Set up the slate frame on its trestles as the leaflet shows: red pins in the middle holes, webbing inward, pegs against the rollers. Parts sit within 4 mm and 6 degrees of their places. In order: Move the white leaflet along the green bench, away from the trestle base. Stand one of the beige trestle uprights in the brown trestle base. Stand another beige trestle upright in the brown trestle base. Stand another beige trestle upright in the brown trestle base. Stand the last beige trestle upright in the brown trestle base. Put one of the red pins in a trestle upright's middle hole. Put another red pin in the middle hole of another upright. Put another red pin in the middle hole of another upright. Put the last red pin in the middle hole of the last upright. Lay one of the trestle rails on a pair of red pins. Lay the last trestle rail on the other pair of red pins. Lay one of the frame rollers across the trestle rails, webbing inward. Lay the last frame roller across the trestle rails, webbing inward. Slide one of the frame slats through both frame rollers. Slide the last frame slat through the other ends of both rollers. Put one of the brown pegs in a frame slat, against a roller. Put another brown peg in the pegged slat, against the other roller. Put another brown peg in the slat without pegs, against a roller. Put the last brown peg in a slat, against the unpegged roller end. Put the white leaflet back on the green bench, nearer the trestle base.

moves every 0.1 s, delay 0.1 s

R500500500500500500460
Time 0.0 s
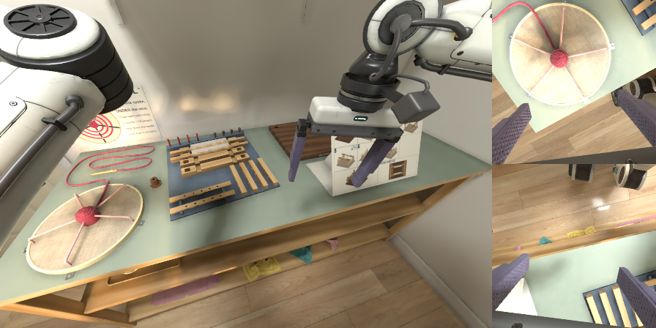C542 R543569313500600500401500511128e606512274 L379564306500600500599500489128e453510304 E507542

R503500500500502500460
R508501500501505500460
R516502501502511499500
R525502502503519499500
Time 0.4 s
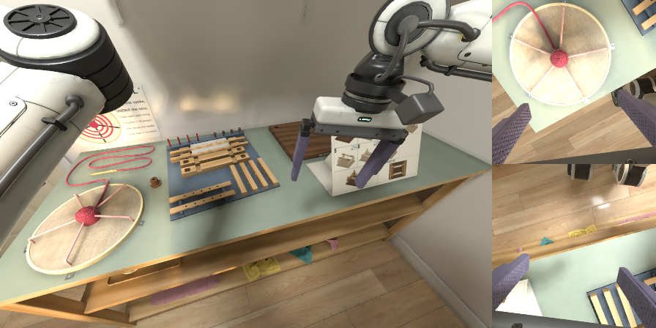C542 R545569313500600501401500517119e608512273 L379564306500600500599500489128e453510304 E507542

R537503502505527499460
R547504503507533499460
R554505503508538499460
R557505503508541500460e527508464
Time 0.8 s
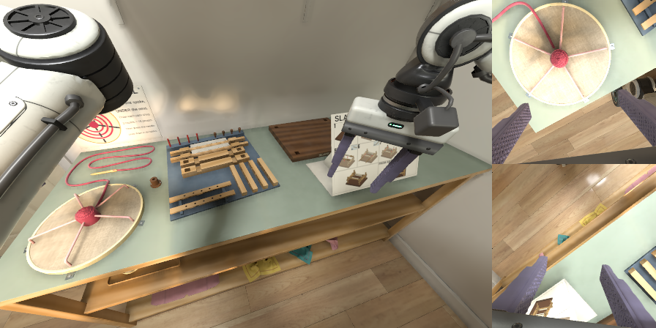C542 R563571315504600509418498558066e617514264 L379564306500600500599500489128e453510304 E507542

R557505503509541502478e524509463
R555505503509539503500
R548504502508534503500
R539503502507527502500
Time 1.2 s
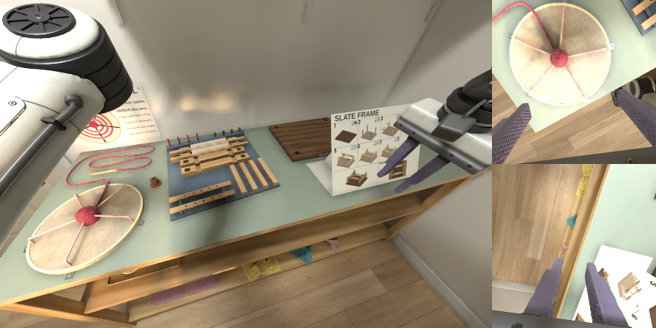C542 R588573316508598518466485593034e628519248 L379563306500600500599500489128e453510304 E507542

R527502502506519501500
R517502502504512501500
R509501501502506500500
hold
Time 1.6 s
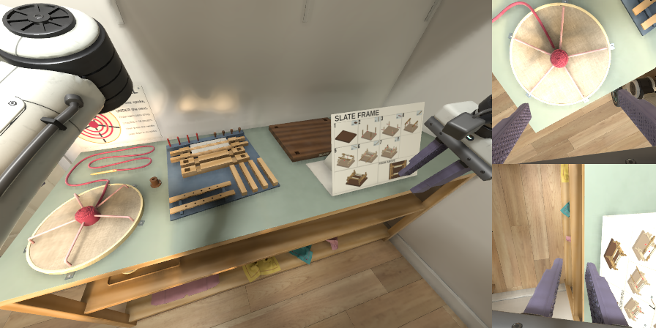C542 R598574317511597523492477597034e632523240 L379563306500600500599500489128e453510304 E507542

hold
R500500500500500500500
L500500499
L498499494497498500500
L495496487494495501500
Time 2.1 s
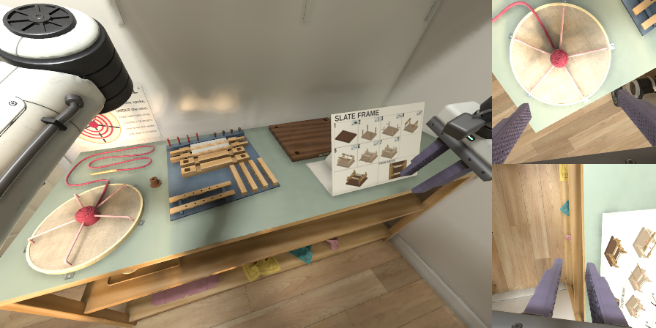C542 R599574317511596524493477597034e633523240 L379563306500600500599500489128e453510304 E507542

L492493478490493502500e496500501
L490489469486490503500e494500501
L488484461482487505500e492502502
L488478454479484507500e490504503
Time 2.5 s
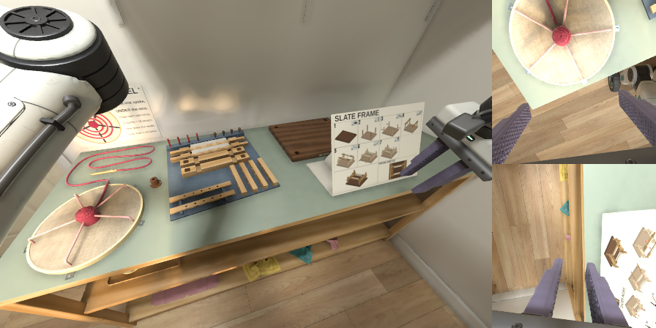C542 R599574317511596524492477597034e632523240 L376560296498599485600502499128e450511304 E507542

L488469450476481509500e488504503
L490461446473479510500e486504503
L492452446471477513500e485505503
L496443448470476516500e484506503
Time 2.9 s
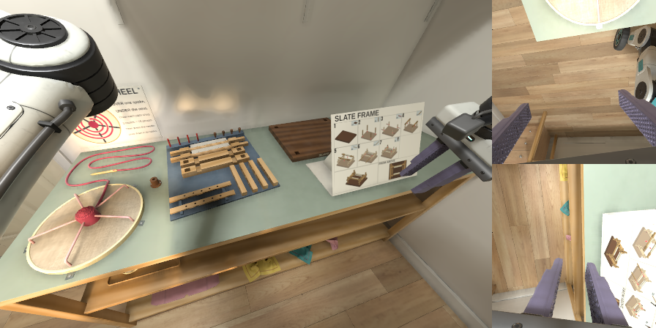C542 R599574317511597524492477597034e633523240 L371547275495587451595519524128e445512305 E507542

L501434452468476518500e483508503
L507428459467477519500e484507502
L513425468467477521500e484507502
L517424478468478522500e485506501
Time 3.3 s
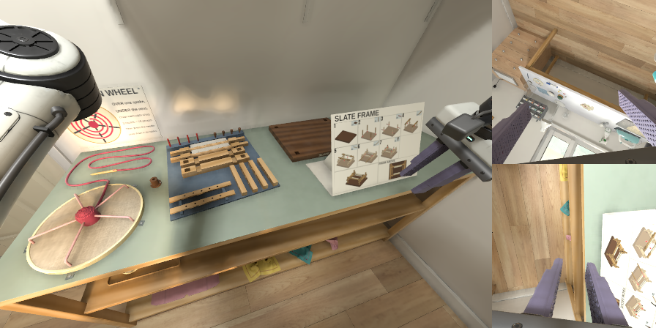C542 R599574317511597524492477597034e633523240 L371519254501554416573557537128e438514306 E507542

L520427489468481521500e485506501
L523432498469483520500e487507501
L524438506471485519500e487507501
L523447510475487518500e488506500
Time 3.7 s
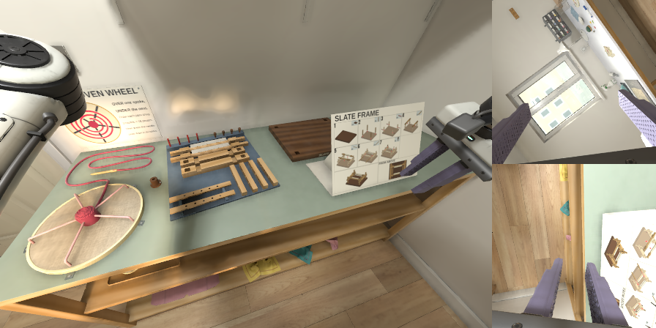C542 R599574317511597524492477597034e633523240 L380487248517513402539590519128e432516306 E507542

L521457513478489515500e490505500
L517467514482492511500e493504500
L513477512486494508500e496502500
L508486508491496505500e497502500
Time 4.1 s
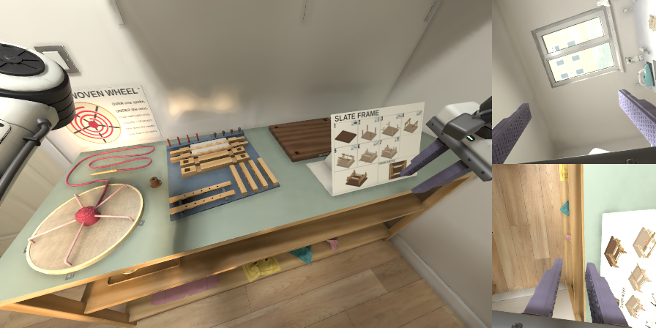C542 R599574317511596524492477597034e633523240 L389467253533487406516598492128e428518306 E507542

L503493503496498502500e497502500
hold
L500500500
hold
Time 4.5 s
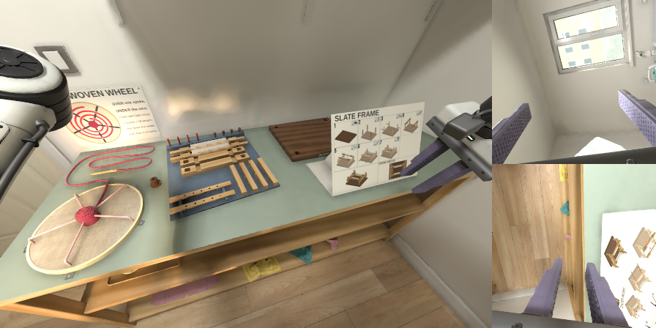C542 R599574317511597524492477597034e633523240 L391463255537481409511598485128e427518306 E507542

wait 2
L501499498500499500500
L503496495501497499500
L505493491501494497500e491502499
L508491489501492496500e486502498
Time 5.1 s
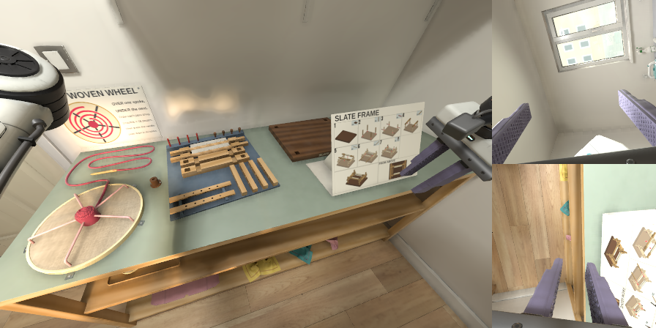C542 R599574317511597524492477597034e632523240 L392462254540482410513598486128e426518306 E507542

L511490487502490495500e484502497
L515487485503487495500e480500495
R500499500 L518485485504485494500e477501494
L521484485505484493500e475503493
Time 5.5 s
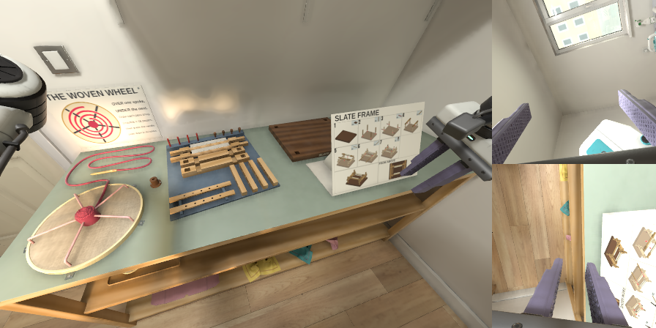C542 R599574317511597524492477597034e632523240 L397457248554482418522597493128e419519305 E507542

L526483487506482492500e473504491
L531483489507479492500e472503489
L535484493508477493500e469504486
L539485499510476494500e466505483
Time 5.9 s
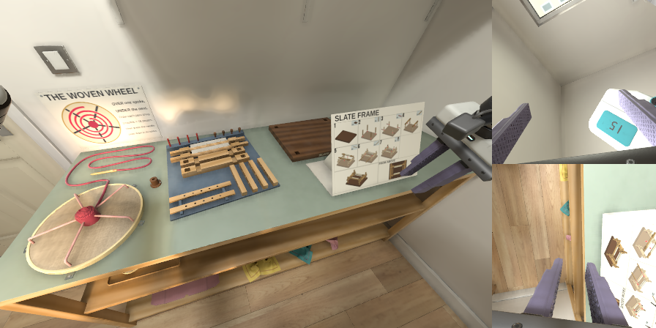C542 R599574317511597524492477597034e632523240 L410450242574482435533594512128e408520301 E507542

L541487507512475494500e466506481
L542490516514474495500e466507478
L543494524515473497500e466508475
L541499533516473499500e466507471
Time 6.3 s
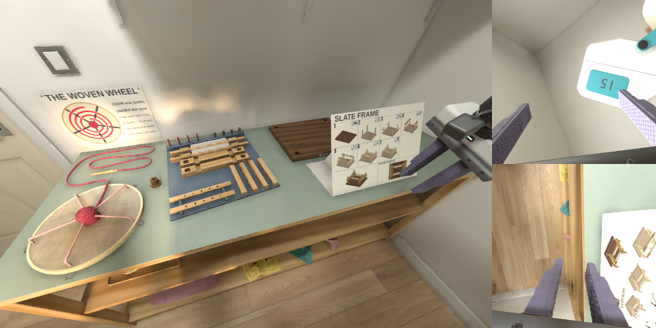C542 R599574317511597524492477597034e633523240 L428445247592487464529586542128e393521292 E507542

L537505542517473501500e466510468
L531511551518473504500e467509464
L524518559518473507500e470508462
L518526562516475510500e474509462
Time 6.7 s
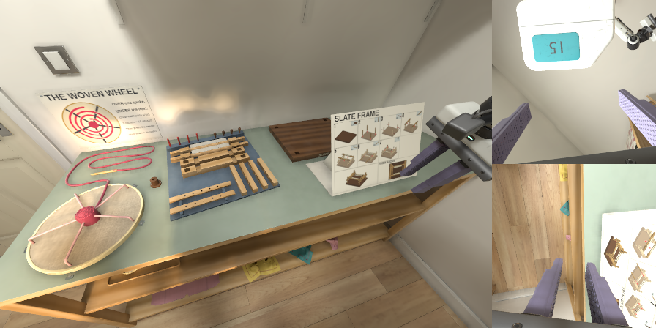C542 R599574317511596524492477597034e633523240 L444448267600496502502571571128e378525279 E507542

L514535561512479513500e480507467
L514543555506484516500e487503476
L517548547500489518500e495497489
L519552540495492519500e500492497
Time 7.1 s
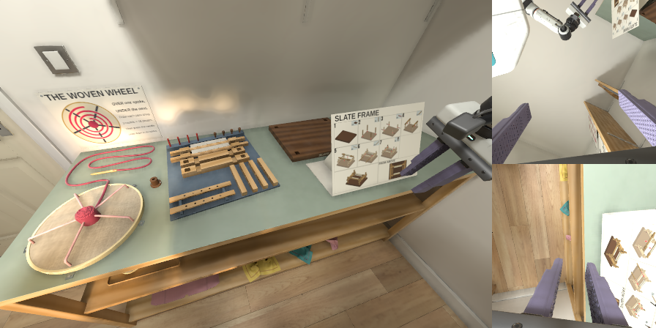C542 R599574317511596524492477597034e633523240 L451464292594515530467556576128e370527265 E507542

L518555534493493520500e502491501
L514555529493494520500e503491503
L509555526493494520500e503490502
L504555523493494520500e502492501
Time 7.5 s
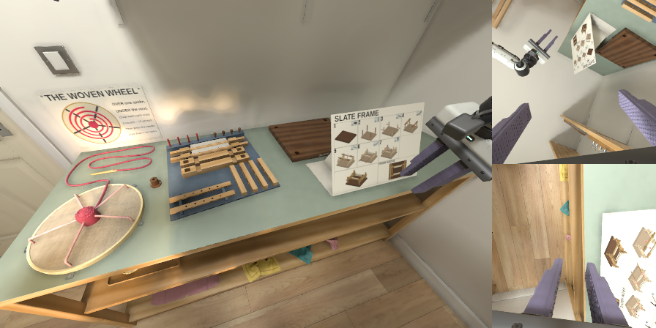C542 R599574317511596524492477597034e633523240 L458489307582545535444549567128e370524265 E507542

L499553519494495519500e502492500
L495551516494495519500e502491500
L492549513494495518500e502492500
L489546510494496518500e501493499
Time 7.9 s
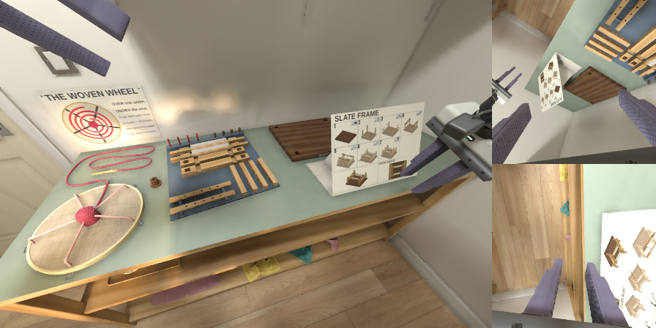C542 R599574317511596524492477597034e633523240 L457512315562570535427536558128e371521265 E507542

L487543508495497517500e502492499
L485539506495497516500e501493499
L483536504495496514500e501494498
L483532502496497513500e501495498
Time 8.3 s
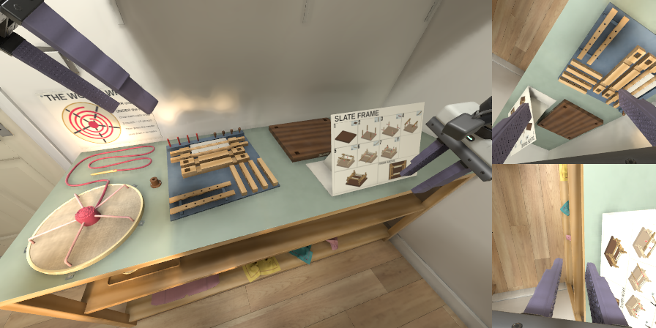C542 R599574317511596524492477597034e633523240 L451531318541585532417521551128e372518265 E507542

L483528501496498512500e501496499
L484525500496498511500e501494498
L485522499496498510500e501494498
L486518499497498509500e501496499
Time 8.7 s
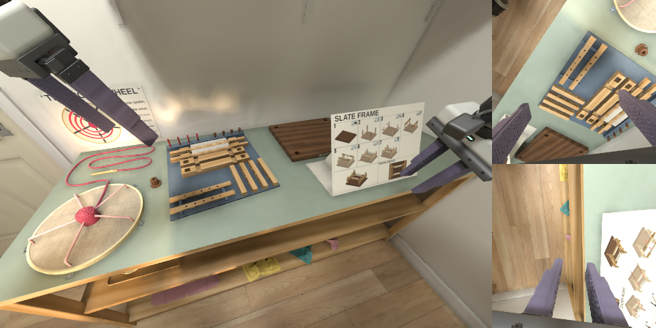C542 R599574317511597524492477597034e633523240 L444543318525593527412509547128e372515263 E507542

L488515499498498508500e501497500
L490512498498499506500e501497499
L492509499498499504500e500498499
L495506499499500503500e500499500
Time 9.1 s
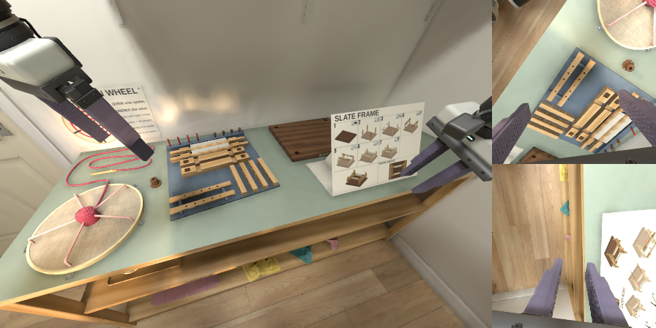C542 R599574317511597524492477597034e632523240 L439549318514596524411502545128e372514263 E507542

L497503499499500502500e500499500
hold
L500500500
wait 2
R503495500499500498503
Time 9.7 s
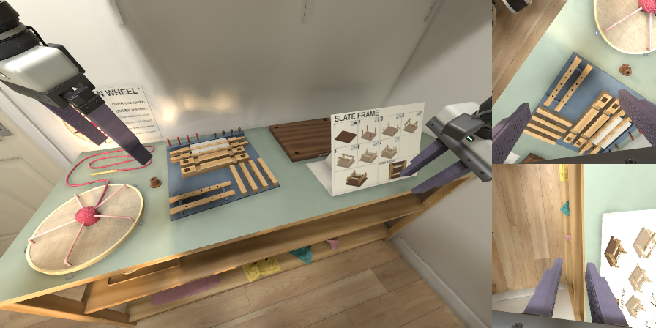C542 R599574317511597524492477597034e633523240 L438550318512597523411500545128e372514263 E507542

R508488500499500496500
R515477500500500493500
R523467500499500490500
R530456500498500487500
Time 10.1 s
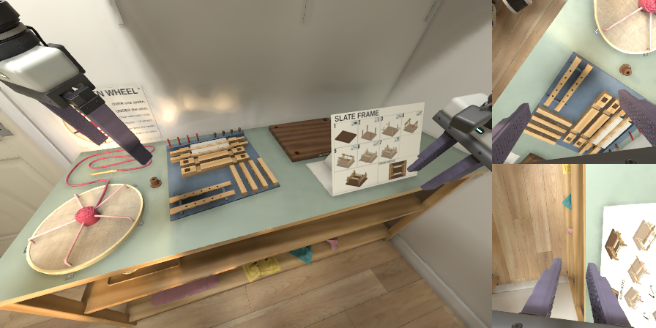C542 R602569317517596523491478597037e632521241 L438550318512597523411500545128e372514263 E507542

R534450500498500485500e492478505
R531453500499501486500e492477502
R526461499499501488500e492478501
R518474500498500491500e493483500
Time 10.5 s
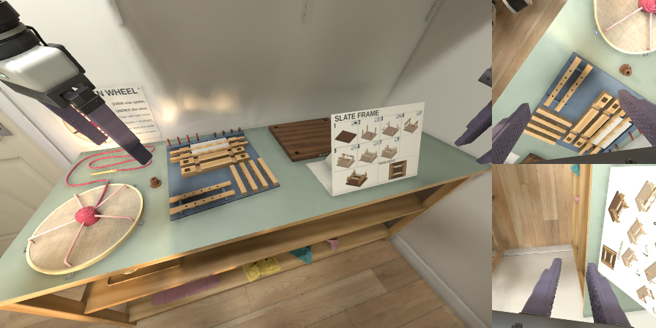C542 R616549317536591521488483598037e629513243 L438550318512597523411500545128e372514263 E507542

R511485500499500494500e495488499
R505493500
hold
hold
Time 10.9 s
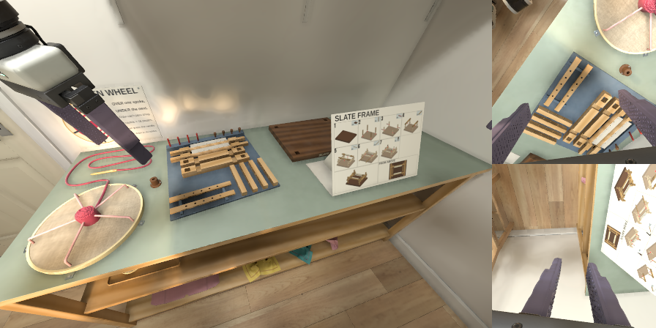C542 R621540316544588519486485598037e627507242 L438550318512597523411500545128e372514263 E507542

hold
R500500500 B500500498
B500500491
B500500482
B500500472
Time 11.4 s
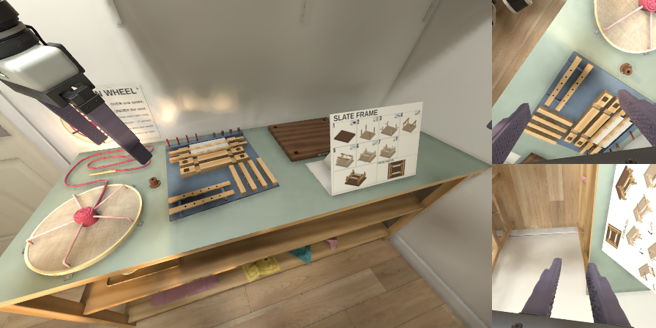C542 R622540317544588519486485598037e627508242 L438550318512597523411500545128e372514263 E507542

R501500499 L501500500 B500500463
B500500455
B500500448
B500500441
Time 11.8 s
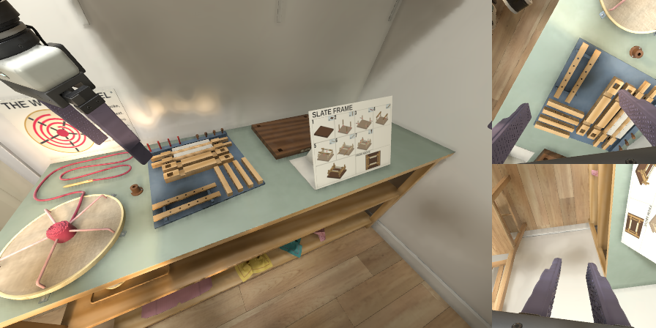C542 R622540316544588519486485598037e627508242 L438550318512597523411500545128e372513263 E507542

L501500501 B500500434
R501500499 B500500429
B500500426
B500500423
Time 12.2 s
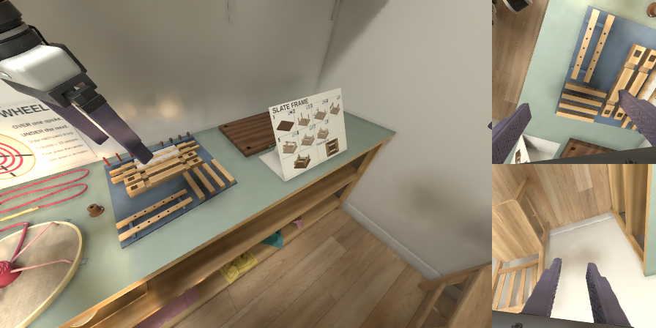C542 R622540316544588519486485598037e627508242 L438550318512597523411500545128e373513263 E507542

B500500421
B500500421
B500500422
B500500423
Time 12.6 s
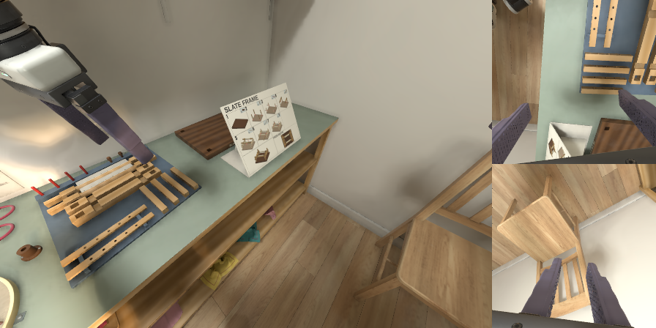C542 R622540316544588520486485598037e627508242 L438550318512597523411500545128e373513263 E507542

B500500426
B500500430
B500500436
B500500442
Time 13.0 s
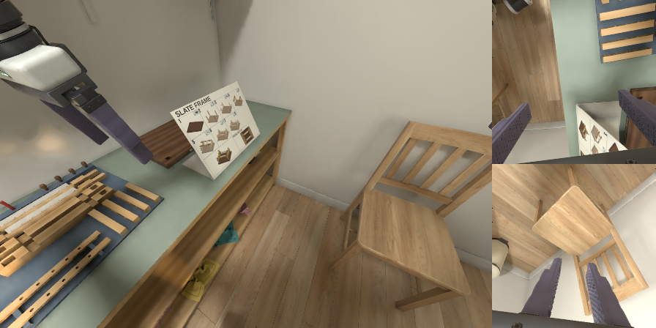C542 R622540316544588520486485598037e627508242 L438550318511597523411500545128e373513263 E507542

B500500448
B500500456
R499500501 L499500499 B500500465
B500500474
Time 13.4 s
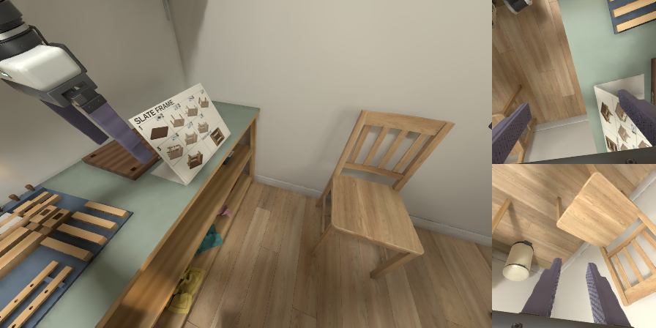C542 R622540316544588520486485598037e627508242 L438550318511597523411500545128e373513263 E507542

B500500483
R499500501 L499500500 B500500492
B503500498
B510500500
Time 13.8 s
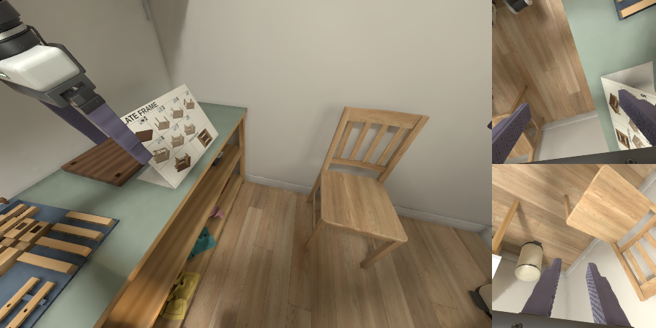C542 R621540316544588519486485598037e627508242 L438550318511597523411500545128e372514263 E507542

B519500500
B528500500
B536500500
B543500500
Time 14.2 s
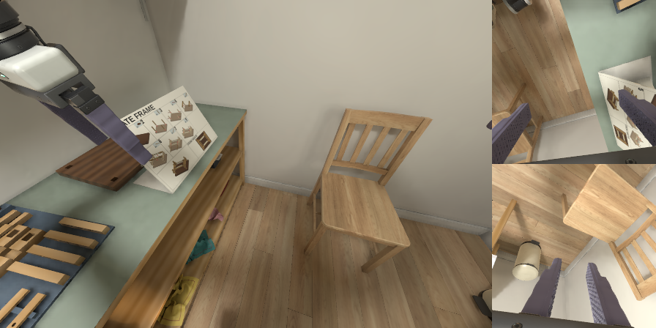C542 R621540317544588520486485598037e627508243 L438550318512597523411500545128e372514263 E507542

B549500500
B554500500
B559500500
B563500500
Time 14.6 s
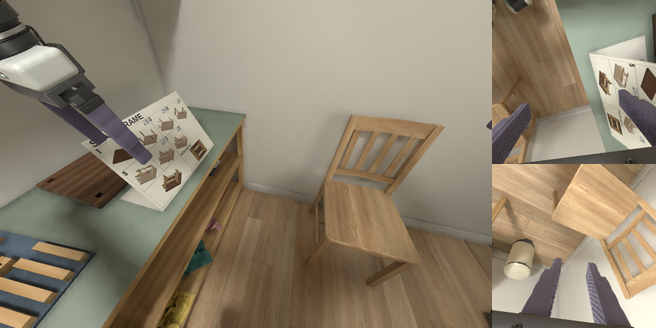C542 R621540317544588519486485598037e627508242 L438550318512597523411500545128e372514263 E507542

B566500500
B568500499
B569500499
B569500500
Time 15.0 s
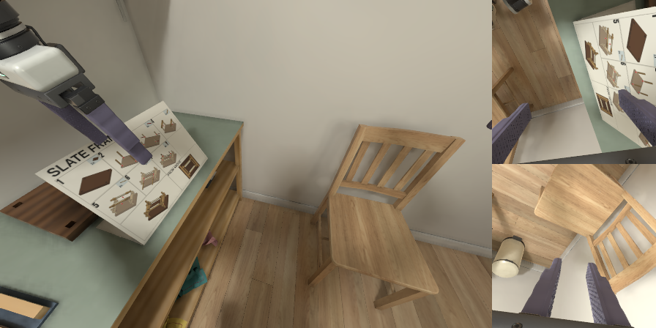C542 R621540317544588519486485598037e627508242 L438550318512597523411500545128e372514263 E507542

B567500500
B565500500
B562500500
B557500500
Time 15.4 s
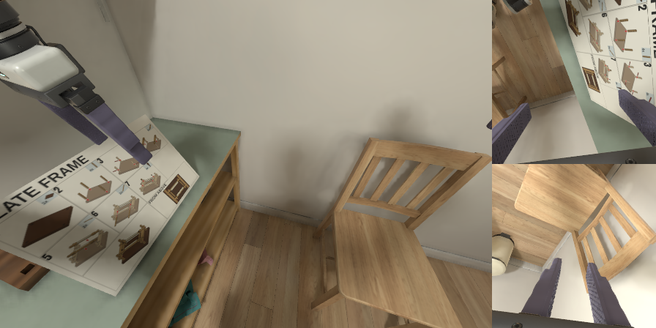C542 R621540317544588519486485598037e627508242 L438550318512597523411500545128e372514263 E507542

B551500500
B546500500
B539500500
B531500500
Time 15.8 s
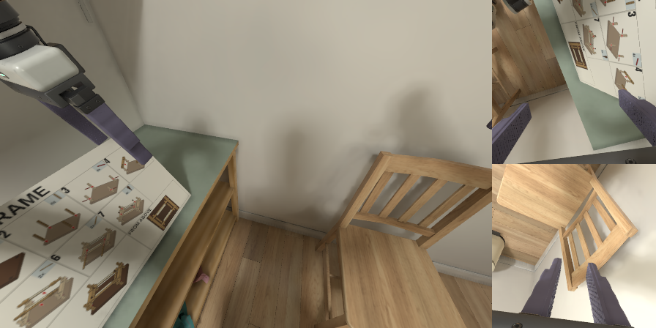C542 R621540317544588519486485598037e627507242 L438550318512597523411500545128e372514263 E507542

B523500500
B515500500
B507500500
B502500502
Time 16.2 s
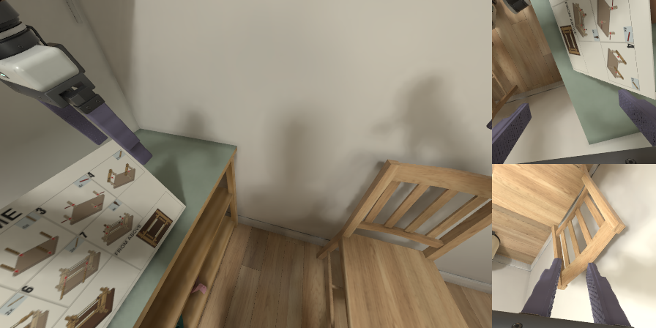C542 R621540317544588519486486598037e627507242 L438550318512597523411500545128e372514263 E507542

B500500505
B500500510
B500500513
B500500514
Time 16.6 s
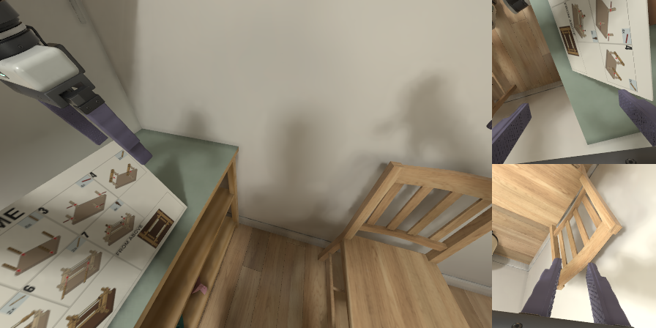C542 R621540317544588519486485598037e627508242 L438550318512597523411500545128e372514263 E507542

B500500513
B500500510
B500500507
hold
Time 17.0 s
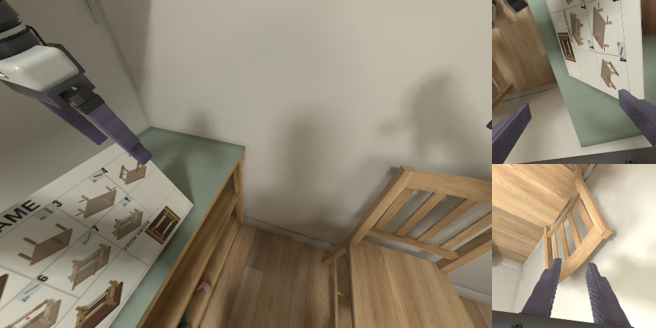C542 R621540317544588519486485598037e627508242 L438550318512597523411500545128e372514263 E507542

hold
hold
B500500501
B500500503
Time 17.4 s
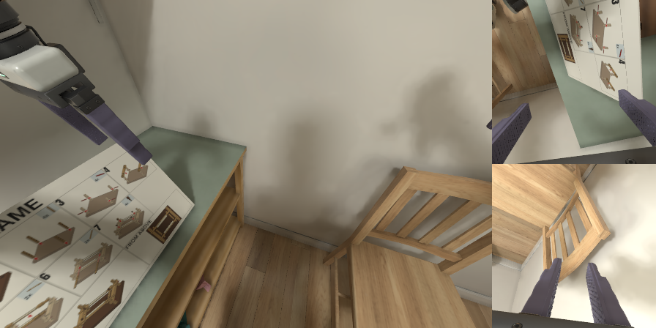C542 R621540317544588519486485598037e627508242 L438550318512597523411500545128e372514263 E507542

B500500503
B500500503
B500500504
B500500505
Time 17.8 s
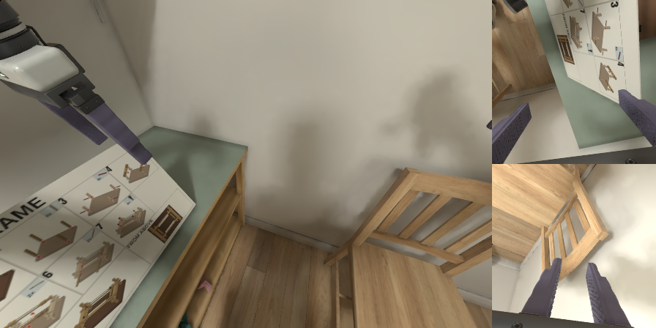C542 R621540317544588519486485598037e627508242 L438550318512597523411500545128e372514263 E507542

B500500505
B500500505
B500500506
B500500506
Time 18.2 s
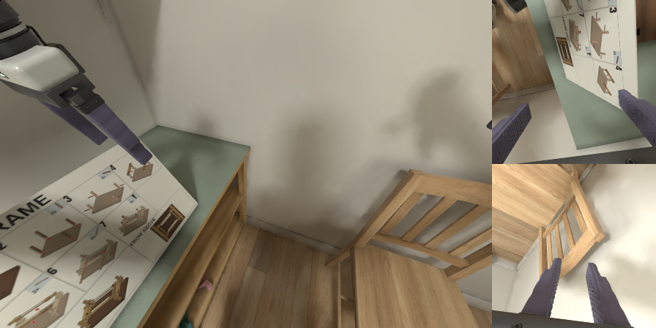C542 R621540317544588519486485598037e627508242 L438550318512597523411500545128e372514263 E507542

B500500506
B500500507
B500500508
B500500508
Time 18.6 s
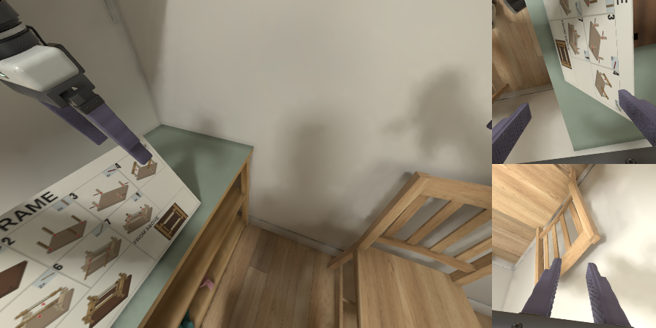C542 R621540317544588519486485598037e627508242 L438550318512597523411500545128e372514263 E507542

B500500508
B500500508
B500500508
B500500509
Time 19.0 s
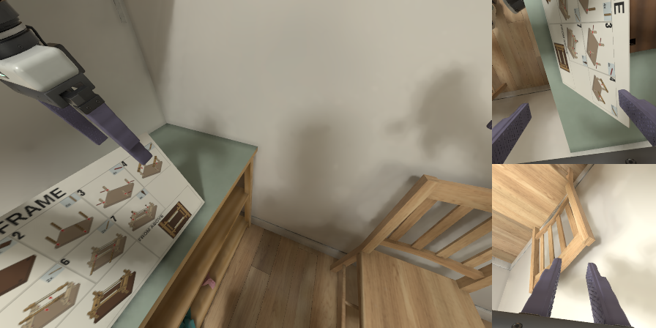C542 R621540317544588519486485598037e627508242 L438550318512597523411500545128e372514263 E507542

B500500509
B500500509
B500500508
B500500509
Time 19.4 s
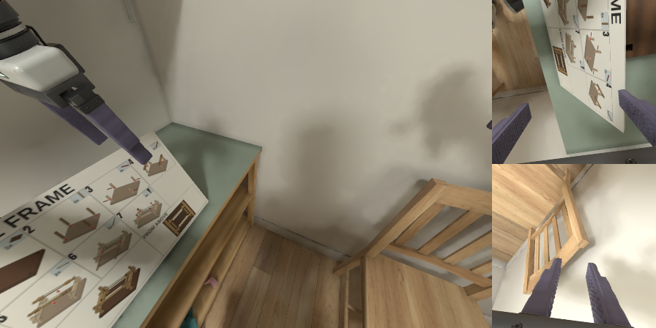C542 R621540317544588519486485598037e627508242 L438550318512597523411500545128e372514263 E507542

B500500509
B500500509
B500500508
B500500508
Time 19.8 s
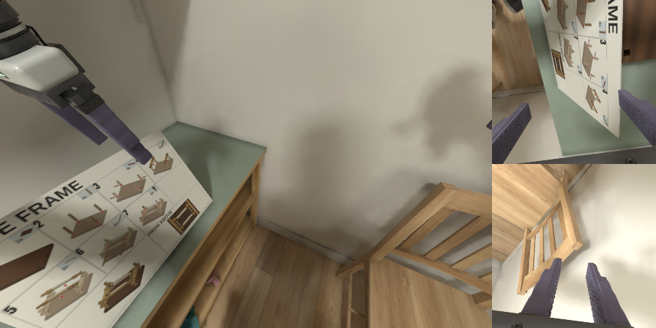C542 R621540317544588519486485598037e627508242 L438550318512597523411500545128e372514263 E507542

B500500508
B500500508
B500500508
B500500507
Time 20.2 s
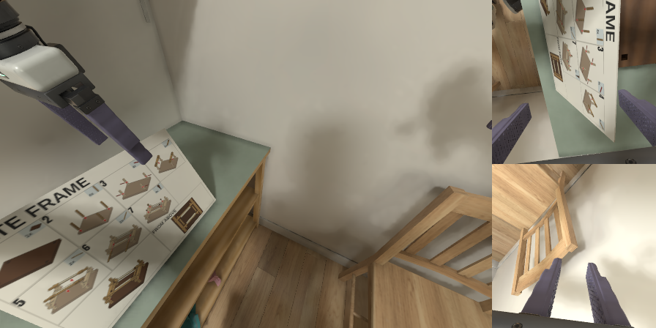C542 R621540317544588519486485598037e627508242 L438550318512597523411500545128e372514263 E507542

B500500507
B500500507
B500500506
B500500505
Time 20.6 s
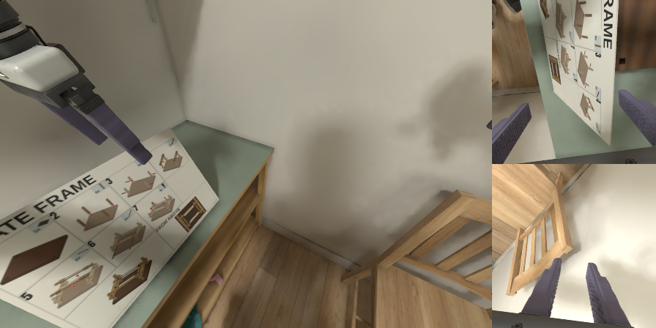C542 R621540317544588519486485598037e627508242 L438550318512597523411500545128e372514263 E507542

B500500505
B500500505
B500500505
B500500504
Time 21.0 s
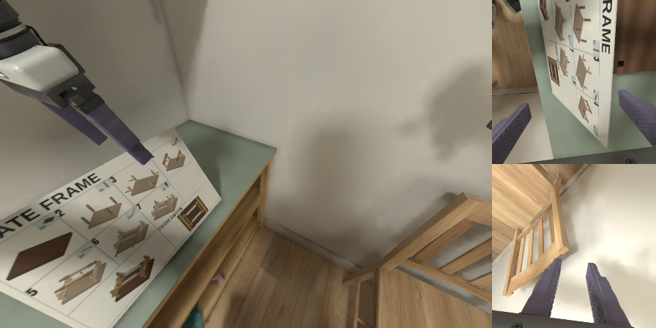C542 R621540317544588519486485598037e627508242 L438550318512597523411500545128e372514263 E507542

B500500503
B500500502
B500500502
hold
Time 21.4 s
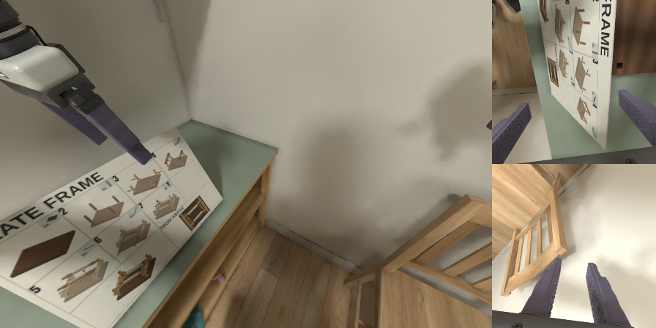C542 R621540317544588519486485598037e627508242 L438550318512597523411500545128e372514263 E507542

hold
B500500501
B500500502
B500500504
B500500507
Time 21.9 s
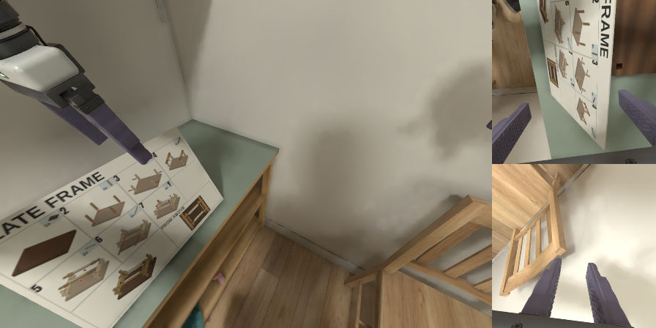C542 R621540317544588519486485598037e627508242 L438550318512597523411500545128e372514263 E507542

B500500509
B500500511
B500500513
B500500515
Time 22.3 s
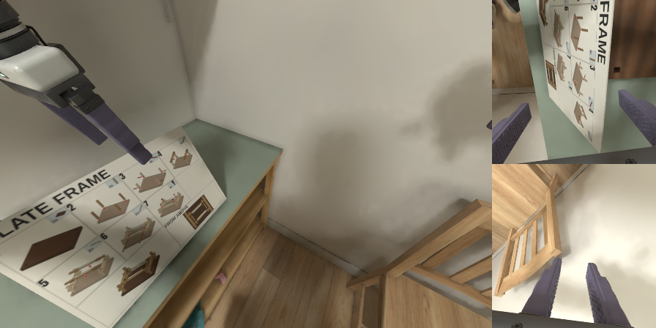C542 R621540317544588519486485598037e627508242 L438550318512597523411500545128e372514263 E507542

B500500516
B500500516
B500500516
B500500516
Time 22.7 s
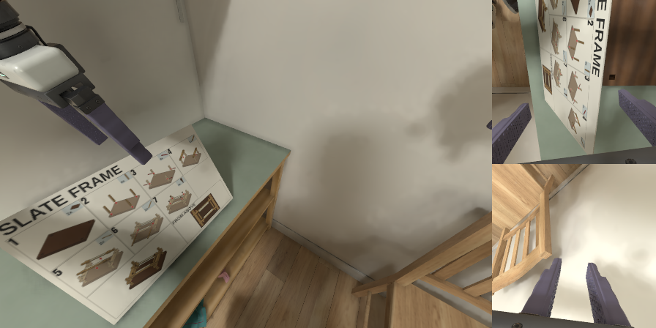C542 R621540317544588519486485598037e627508242 L438550318512597523411500545128e372514263 E507542

B500500516
B500500515
B500500513
B500500511
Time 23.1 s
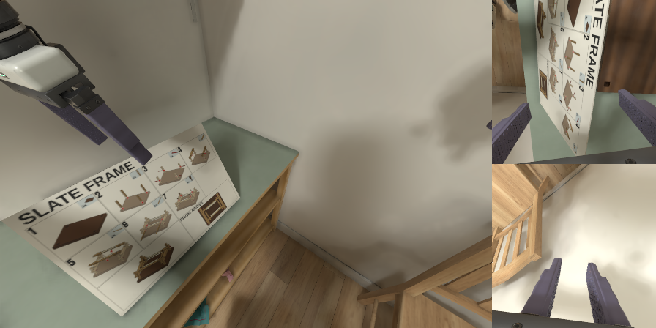C542 R621540317544588519486485598037e627508242 L438550318512597523411500545128e372514263 E507542

B500500510
B500500508
B500500505
hold
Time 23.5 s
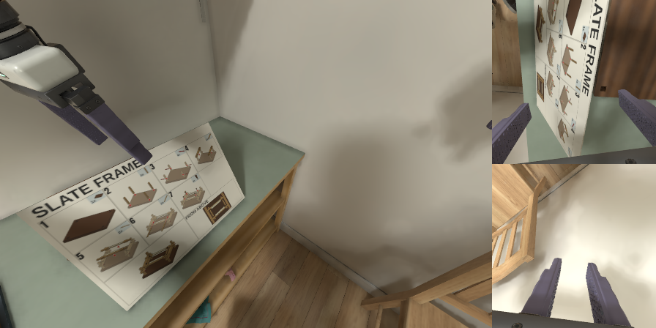C542 R621540317544588519486485598037e627508242 L438550318512597523411500545128e372514263 E507542

B500500504
B500500511
B500500521
B500500530
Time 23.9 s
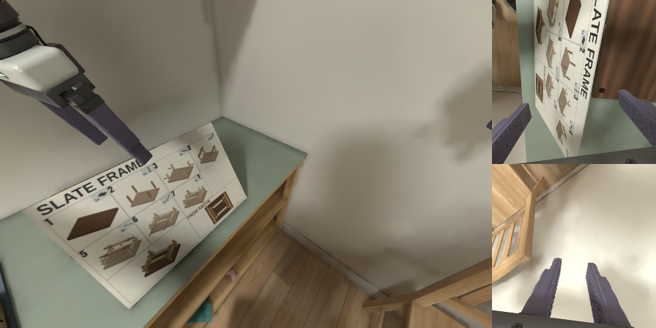C542 R621540317544588519486485598037e627508242 L438550318512597523411500545128e372514263 E507542

R499500501 L499500500 B500500540
B500500548
L499500499 B500500556
B500500562
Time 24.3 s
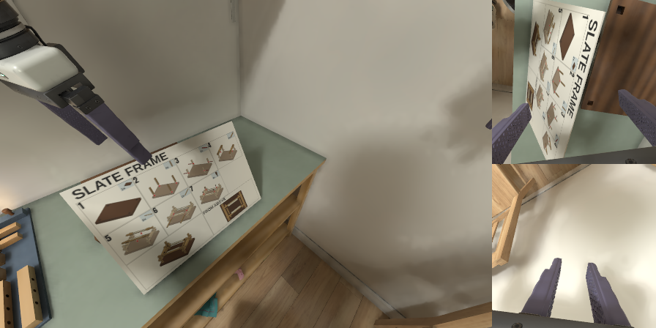C542 R621540317544588519486485598037e626507243 L438550318512597523411500545128e372514263 E507542

R499500500 B500500568
B500500573
B500500576
L499500500 B500500578
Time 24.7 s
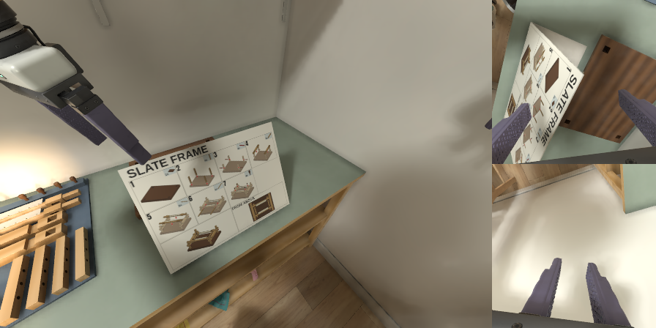C542 R621541317544588519486485598037e626507243 L437550317512597523411500545128e372514263 E507542

B500500579
B500500579
B500500577
B500500574
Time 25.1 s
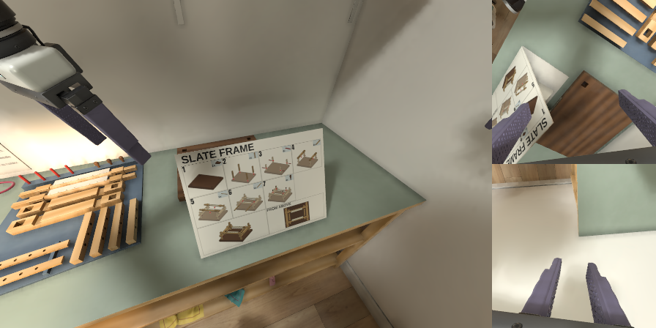C542 R621540317544588519486486598037e626507243 L437550317512597523411500545128e372514263 E507542

B500500570
B500500565
L501500500 B500500559
B500500552
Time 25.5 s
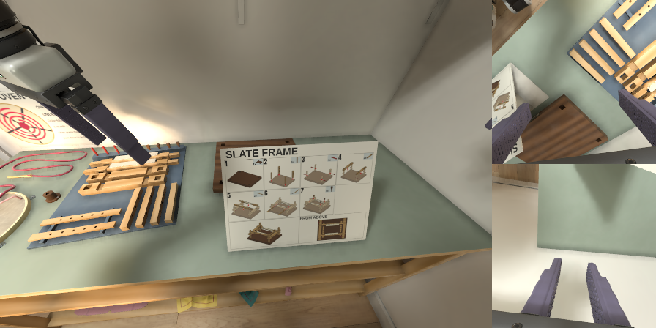C542 R621540317544588519486486598037e626507243 L437550317512597523411500545128e372514263 E507542

R501500500 B500500543
B500500534
B500500525
R501500499 L501500500 B500500516
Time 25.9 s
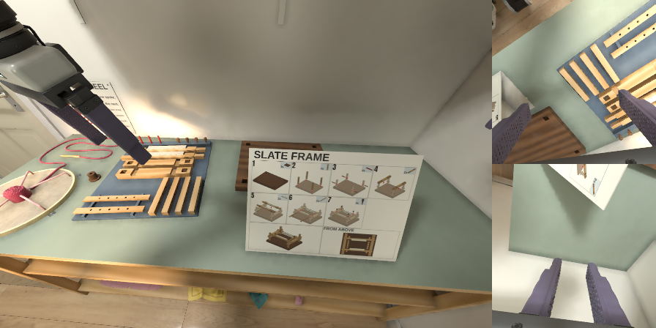C542 R621540317544588519486486598037e627507243 L437550317512597523411500545128e372514263 E507542

L501500501 B500500507
R501500499
hold
hold
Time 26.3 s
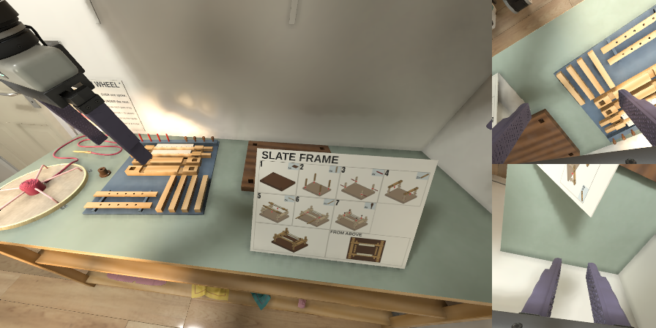C542 R621540317544588519486485598037e627508242 L438550318512597523411500545128e372514263 E507542

hold
R494502502500501504500e498496500
R487504504499502509500e496493502
R476507507499504517500e496495506
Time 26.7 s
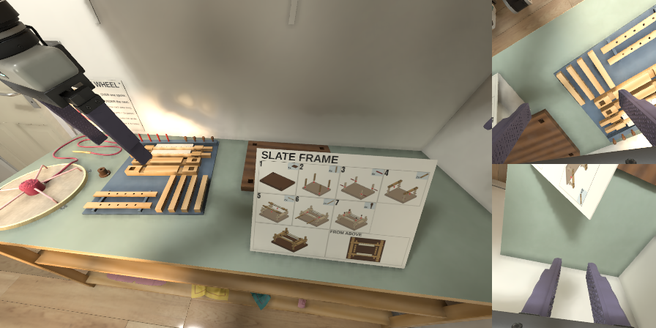C542 R620541317541589519488485598037e626507242 L438550318512597523411500545128e372514263 E507542

R470510508498505523500e497500508
R479507506499504516500
hold
R498500500500500501500
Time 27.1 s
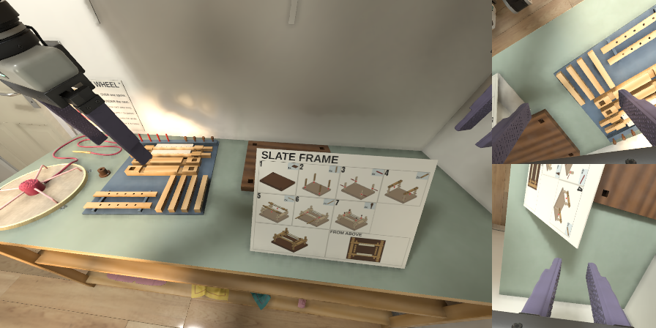C542 R610544320519597515498485599037e625506245 L438550318512597523411500545128e372514263 E507542

R500500500
hold
hold
hold
R494502501500501504500
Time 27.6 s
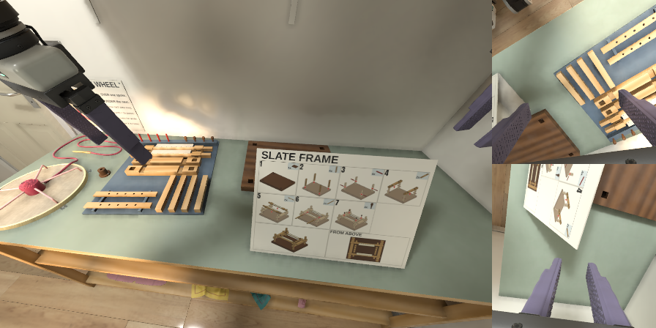C542 R610544320519597515497485599037e625506245 L438550318512597523411500545128e372514263 E507542

R487504504499502510500
R475507507497505518500
R462509510494507526500
R450511514491509535500
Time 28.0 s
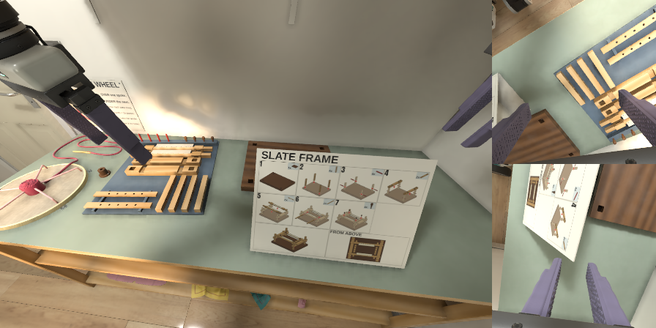C542 R604546321504599512504488599037e624507247 L438550318512597523411500545128e372514263 E507542

R441512516488511542500
R437511517485511544500e495522525
R438509517483509544500e494527525
R445507515482508540500
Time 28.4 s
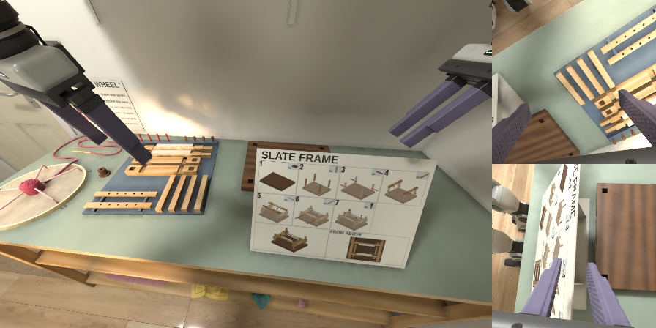C542 R579551328449586498519514597037e622514258 L438550318512597523411500545128e372514263 E507542

R454507512483506534500
R466508507487503525500
R477509503492502516500
R488507500496501509500
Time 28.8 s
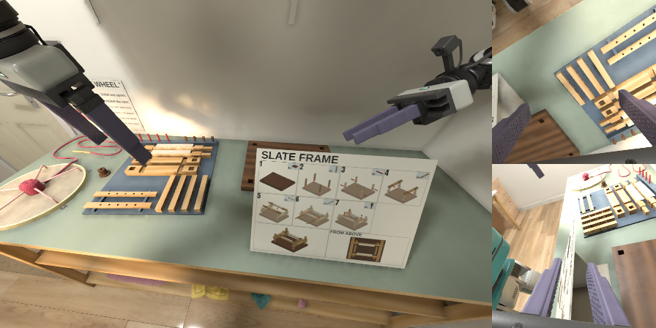C542 R559554333413548487512546588037e619527267 L438550318512597523411500545128e372514263 E507542

R496504498
hold
R500501500
hold
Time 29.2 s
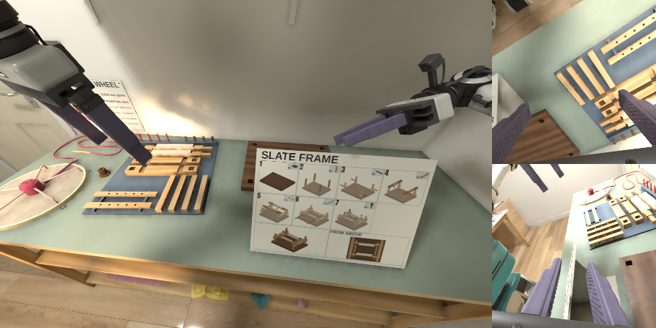C542 R556556333410541486509550586037e619531267 L438550318512597523411500545128e372514263 E507542

hold
R499505497
R499510494499500500500
R499513493
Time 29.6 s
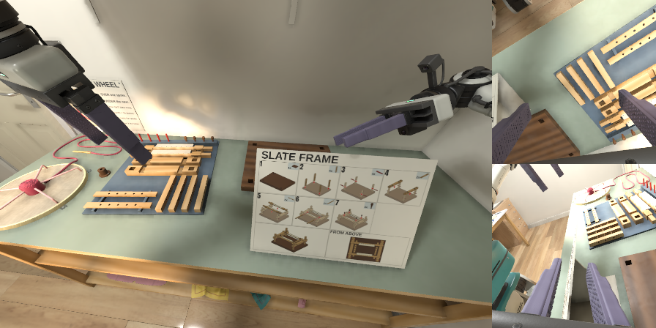C542 R556557332410541486509550586037e620531267 L438550318512597523411500545128e372514263 E507542

R499514492
R499514491
R499514492
R500511494
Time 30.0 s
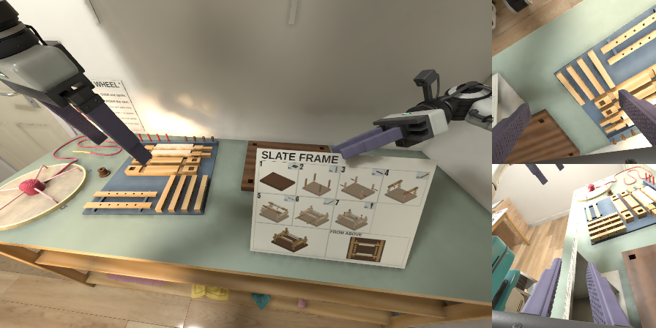C542 R555563329410541486509550586037e622534264 L438550318512597523411500545128e372514263 E507542

R500507496
hold
hold
R500500500500500500463
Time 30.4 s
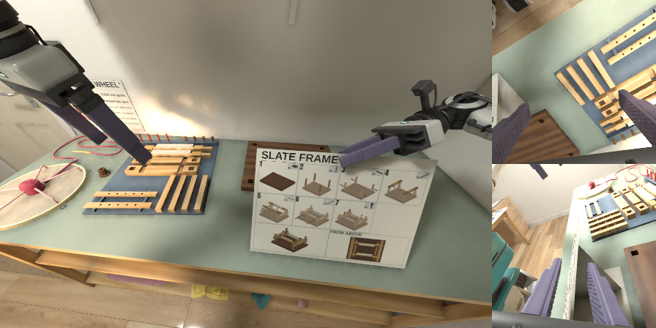C542 R555566327410541486509550586037e624535262 L438550318512597523411500545128e372514263 E507542

hold
hold
hold
hold
hold
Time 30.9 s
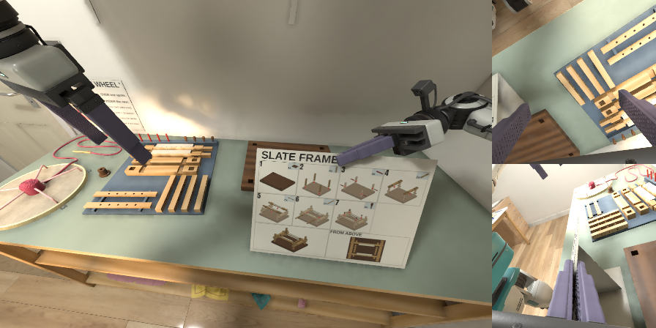C542 R555566327410541486509550586003e624535262 L438550318512597523411500545128e372514263 E507542

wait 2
R500497500
R500493500
R500486500e499491501
R500481500
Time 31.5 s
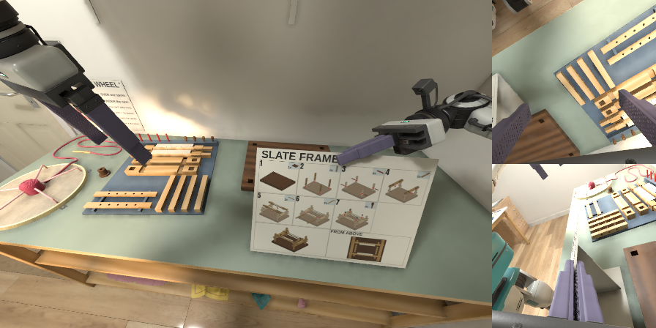C542 R555565327410541486509550586003e624535262 L438550318512597523411500545128e372514263 E507542

R500475500
R500473499
R503476496
R508482492
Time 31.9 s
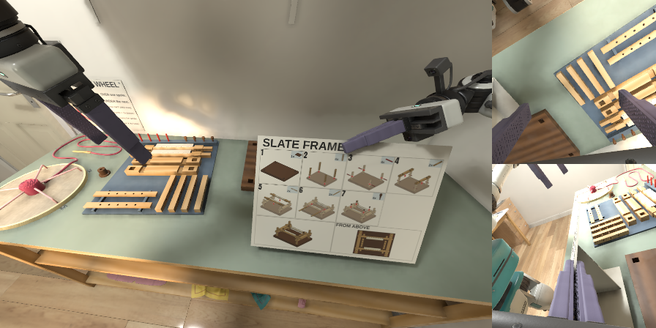C542 R555555327410541486510550586003e623530262 L438550318512597523411500545128e372514263 E507542

R514489487
R518494482
R524498476
R528499473
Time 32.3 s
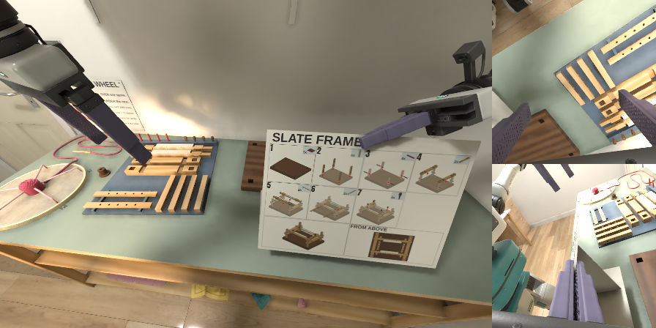C542 R561550322410541486510550586003e627529256 L438550318512597523411500545128e372514263 E507542

R530499472
R530499472
R530500474
R530500475e507501477
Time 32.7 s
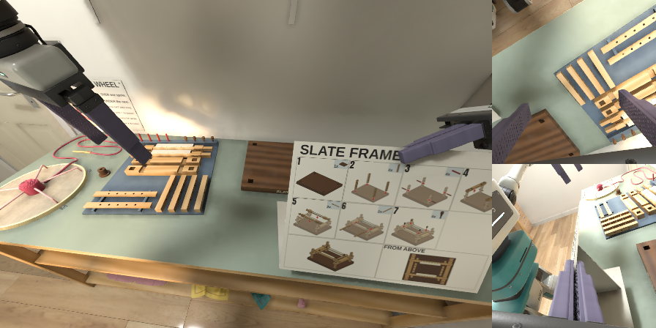C542 R574550309410541487510550586003e632531244 L438550318512597523411500545128e372514263 E507542

R531500479499502500500e506501479
R533499483499505500500e505502478
R535500489500507501500
R536499494500510501500
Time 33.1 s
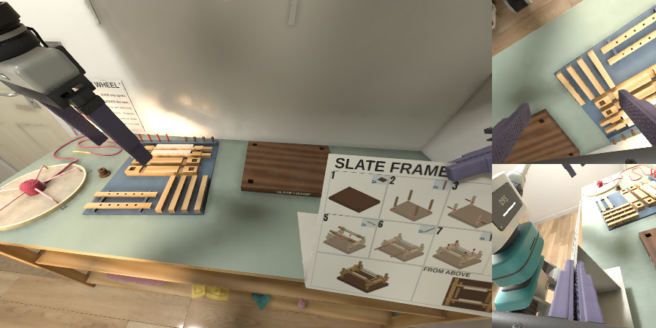C542 R588550300409541490513550585003e635532234 L438550318512597523411500545128e372514263 E507542

R538500499499513500500
R539499503499515500500
R540499506499516500500
R540500508500517500500
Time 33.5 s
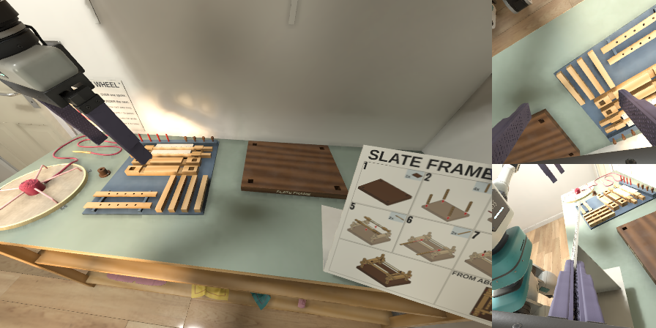C542 R605550299409541507529550582003e636534227 L438550318512597523411500545128e372514263 E507542

R540500511500516501500
R540499513500516501500
R540499515499516500500
R540500516499517500500
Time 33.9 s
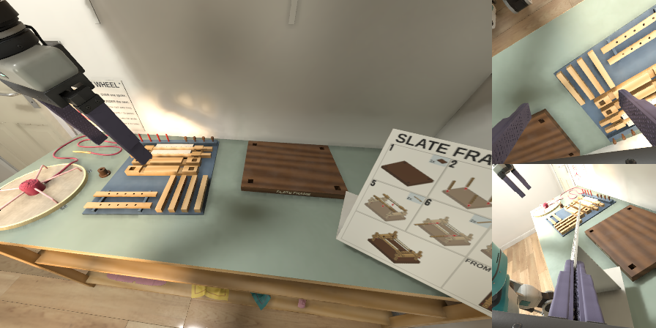C542 R623550304413540529548550572003e636534225 L438550318512597523411500545128e372514263 E507542

R540499519500517501500
R541499521500517501500
R539500523499516500500
R535500525499516500500
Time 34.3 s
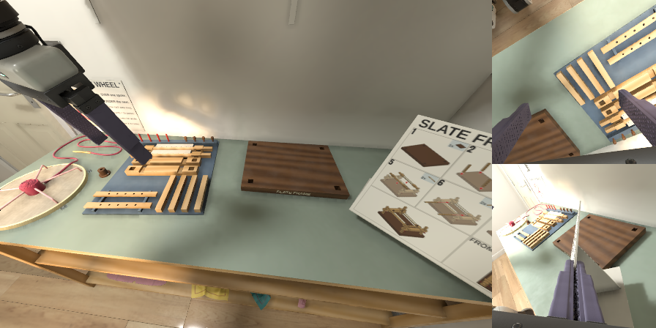C542 R641550312424540550565550557003e636533229 L438550318512597523411500545128e372514263 E507542

R530499528500517500500
R525499530500517500500
R518499532500517501500e501496496
R512498534500516501500e501498490
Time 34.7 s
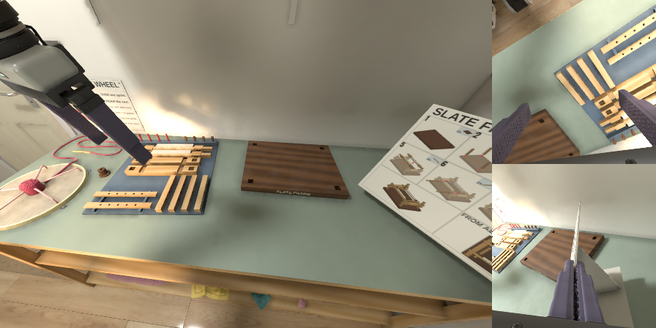C542 R655550323439541568577550539003e635532236 L438550318512597523411500545128e372514263 E507542

R509498534500516500500
R507499535499516500500
R506499537500516501500
R506499537500516501500
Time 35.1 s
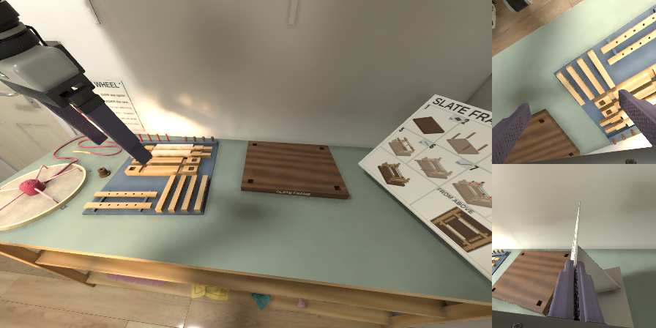C542 R660551339458541581585550518003e636532231 L438550318512597523411500545128e372514263 E507542

R505500536500515501500
R503501533500514501500
R502506527499511501500
R501511520499508500500
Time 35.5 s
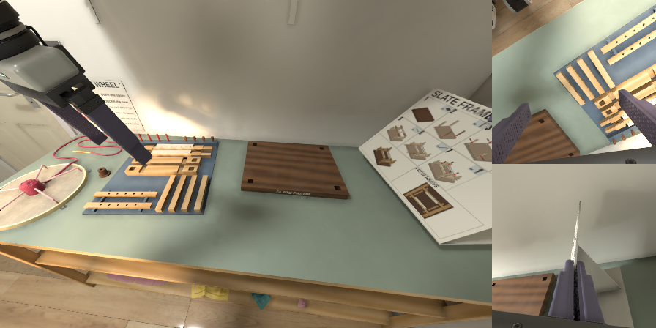C542 R663551354478541589586550498003e635532233 L438550318512597523411500545128e372514263 E507542

R500517512500504500500
R500520505500502501500
R500519501
R499516500
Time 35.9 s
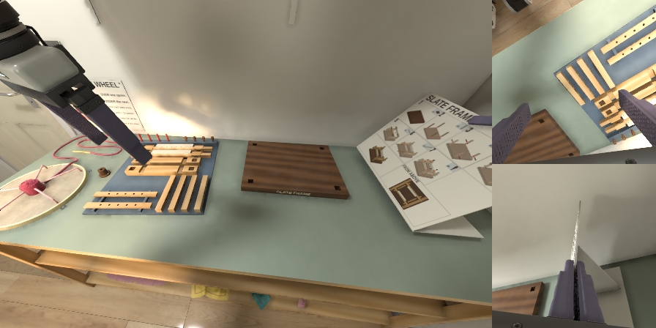C542 R664558360486541590586550491003e635534235 L438550318512597523411500545128e372514263 E507542

R499511499
R499506499
R500502500
R500500500
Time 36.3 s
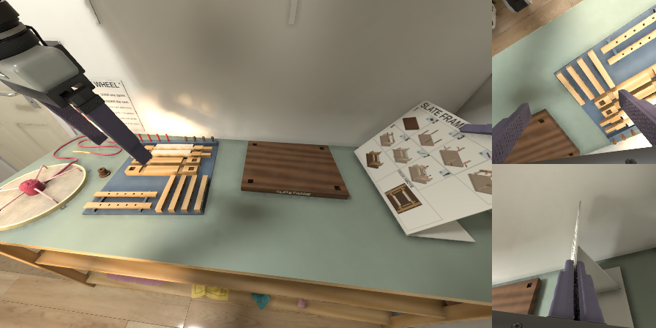C542 R664564360486541590586550491003e635535235 L438550318512597523411500545128e372514263 E507542

hold
hold
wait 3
R500498499
hold
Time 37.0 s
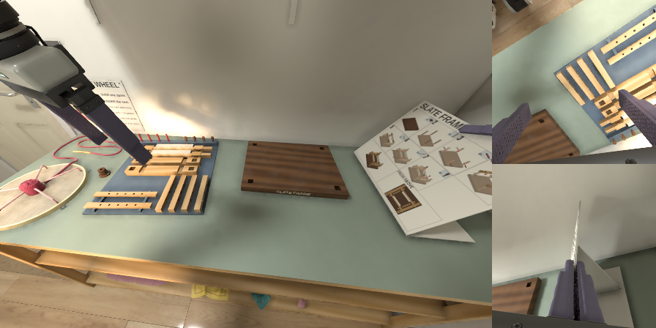C542 R664564360486541590586550490003e635535235 L438550318512597523411500545128e372514263 E507542

hold
R499499500
hold
R500501500
R500503500
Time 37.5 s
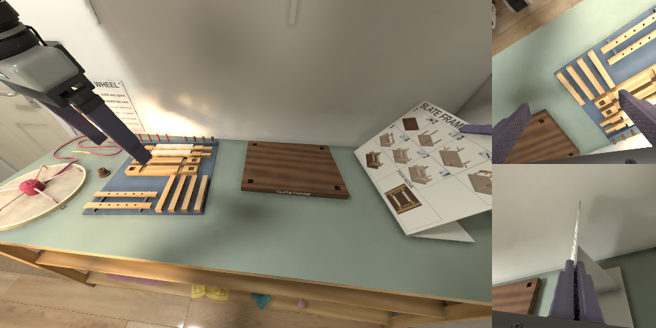C542 R664564360486541590586550491003e635535235 L438550318512597523411500545128e372514263 E507542

R500504500
R499503499
R499503499
R500503500
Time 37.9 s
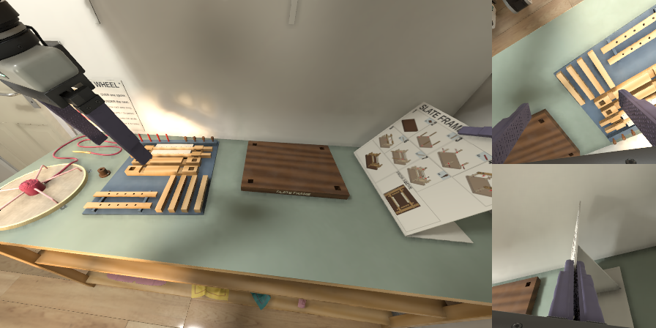C542 R664566360486541590586550491003e635536235 L438550318512597523411500545128e372514263 E507542

R500502500
hold
hold
hold
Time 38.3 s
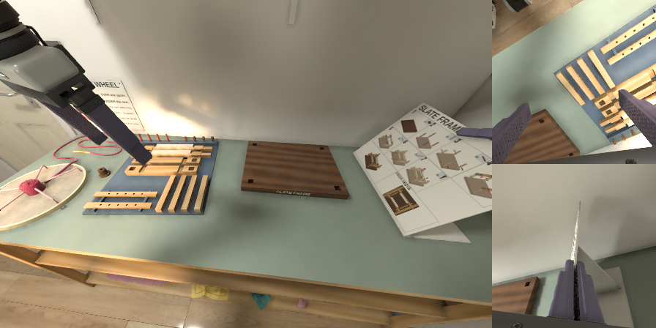C542 R664567360486541590586550491003e635536235 L438550318512597523411500545128e372514263 E507542

hold
R500501500500500500531 L500503501501504501460
L500508503502509503460
R502498500 L499514506504517505460
R504493499 L499521509506526508500
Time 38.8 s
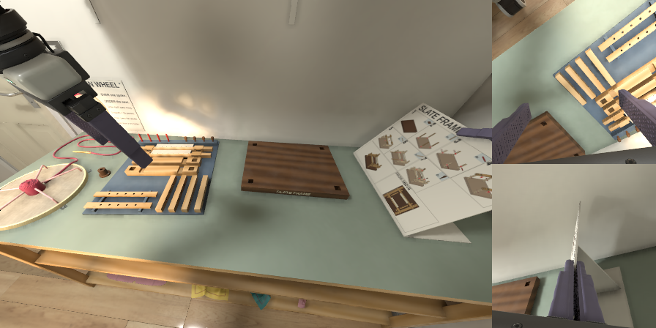C542 R664567360486541590586550491009e635536235 L438553319511596524416496554127e372514263 E507542

R508485499 L499528512508534511460
R510478498 L499533513509540513460
R506475496498500498500 L499536514509543515460e497511499
R498473493496498494500e499484496 L499537515509544517460
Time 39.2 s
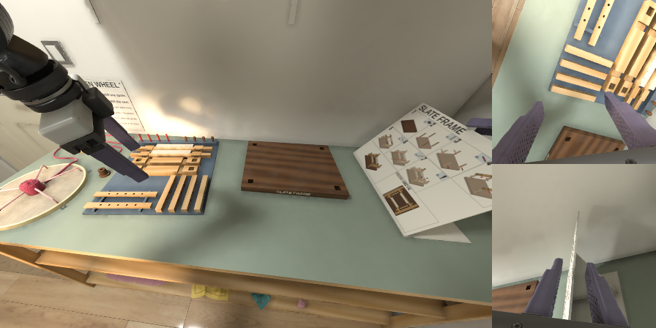C542 R667559359486541590586550491034e635535236 L437566324509595530458476588082e371520263 E507542

R484478488493496490500e501486486 L499536515509545518462
R471486482490495486500e503492477 L498536515508544519500
R459495476487493481500e503495474 L499536515508544520500
R451502471484490478500 L499536515507544520500
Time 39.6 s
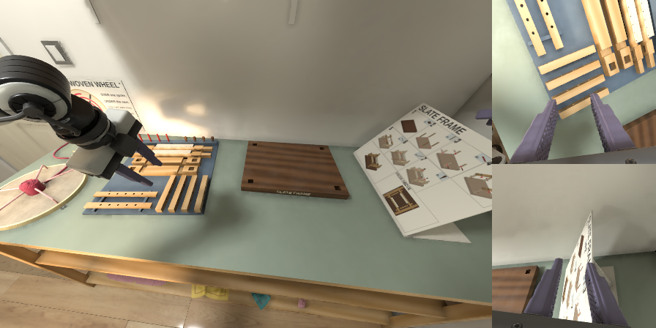C542 R658551353489554583594532491034e636530231 L437582331505593537529463588047e370524264 E507542

R447505469482488477500 L499537514507543521500
R445505468481486478500 L499536515507542522500
R445506466480485479500 L499535514506541522500
R444507466478484480500 L499533513505538521500e505502510
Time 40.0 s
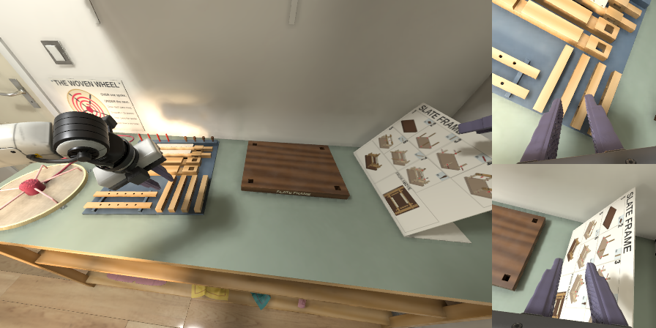C542 R635552339498576565600498505034e636528225 L436598337502590544586476545033e371527268 E507542

R444512466478482482500 L499529511505530518500
R445519466478481485500 L499524509504522514500
R451528469479483488500e493483521 L499520505502514509500
R458535474481485491500e493486520 L500515502501507504500
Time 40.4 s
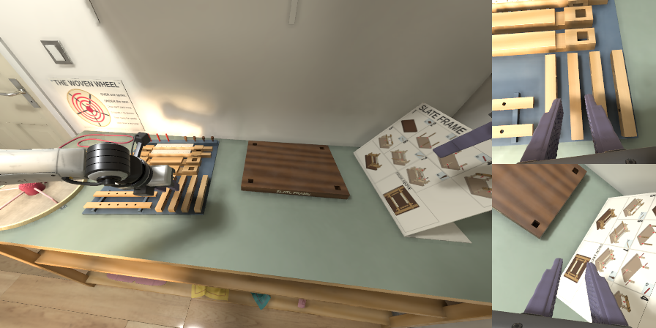C542 R611558325508591540591477534034e634522231 L436611342500587549600498504033e374529273 E507542

R468534481486488494500 L500508500500503501500e501507501
R478530486490492496500 L500503500
R488521492494496499500
R495512498498498500500
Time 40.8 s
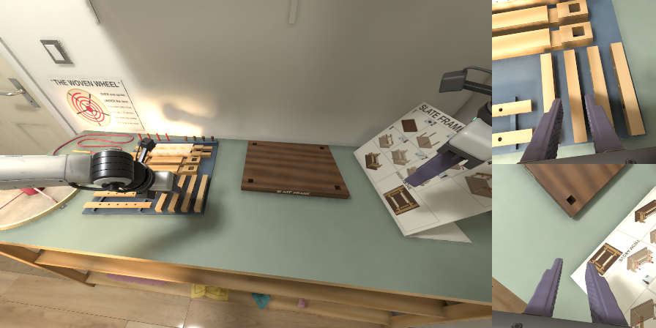C542 R599572317512596524583477551034e632518238 L436613342500587550600500500033e374530274 E507542

R499506500
R500502500
hold
hold
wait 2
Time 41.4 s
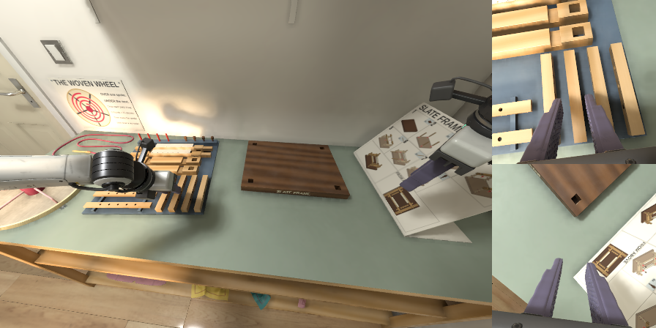C542 R599574317512597523582477552034e632519239 L436613342500587550600500500033e374530274 E507542

hold
R501500500
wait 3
L500504500
L501509500
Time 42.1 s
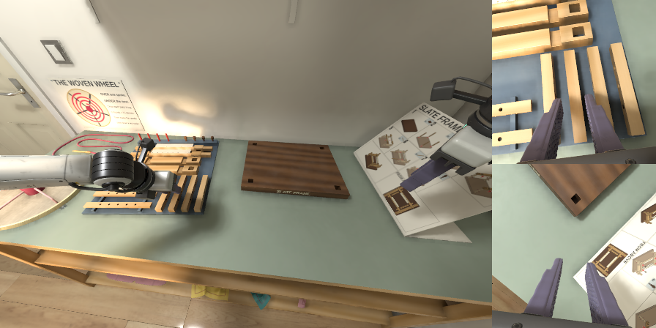C542 R599574317512597523582477552034e632519239 L436613342500587550600500500033e374530274 E507542

L501513501501500500500
L501514501
L500515500
L500514500
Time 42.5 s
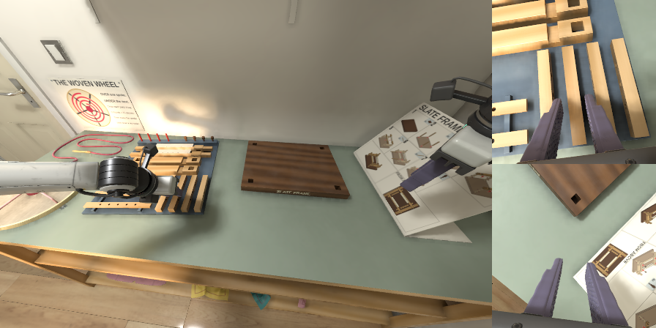C542 R599574317512597523582477552034e632519239 L436619342500586550600500500033e375532275 E507542

L500511500
L500507500
hold
hold
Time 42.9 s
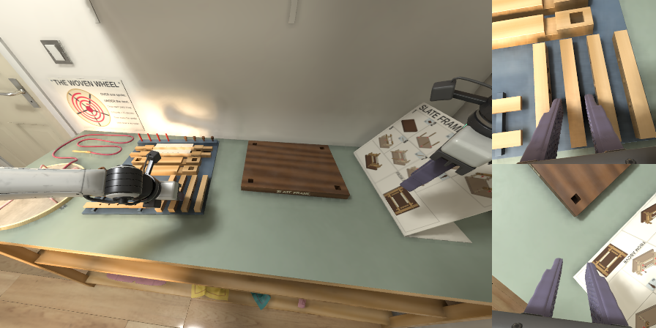C542 R599574317512597523582477552034e632519239 L436623342500586550600500500033e376534276 E507542

hold
L500500500500500500467
hold
hold
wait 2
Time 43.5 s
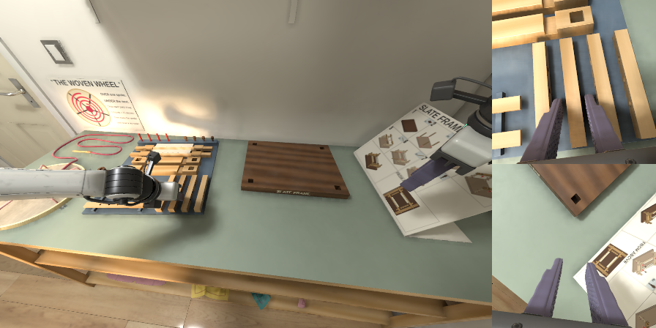C542 R599574317512597523582477552034e632519239 L436624342500586550600500500022e376534276 E507542

hold
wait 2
L500496500
L500490500
L501480501
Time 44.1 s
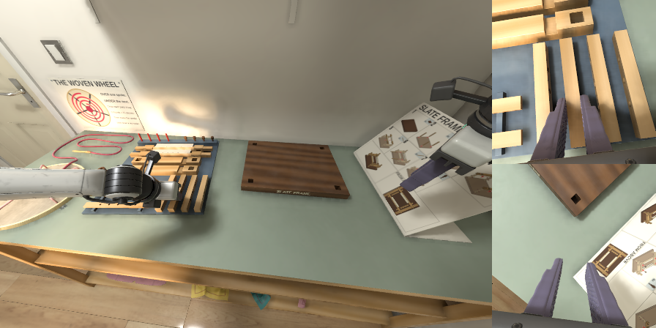C542 R599574317512597523582477552034e632519239 L436622342500586550600500500019e376534276 E507542

L502471501500499499500
L505461506501494496500
L511455513502489493500
L520455521503482488500
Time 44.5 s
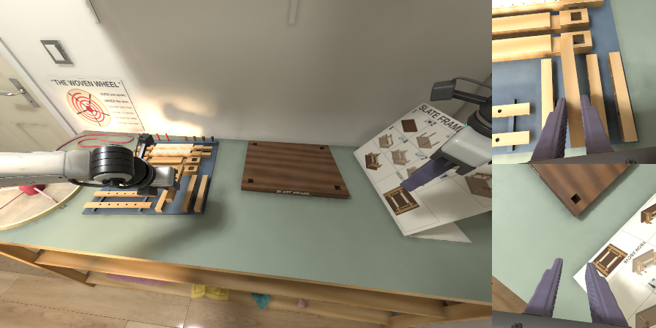C542 R599574317512597523582477552034e632519239 L438608344501586551600496506019e374531274 E507542

L526460528505474483500
L533469535506468478500
L538478540507465473500
L539487543508464471500
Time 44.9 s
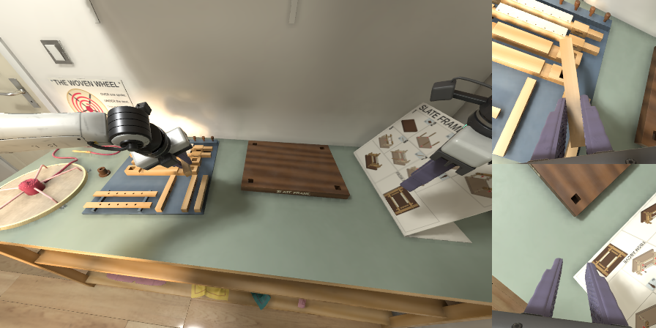C542 R599574317512597523582477552034e632519239 L451592357501582558583467544019e382526283 E507542

L539494543508465469500e532506529
L540497543507466468500e533511527
R500501500 L540498543507466467500e534518525
L539499543507467466500e537520523
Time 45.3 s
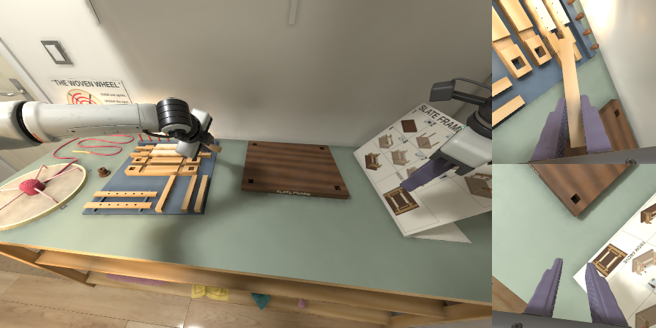C542 R599574317512597523582477552034e632519239 L468590376504574567527435571019e397528296 E507542

L539499543507468465500e538522520
L540498542506469464500
L540498542506470463500
L539498543506471463500
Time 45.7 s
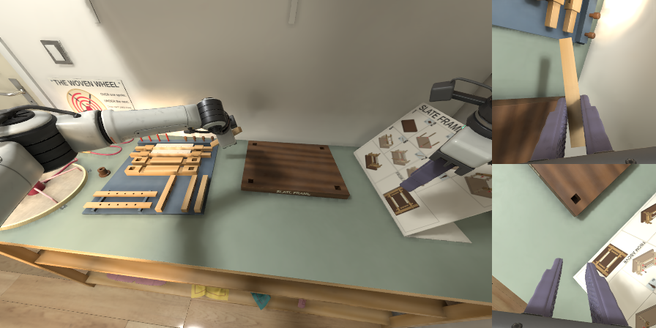C542 R599574317512597523582477552034e632519239 L486589395507566575455435561019e414538306 E507542

L538498543506472462500
L537498541506475463500
L534499537506477466500
L527502530505482472500e548506498
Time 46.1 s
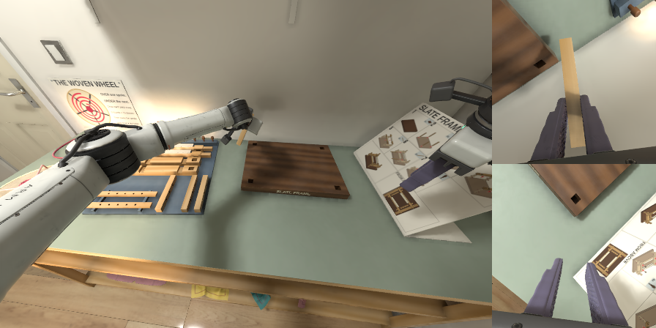C542 R599574317512597523582477552034e632519239 L503588413509557582409472529019e436548309 E507542

L521504523504487478500e538498495
L512505515503492486500e527498496
L506507508501496493500e517501496
Le506501498
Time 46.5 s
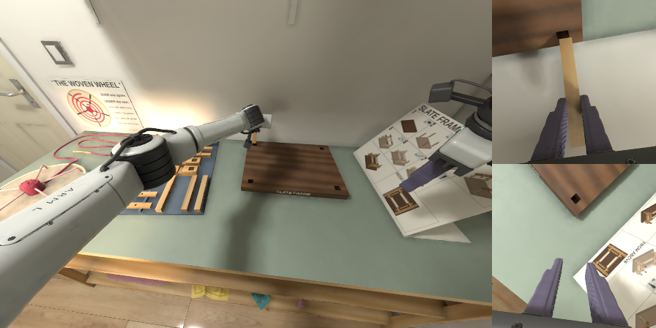C542 R599575317512597523582477552034e632519239 L511591421509551586401499511019e454549308 E507542

L500501501
hold
hold
hold
L500502501501500500500
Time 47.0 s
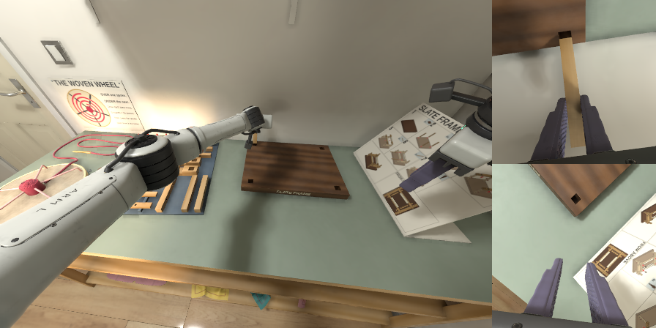C542 R599575317512597523582477552034e632519239 L511591422509551586401500511019e456550307 E507542

L500505501
L501506500e501498499
L501505500e501496499
L500504500
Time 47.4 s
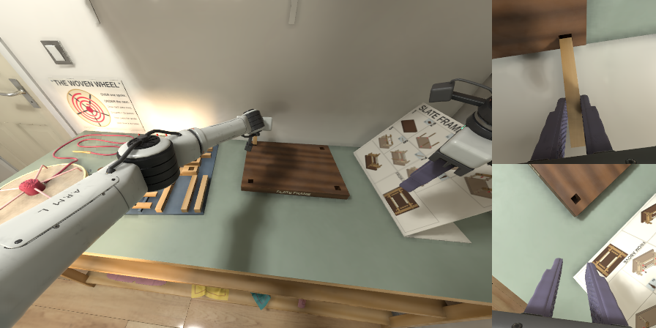C542 R599575317512597523582477552034e632519239 L511593422509550586401500511019e457550307 E507542

L500505500500500500500
L500506500
L500506500
L500507500
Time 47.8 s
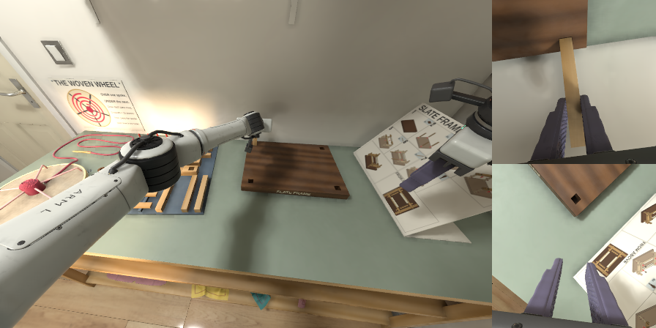C542 R599575317512597523582477552034e632519239 L511595422509550586401500511019e458550307 E507542

L500509501
L500510501
L501504500
L500504500
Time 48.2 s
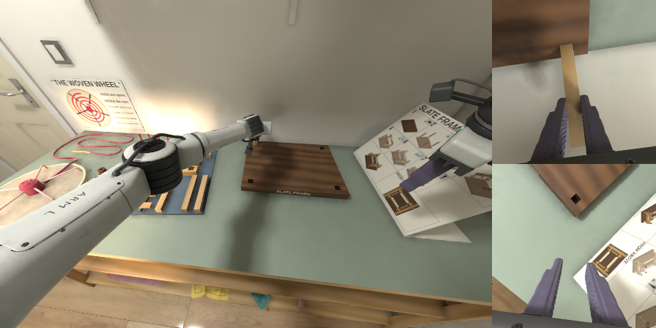C542 R599575317512597523582477552034e632519239 L511598422509550586401500511019e458551306 E507542

L500506501
L500506501
L500504500
L500503500501500500500
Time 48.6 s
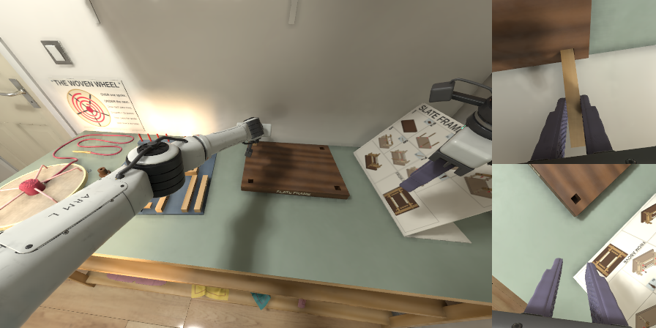C542 R599575317512597523582477552034e632519239 L511600422509550586401500511019e460552306 E507542

hold
L500502501
hold
L500501500
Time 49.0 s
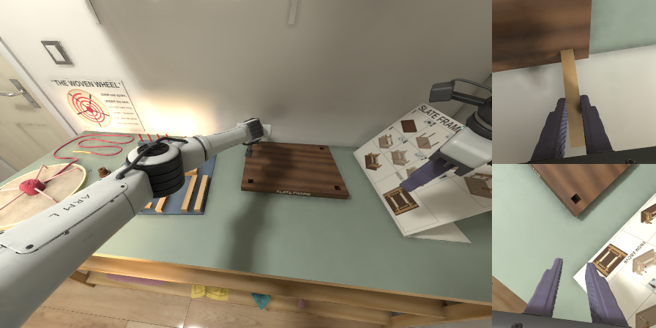C542 R599575317512597523582477552034e632519239 L511600422509550586401500511019e459553306 E507542

hold
hold
hold
L500500500
hold
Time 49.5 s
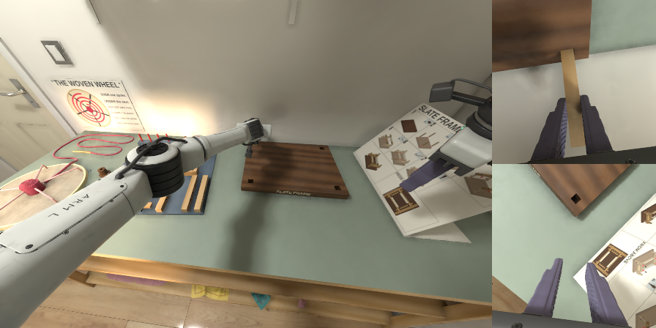C542 R599575317512597523582477552034e632519239 L511600422509549586401500511019e459553306 E507542

hold
hold
L500500500500500500512
hold
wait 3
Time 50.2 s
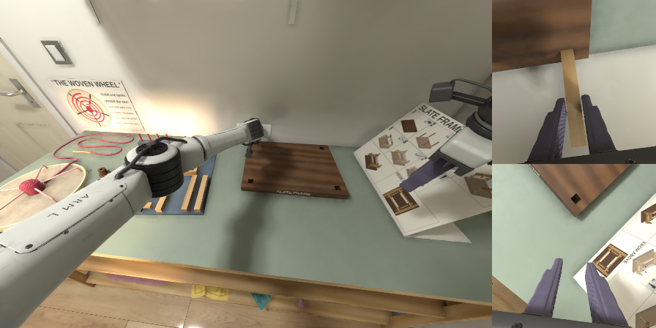C542 R599575317512597523582477552034e632519239 L511600422509549587401500511031e459553306 E507542

L500499499
L500498495
L499494489e481490506
L497489481
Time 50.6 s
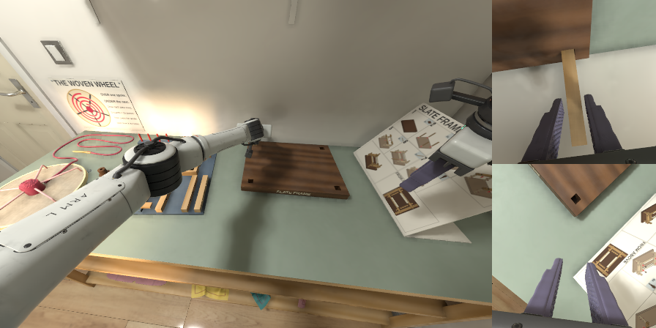C542 R599575317512597523582477552034e632519239 L511600421509549586401500511031e457552306 E507542

L494485475499500501500
L490480473498501502500
L483472473496502504500
L474466473493502506500
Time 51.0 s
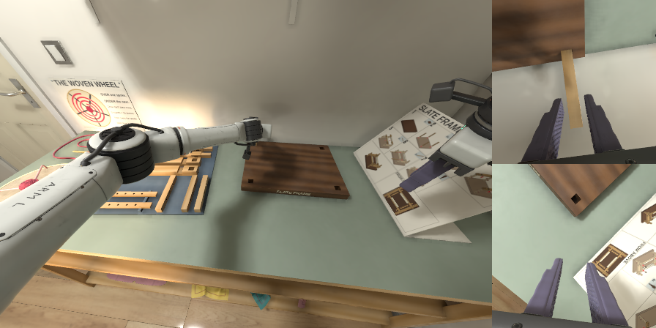C542 R599575317512597523582478552034e632519239 L509593411509550586401499511031e443546309 E507542

L464463469490504509500
L456463463488505511500e451462491
L450470458487506512500e451470487
L448482456486507512500
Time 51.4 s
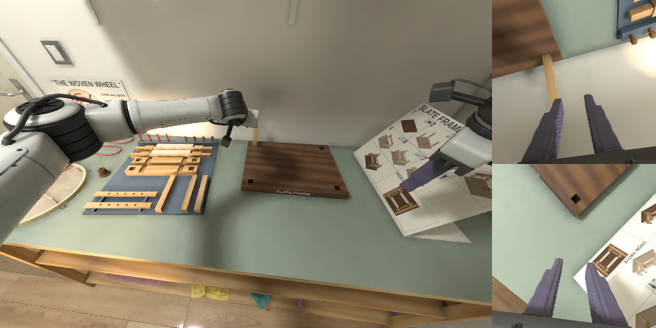C542 R599575317511597523582478552034e632519239 L494578397507561579402488518031e423532308 E507542

L447492456485508512500
L447498456485508512500
L447502455485509511500
L447503455485509510500
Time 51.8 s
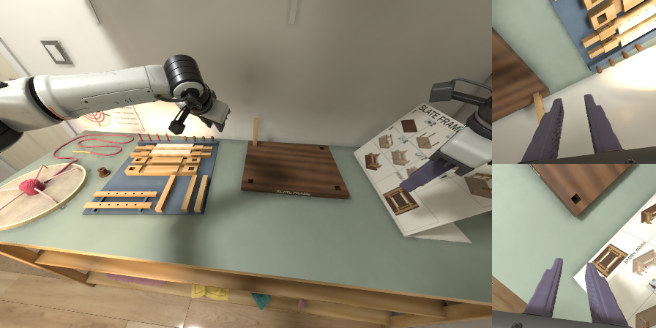C542 R599574317511597523582478552034e632519239 L471573378503577564408476532031e402525299 E507542

L447502455485509510500
L447502455485510510500
L448502456485510509500
L449502457485510508500
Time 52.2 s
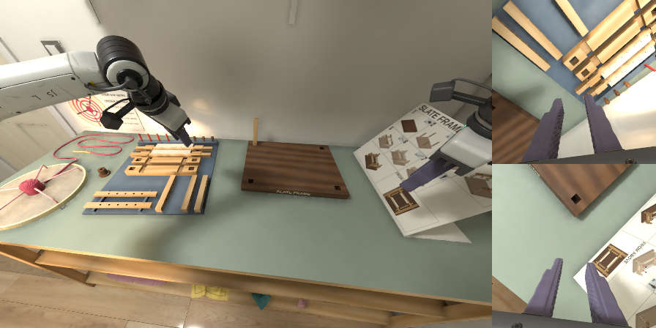C542 R599575317511597523582478552034e632519239 L448574358499588547418472550031e385525286 E507542

L455501461487509506500e477499470
L463500468489508505500e483497475
L474500477491506504500
L483501485494503503500
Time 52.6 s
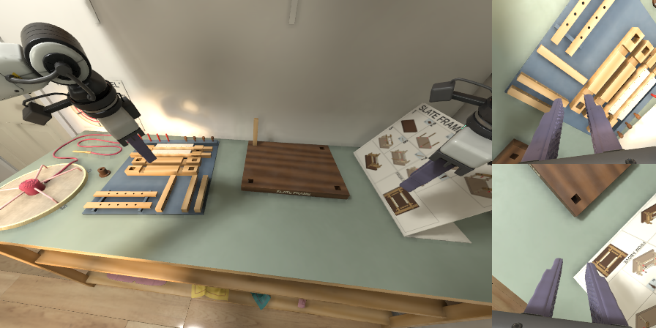C542 R599574317512597523582478552034e632519239 L428574341496595531429475566031e375525273 E507542

L491500493497502501500
hold
L499500500
hold
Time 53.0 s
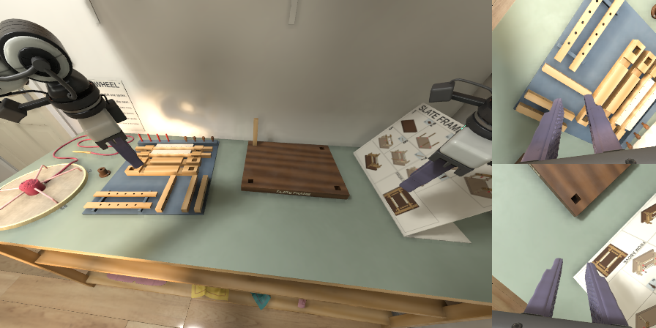C542 R599575317512597523582477552034e632519239 L423575337495596526432478570031e373526270 E507542

hold
B499500505
B496500517
B492500534
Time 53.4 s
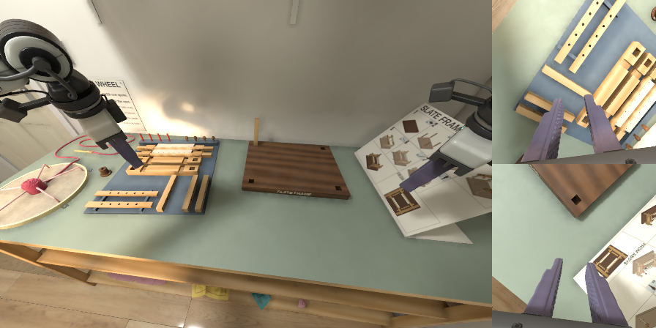C542 R599575317512597523582478552034e632519238 L423575337494597525432478570031e373526271 E507542

R498499500 L498500499500499500500 B489500549
L498500498 B487499559
R499500501 B485499565
B485499566
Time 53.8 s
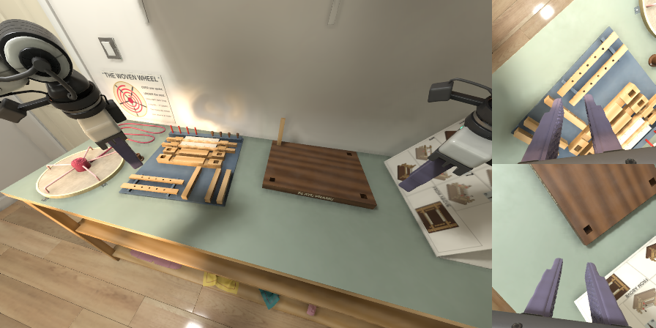C542 R598575317512597523582478552034e633519236 L423575337494597525431478569031e374526274 E507542

B486499562
B488499553
B491500541
B494500526
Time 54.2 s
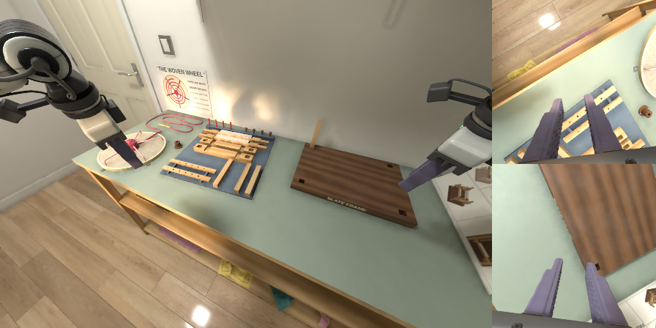C542 R598575317512597523582477552034e632519238 L423575337494597526431478569031e374526273 E507542

R501500500 L501500501
R502500499 L502500501
hold
hold
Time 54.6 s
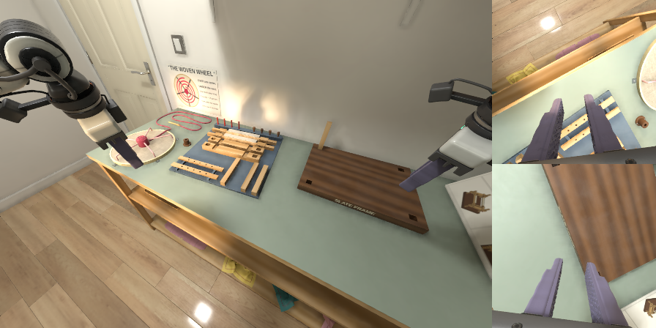C542 R599575317512597523582477552034e632519239 L423575337494597525431478569031e373526270 E507542

L499500500
hold
hold
R495502502500497499500
R489504505501493498500
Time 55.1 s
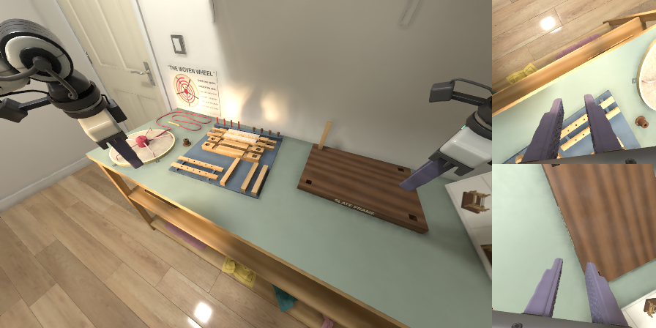C542 R599575317512597523582477552034e632519239 L423575337494597525431478569031e373526271 E507542

R480508509502486495500
R471512514502479492500
R460516519502473489500
R451519522503468487500e479488538
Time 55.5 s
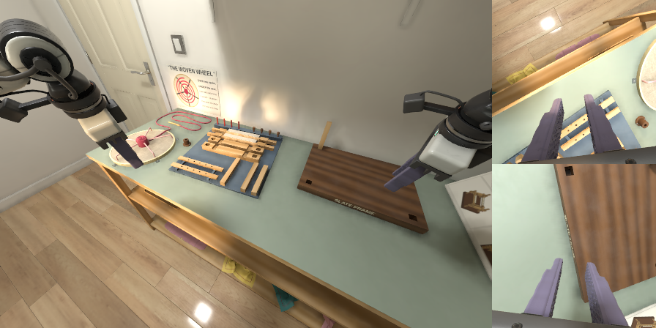C542 R590578321514595528568471567034e629517245 L423575337494597525431478569031e373526271 E507542

R447521524503465485500e472488543
R445522525502463483500e465491547
R444523526502464481500e458495549
R444522526502465480500e453497547
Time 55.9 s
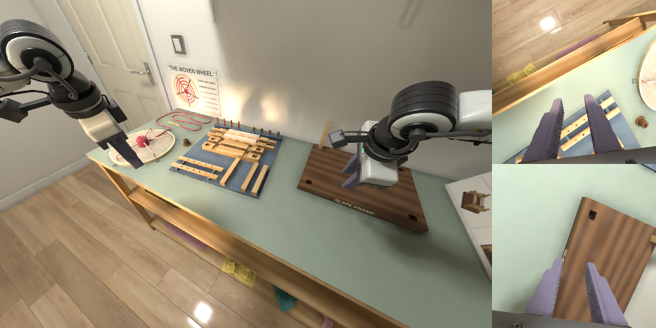C542 R568587331518590539517458589034e617513264 L423575337494597525431478569031e373526271 E507542

R444522525501465479500e446499544
R444521526501465478500
R445522526501466477500
R445521526501468476500
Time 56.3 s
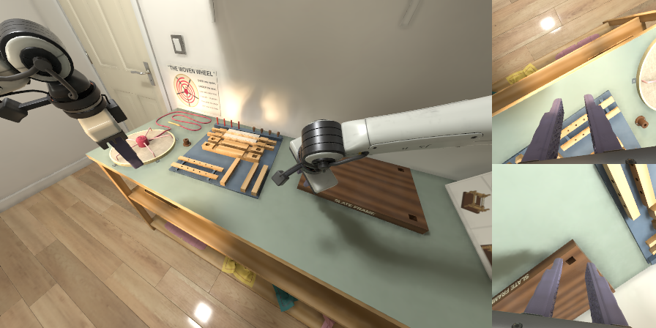C542 R543597342522583551457462582034e593512284 L423575337494597525431478569031e373526271 E507542

R448519524500471476500
R452518522500474477500
R461517518500479481500
R472516514500484486500
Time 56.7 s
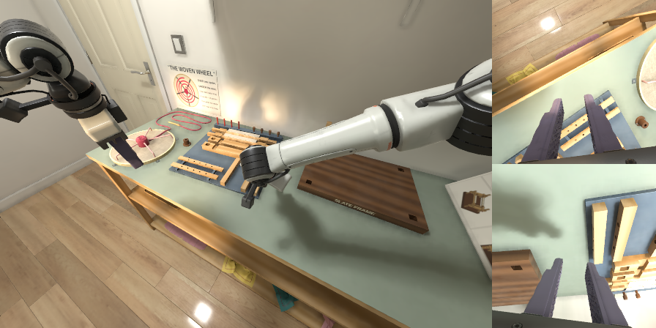C542 R520606352526575561416486552034e565518293 L423575337494597525431478569031e373526271 E507542

R484514509500490491500
R492511505500495496500
R497506502
R499502500500499500500
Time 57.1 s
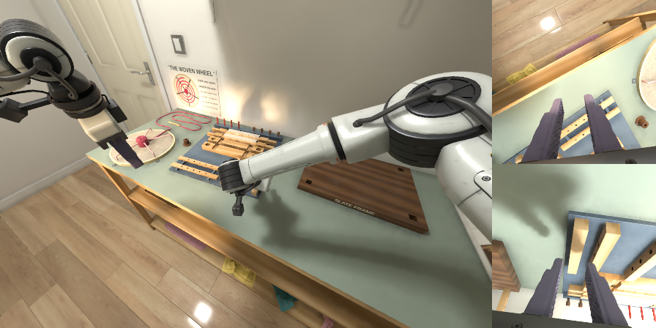C542 R511613356527571565407500538034e554523295 L423575337494597525431478569031e373526271 E507542

R500500500
hold
R501501500
R501505500
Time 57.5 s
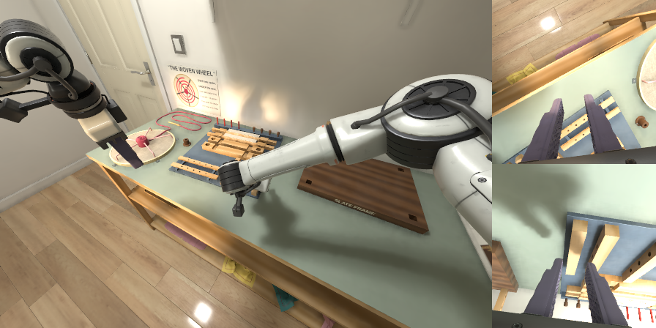C542 R511613356526571565407500537034e554524295 L423575337494597525431478569031e373526271 E507542

R500510500e499511502
R500513500501500500500e502518503
R501514500
R501514501
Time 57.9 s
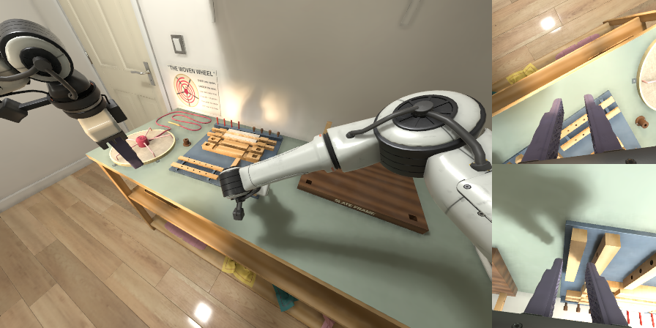C542 R511618356526571566407500537034e554528295 L423575337494597525431478569031e373526271 E507542

R500514501
R499511499
R500507499
R500503500
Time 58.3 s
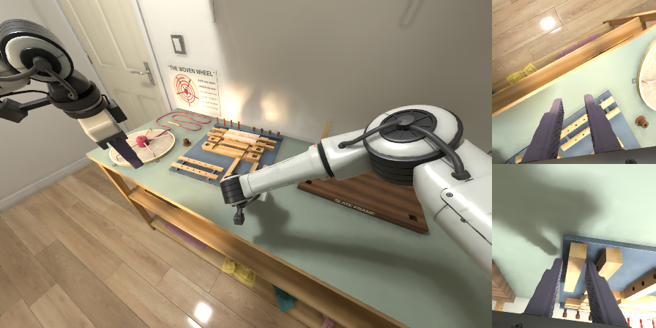C542 R511623356526570566407500537034e553532296 L423575337494597525431478569031e373526270 E507542

hold
R500501500
R500500500500500500466
hold
hold
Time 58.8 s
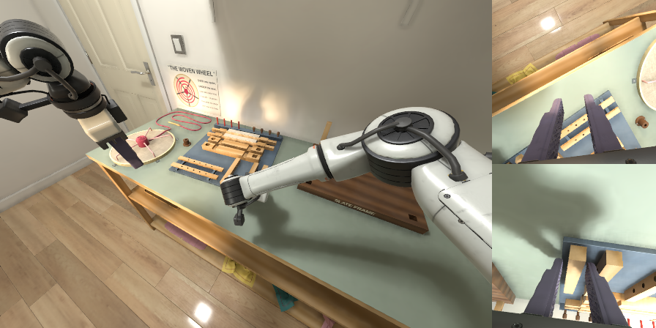C542 R511624356526570566407500537034e553533296 L423575337494597525431478569031e373526271 E507542

hold
hold
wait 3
R500496500
R500491500
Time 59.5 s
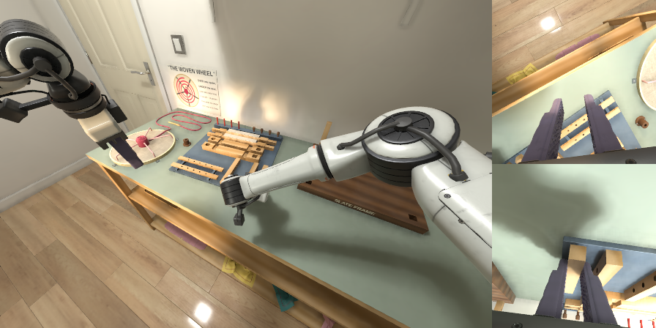C542 R511624356526570566407500537019e553533296 L423575337494597525431478569031e373526271 E507542

R501481501
R502472501500501501500
R509463500501504503500
R518455502503508506500
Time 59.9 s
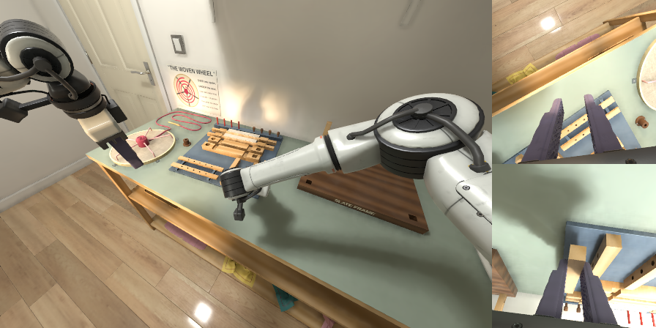C542 R511616356526571566407499537019e555528295 L423575337494597525431478569031e373526271 E507542

R530452504505514512500
R542454505506519516500
R554461507508523520500
R562469508510527524500
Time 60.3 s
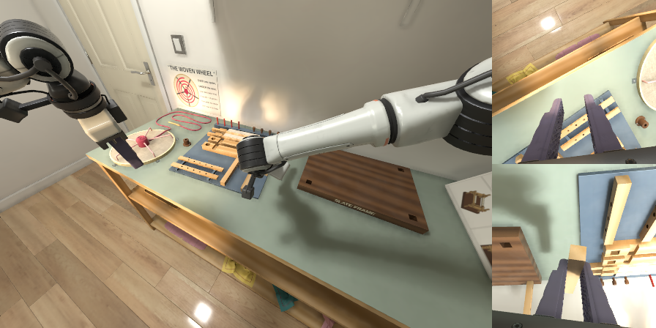C542 R524596358527571566418481554019e571516292 L423575337494597525431478569031e373526271 E507542

R565479509510529525500
R566487509510529525500
R566494508511529525500
R566499508511529525500
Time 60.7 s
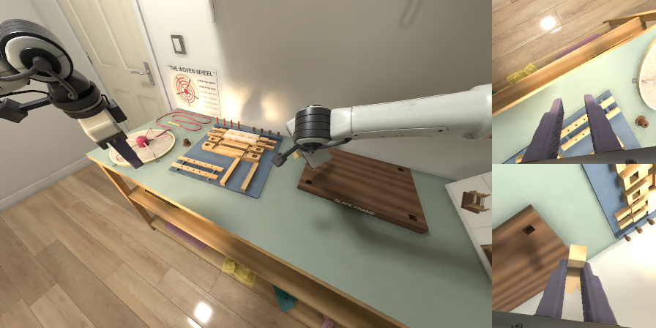C542 R552585362527571564461447575019e596515283 L423575337494597525431478569031e373526270 E507542

R566501508511529525500e540516472
R566500508512529524500e535514471
R566500508512529524500e530515472
R566499508512529524500e525516474
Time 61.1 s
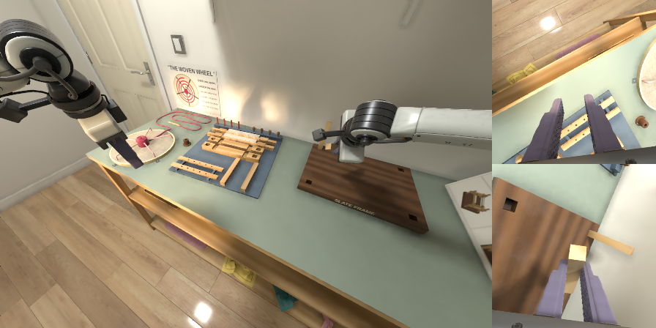C542 R582585365528571564519430569019e615522270 L423575337494597525431478569031e373526270 E507542

R566500508512529525500e521513475
R566500508512529525500
R566499508512529524500
R565500508512529524500
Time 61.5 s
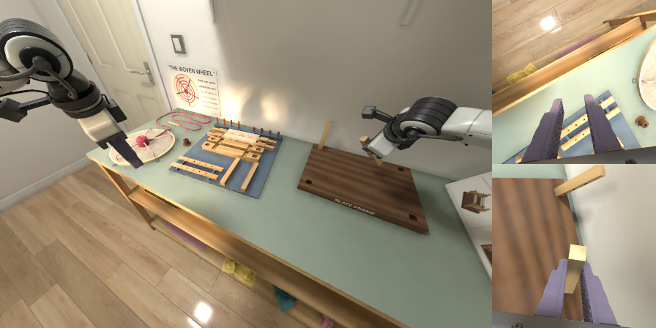C542 R611585369530571564570438537019e625528259 L423575337494597525431478569031e373526271 E507542

R565500508512528524500
R565500508512528523500
R562499508512527522500
R557500507511525520500e497505505
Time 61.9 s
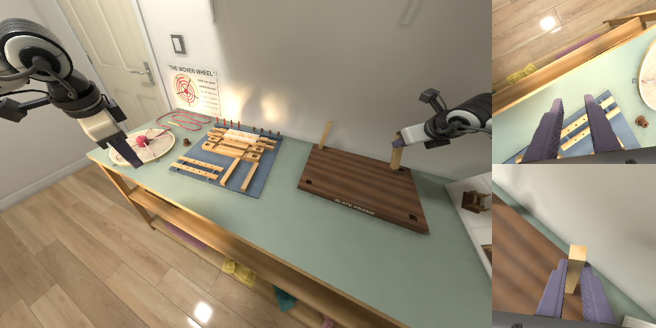C542 R640585372531572563594468491019e627533255 L423574337494597525431478569031e373526271 E507542

R546502506509521516500e495504508
R533504505507516512500e494503510
R520507503505510507500
R510507502503504503500
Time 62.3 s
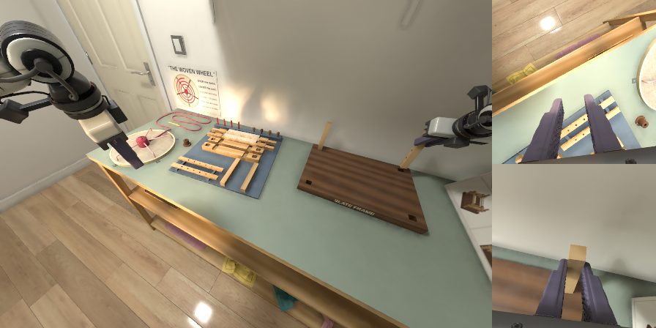C542 R661587375532571562590497458019e626535259 L423575337494597525431478569031e373526271 E507542

R503505501501501501500
hold
hold
hold
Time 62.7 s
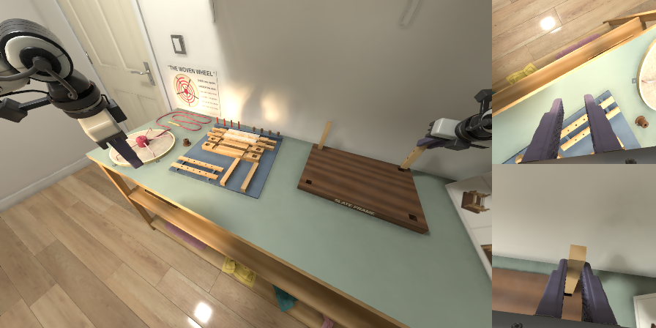C542 R664588375532571563589501454019e625536260 L423575337494597525431478569031e373526271 E507542

hold
R500501500
R499502501
R499504501499500501500
R499506500
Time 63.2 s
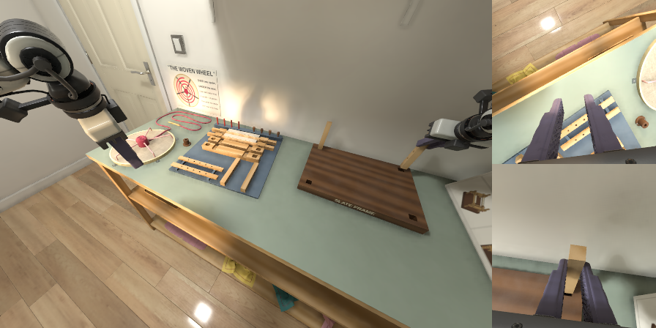C542 R664589375532571563589500454019e625536260 L423575337494597525431478569031e373526271 E507542

R499506500
R500505500
R500505500
R500505500
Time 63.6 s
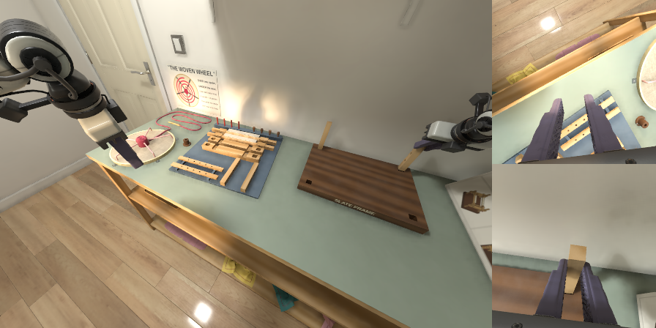C542 R663591375532571562589501454019e625537260 L423575337494597525431478569031e373526271 E507542

R500505500
R500507500
R500509500
R500512500499500500500
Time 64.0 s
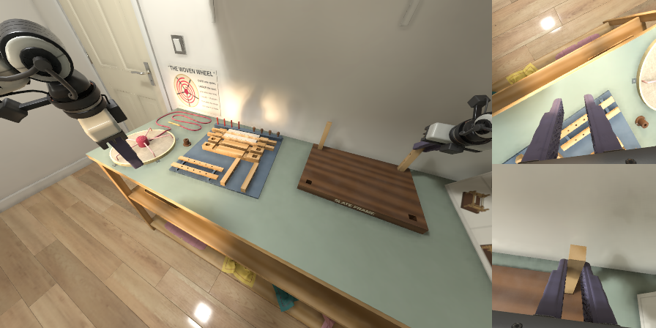C542 R663592376532571563589501454019e625538261 L423575337494597525431478569031e373526271 E507542

R500514500
R500516500
R500519500
R501503501499500501500
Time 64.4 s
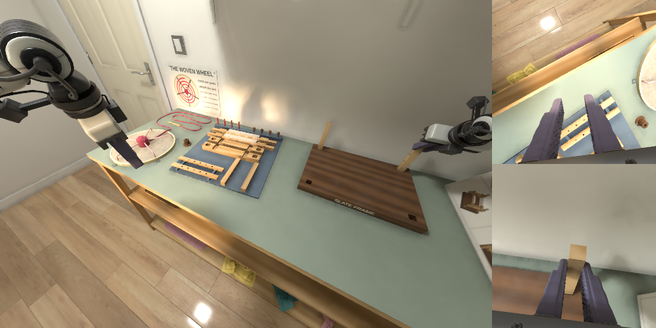C542 R664592376533570564589500454019e625538261 L423575337494597526431478569031e373526271 E507542

R500503500498500501500
R500503500
hold
hold
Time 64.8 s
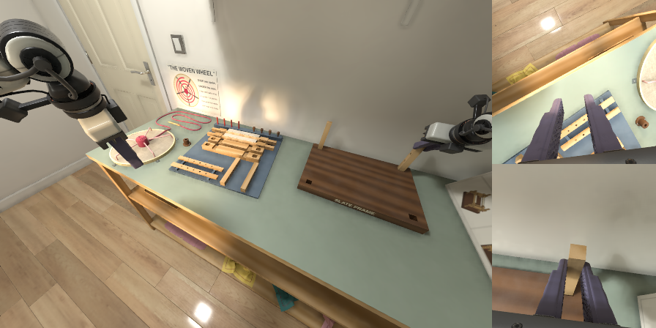C542 R663592376533570563589500454019e625538260 L423575337494597525431478569031e373526271 E507542

hold
R499501498498500501500
R499499498
R500498499
R500497500
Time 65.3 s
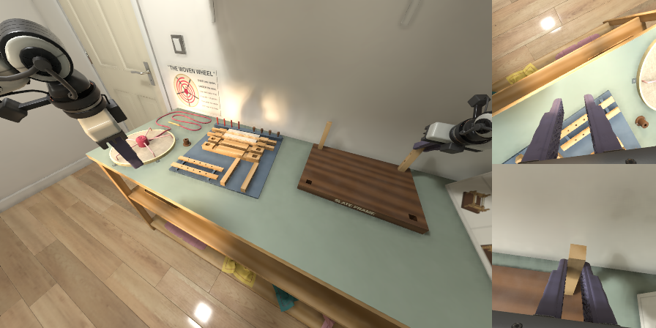C542 R663592375532572562589500454019e625538260 L423575337494597525431478569031e373526271 E507542

R500497501
hold
hold
hold
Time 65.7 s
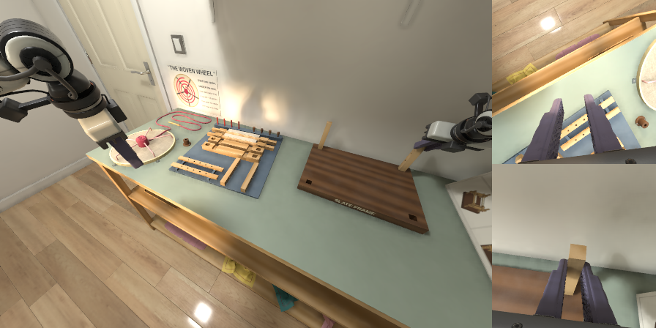C542 R663591376532572562589500454019e624537261 L423575337494597525431478569031e373526271 E507542

R500500499501500499500
R500502499503499498500
R500504499503499498500
R500506499
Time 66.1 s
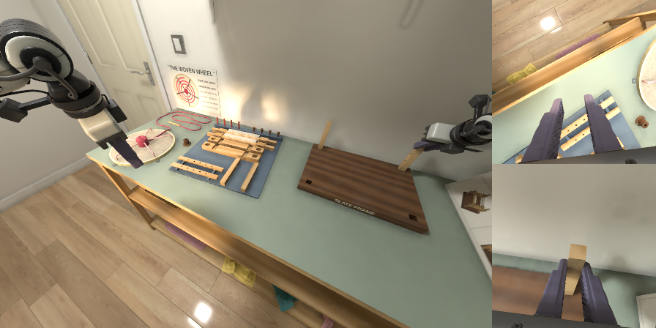C542 R663592375533569564589500454019e625538259 L423575337494597525431478569031e373526271 E507542

R499506500
R500506500
R500505500
R500504500
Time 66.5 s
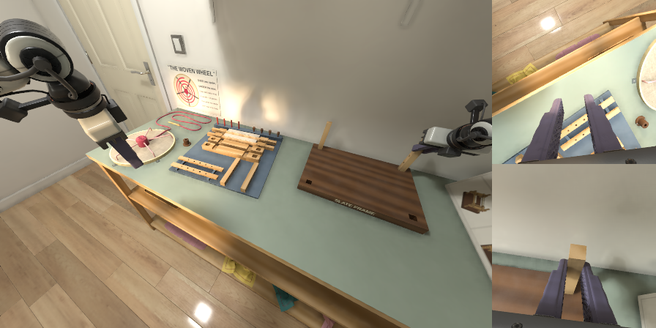C542 R663594375533569564589500455019e626539259 L423575337494597525431478569031e373526271 E507542

R500505500
R500505500
R500505500
R500505500
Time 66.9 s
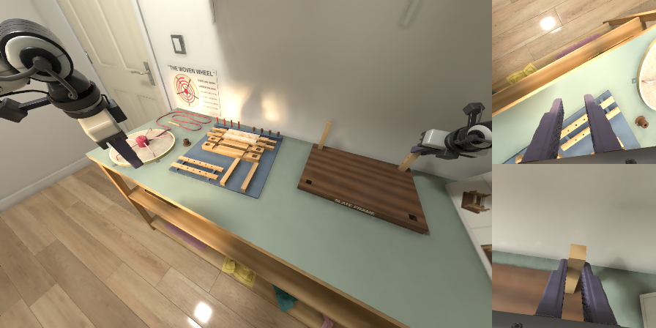C542 R663596375533569565589500455019e626540259 L423575337494597525431478569031e373526271 E507542

R500504500
hold
hold
R500500500500500500512 L504503503501499499500
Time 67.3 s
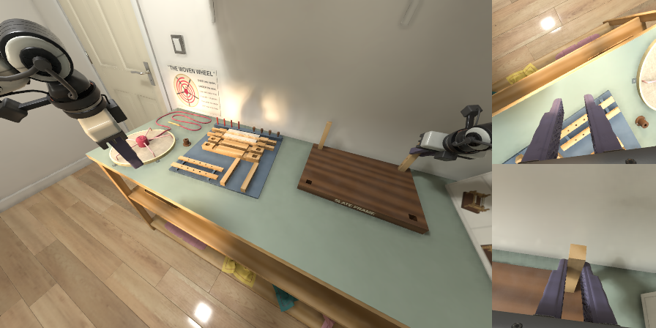C542 R663598375533569564589500455019e625540259 L423575337494597525431478569031e373526271 E507542

R499500499 L510506506502498498500
R498498497 L519512512505497496500
R497494494 L528517517507496494500
R495488489 L537523523509494491500
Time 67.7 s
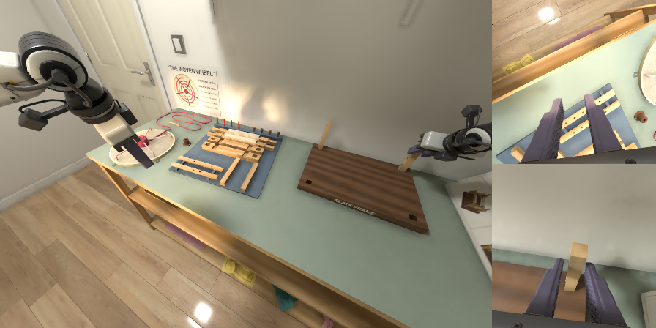C542 R663597374533569565589500455031e626540258 L429579341497595530428477565031e374527272 E507542

R492484484 L546527528511493489500
R488479481499499499500 L550529531512492488500
R485475480497497498500 L551530532512492486500e519511524
R479470478493494497500 L552530532511492485500
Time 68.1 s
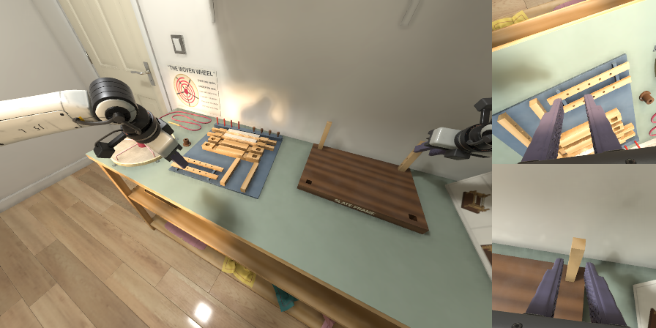C542 R658589367533569564590498455031e630537250 L450591353508589545417481553031e380530281 E507542

R472467475489490496500 L552529531511493485500
R463471469485486494500 L549528530511494485500
R455477464483483493500 L545526527510494486500
R451486460481480493500 L536523522508495489500
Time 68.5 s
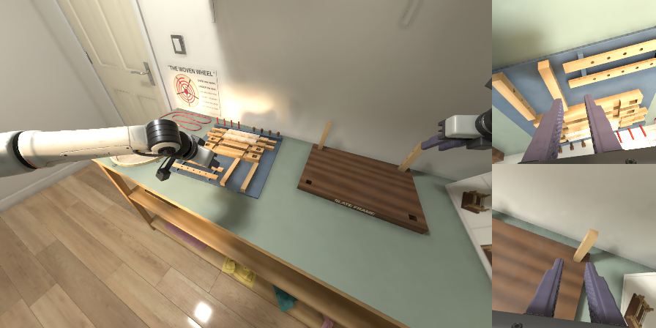C542 R645576355529577557595484473031e633532243 L471604366521578559409492542031e390539292 E507542

R449495458480478494500 L527521517506497492500
R448500458481477495500e500491496 L516517511504498494500
R448502457481477496500 L508513505
R449502458482477497500 L503506502
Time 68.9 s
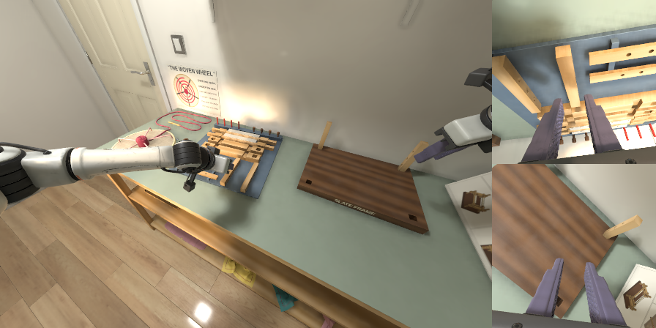C542 R623573337521588543595472510031e634529239 L482612373526572565407500537031e398548297 E507542

R452502461484478498500 Le501498501
R459502467486481499500 L499500501
R467502473489485500500
R478501482492489500500
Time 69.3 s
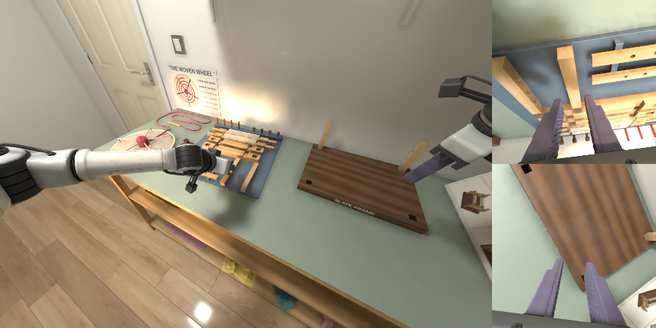C542 R605574322515594530587474541031e633527239 L482613373526571565407500537031e399549297 E507542

R487500489495493500500
R493500495497497501500
hold
hold
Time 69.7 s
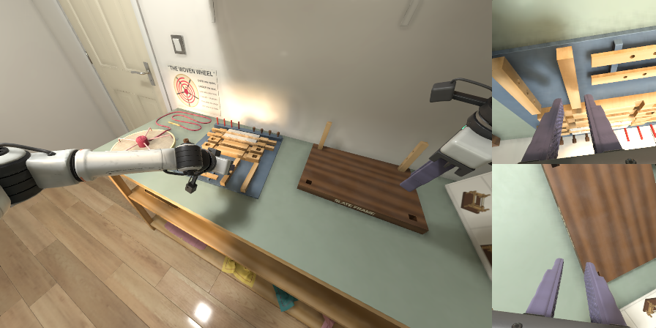C542 R599574317512596524582477552031e633526240 L482613373526571565407500537031e398549297 E507542

hold
L500505500501500499500
L500510500
L500513500
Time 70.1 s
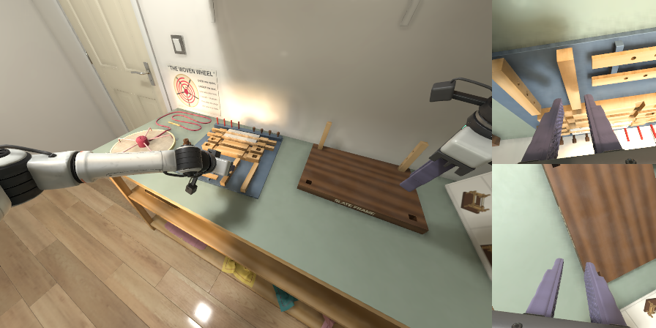C542 R599574317511597523582478552031e633526241 L482615373527570566407500537031e398550297 E507542

L501513500
L501515500
L500514500
L500511500
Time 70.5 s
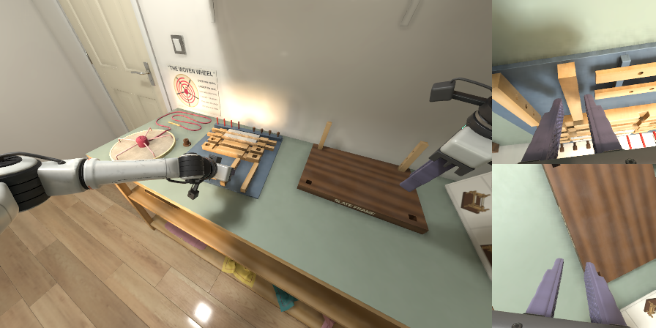C542 R599574317511597523582478552031e633526241 L482621373527570566407500537031e399553297 E507542

L500507500
hold
L500501500
L500500500500500500469
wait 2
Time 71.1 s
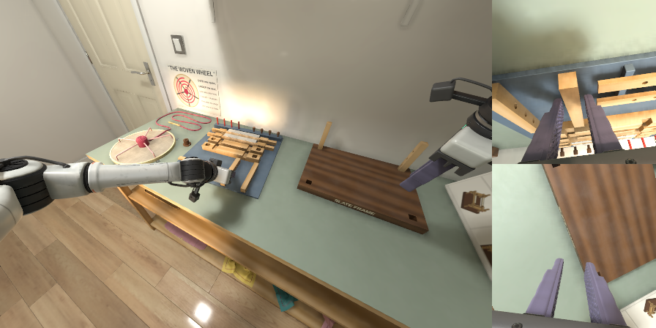C542 R599574317511597523582478552031e633526241 L482624373527570566407500537031e400555297 E507542

hold
hold
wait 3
L500496500
L500490500
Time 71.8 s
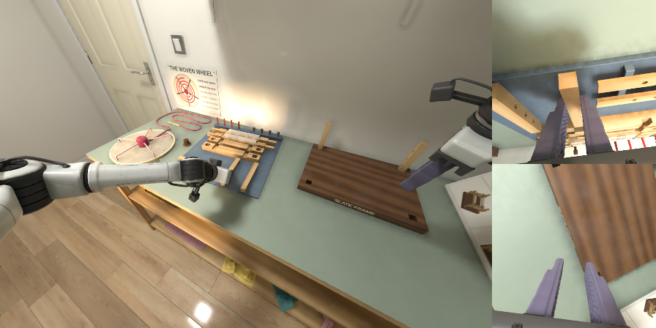C542 R599574317511597523582478552031e633526241 L482624373527570566407500537019e400555297 E507542

L500479500e496486501
L502469499501501501500e496480502
L507460498502505505500
R500500500 L513454498503511510500
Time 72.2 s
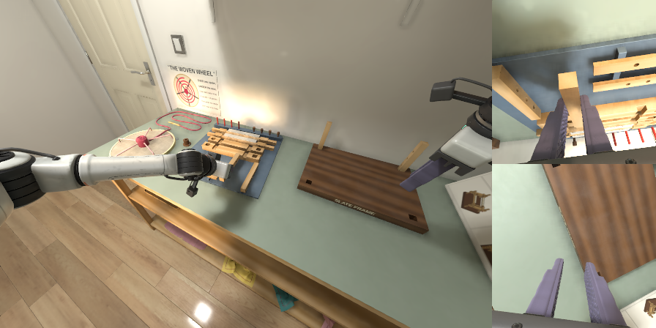C542 R599574317511597523582478552031e633526241 L483615373527570566407500538019e398550297 E507542

L522454496506518516500
L529460495509524521500
L535470494511529526500e526469513
L540480493512533529500e532469513
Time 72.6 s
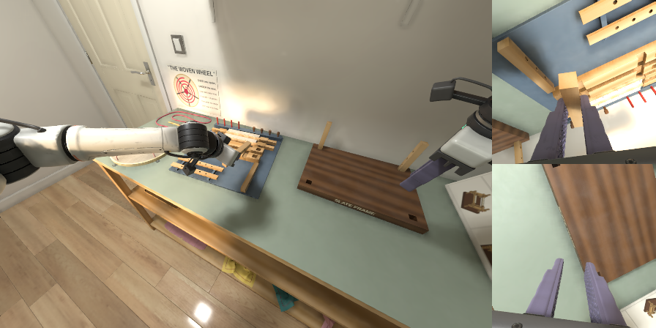C542 R599574317511597523582478552031e633526241 L491596371528570566423475559019e403537301 E507542

L541489492513534530500e537474512
L541496492513535531500e539479510
L541499492514535531500e539479507
L542500492514535530500
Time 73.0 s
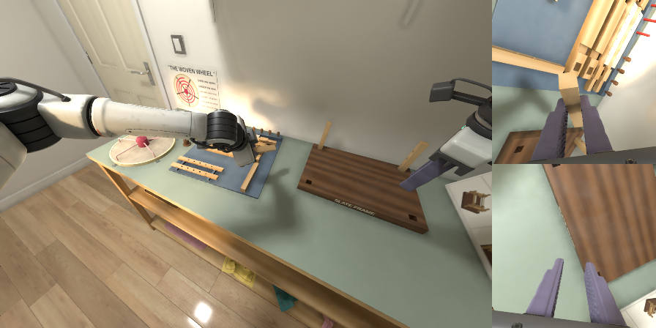C542 R599574317511597523582478552031e633526241 L509590368529571565481438576019e419526306 E507542

L541499492514535530500
L541499492514535530500
L541500492514535530500
L542500492514536530500
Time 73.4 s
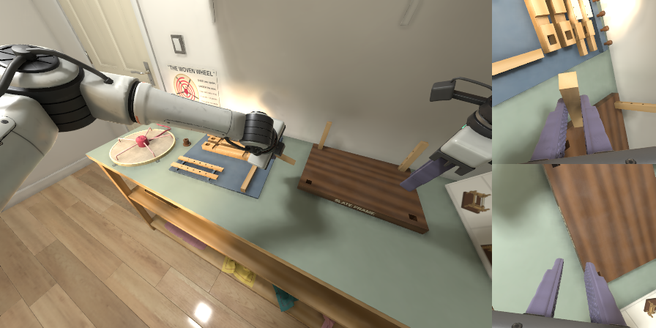C542 R599574317511597523582478552031e633526241 L527590365530571564549431553019e437518307 E507542

L541499492515536530500
L540500492515535530500
L539500492515533529500
L537500492514531527500
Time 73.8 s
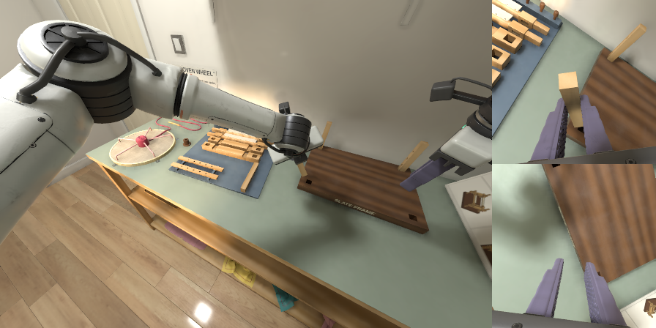C542 R599574317511597523582478552031e633526241 L546590361532571563591459501019e457513304 E507542

L530501494511526522500
L523504496508520516500e518512497
L514508497505513510500e508516502
L507509499503507505500e504512502
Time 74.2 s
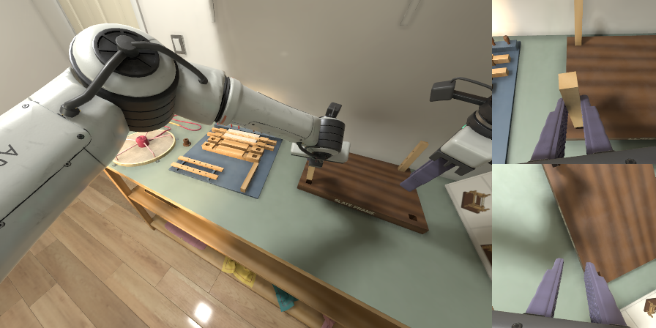C542 R599574317511597523582478552031e633526241 L559591359532571562591494459019e469515300 E507542

L503505500e501506501
Le500503501
hold
hold
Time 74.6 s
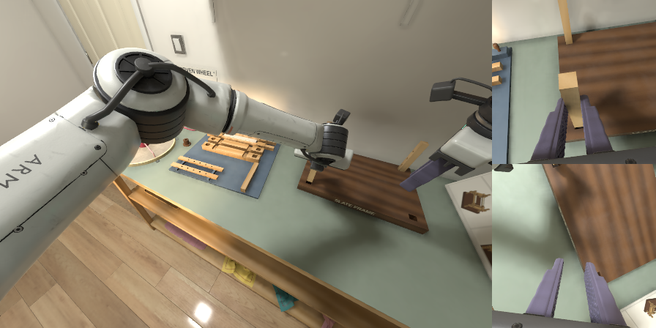C542 R599574317511597523582478552031e633526241 L561594358533571562589499454019e471519301 E507542

hold
L500502500501500500500
L500504500
L500506499
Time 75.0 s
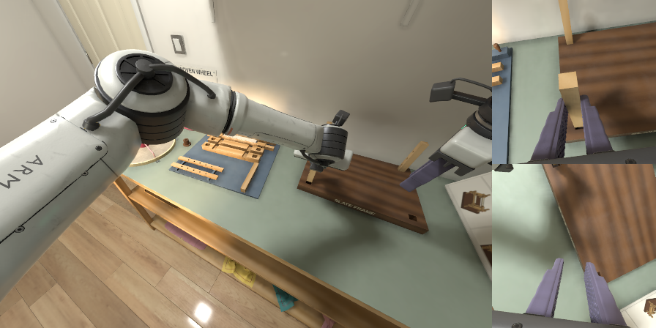C542 R599574317511597523582478552031e633526241 L561594358533571563589500454019e471519301 E507542

L500505500
L500505500
L500505500e498507502
L500505500e498509503
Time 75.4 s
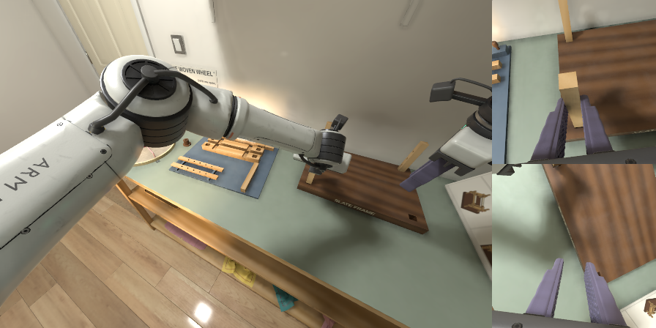C542 R599574317511597523582478552031e633526241 L561596358533571563589500454019e471520301 E507542

L499505500e498508503
L500504500e498506502
L500505500e500505501
L500505500e502503500
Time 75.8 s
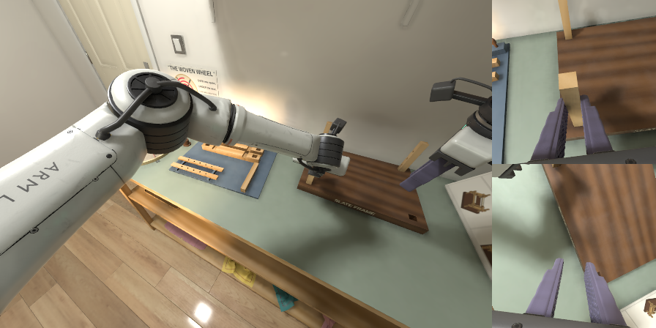C542 R599574317511597523582478552031e633526241 L561599358533571563589500454019e470524302 E507542

L500505500e500502500
L500505500e501505501
L500505500e502503500
L500505500e501503500
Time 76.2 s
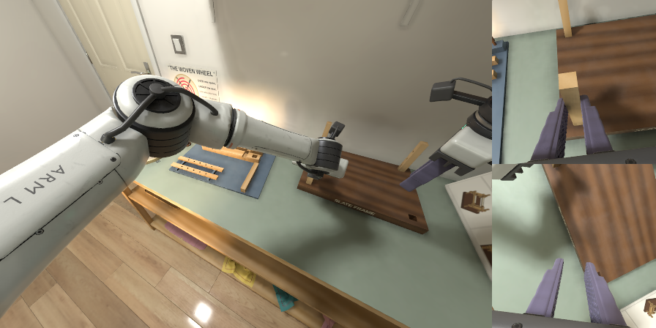C542 R599574317511597523582478552031e633526241 L561601358533571563589500454019e470526302 E507542

L500504500
L500503500
hold
hold
L500501500500500500512
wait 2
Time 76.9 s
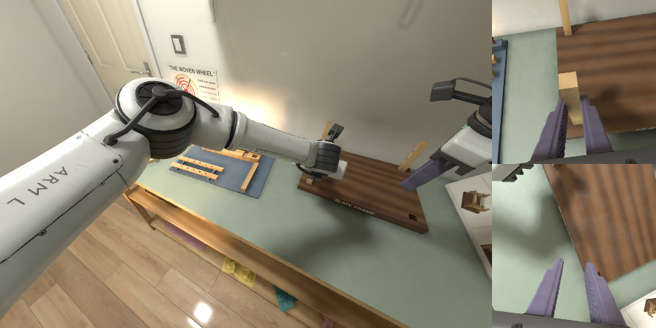C542 R599574317511597523582478552031e633526241 L561602358533571563589500454019e471526302 E507542

hold
hold
hold
hold
L499497497
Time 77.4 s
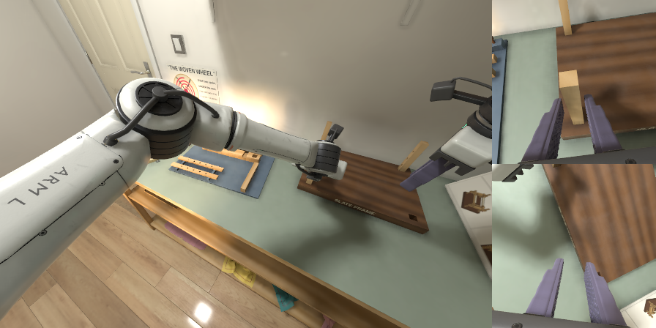C542 R599574317511597523582478552031e633526241 L561602358533571563589500454031e471527302 E507542

L497494494
L494487490
L491483485
L486484486
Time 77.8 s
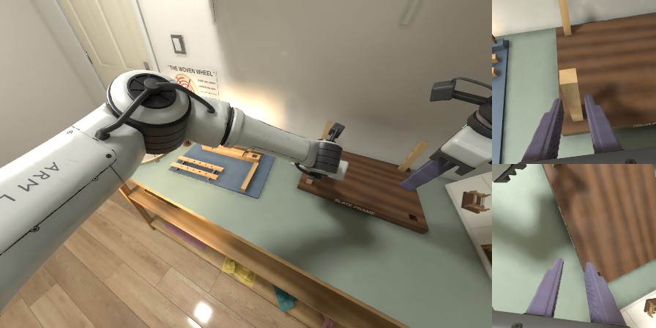C542 R599574317511597523582478552031e633526241 L560599355533571563589500454031e469523303 E507542

L481489489500499501503
L474497496
L466505503500498500500
L455513508500498500500
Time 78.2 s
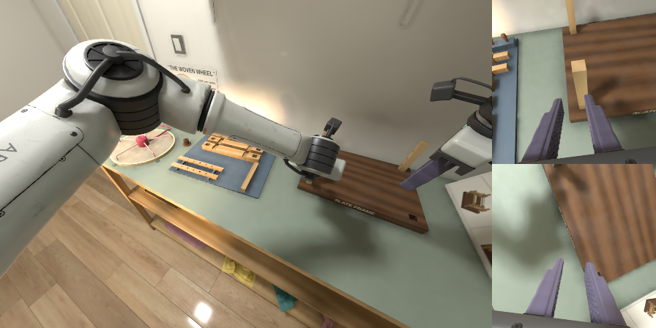C542 R599574317511597523582478552031e633526241 L552595351532571563589500454031e461517304 E507542

L446516510500497500500
L441518512500497500500
L440519512499497501500
L443519511499497501500
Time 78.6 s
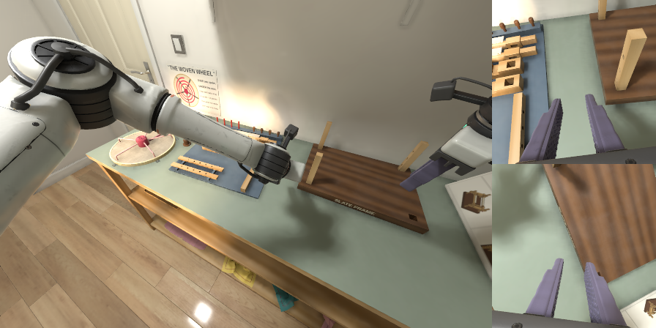C542 R599574317511597523582478552031e633526241 L529601355530570565591500458034e443517307 E507542

L448517510500497500500
L458516508500497500500e469505497
L469516506
L481514504500499501500
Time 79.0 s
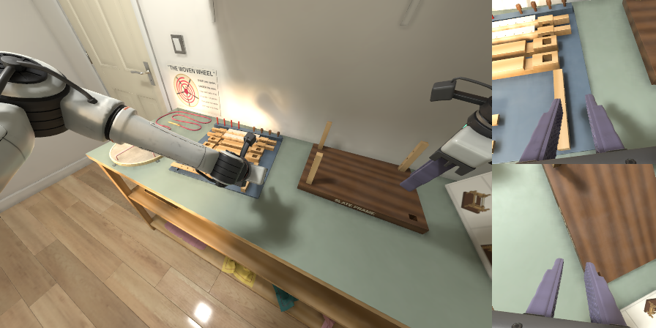C542 R599574317511597523582478552031e633526241 L506609359527570565592500462034e426520307 E507542

L490512502
L496507501
hold
hold
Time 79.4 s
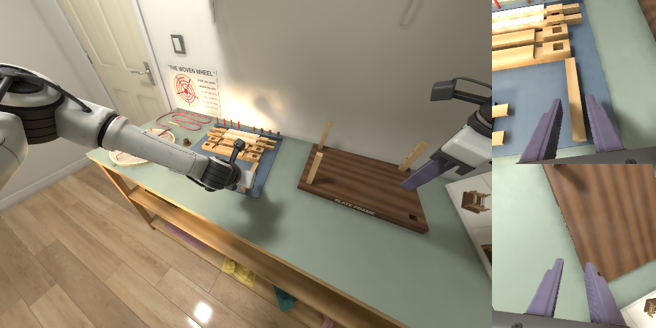C542 R599574317511597523582478552031e633526241 L501613360526571566593500462034e422523306 E507542

L501504500
L501509501e498513502
L500512500e495520502
L500513500500499499500
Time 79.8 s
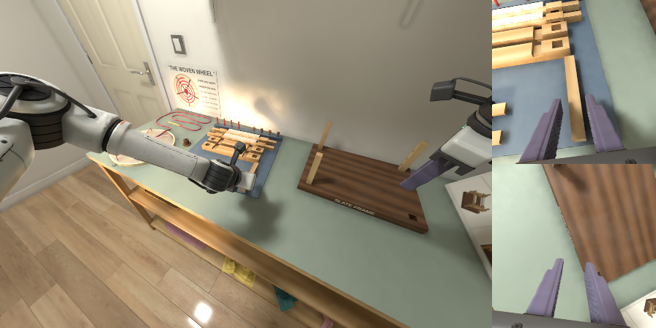C542 R599574317511597523582478552031e633526241 L501616361526571566593501463034e422526307 E507542

L500514500
L501513500
L500511500
L500507500
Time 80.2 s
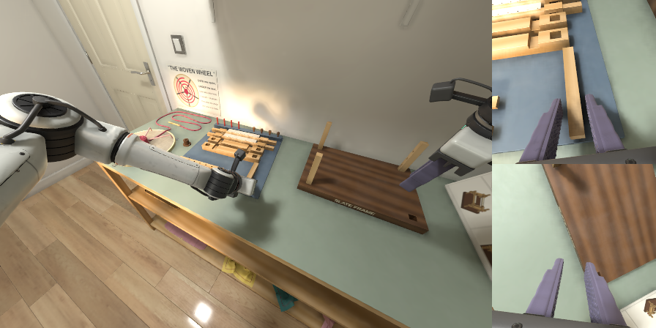C542 R599574317511597523582478552031e633526241 L501622360526571566593500463034e421532308 E507542

L500504500
hold
hold
L500499500500500500466
hold
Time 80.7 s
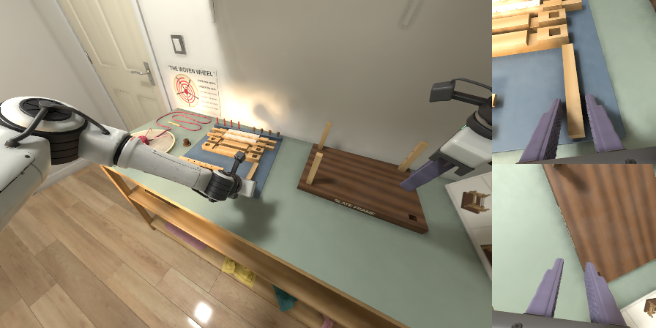C542 R599574317511597523582478552031e633526241 L501624361526571566593500463034e422534308 E507542

L500500500
hold
hold
hold
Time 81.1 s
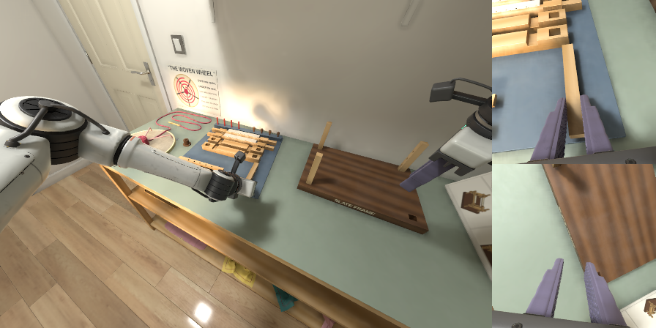C542 R599574317511597523582478552031e633526241 L501624361526571566593500463019e422534308 E507542

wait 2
L500496500
L500490500
L500481500
L499473500500499500500
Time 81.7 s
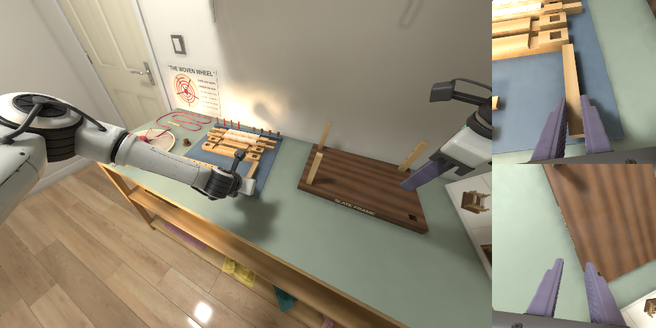C542 R599574317511597523582478552031e633526241 L501621360526571566593500463019e421532308 E507542

L500464501498496497500
L500457502497491494500
L498453503495484489500
L497451504493477485500e495477493
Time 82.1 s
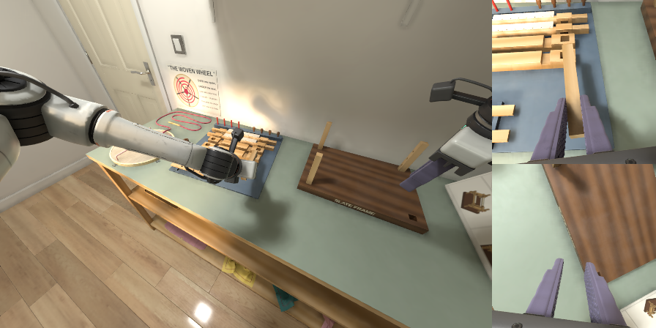C542 R599574317511597523582478552031e633526241 L501604361524571566596492473019e419523306 E507542

L497451505492471481500
L497453506493466478500
L496461507493464476500
L497468507494466477500
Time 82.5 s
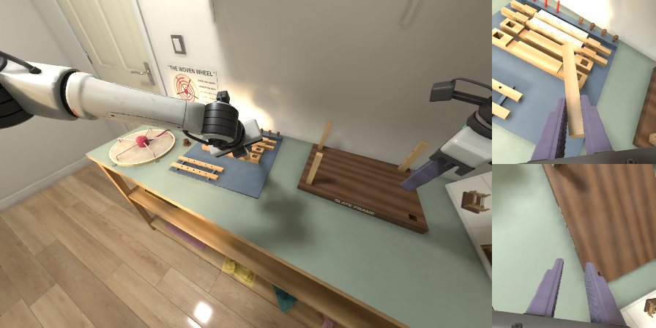C542 R599574317511597523582478552031e633526241 L499583363515573567590462521019e417515303 E507542

L497478506496471481500
L498486504498477485500
L499494503499484489500
L499498502500490494500
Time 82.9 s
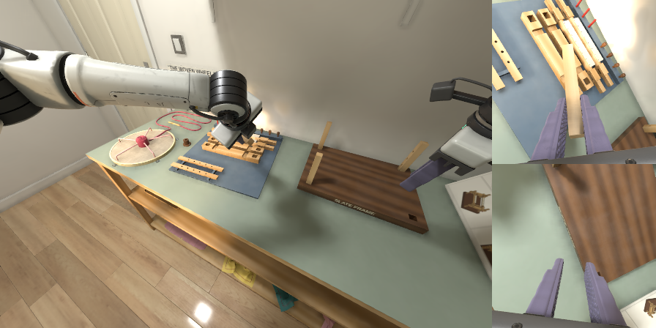C542 R599574317511597523582478552031e633526241 L498574365508574567561443556019e420514304 E507542

L499499501500496497500
L500500500500499499500
hold
hold
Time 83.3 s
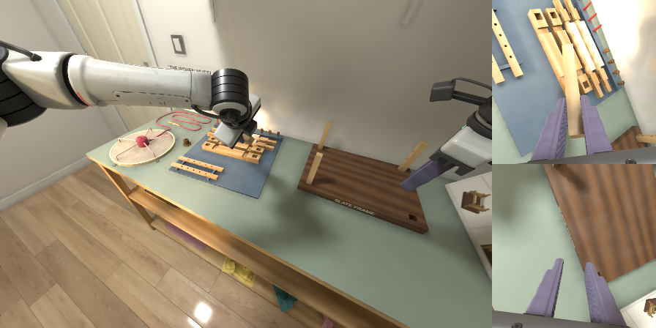C542 R599574317511597523582478552031e633526241 L498574366507574567555441559019e421515304 E507542

hold
B500500495
B501500486
B502500476
L501500500 B503500467
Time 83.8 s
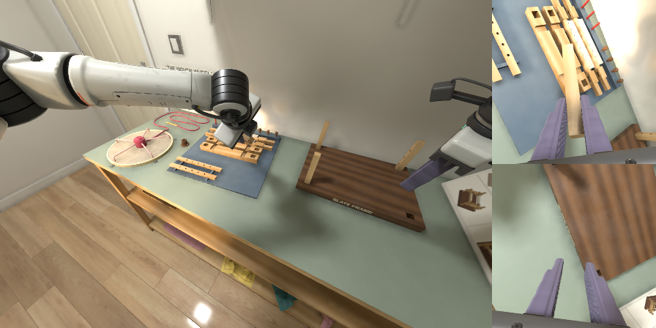C542 R599574317511597523582478552031e633526241 L498574366507574567555441559019e421515304 E507542

R501500499 B504500458
L501499500 B505500449
B505500442
L501500500 B505499436
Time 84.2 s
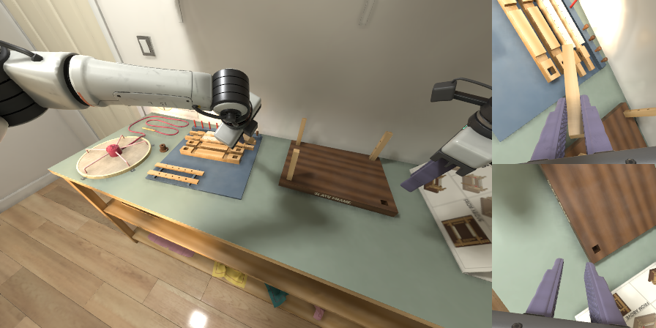C542 R599574316511597523582478552031e633526240 L498574366507574567555441559019e421515304 E507542

L501500500 B506499431
R501500499 B507500427
B507500423
B507499421
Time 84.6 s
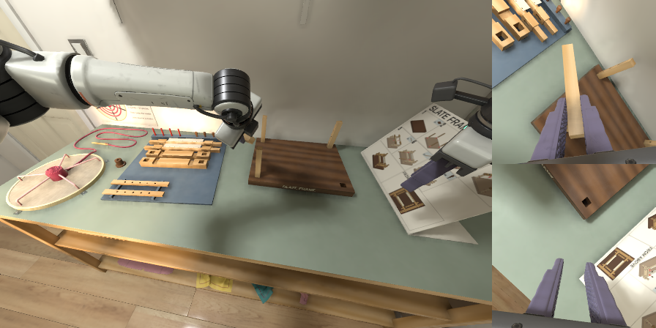C542 R599574316511597523582478552031e633526240 L498574366506574567555441559019e421515304 E507542

B506499421
B506500422
B507500424
B507500427
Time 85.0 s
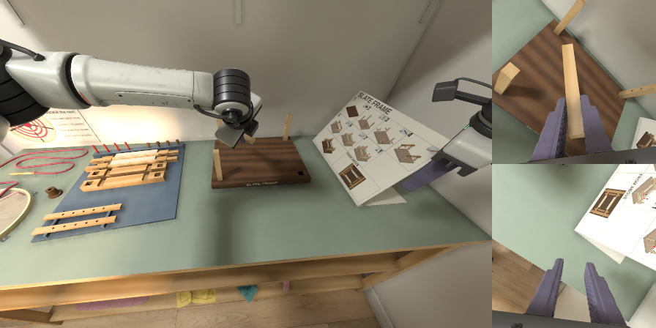C542 R599574316511597524582478552031e633526240 L498574366506574567555441559019e421515304 E507542

L501500500500501500500 B506499431
B505499436
R500500500 B505500442
L499500500 B504500450
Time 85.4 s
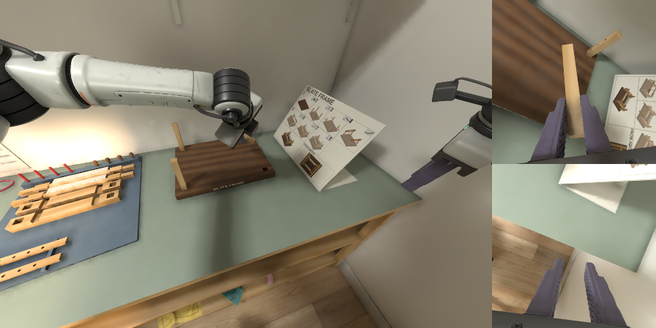C542 R599574316511597524582478552031e633526240 L498574366507574567555441559019e421515304 E507542

L498500500 B504500459
B503500467
R499500500 B502500476
L499500500 B501500486
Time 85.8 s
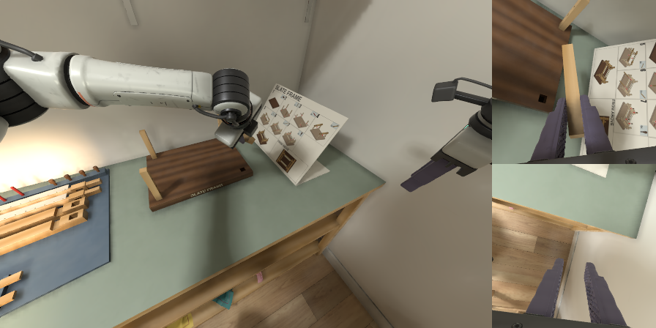C542 R599574316511597524582478552031e633526240 L498574366507574567555441559019e421515304 E507542

R499500501 L498500500
R499500501
hold
hold
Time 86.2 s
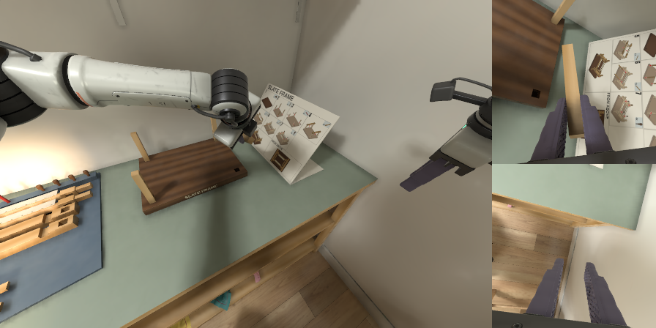C542 R599574317511597523582478552031e633526241 L498574366507574567555441559019e420515304 E507542

hold
E512500
E538500
E571500
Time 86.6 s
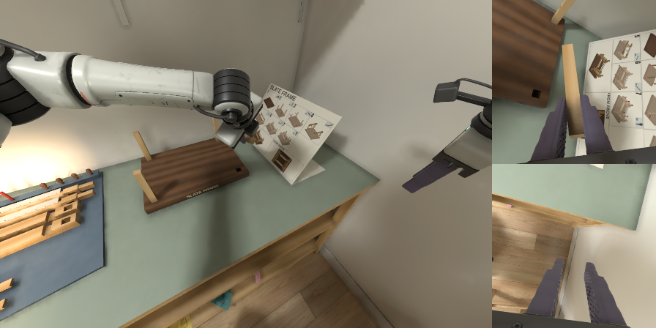C542 R601574314512597523584478550031e633526237 L501574366509574567557441558019e422515306 E508542

E598500
E611500
E604500
E579500
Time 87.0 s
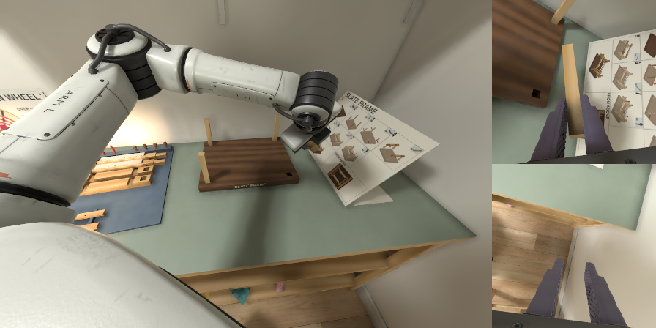C542 R626574267520597516597478513031e625526183 L555574354535574558575441530019e459515331 E532542

hold
hold
hold
hold
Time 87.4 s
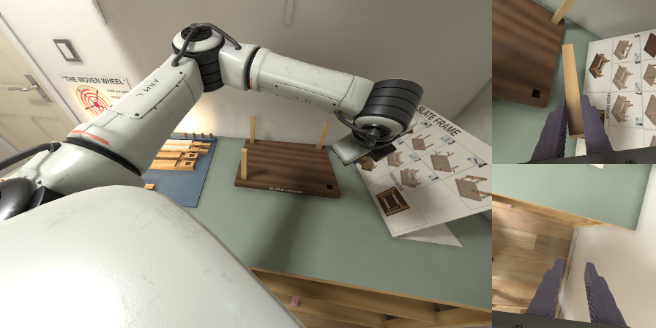C542 R631574240523597512597478492031e612526158 L580574340546574549580441514019e481515337 E544542

hold
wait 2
L500500501499497498500
L500501502497493496500
L500503502494486493500
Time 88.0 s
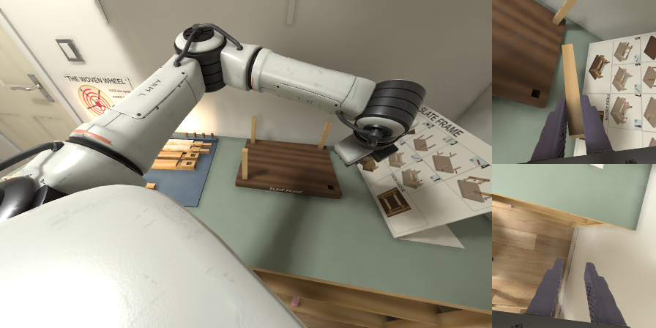C542 R631574239523597512597478492031e612526158 L580574340546574550578440517019e481515337 E544542

L500504503491479490500
L501505506488472486500
L501506507486466483500
L500508507486463480500
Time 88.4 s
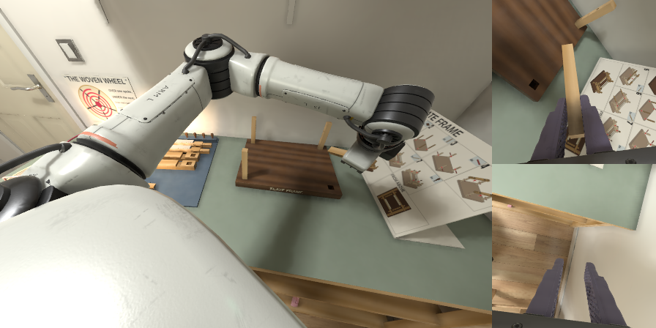C542 R631574239523597512597478492031e612526158 L580576342540574554554434551019e484518337 E544542

L500507507487462479500
L500506508488461478500
L500506508489461477500
L500507507491461476500
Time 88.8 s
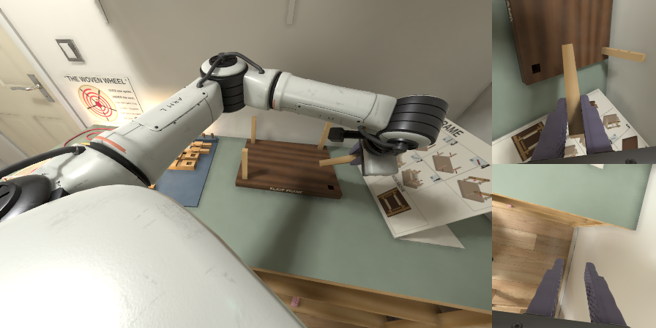C542 R631574239523597512597478492031e612526158 L580579345531574560493439579019e490525335 E544542

L500507507492461476500
L500507507492462475500e514513493
L500507508493462475500e512512493
L500506507495464475500
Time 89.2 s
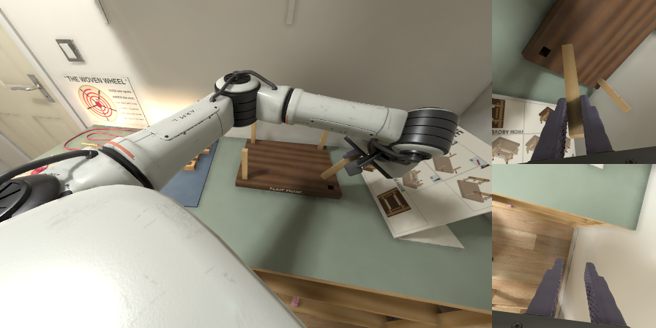C542 R631574239523597512597478492031e612526158 L580583348521573565430464562019e496531333 E544542

L500506506497468477500
L500507505498474481500
L500509503498480486500
L500510502499487491500
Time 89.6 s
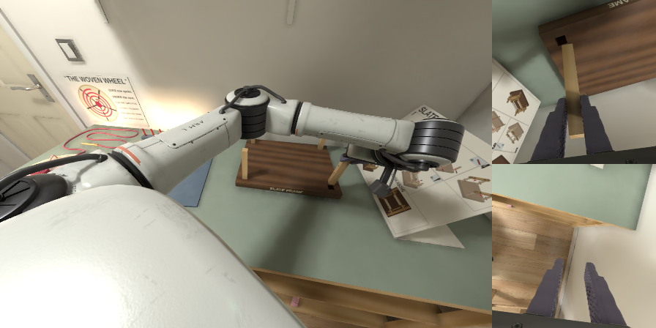C542 R631574239523597512597478492031e612526158 L580585351513571569403494525019e501537330 E544542

L500509501500494495500
L500505500
hold
L500500500
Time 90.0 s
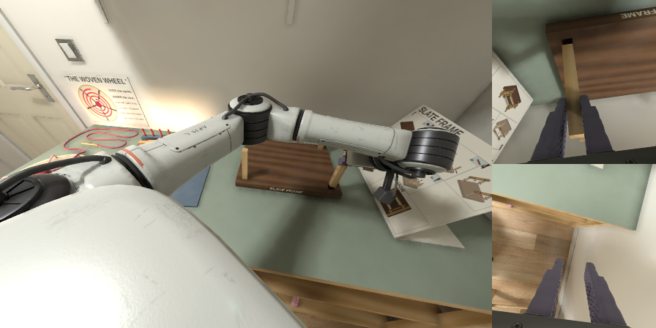C542 R631574239523597512597478492031e612526158 L580588351512571570401500516019e502540329 E544542

hold
L500501500
L500502500
L500504500
L500505500
L500505500
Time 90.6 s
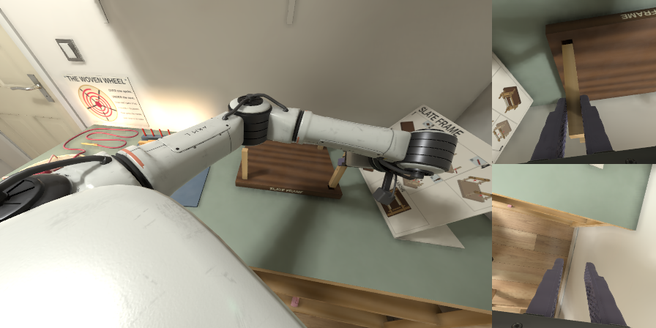C542 R631574239523597512597478492031e612526158 L580589351512571570401500516019e502540329 E544542

L500505500
L500505500499499500500
L500505500
L500505500500500500500
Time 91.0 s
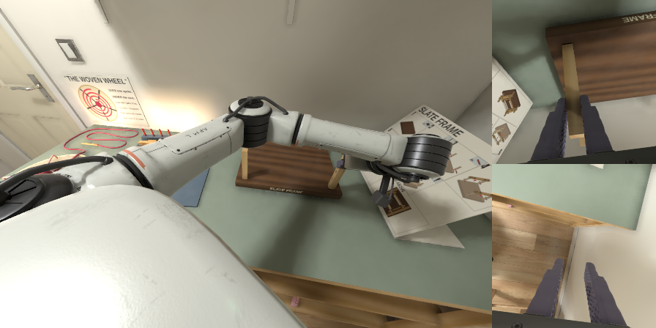C542 R631574239523597512597478492031e612526158 L580592351511571570401500516019e502542329 E544542

L500506500
L500506500
L500505500
L500504500
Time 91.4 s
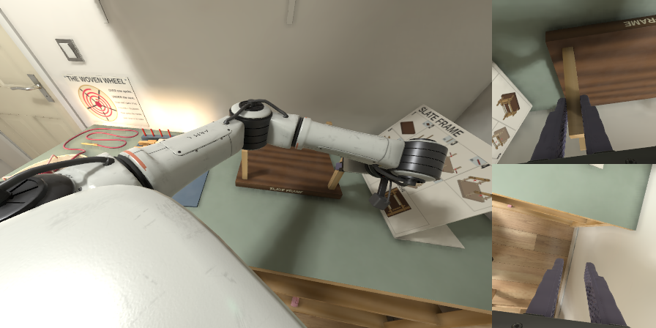C542 R631574239523597512597478492031e612526158 L580594351511571570401500516019e502543329 E544542

L500505500
L500505500
L500505500
L500505500
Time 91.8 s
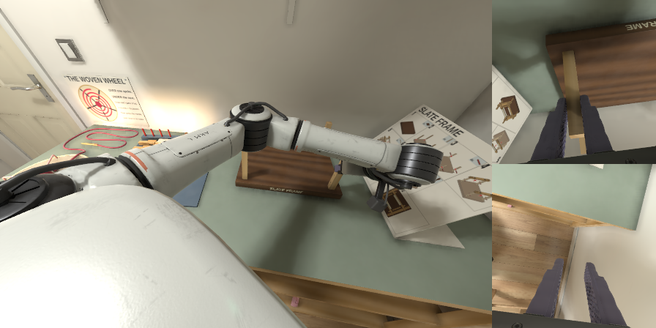C542 R631574239523597512597478492031e612526158 L580596351511571570401500516019e502544328 E544542

hold
hold
L500502500500500500512
hold
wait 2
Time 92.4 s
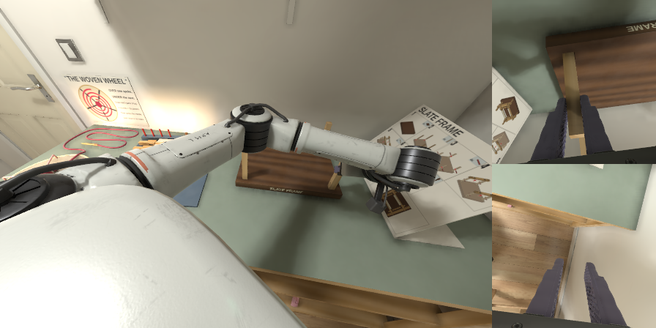C542 R631574239523597512597478492031e612526158 L581597351511571570401500515019e502545328 E544542

hold
hold
L499498499
L499495496
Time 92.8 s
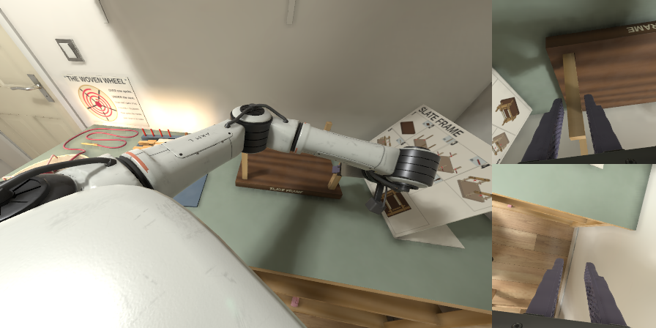C542 R631574239523597512597478492031e612526158 L580598351511571570401500516031e502545328 E544542

L498490490
L498484484e502485499
L495478484500501501500e502477500
L489473488500502503500e497478503
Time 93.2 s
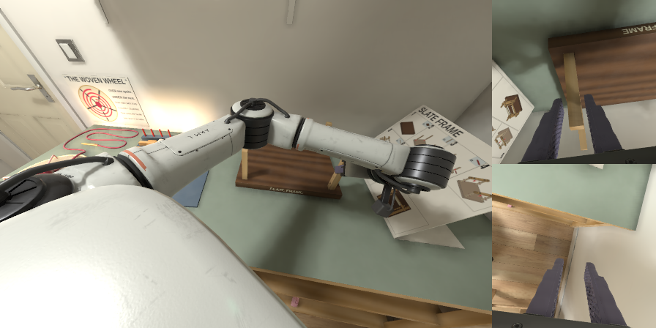C542 R631575239523597512597478492031e612526158 L579593346512571570401500516031e502542328 E544542

L480475498500504506495e489475508
L470480510500506510500e479474514
L459488520500508514500e469481519
L450495528499510517500e460486522
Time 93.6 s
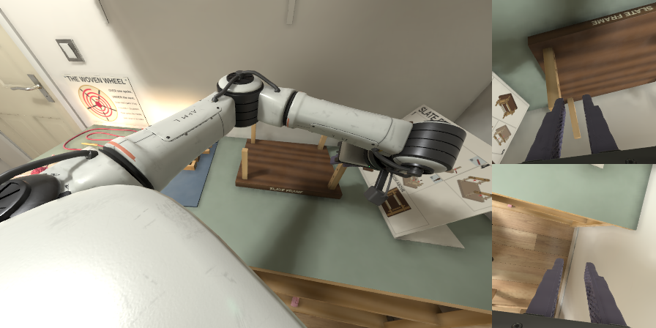C542 R631574239523597512597478492031e612526158 L569583347509571569403489524026e497531332 E544542

L444500532499512519500
L441500533499513520500
L440501533498513521500
L440501533498513521500
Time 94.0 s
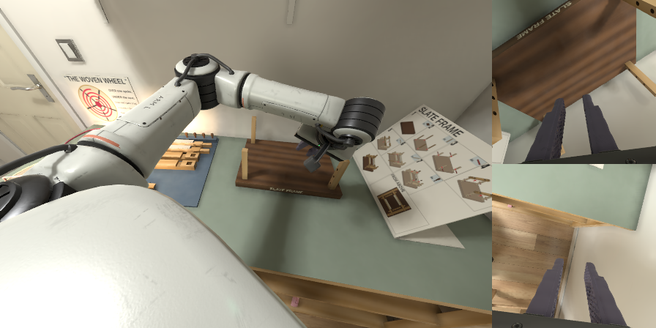C542 R631574239523597512597478492031e612526158 L544582361501574568417464541026e477526341 E544542

L440501534498513520500
L440500533497513520500
L440500533497513520500e447498499
L441500533496513520500e449498495
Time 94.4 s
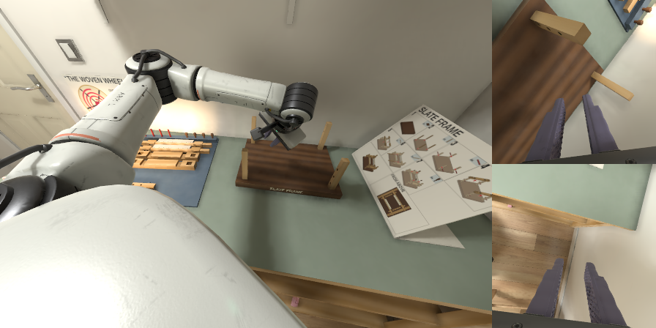C542 R631574239523597512597478492031e612526158 L518582375493575565441444558026e452525345 E544542

L441500533496513519500e451502492
L441500532495514519500
L440500532495514519500
L440500533495514519500
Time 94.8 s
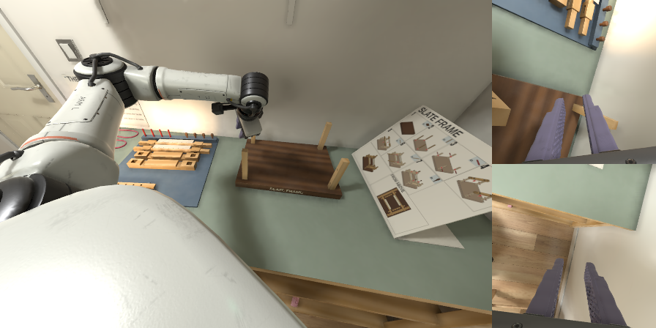C542 R631575239523597512597478492031e612526158 L491583390484576563473436572026e430526342 E544542

L441500533494514519500
L441499533494514519500
L440500532493514519500
L440500533493514519500
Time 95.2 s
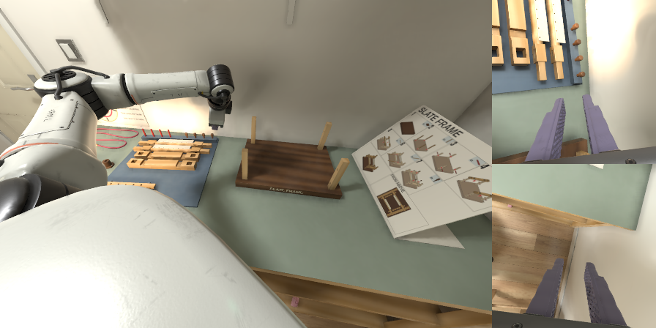C542 R631575239523597512597478492031e612526158 L465583405476577560507440580026e414531335 E544542

L441499533492514518500
L441499532492514518500
L441500532492515518500
L441502533491515517500
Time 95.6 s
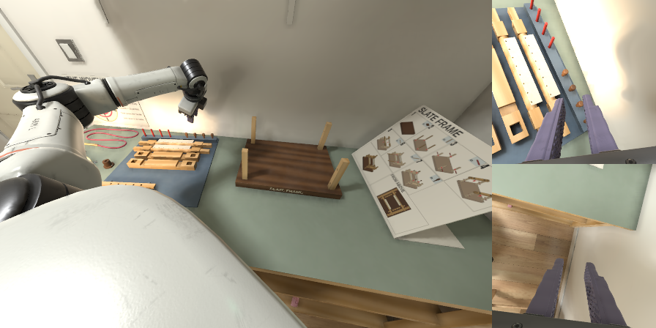C542 R631575239523597512597478492031e612526158 L438583419467576556539457581026e406535330 E544542

L442507533491514517500
L442515532490514517500
L446525530490513516500
L453533527492512513500
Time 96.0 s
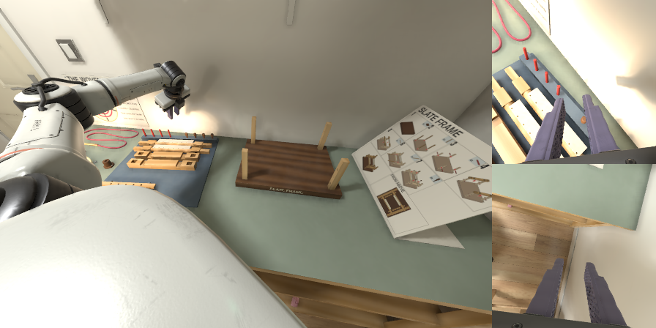C542 R631575239523597512597478492031e612526158 L412588433460576551563482575026e406535330 E544542

Re500501500 L463536522494510511500e517500511
L474534516496507508500
L486524510498504505500
L495517504499502502500
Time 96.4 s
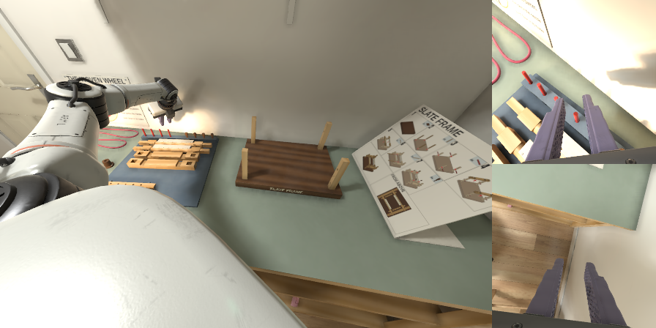C542 R631574239523597512597478492031e612526158 L396602441455574550574499568026e413536335 E544542

L501510502
hold
L501501500
hold
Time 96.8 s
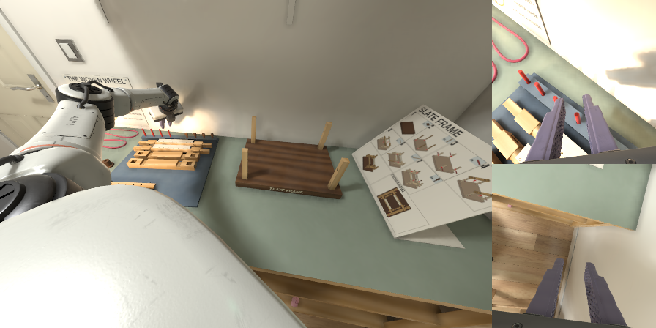C542 R631574239523597512597478492031e612526158 L396606442455574550574500567026e415537336 E544542

hold
L501505500
L501510500
L501514501
L501514501499501500500
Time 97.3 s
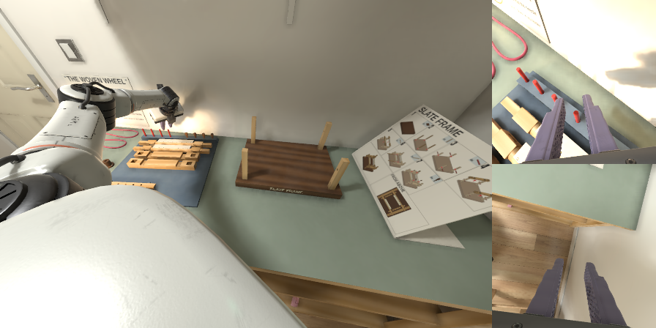C542 R631574239523597512597478492031e612526158 L396608442455574550574500567026e416538337 E544542

L501512500
L500508499
hold
hold
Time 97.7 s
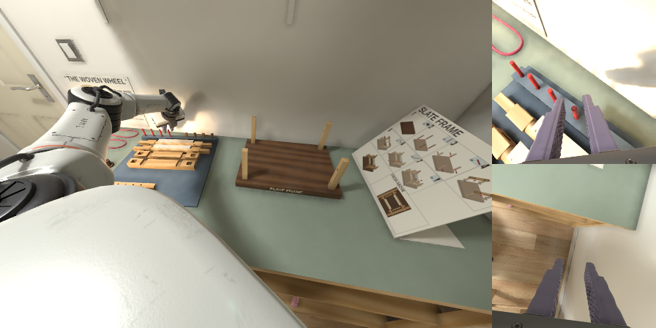C542 R631574239523597512597478492031e612526158 L396613442455574550575501566026e418539338 E544542

L500500500500500499474
L500500500
hold
hold
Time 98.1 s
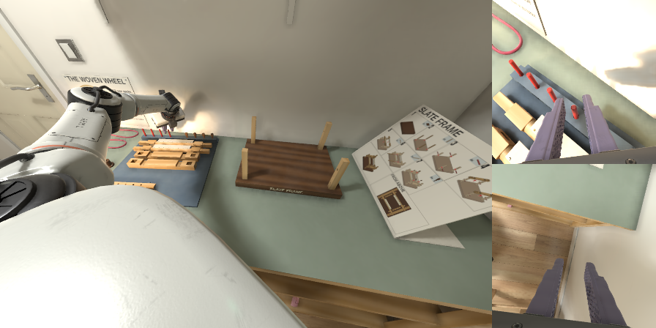C542 R631574239523597512597478492031e612526158 L397613442456575550575500566022e417539338 E544542

hold
hold
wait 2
L500496500
L500490500
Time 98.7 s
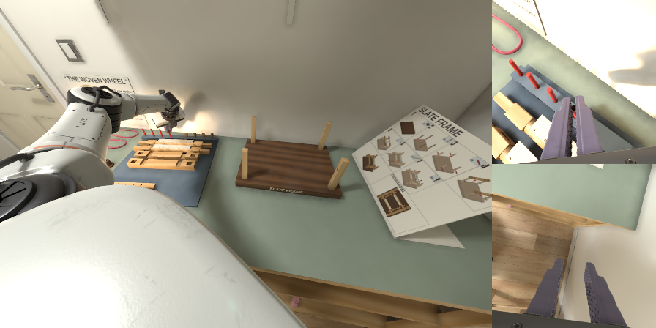C542 R631574239523597512597478492031e612526158 L397613442456575550575500566006e417539337 E544542

L500482500
L501476499500499499500
L507478494499498496500
L515485487496497492500
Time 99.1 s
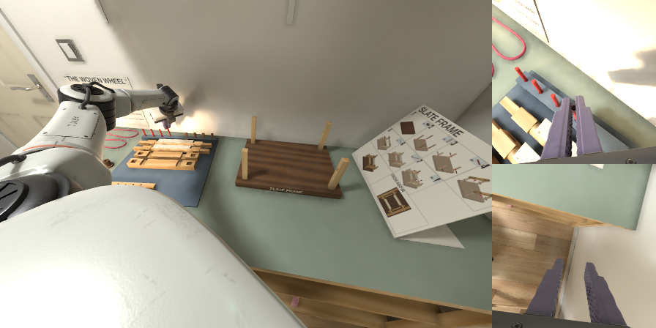C542 R631574239523597512597478492031e612526158 L397606442456575550575499567006e415537336 E544542

L524494477493493485500
L534501468490490478500
L544504459486486474500
L553504452482483471500
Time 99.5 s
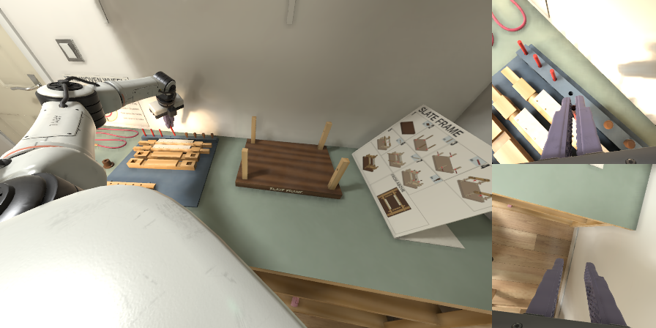C542 R631574239523597512597478492031e612526158 L407602432470587539567490574006e410535333 E544542

L557503448479482470500
L558502446476481471500
L558501445473481473500e505498502
L558499446472481474500e505499503
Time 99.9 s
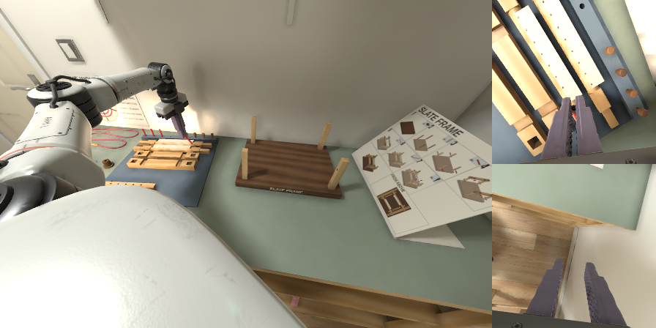C542 R631574239523597512597478492031e612526158 L431603410505600507540492591006e409535333 E544542

L557497447470482477500
L557496447468483479500
L555496449467484481500
L550497453468486483500
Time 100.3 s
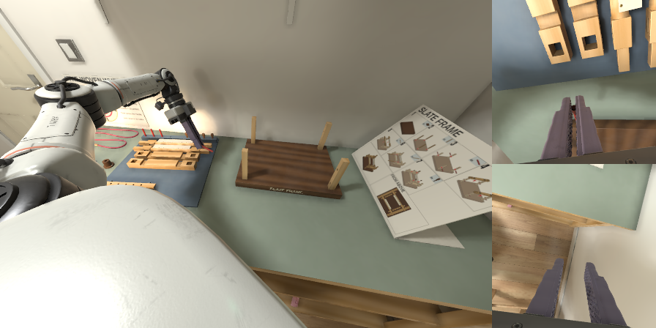C542 R631574239523597512597478492031e612526158 L456602387541587471516524596006e411536334 E544542

L543503461472490487500
L535510469478493491500
L526515480485495495500
L519515489492497497500
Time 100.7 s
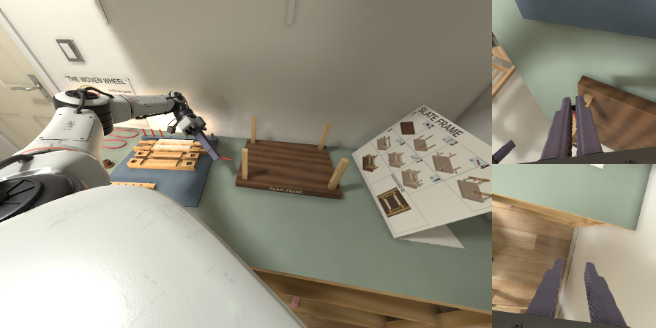C542 R631574239523597512597478492031e612526158 L475603370561560449510559580006e413540335 E544542

L511509494
L505504498499499500500e503498503
L502501500
hold
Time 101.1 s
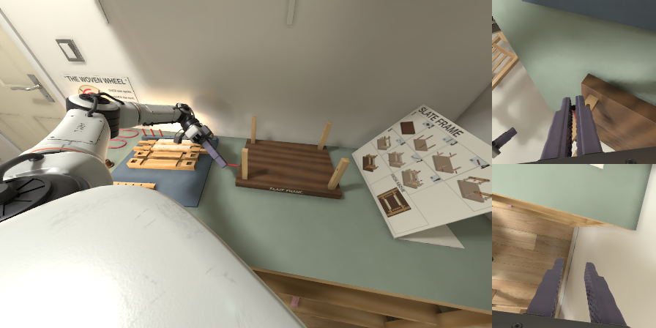C542 R631574239523597512597478492031e612526158 L480607366565554446509565576006e416542337 E544542

hold
hold
L501500500
L504500499
L505499499501500499500
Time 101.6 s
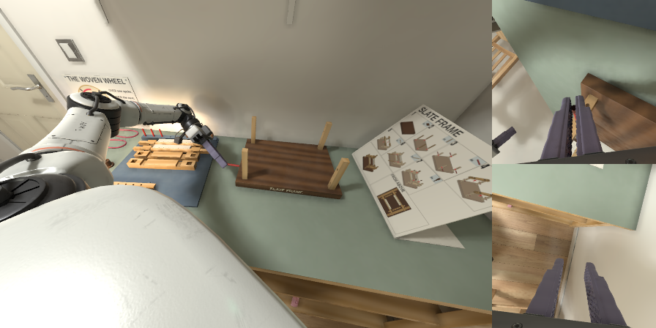C542 R631574239523597512597478492031e612526158 L481607366565554446509565576006e416542337 E544542

L505499499
L505500499
L506500499
L506500499
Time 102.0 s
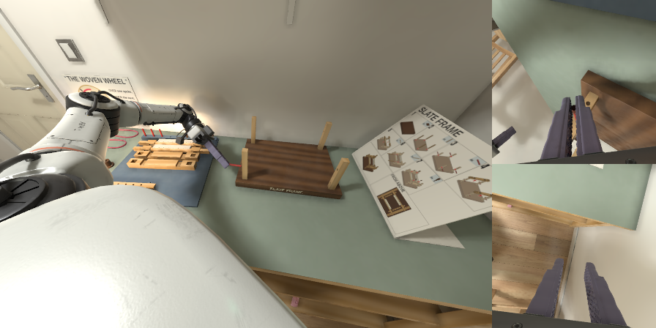C542 R631574239523597512597478492031e612526158 L483607366565554447509564576006e416541337 E544542

L505500499
L505500499
L505500500
L505500500
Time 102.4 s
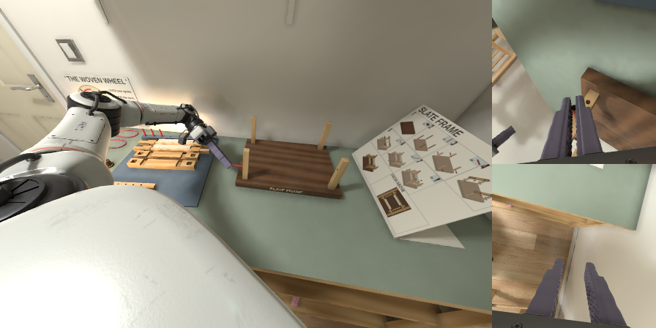C542 R631574239523597512597478492031e612526158 L485607365565554447509564576006e416541337 E544542

L505500499
L505500499
L505500499
L506500499
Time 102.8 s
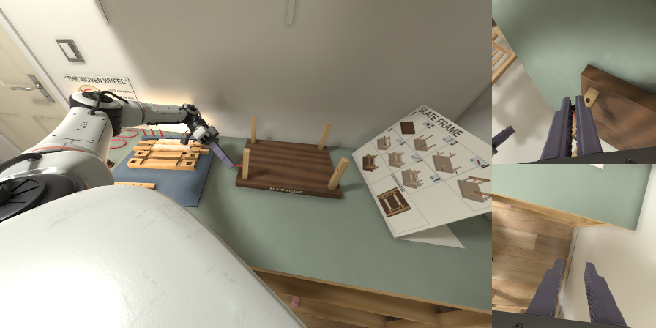C542 R631574239523597512597478492031e612526158 L487607365565554447509564576006e417541337 E544542

L506500499
L505500499
L505500499
L506500499
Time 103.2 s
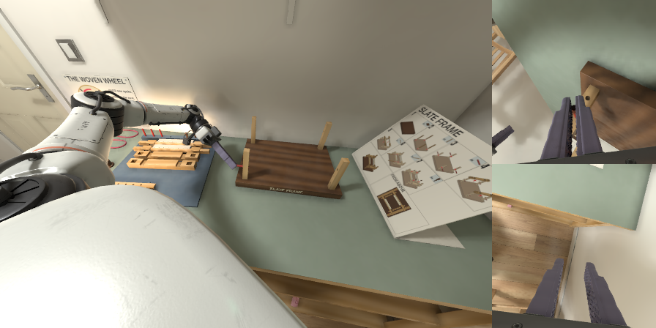C542 R631574239523597512597478492031e612526158 L490607365565554447509564576006e418542338 E544542

L506500499
L505500499
L505500499
L505500499
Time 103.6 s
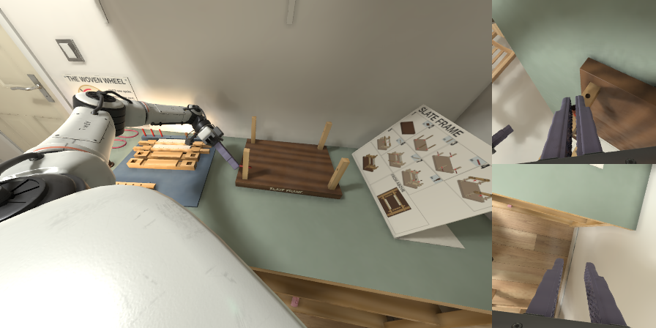C542 R631574239523597512597478492031e612526158 L492608364565554447509564576006e418542338 E544542

L506500499
L504500500
L502500500
hold
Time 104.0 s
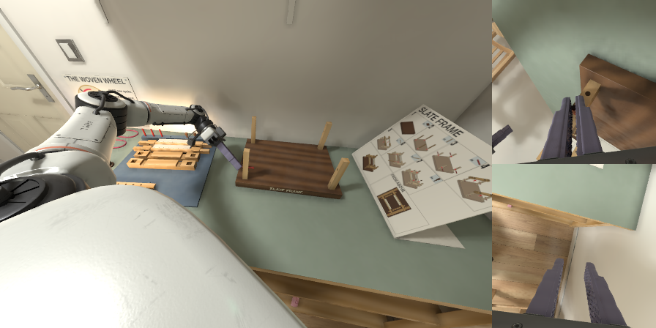C542 R631574239523597512597478492031e612526158 L494608364565554447510564576006e419542338 E544542

hold
hold
L500500500500500500513
hold
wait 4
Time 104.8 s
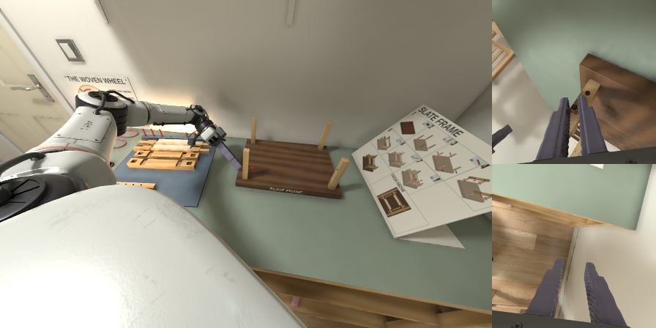C542 R631574239523597512597478492031e612526158 L495608364565554447510564576019e419542338 E544542

L498499501
L494498503
L489495506
L483492509
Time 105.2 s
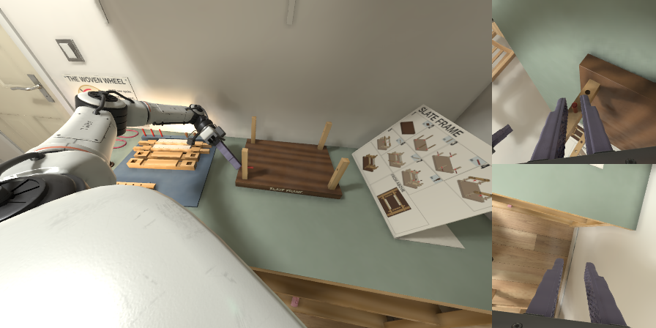C542 R631574239523597512597478492031e612526158 L493607365565554447509564576019e419542338 E544542

L478488513502501500500
L474485516506502501500
L470488519512503502507
L465496523518504503500
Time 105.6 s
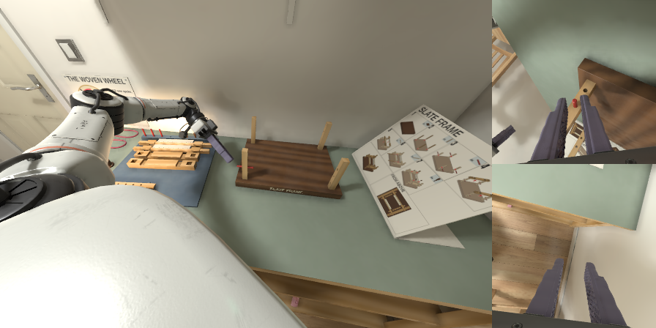C542 R631574239523597512597478492031e612526158 L484602370564557448510561579019e417540337 E544542

L457502528523507505500
L449504534528510507500
L444504539530511509500
L441504541530513511500
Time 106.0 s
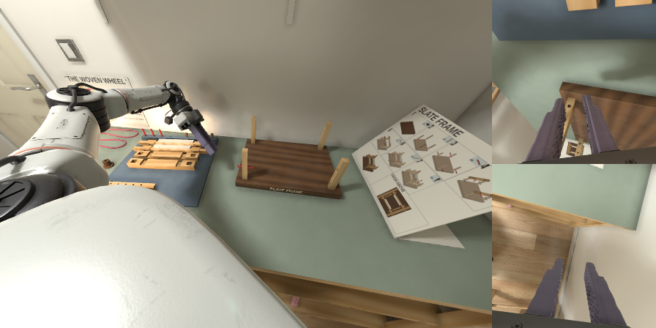C542 R631574239523597512597478492031e612526158 L465602382555576465516531594026e411538334 E544542

L440504541529514513500
L440504541528515515500
L440503541527516517500
L440502542526516518500
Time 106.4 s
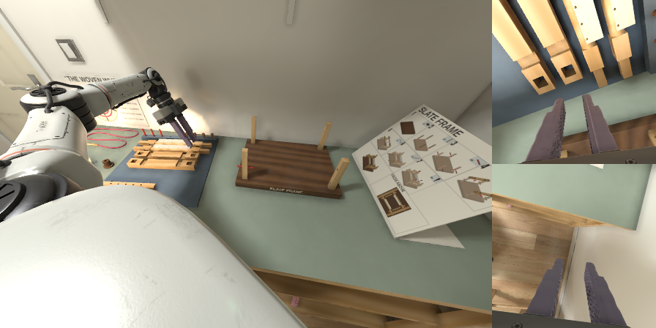C542 R631574239523597512597478492031e612526158 L439603400535593494534494594026e406537330 E544542

L439500542525517520500
L439500542523517522500
L439499542522516524500
L439499542520516525500
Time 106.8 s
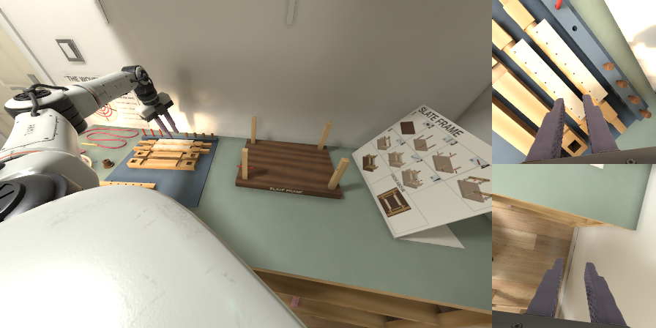C542 R631574239523597512597478492031e612526158 L412603418509597523561476576026e402537327 E544542

L441498540518515526500
L445498537516513526500
L453499532513511523500
L463502526509508519500e510501508
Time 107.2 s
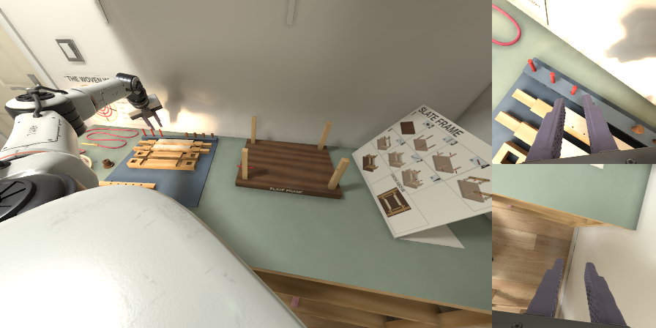C542 R631574239523597512597478492031e612526158 L386603435482585549583486554026e402538327 E544542

L475505518506505513500e511501508
L487508511504503508500e508502507
L494508505e504503504
L499504502501500501500e501501502
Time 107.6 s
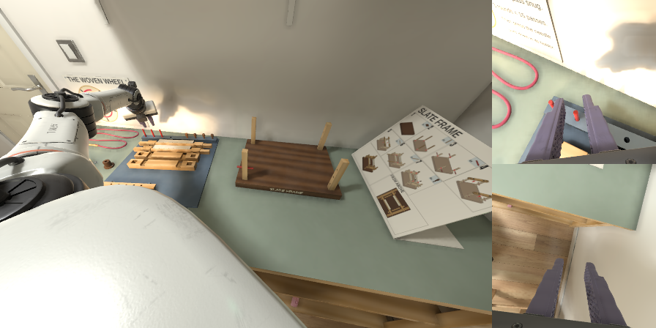C542 R631575239523597512597478492031e612526158 L374605443471575559589500545026e407540331 E544542

L500500501e501499501
hold
hold
hold
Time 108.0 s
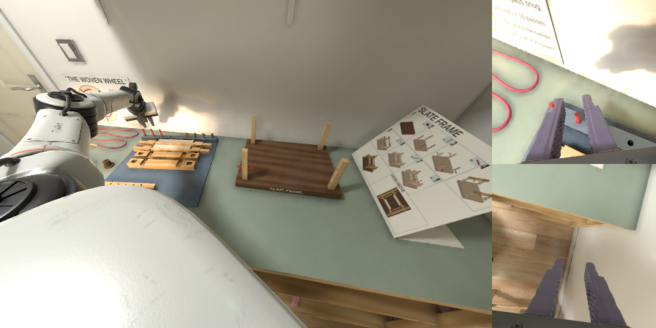C542 R631575239523597512597478492031e612526158 L374606444470575560589500545026e407539331 E544542

L501506500
L502511500
L501514500
L500515500
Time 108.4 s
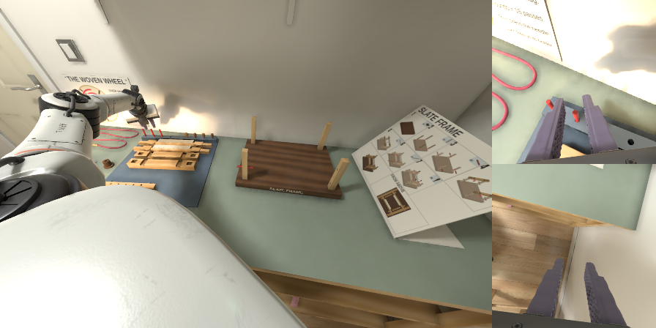C542 R631575239523597512597478492031e612526158 L374609444470575560589500545026e408540332 E544542

L500513499
L501508500
L500504500
hold
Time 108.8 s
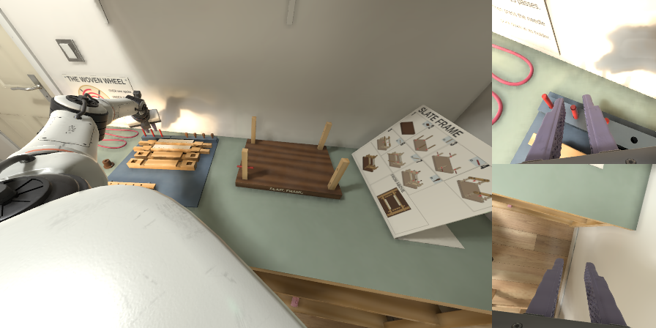C542 R631575239523597512597478492031e612526158 L374614444470574560589500545026e410542333 E544542

hold
L500499500500500500474
hold
hold
hold
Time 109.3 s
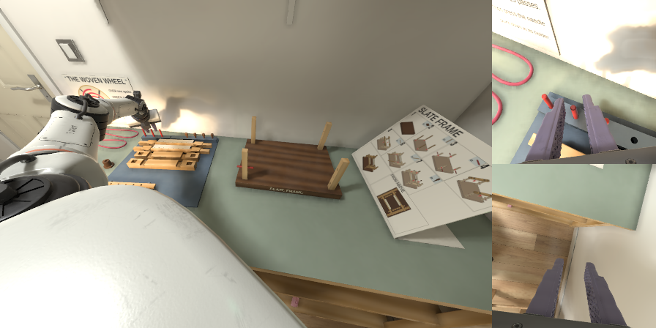C542 R631575239523597512597478492031e612526158 L374613444470575560589500545025e410542333 E544542

hold
hold
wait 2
L500496500
L500491500
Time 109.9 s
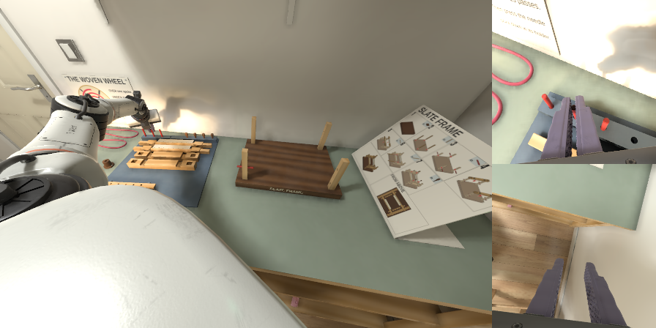C542 R631575239523597512597478492031e612526158 L374613444470575560589500545006e410542333 E544542

L500482500
L502473499500500499500
L509465499501500496500
L518461499501500493500
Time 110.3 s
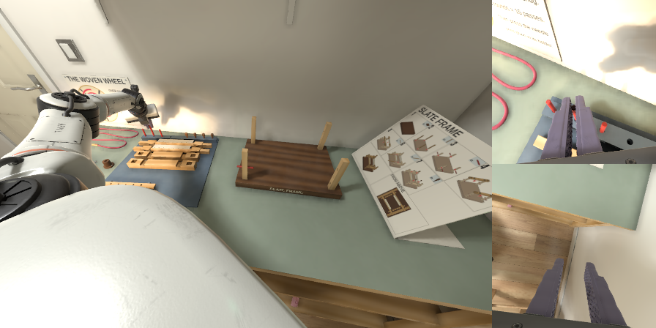C542 R631575239523597512597478492031e612526158 L374606443470575559589500545006e407539331 E544542

L531465498501500488500
L543473497501499483500
L556483495500499478500
L567491494499499473500
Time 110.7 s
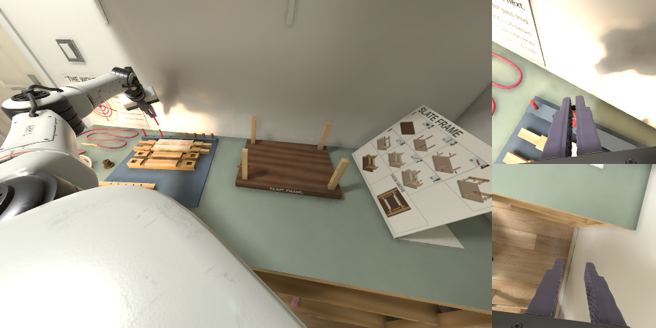C542 R631575239523597512597478492031e612526158 L387591443483578561587483546006e401537327 E544542

L571497493498498471500
L573500493496498471500
L574501493494499471500
L574500492493499471500
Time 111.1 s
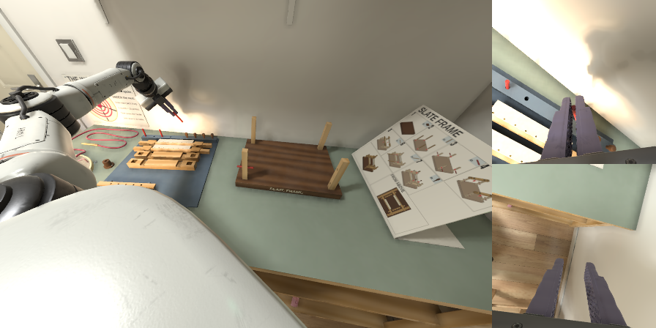C542 R631575239523597512597478492031e612526158 L417588440514580559572451549006e400538326 E544542

L574500492492499471500
L573501491490499472500
L573505491488500473500
Re499500500 L571511491488500473500e521499516
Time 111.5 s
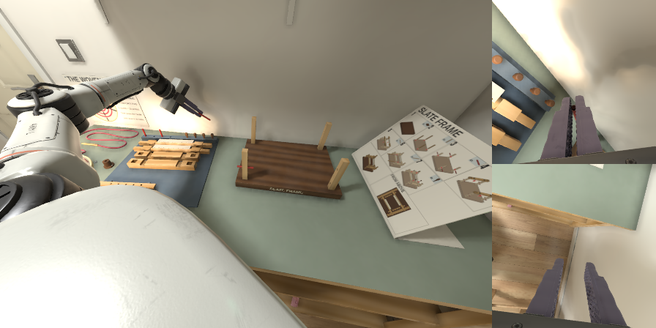C542 R631575239523597512597478492031e612526158 L449588436546573550546432558006e404537329 E544542

L565521492488501476500
L557526494489501479500
L547533494490501484500
L536533495492500489500
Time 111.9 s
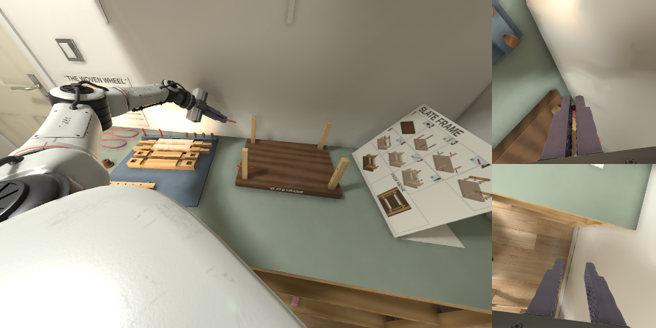C542 R631574239523597512597478492031e612525158 L478595433571560536522432570006e415538336 E544542

L524526496496500493500
L515517498498500497500
L508509499
L504503499
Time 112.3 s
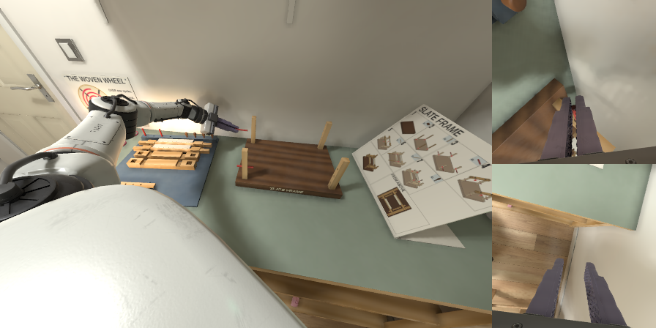C542 R631574239523597512597478492031e612525158 L490606431578554531514436575006e424545340 E544542

L502500499
L500500500
hold
hold
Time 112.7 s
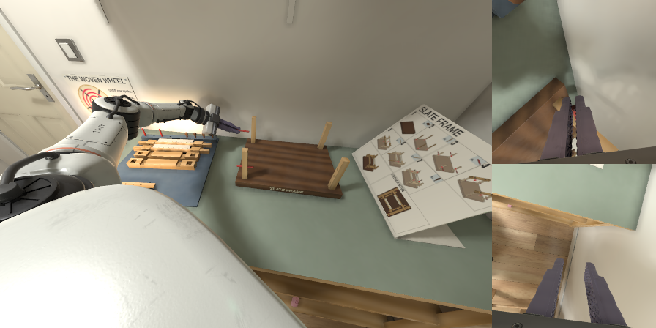C542 R631574239523597512597478492031e612525158 L491607431578554531514436576006e424545340 E544542

L501500500
L503500500
L505500500
L505500499500501500500
L505500499
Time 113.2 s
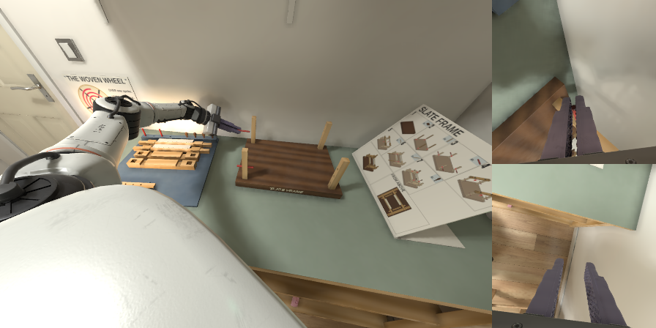C542 R631574239523597512597478492031e612525158 L492607431578554531514436576006e425545340 E544542

L505500499
L505500499
L504500500
L505501499
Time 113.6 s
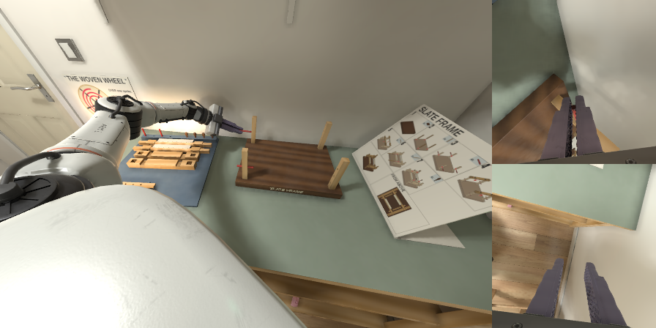C542 R631574239523597512597478492031e612525158 L495607430578554531515436575006e425545341 E544542

L506501499
L505500499
L505500499
L505500499
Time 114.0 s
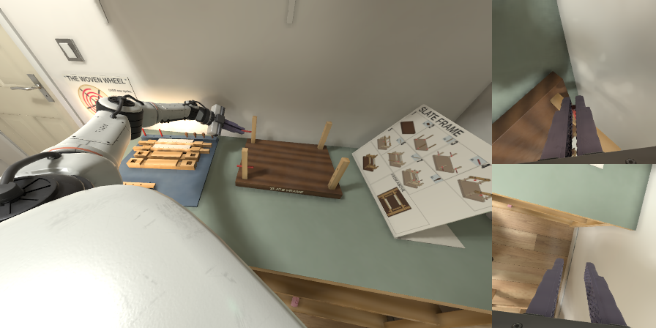C542 R631574239523597512597478492031e612525158 L497607430578554531515436575006e426545341 E544542

L505500499
L505500499
L506501499
L506500499
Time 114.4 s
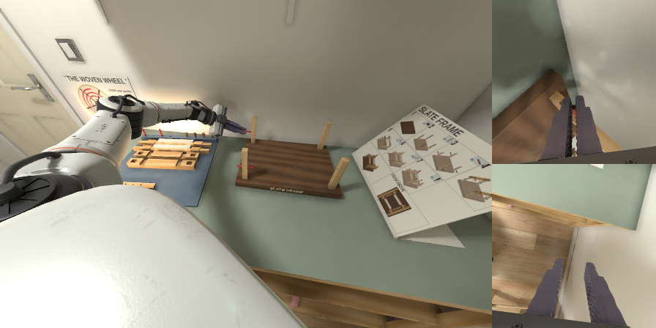C542 R631574239523597512597478492031e612525158 L499607430578554531515436575006e426545341 E544542

L505500499
L505500499
L505500499
L505500499
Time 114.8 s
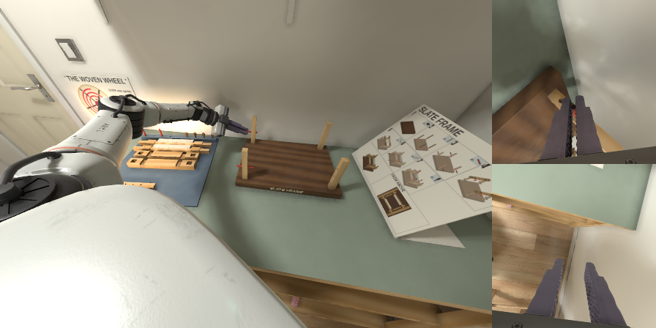C542 R631574239523597512597478492031e612525158 L501607429578554531515436575006e427545341 E544542

L505500499
L506500500
L505500500
L504500499
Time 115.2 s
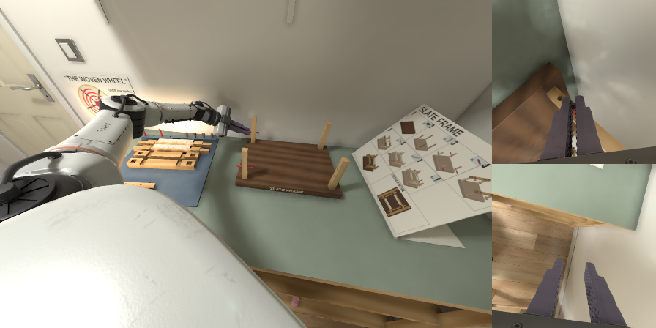C542 R631574239523597512597478492031e612525158 L504607429578554530515436575006e428545341 E544542

L503500499
hold
hold
hold
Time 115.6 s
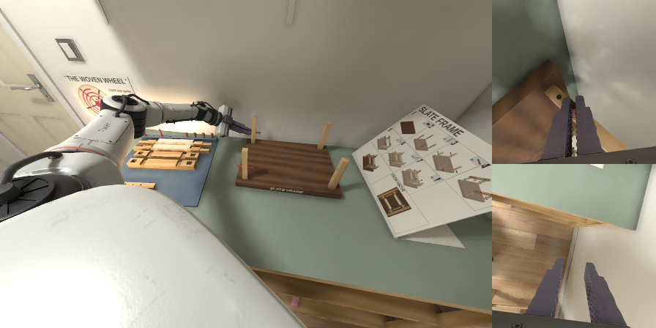C542 R631574239523597512597478492031e612525158 L505607428578554531515436575006e428545342 E544542

L499500500
L497500501
L497500501
L498500500
hold
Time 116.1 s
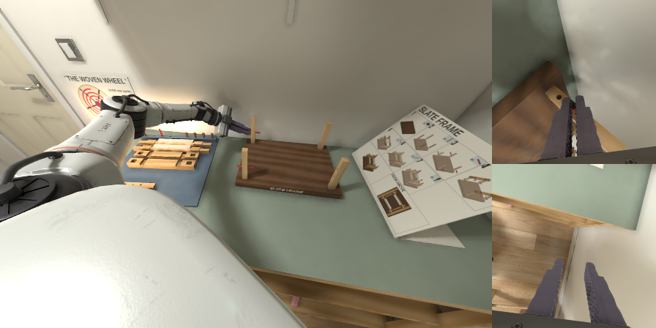C542 R631574239523597512597478492031e612525158 L504607429579554530515436575006e428545342 E544542

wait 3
L497500501
hold
hold
L498500501501500501513
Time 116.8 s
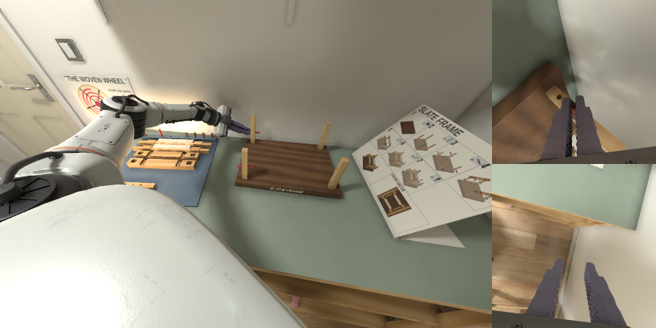C542 R631574239523597512597478492031e612525158 L504607429579554530514436575006e428545341 E544542

hold
hold
hold
L498500500
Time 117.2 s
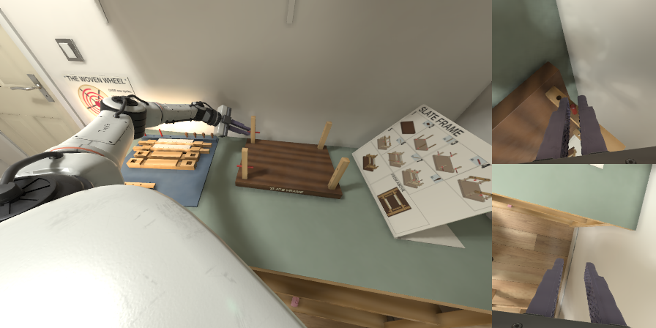C542 R631574239523597512597478492031e612525158 L503607429579554531515435575019e428545341 E544542

hold
hold
L497499499
L491496498
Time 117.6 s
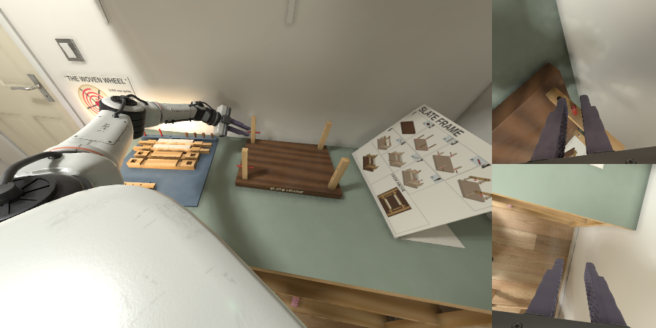C542 R631574239523597512597478492031e612525158 L503607429578554531515435575019e427545341 E544542

L483492497
L476489497500500501500
L470486499501499504500
L466485501503498508507
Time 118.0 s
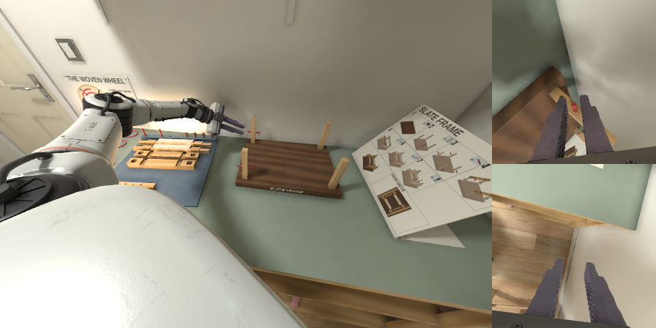C542 R631574239523597512597478492031e612525158 L495604428577555531516435575019e422543339 E544542

L458490505506497513500
L449499508508497519500
L438503510509497524500
L430503512509497528500
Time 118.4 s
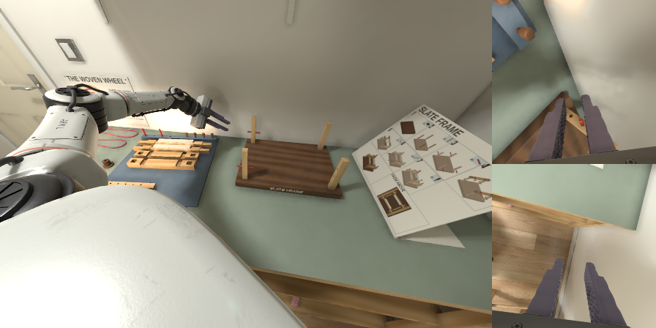C542 R631574239523597512597478492031e612525158 L478600430565566539525433570023e411538334 E544542

L425503513508497530500
L425503512507497531500
L424503512505498532500
L423502512504498532500
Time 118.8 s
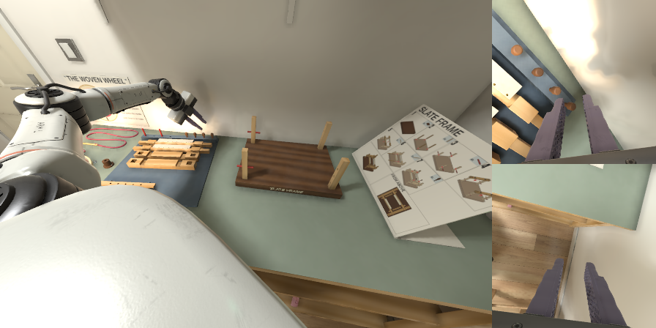C542 R631574239523597512597478492031e612525158 L442602435525582551553444563026e405537329 E544542

L423500511503498532500e503496502
L424500510501498532500e508495506
L428499510499498531500e514496510
L433499509498498529500e517499511
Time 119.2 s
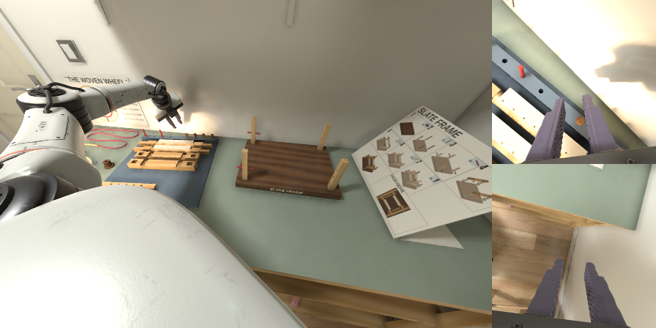C542 R631575239523597512597478492031e612526158 L408603440485583554572472563026e405537330 E544542

L445501507498498524500
L459503505498498518500
L475507503499499512500
L487509502499500506500
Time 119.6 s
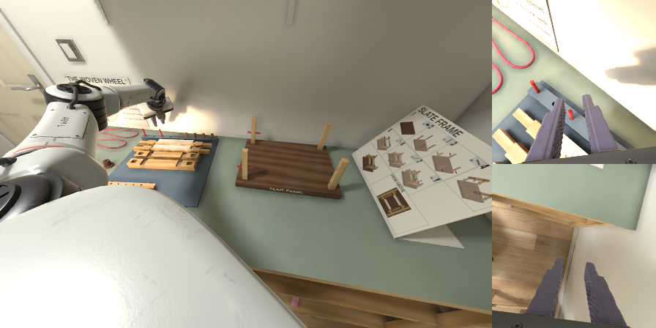C542 R631575239523597512597478492031e612526158 L387603443458575551575498566026e412537334 E544542

L494506501
L499502500500500501500
hold
hold
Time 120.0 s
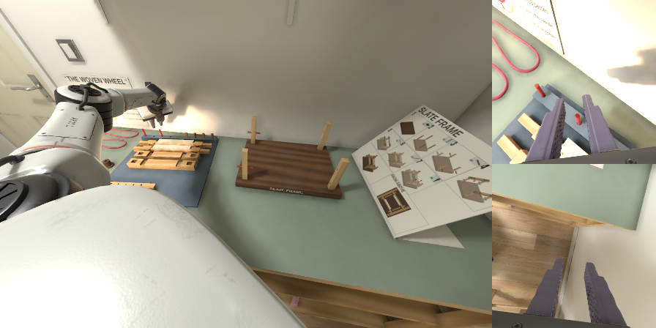C542 R631575239523597512597478492031e612525158 L384605443455574550575501566026e414538336 E544542

L501506500500499500500
L502511500
L502515500
L501516500499500499500
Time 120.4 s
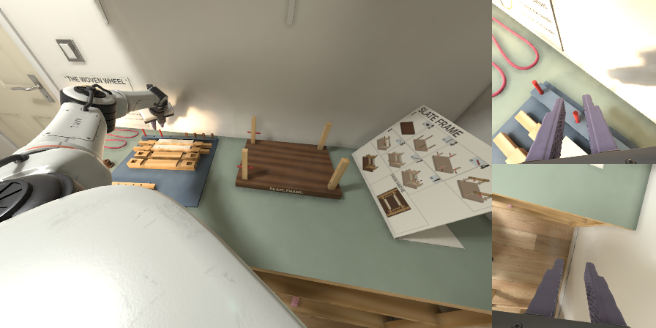C542 R631575239523597512597478492031e612525158 L385608443455574550575501566026e415539336 E544542

L500513500
L500508500
hold
L501501500
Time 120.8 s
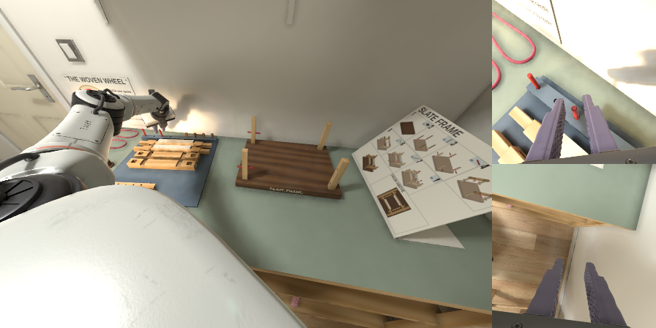C542 R631575239523597512597478492031e612525158 L385613443455575549575501566026e418541338 E544542

L500500500500500500474
hold
L500500500
hold
hold
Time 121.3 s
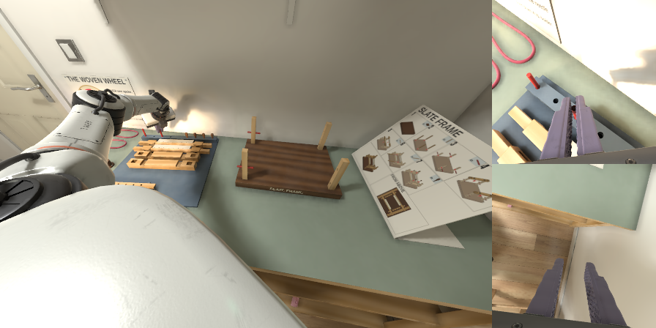C542 R631575239523597512597478492031e612525158 L385613443455575549575500566007e418541338 E544542

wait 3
L500496500
L500490500
L500482500
L501477499
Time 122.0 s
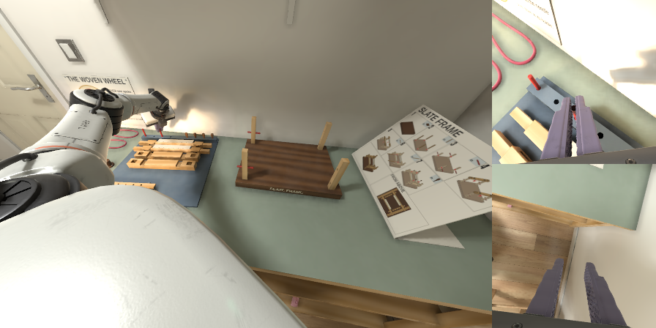C542 R631575239523597512597478492031e612525158 L385611443456575550575500566006e417540337 E544542

L507478496500499498500
L515483493500499496500
L527492487499498493500
L538499481498498490500
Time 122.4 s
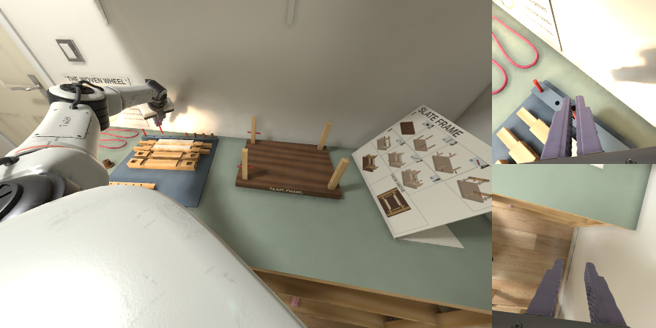C542 R631575239523597512597478492031e612525158 L388602441458576549574498567006e412537334 E544542

L549501476497498487500
L558502471497497484500
L562503469496496483500
L563503468495496482500
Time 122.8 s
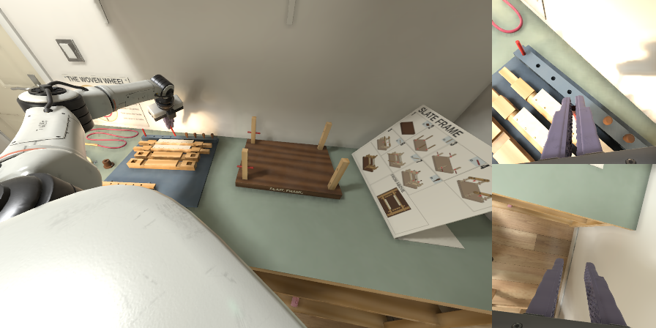C542 R631575239523597512597478492031e612525158 L409602431471584546570486570006e405537329 E544542

L564503468494496482500
L565503468493496483500
L565503467493496483500
L565502467493496483500
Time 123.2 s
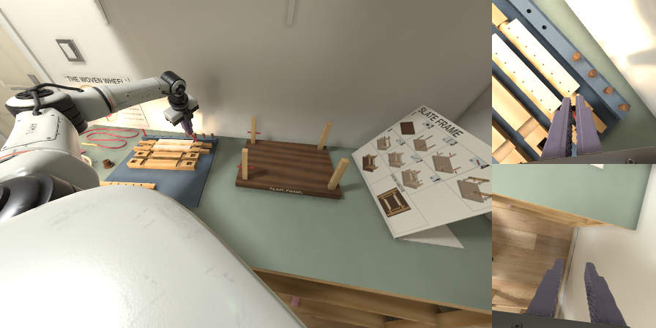C542 R631575239523597512597478492031e612525158 L437603417491592538561475575006e403537328 E544542

L564502467492496483500
L565502468492495484500
Re499500500 L565501468491495484500e510494508
L564500467491496484500e511493508
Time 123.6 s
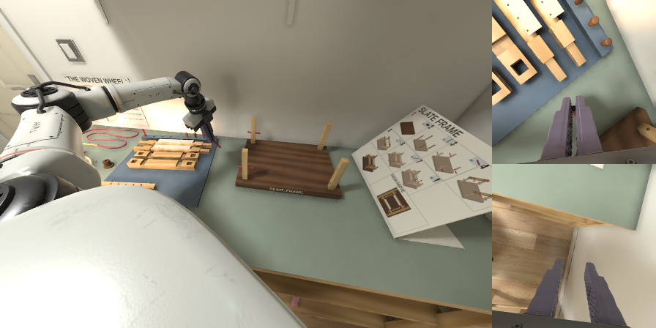C542 R631575239523597512597478492031e612525158 L465603403511595529548469582006e405536330 E544542

L564499468491496484500e512494508
L564501467490496485500
L564500467490496485500
L563499467490496485500
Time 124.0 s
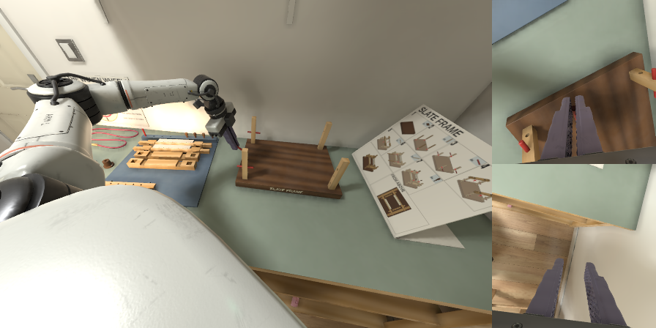C542 R631574239523597512597478492031e612525158 L493603389531593517536472589006e411533334 E544542

L563499468489496485500
L563499468489496486500e525495512
L563499468488496486500
L563497468488497486500
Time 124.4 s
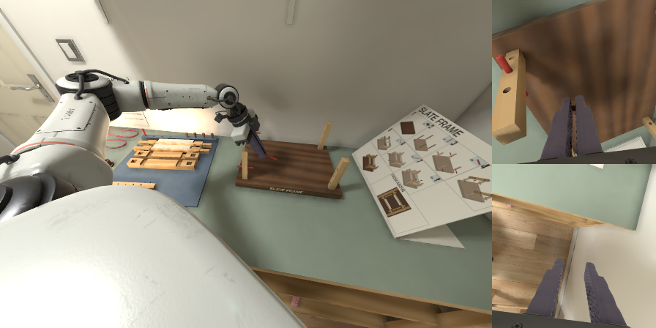C542 R631574239523597512597478492031e612525158 L521602374549587505525480595006e421532339 E544542

L560498469489497487500
L556500472489497488500
L549506476490498490500
L540511481493498492500
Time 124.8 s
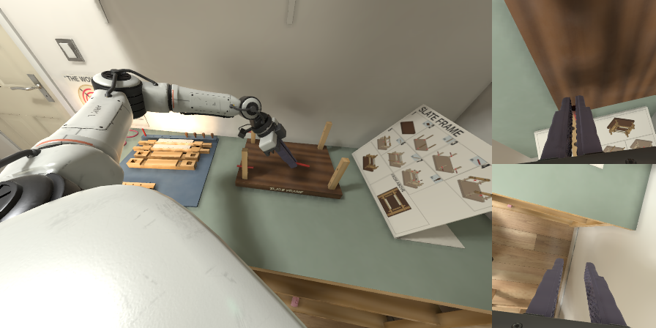C542 R631574239523597512597478492031e612525158 L547601361564576493518494598006e433533344 E544542

L529514488496499495500
L520514493497499497500
L512510497
L505504500
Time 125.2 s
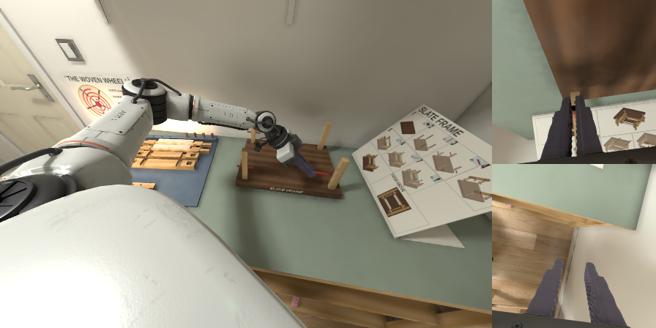C542 R631574239523597512597478492031e612525158 L561607354570570488516501599006e443538346 E544542

L502501500
hold
hold
hold
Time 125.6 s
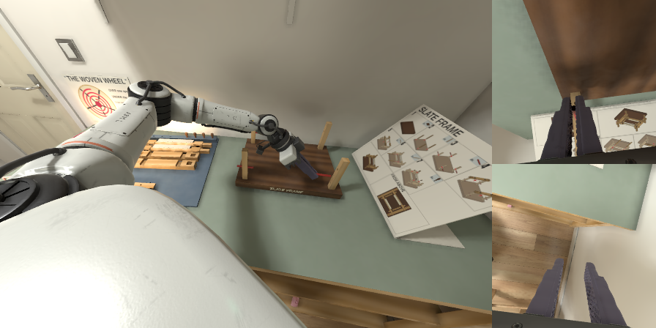C542 R631574239523597512597478492031e612525158 L562608354571570489515501599006e445539346 E544542

hold
L502499500501501500500
L504499500
L505499500
L505500500501500500500e506496501
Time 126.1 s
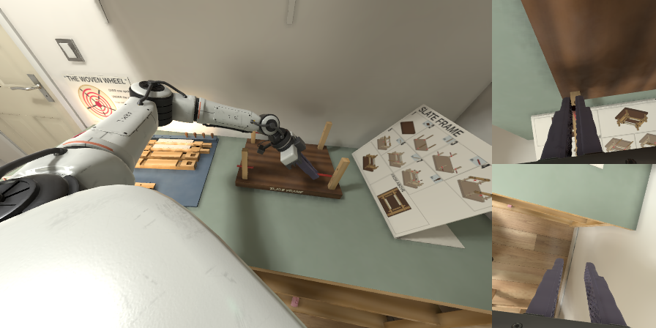C542 R631574239523597512597478492031e612525158 L563608354571570489516500599006e445539346 E544542

L506500500
L506500499
L505500499
L505500499
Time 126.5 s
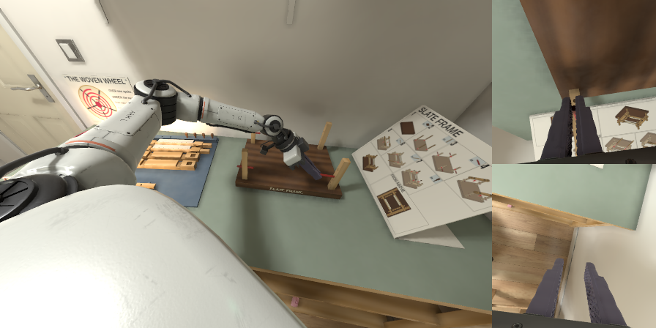C542 R631574239523597512597478492031e612525158 L566608354571570489516499599006e448538346 E544542

L505500499
L505500499
L505500500
L505500500
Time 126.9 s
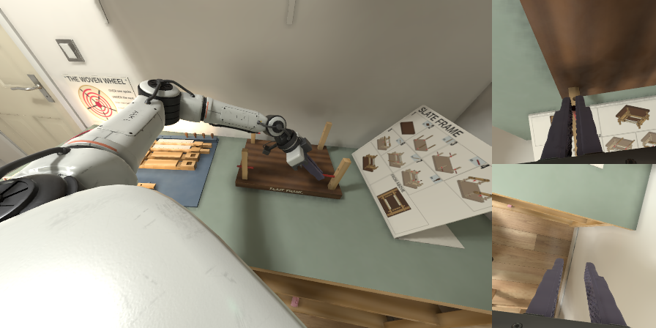C542 R631574239523597512597478492031e612525158 L568608353571570489516499599006e450538346 E544542

L505500499
L505500499
L505500499
L505500499
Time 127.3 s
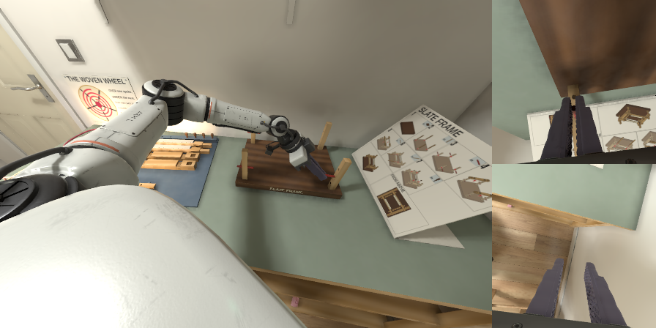C542 R631574239523597512597478492031e612525158 L570608353570570489516499599006e452538346 E544542

L505500499
L505500499
L506500499
L506500499
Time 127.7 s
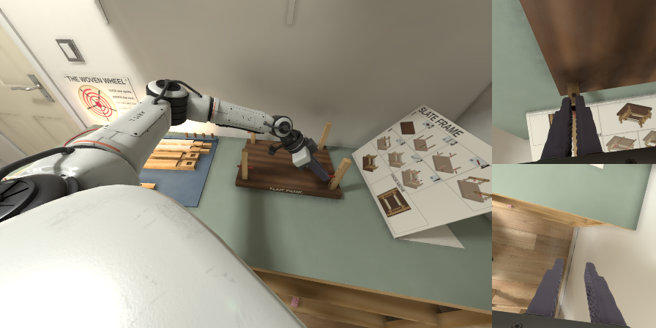C542 R631574239523597512597478492031e612525158 L573608353570570489516499599006e454538346 E544542

L505500499
L505500499
L505500499
L505500500
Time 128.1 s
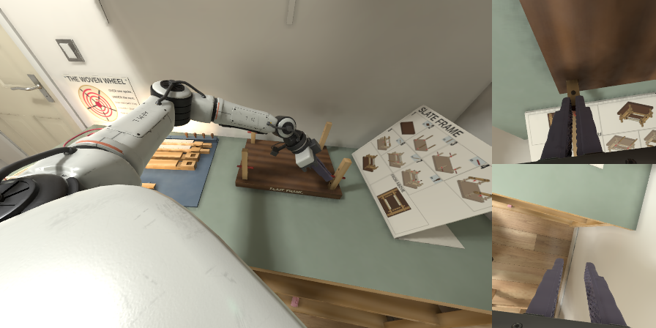C542 R631574239523597512597478492031e612525158 L575608352570570489516499599006e457538346 E544542

L503500500
hold
hold
L500500500500500500513
hold
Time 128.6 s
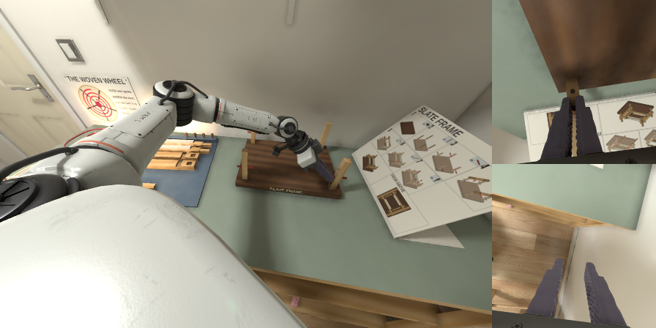C542 R631574239523597512597478492031e612525158 L576608352571570489516499599006e458538346 E544542

hold
hold
L499500500
L496498500
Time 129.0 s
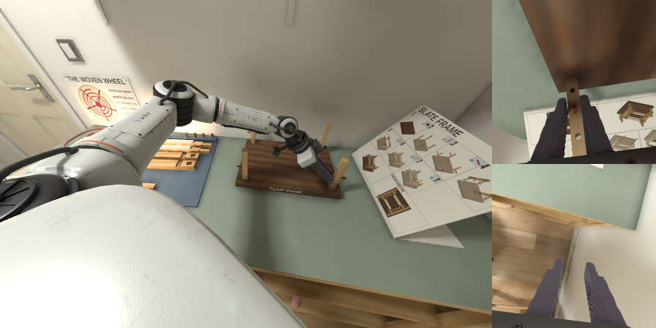C542 R631574239523597512597478492031e612525158 L576608352571570489516499599019e458538346 E544542

L492495501
L484491503
L478486505
L473481507502501501500
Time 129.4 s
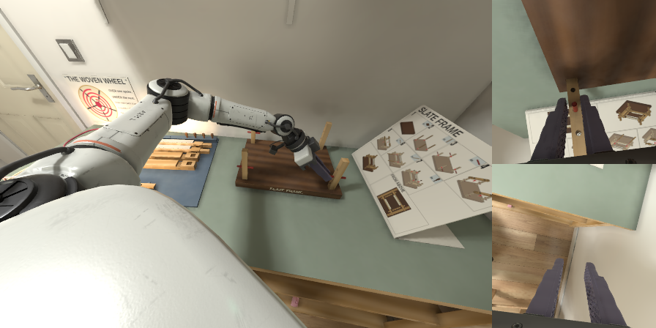C542 R631574239523597512597478492031e612525158 L572606353571570489516499599019e454537346 E544542

L470476510504501503507
L463472515506501506500
L456470519508501508500e469479493
L447478524510501510500e466484491
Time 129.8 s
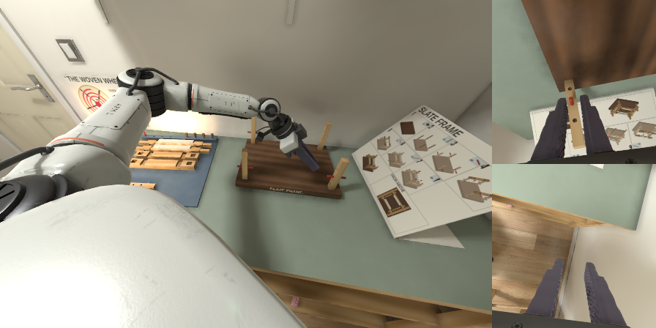C542 R631574239523597512597478492031e612525158 L558596357567574493517494598019e441532345 E544542

L440489527511502511500e463492489
L436497529512502512500
L435501530512503513500
L435503530512503514500
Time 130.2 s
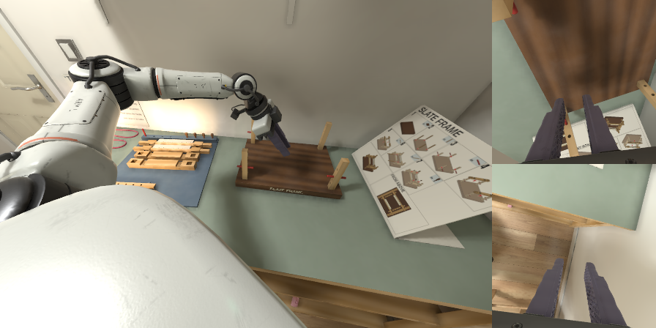C542 R631574239523597512597478492031e612525158 L533589369556583505521480596026e425527340 E544542

L434502530511503514500
L434501531511503514500
L434502531511503515500
L434501530510503515500
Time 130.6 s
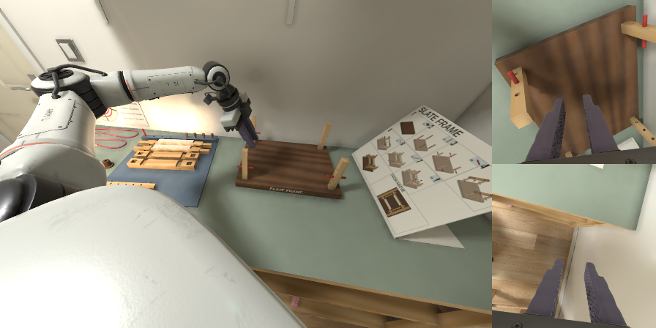C542 R631574239523597512597478492031e612525158 L504590382539590518531469590026e412531334 E544542

L433501530510502515500
L433501530510502515500
L433501530509503516500
L433501530508503516500
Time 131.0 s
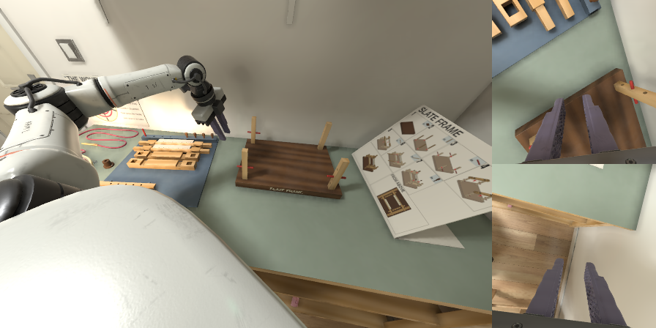C542 R631574239523597512597478492031e612525158 L476590395521593531542463583026e403536328 E544542

L433500530508503516500
L433499530508503517500
Re501500500 L433499530508503517500e493509493
L433499529507502517500
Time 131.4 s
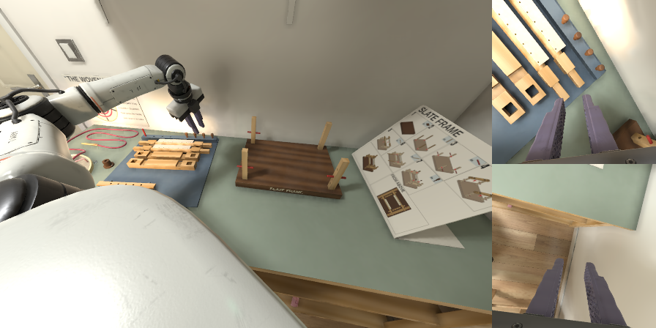C542 R631574239523597512597478492031e612525158 L447590408501591541554465576026e398539323 E544542

L434498529507502517500
L433499529506502517500
L433498530506502517500
L433498530506502518500
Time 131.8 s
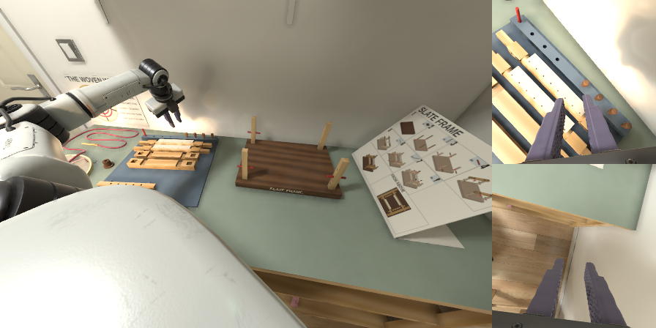C542 R631574239523597512597478492031e612525158 L418590420481585550565472571026e395541320 E544542

L433498529505502518500
L434501528505501518500
L436505528504501518500
L441515526503501516500
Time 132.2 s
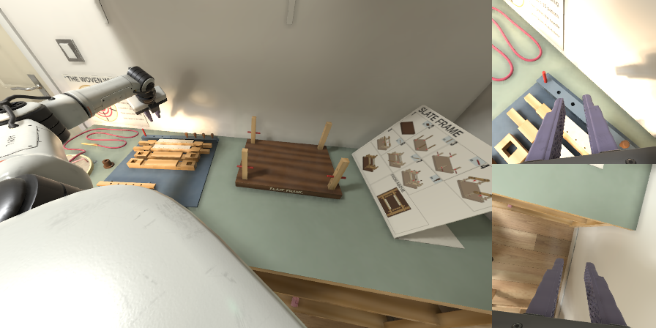C542 R631574239523597512597478492031e612525158 L388590432462574556572485568026e396540322 E544542

L449523523503501514500
L461526517503501511500
L473526512502501508500
L485520507502500505500
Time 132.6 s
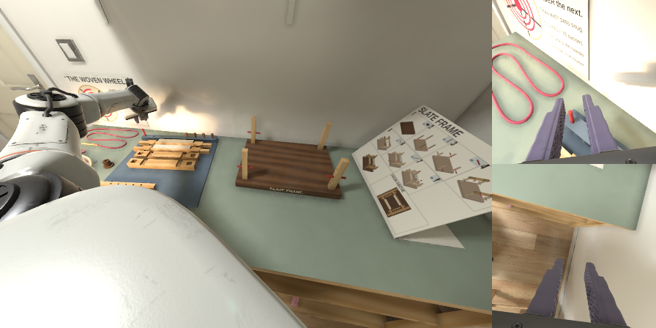C542 R631574239523597512597478492031e612525158 L366599442449563559575498567026e404539329 E544542

L495512504
L499506502
hold
L501500500
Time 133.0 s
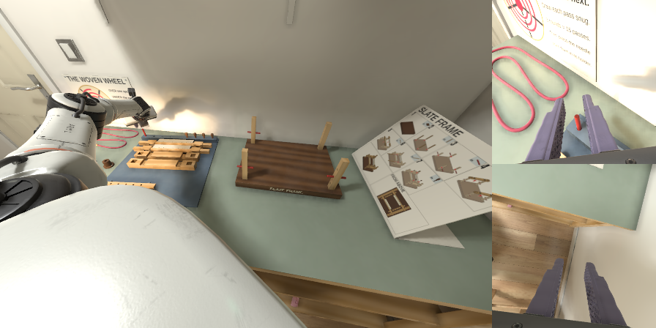C542 R631574239523597512597478492031e612525158 L362605444446559560575500567026e410541333 E544542

hold
hold
L500506500
L500511500
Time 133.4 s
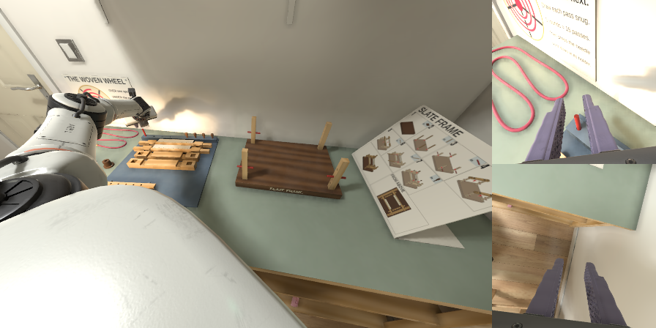C542 R631574239523597512597478492031e612525158 L362605444446559560575500567026e410541333 E544542

L500515500
L500515500
L501512500
L500508500
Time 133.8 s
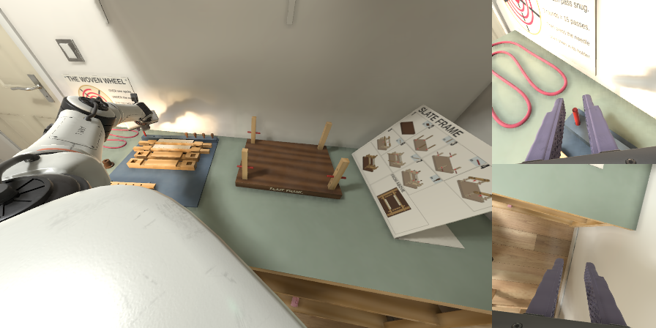C542 R631574239523597512597478492031e612525158 L362611444446559560575500567026e413543335 E544542

L500504500
L500501500
hold
L501500500500500500474
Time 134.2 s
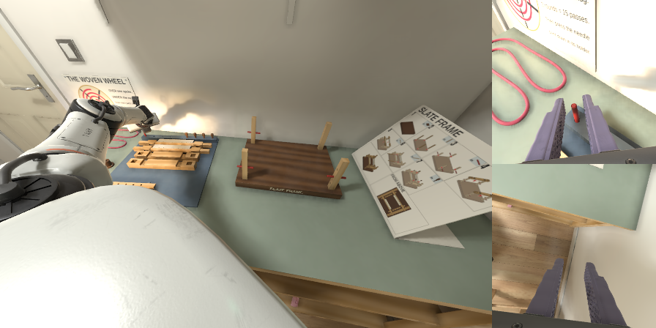C542 R631574239523597512597478492031e612525158 L362613444446559560575500567026e414545335 E544542

hold
hold
hold
hold
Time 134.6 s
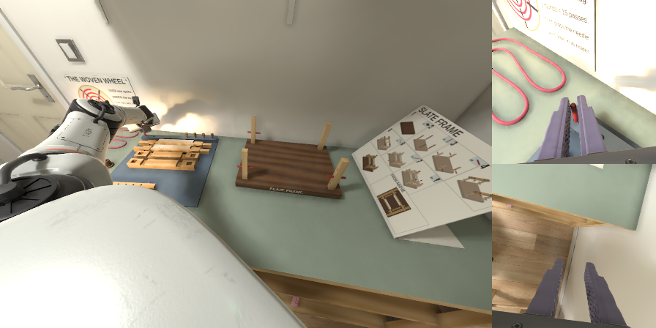C542 R631574239523597512597478492031e612525158 L362613444446559560575500567007e414545335 E544542

hold
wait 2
L499496500
L499490500
L500481499
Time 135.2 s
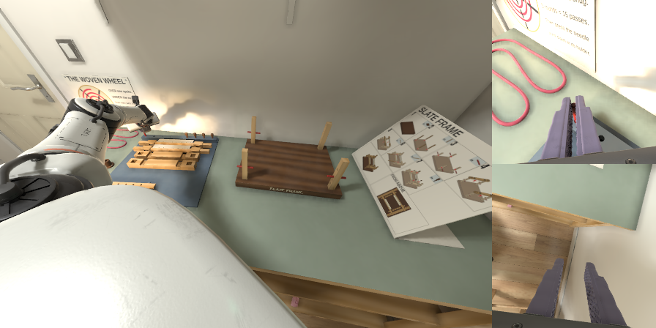C542 R631574239523597512597478492031e612525158 L362612444446559560575500567006e414544335 E544542

L501474499
L505472497500501499500
L509474493501501497500
L516483488501501494500
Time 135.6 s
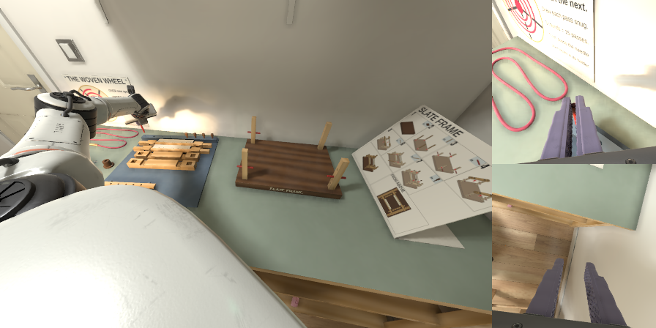C542 R631574239523597512597478492031e612525158 L364601443448560560575499566006e407540331 E544542

L524494483502502491500
L532503478502502488500
L538508474502502486500
L542510473501502485500
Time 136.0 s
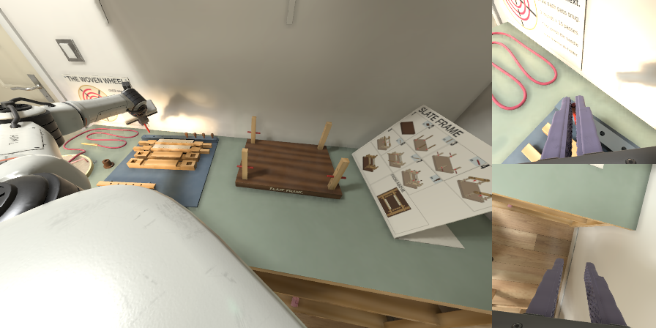C542 R631574239523597512597478492031e612525158 L376598434459565563575486564006e395541320 E544542

L545511473501502484500
L548511474500502484500
L551510475499502484500e491505485
L554509477499502484500e494507489
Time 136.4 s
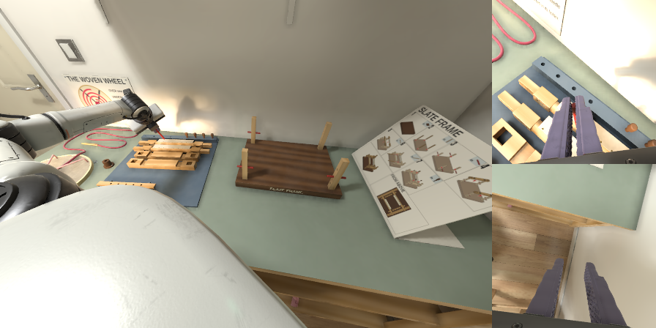C542 R631574239523597512597478492031e612525158 L395602423476571566572468561006e387543309 E544542

L557507479499501484500e496506492
L560506480498501484500e499502498
L563505483498502484500e502501503
L567504486498502484500e506500510
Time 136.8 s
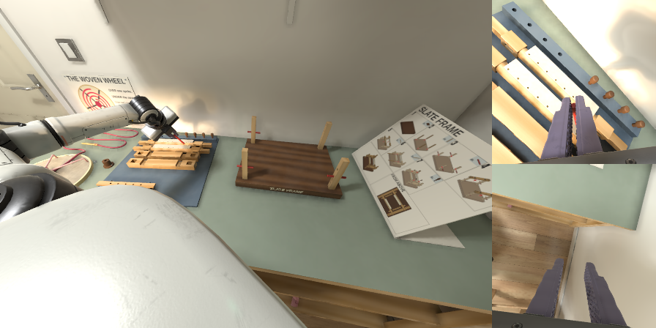C542 R631574239523597512597478492031e612525158 L421604414494575565564452561006e385545306 E544542

L570503489498502484500e510497517
L573501492497502485500e514495522
L576499494496501485500
L579497497497501484500
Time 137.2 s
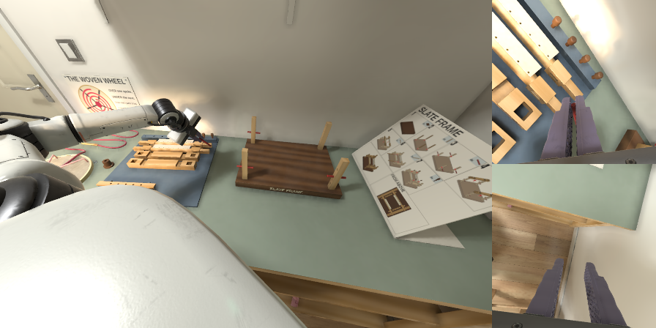C542 R631574239523597512597478492031e612526158 L452605409514577563552441561006e389544312 E544542

L581499499496502485500
L584496502496502485500
L587495503496502485500
L589493506495502485500
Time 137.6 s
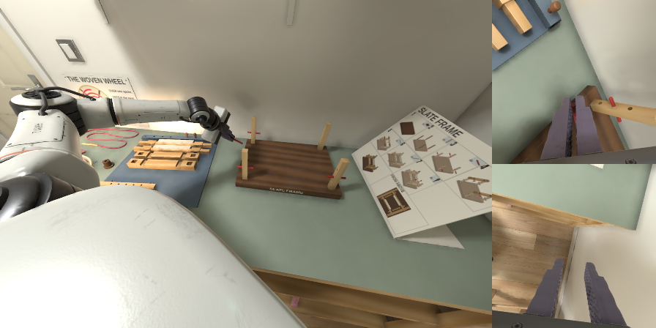C542 R631575239523597512597478492031e612525158 L489604410532575558539434564006e403538328 E544542

L591492508495502485500
L592491509495502486500e565490527
L593490510495502486500
L590492511495501486500
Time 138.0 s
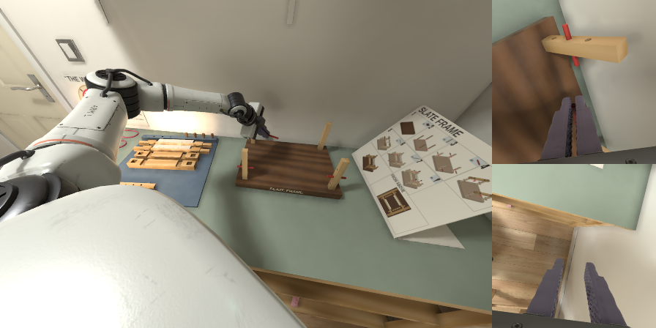C542 R631574239523597512597478492031e612525158 L529600413549571550526433569006e429532342 E544542

L583500511495501487500
L568509510496501490500
L553516508497501492500
L536517505499501495500
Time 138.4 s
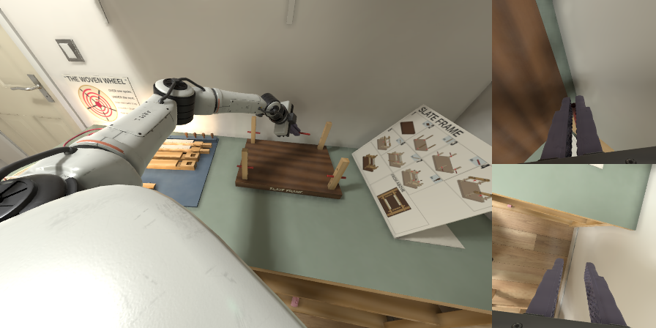C542 R631574239523597512597478492031e612525158 L563602416561566543517436575006e459537346 E544542

L522515503500500497500
L511508502
L504503501
L501501501
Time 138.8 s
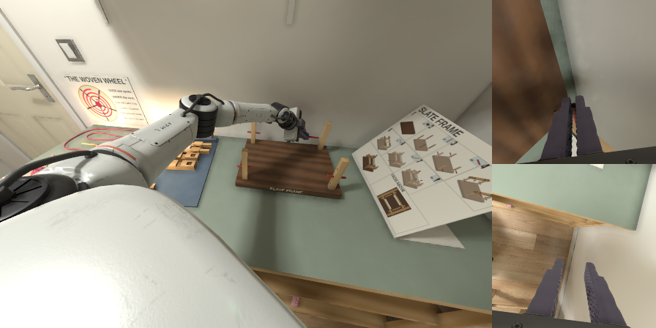C542 R631574239523597512597478492031e612525158 L572607417564564542514436575006e471545344 E544542

hold
hold
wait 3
L499499500
hold
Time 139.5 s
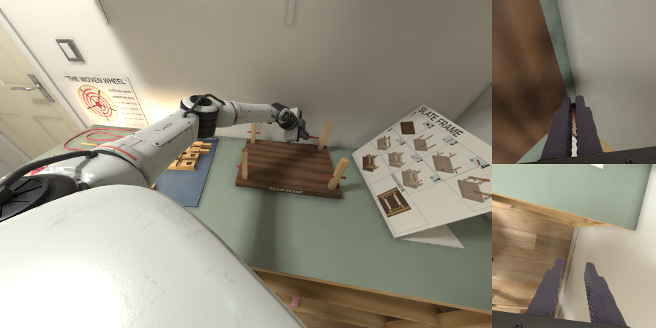C542 R631574239523597512597478492031e612525158 L572607417564564542514436575006e472546343 E544542

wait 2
L501500500
L503500500
L505501499
L506501499
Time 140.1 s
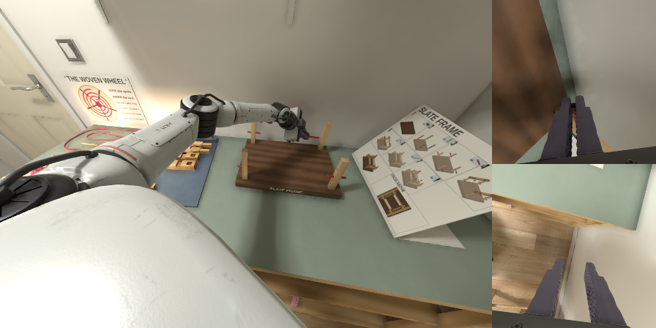C542 R631574239523597512597478492031e612525158 L572607417564564543514436575006e472546343 E544542

L506500499
L505500499
L505500500
L505500500
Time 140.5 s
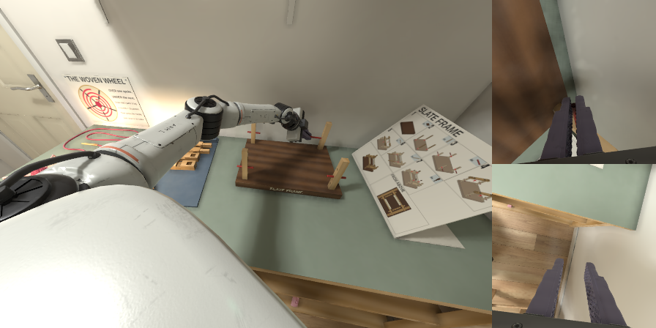C542 R631574239523597512597478492031e612525158 L575607417564564542514436575006e474546343 E544542

L506500499
L505500499
L505500499
L505501499
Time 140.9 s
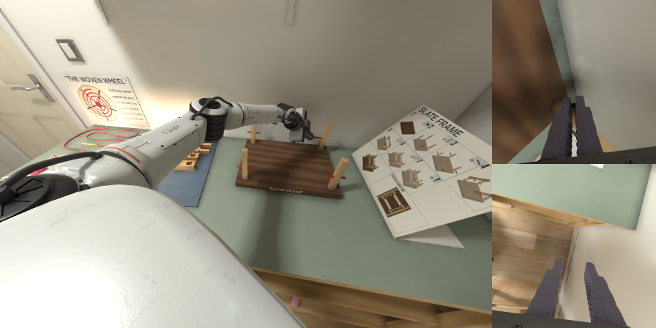C542 R631574239523597512597478492031e612525158 L577607417564564542514436575006e477547342 E544542

L506501499
L505500500
L505500499
L505500499
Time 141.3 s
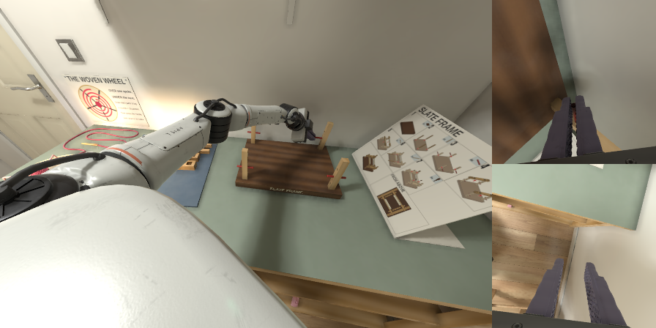C542 R631574239523597512597478492031e612525158 L579607416564564542514436575006e480547341 E544542

L505500499
L505500499
L505500499
L506500499
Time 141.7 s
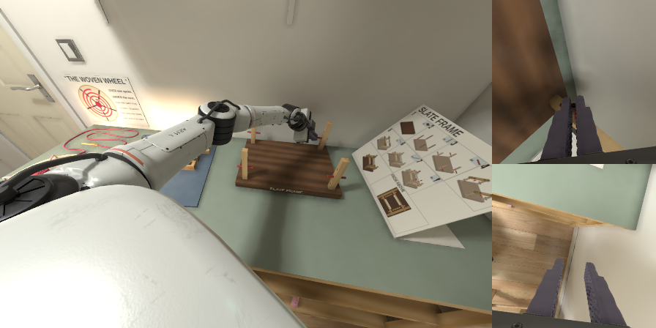C542 R631574239523597512597478492031e612525158 L582607416564564542514436575006e482548340 E544542

L505500500
L505501499
L505501499
L505500499
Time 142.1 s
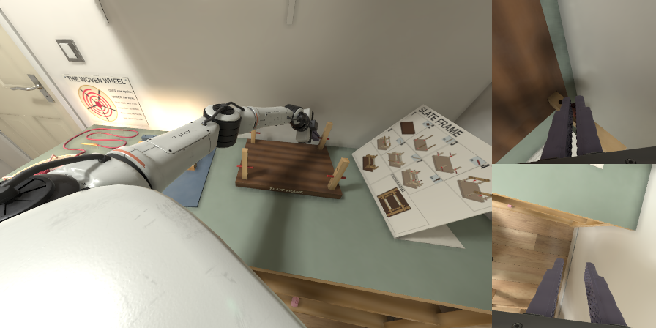C542 R631574239523597512597478492031e612525158 L584607415564564542514436575006e485549338 E544542

L505500499
hold
hold
hold
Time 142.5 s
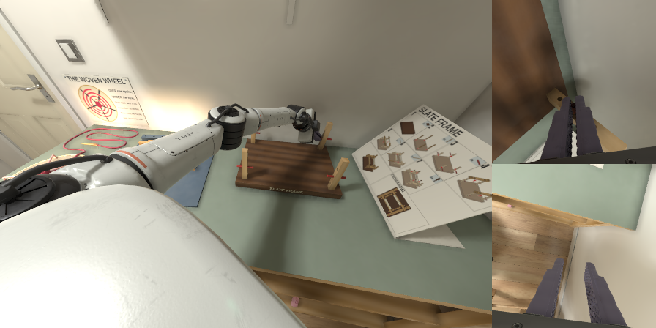C542 R631574239523597512597478492031e612525158 L586607415564564542514436575006e488549337 E544542

L500500501500500500513
hold
hold
hold
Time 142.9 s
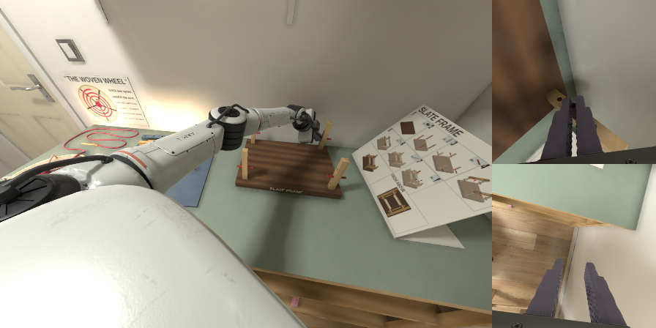C542 R631574239523597512597478492031e612525158 L586607415564564542514436575008e488549337 E544542

L499500499
L497498499
L493495499
L487492497
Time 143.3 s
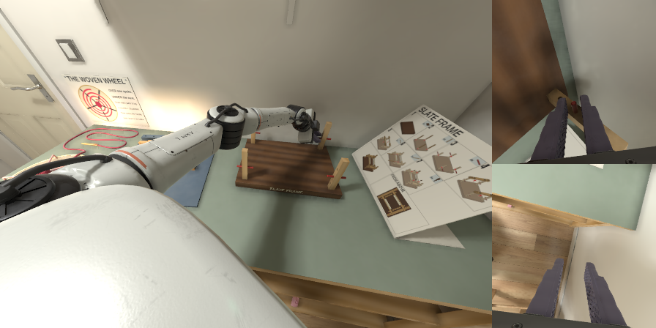C542 R631574239523597512597478492031e612525158 L585607415564564542514436575019e487549337 E544542

L480489494
L474491494499500502500
L470494494498499504523
L464499495497498506500
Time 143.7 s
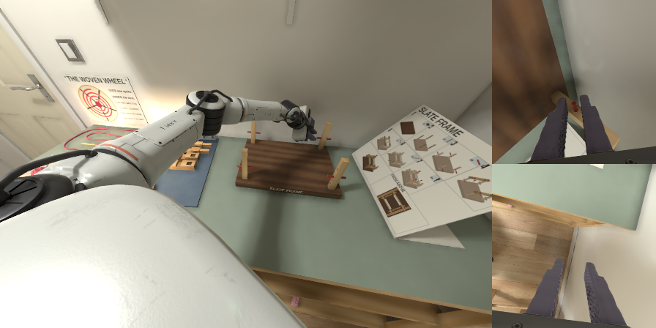C542 R631574239523597512597478492031e612525158 L577603413563565543515436575019e474542343 E544542

L457502496496497509500e472481505
L448504497494496512500e471481503
L439504496493495514500e468483502
L433505495493494515500
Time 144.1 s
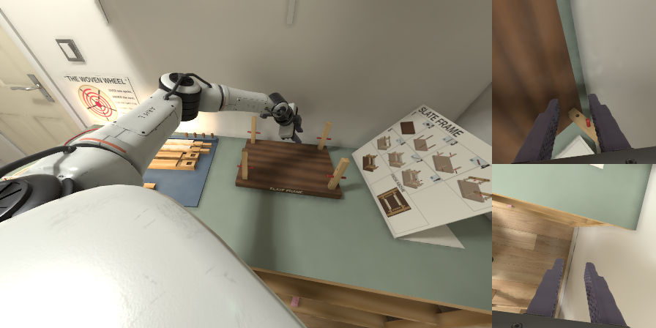C542 R631574239523597512597478492031e612525158 L558603411552574542519442579042e461534346 E544542

L431505495493494516500
L430505496493493516500
L430505495493493516500
L430504495493494517500
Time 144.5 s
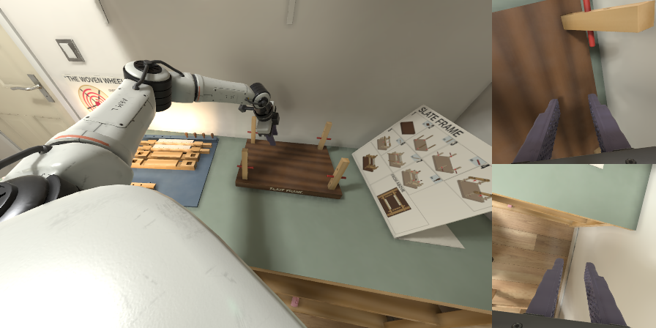C542 R631574239523597512597478492031e612525158 L528606409530587538522455586042e446529345 E544542

L430504495493494517500e480494496
L430503495493493516500e482494496
L430503495493493516500e482500496
L430503494493493517500e481505495
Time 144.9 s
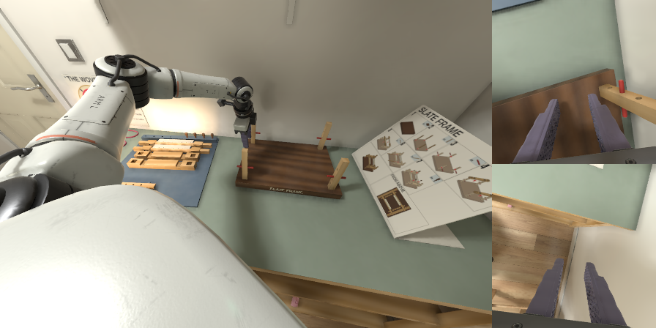C542 R631574239523597512597478492031e612525158 L498607407505595531522469592042e435526343 E544542

L429502494494493517500
L430502494494494517500
L430501495494494517500e486508496
L429501495494493517500
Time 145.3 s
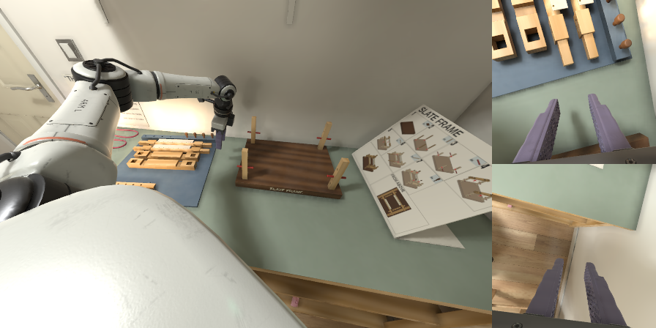C542 R631574239523597512597478492031e612525158 L467608404480596521519482597042e426528341 E544542

L430501494494493516500
L435500495495494515500
L441500495495494515500
L452503495496495513500
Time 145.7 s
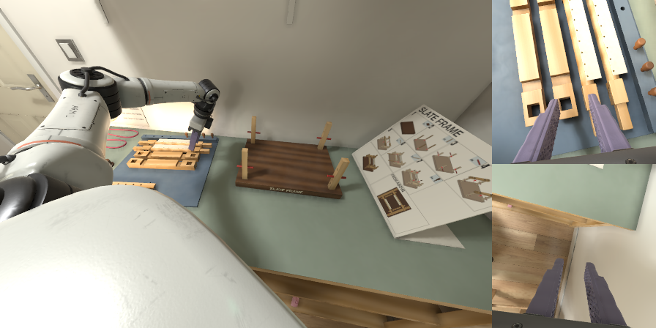C542 R631574239523597512597478492031e612525158 L437609402457589511512494599042e420531338 E544542

L464506497498497509500
L477507499499498506500
L488508499
L496506499
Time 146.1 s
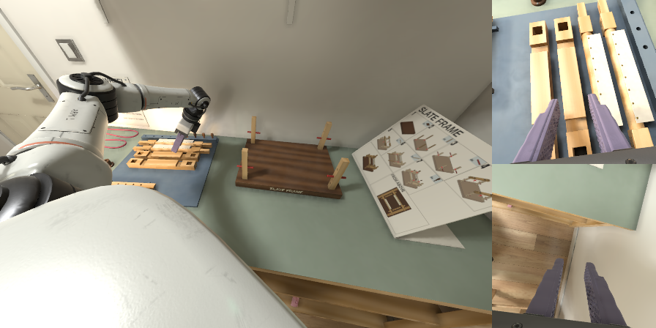C542 R631574239523597512597478492031e612525158 L420611401444583504507500600042e419533338 E544542

hold
L500500500
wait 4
L501500500
hold
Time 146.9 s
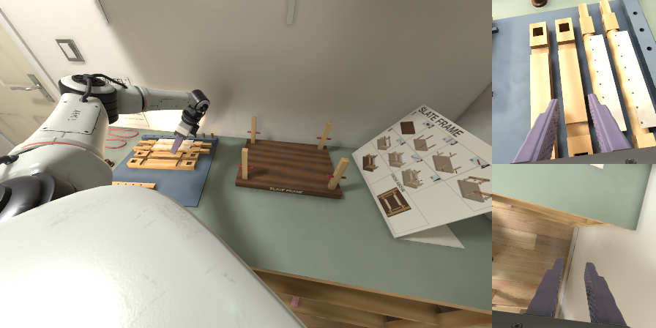C542 R631574239523597512597478492031e612525158 L419612400443582504506500600042e418534338 E544542

hold
hold
L500506500
L500511499499499501500
L500514499
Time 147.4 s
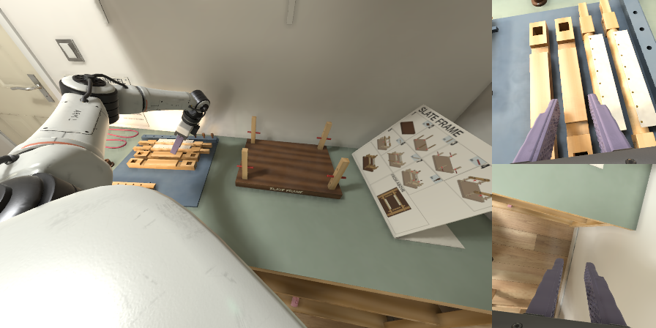C542 R631574239523597512597478492031e612525158 L419613400443582504506500600042e419534338 E544542

L501515500
L500516500
L500516500
L500512500
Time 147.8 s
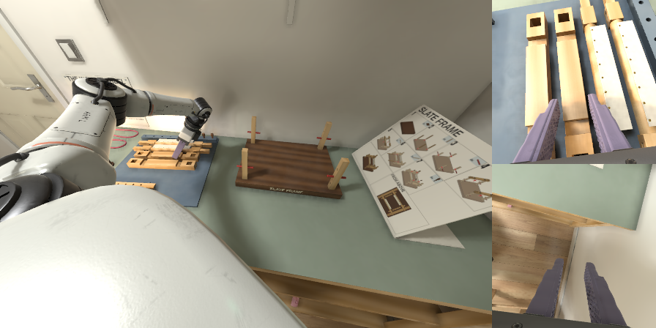C542 R631574239523597512597478492031e612525158 L419620400442582503505501600042e422536340 E544542

L500507500e498506500
L500503500
hold
hold
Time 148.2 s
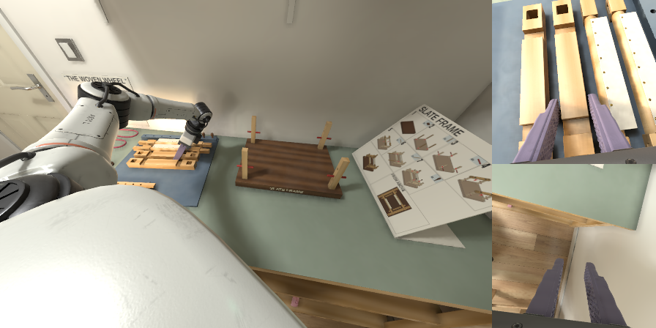C542 R631574239523597512597478492031e612525158 L419623400442582503506501600042e422537340 E544542

L500500500500500500460
L500500500500500500460
L500500500500500500460
L500500500500500500460
hold
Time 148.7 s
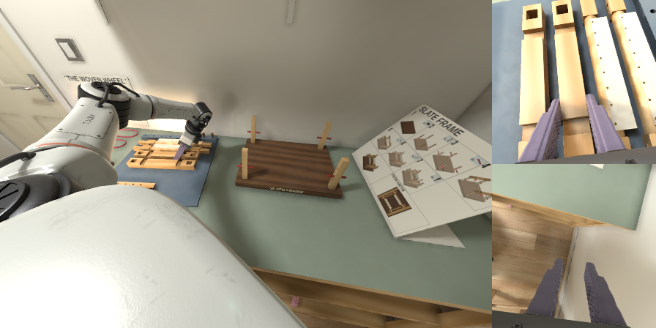C542 R631574239523597512597478492031e612525158 L419623400442582503506500600035e422537340 E544542

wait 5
L500496500
L500491500
L500481500
L502472500
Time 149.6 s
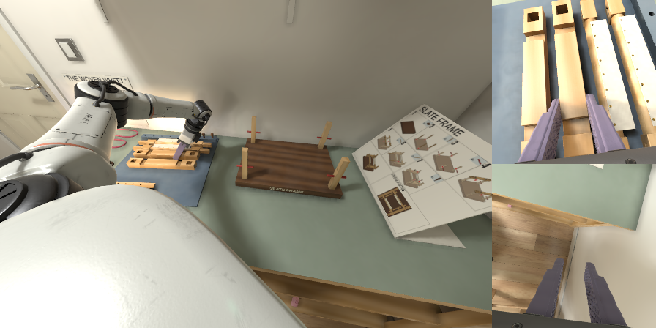C542 R631574239523597512597478492031e612525158 L419620400443582503506501600035e421537339 E544542

L509463498500502500500
L518456497499505499500
L529452494498508498500
L540451492497511497500
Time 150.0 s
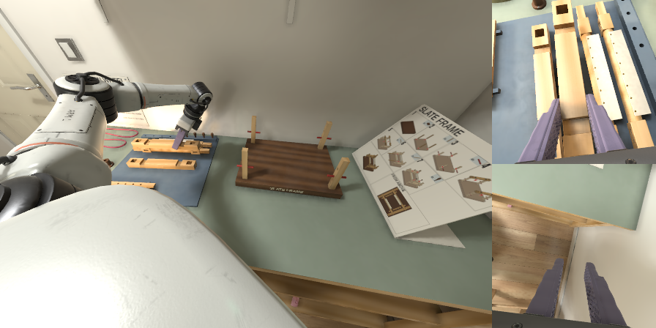C542 R631574239523597512597478492031e612525158 L425603399445583506511501599035e417533337 E544542

L552450491497515496500
L561451490497517495500
L565456488497518496500
L567463488498519496500e526478507
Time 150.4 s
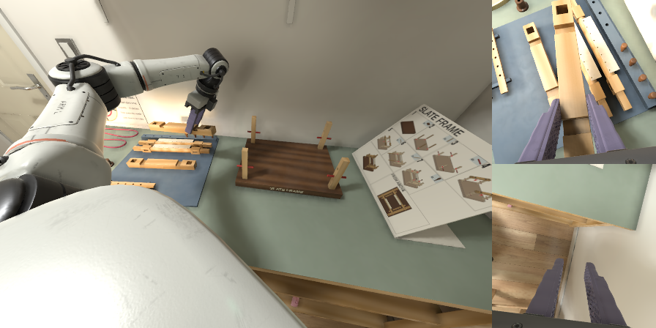C542 R631574239523597512597478492031e612525158 L449582395453587514534503594035e420527338 E544542

L567473488498520496500
L566481488499520497500
L566491488500519497500
L567496488500519497500
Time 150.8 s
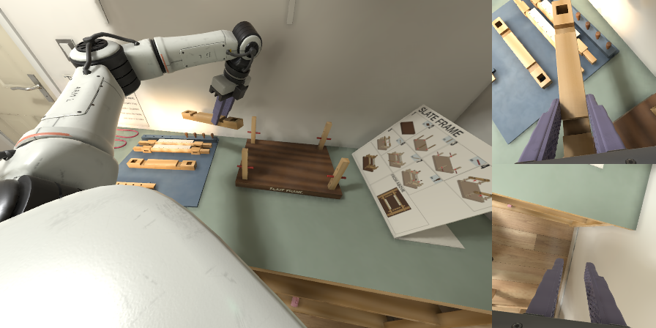C542 R631574239523597512597478492031e612525158 L478571389464590525561502579035e433520341 E544542

L567499488500520498500
L566500488501520498500
L566500488502520498500e538491499
L566499488502520498500
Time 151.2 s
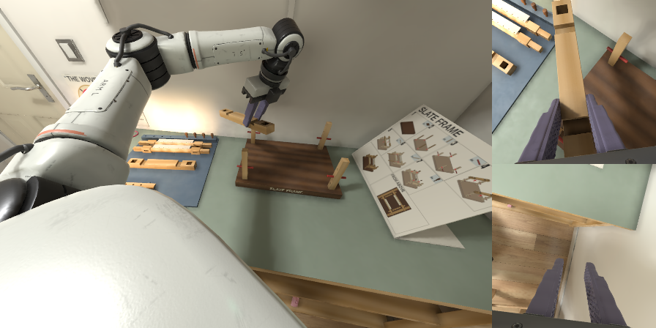C542 R631574239523597512597478492031e612525158 L508571384476590535582500558035e449517343 E544542

L566498488503520499500
L566500488504520500500
L567499488504519500500
L567499488505519500500
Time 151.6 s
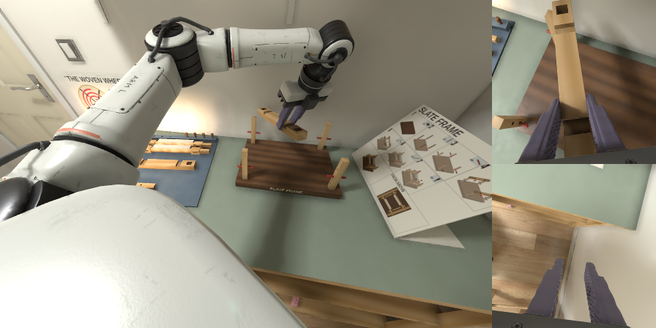C542 R631574239523597512597478492031e612525158 L537571379488589544595498530035e468514341 E544542

L566498489506520500500
L565499489506519500500
L560502489506517500500
L554507491506515501500
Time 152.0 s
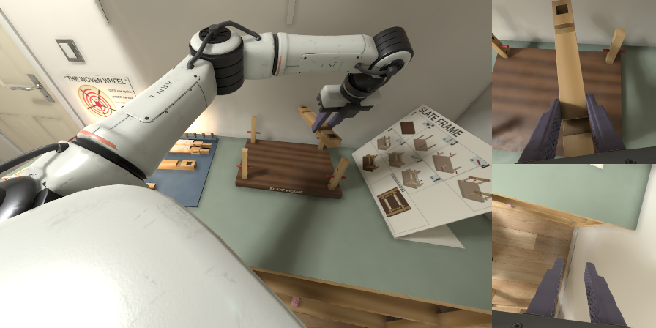C542 R631574239523597512597478492031e612525158 L566571373501586552600498502035e488515334 E544542

L542514494505512501500
L530519496504509500500
L517517498503505500500
L506511500502502500500
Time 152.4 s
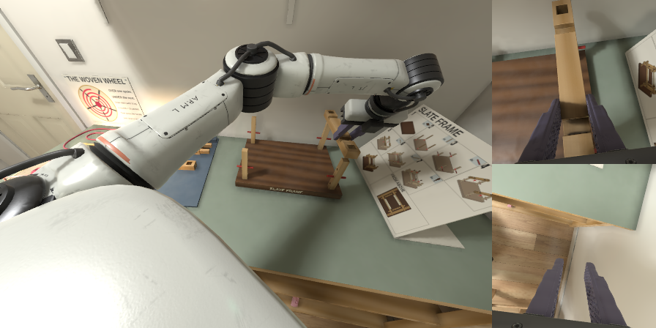C542 R631574239523597512597478492031e612525158 L583578370508582556599500485035e501520326 E544542

L501505501
L500501501
hold
hold
L499500501
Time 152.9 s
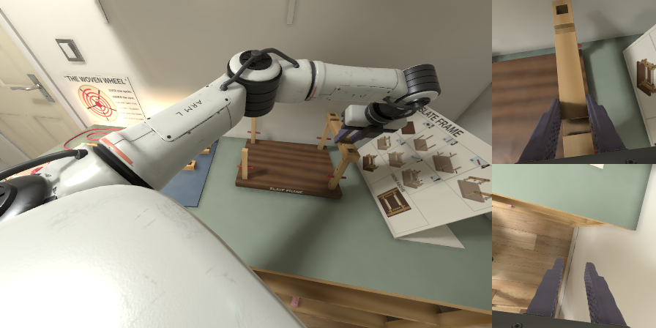C542 R631574239523597512597478492031e612525158 L584580370509582557599500484035e503522326 E544542

L499502501501500500500
L499503501
L500504501501500500500
L500504501
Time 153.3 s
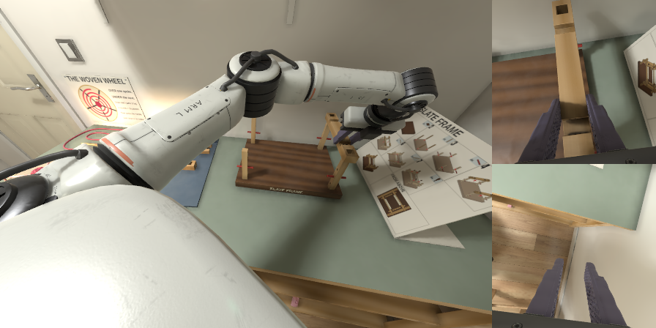C542 R631574239523597512597478492031e612525158 L584581370509582557599500484035e503522326 E544542

L500504500501500499500
L500503500
L500504500
L500504500
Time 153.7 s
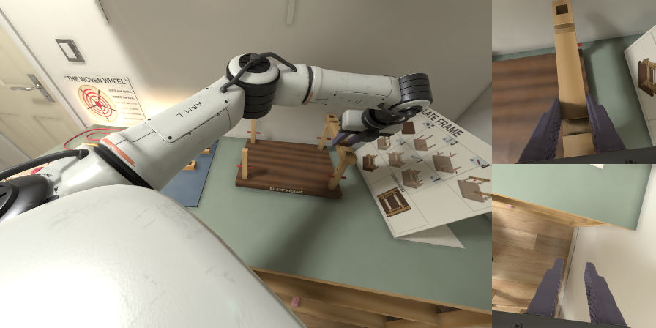C542 R631574239523597512597478492031e612525158 L584583371510581558599500484035e502523327 E544542

L500504500
L500503500
hold
hold
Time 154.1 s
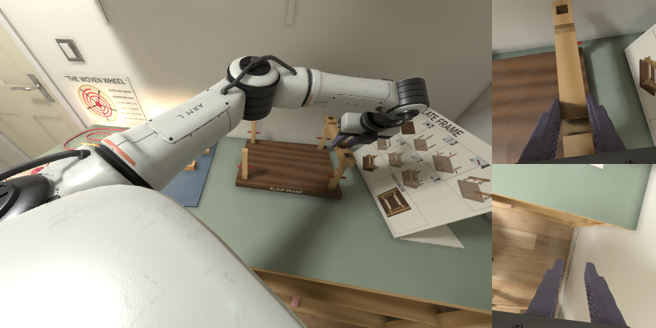C542 R631574239523597512597478492031e612525158 L584585371510581558599500484035e502524327 E544542

hold
L500505499
L500512499
L500517500500500501500
L500517500
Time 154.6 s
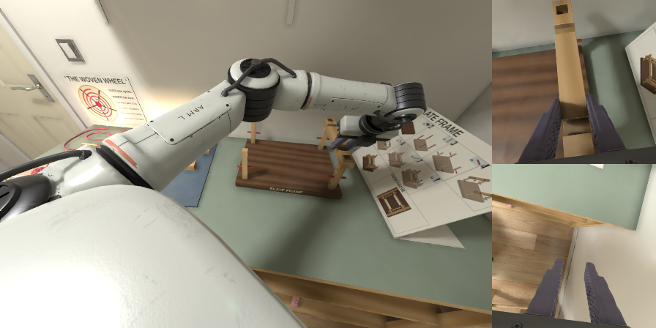C542 R631574239523597512597478492031e612525158 L584588370510581558599500484035e502526327 E544542

L500518499
L500518499
L500518499
L500517500
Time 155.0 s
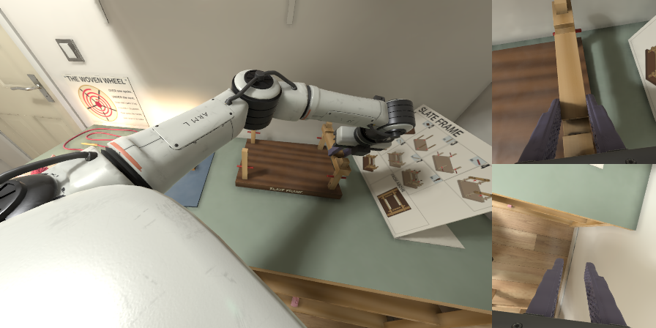C542 R631574239523597512597478492031e612525158 L584596370509581557599501484035e503530327 E544542

L500513501
L500509500
L500504499
hold
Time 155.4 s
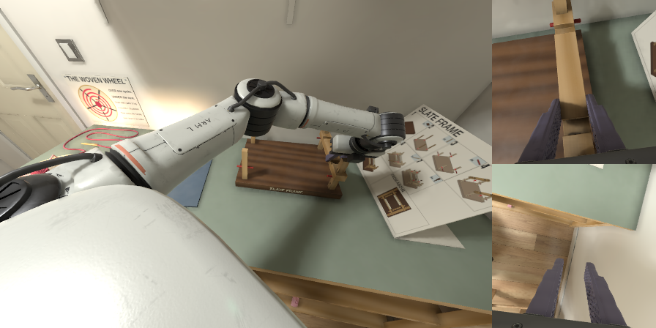C542 R631574239523597512597478492031e612525158 L584602370509581557599501484035e504533327 E544542

hold
hold
L500500500500500500511
hold
hold
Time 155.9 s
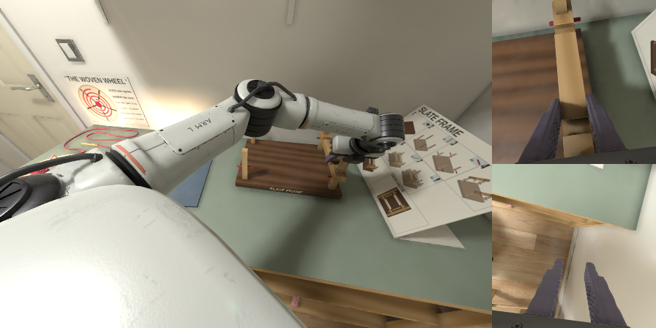C542 R631574239523597512597478492031e612525158 L584603370509582557599501484035e504533327 E544542

hold
hold
hold
L500498500
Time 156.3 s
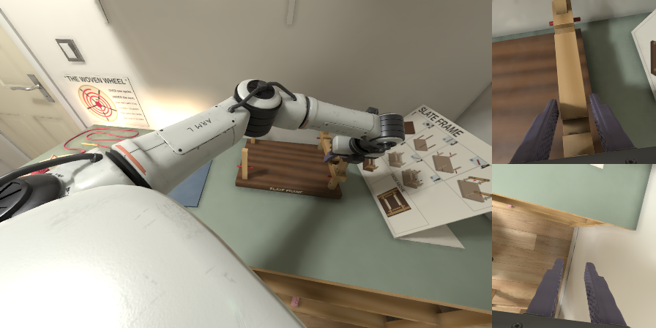C542 R631574239523597512597478492031e612525158 L584603370509582557599501484046e504533327 E544542

L500494500
L500487501
L499480501
L495479502499499500500
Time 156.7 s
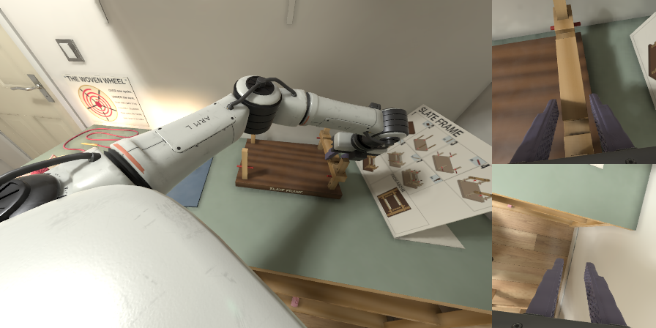C542 R631574239523597512597478492031e612525158 L584599370509581557599500484046e504531327 E544542

L489484505499497499500
L480492509497494498500
L471499513496491497500
L462503517495488497500
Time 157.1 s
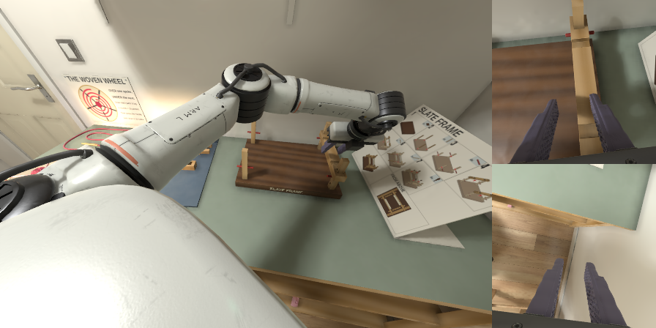C542 R631574239523597512597478492031e612525158 L577593373507583555600498491046e499527330 E544542

L453505519494485497500
L447505520493483496500
L445505520493483496500
L444504519494483497500
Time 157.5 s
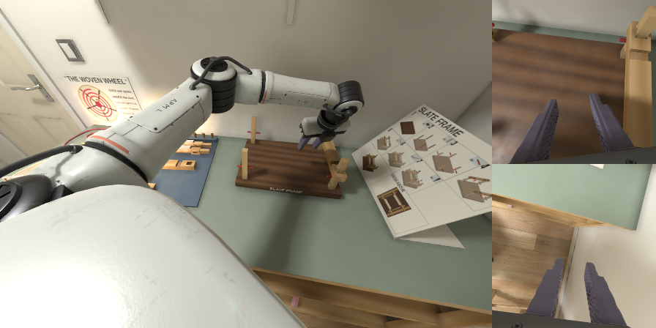C542 R631574239523597512597478492031e612525158 L556595382500588548599492514046e484526339 E544542

L443503517494483497500
L441503516494482498500
L439503514495482498500e458498506
L439502511495482498500
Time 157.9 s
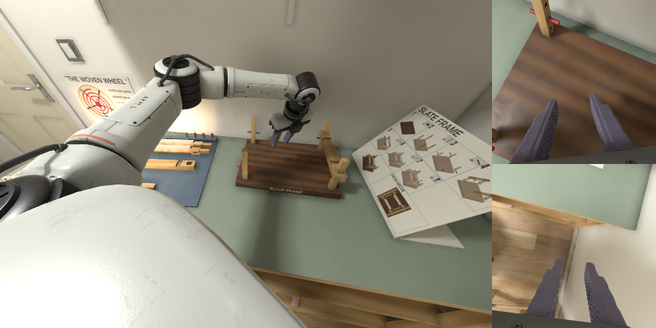C542 R631574239523597512597478492031e612525158 L530596389493592540591490540046e465527344 E544542

L436501510495482499500
L434501508496482500500
L433501506496482500500
L432500503496482500500
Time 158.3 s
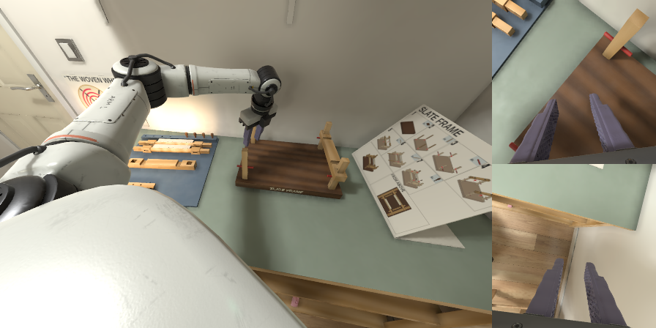C542 R631574239523597512597478492031e612525158 L502597393485594531576491564046e444527345 E544542

L430499501497482500500
L428499499497481501500
L426498498497481501500
L425497497497482502500
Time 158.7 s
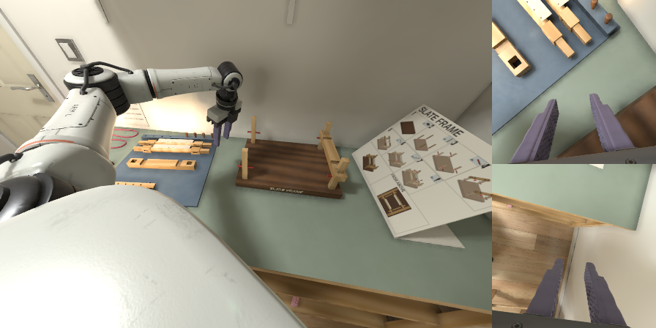C542 R631574239523597512597478492031e612525158 L470596393479595521555494583046e424530340 E544542

L424498495498482502500
L423501493498482503500
L422506492498482503500
L427514492499483503500
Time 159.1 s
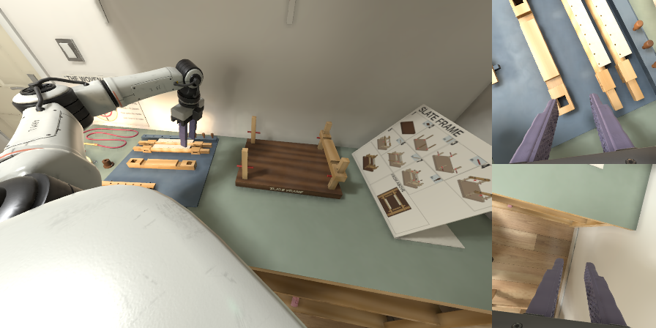C542 R631574239523597512597478492031e612525158 L436596391472595511530498595046e406535330 E544542

L435524492499485504500
L449529494499488504500
L463529496500491503500
L477523497501495501500
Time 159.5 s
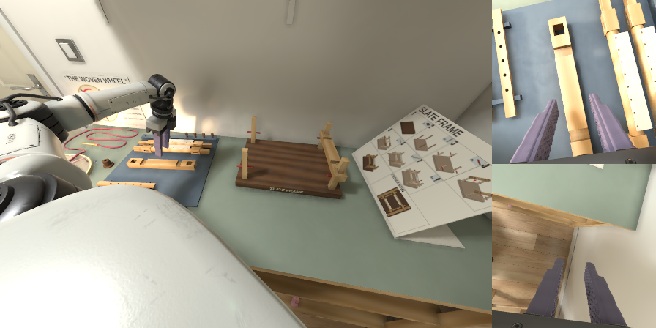C542 R631574239523597512597478492031e612525158 L410607387466594503510501600046e396539321 E544542

L490515499500498501500
L497508500
L500503500500500500500
hold
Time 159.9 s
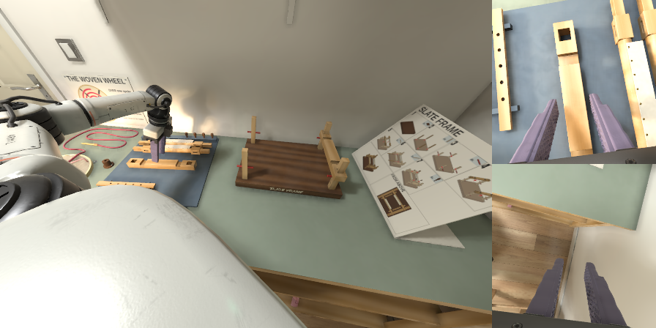C542 R631574239523597512597478492031e612525158 L406613387465594502506501600046e395540320 E544542

hold
hold
L501505500
L501511500
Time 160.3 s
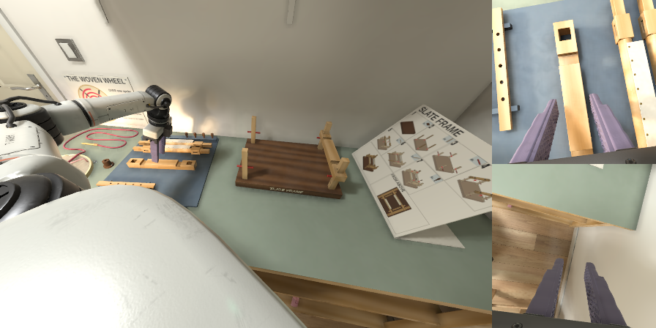C542 R631574239523597512597478492031e612525158 L406613387466594502506500600046e394540320 E544542

L501515500501499499500
L501516500
L500516500
L501515500
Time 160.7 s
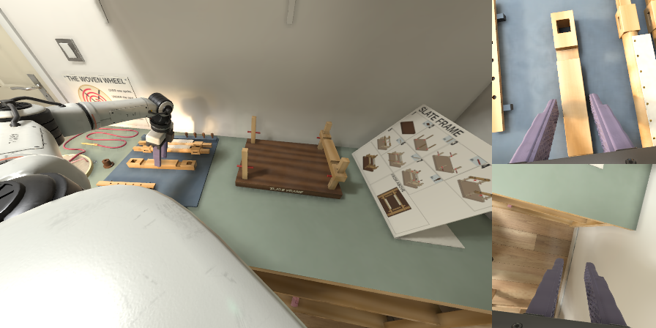C542 R631574239523597512597478492031e612525158 L406620387466594502505500600046e395540320 E544542

L501511500
L500507500
L499504500
hold
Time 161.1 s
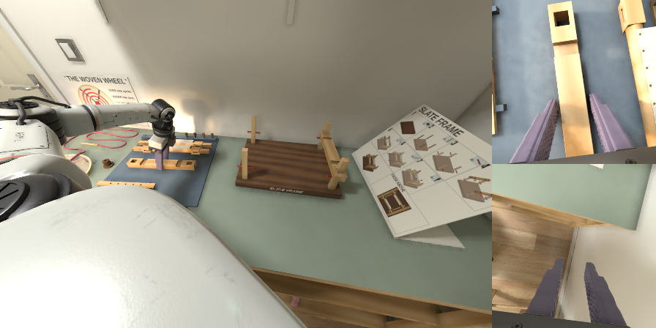C542 R631574239523597512597478492031e612525158 L406624387466594502505500600046e396540321 E544542

hold
L500500500500500500460
L500500500500500500460
L500500500500500500460
hold
L500500500500500500490
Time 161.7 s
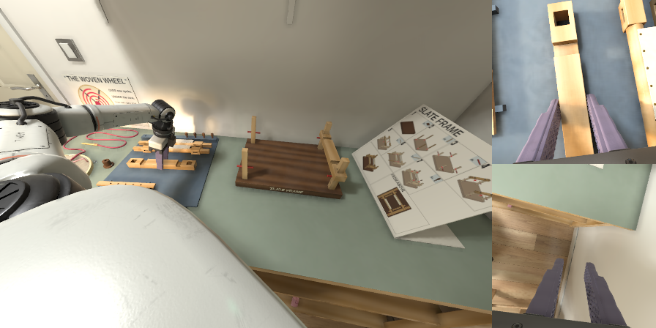C542 R631574239523597512597478492031e612525158 L406624387466594502505499600035e396540321 E544542

L500500500500500500490
L500500500500500500490
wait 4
L500495500
L500490500
L501481500
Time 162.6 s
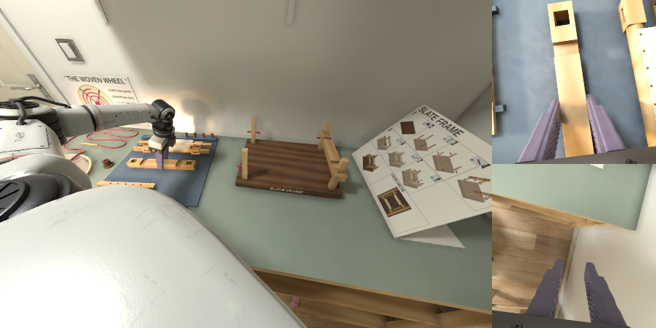C542 R631574239523597512597478492031e612525158 L406624387466594502505500600035e396540321 E544542

L504471501500501500500
L513462505499505499500
L525456509499509499500
L543453516498515498500
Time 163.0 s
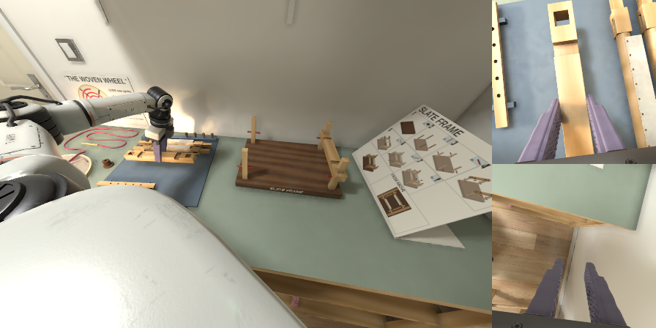C542 R631574239523597512597478492031e612525158 L409612388468595503509500600035e395539320 E544542

L559453521497521497500
L574456525497527496500
L583459526498531496500e544482530
L583466522500533496500e543482526
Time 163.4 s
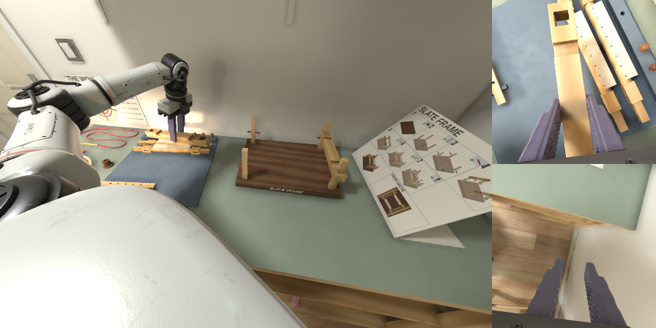C542 R631574239523597512597478492031e612525158 L433591396474596509539502592035e406535331 E544542

L578474518501534497500e540485520
L572485511501534498500e533488513
L567492505502534498500
L561495497503534499500
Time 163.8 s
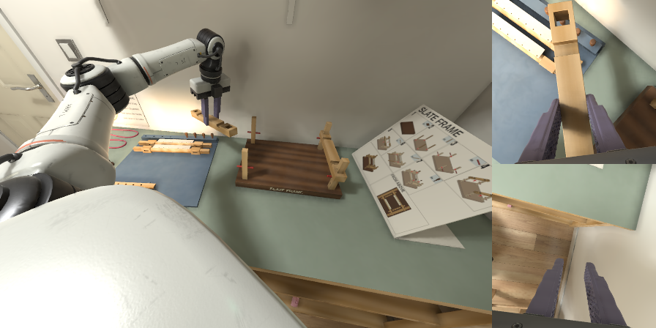C542 R631574239523597512597478492031e612525158 L468580404485597519580500560035e425528340 E544542

L555496492504534499500
L548497488505532500500
L540497485505529501500
L531499486504523501500
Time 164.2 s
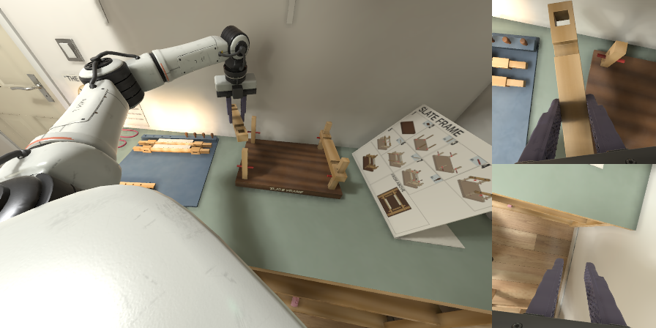C542 R631574239523597512597478492031e612525158 L493578401498596529599498513035e432527342 E544542

L522502488503517501500
L514506493502511500500
L507507496501506500500
L502505498
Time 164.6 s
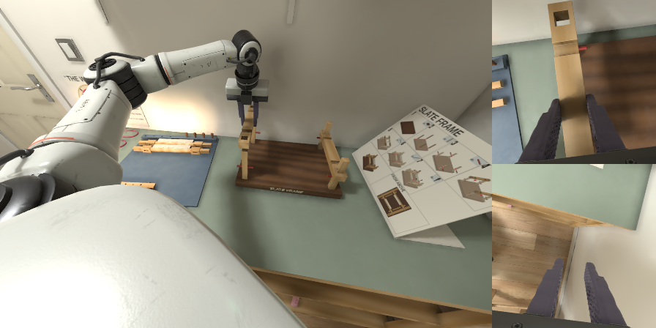C542 R631574239523597512597478492031e612525158 L504579396505594534599500485035e433528343 E544542

hold
hold
hold
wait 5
L499502500
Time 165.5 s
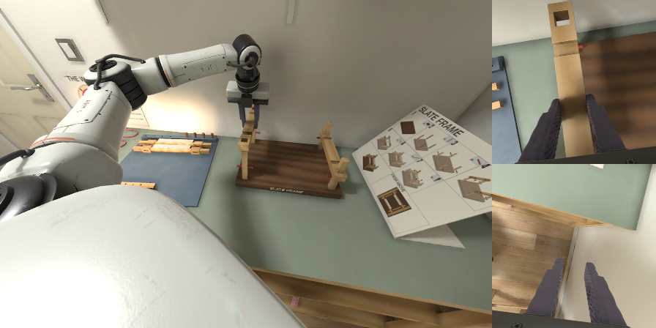C542 R631574239523597512597478492031e612525158 L504581396506594533599500483035e432528343 E544542

L500504500
L500505500500499500500
L500504500
L500504500
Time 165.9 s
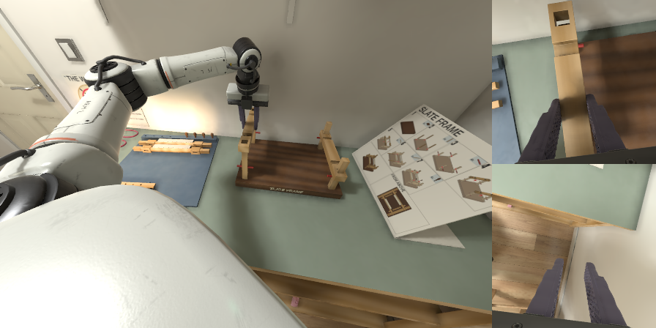C542 R631574239523597512597478492031e612525158 L504582396506594533599500484035e432529343 E544542

L500504500
L500504500
L500504500
L500504499
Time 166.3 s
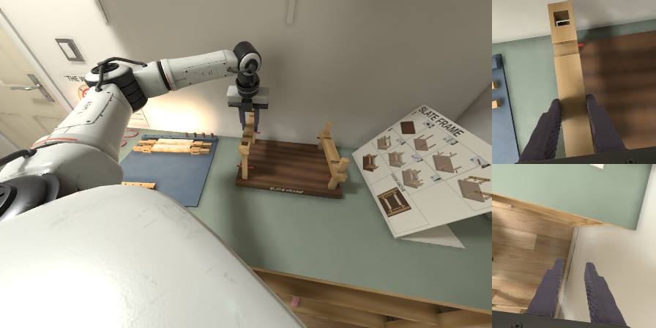C542 R631574239523597512597478492031e612525158 L504584396506594533599500484035e432529343 E544542

L500503499
L500501500
hold
hold
hold
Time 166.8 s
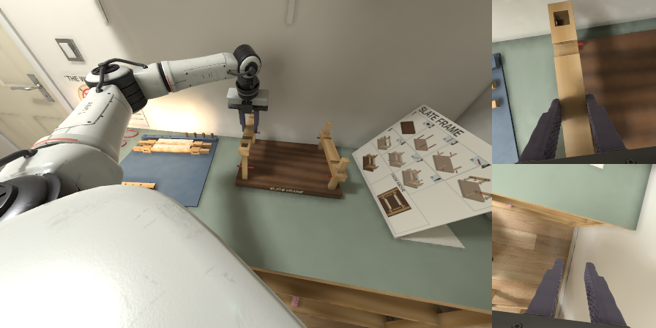C542 R631574239523597512597478492031e612525158 L504586396506594533599500484035e432530343 E544542

L500504500
L500510500
L500514499
L500514499
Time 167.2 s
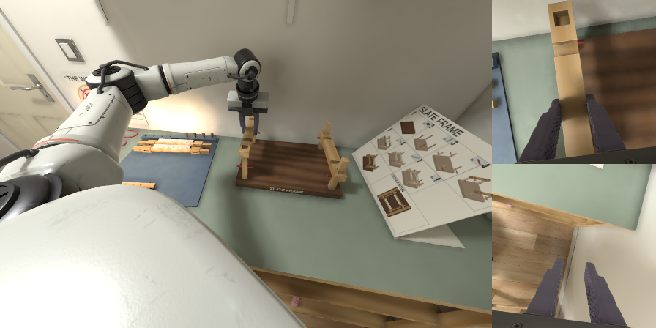C542 R631574239523597512597478492031e612525158 L504589396506594534599500484035e432531343 E544542

L500514500
L500515500
L500515499
L500514500
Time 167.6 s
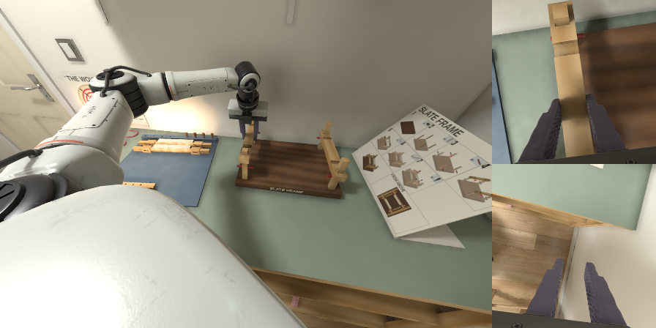C542 R631574239523597512597478492031e612525158 L504596396506594533599500484035e432533343 E544542

L500515500
L500514500
L500511499e500501500
L500507500e500499500
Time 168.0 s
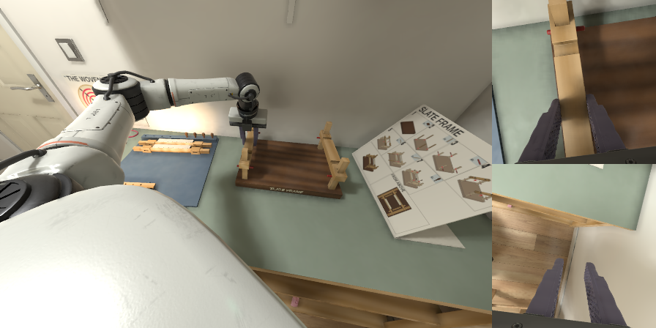C542 R631574239523597512597478492031e612525158 L504602396505594533599500484035e432535343 E544542

Le500500500
hold
L500500500
hold
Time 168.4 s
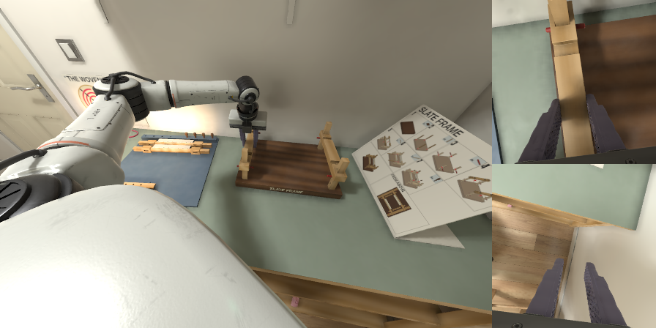C542 R631574239523597512597478492031e612525158 L504603396506594533599500484035e432535343 E544542

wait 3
L501501499
hold
L500501500
hold
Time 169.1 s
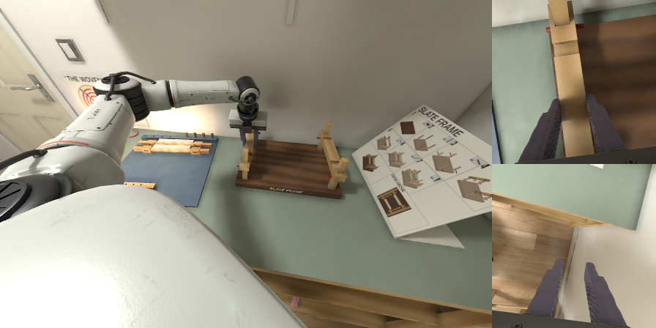C542 R631574239523597512597478492031e612525158 L504604396506594533599500484035e432535343 E544542

hold
L500500500
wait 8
L500500500500500500511
hold
hold
hold
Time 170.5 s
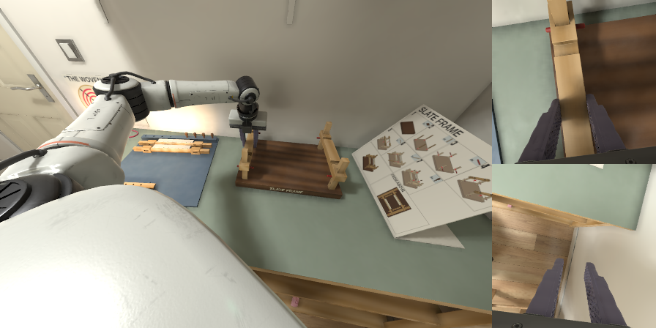C542 R631574239523597512597478492031e612525158 L504604396506594533599500484035e432535343 E544542

hold
hold
L500498500
L500495500
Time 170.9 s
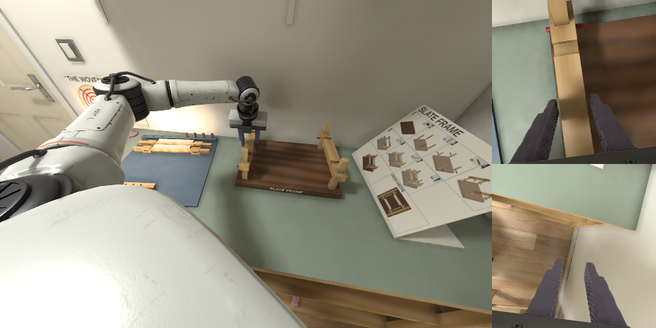C542 R631574239523597512597478492031e612525158 L504604396506594533599500484046e432535343 E544542

L500489500
L499482500
L496479501499497499500
L490483502498492498500
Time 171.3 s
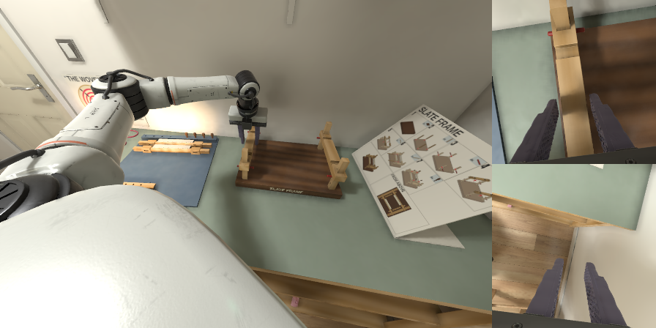C542 R631574239523597512597478492031e612525158 L504599396506594533599500484046e431534343 E544542

L480489505496486496491
L468495508494479494500
L458499510493471493500
L448501512491464492500
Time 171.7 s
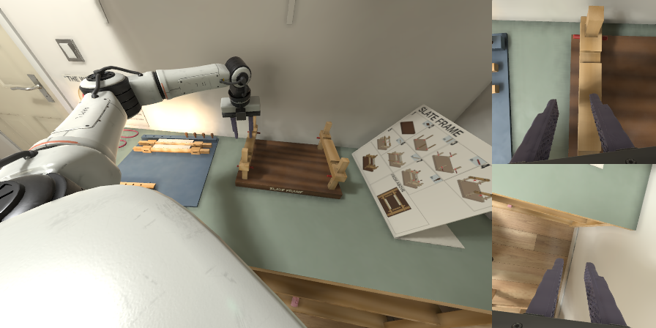C542 R631574239523597512597478492031e612525158 L495593398505596529600493505046e427533341 E544542

L442502513490460492500
L439503514490458493500
L439506514490457494500
L440513514491457496500
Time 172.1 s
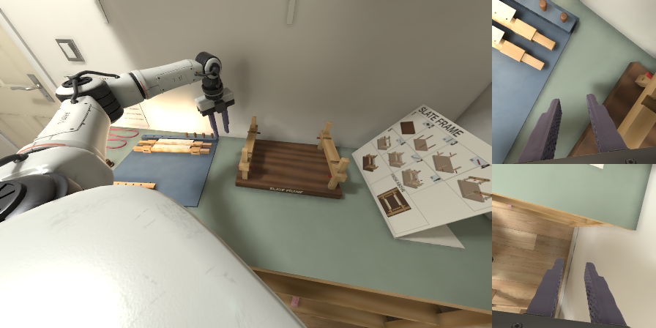C542 R631574239523597512597478492031e612525158 L471594404503598517578487562037e418535338 E544542

L443522513491459498500
L451530511493465499500
L461533509495472500500
L472531507496480501500
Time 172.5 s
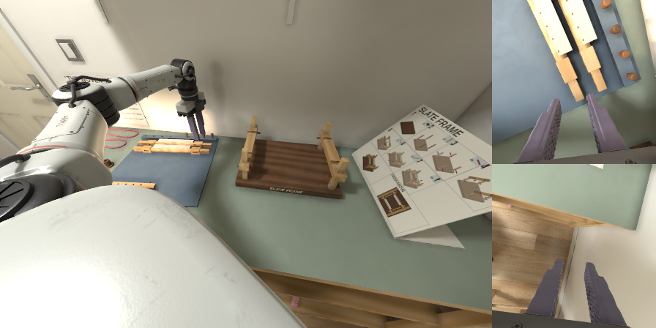C542 R631574239523597512597478492031e612525158 L446603409501600504527496596037e416537337 E544542

L483525505498488501500
L492517502500494501500
L497509501
hold
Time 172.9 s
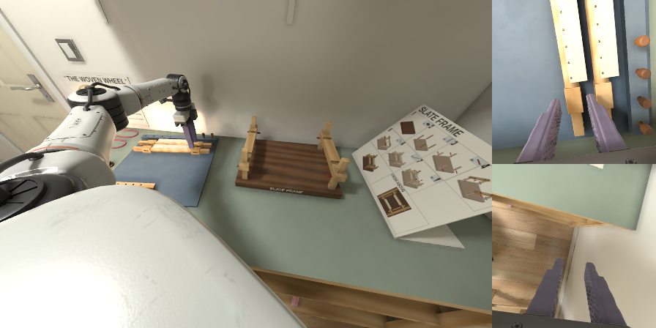C542 R631574239523597512597478492031e612525158 L437614411500600500505500600037e419540338 E544542

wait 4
L501500500
hold
hold
L501504500499500500500
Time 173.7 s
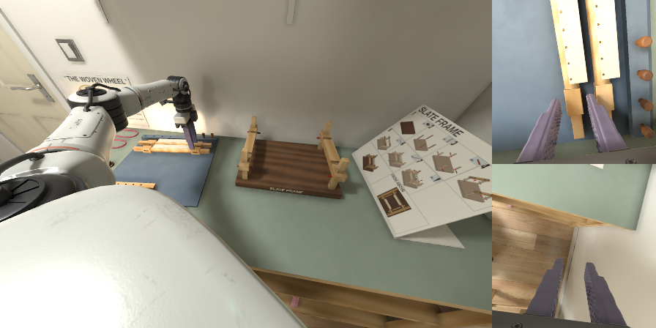C542 R631574239523597512597478492031e612525158 L437615411500600501505499600037e419540338 E544542

L501509500e504499502
L500513500
L500513500
L500514499
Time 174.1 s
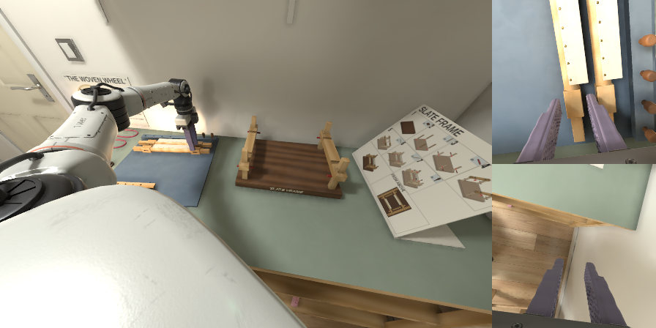C542 R631574239523597512597478492031e612525158 L438618411500600500506500600037e420540339 E544542

L500514500
L500511500
L500507500
L500503500
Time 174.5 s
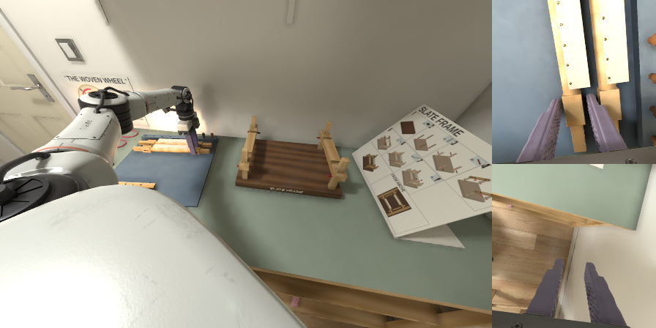C542 R631574239523597512597478492031e612525158 L438624411500600500506500600037e422542339 E544542

hold
hold
L500500500500500500462
hold
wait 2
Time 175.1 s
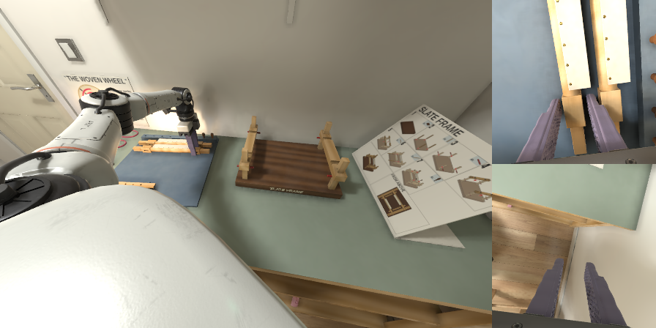C542 R631574239523597512597478492031e612525158 L438625411500600500506500600037e422542339 E544542

hold
hold
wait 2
L500496500
L500492500
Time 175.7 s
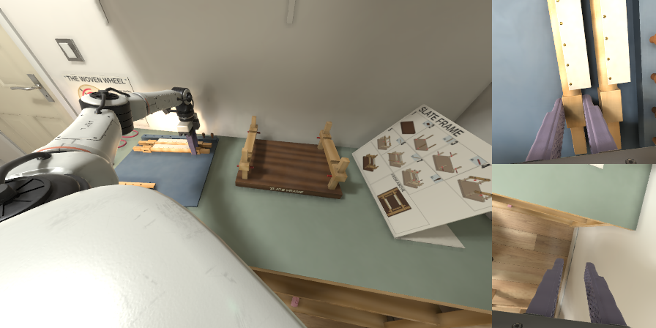C542 R631574239523597512597478492031e612525158 L438625411500600500506500600025e422542339 E544542

L499483500
L501475500
L506466498
L513459496
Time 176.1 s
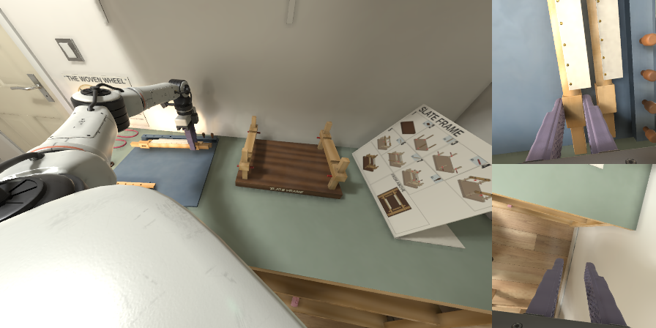C542 R631574239523597512597478492031e612525158 L438616411500600500505500600025e420540339 E544542

L523456492500499500500
L533457489
L541464486499499501500
L546471485499498501500
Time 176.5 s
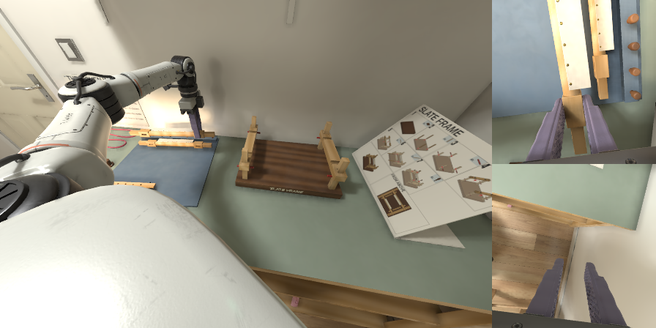C542 R631574239523597512597478492031e612525158 L450597407500600500504500600025e419535338 E544542

L542480486500498500500
L535487489
L524494492
L514498495
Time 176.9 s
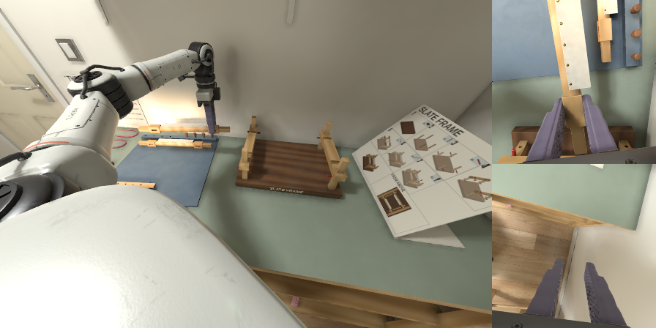C542 R631574239523597512597478492031e612525158 L467589402500600500502500600025e424532340 E544542

L506500498500499500500
hold
hold
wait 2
B500500499
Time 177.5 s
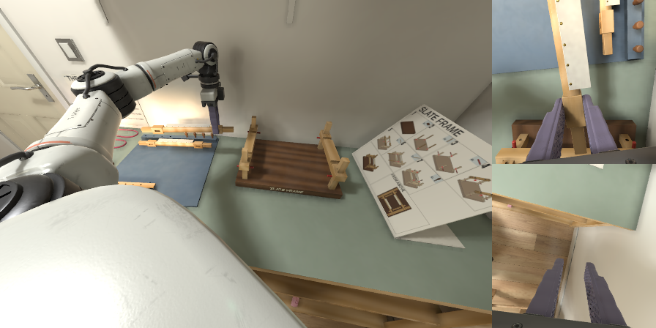C542 R631574239523597512597478492031e612525158 L469589401501600500501500600025e425532341 E544542

L500500500500500501500 B500500498
B500500497
B500500497
B500500497
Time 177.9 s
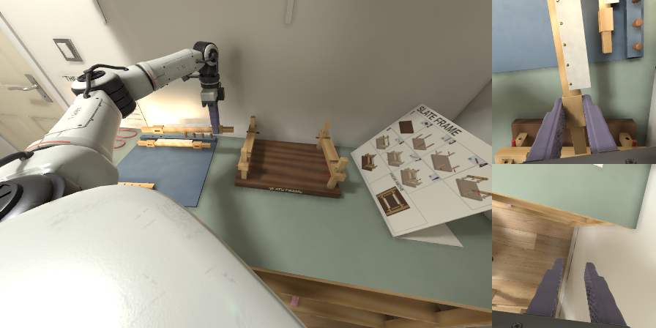C542 R631574239523597512597478492031e612525158 L469589401500600500501500600025e425532341 E544542

B500500496
B500500495
B500500494
B500500494
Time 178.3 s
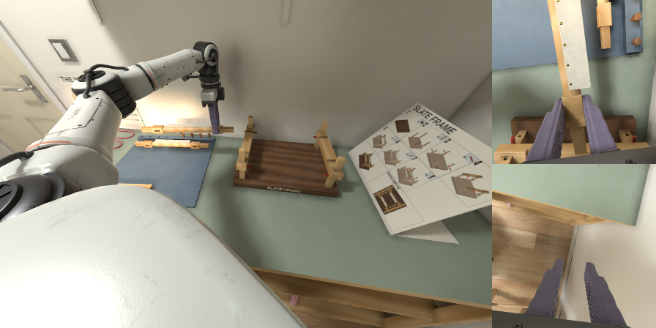C542 R631574239523597512597478492031e612525158 L469589401500600500501500600025e425532341 E544542

B500500494
B500500493
B500500493
B500500493
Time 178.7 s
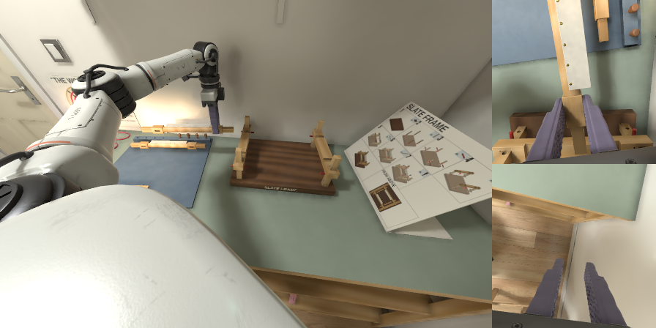C542 R631574239523597512597478492031e612525158 L469589401500600500501500600025e425532341 E544542

B500500492
B500500491
B500500491
B500500492
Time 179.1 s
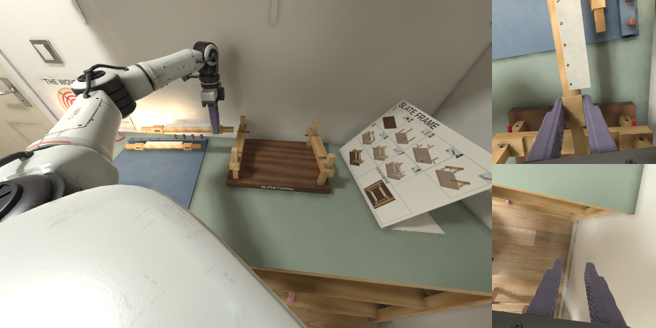C542 R631574239523597512597478492031e612525158 L469589401500600500501500600025e425532341 E544542

B500500492
B500500491
B500500491
B500500491
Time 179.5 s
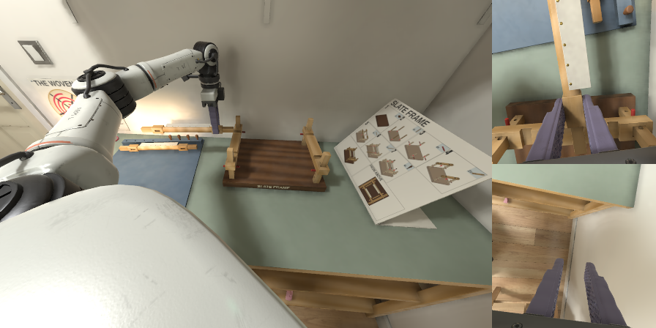C542 R631574239523597512597478492031e612525158 L469589401500600500501500600025e425532340 E544542

B500500492
B500500492
B500500492
B500500492
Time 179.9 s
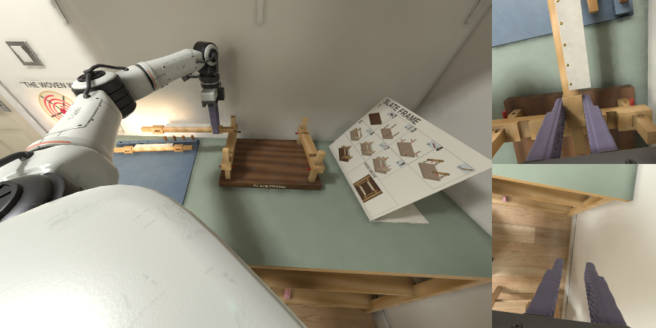C542 R631574239523597512597478492031e612525158 L469589401500600500501500600025e425532341 E544542

B500500492
B500500493
B500500493
B500500494
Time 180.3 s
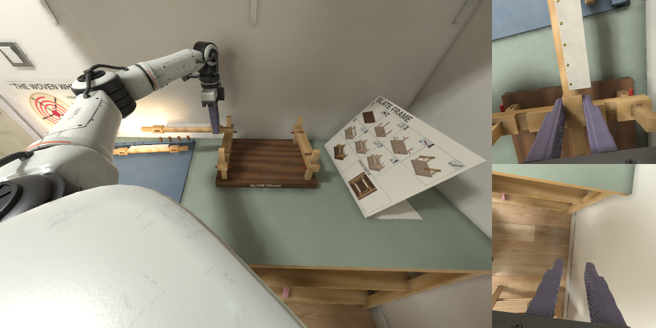C542 R631574239523597512597478492031e612525158 L469589401500600500501500600025e425532341 E544542

B500500494
B500500495
B500500495
B500500496
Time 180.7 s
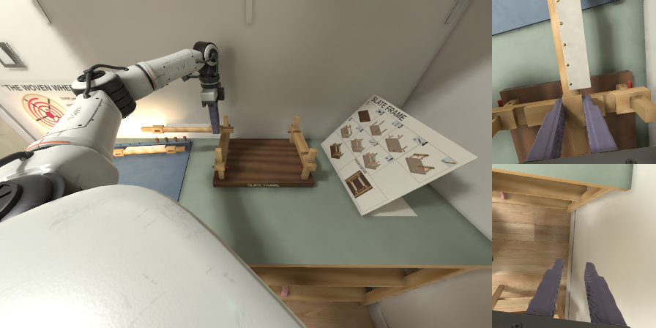C542 R631574239523597512597478492031e612525158 L469589401500600500501500600025e425532341 E544542

B500500496
hold
B500500498
hold
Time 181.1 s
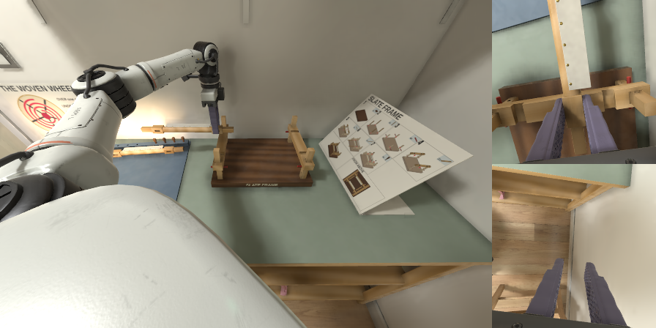C542 R631574239523597512597478492031e612525158 L469589401500600500501500600025e425532341 E544542

B500500499
B500500499
B500500496
B500500493
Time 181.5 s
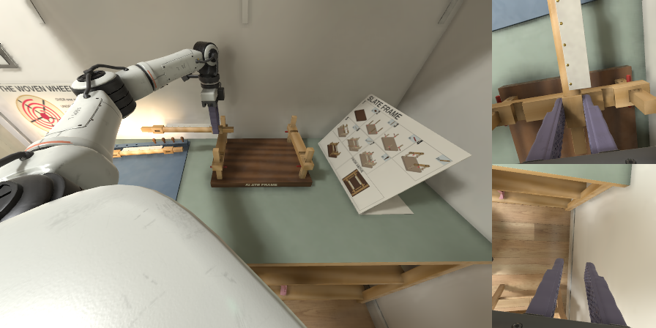C542 R631574239523597512597478492031e612525158 L469589401500600500501500600025e425532341 E544542

L500499499 B500500489
B500500487
B500500485
B500500485
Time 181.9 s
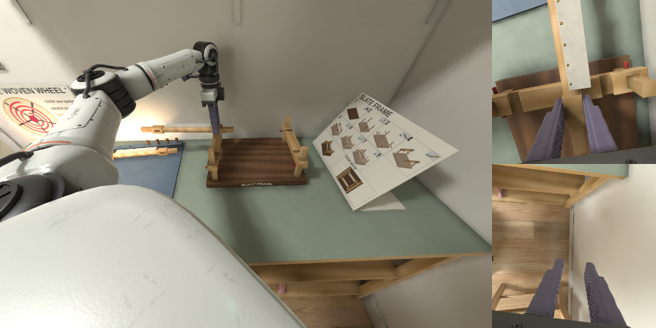C542 R631574239523597512597478492031e612525159 L469589401500600500501500600025e424532340 E544542

B500500487
B500500490
B500500493
hold
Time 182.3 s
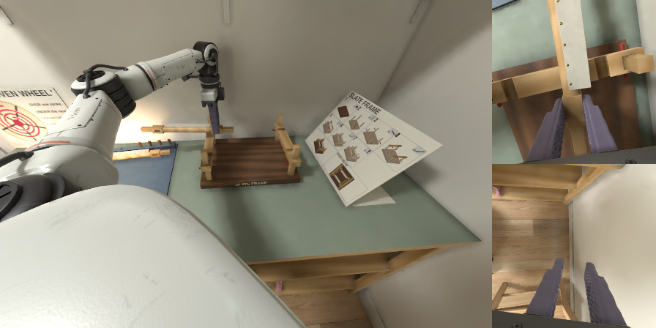C542 R631574239523597512597478492031e612525158 L469589401500600500501500600025e425532341 E544542

hold
hold
L506500498
L514500495
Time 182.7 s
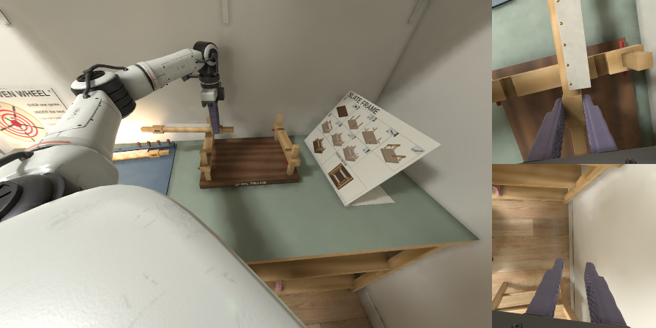C542 R631574239523597512597478492031e612525158 L470589401500600500501500600025e425532341 E544542

L526500492500499501500
L537500488500498501500
L550500484500498500500
L559501481500498500500
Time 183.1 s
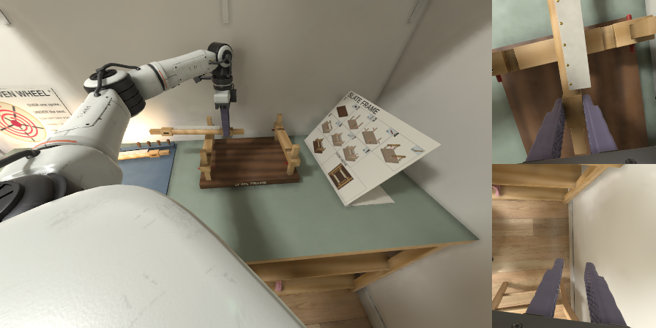C542 R631574239523597512597478492031e612525158 L483590396500600500499500600025e430532342 E544542

L564501479500498500500
L565501479500497500500
L563501480500497500500
L559501481500498500500
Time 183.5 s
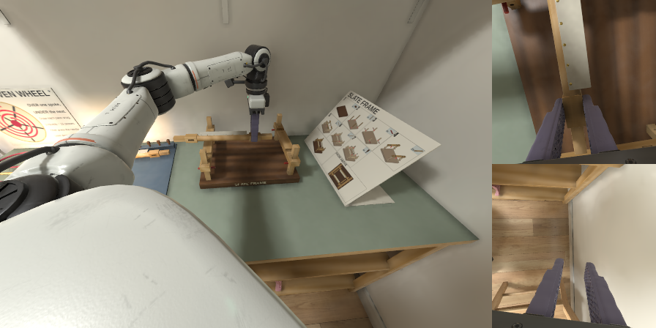C542 R631574239523597512597478492031e612525158 L511590387500600500494500600025e447532346 E544542

L549503484500498500500e539495497
L537505488e530497496
L522507493
L511509496
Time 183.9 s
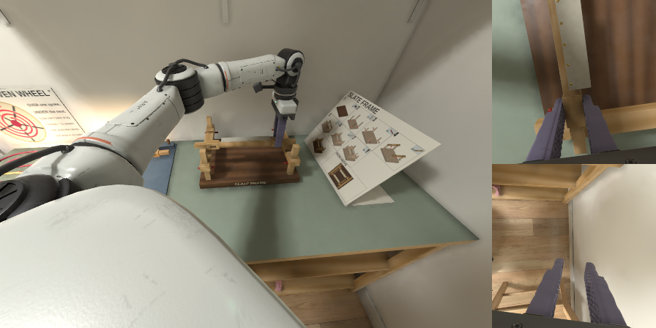C542 R631574239523597512597478492031e612525158 L531592381500600500492500600025e464530345 E544542

L504506499
hold
hold
L499500500500499501500
L499501500
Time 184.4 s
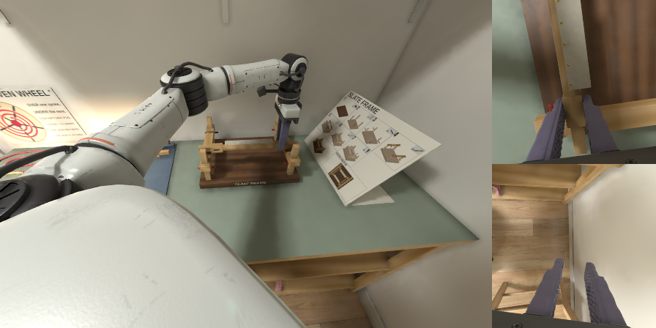C542 R631574239523597512597478492031e612525158 L533594380500600500492500600025e467532345 E544542

L499503499
L499505499
L499505500
L499505500
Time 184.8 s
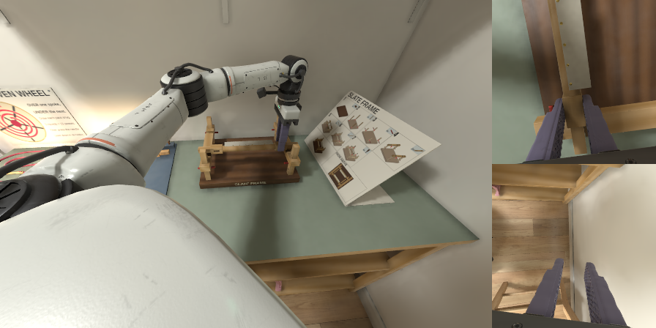C542 R631574239523597512597478492031e612525158 L532596380500600500491500600025e467532345 E544542

L499504499
L500504499
L500505500
L500505500
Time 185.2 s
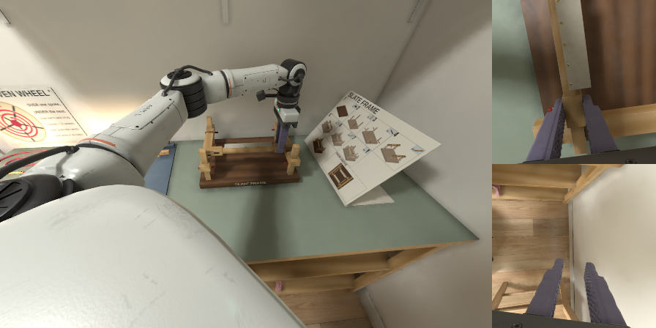C542 R631574239523597512597478492031e612525158 L532598380500600500491500600025e466533345 E544542

L500505500
L500505500
L500504500
hold
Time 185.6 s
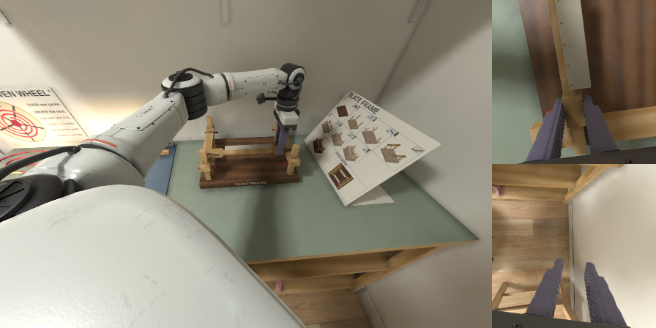C542 R631574239523597512597478492031e612525158 L532600380500600500491500600025e466534345 E544542

L500500499
hold
hold
hold
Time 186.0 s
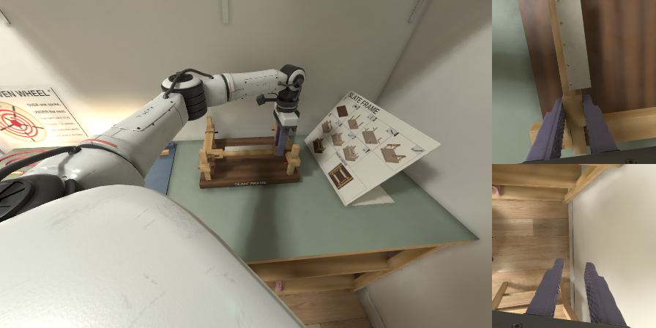C542 R631574239523597512597478492031e612525158 L532601380500600500491500600025e466534345 E544542

hold
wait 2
L500500499
hold
hold
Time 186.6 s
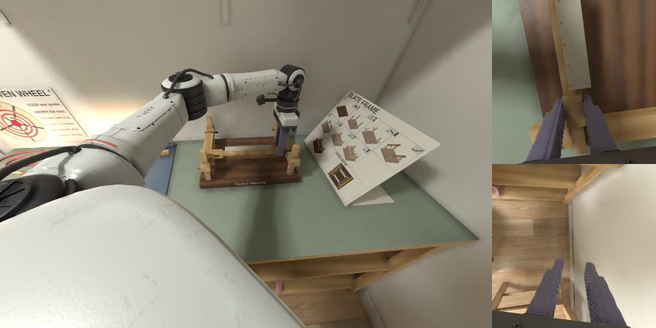C542 R631574239523597512597478492031e612525158 L532601380500600500491500600025e466534345 E544542

hold
L499501500500500500510
L499501500500500500507
hold
hold
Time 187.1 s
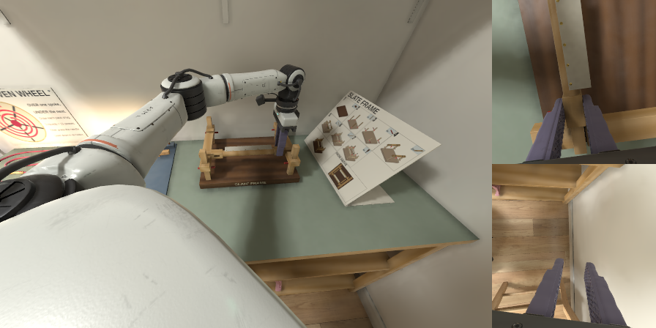C542 R631574239523597512597478492031e612525158 L532601380500600500491500600025e466535345 E544542

hold
hold
L501497500
L501493500
L500487500
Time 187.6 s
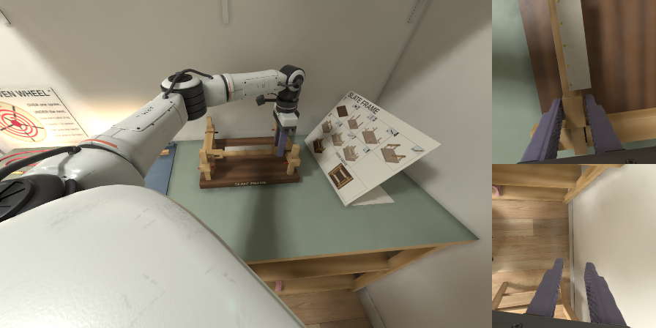C542 R631574239523597512597478492031e612525158 L532601380500600500491500600032e466534345 E544542

L499481500
L495479501
L488483502500500501500
L476489504500500502505
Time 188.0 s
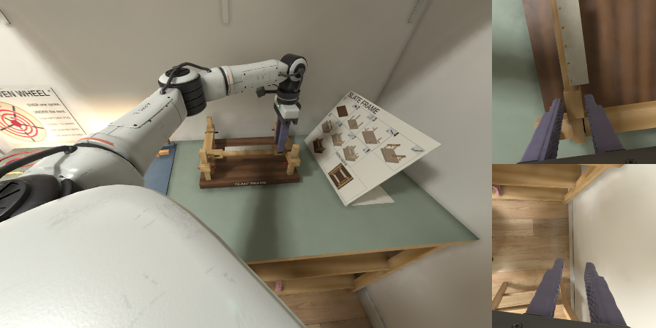C542 R631574239523597512597478492031e612525158 L531593380500600500491500600032e465531345 E544542

L464496506500499503500
L453499508499499503500
L444500510499499504500
L438500511499498505500
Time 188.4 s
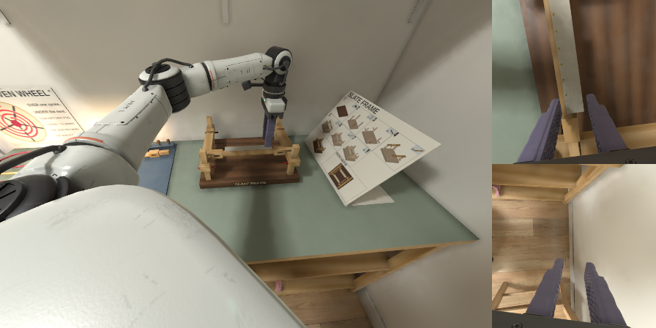C542 R631574239523597512597478492031e612525158 L517590382496600500491500600037e454530346 E544542

L436500511499498505500
L435500511499499505500
L435500512499499505500
L435500512499498505500
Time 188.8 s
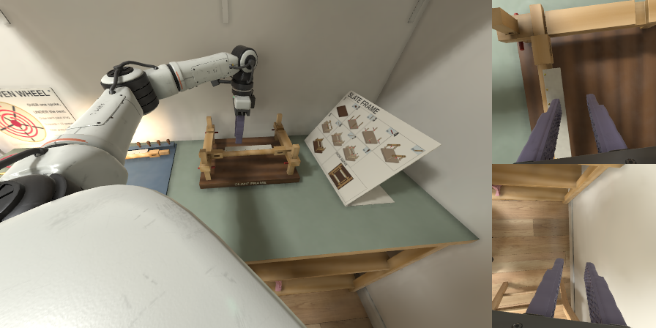C542 R631574239523597512597478492031e612525158 L488590387490599499488500599037e435531344 E544542

L435500511499498505500
L435500511499499505500
L435500511499499505500
L435499511499499505500
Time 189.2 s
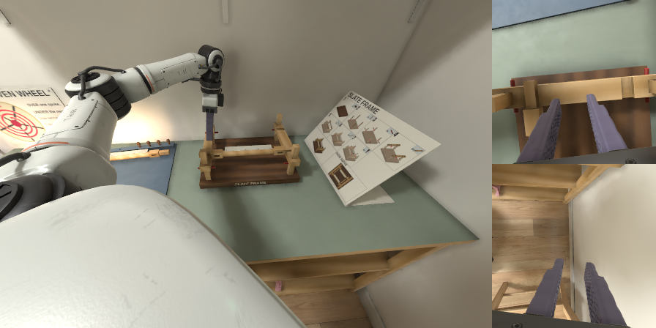C542 R631574239523597512597478492031e612525158 L460590393483599497486501599037e421533339 E544542

L435499512500499505500
L435501512500498505500
L436503511500498505500
L436509511500499505500
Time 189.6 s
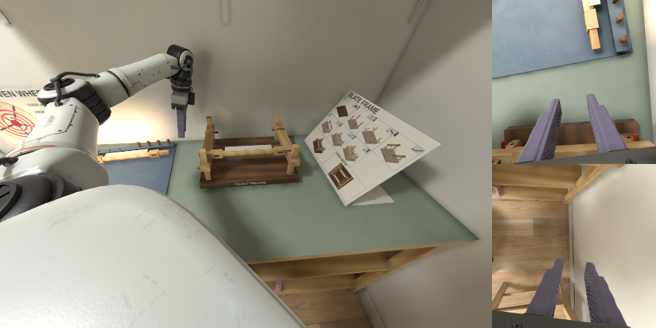C542 R631574239523597512597478492031e612525158 L431590398477597496484501599037e412535334 E544542

L436517512500499505500
L441526511500499505500
L449534510500499505500
L460536508e504504504
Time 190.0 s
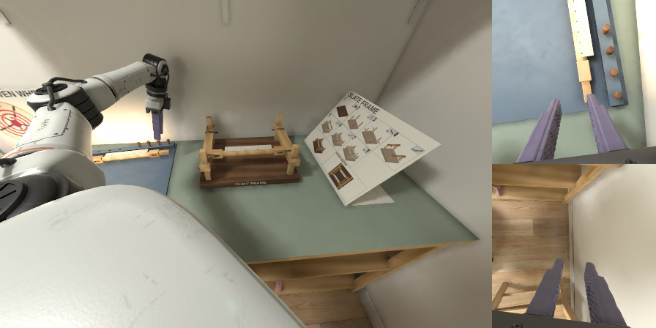C542 R631574239523597512597478492031e612525158 L403598402471595494482501598037e409536332 E544542

L472533506501500503500e506504504
L484525504e505505504
L494516503e503505502
L499508502e501503501
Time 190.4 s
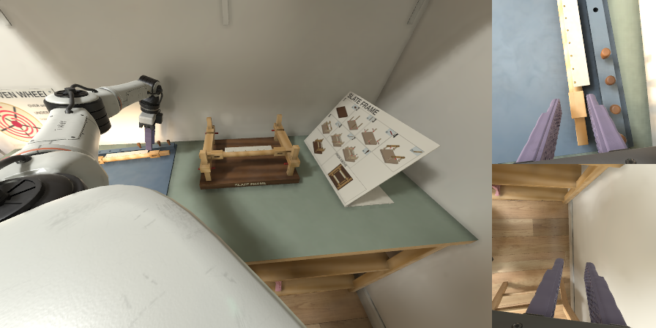C542 R631575239523597512597478492031e612525158 L389612404467594493481500598037e412539334 E544542

Le500501501
L500501500
hold
hold
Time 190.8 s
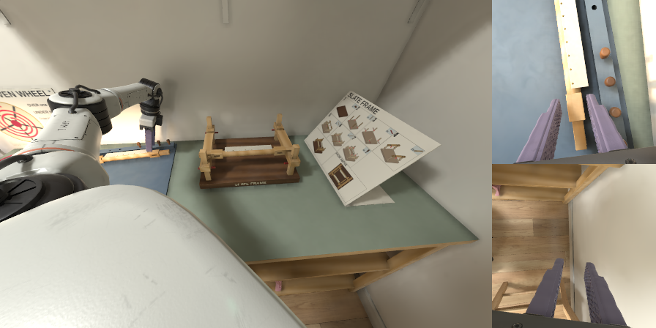C542 R631574239523597512597478492031e612525158 L389614405467594494481500598037e412540334 E544542

hold
hold
L501500501
hold
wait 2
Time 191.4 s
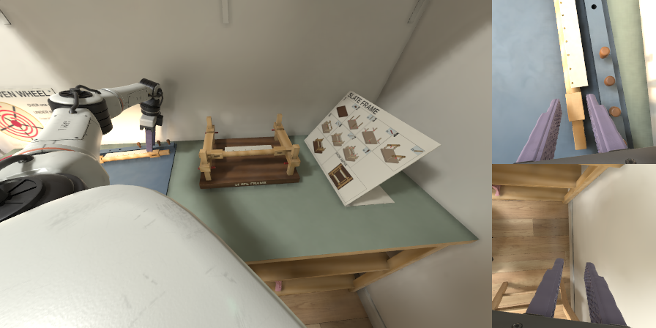C542 R631574239523597512597478492031e612525158 L389614405467594494481500598037e412540335 E544542

L499504500
L498509499
L498513499
L498514500500499500500
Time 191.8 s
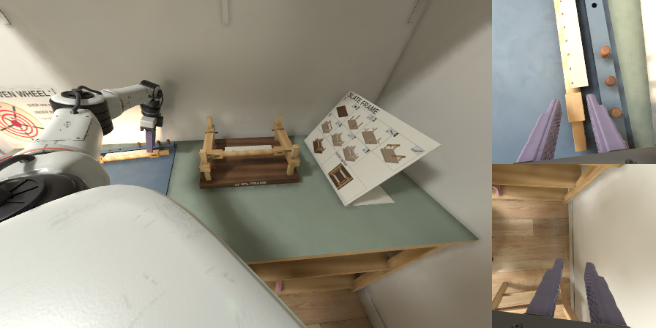C542 R631574239523597512597478492031e612525158 L389616405467594494481500598037e413540335 E544542

L499514500
L500513500
L501511500
L500507500
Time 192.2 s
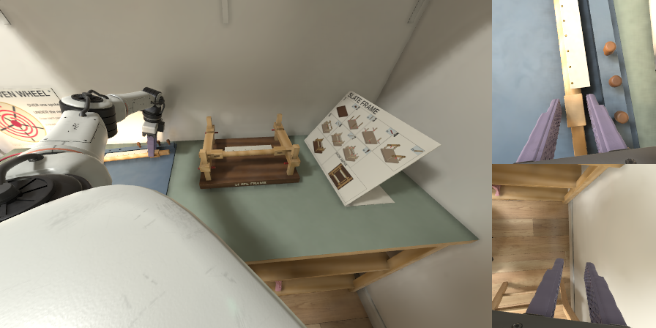C542 R631574239523597512597478492031e612525158 L388622405467594494481500598037e414542336 E544542

L500503500
hold
hold
L500500501500500500462
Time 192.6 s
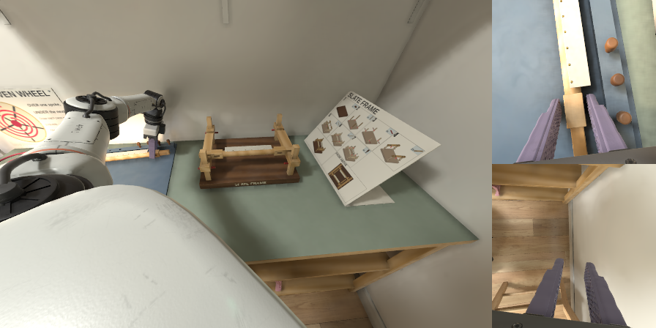C542 R631574239523597512597478492031e612525158 L389624405467594494481500598037e415543336 E544542

hold
L500500500
hold
hold
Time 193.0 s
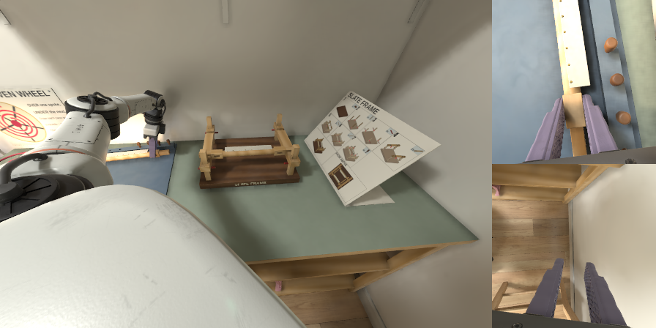C542 R631574239523597512597478492031e612525158 L388624405467594494481500598026e415543336 E544542

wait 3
L500495500
L500490500
L500480500
L503471500
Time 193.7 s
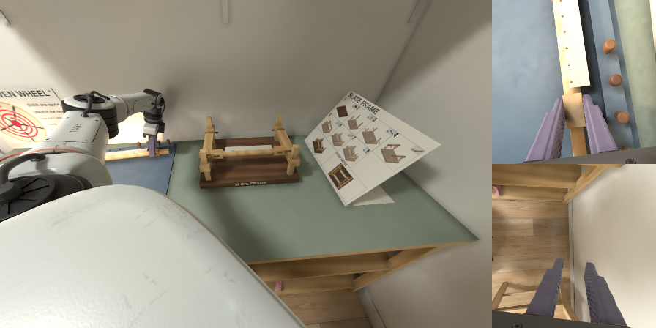C542 R631574239523597512597478492031e612525158 L389622405467594494481500598025e414542336 E544542

L514462500500499500500
L526455501501497499500
L544451503502494497500
L560450503503492496500
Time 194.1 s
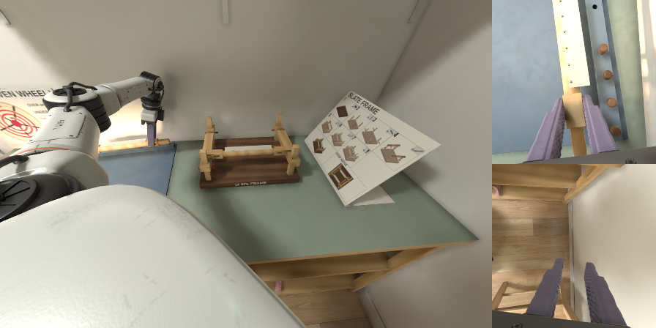C542 R631574239523597512597478492031e612525158 L395606405468595494478499598025e412538334 E544542

L573450501503491496500e519484509
L580451499504489495500e525480512
L581453494504488494500
L577457488503489494500
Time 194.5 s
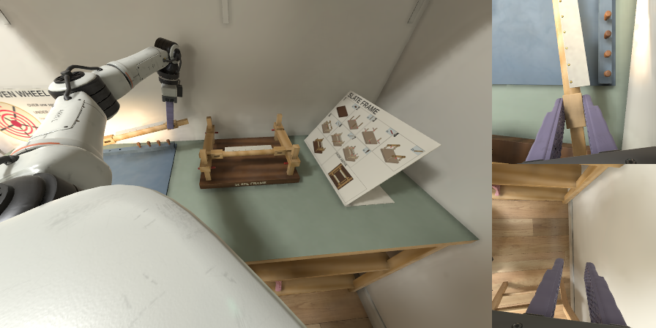C542 R631574239523597512597478492031e612525158 L425584406476597496464495593025e419531338 E544542

L570465482503489493500
L565474476503488493500
L558484469502488493500
L553492463501489493500
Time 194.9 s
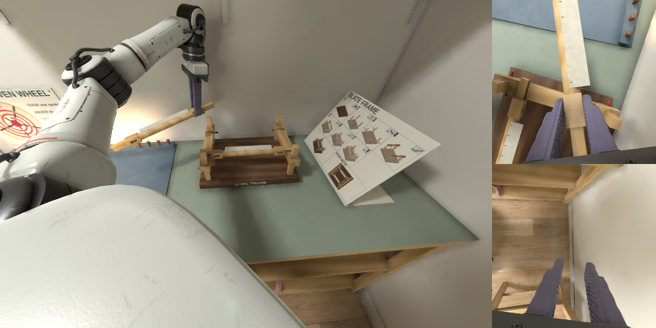C542 R631574239523597512597478492031e612525158 L456568399486599498447494584025e426526340 E544542

L545498460501489494500
L538501461501490494500
L529508467500492495500e492502497
L521514475499494496500
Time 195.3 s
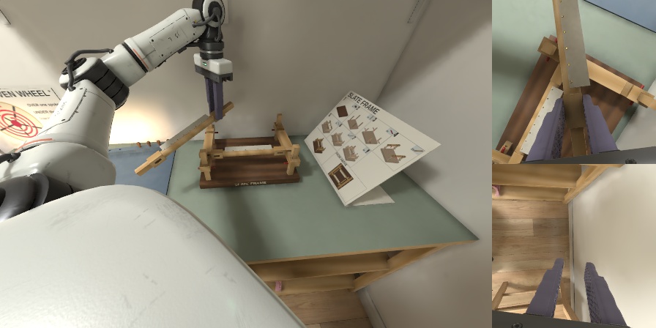C542 R631574239523597512597478492031e612525158 L476566382496600501433496574025e424527340 E544542

L513514484498496497500
L507511492498498499500
L502501499499496499500
L499491504499491499500
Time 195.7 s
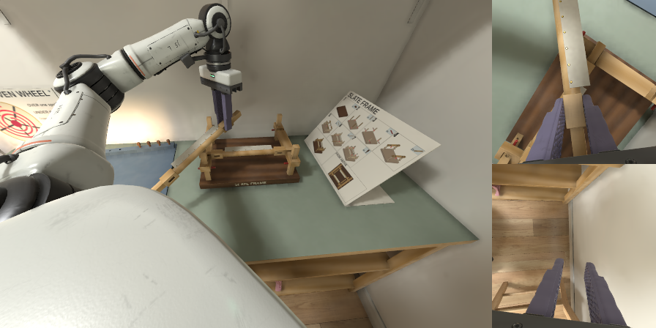C542 R631574239523597512597478492031e612525158 L482571375500600500428500569025e421528339 E544542

L497486509499483498500
L496487514500475497500
L495492520499466496500
L493497525498459494500
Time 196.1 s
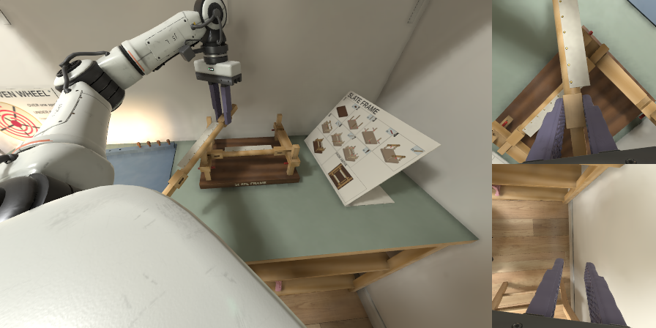C542 R631574239523597512597478492031e612525158 L481566379504600500413503549025e422527339 E544542

L493499527497456494500
L492500527496455494500
L492500527495454494500
L492500527493454494500
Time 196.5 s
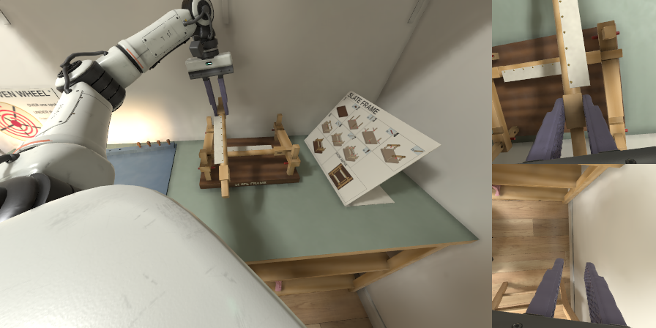C542 R631574239523597512597478492031e612525158 L478565390513599500402513484025e422528339 E544542

L493503527492455493500e504497500
L493510527491455493500
L492518527490455493500
L492528526489457493500
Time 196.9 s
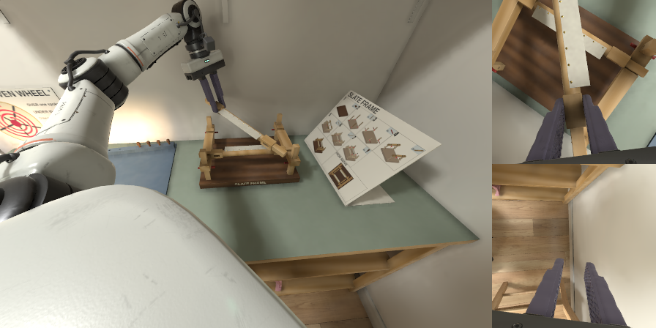C542 R631574239523597512597478492031e612525158 L475567402523597501438516423025e424527340 E544542

L493536523490462494500
L495541519491468495500
L496538514493477495500
L497531509495485497500
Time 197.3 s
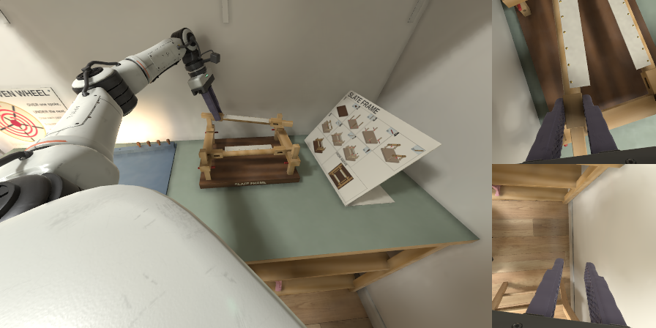C542 R631574239523597512597478492031e612525158 L472582413531595502494505400025e426532341 E544542

L499521504498493498500
L500512501500498499500
L500505500
L500501500
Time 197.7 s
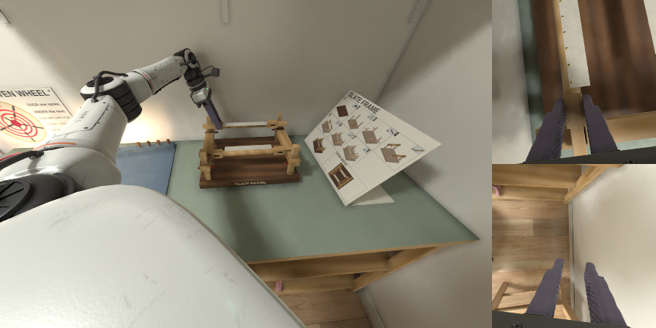C542 R631574239523597512597478492031e612525158 L471593415534594503508500400025e427535341 E544542

hold
hold
L500499500500500499500
hold
L500501499
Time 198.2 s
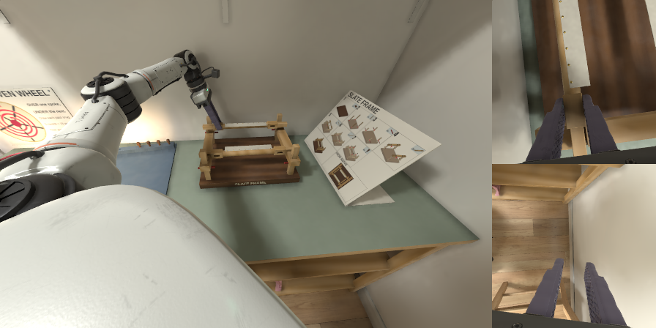C542 R631574239523597512597478492031e612525158 L471593415534594503508500400025e427536342 E544542

L501503499
L501504499500499499500
L500504499
L500504499499500499500
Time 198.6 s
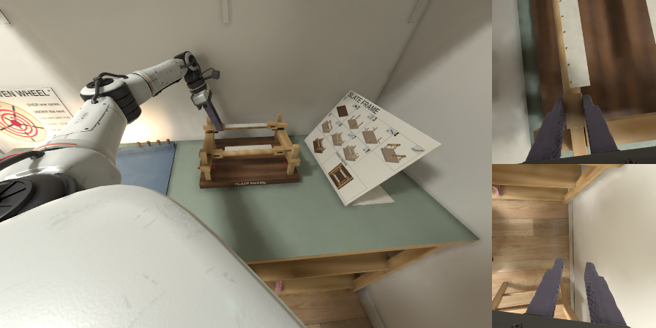C542 R631574239523597512597478492031e612525158 L471594415534594503509500400025e426536341 E544542

L500505499
L500505500
L500504500
L500504500
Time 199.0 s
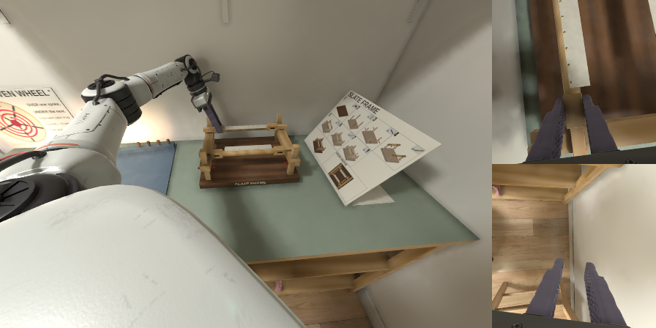C542 R631574239523597512597478492031e612525158 L471597415534594502509499400025e426537341 E544542

L500505500
L500505500
L500504500
L500503500
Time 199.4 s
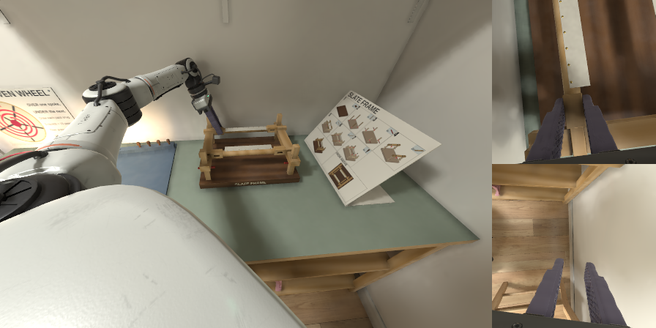C542 R631574239523597512597478492031e612525158 L471599415534594502509499400025e426538341 E544542

hold
hold
hold
L500500500500500500510
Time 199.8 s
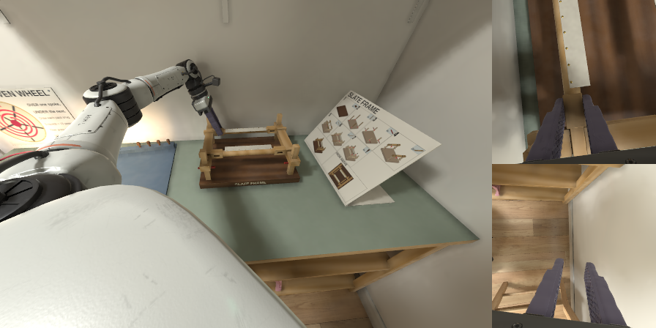C542 R631574239523597512597478492031e612525158 L471600415534594502509499400025e426538341 E544542

L500500500500500500507
hold
hold
L500499500
L500496500
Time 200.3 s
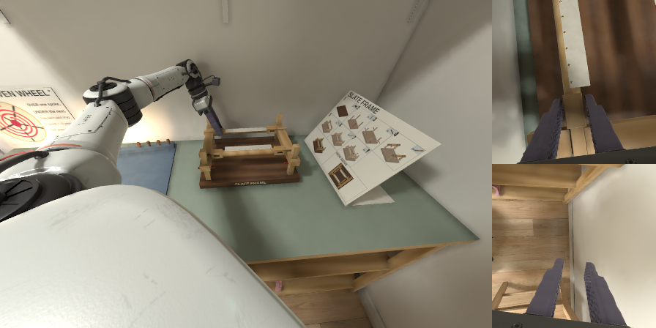C542 R631574239523597512597478492031e612525158 L471600415534594502509499400032e426538341 E544542

L500490500
L500483500
L500480497501500501500
L499482492502502503500
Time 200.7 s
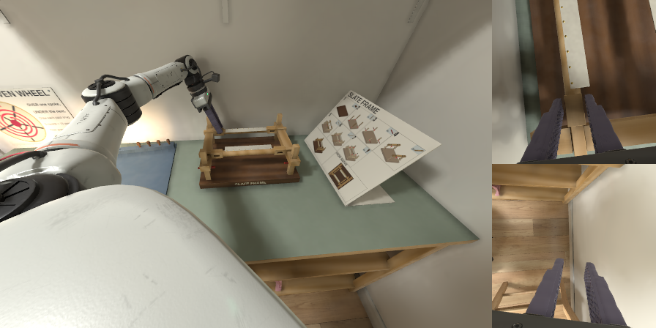C542 R631574239523597512597478492031e612525158 L471595415534594502509499400032e426537341 E544542

L496487484503505507503
L494494474504509513500
L494499468505511516500
L494500467505511516500
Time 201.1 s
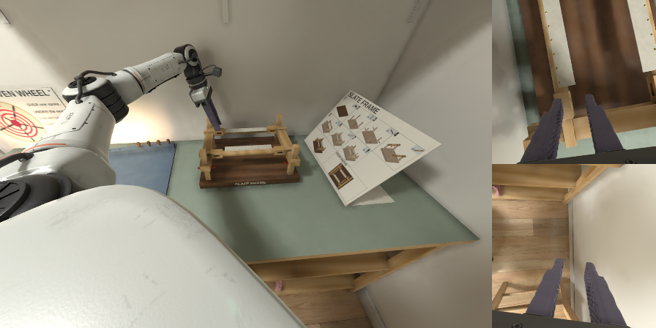C542 R631574239523597512597478492031e612525158 L470590408524597505501505400032e419535338 E544542

L494500471503510514500
L495501480501507510500
L497501489500504506500
L499500495
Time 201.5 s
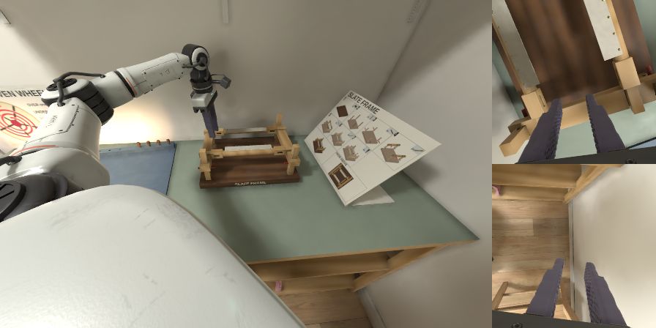C542 R631574239523597512597478492031e612525158 L467590396504599509486510402035e414535335 E544542

hold
L500500500500500500500
hold
hold
B500500502
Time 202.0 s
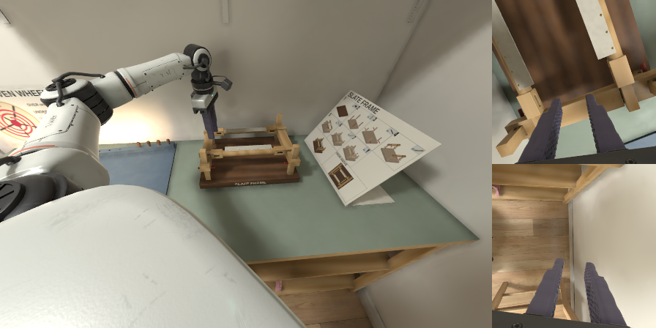C542 R631574239523597512597478492031e612525158 L467590395502600509484510402035e413535335 E544542

B500500509
B500500522
L499500500 B500500536
R499500502 B500500548
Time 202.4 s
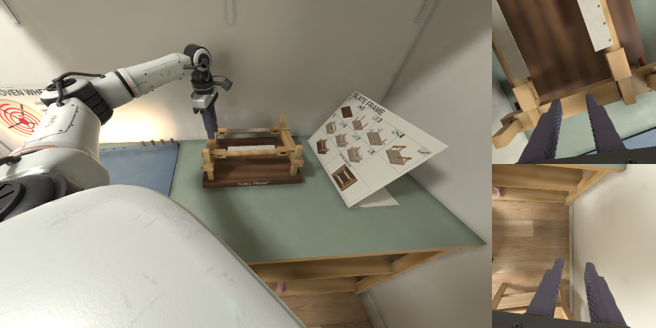C542 R631574239523597512597478492031e612525158 L467590395502600509484509402035e413535335 E544542

L499500500 B500500557
L499500500 B500500565
B500500571
B500500574
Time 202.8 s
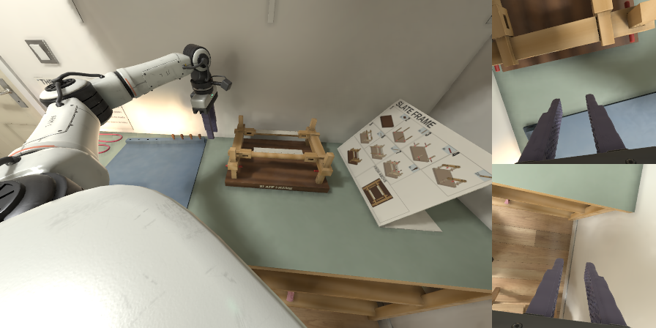C542 R631574240523597512597478492031e612525158 L466590395502600509484509402035e413535335 E544542

B500500574
B500500571
B500500567
B500500560
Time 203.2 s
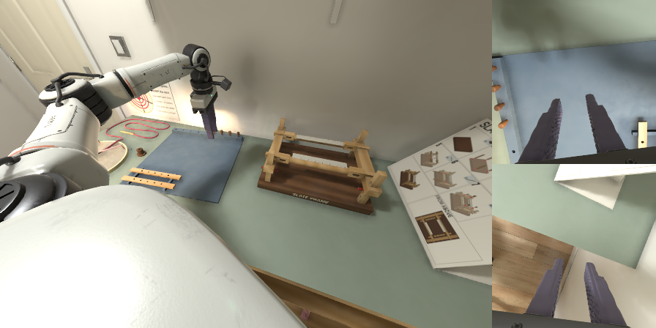C542 R631574240523597511597478492031e612525158 L466590395502600509484509402035e413535335 E544542

B500500551
B500500540
L501500500 B500500528
R501500499 B500500515
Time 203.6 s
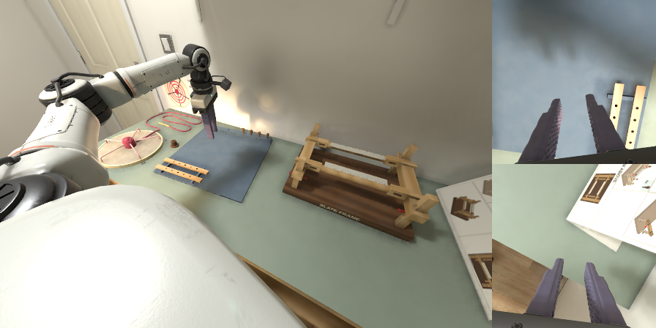C542 R631574240523597511597478492031e612525158 L466590395503600509484509402035e413535335 E544542

R501500498 L502500500
hold
hold
hold
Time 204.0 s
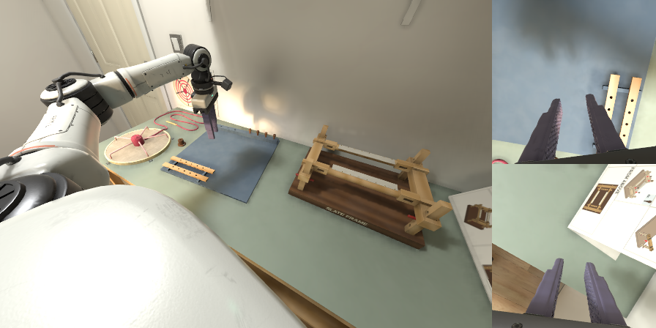C542 R631574239523597512597478492031e612525158 L467590395502600509484509402035e413535335 E544542

hold
L500504496500501502500
L499509492501503504500
L497517485501505508500
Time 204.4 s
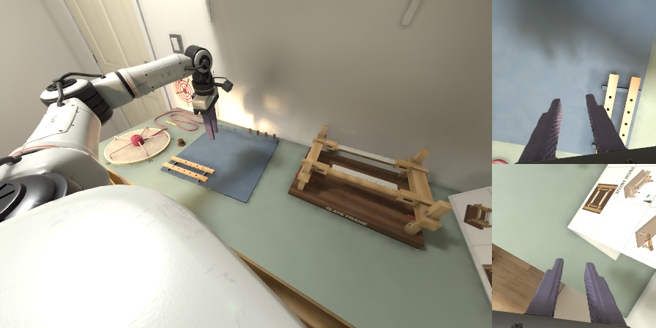C542 R631574239523597512597478492031e612525158 L467591393500600509483509402035e414535335 E544542

L495524478501508511500
L495530472501510515500
L494534468500511517500
L496533472499510515500
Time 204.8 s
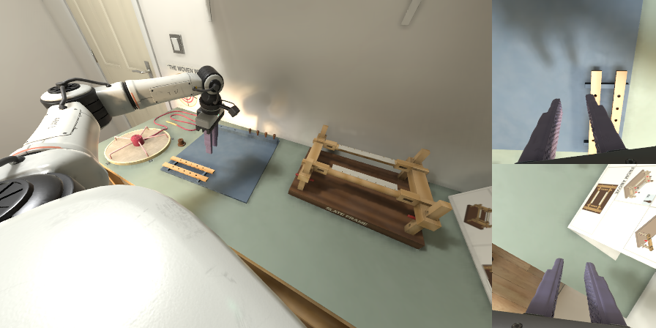C542 R631574239523597512597478492031e612525158 L465602383483598513469507405035e412537335 E544542

L496529479499507511500
L498522487500504507500
L499515493500502503500
L500508497499501501500
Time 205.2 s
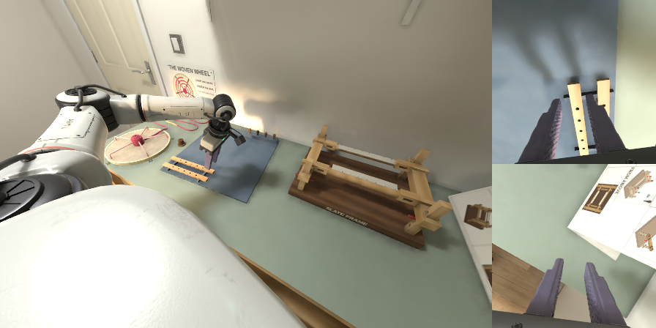C542 R631574239523597512597478492031e612525158 L463614375469594515459501409035e415539336 E544542

hold
hold
hold
hold
L500505500
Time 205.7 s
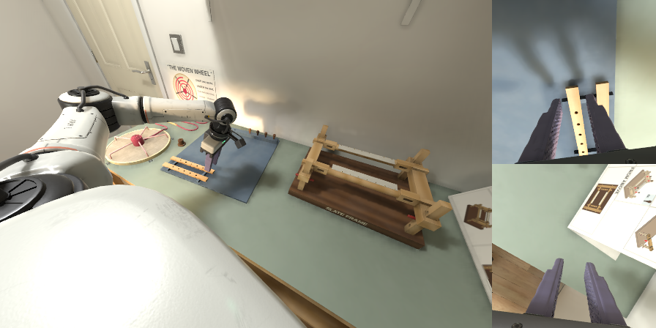C542 R631574239523597512597478492031e612525158 L463615375469594514459500409035e416539337 E544542

L500512500
L500516500
L500516501501500500500
L500513500
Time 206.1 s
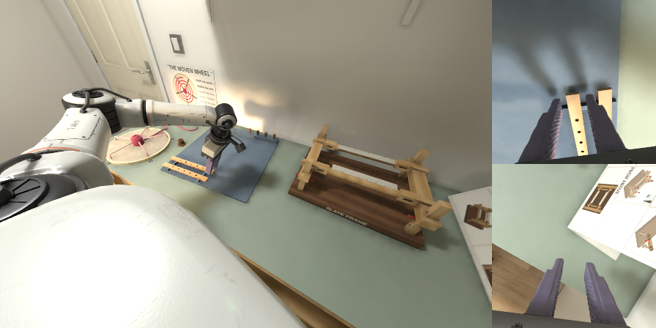C542 R631574239523597512597478492031e612525158 L463620375469594514459500409035e416540337 E544542

L500509500
L500504500
hold
L500500500
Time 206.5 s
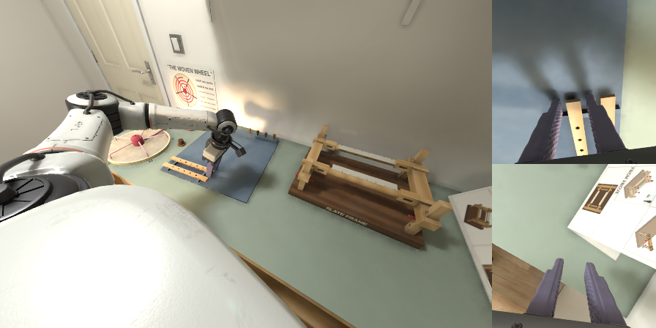C542 R631574239523597512597478492031e612525158 L463624375469594515459500409035e417541337 E544542

L500500500500500500464
hold
hold
hold
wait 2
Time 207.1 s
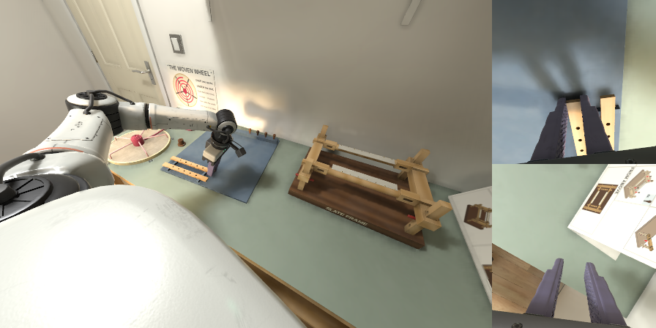C542 R631574239523597512597478492031e612525158 L463624375469594515459501409019e417541337 E544542

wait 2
L500496500
L500489500
L500480500
L499471500
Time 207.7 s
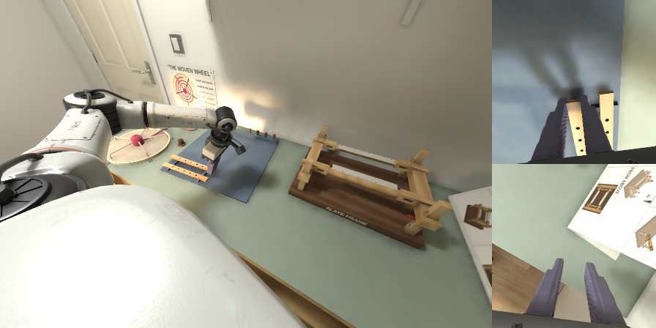C542 R631574239523597512597478492031e612525158 L463620375469594515459501409019e417541337 E544542

L500461500
Re500500500 L500453500e498488499
L500449500
L501448499499501501500
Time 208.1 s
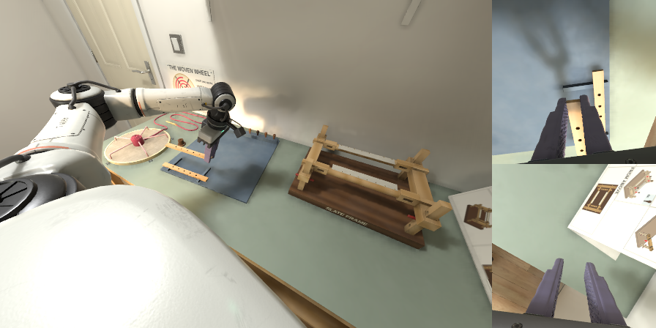C542 R631574239523597512597478492031e612525158 L463602375469594515459501409019e415537336 E544542

L506449493499504500500
L512450487498508499500
L520455478497514499500e507480502
L527461471496519498500e509471501
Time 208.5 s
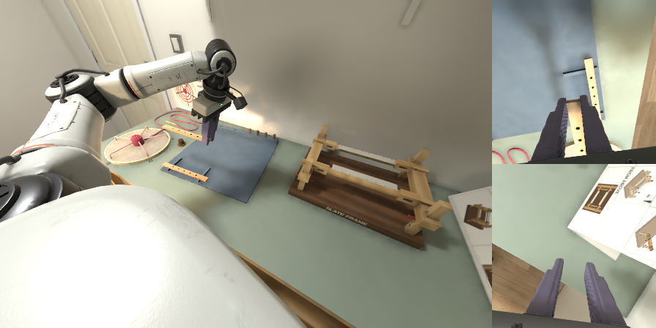C542 R631574239523597512597478492031e612525158 L467580370472595516450500413019e416533336 E544542

L535468462496524498500e512474502
L542477454496529497500e518482505
L546487450497532497500e521484506
L548495449497533497500e525483506
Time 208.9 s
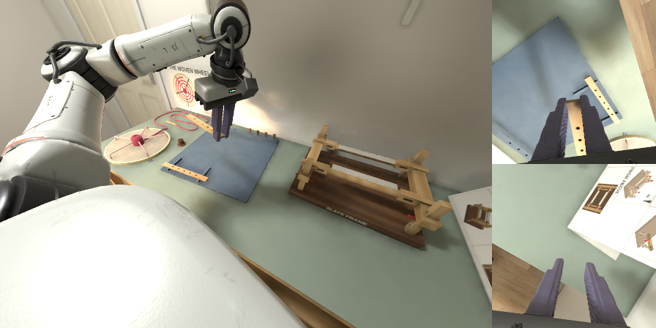C542 R631574239523597512597478492031e612525158 L483567353483596521420499439019e421522338 E544542

L549499448498534497500
L549501448499534497500
L548502448500534498500
L549502448501534498500
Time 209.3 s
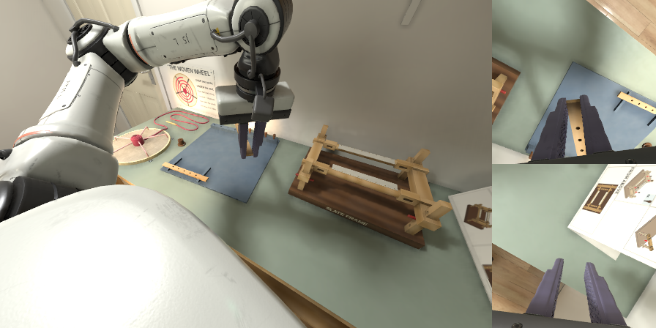C542 R631574239523597512597478492031e612525158 L504566330497597525401501486019e435515340 E544542

L548505449503533498500e551484499
L546511451504531498500e553487495
L540521457503527499500e549496495
L532531466502521499500e543505496
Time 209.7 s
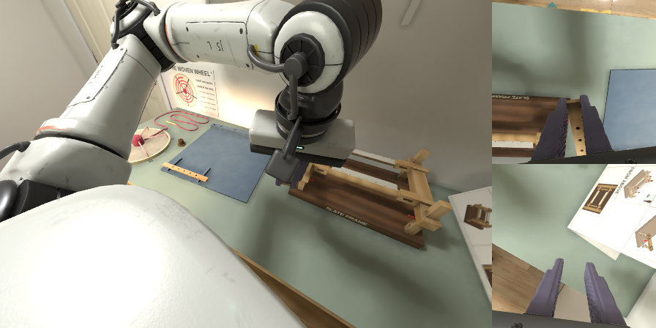C542 R631574239523597512597478492031e612525158 L524569309511595529406500534019e458508340 E544542

L522541477502514499500
L513548486501509499500
L507547494
L504541499
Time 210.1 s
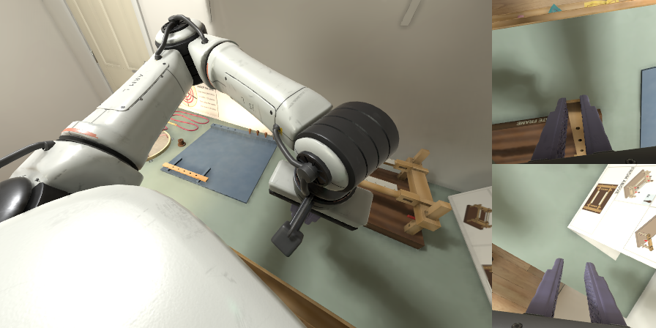C542 R631574239523597512597478492031e612525158 L532588300516594530414499551019e474513339 E544542

L503530503
L504520506500501499500
L504511506
L502505504
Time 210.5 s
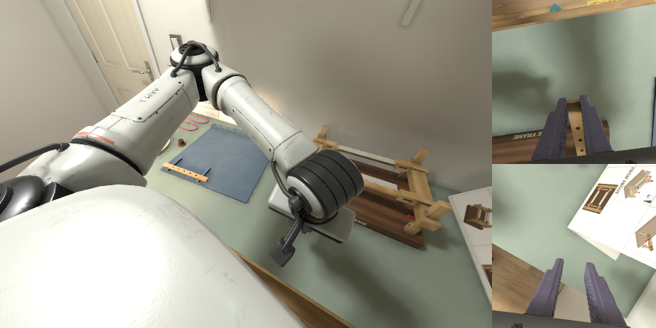C542 R631574239523597512597478492031e612525158 L533599302517594529414500552019e477521341 E544542

L501501502
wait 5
L500500499
hold
hold
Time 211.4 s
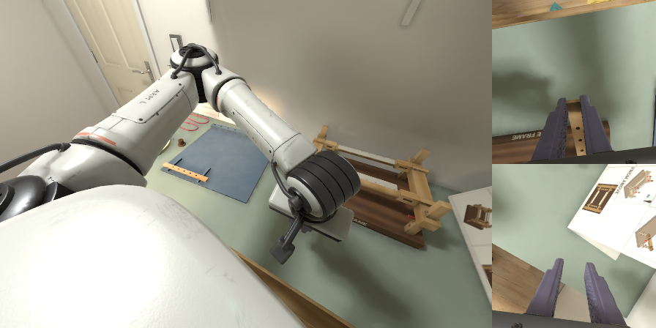C542 R631574239523597512597478492031e612525158 L534600303518594529414500552019e476522341 E544542

hold
L501499502
L503499503500499500500
L504499504
L503500504
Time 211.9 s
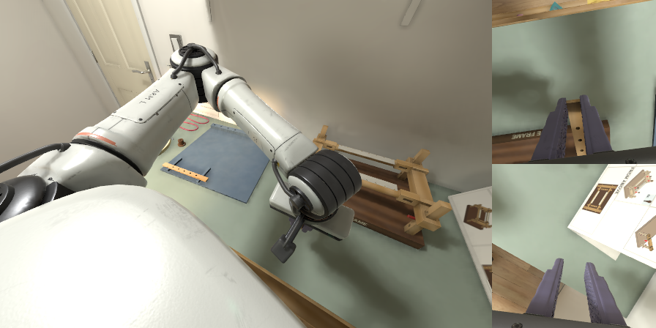C542 R631574239523597512597478492031e612525158 L535600303518594529414500551019e476522341 E544542

L503500505
L503500505
L503500505
L502500505
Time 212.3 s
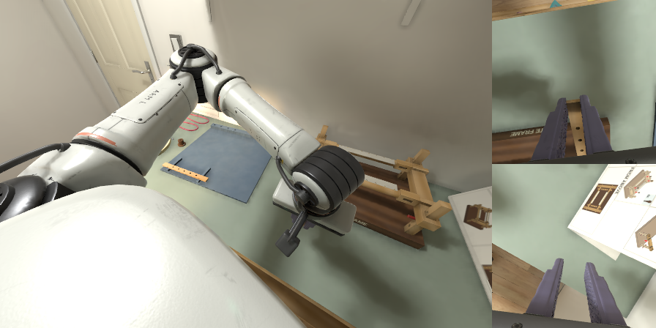C542 R631574239523597512597478492031e612525158 L536600305517594529414500551019e476522341 E544542

L502500505e497496500
L503500505
hold
hold
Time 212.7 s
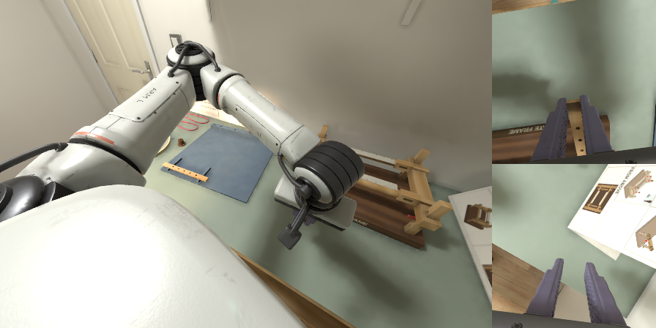C542 R631574239523597512597478492031e612525158 L537599308517594529414500551019e475521341 E544542

L500500500
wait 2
L503500506
L508500513
L511500518
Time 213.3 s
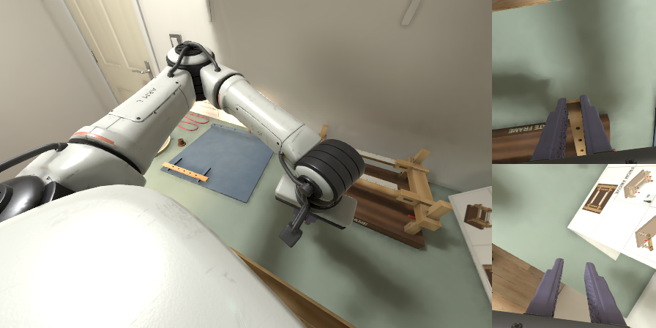C542 R631574239523597512597478492031e612525158 L538599309517594529414500551019e474521341 E544542

L512500520
L513500521
L513500522
L513500522
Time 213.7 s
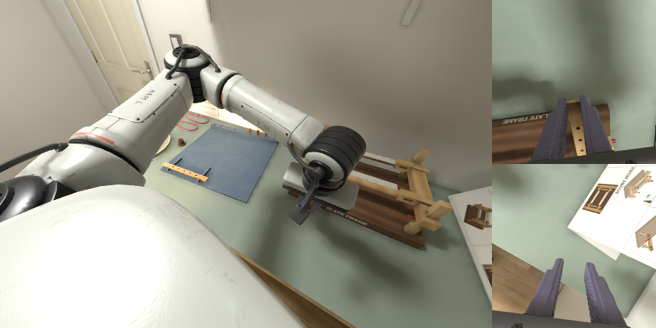C542 R631574239523597512597478492031e612525158 L543600317517594529414500551019e472523342 E544542

L513500521
L513500521
L513500521
L513500521
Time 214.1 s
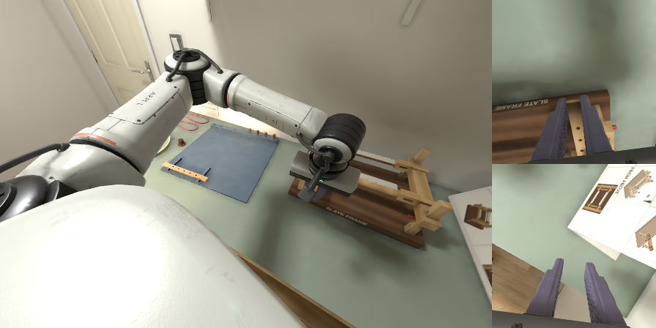C542 R631574239523597512597478492031e612525158 L549600327517594529414500551019e472524343 E544542

L513500521e503499499
L511499517
L507499512
L503500506
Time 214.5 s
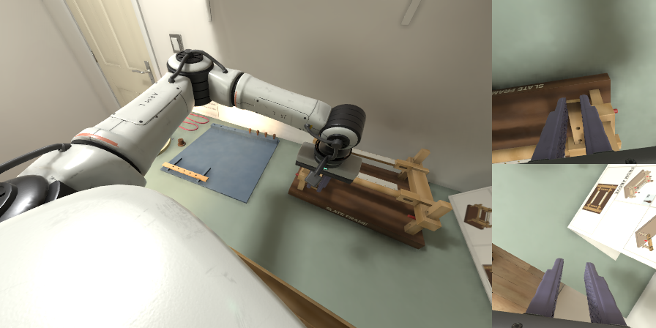C542 R631574239523597512597478492031e612525158 L554600336517594529414500551019e473524342 E544542

L501500502
hold
hold
L501500501
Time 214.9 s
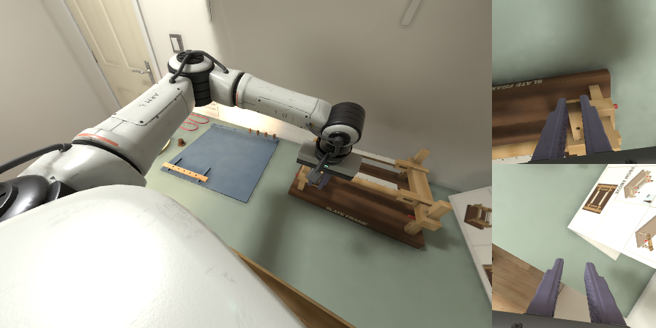C542 R631574239523597512597478492031e612525158 L555600337517594529414500551019e473525342 E544542

L502500503
L503500504
L503499504
L503499504
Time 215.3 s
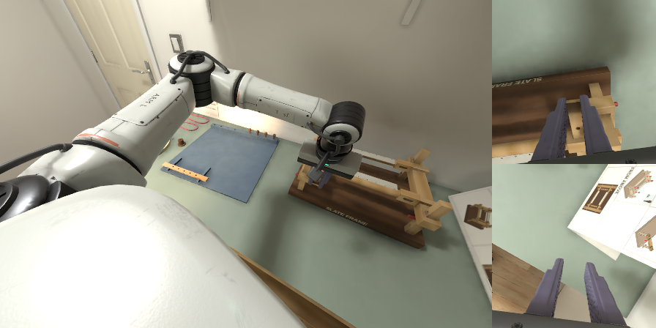C542 R631574239523597512597478492031e612525158 L556600338517594529414500551019e474525342 E544542

L504500504
L504500505
L503500505
L503500505
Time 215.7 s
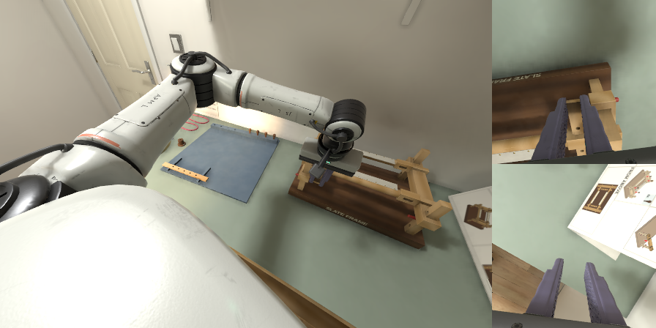C542 R631574239523597512597478492031e612525158 L557600340517594529414500551019e474525342 E544542

L503500504
L503500504
L503500505
L503500505
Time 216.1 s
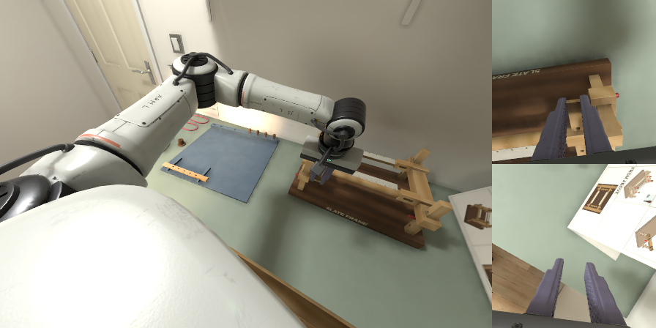C542 R631574239523597512597478492031e612525158 L559600342517594529414500551019e475525342 E544542

L502500505
L502499505
L503499505
L503500505
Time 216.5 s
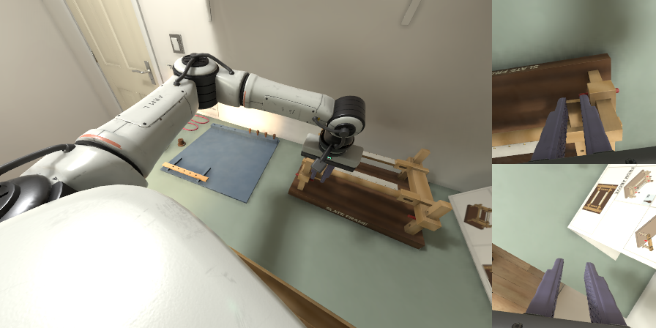C542 R631574239523597512597478492031e612525158 L560600345517594529414500551019e475526342 E544542

L503500504
L503500504
L503500505
L503500505
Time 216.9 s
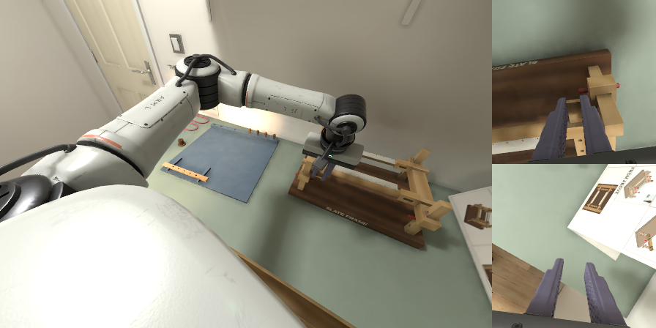C542 R631574239523597512597478492031e612525158 L561600347517594529414500551019e476526342 E544542

L503499505
L503499505
L503500504
L503500504
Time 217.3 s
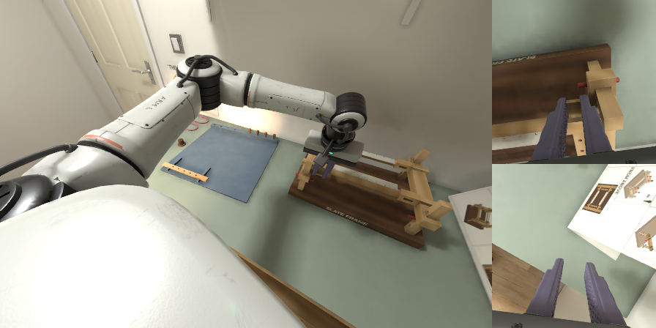C542 R631574239523597512597478492031e612525158 L562600349517594529414500551019e477526341 E544542

L503500505
L503500504
L501500502
hold
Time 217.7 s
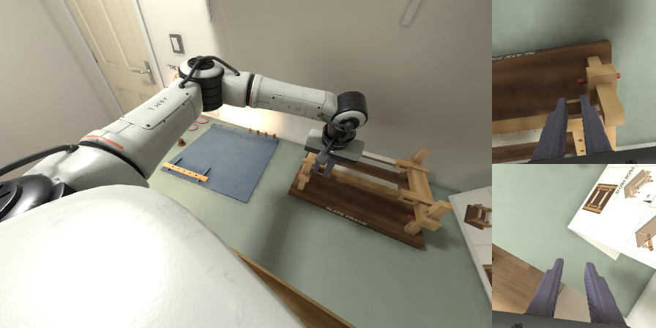C542 R631574239523597512597478492031e612525158 L563600350517594529414500551019e478527341 E544542

L500500501
hold
hold
hold
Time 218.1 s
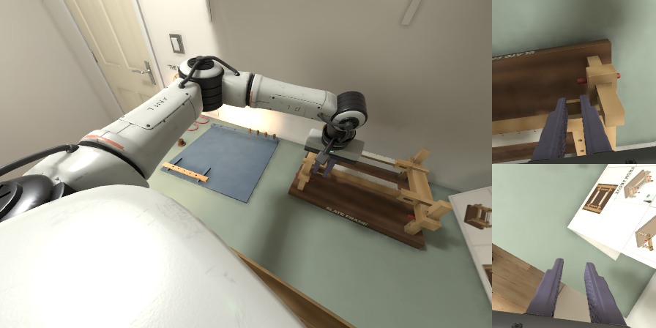C542 R631574239523597512597478492031e612525158 L563600350517594529414500551019e478527341 E544542

hold
hold
hold
hold
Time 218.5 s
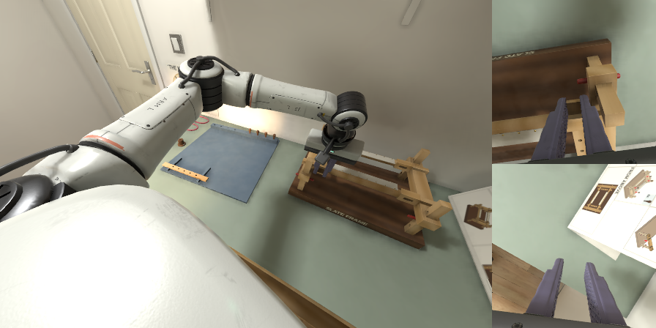C542 R631574239523597512597478492031e612525158 L563600350517594529414500551019e478527341 E544542

hold
hold
L500500500500500500510
L500500500500500500508
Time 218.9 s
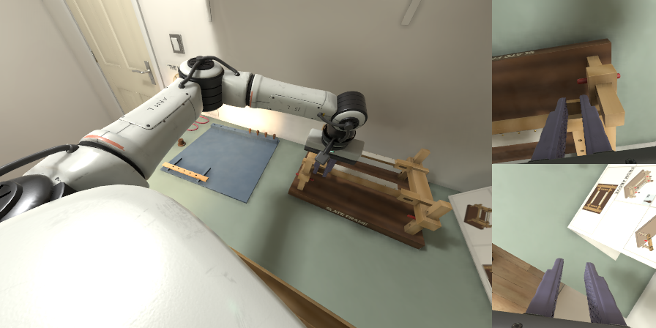C542 R631574239523597512597478492031e612525158 L563600350517594529414500551019e478527341 E544542

hold
hold
L500499500
L499497498
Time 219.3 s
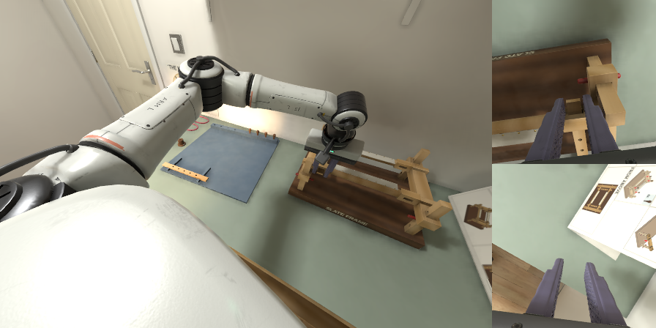C542 R631574239523597512597478492031e612525158 L563600350517594529414500551027e478527341 E544542

L497493495
L494487490
L492482487
L492480488
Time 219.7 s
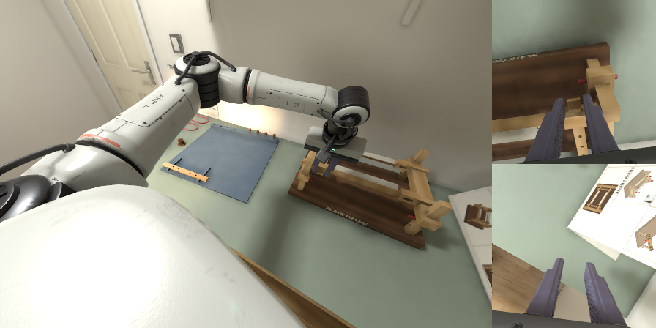C542 R631574239523597512597478492031e612525158 L562595347518594529414500551027e477525341 E544542

L494479491
L494474496500501501500
L491470500501503503509e494482497
L481474503501507507500
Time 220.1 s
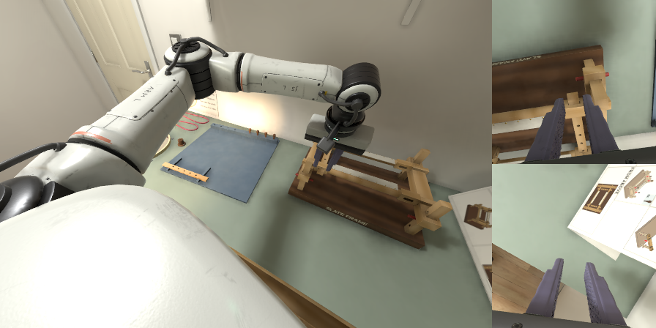C542 R631574239523597512597478492031e612525158 L558585344517594529415499552027e474520341 E544542

L468481506501511511500
L454490510501516515500
L443497512501521518500
L436500513500523521500
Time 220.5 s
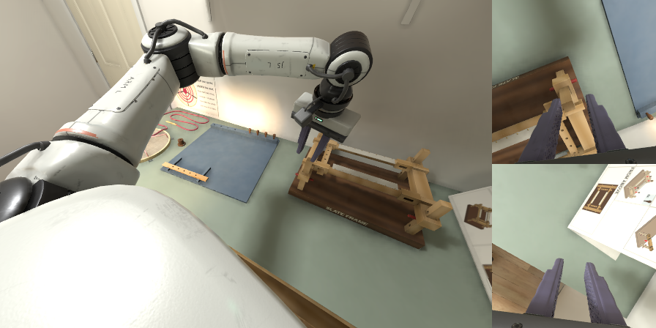C542 R631573239523597512597478492031e612525158 L542578348506595529429484568036e466515341 E544542

L432500514499524523500
L430500514497525524500
L430500514495525524500e463501499
L430500514494525523500e463496495
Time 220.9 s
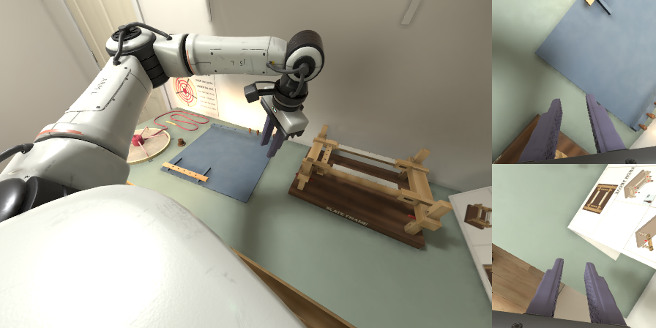C542 R631573239523597512597478492031e612525158 L512577354485595528467468589036e450516343 E544542

L430500514492525523500
L430502513490524523500
L431507513489522523500
L438515513489520521500
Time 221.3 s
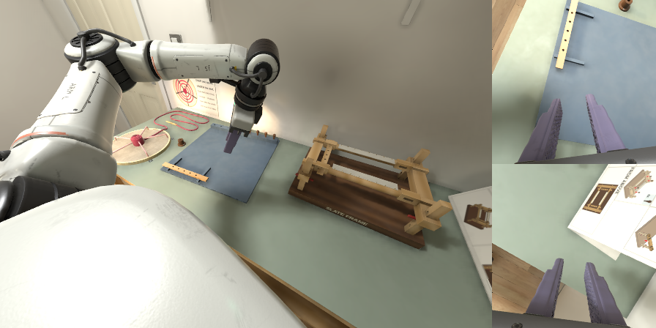C542 R631574239523597512597478492031e612525158 L482578360465590526513477596036e433518341 E544542

L446524511490517518500
L459535508492513513500
L472543506494509509500
L485546503497505505500e500510501
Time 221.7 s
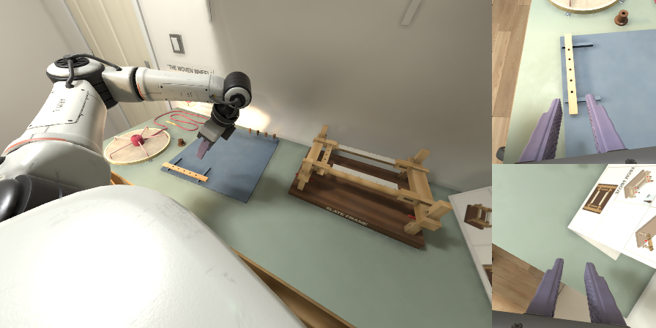C542 R631574239523597512597478492031e612525158 L461591364450584524538497592036e421526338 E544542

L494546501499502502500
L499540500
L500532500500500500500
L500522500
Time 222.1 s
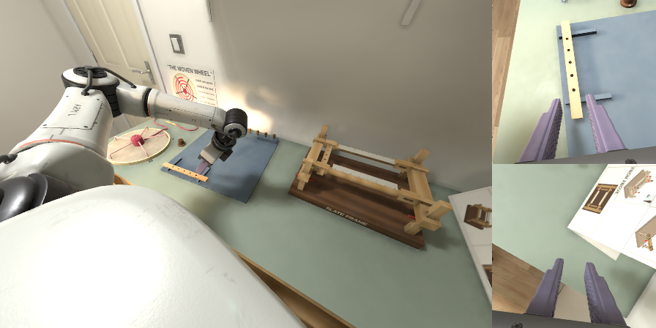C542 R631574239523597512597478492031e612525158 L458609364448582524541500591036e422530339 E544542

L500513500
L500506500
hold
hold
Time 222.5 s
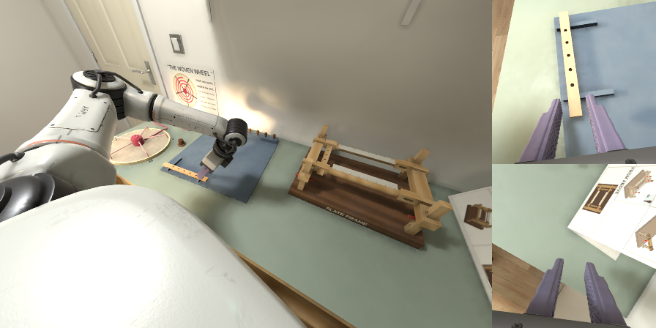C542 R631574239523597512597478492031e612525158 L458615364448582524541500591036e424532340 E544542

hold
L501505500
L501511500
L500516500
L500517500
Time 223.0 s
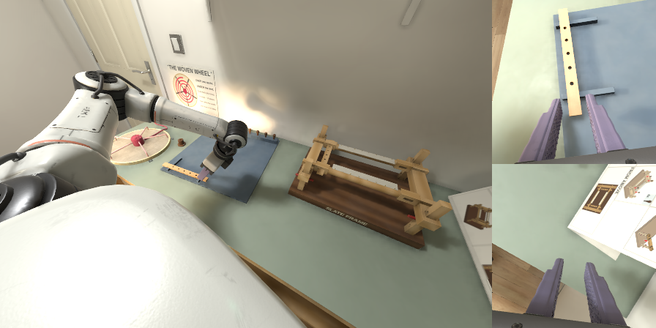C542 R631574239523597512597478492031e612525158 L458617364448582524541500591036e424533340 E544542

L500514499
L500509500
L500504500
hold
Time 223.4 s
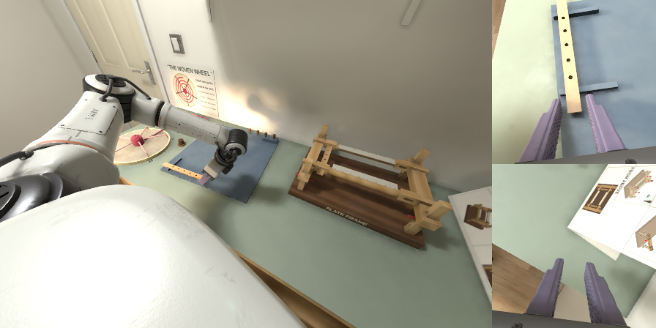C542 R631574239523597512597478492031e612525158 L458623364448582524541500591036e426534341 E544542

hold
L500500500500500500464
hold
hold
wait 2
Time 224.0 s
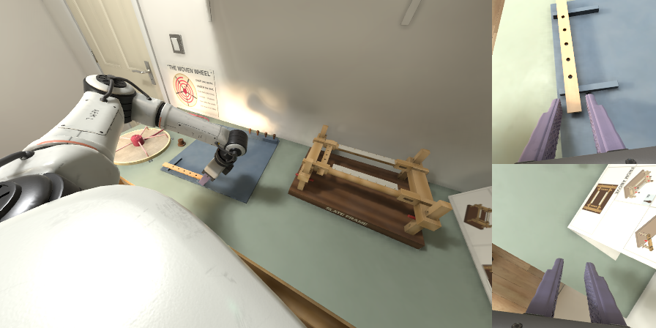C542 R631574239523597512597478492031e612525158 L458623364448582524541500591025e426534341 E544542

hold
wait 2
L500495500
L500489500
L501480500
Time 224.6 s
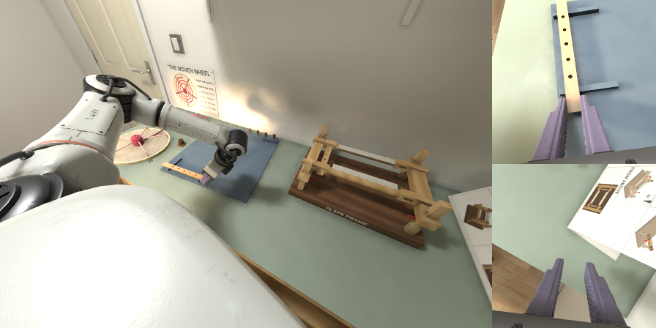C542 R631574239523597512597478492031e612525158 L458622364448582524541500591019e426534341 E544542

L502472499500501500500
L509465494499503499500e495487497
L517462489499506499500
L529468482498510499500
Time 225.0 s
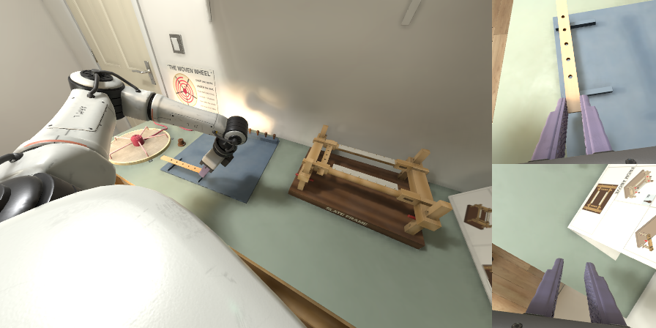C542 R631574239523597512597478492031e612525158 L460611363450583525544500590019e423531340 E544542

L540477476497514498500
L549487471496517498500
L553495468496519497500
L548500470497517497500e541488506
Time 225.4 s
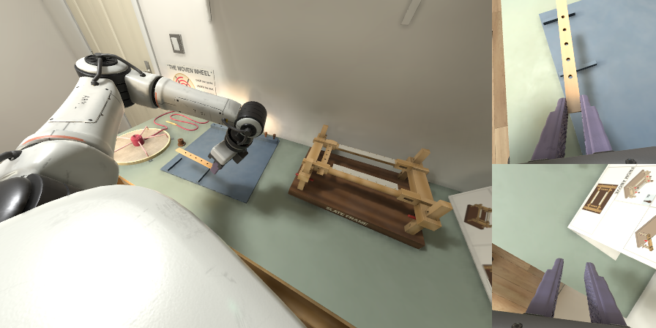C542 R631573239523597512597478492031e612525158 L477600353458585531561501579019e433525342 E544542

L538501475498514498500
L526501484498510498500
L516501491498506498500
L507501496499503499500
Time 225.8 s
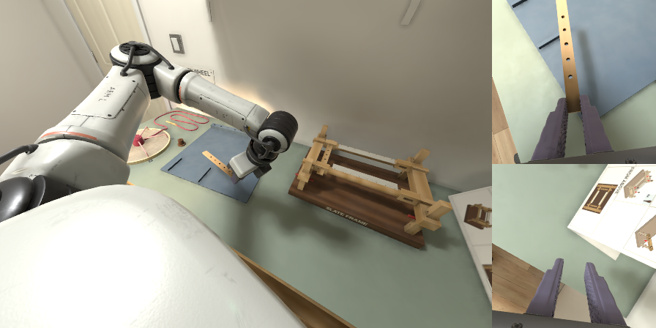C542 R631574239523597512597478492031e612525158 L493599342468587537577502564019e447521344 E544542

L502501499
hold
L500500500
B500500499
B500500489
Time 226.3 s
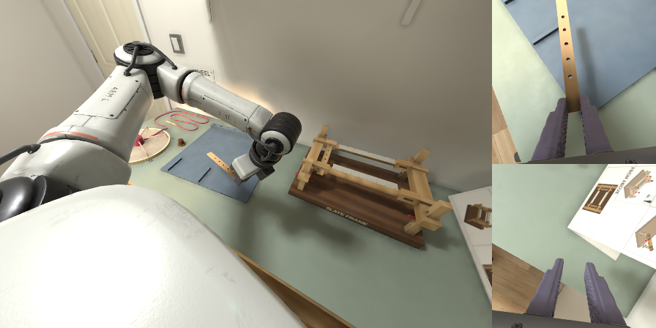C542 R631574239523597512597478492031e612525158 L495600341470588537578501562019e449521344 E544542

B500500472
R501500499 L501500500 B500500456
R501500498 B500500445
L501500500 B500500441
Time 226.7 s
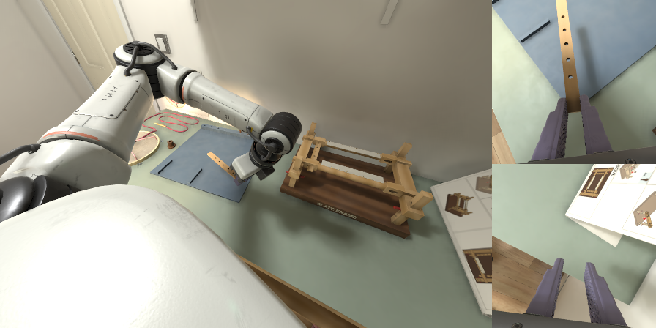C542 R631574239523597512597478492031e612525158 L496600341470588537578501562019e449521344 E544542

B500500446
B500500459
B500500476
R499500501 L499500500
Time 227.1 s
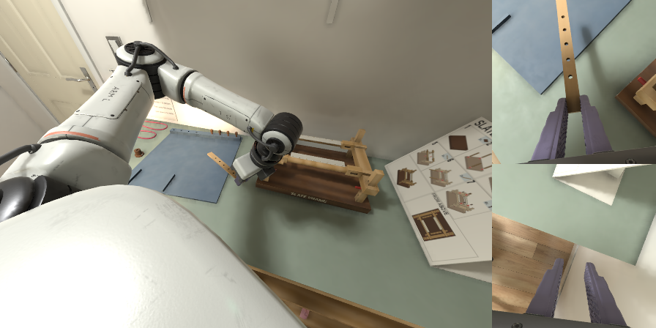C542 R631574239523597512597478492031e611525158 L496600341469588537578502562019e449521344 E544542

R499500502
L499500500
hold
hold
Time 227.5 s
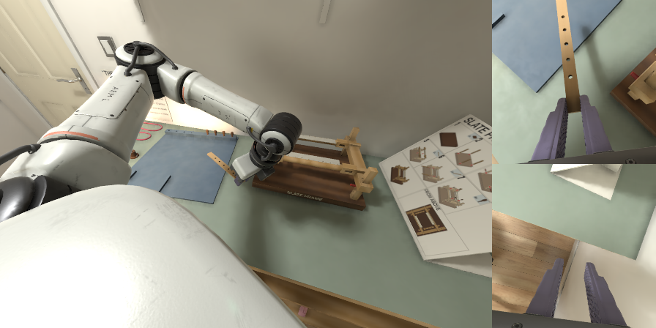C542 R631573239523597512597478492031e612525158 L496600341470588537578501562019e449521344 E544542

L502495494500502500500
L504489487500504500500
L508480476500507499500
L513474465499511499500e519472492
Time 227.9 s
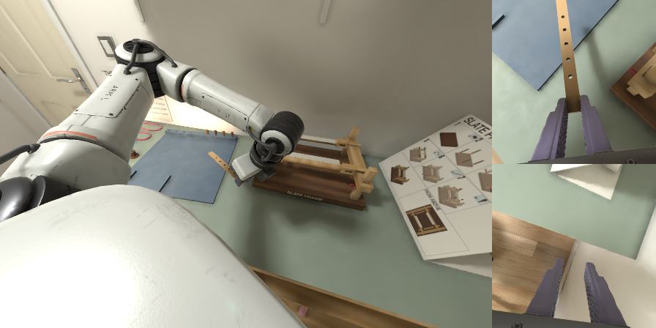C542 R631574239523597512597478492031e612525158 L496597338471588538580501559019e450520344 E544542

L519477454500515499500e534467488
L525484446500517500500e548475487
L533493446500519500500e559483483
L541499449500520500500e563488477
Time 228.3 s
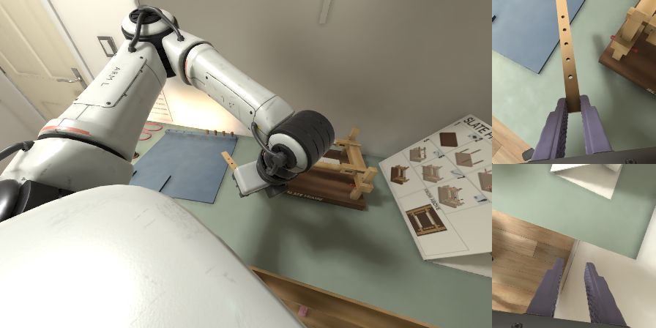C542 R631573239523597512597478492031e612525158 L505588319481588544591499541019e464509340 E544542

L549501455501521499500
L557500463502521499500
L566500472502521500500
L573501478503520500500
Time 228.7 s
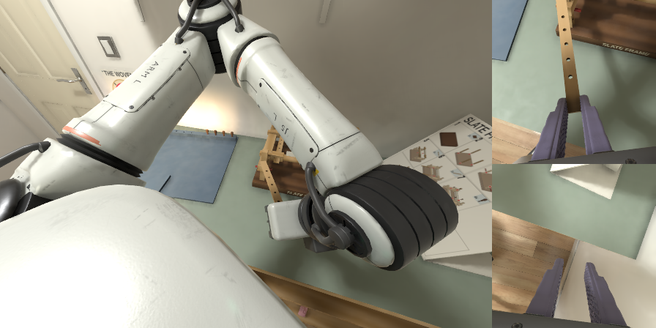C542 R631573239523597512597478492031e612525158 L525587300496587550599499511019e491505328 E544542

L574506485504519499500
L571512491504518499500e532510472
L559519497504515499500
L546523501503511499500
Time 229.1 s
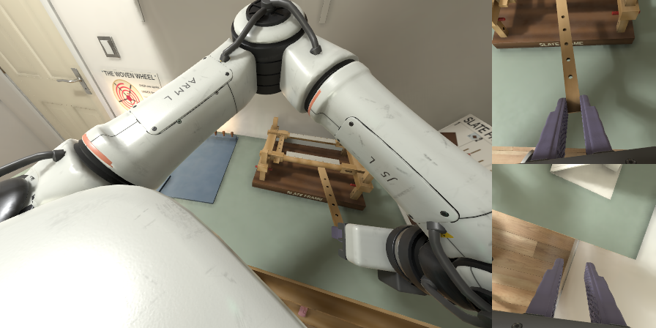C542 R631573239523597512597478492031e612525158 L556590292509584553599501483019e509509314 E544542

L530521505502507499500
L517516507e505516502
L508508507e501512505
L503503505500501499500
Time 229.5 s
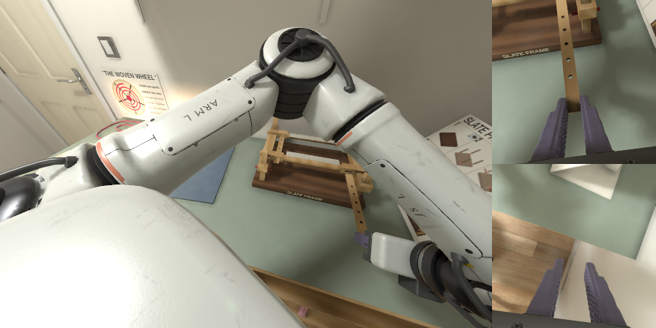C542 R631574239523597512597478492031e612525158 L570599293515582555596501472019e515516310 E544542

L501501503
hold
hold
hold
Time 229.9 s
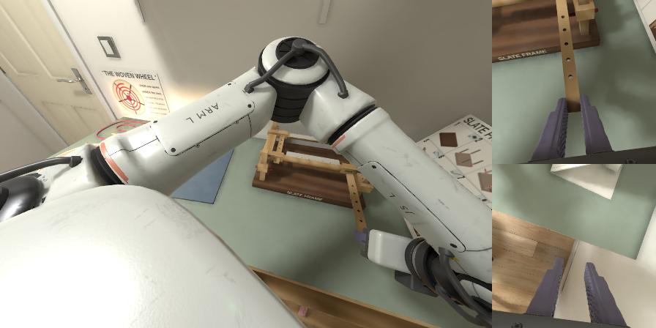C542 R631574239523597512597478492031e612525158 L571599295516582555596500471019e514517311 E544542

L500500501
L501500503500499500500
L501500504
L501500505
L501500505
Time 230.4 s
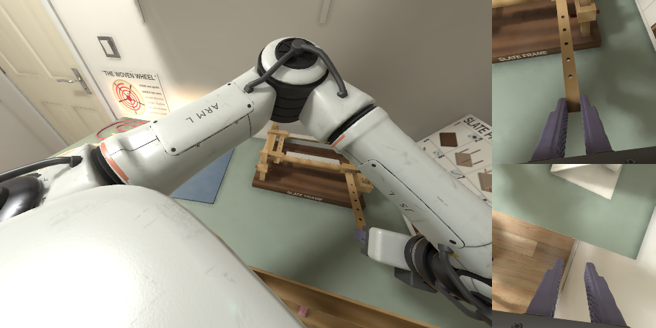C542 R631574239523597512597478492031e612525158 L571599296516582555596500472019e514517312 E544542

L501500505
L502500505
L502500505
L501499505
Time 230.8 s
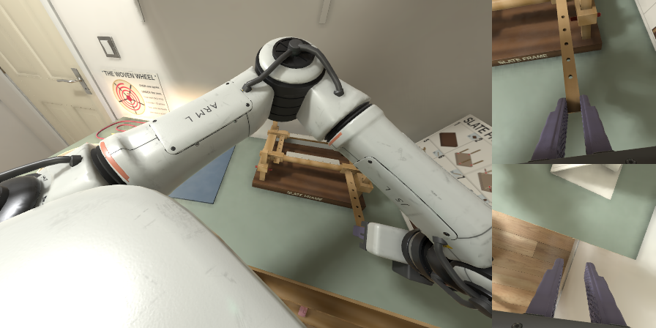C542 R631574239523597512597478492031e612525158 L572599298516582555596500472019e513517313 E544542

L501499504
L502500505
L502500505
L501500504
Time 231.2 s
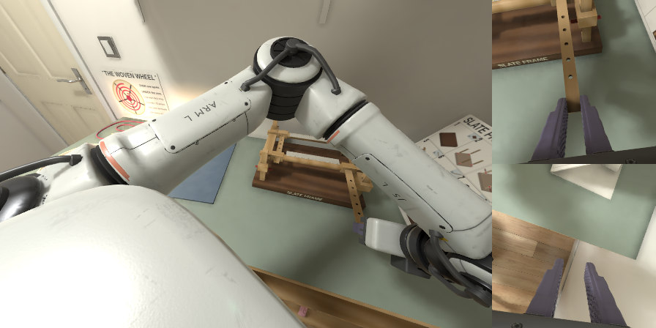C542 R631574239523597512597478492031e612525158 L573599300516582555596500472019e513517314 E544542

hold
hold
hold
L502500507
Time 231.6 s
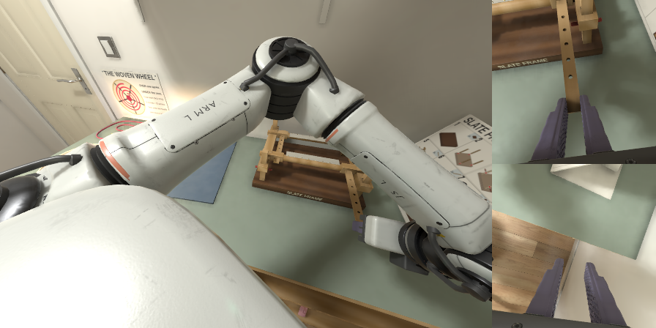C542 R631574239523597512597478492031e612525158 L573599301516582555596500472019e512517314 E544542

L505500515
L506500521
L507500524
L507500524
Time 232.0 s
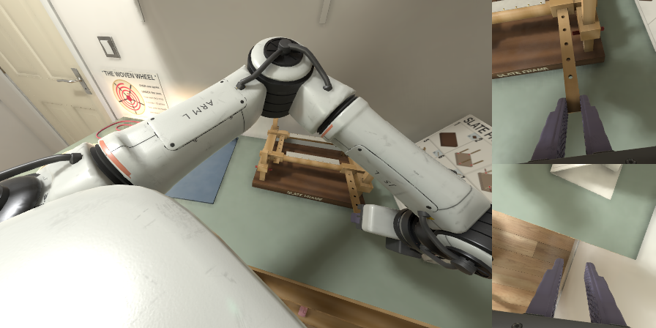C542 R631574239523597512597478492031e612525158 L575599308516582555596500472019e511518316 E544542

L507500524
L507500523
L507500524
L507500524
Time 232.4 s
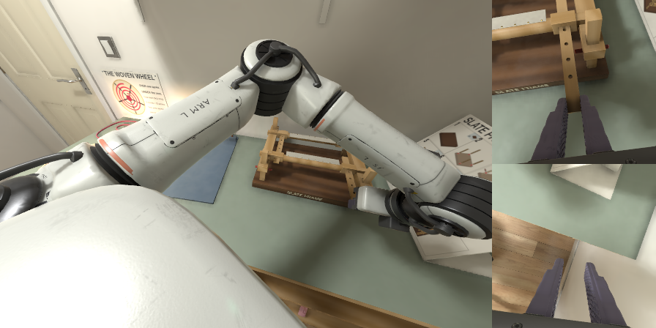C542 R631574239523597512597478492031e612525158 L578599319516582555596500472019e508518320 E544542

L508500524
L507500523
L507500522
L505499518
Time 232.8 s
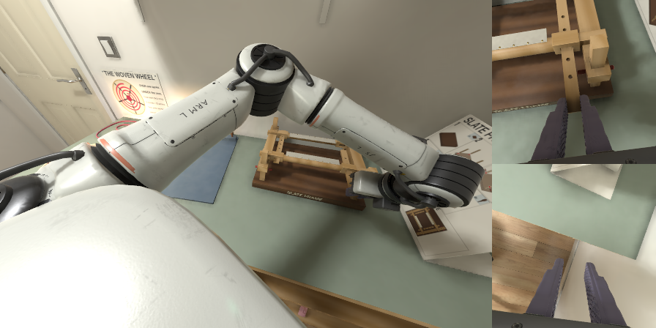C542 R631574239523597512597478492031e612525158 L581599329516582555596500472019e506520322 E544542

L503499512
L502500506
hold
hold
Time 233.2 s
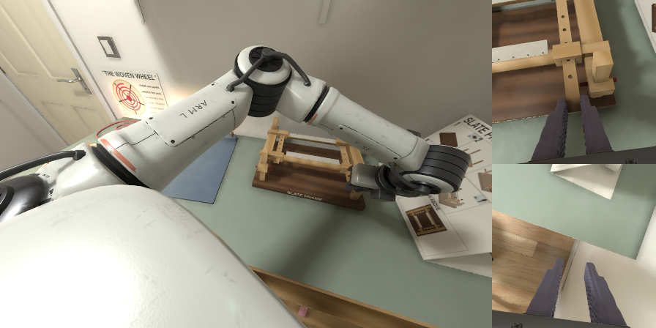C542 R631574239523597512597478492031e612525158 L582599334516582555596500472019e505521323 E544542

hold
L500499501
L500499503
L500500505
L500500506
L501500506
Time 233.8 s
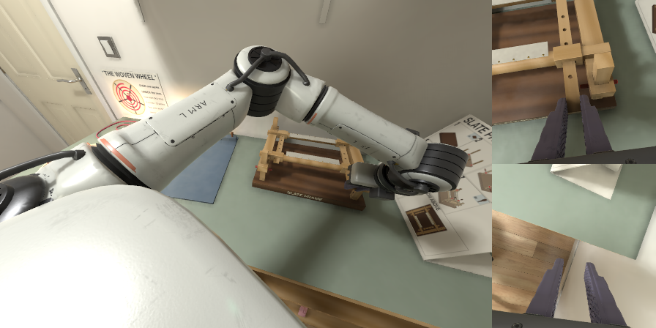C542 R631574239523597512597478492031e612525158 L582599335516582555596500472019e505521324 E544542

L501500506
L501500506
L501500505
L502500505
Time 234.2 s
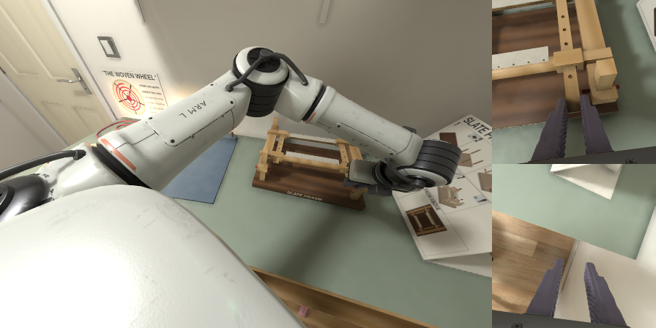C542 R631574239523597512597478492031e612525158 L583599337516582555596500472019e505521324 E544542

L502500506
L502500507
L500501500
hold
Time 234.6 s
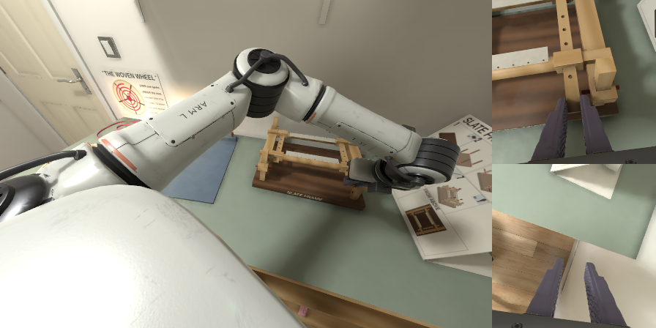C542 R631574239523597512597478492031e612525158 L583599338515582555596500472019e505521324 E544542

L500500501
hold
hold
hold
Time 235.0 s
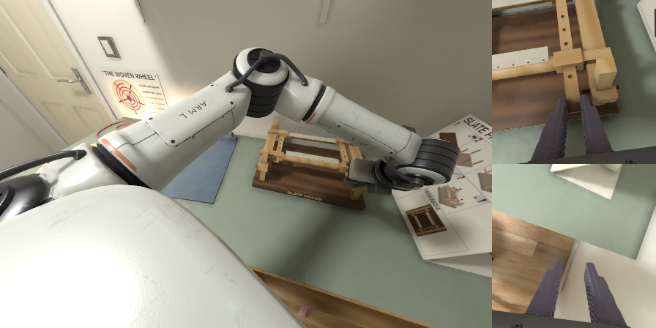C542 R631574239523597512597478492031e612525158 L583599338516582555596500472019e505521324 E544542

hold
L500500503
L501500505
L502500507
L503500509
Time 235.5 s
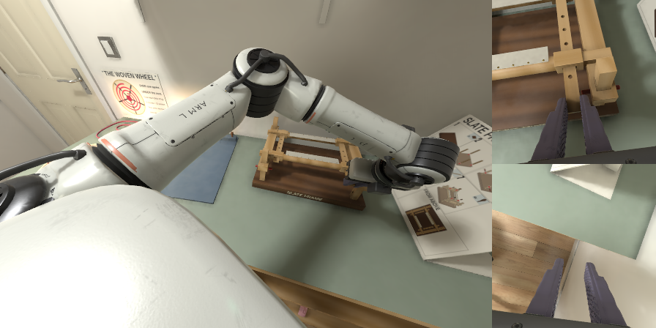C542 R631574239523597512597478492031e612525158 L583599338516582554596500472019e505521324 E544542

L500501501500500500500
hold
hold
L500500502501500500500
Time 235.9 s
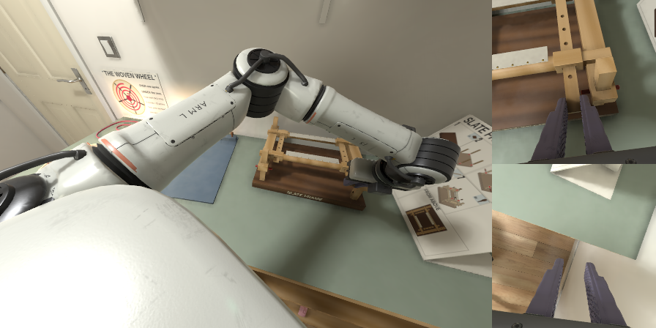C542 R631574239523597512597478492031e612525158 L583599338516583554596500472019e505521324 E544542

L500500502
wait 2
L500499504
L501499506
L502500508
L500501500500500500500
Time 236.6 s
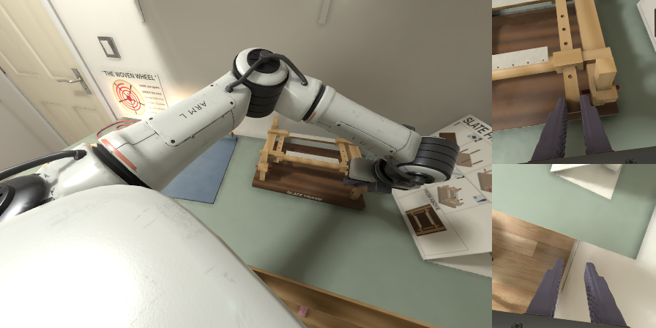C542 R631574239523597512597478492031e612525158 L584599338515583554596500472019e505521324 E544542

L499501500501500500500
hold
hold
hold
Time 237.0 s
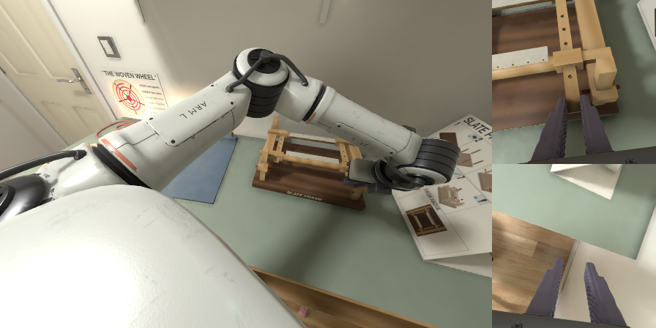C542 R631574239523597512597478492031e612525158 L583599338516582554596500472019e505521324 E544542

L500500502
hold
L499500499501500500500
L498500495
L498500493
L498499493
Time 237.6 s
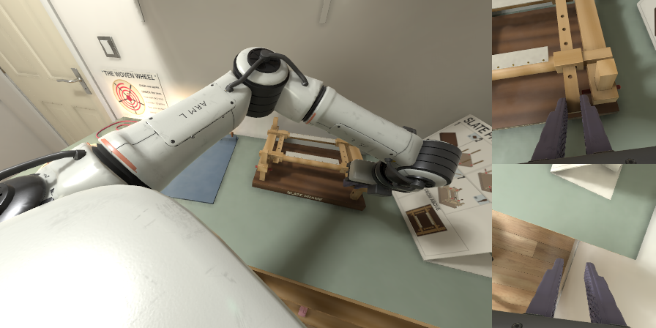C542 R631574239523597512597478492031e612525158 L583599337516582555596500472019e505521324 E544542

hold
L500500498
L500500499
hold
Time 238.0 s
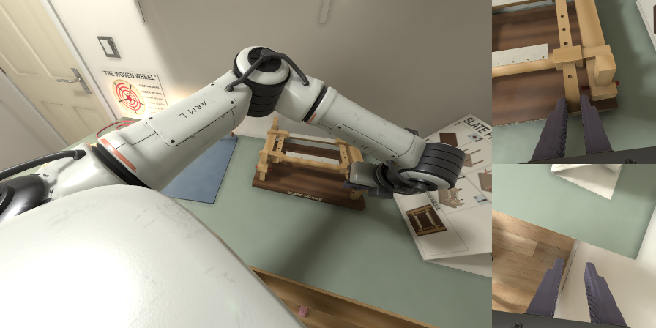C542 R631574239523597512597478492031e612525158 L582599335515582555596501472019e505521324 E544542

hold
hold
L501499502500501499500
L501499504499501499500
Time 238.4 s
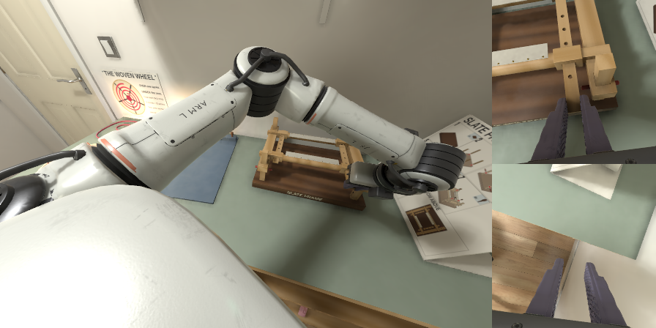C542 R631574239523597512597478492031e612525158 L582599335516582555596500472019e505521324 E544542

L501500505
L502500505
L502500505
L502500505
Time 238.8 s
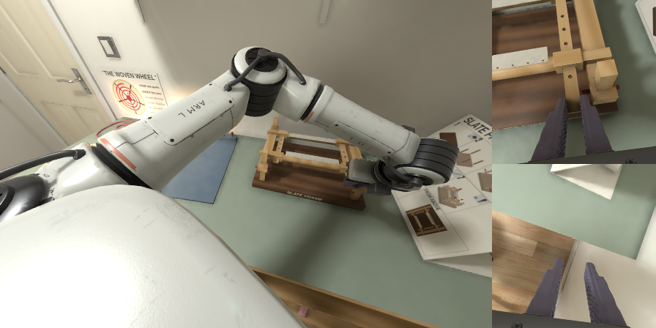C542 R631574239523597512597478492031e612525158 L583599337517583554596500471019e504521325 E544542

L501500506
L501500506
L502500505
L502500505
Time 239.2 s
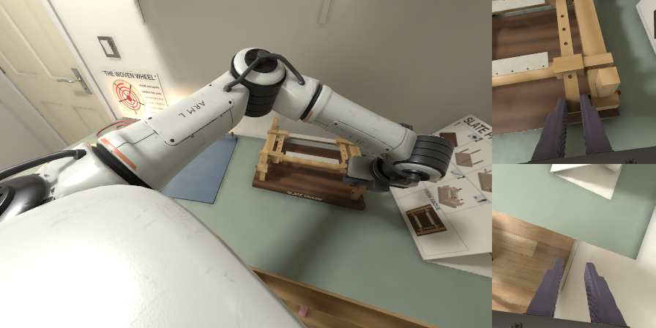C542 R631574239523597512597478492031e612525158 L584599340517583554596500471019e504521325 E544542

L501500505
L501500505
L501500505
L502500505
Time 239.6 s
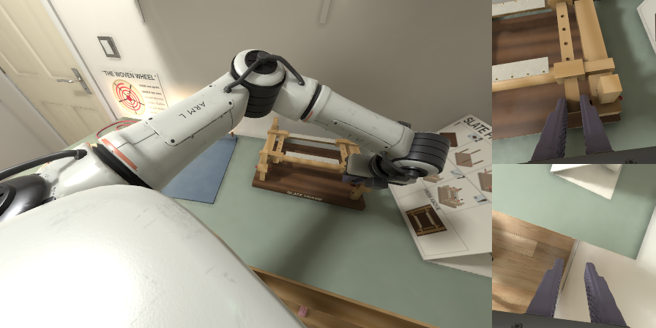C542 R631574239523597512597478492031e612525158 L584599342517583554596500471019e504522325 E544542

L502500505
L502500505
L501500505
L501500505
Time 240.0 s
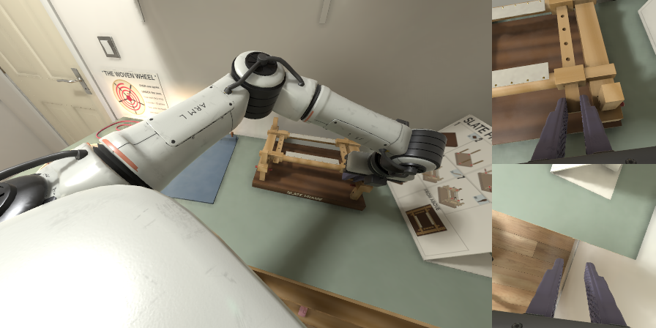C542 R631574239523597512597478492031e612525158 L585599344517583554596500471019e504523325 E544542

L502500505
L502500505
L501500505
L501500505
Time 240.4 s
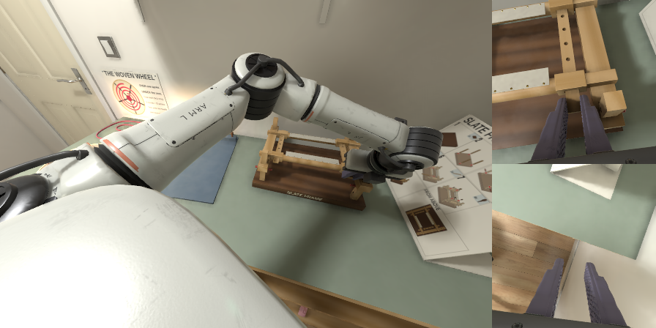C542 R631574239523597512597478492031e612525158 L586599347517583554596500471019e504523325 E544542

L502500506
L502500505
L501499503
hold
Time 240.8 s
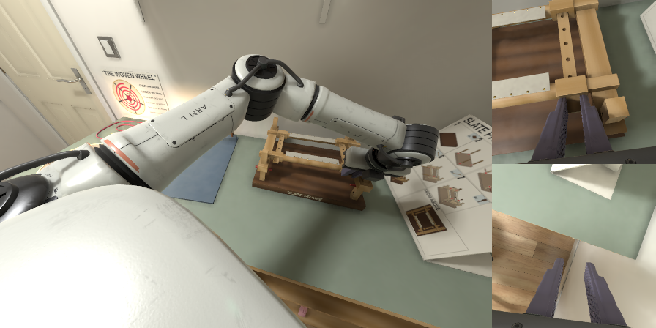C542 R631574239523597512597478492031e612525158 L586599349517583554596500471019e504524325 E544542

hold
L500500500
L500500500500500500510
L500500500500500501508
hold
L500500500500500500500
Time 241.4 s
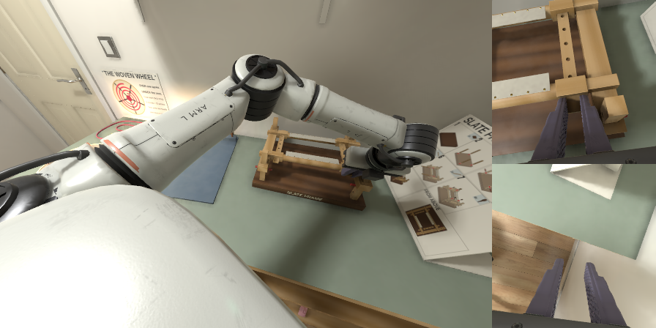C542 R631574239523597512597478492031e612525158 L586599349516583554596500471019e504524325 E544542

hold
hold
hold
L499498497
L498495494
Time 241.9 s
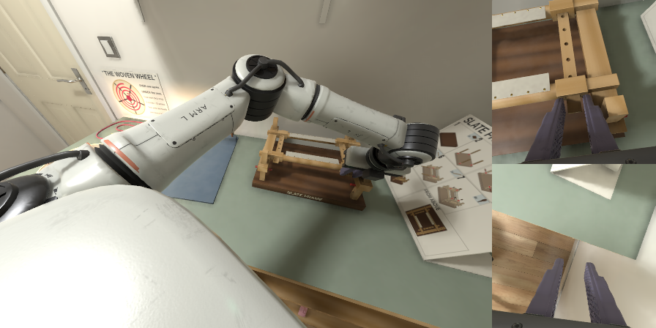C542 R631574239523597512597478492031e612525158 L586599349516583554596500471027e504524325 E544542

L496490488
L494485484
L490481488
L486477498500499500503
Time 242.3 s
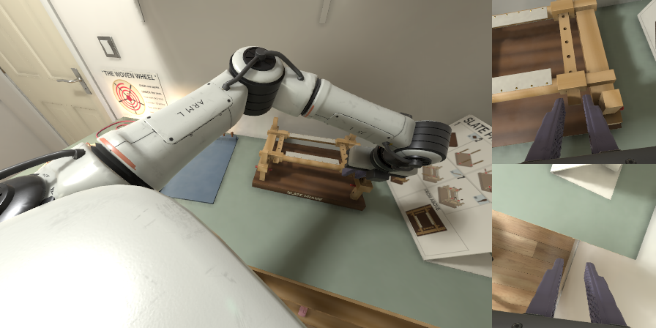C542 R631574239523597512597478492031e612525158 L585595344516583554596500471027e503520325 E544542

L479480513500498500500
L472487525499497501500
L464494535499496501500
L458498542500495500500
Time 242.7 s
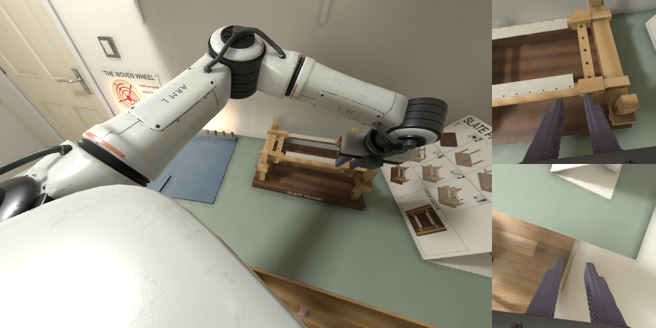C542 R631574239523597512597478492031e612525158 L576587349515583554596500473030e494515330 E544542

L454499545500495500500
L453500546500495501500
L453501546500495501500
L454500546500494501500e460501510
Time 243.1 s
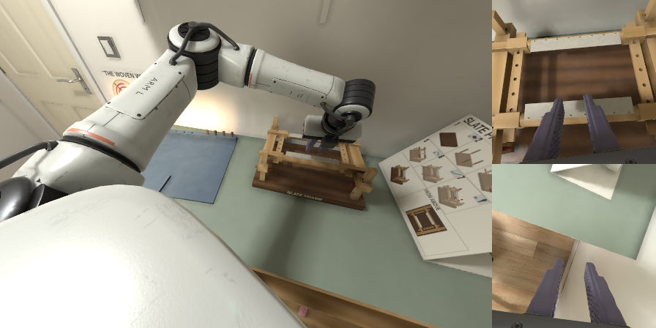C542 R631574239523597512597478492031e612525158 L556586368511583555598500480030e476514339 E544542

L454499546500494500500e462501507
L453500546500495500500e462504506
L453500546500495501500
L453500546500495501500
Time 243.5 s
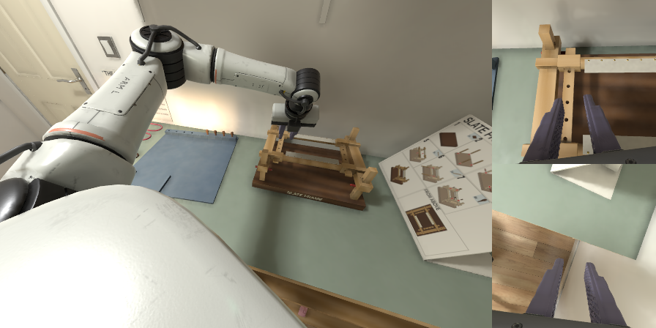C542 R631574239523597512597478492031e612525158 L535586388507583555599500488030e457516343 E544542

L453500545500495500500
L453500546501494500500
L454501546501494501500
L454504546501495501500
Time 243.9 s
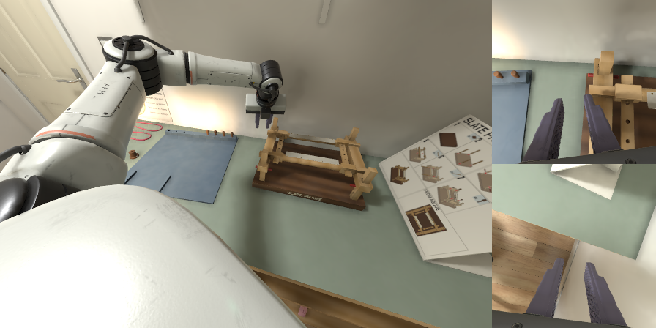C542 R631574239523597512597478492031e612525158 L515586409502583555600500496030e444520344 E544542

L454510545501495500500e487507499
L454518544501495500500
L460526540501496500500
L466534534501496500500
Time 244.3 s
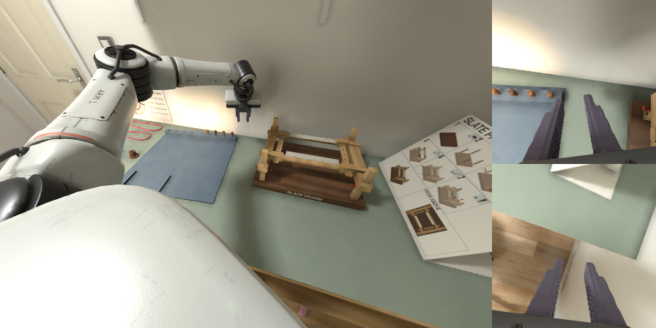C542 R631574239523597512597478492031e612525158 L494590429497583556600501504030e439524344 E544542

L475534526
L484530517501498500500
L492521509
L498513503
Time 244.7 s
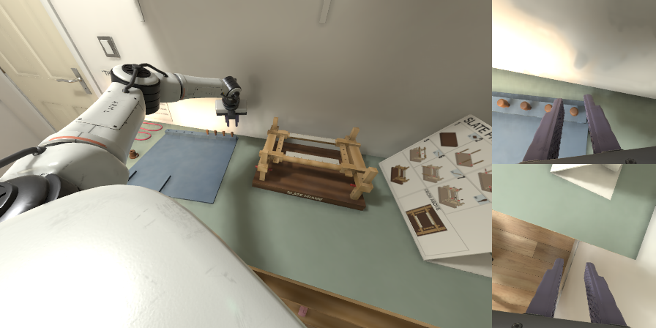C542 R631573239523597512597478492031e612525158 L482605441494583556600501508030e441531345 E544542

L500506500
hold
hold
L501505499
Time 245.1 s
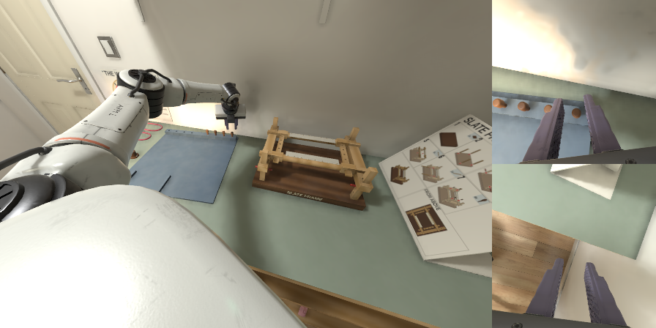C542 R631573239523597512597478492031e612525158 L481608441494582556600501509030e442533345 E544542

L501510499
L501514500
L500514500
L500511500
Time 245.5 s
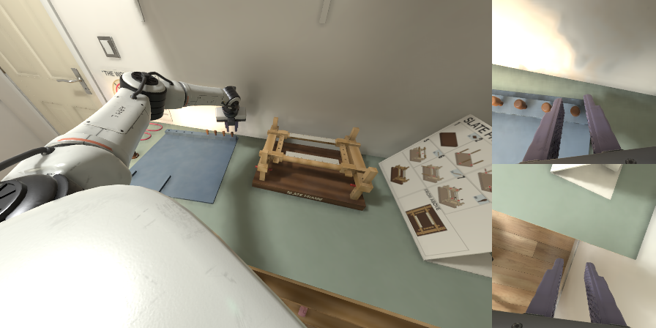C542 R631574239523597512597478492031e612525158 L481612441494582556600501509030e443534345 E544542

L500508500
hold
hold
hold
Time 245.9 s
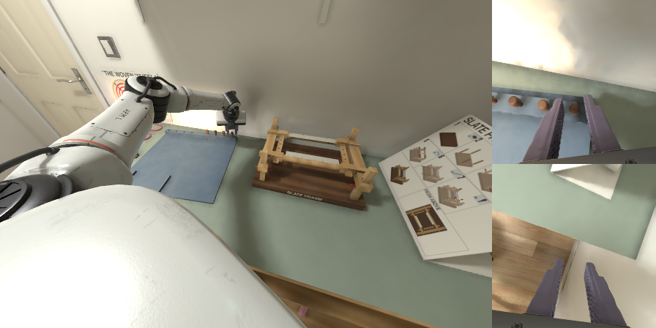C542 R631574239523597512597478492031e612525158 L481616441494582556600501509030e443536345 E544542

L500500500500500500470
hold
hold
hold
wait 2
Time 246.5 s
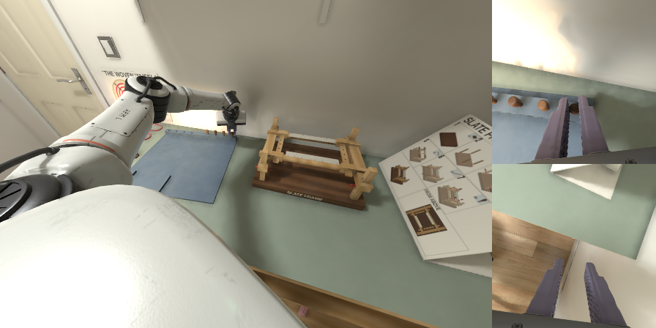C542 R631574239523597512597478492031e612525158 L481616441494582556600501509013e443536346 E544542

hold
hold
L500495500
L500490500
L501481499
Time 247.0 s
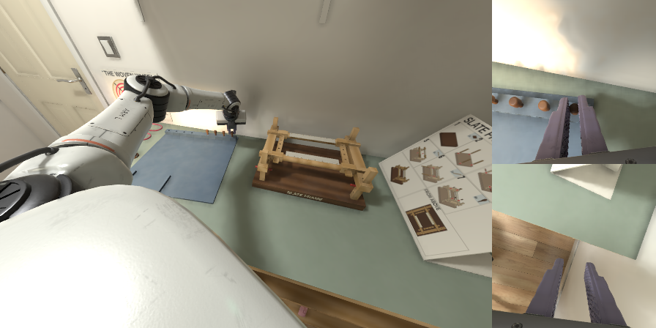C542 R631574239523597512597478492031e612525158 L481614441494582557600501509013e443536345 E544542

L502472498
L509462495500502500500
L517456490500503500500
L529454483499505500500e500478497
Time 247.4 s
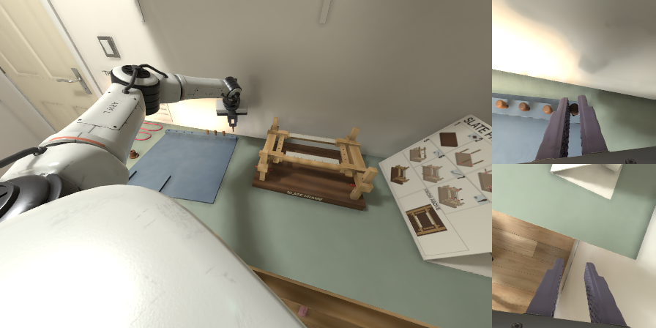C542 R631573239523597512597478492031e612525158 L484601439496582557600501506013e440531345 E544542

L539457477499507500500e505477497
L549466471499508500500
L555476467500509500500
L559485465500511500500
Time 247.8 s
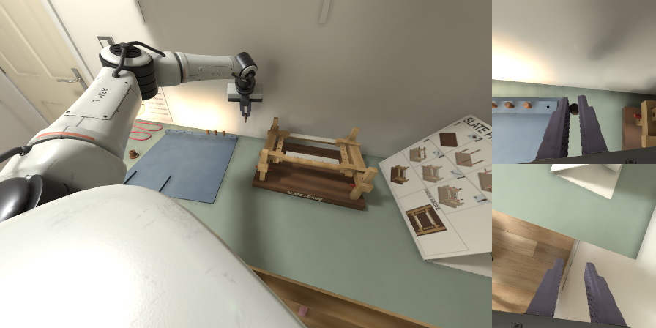C542 R631574239523597512597478492031e612525158 L503583428502583556600501495013e442522344 E544542

L558493465500511499500
L555498467500510499500
L551500470500509499500
L542503475500508500500e522494498
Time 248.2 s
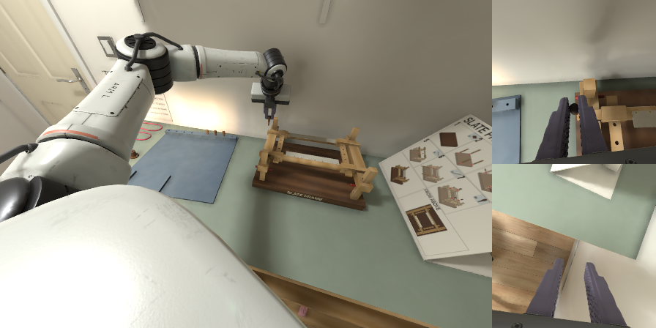C542 R631573239523597512597478492031e612525158 L528580413511582556598500480013e451519344 E544542

L531506481500506500500e518498499
L519507489500503499500e510502500
L510509495500502499500e505502500
L504506498e502501500
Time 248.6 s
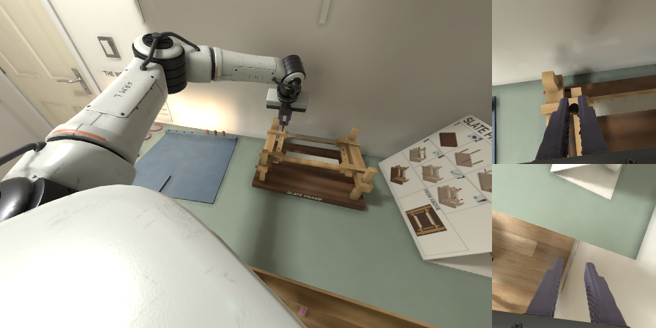C542 R631574239523597512597478492031e612525158 L540583406516582555596500473013e459518343 E544542

hold
hold
hold
L500501500
L500503501
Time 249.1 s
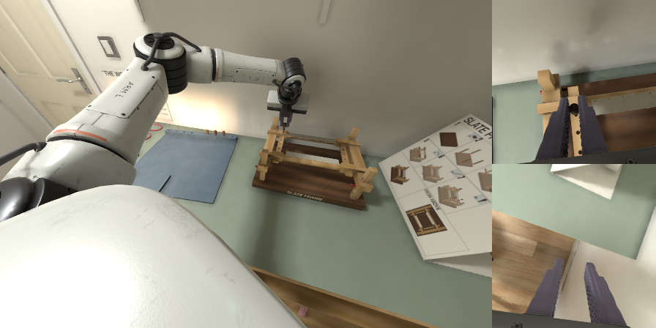C542 R631573239523597512597478492031e612525158 L540584406516582555596500472013e459518343 E544542

L499505501
L499506501
L499506501
L499505501
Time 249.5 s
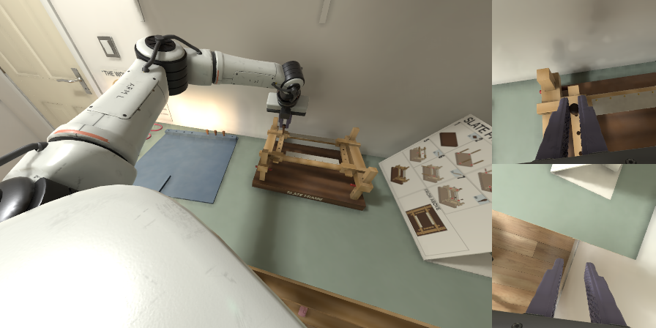C542 R631573239523597512597478492031e612525158 L540586406516582555596500472013e459519344 E544542

L500505501
L500505501
L500505500
L500505500
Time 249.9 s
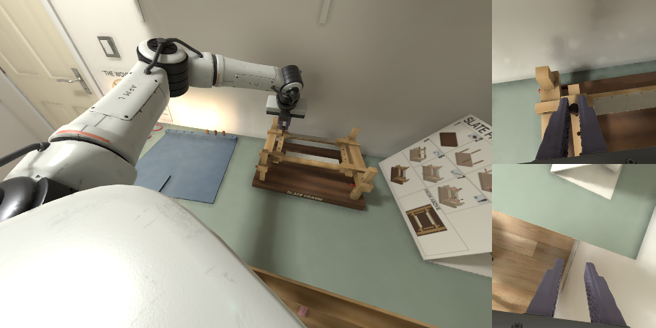C542 R631573239523597512597478492031e612525158 L540588407516582555596500472013e460520344 E544542

L500506500
L500508500
L500506499
L500505499
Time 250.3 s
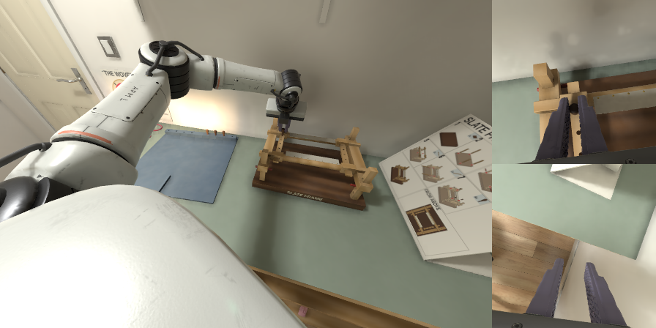C542 R631573239523597512597478492031e612525158 L540591406516582555596500472013e460521344 E544542

L500505499
L500505500
L500504500
hold
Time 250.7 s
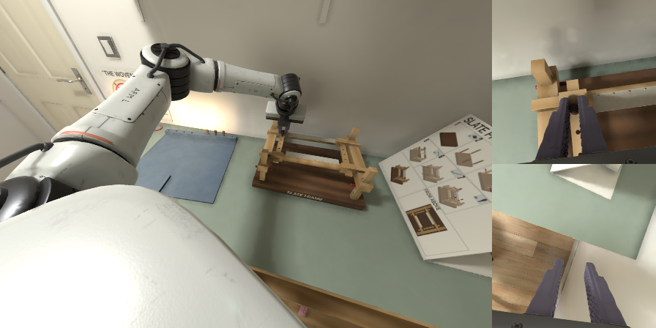C542 R631573239523597512597478492031e612525158 L540593406516582555596500472013e460522344 E544542

hold
hold
L500502500500500500513
hold
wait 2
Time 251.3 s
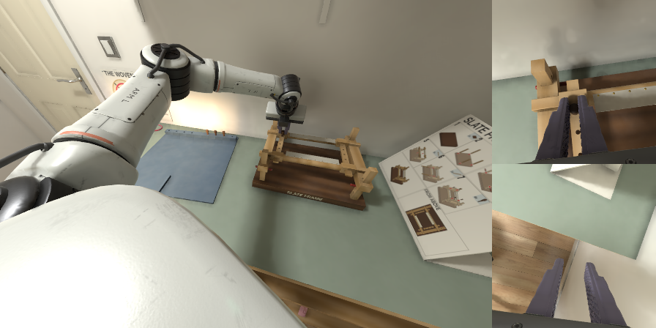C542 R631573239523597512597478492031e612525158 L540593406516582555596500472013e460522344 E544542

hold
hold
L500499500
L500495500
L499490500
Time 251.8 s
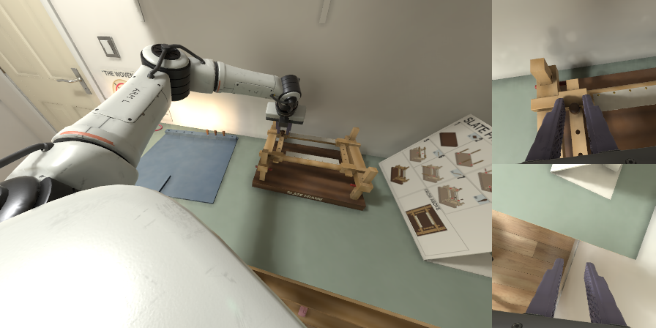C542 R631573239523597512597478492031e612525158 L540593406516582555596500472026e460522344 E544542

L498485501
L496482502
L489486506499498500500
L479492511499496500503
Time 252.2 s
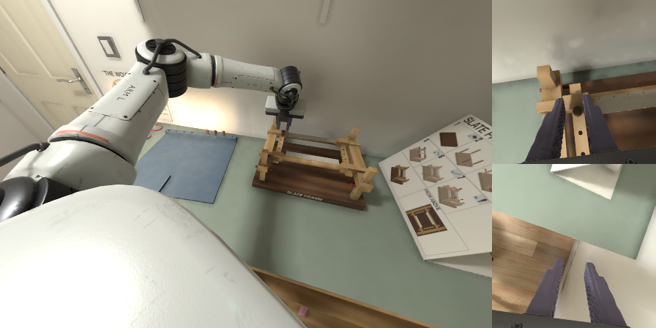C542 R631573239523597512597478492031e612525158 L539587407516582555596500472026e458520344 E544542

L466497519500495500500
L456500524500494501500
L447501528499492501500
L442500530499491500500
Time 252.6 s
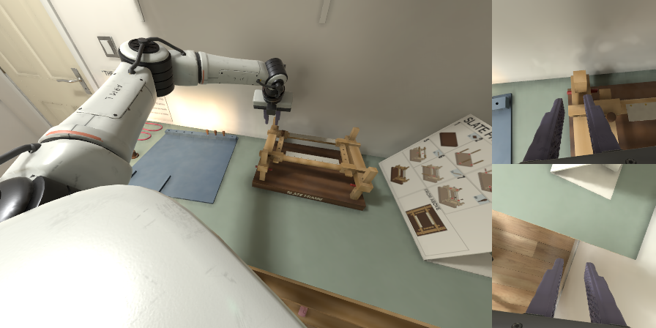C542 R631573239523597512597478492031e612525158 L525585414512582556598500479029e450520344 E544542

L440501531500491500500e472502497
L440504532500491500500
L441511531500491500500
L442520531500491501500
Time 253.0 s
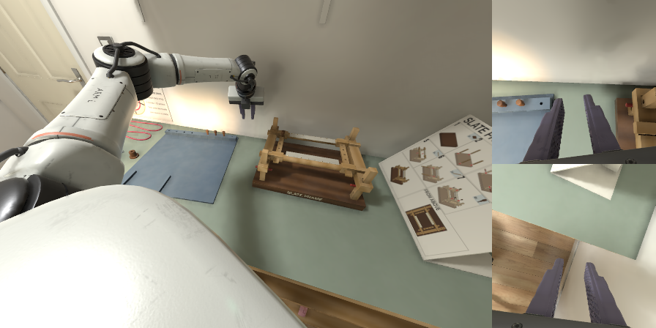C542 R631574239523597512597478492031e612525158 L499586428505583556600499493029e438523343 E544542

L448530528501492501500
L456536523501493501500
L467535517501495500500
L479530511501496500500
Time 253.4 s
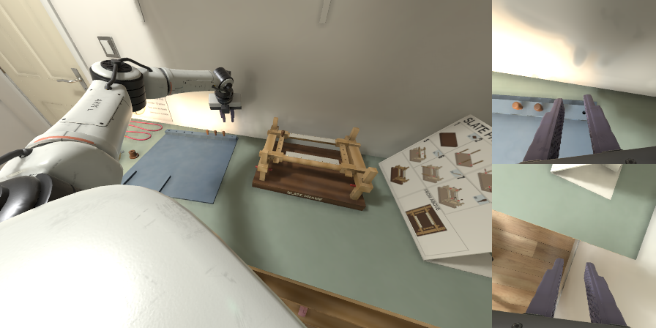C542 R631574239523597512597478492031e612525158 L476599440497583556600500505029e434529343 E544542

L489521506
L497513502
hold
hold
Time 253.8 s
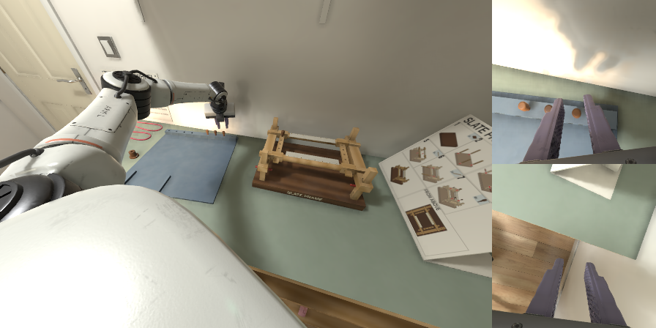C542 R631574239523597512597478492031e612525158 L470608443495582556600500509029e434533344 E544542

L500500500
hold
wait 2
L501505500
L501510499
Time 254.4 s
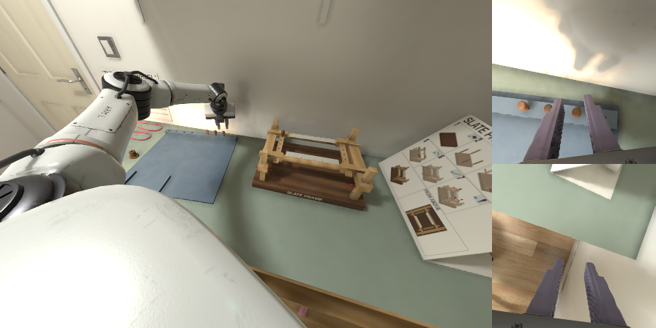C542 R631574239523597512597478492031e612525158 L470609443495582557600500509029e435534344 E544542

L501513500
L500513500
L500510500
L500507500
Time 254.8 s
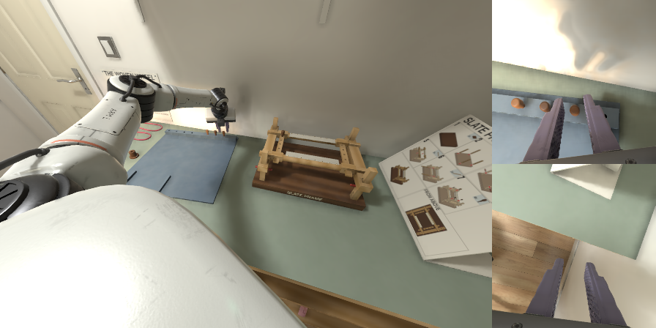C542 R631574239523597512597478492031e612525158 L470614443495582556600500509029e436536344 E544542

hold
hold
hold
L500500500500500500471
L500500500
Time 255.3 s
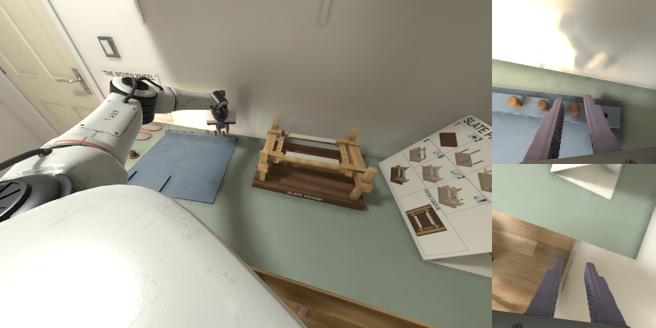C542 R631574239523597512597478492031e612525158 L470616443495582557600500509029e436536344 E544542

hold
hold
hold
hold
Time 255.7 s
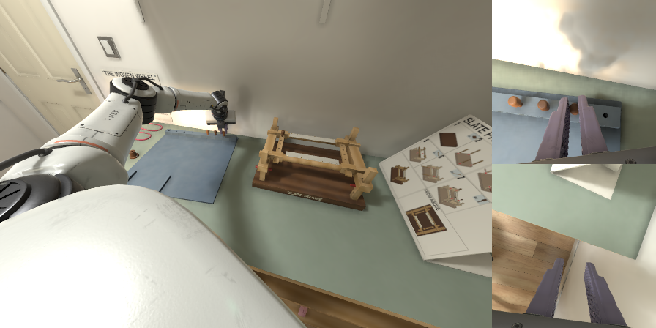C542 R631574239523597512597478492031e612525158 L470616443495582557600500509013e436536344 E544542

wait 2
L500496500
L500491500
L500482500
L501474499
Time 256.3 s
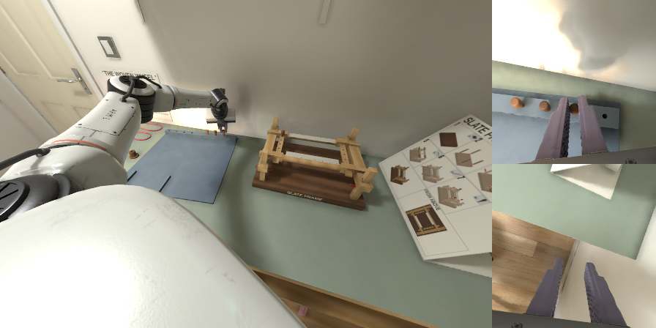C542 R631574239523597512597478492031e612525158 L470613443495582557600500509013e436536344 E544542

L506465494e494484498
L511458487499499500500e493479496
L519456479499498500500
L526458471500498500500
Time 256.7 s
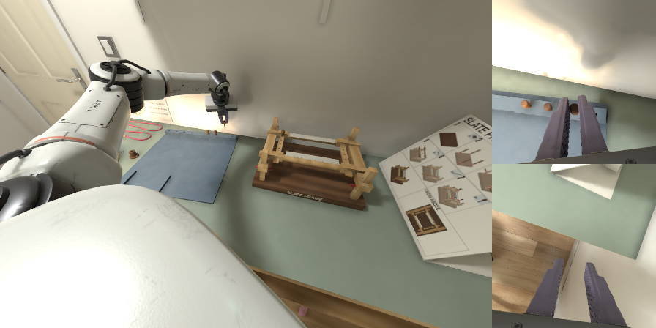C542 R631574239523597512597478492031e612525158 L474596439495582556600500509013e432529343 E544542

L534464463500497500500
L539472456499496500500
L543482453499497501500
L544491453500497501500
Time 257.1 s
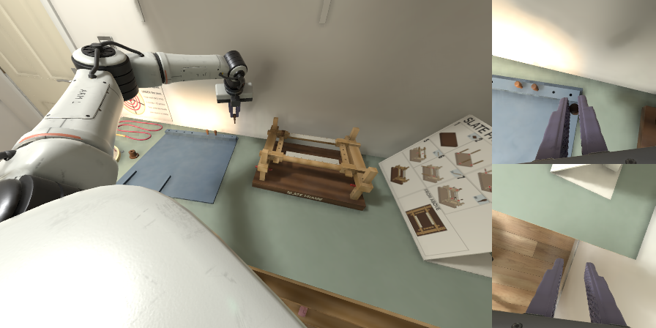C542 R631574239523597512597478492031e612525158 L489582422493582556599500514013e432522341 E544542

L544497452500496500500e524487502
L544500452499496500500e529487502
L543501452499497500500e534489502
L543502453499497500500e536490500
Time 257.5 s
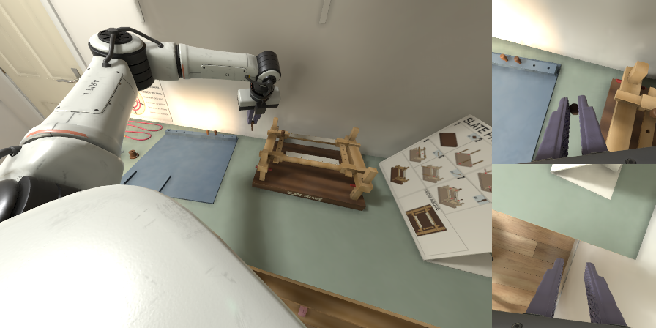C542 R631574239523597512597478492031e612525158 L508580401489582556598500519013e442517342 E544542

L540501456499497500500
L536501460500497500500
L529503467
L522506476500499500500
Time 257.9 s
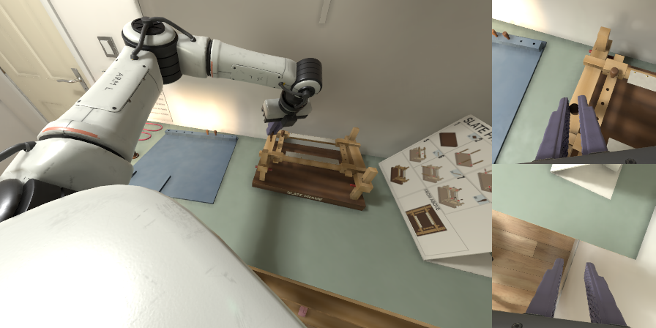C542 R631574239523597512597478492031e612525158 L525581383487582556597500523013e458513342 E544542

L513508486
L507508493
L503505497499500499500
hold
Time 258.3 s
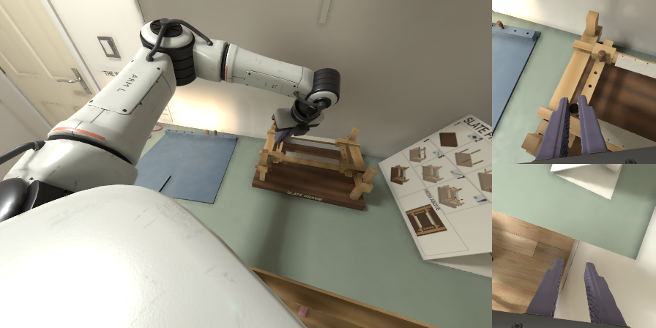C542 R631574239523597512597478492031e612525158 L530584377486582556597500524013e466513341 E544542

hold
L500501501
L500503501
L500504501
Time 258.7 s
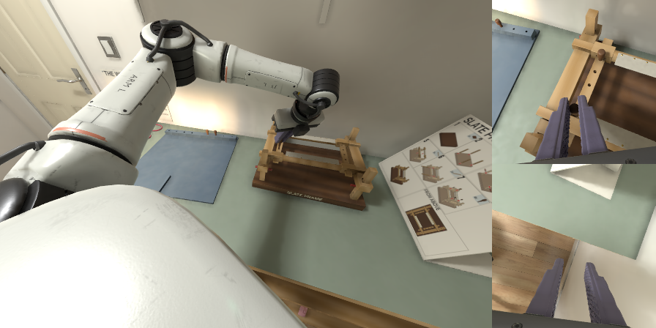C542 R631574239523597512597478492031e612525158 L530584377487582555597500524013e466514341 E544542

L500505500
L500506500
L499506501
L499505501
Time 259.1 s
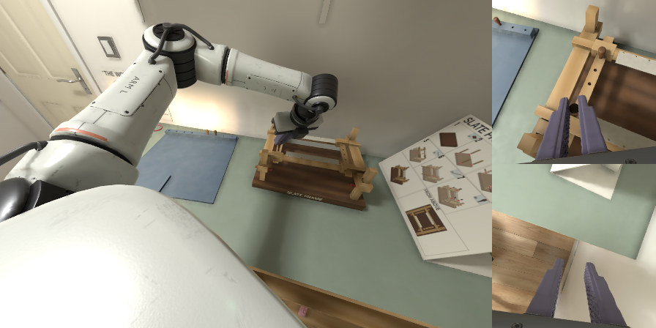C542 R631574239523597512597478492031e612525158 L530587377487582555597500524013e466515341 E544542

L500505501
L500506500
L500506500
L500505500
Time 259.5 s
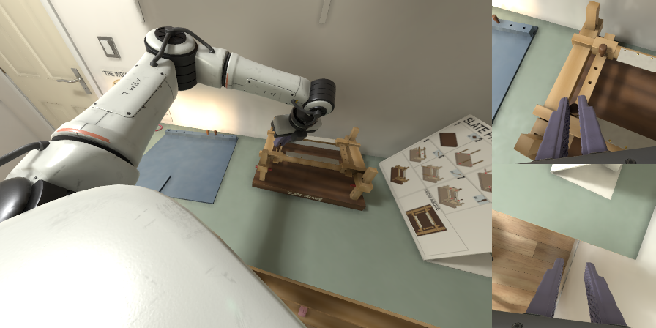C542 R631574239523597512597478492031e612525158 L530589377487582555597500524013e466516342 E544542

L500505500
L501506499
L501506499
L501505499
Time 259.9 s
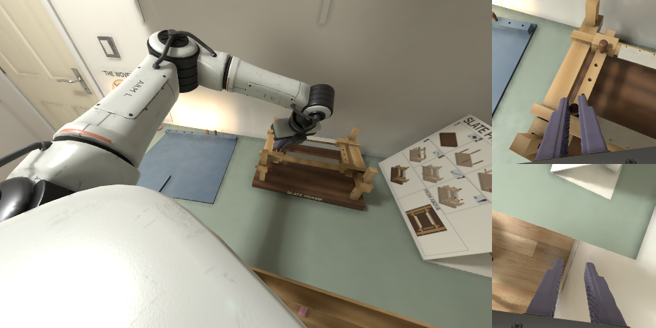C542 R631574239523597512597478492031e612525158 L530591377487582555597500524013e467517342 E544542

L501505499
L501505499
L501503500
L500503500500500500500
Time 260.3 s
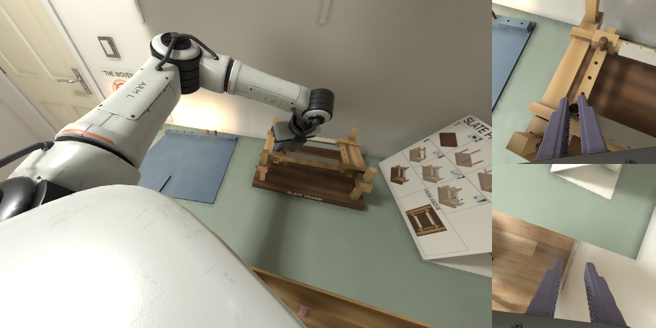C542 R631574239523597512597478492031e612525158 L531593377486582555597500524013e467518342 E544542

hold
hold
L500500500
hold
hold
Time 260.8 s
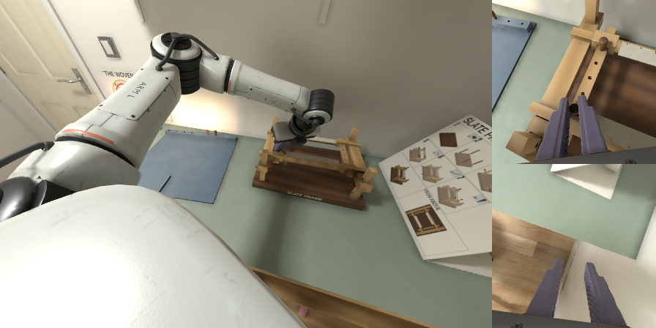C542 R631574239523597512597478492031e612525158 L531593377486582556597500524013e467518342 E544542

hold
L500501501500500500513
hold
hold
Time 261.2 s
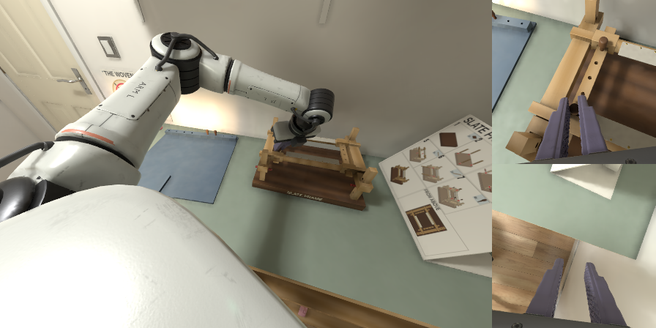C542 R631574239523597512597478492031e612525158 L531593377486582555597500524013e467518342 E544542

hold
L500498500
L501495499
L501491500
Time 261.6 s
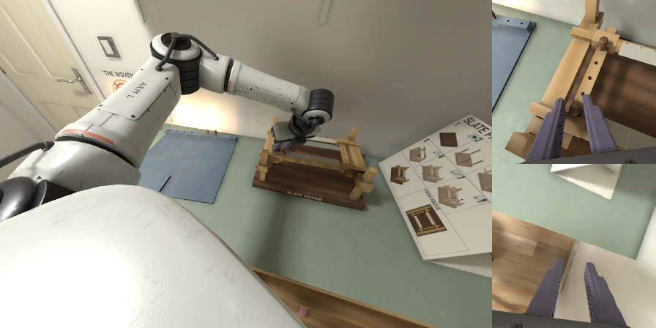C542 R631574239523597512597478492031e612525158 L530593377486582555597500524026e467518342 E544542

L499486501
L495484504
L488491510501498501500
L480499519502497501503
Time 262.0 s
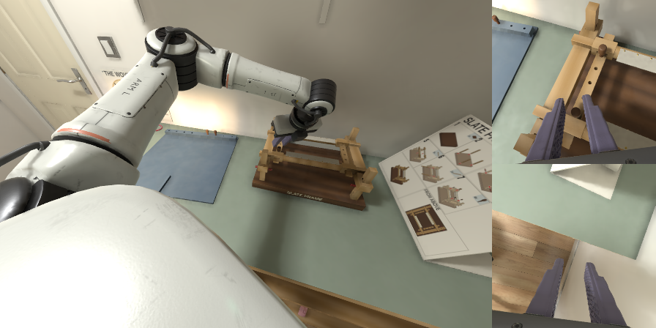C542 R631574239523597512597478492031e612525158 L530588378486582555597500524026e466516342 E544542

L470506528502496501500
L462510535502494501500
L456512541503493502500
L453513545504493502500
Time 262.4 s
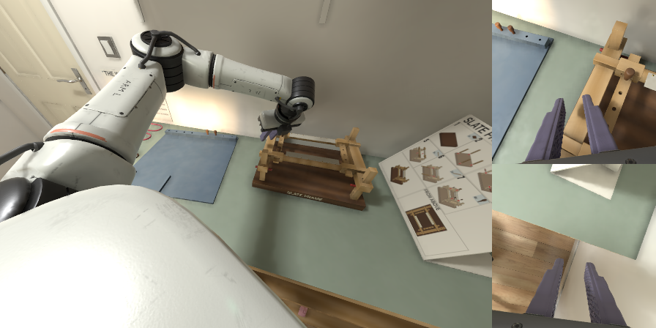C542 R631574239523597512597478492031e612525158 L517589389481580557595500531026e457518343 E544542

L451512546504493502500e478509502
L451512545504493502500
L452512545504493502500e482517502
L451513545504493502500
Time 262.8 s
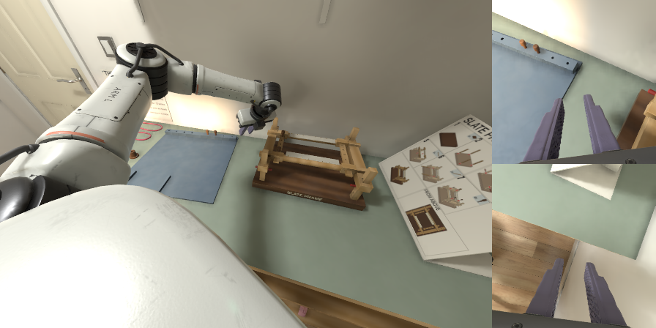C542 R631574239523597512597478492031e612525158 L496595409473577558591502541029e447522344 E544542

L451513545505493502500
L452512544505494502500
L455512542505494502500
L460511538505495501500
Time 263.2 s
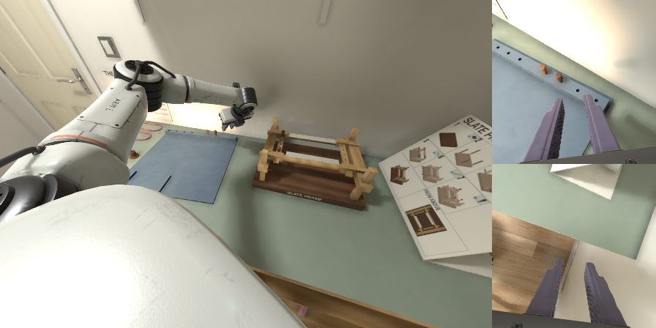C542 R631574239523597512597478492031e612525158 L474601429464572559586502551029e442529345 E544542

L469511531504496501500
L478512522503497501500
L489512513
L495510506
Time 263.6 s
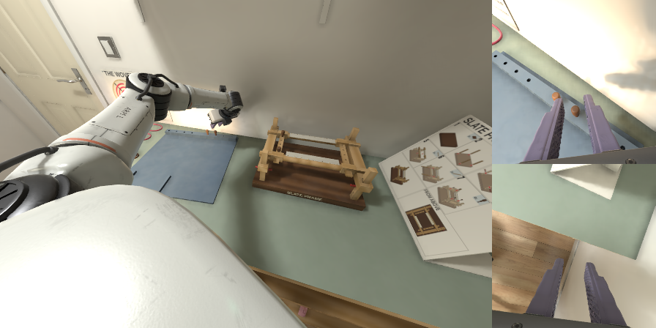C542 R631574239523597512597478492031e612525158 L459606443458568560582501557029e445535346 E544542

hold
L501501501
hold
hold
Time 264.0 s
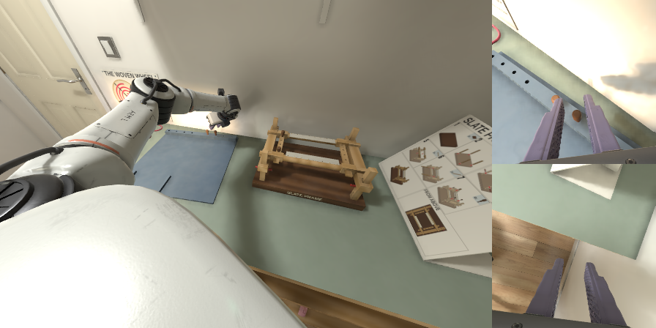C542 R631574239523597512597478492031e612525158 L458609445458568560582500557029e446537346 E544542

hold
L501505499501499500500
L501509499
L500512500
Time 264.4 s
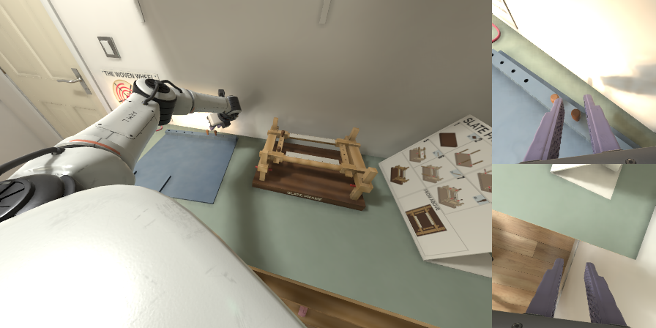C542 R631574239523597512597478492031e612525158 L458610444458567561582500557029e446538346 E544542

L499513500
L500511500
L501507500
hold
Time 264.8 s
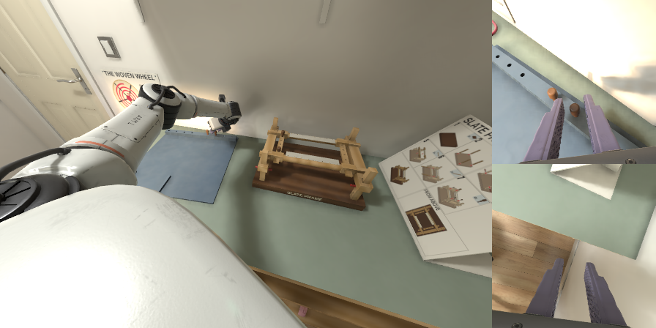C542 R631574239523597512597478492031e612525158 L458615445458567561582500557029e448540346 E544542

L500501500
L500500500500500500471
L500500500
hold
hold
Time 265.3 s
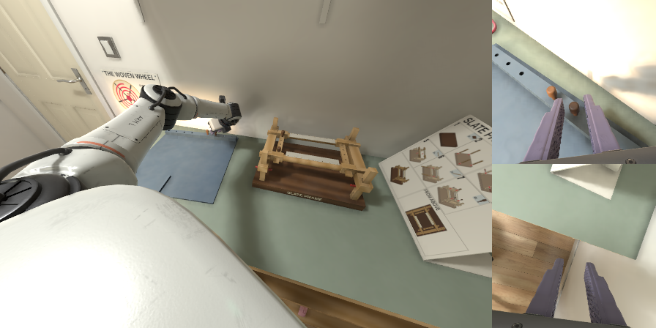C542 R631574239523597512597478492031e612525158 L458616444458567561582500557029e448541346 E544542

hold
hold
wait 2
L500495500
L500489500
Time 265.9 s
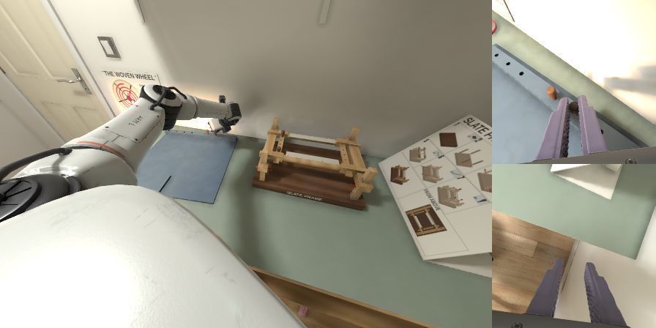C542 R631574239523597512597478492031e612525158 L458615444458567561582500557013e448541346 E544542

L500480500
L503471499500501500500
L511461495499503500500
L521454492498505499500
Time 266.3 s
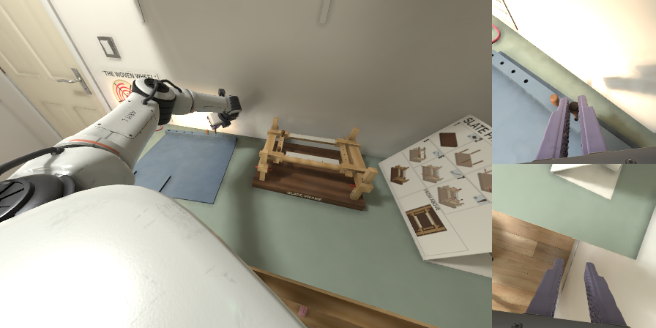C542 R631574239523597512597478492031e612525158 L459607444458567561582500557013e445536346 E544542

L534451487496509499500
L547452482495513499500e499475497
L557458478495516499500e503476496
L564467476495518499500e509481497
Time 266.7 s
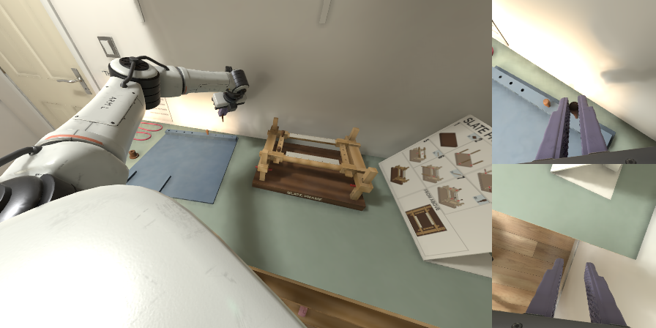C542 R631574239523597512597478492031e612525158 L473586439468571563589501545013e442526344 E544542

L567478475496519499500e514486499
L568487474497519499500
L568494474497520498500
L567499474498520498500
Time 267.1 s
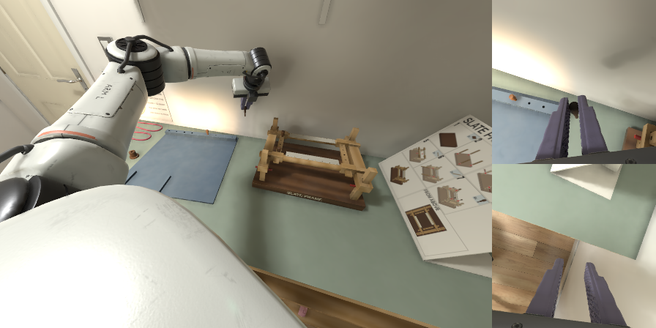C542 R631574239523597512597478492031e612525158 L502575427487575565598502518013e447519344 E544542

L567501473499520498500
L568500473500520498500
L568500473500520498500
L567500473501520498500
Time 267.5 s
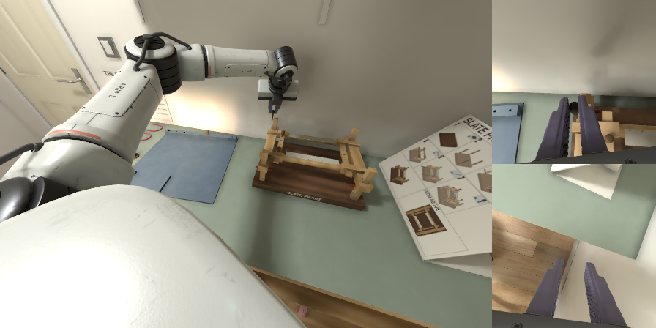C542 R631574239523597512597478492031e612525158 L532575416509576564599499487013e457519344 E544542

L567500474502520498500e529501496
L567499473503520498500e531500494
L567499473503520498500
L566499473504519497500
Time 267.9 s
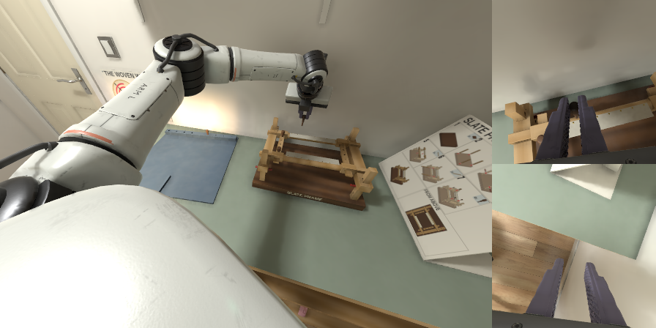C542 R631574239523597512597478492031e612525158 L562574404529574560591498458013e470519342 E544542

L562502474505518497500
L555507477505516497500
L544515482504513498500
L532520487503509498500
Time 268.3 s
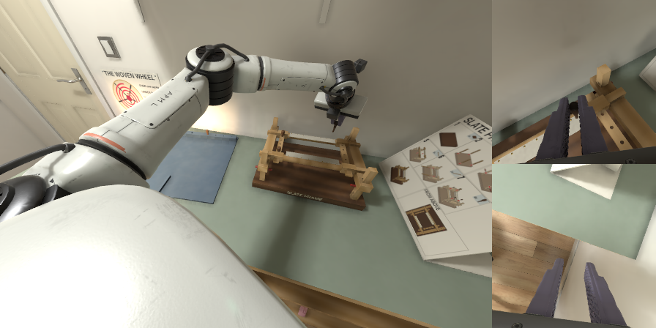C542 R631574239523597512597478492031e612525158 L589576392547570554576499435013e485523338 E544542

L518518493502505498500
L507512497501503499500
L502506500
L500502501
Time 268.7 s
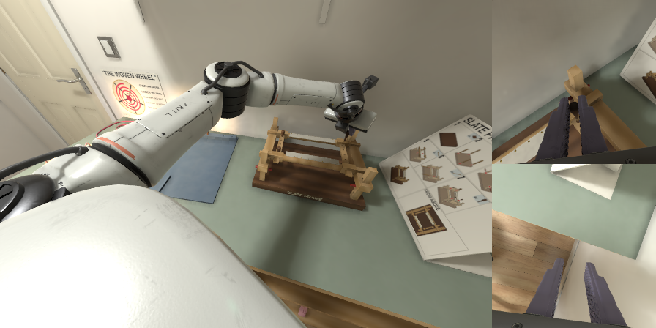C542 R631574239523597512597478492031e612525158 L599583388554567551569500428013e490528336 E544542

hold
hold
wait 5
L500501501
L500503501
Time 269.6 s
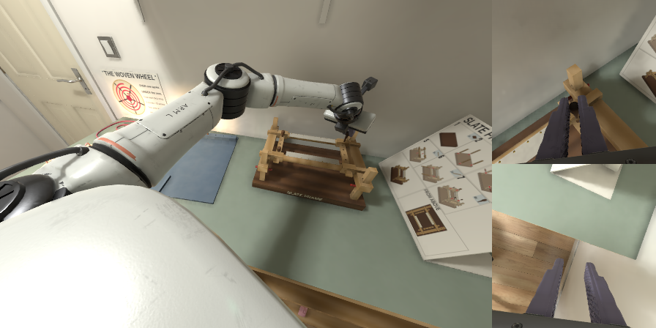C542 R631574239523597512597478492031e612525158 L599584388554567551569500428013e490528336 E544542

L500505500
L500506500
L500506500
L501506500
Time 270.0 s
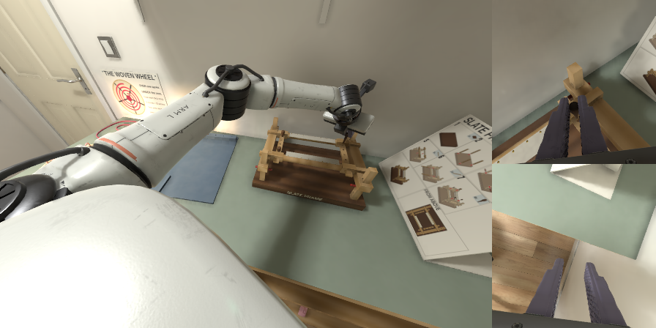C542 R631574239523597512597478492031e612525158 L599585389554567551569500428013e490529336 E544542

L501506500
L500505500
L500505500
L500505500
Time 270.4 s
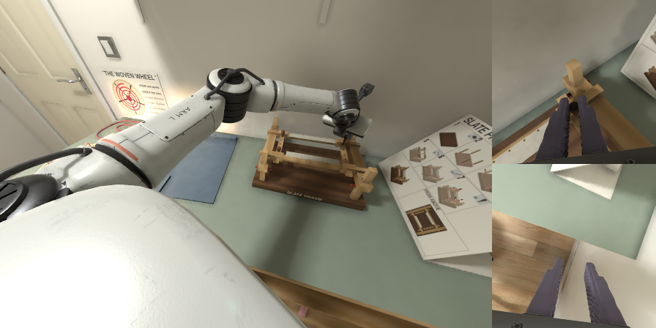C542 R631574239523597512597478492031e612525158 L599588389554567551569500428013e491530336 E544542

L500505500
L500506500
L500506500
L501505500
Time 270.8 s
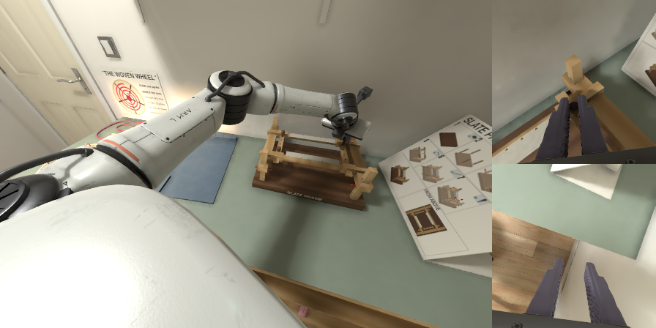C542 R631574239523597512597478492031e612525158 L599590389554567551569500428013e491532336 E544542

L501505500
L500506500
L500504500
hold
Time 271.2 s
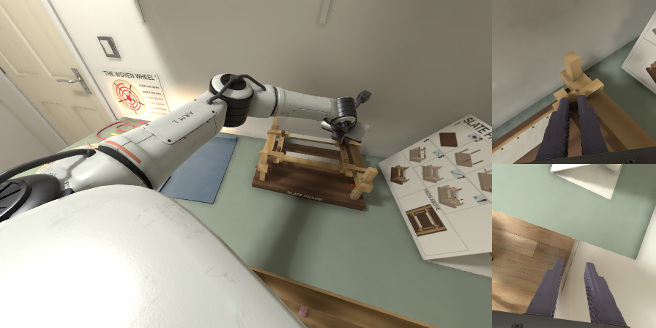C542 R631574239523597512597478492031e612525158 L599593389554567551569500428013e492533336 E544542

hold
L500502500500500500513
hold
hold
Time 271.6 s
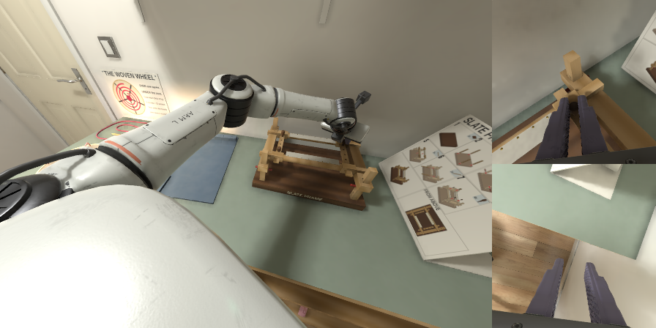C542 R631574239523597512597478492031e612525158 L599593389554566552569500428013e492533336 E544542

hold
L500499501
L500495500
L499489500
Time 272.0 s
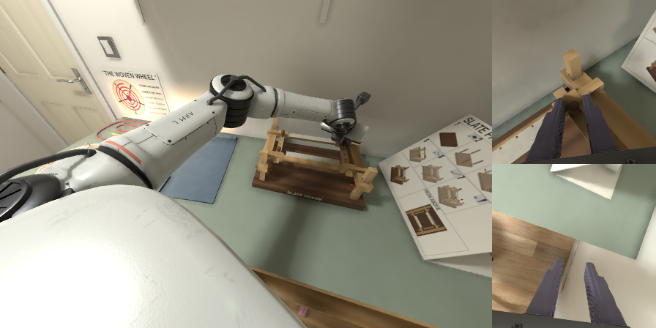C542 R631574239523597512597478492031e612525158 L599593389554567551569500428026e491533336 E544542

L498480501
L495474502499499500500
L486474505498497501500
L474479510497495501503
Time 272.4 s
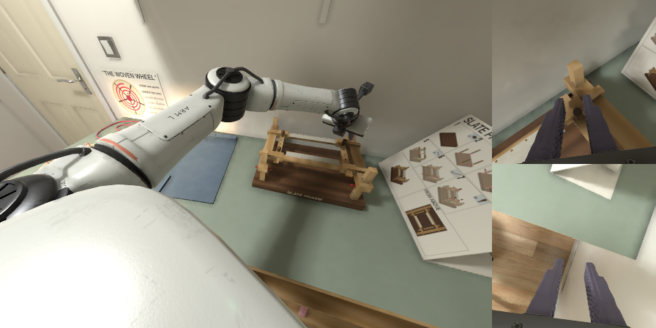C542 R631574239523597512597478492031e612525158 L598585389554567551570499428026e490529336 E544542

L460488517496492501500
L448496521495489502500
L440500524494488502500
L436501525494487502500e460491509
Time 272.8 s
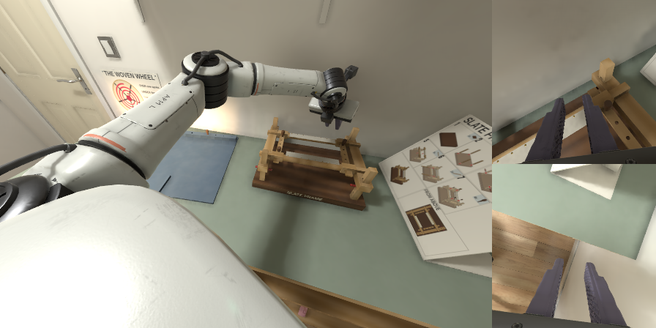C542 R631574239523597512597478492031e612525158 L581579396546571554578497437026e478524341 E544542

L434502526495486502500
L434501526495486502500
L433501526495486502500
L433502526495485502500
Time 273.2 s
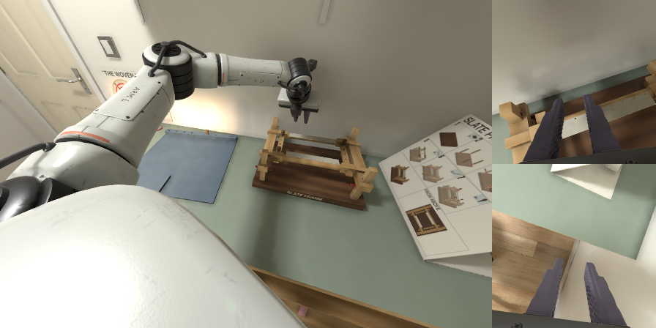C542 R631573239523597512597478492031e612525158 L553579407533576556589494455029e460521344 E544542

L434501526496485502500
L434501525497485503500
L434501525497485503500
L434500526497485502500e475500496
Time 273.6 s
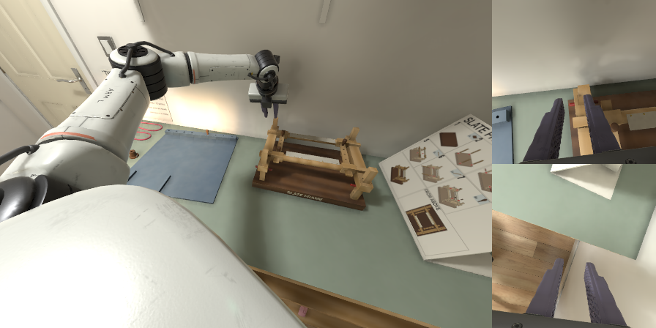C542 R631573239523597512597478492031e612525158 L523580418519580557597495476029e445522344 E544542

L433500526498485502500e476500495
L433501525499485502500e479503496
L434505525499485502500e484504497
L434510525499485502500
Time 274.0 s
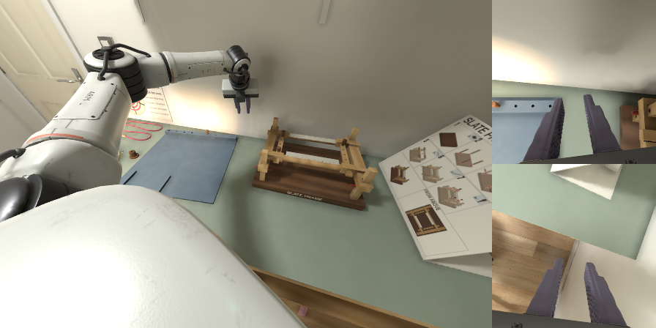C542 R631574239523597512597478492031e612525158 L494580430504582557600497498029e434524342 E544542

L434519525500485502500
L436528525500486502500
L443537522500487502500
L451542518501489502500
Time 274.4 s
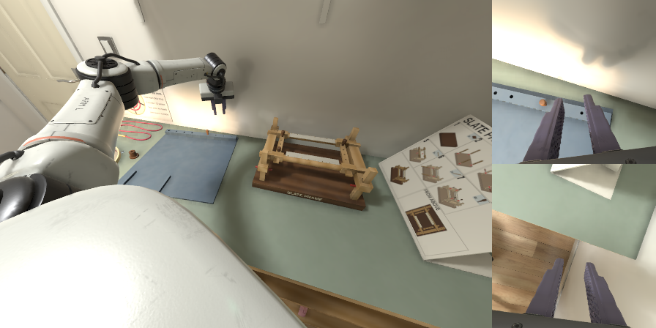C542 R631574239523597512597478492031e612525158 L465588441489583555598499521029e430528342 E544542

L464540513502492501500
L477533509501495501500
L489523505501497501500
L498514502
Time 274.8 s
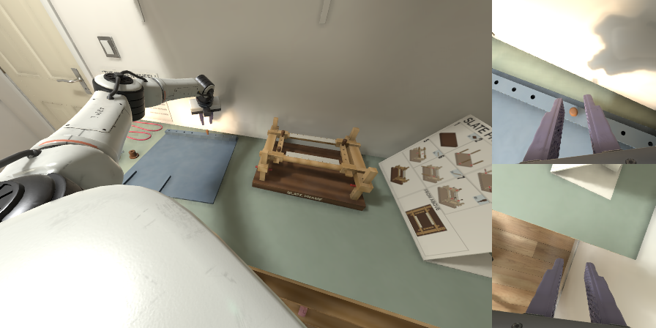C542 R631574239523597512597478492031e612525158 L448605447480582553594501533029e432535343 E544542

L500506500
hold
hold
hold
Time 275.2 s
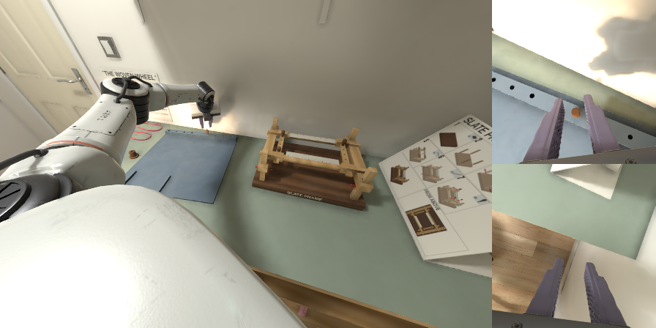C542 R631574239523597512597478492031e612525158 L447609447480582554594501534029e433536343 E544542

L500504500
L500509500
L500513501
L501513501
L501510500
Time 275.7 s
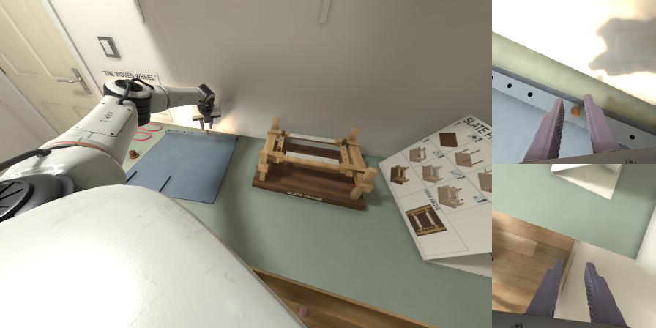C542 R631574239523597512597478492031e612525158 L447612447480582554594501534029e434538344 E544542

L500507499
hold
L500501500
hold
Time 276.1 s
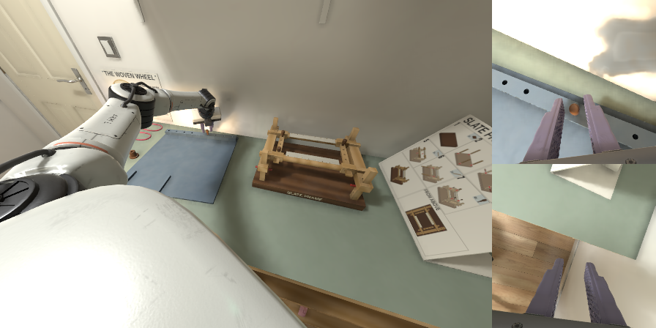C542 R631574239523597512597478492031e612525158 L447616447480582554594501534029e434539344 E544542

L500500500500500499471
hold
L500500500
hold
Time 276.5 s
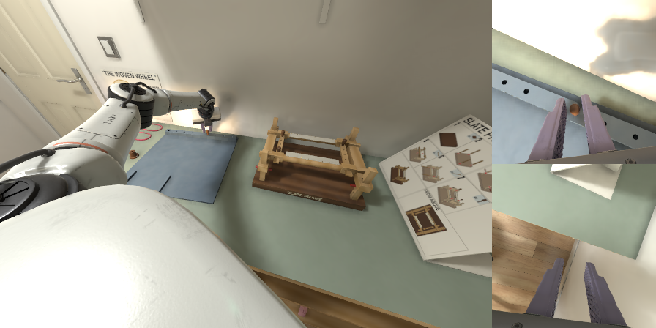C542 R631574239523597512597478492031e612525158 L447616447480582554594500534014e434539344 E544542

hold
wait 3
L500496500
L500491500
L500482500
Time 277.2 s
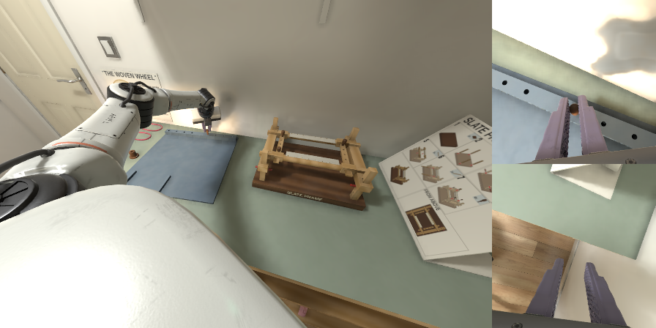C542 R631574239523597512597478492031e612525158 L447615447480582554594500534013e434539344 E544542

L502473499499501501500
L508464495499502501500
L515458491498504500500
L525456485497507500500e491481495
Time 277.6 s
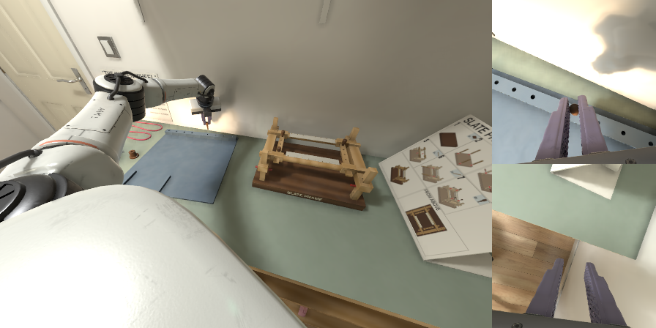C542 R631574239523597512597478492031e612525158 L449601446481582554595501532013e431534343 E544542

L535458478497510500500e493481497
L546465472496512500500e496483496
L553473468496514500500
L557484466496516500500
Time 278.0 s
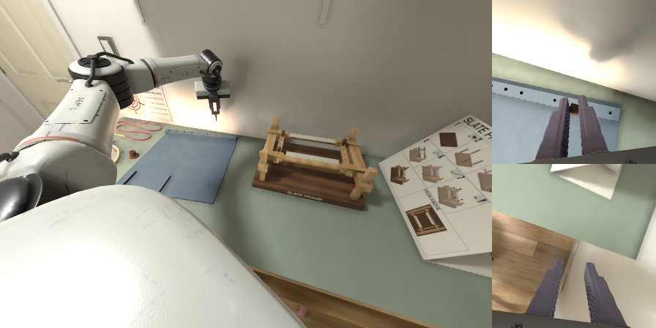C542 R631574239523597512597478492031e612525158 L466584435490585552599502516013e427526341 E544542

L558492465496517500500
L559497465496517500500
L559500465496516500500
L558502465497516499500
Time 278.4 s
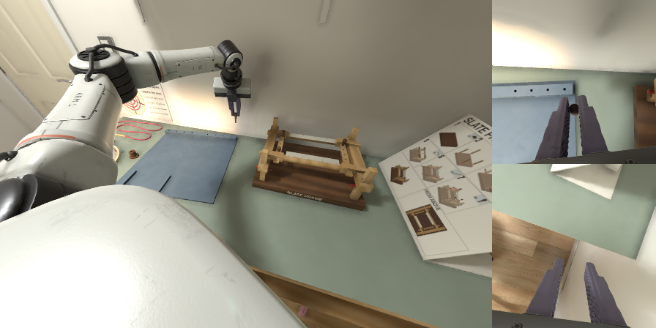C542 R631574239523597512597478492031e612525158 L492580420502587549600503491013e430524341 E544542

L557502465498516499500e517493503
L557500465498517499500e518492502
L558499465499517498500e522494503
L558501465499516498500
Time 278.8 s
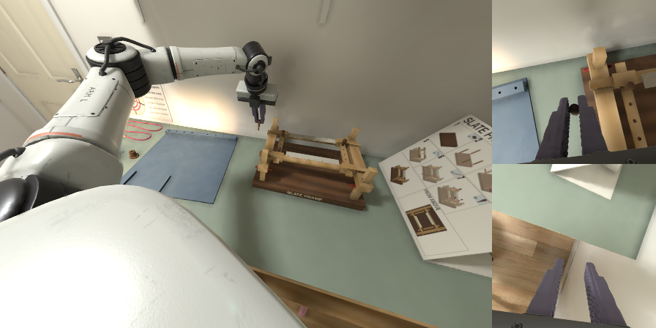C542 R631574239523597512597478492031e612525158 L517581405515588544594501466013e438521343 E544542

L558500465500517498500
L557500465501517498500
L557500465501516498500
L557500465501516498500e533497499
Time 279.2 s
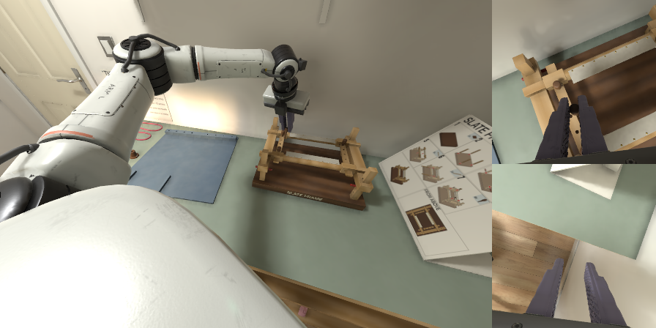C542 R631574239523597512597478492031e612525158 L543581389527588539583500444013e450520344 E544542

L557499465501517497500e532496497
L557499466502516497500
L556499466503516497500
L553500467503515497500
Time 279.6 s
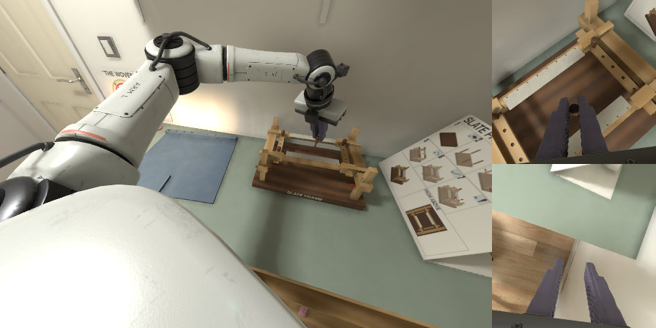C542 R631573239523597512597478492031e612525158 L568580374539586533567499425013e465518343 E544542

L548500470503514497500
L539502476503511497500
L529504482502508498500
L518507489501505498500
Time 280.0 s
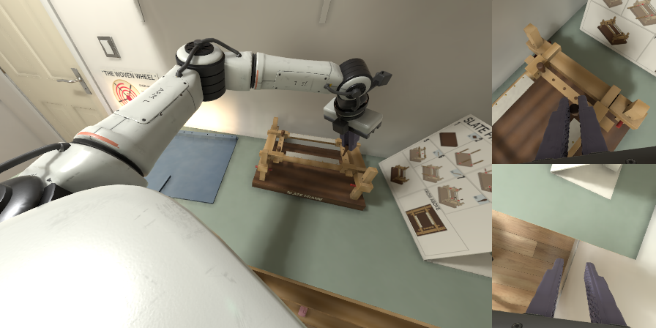C542 R631574239523597512597478492031e612525158 L588581362548583529551500414013e479520339 E544542

L509508495
L503505498
L500502499500501500500
hold
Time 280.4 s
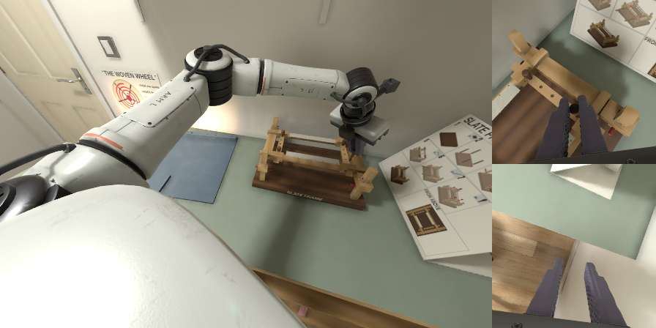C542 R631573239523597512597478492031e612525158 L591584359550582528548500412013e483522338 E544542

hold
hold
L500502501
L500505501500499500500
L500506500
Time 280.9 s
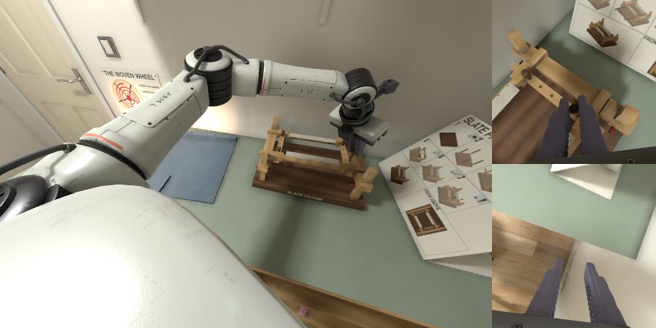C542 R631573239523597512597478492031e612525158 L591584359550582527548500412013e483523339 E544542

L500505499
L500505500
L500505500
L500505500
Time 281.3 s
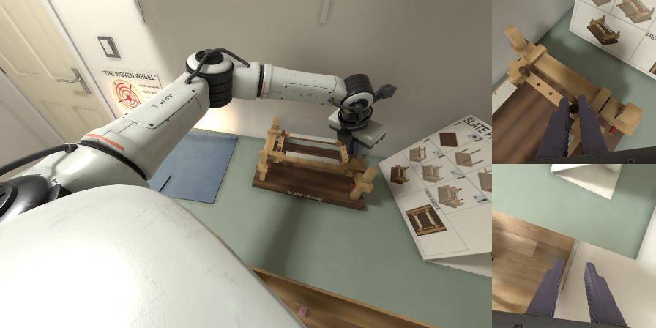C542 R631573239523597512597478492031e612525158 L591587359550582528548500413013e483524339 E544542

L500505500
L500505501
L500505500
L500506500
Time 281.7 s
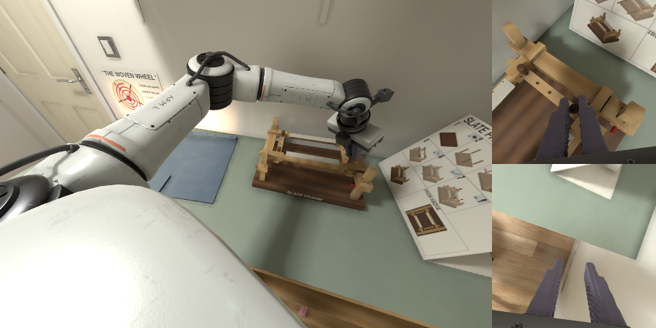C542 R631573239523597512597478492031e612525158 L591589359550582528548500413013e483525339 E544542

L501506499
L501505499
L501505499
L501505499
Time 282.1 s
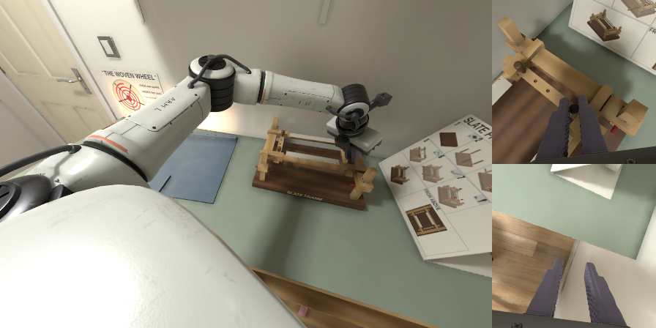C542 R631573239523597512597478492031e612525158 L591591359550582528549500413013e483526339 E544542

L501505500
L500503500
hold
hold
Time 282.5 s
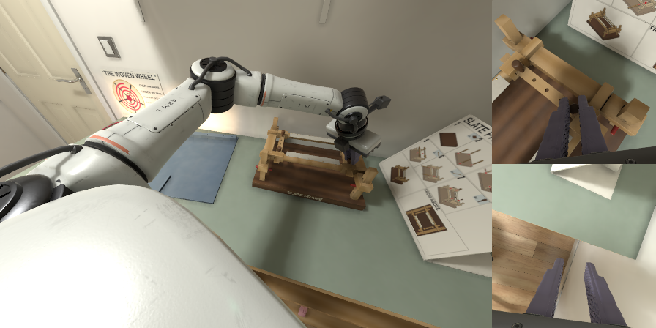C542 R631573239523597512597478492031e612525158 L592593359550582528548500413013e484527339 E544542

L500501500500499500513
hold
hold
hold
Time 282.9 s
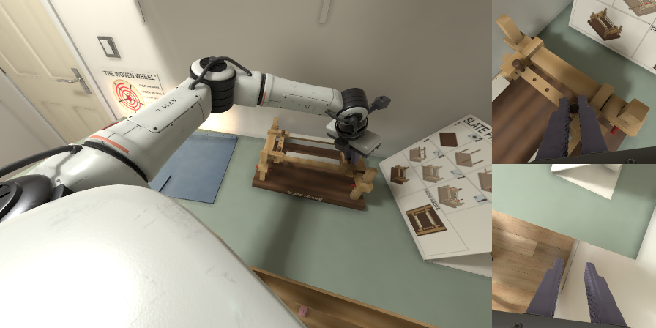C542 R631573239523597512597478492031e612525158 L592593359550582528549500413015e484526339 E544542

hold
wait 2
L500496500
L500490500
L498480500499499500500
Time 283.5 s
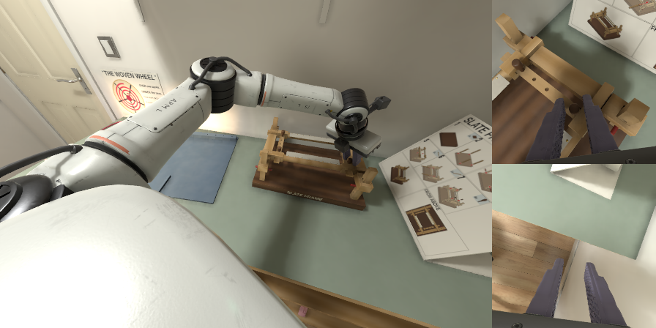C542 R631573239523597512597478492031e612525158 L592593359550582528549500413026e484526339 E544542

L495472500498497500500
L486467501495492499500e490479500
L475467501491485499500e482479502
L461473501486476498500e473484505
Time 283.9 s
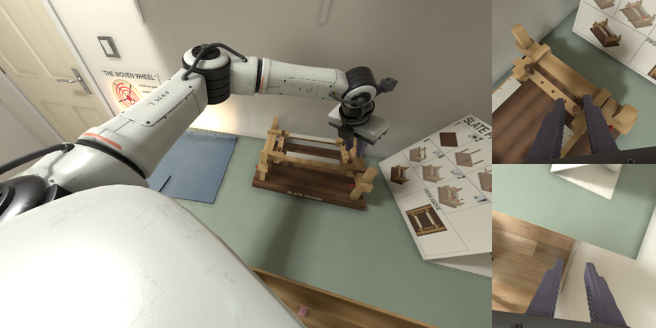C542 R631574239523597512597478492031e612525158 L589581359549583528554497416026e481520339 E544542

L450483502483468497500e465488507
L441492502481462497500e459492507
L436498502480458496500e456495506
L434502502481456496500e455499504
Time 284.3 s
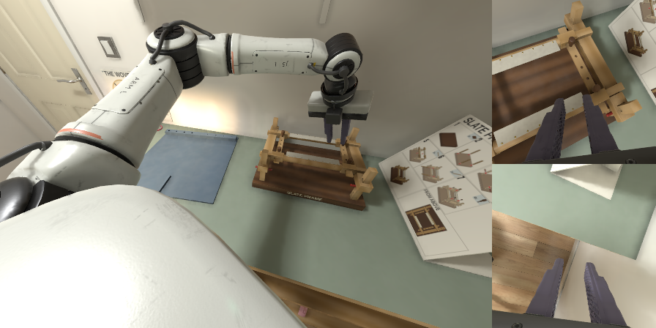C542 R631574239523597512597478492031e612525158 L568573360540587528585477452026e466515342 E544542

L433503502482456497500e456500501
L433502502483455497500e456503499
L433501502485454497500e456503496
L435502502487455498500
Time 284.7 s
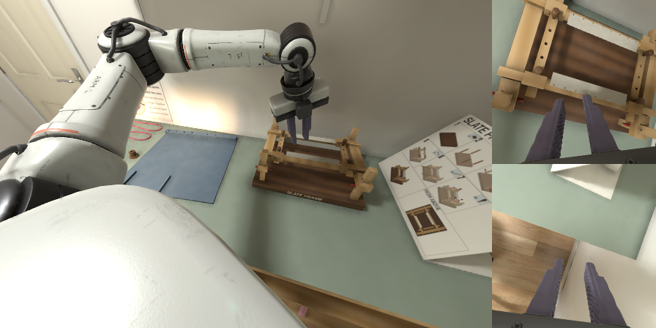C542 R631574239523597512597478492031e612525158 L539573361528592526592466522026e445515342 E544542

L438502501488456498500
L446501501491462499500
L457501501494470500500
L471501501496479500500
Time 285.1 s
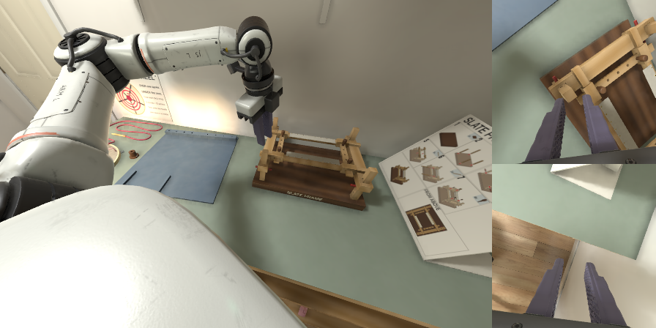C542 R631574239523597512597478492031e612525158 L513573361516596524558471577026e428518339 E544542

L482501501498487500500
L491501500499494501500
hold
hold
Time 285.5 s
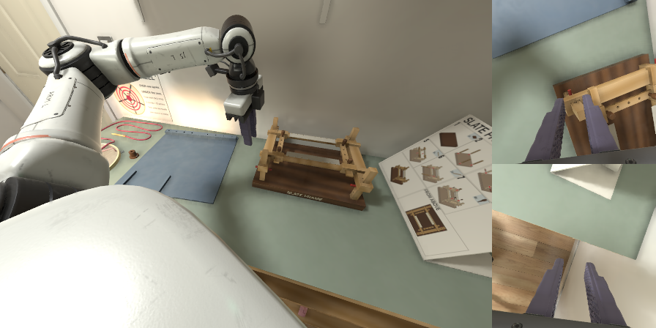C542 R631574239523597512597478492031e612525158 L503574361511597523539474588026e422521338 E544542

L500500500500500500500
hold
B500500504
B500500514
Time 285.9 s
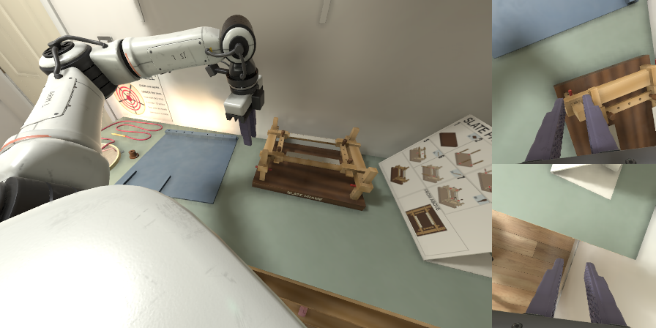C542 R631574239523597512597478492031e612525158 L503574361511597523539475589026e423520338 E544542

B500500529
R499500501 L499501501 B500500543
B500500555
R500500501 L499500500 B500500563
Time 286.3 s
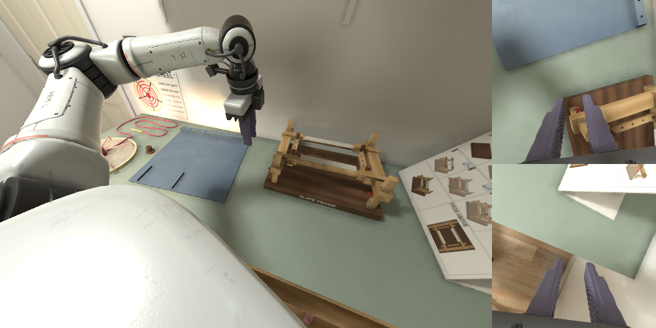C542 R631574239523597512597478492031e610525156 L503574361511597523539474588026e425520339 E544542

R500500501 B500500569
L499500500 B500500571
B500500569
B500500563
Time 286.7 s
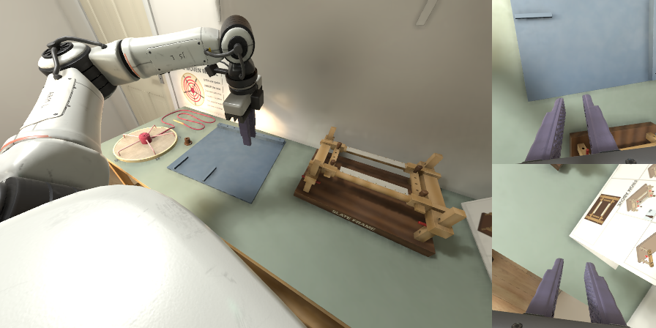C542 R631574240523597512597478492031e610525155 L503574361511597523539474588026e425521339 E544542

B500500555
B500500544
L501500500 B500500530
R500500499 B500500515
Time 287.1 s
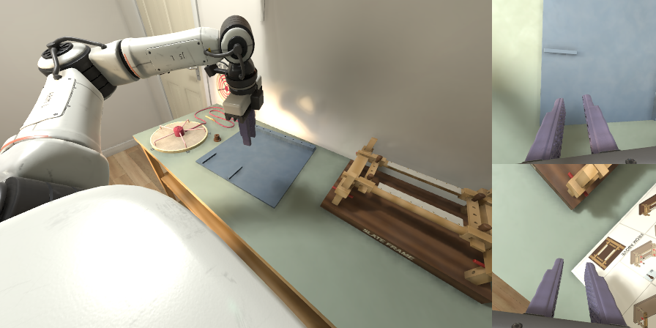C542 R631574240523597511597478492031e611525157 L503574361511597523539474588026e423521338 E544542

R501500498 L502499500
hold
L501500499
hold
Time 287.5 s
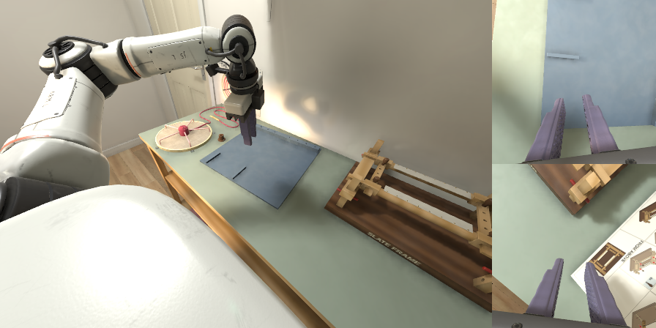C542 R631574239523597512597478492031e612525158 L503574361511597523539474588026e422520338 E544542

hold
hold
R506494499502502500505
R514486499505504499500
R525474497510508498500
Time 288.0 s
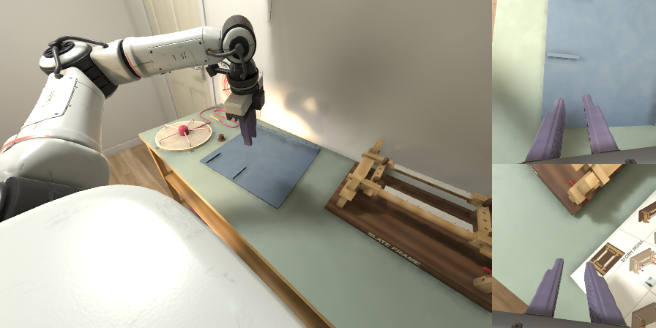C542 R632573239523596513597478490031e612525158 L504574361511597523539475588026e423520338 E544542

R537464496515512498500
R551460495521515498500
R561462494525518499500
R566471493528519500500
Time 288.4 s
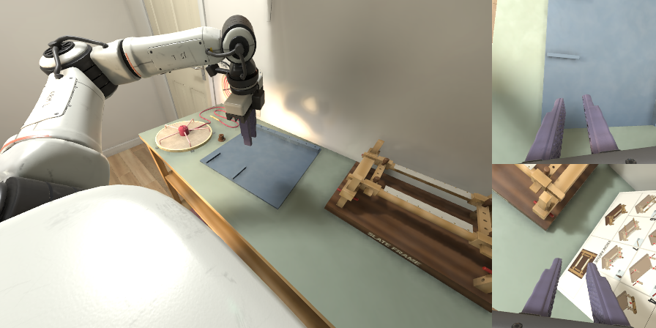C542 R648558238529591529593480469036e609526151 L504574361511597523539474588026e423520338 E544542

R567482493530518502500
R568490492531517504500
R568494491531516505500
R566495492530515506500
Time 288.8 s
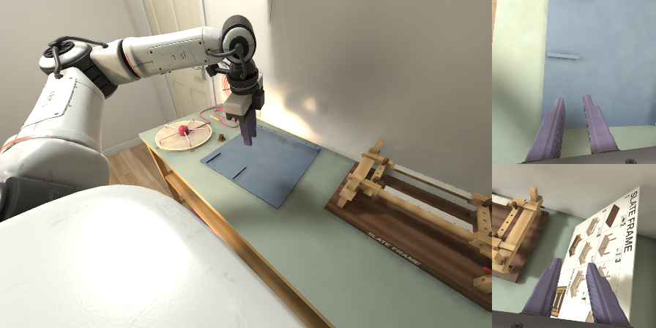C542 R677549234537574557581504441036e606531145 L504574361511597523539474588026e423520338 E544542

R562496492529513507500
R552503494525509506500
R540510496520507505500e506504513
R525517498513505503500
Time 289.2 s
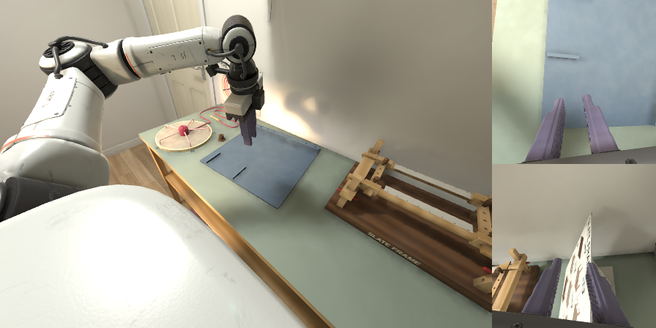C542 R703548231542550576567539437036e609533149 L504574361511597523539474588026e422520338 E544542

R513519501507503502500
R504515503503501501500
R500508503
hold
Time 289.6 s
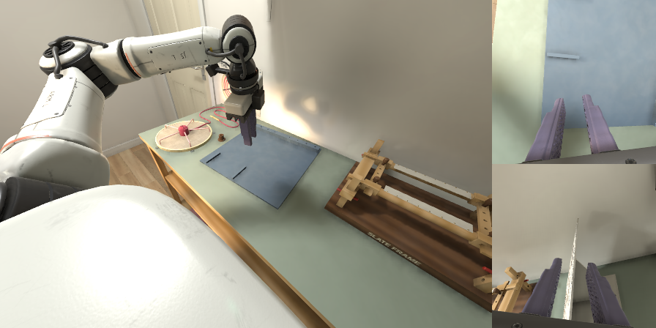C542 R710555231544541580562550440036e610535152 L504574361511597523539474588026e422520338 E544542

hold
R500500500500500500500
R500500500
R499501500
R496505500
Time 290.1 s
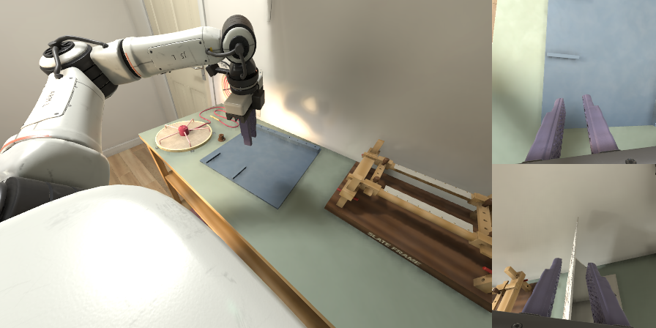C542 R710556231544541580562550440036e610536151 L504574361511597523539474588026e423520338 E544542

R494510500
R493513502
R494513503
R494514505
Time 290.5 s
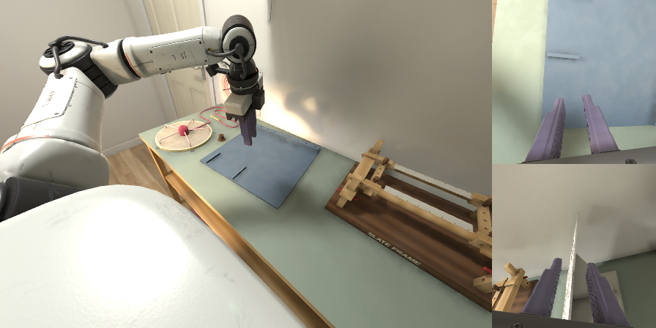C542 R708559231544541580562550440036e609537149 L504574361511597523539474588026e423520338 E544542

R494513505501500500500
R495511504
R497507503
hold
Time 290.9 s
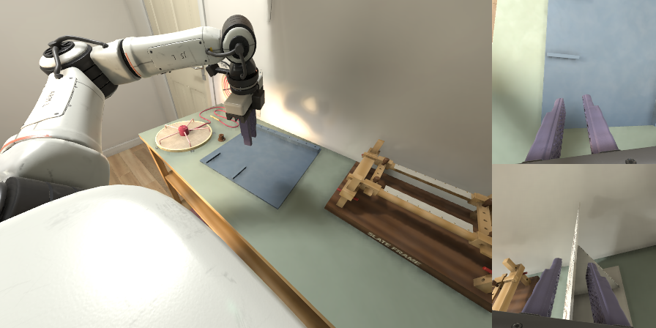C542 R706565233545540580562550440036e608538147 L504574361511597523539475588026e423520338 E544542

hold
R500500500500500500464
hold
hold
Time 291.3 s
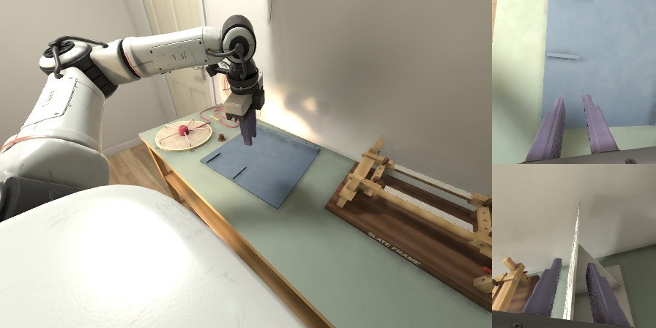C542 R705566233544540580562550440036e608538147 L504574361511597523539474588026e423520338 E544542

hold
hold
hold
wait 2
E493500
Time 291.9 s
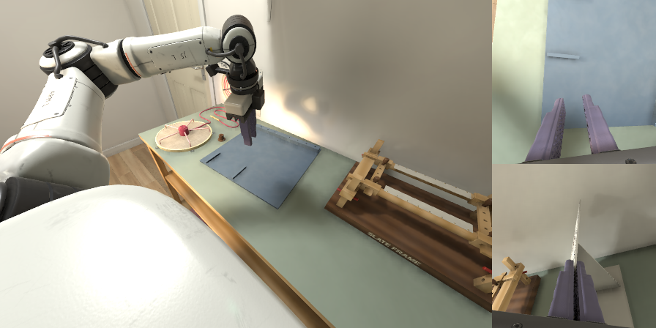C542 R705566233544540580562550440003e608538147 L504574361511597523539474588026e423520338 E544542

E471500
E439500
E405500
E380499
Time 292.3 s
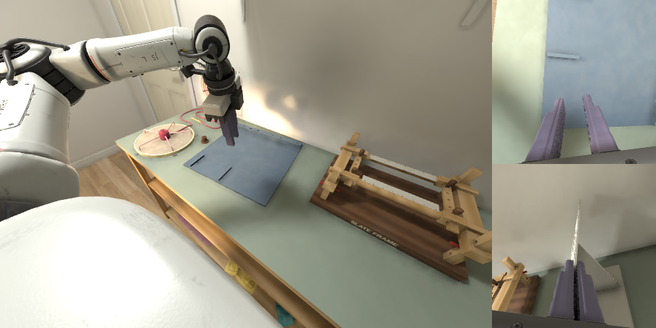C542 R702566265531540586571550450003e619538164 L483574360507597525525474593026e407520324 E535542

E366499
E367499
E382500
E410500
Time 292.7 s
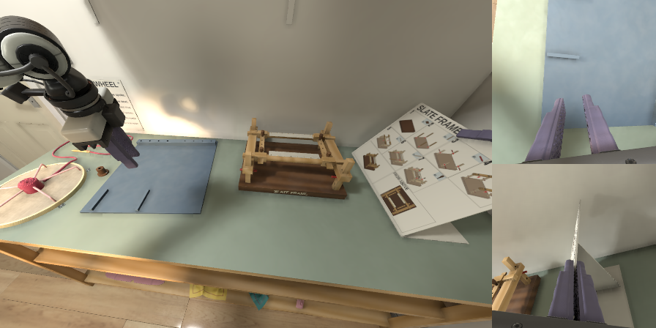C542 R652566369480540589586550496003e636538239 L416574331493597524471474592026e371520260 E502542

E446500
hold
hold
hold
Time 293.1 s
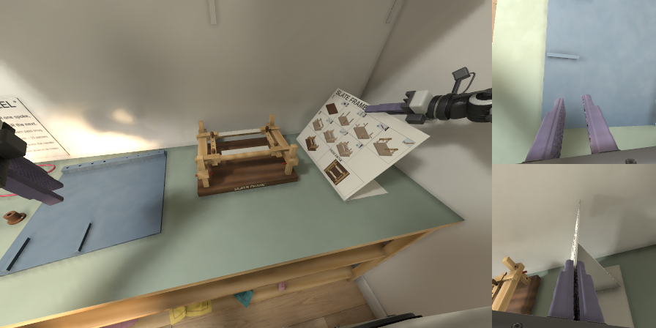C542 R613566401459540582585550518003e630538272 L394574307487597522449474582026e367520227 E488542

hold
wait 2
R500496500
R500493500
R500486500
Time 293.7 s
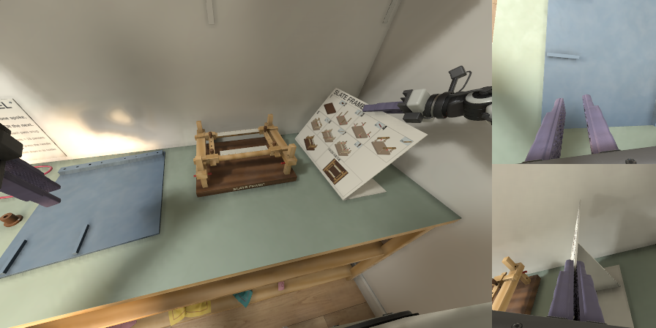C542 R613565402459541581585550518003e629538272 L394574307487597522449475582026e367520226 E488542

R499480500
R500474500
R500473499
R501476495501498501500
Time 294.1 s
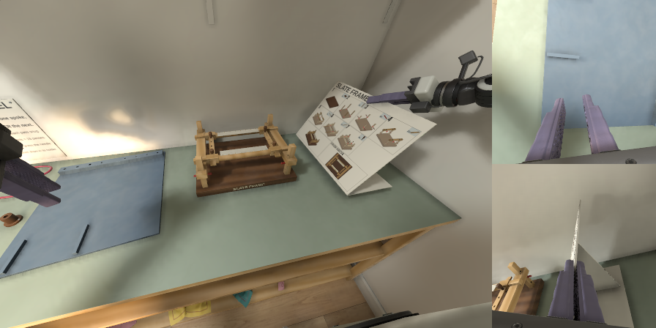C542 R613556402459541581585550518003e629537273 L394574307487597522449475582026e368520226 E488542

R501482490502496501500
R503488483501493501500
R504494476500490501500
R505497470501487501500
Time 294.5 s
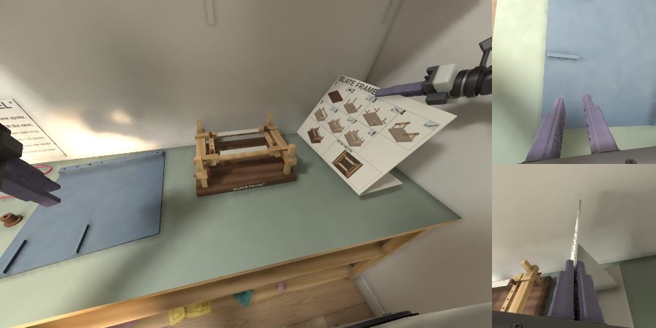C542 R614550396452541577583550525003e630535272 L394574307487597522449475582026e367520227 E488542

R505499466501485500500
R505498464501484500500
R504499463500484501500
R504500464500484501500
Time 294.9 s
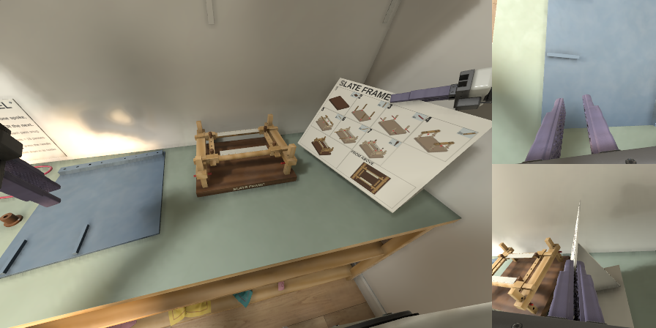C542 R616549381435540564575550544003e631536269 L394574307487597522449475582026e367520227 E488542

R502500465500484500500
R498499466501484500500
R493499466500483501500
R486500466500483501500
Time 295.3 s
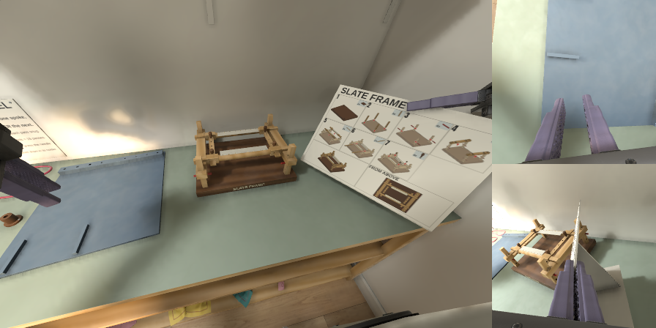C542 R616549365421540547562549561003e630535271 L394574307487597522449474582026e367520227 E488542

R480500466500484500500
R475500465500484500500
R470499466499483501500
R467500469499483500500
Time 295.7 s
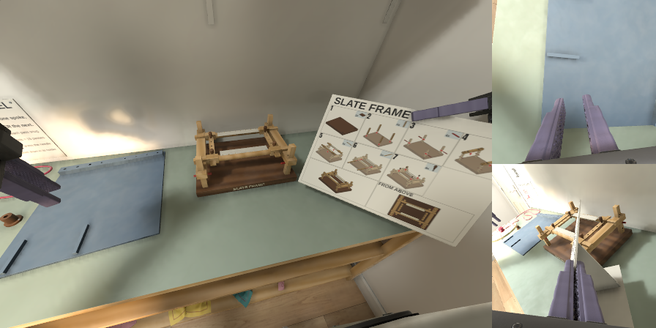C542 R607549350412540526544549575003e631536268 L394574307487597522449474582026e367520227 E488542

R466500471500483500500
R466500472500483500500
R465500473499483500500
R465500476499483500500
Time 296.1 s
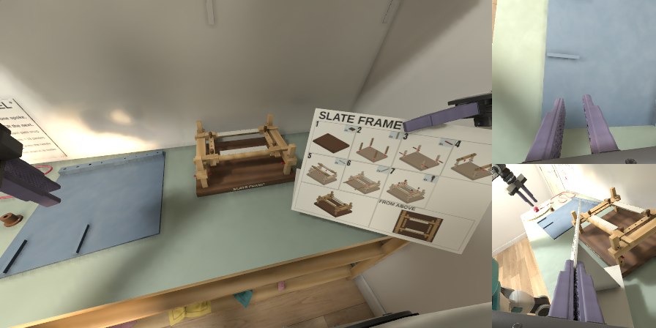C542 R592550337409541502524549584003e633537265 L394574307487597522449475582026e367520227 E488542

R465500478499484501500e497497507
R464499480500484501500e495497511
R463499482500484500500e494498514
R463500485499484499500e492498517 Le501500500
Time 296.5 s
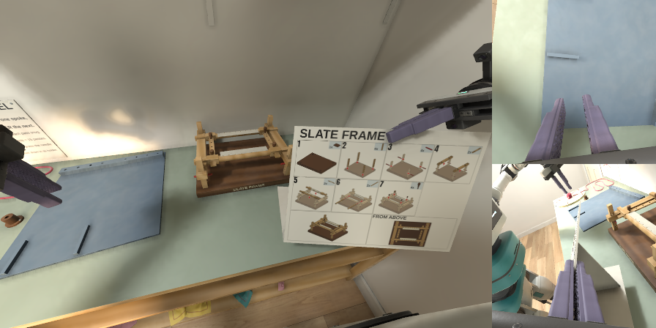C542 R576550328411540479502549587003e632537268 L394574307487597522449474582026e367521227 E488542

R463499488499486500500
R464499493500489501500
R464500499500492500500
R464499505500495500500
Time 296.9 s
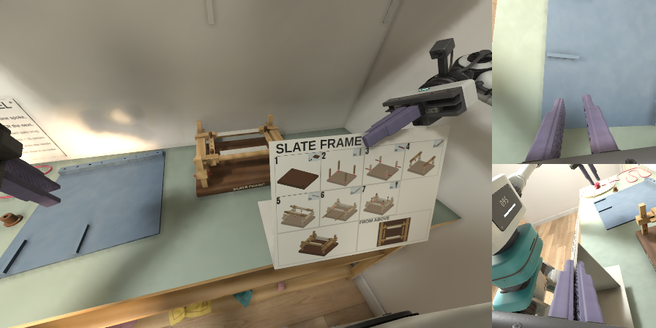C542 R560550324417540462485549586003e628535275 L394574307487597522449474582026e368520226 E488542

R464499509499497500500
R463499513
R463500515
R463500516
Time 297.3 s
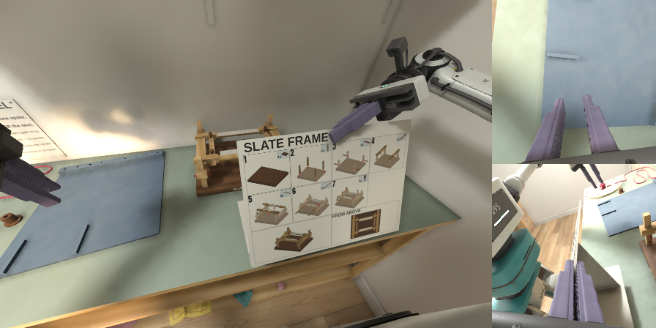C542 R543550328419540458481550585003e622535285 L394574307487597522449474582026e368520226 E488542

R464499517
R466500517
R468502516e479496520
R474507513
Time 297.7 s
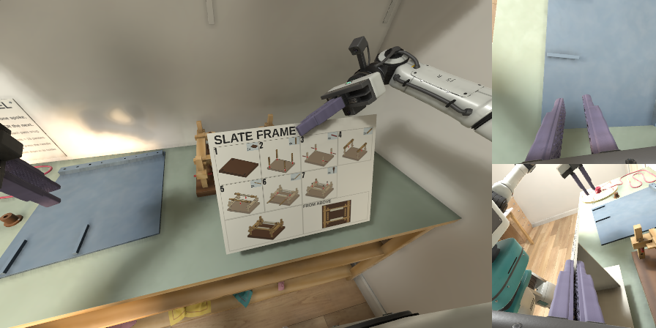C542 R528550336419541458481550585003e613535294 L394574307487597522449474582026e368520226 E488542

R482511509
R490517506
R495521502
R498520501
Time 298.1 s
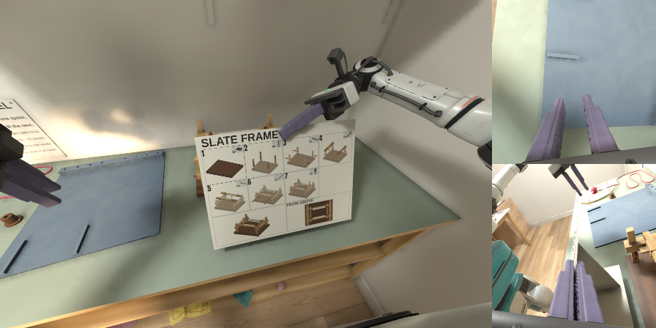C542 R521557339418540459481549585003e607536299 L394574307487597522449475582026e368520226 E488542

R500516500
R501511500
R501507499
R500503500
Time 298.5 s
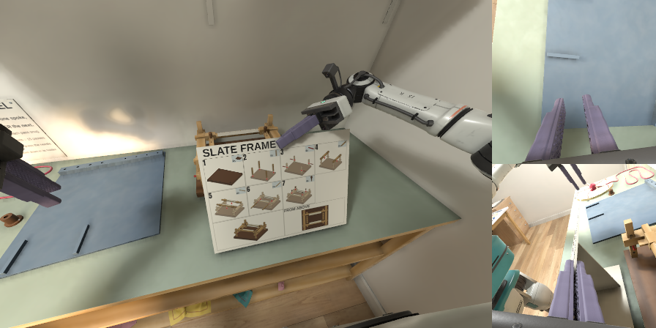C542 R520563339418540459482550585003e607539299 L394574307487597522449475582026e368520226 E488542

hold
R500499500499500500500
hold
hold
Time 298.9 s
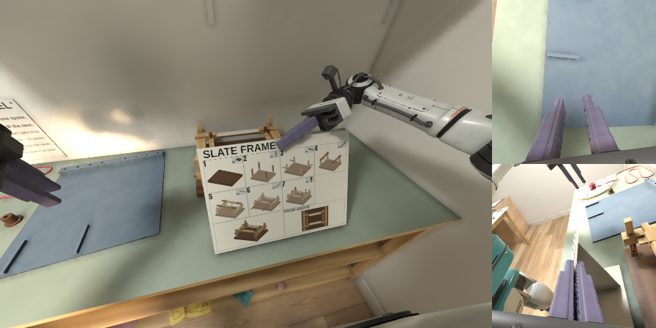C542 R520564339418540459482550585003e607539299 L394574307487597522449475582026e368520226 E488542

hold
R500500499
R500502499
R500503500
R500504500
R500504500
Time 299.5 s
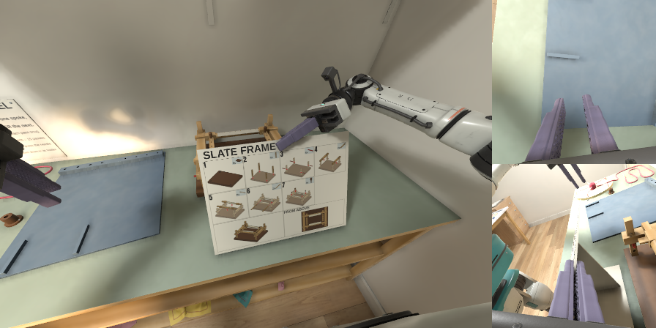C542 R520565339418540459482550585003e607540299 L394574307487597522449474582026e368520226 E488542

R500503500
R500502500
hold
hold
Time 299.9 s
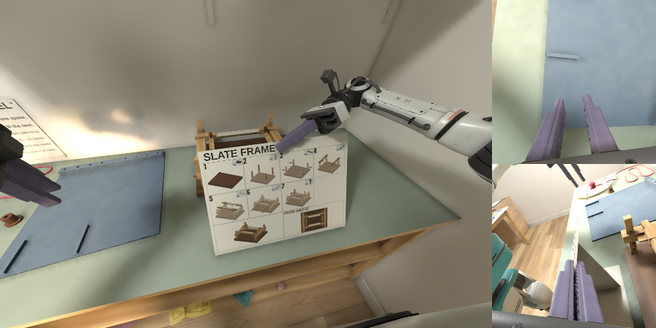C542 R520566339418540458482550585003e607540299 L394574307487597522449474582026e368520226 E488542

R500501500500500500531
hold
hold
hold
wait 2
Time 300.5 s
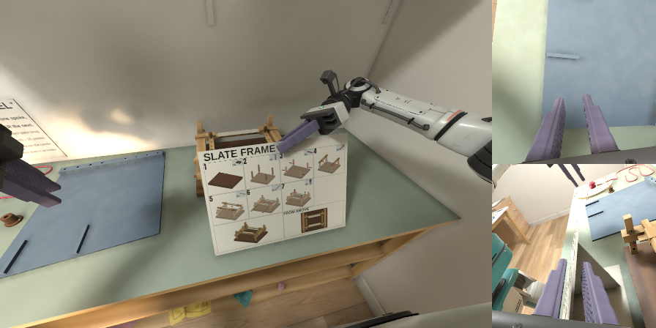C542 R520567339418540458482550585032e607541299 L394574307487597522449474582026e368520226 E488542

R500499500
R500496502
R499492504
R498485508
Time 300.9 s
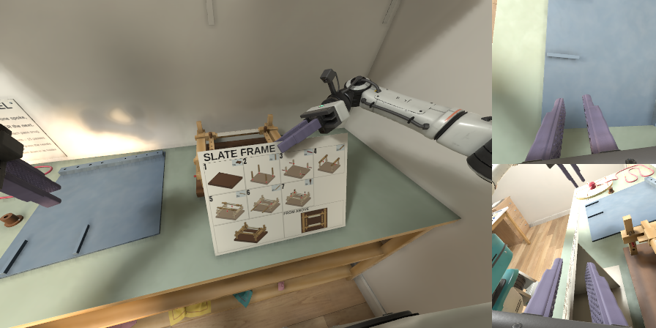C542 R520565340418540458482550585034e607540300 L394574307487597522449474582026e368520226 E488542

R498478511500500499500
R500474509500502495500
R505473504500505491526
R512474496500509484500e512471489
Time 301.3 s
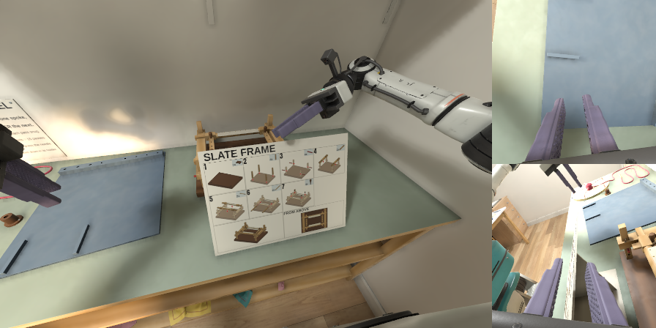C542 R520556344420544460486551585034e604536302 L394574307487597522449475582026e368520226 E488542

R519478488500513477500
R526489483500518470500
R531499480501523466500
R534503479503528465500
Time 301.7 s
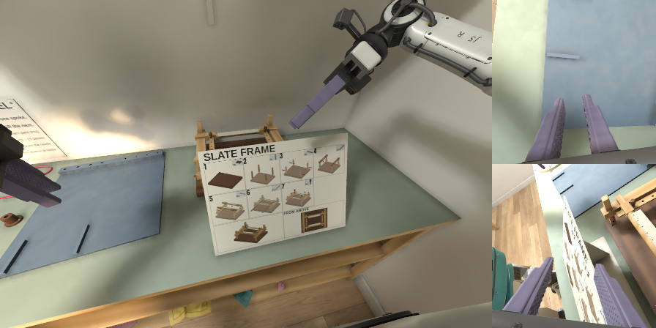C542 R529549338435573478526549584060e611524295 L394574307487597522449475582026e368520226 E488542

R536504478505530466500
R536504479508531469500
R535503480510531472500
R530501483510526478500
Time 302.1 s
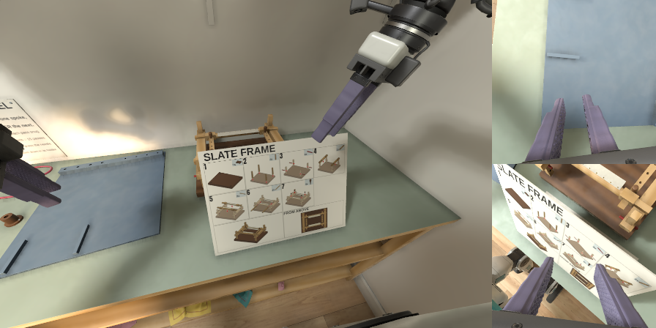C542 R545550329475596509577515562060e618515284 L394574307487597522449475582026e368520226 E488542

R524500487509521483500e500487492
R516500491507514489500
R509500494504508493500
R504500497501504497500
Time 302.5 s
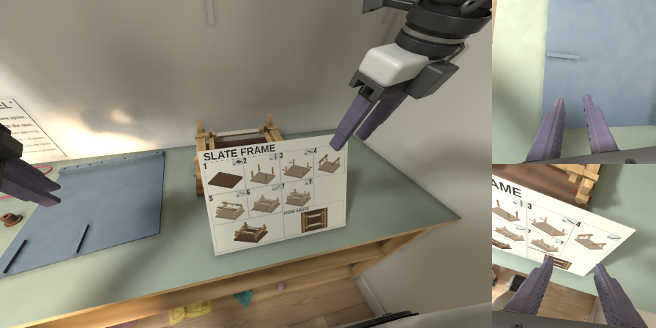C542 R554550324501597526592489538060e619510280 L394574307487597522449475582026e368520226 E488542

hold
R500500500
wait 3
R500501499
R499501499
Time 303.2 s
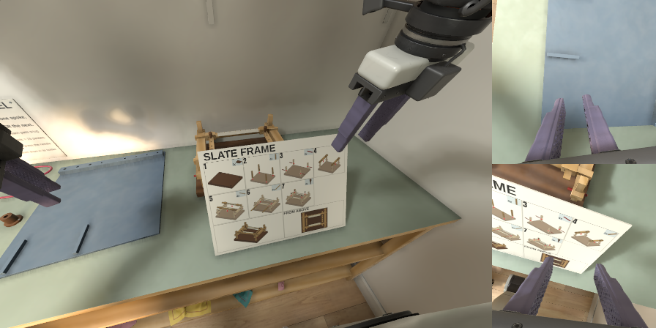C542 R555550323503597526593487536060e619509280 L394574307487597522449474582026e368520226 E488542

hold
hold
hold
hold
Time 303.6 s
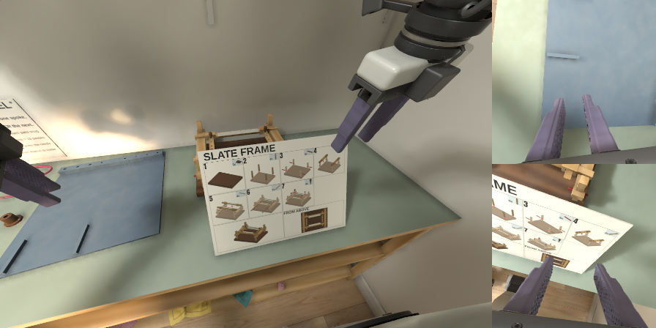C542 R555550323503597526593487536060e619509280 L394574307487597522449474582026e368520226 E488542

hold
hold
hold
hold
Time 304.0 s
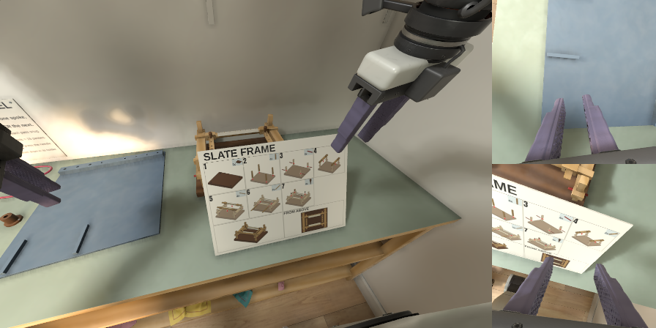C542 R555550323503597526592487536060e619509280 L394574307487597522449474582026e368520226 E488542

hold
hold
hold
hold
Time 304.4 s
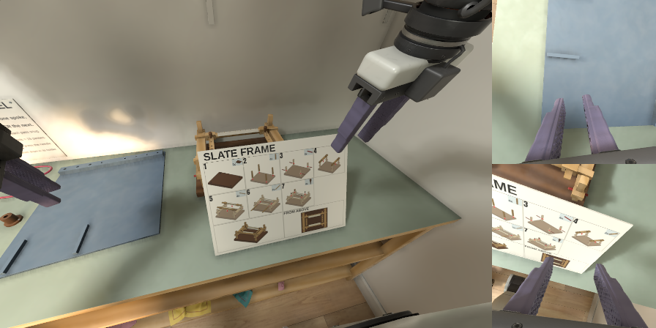C542 R555550323503597526592487536060e619509280 L394574307487597522449474582026e368520226 E488542

done
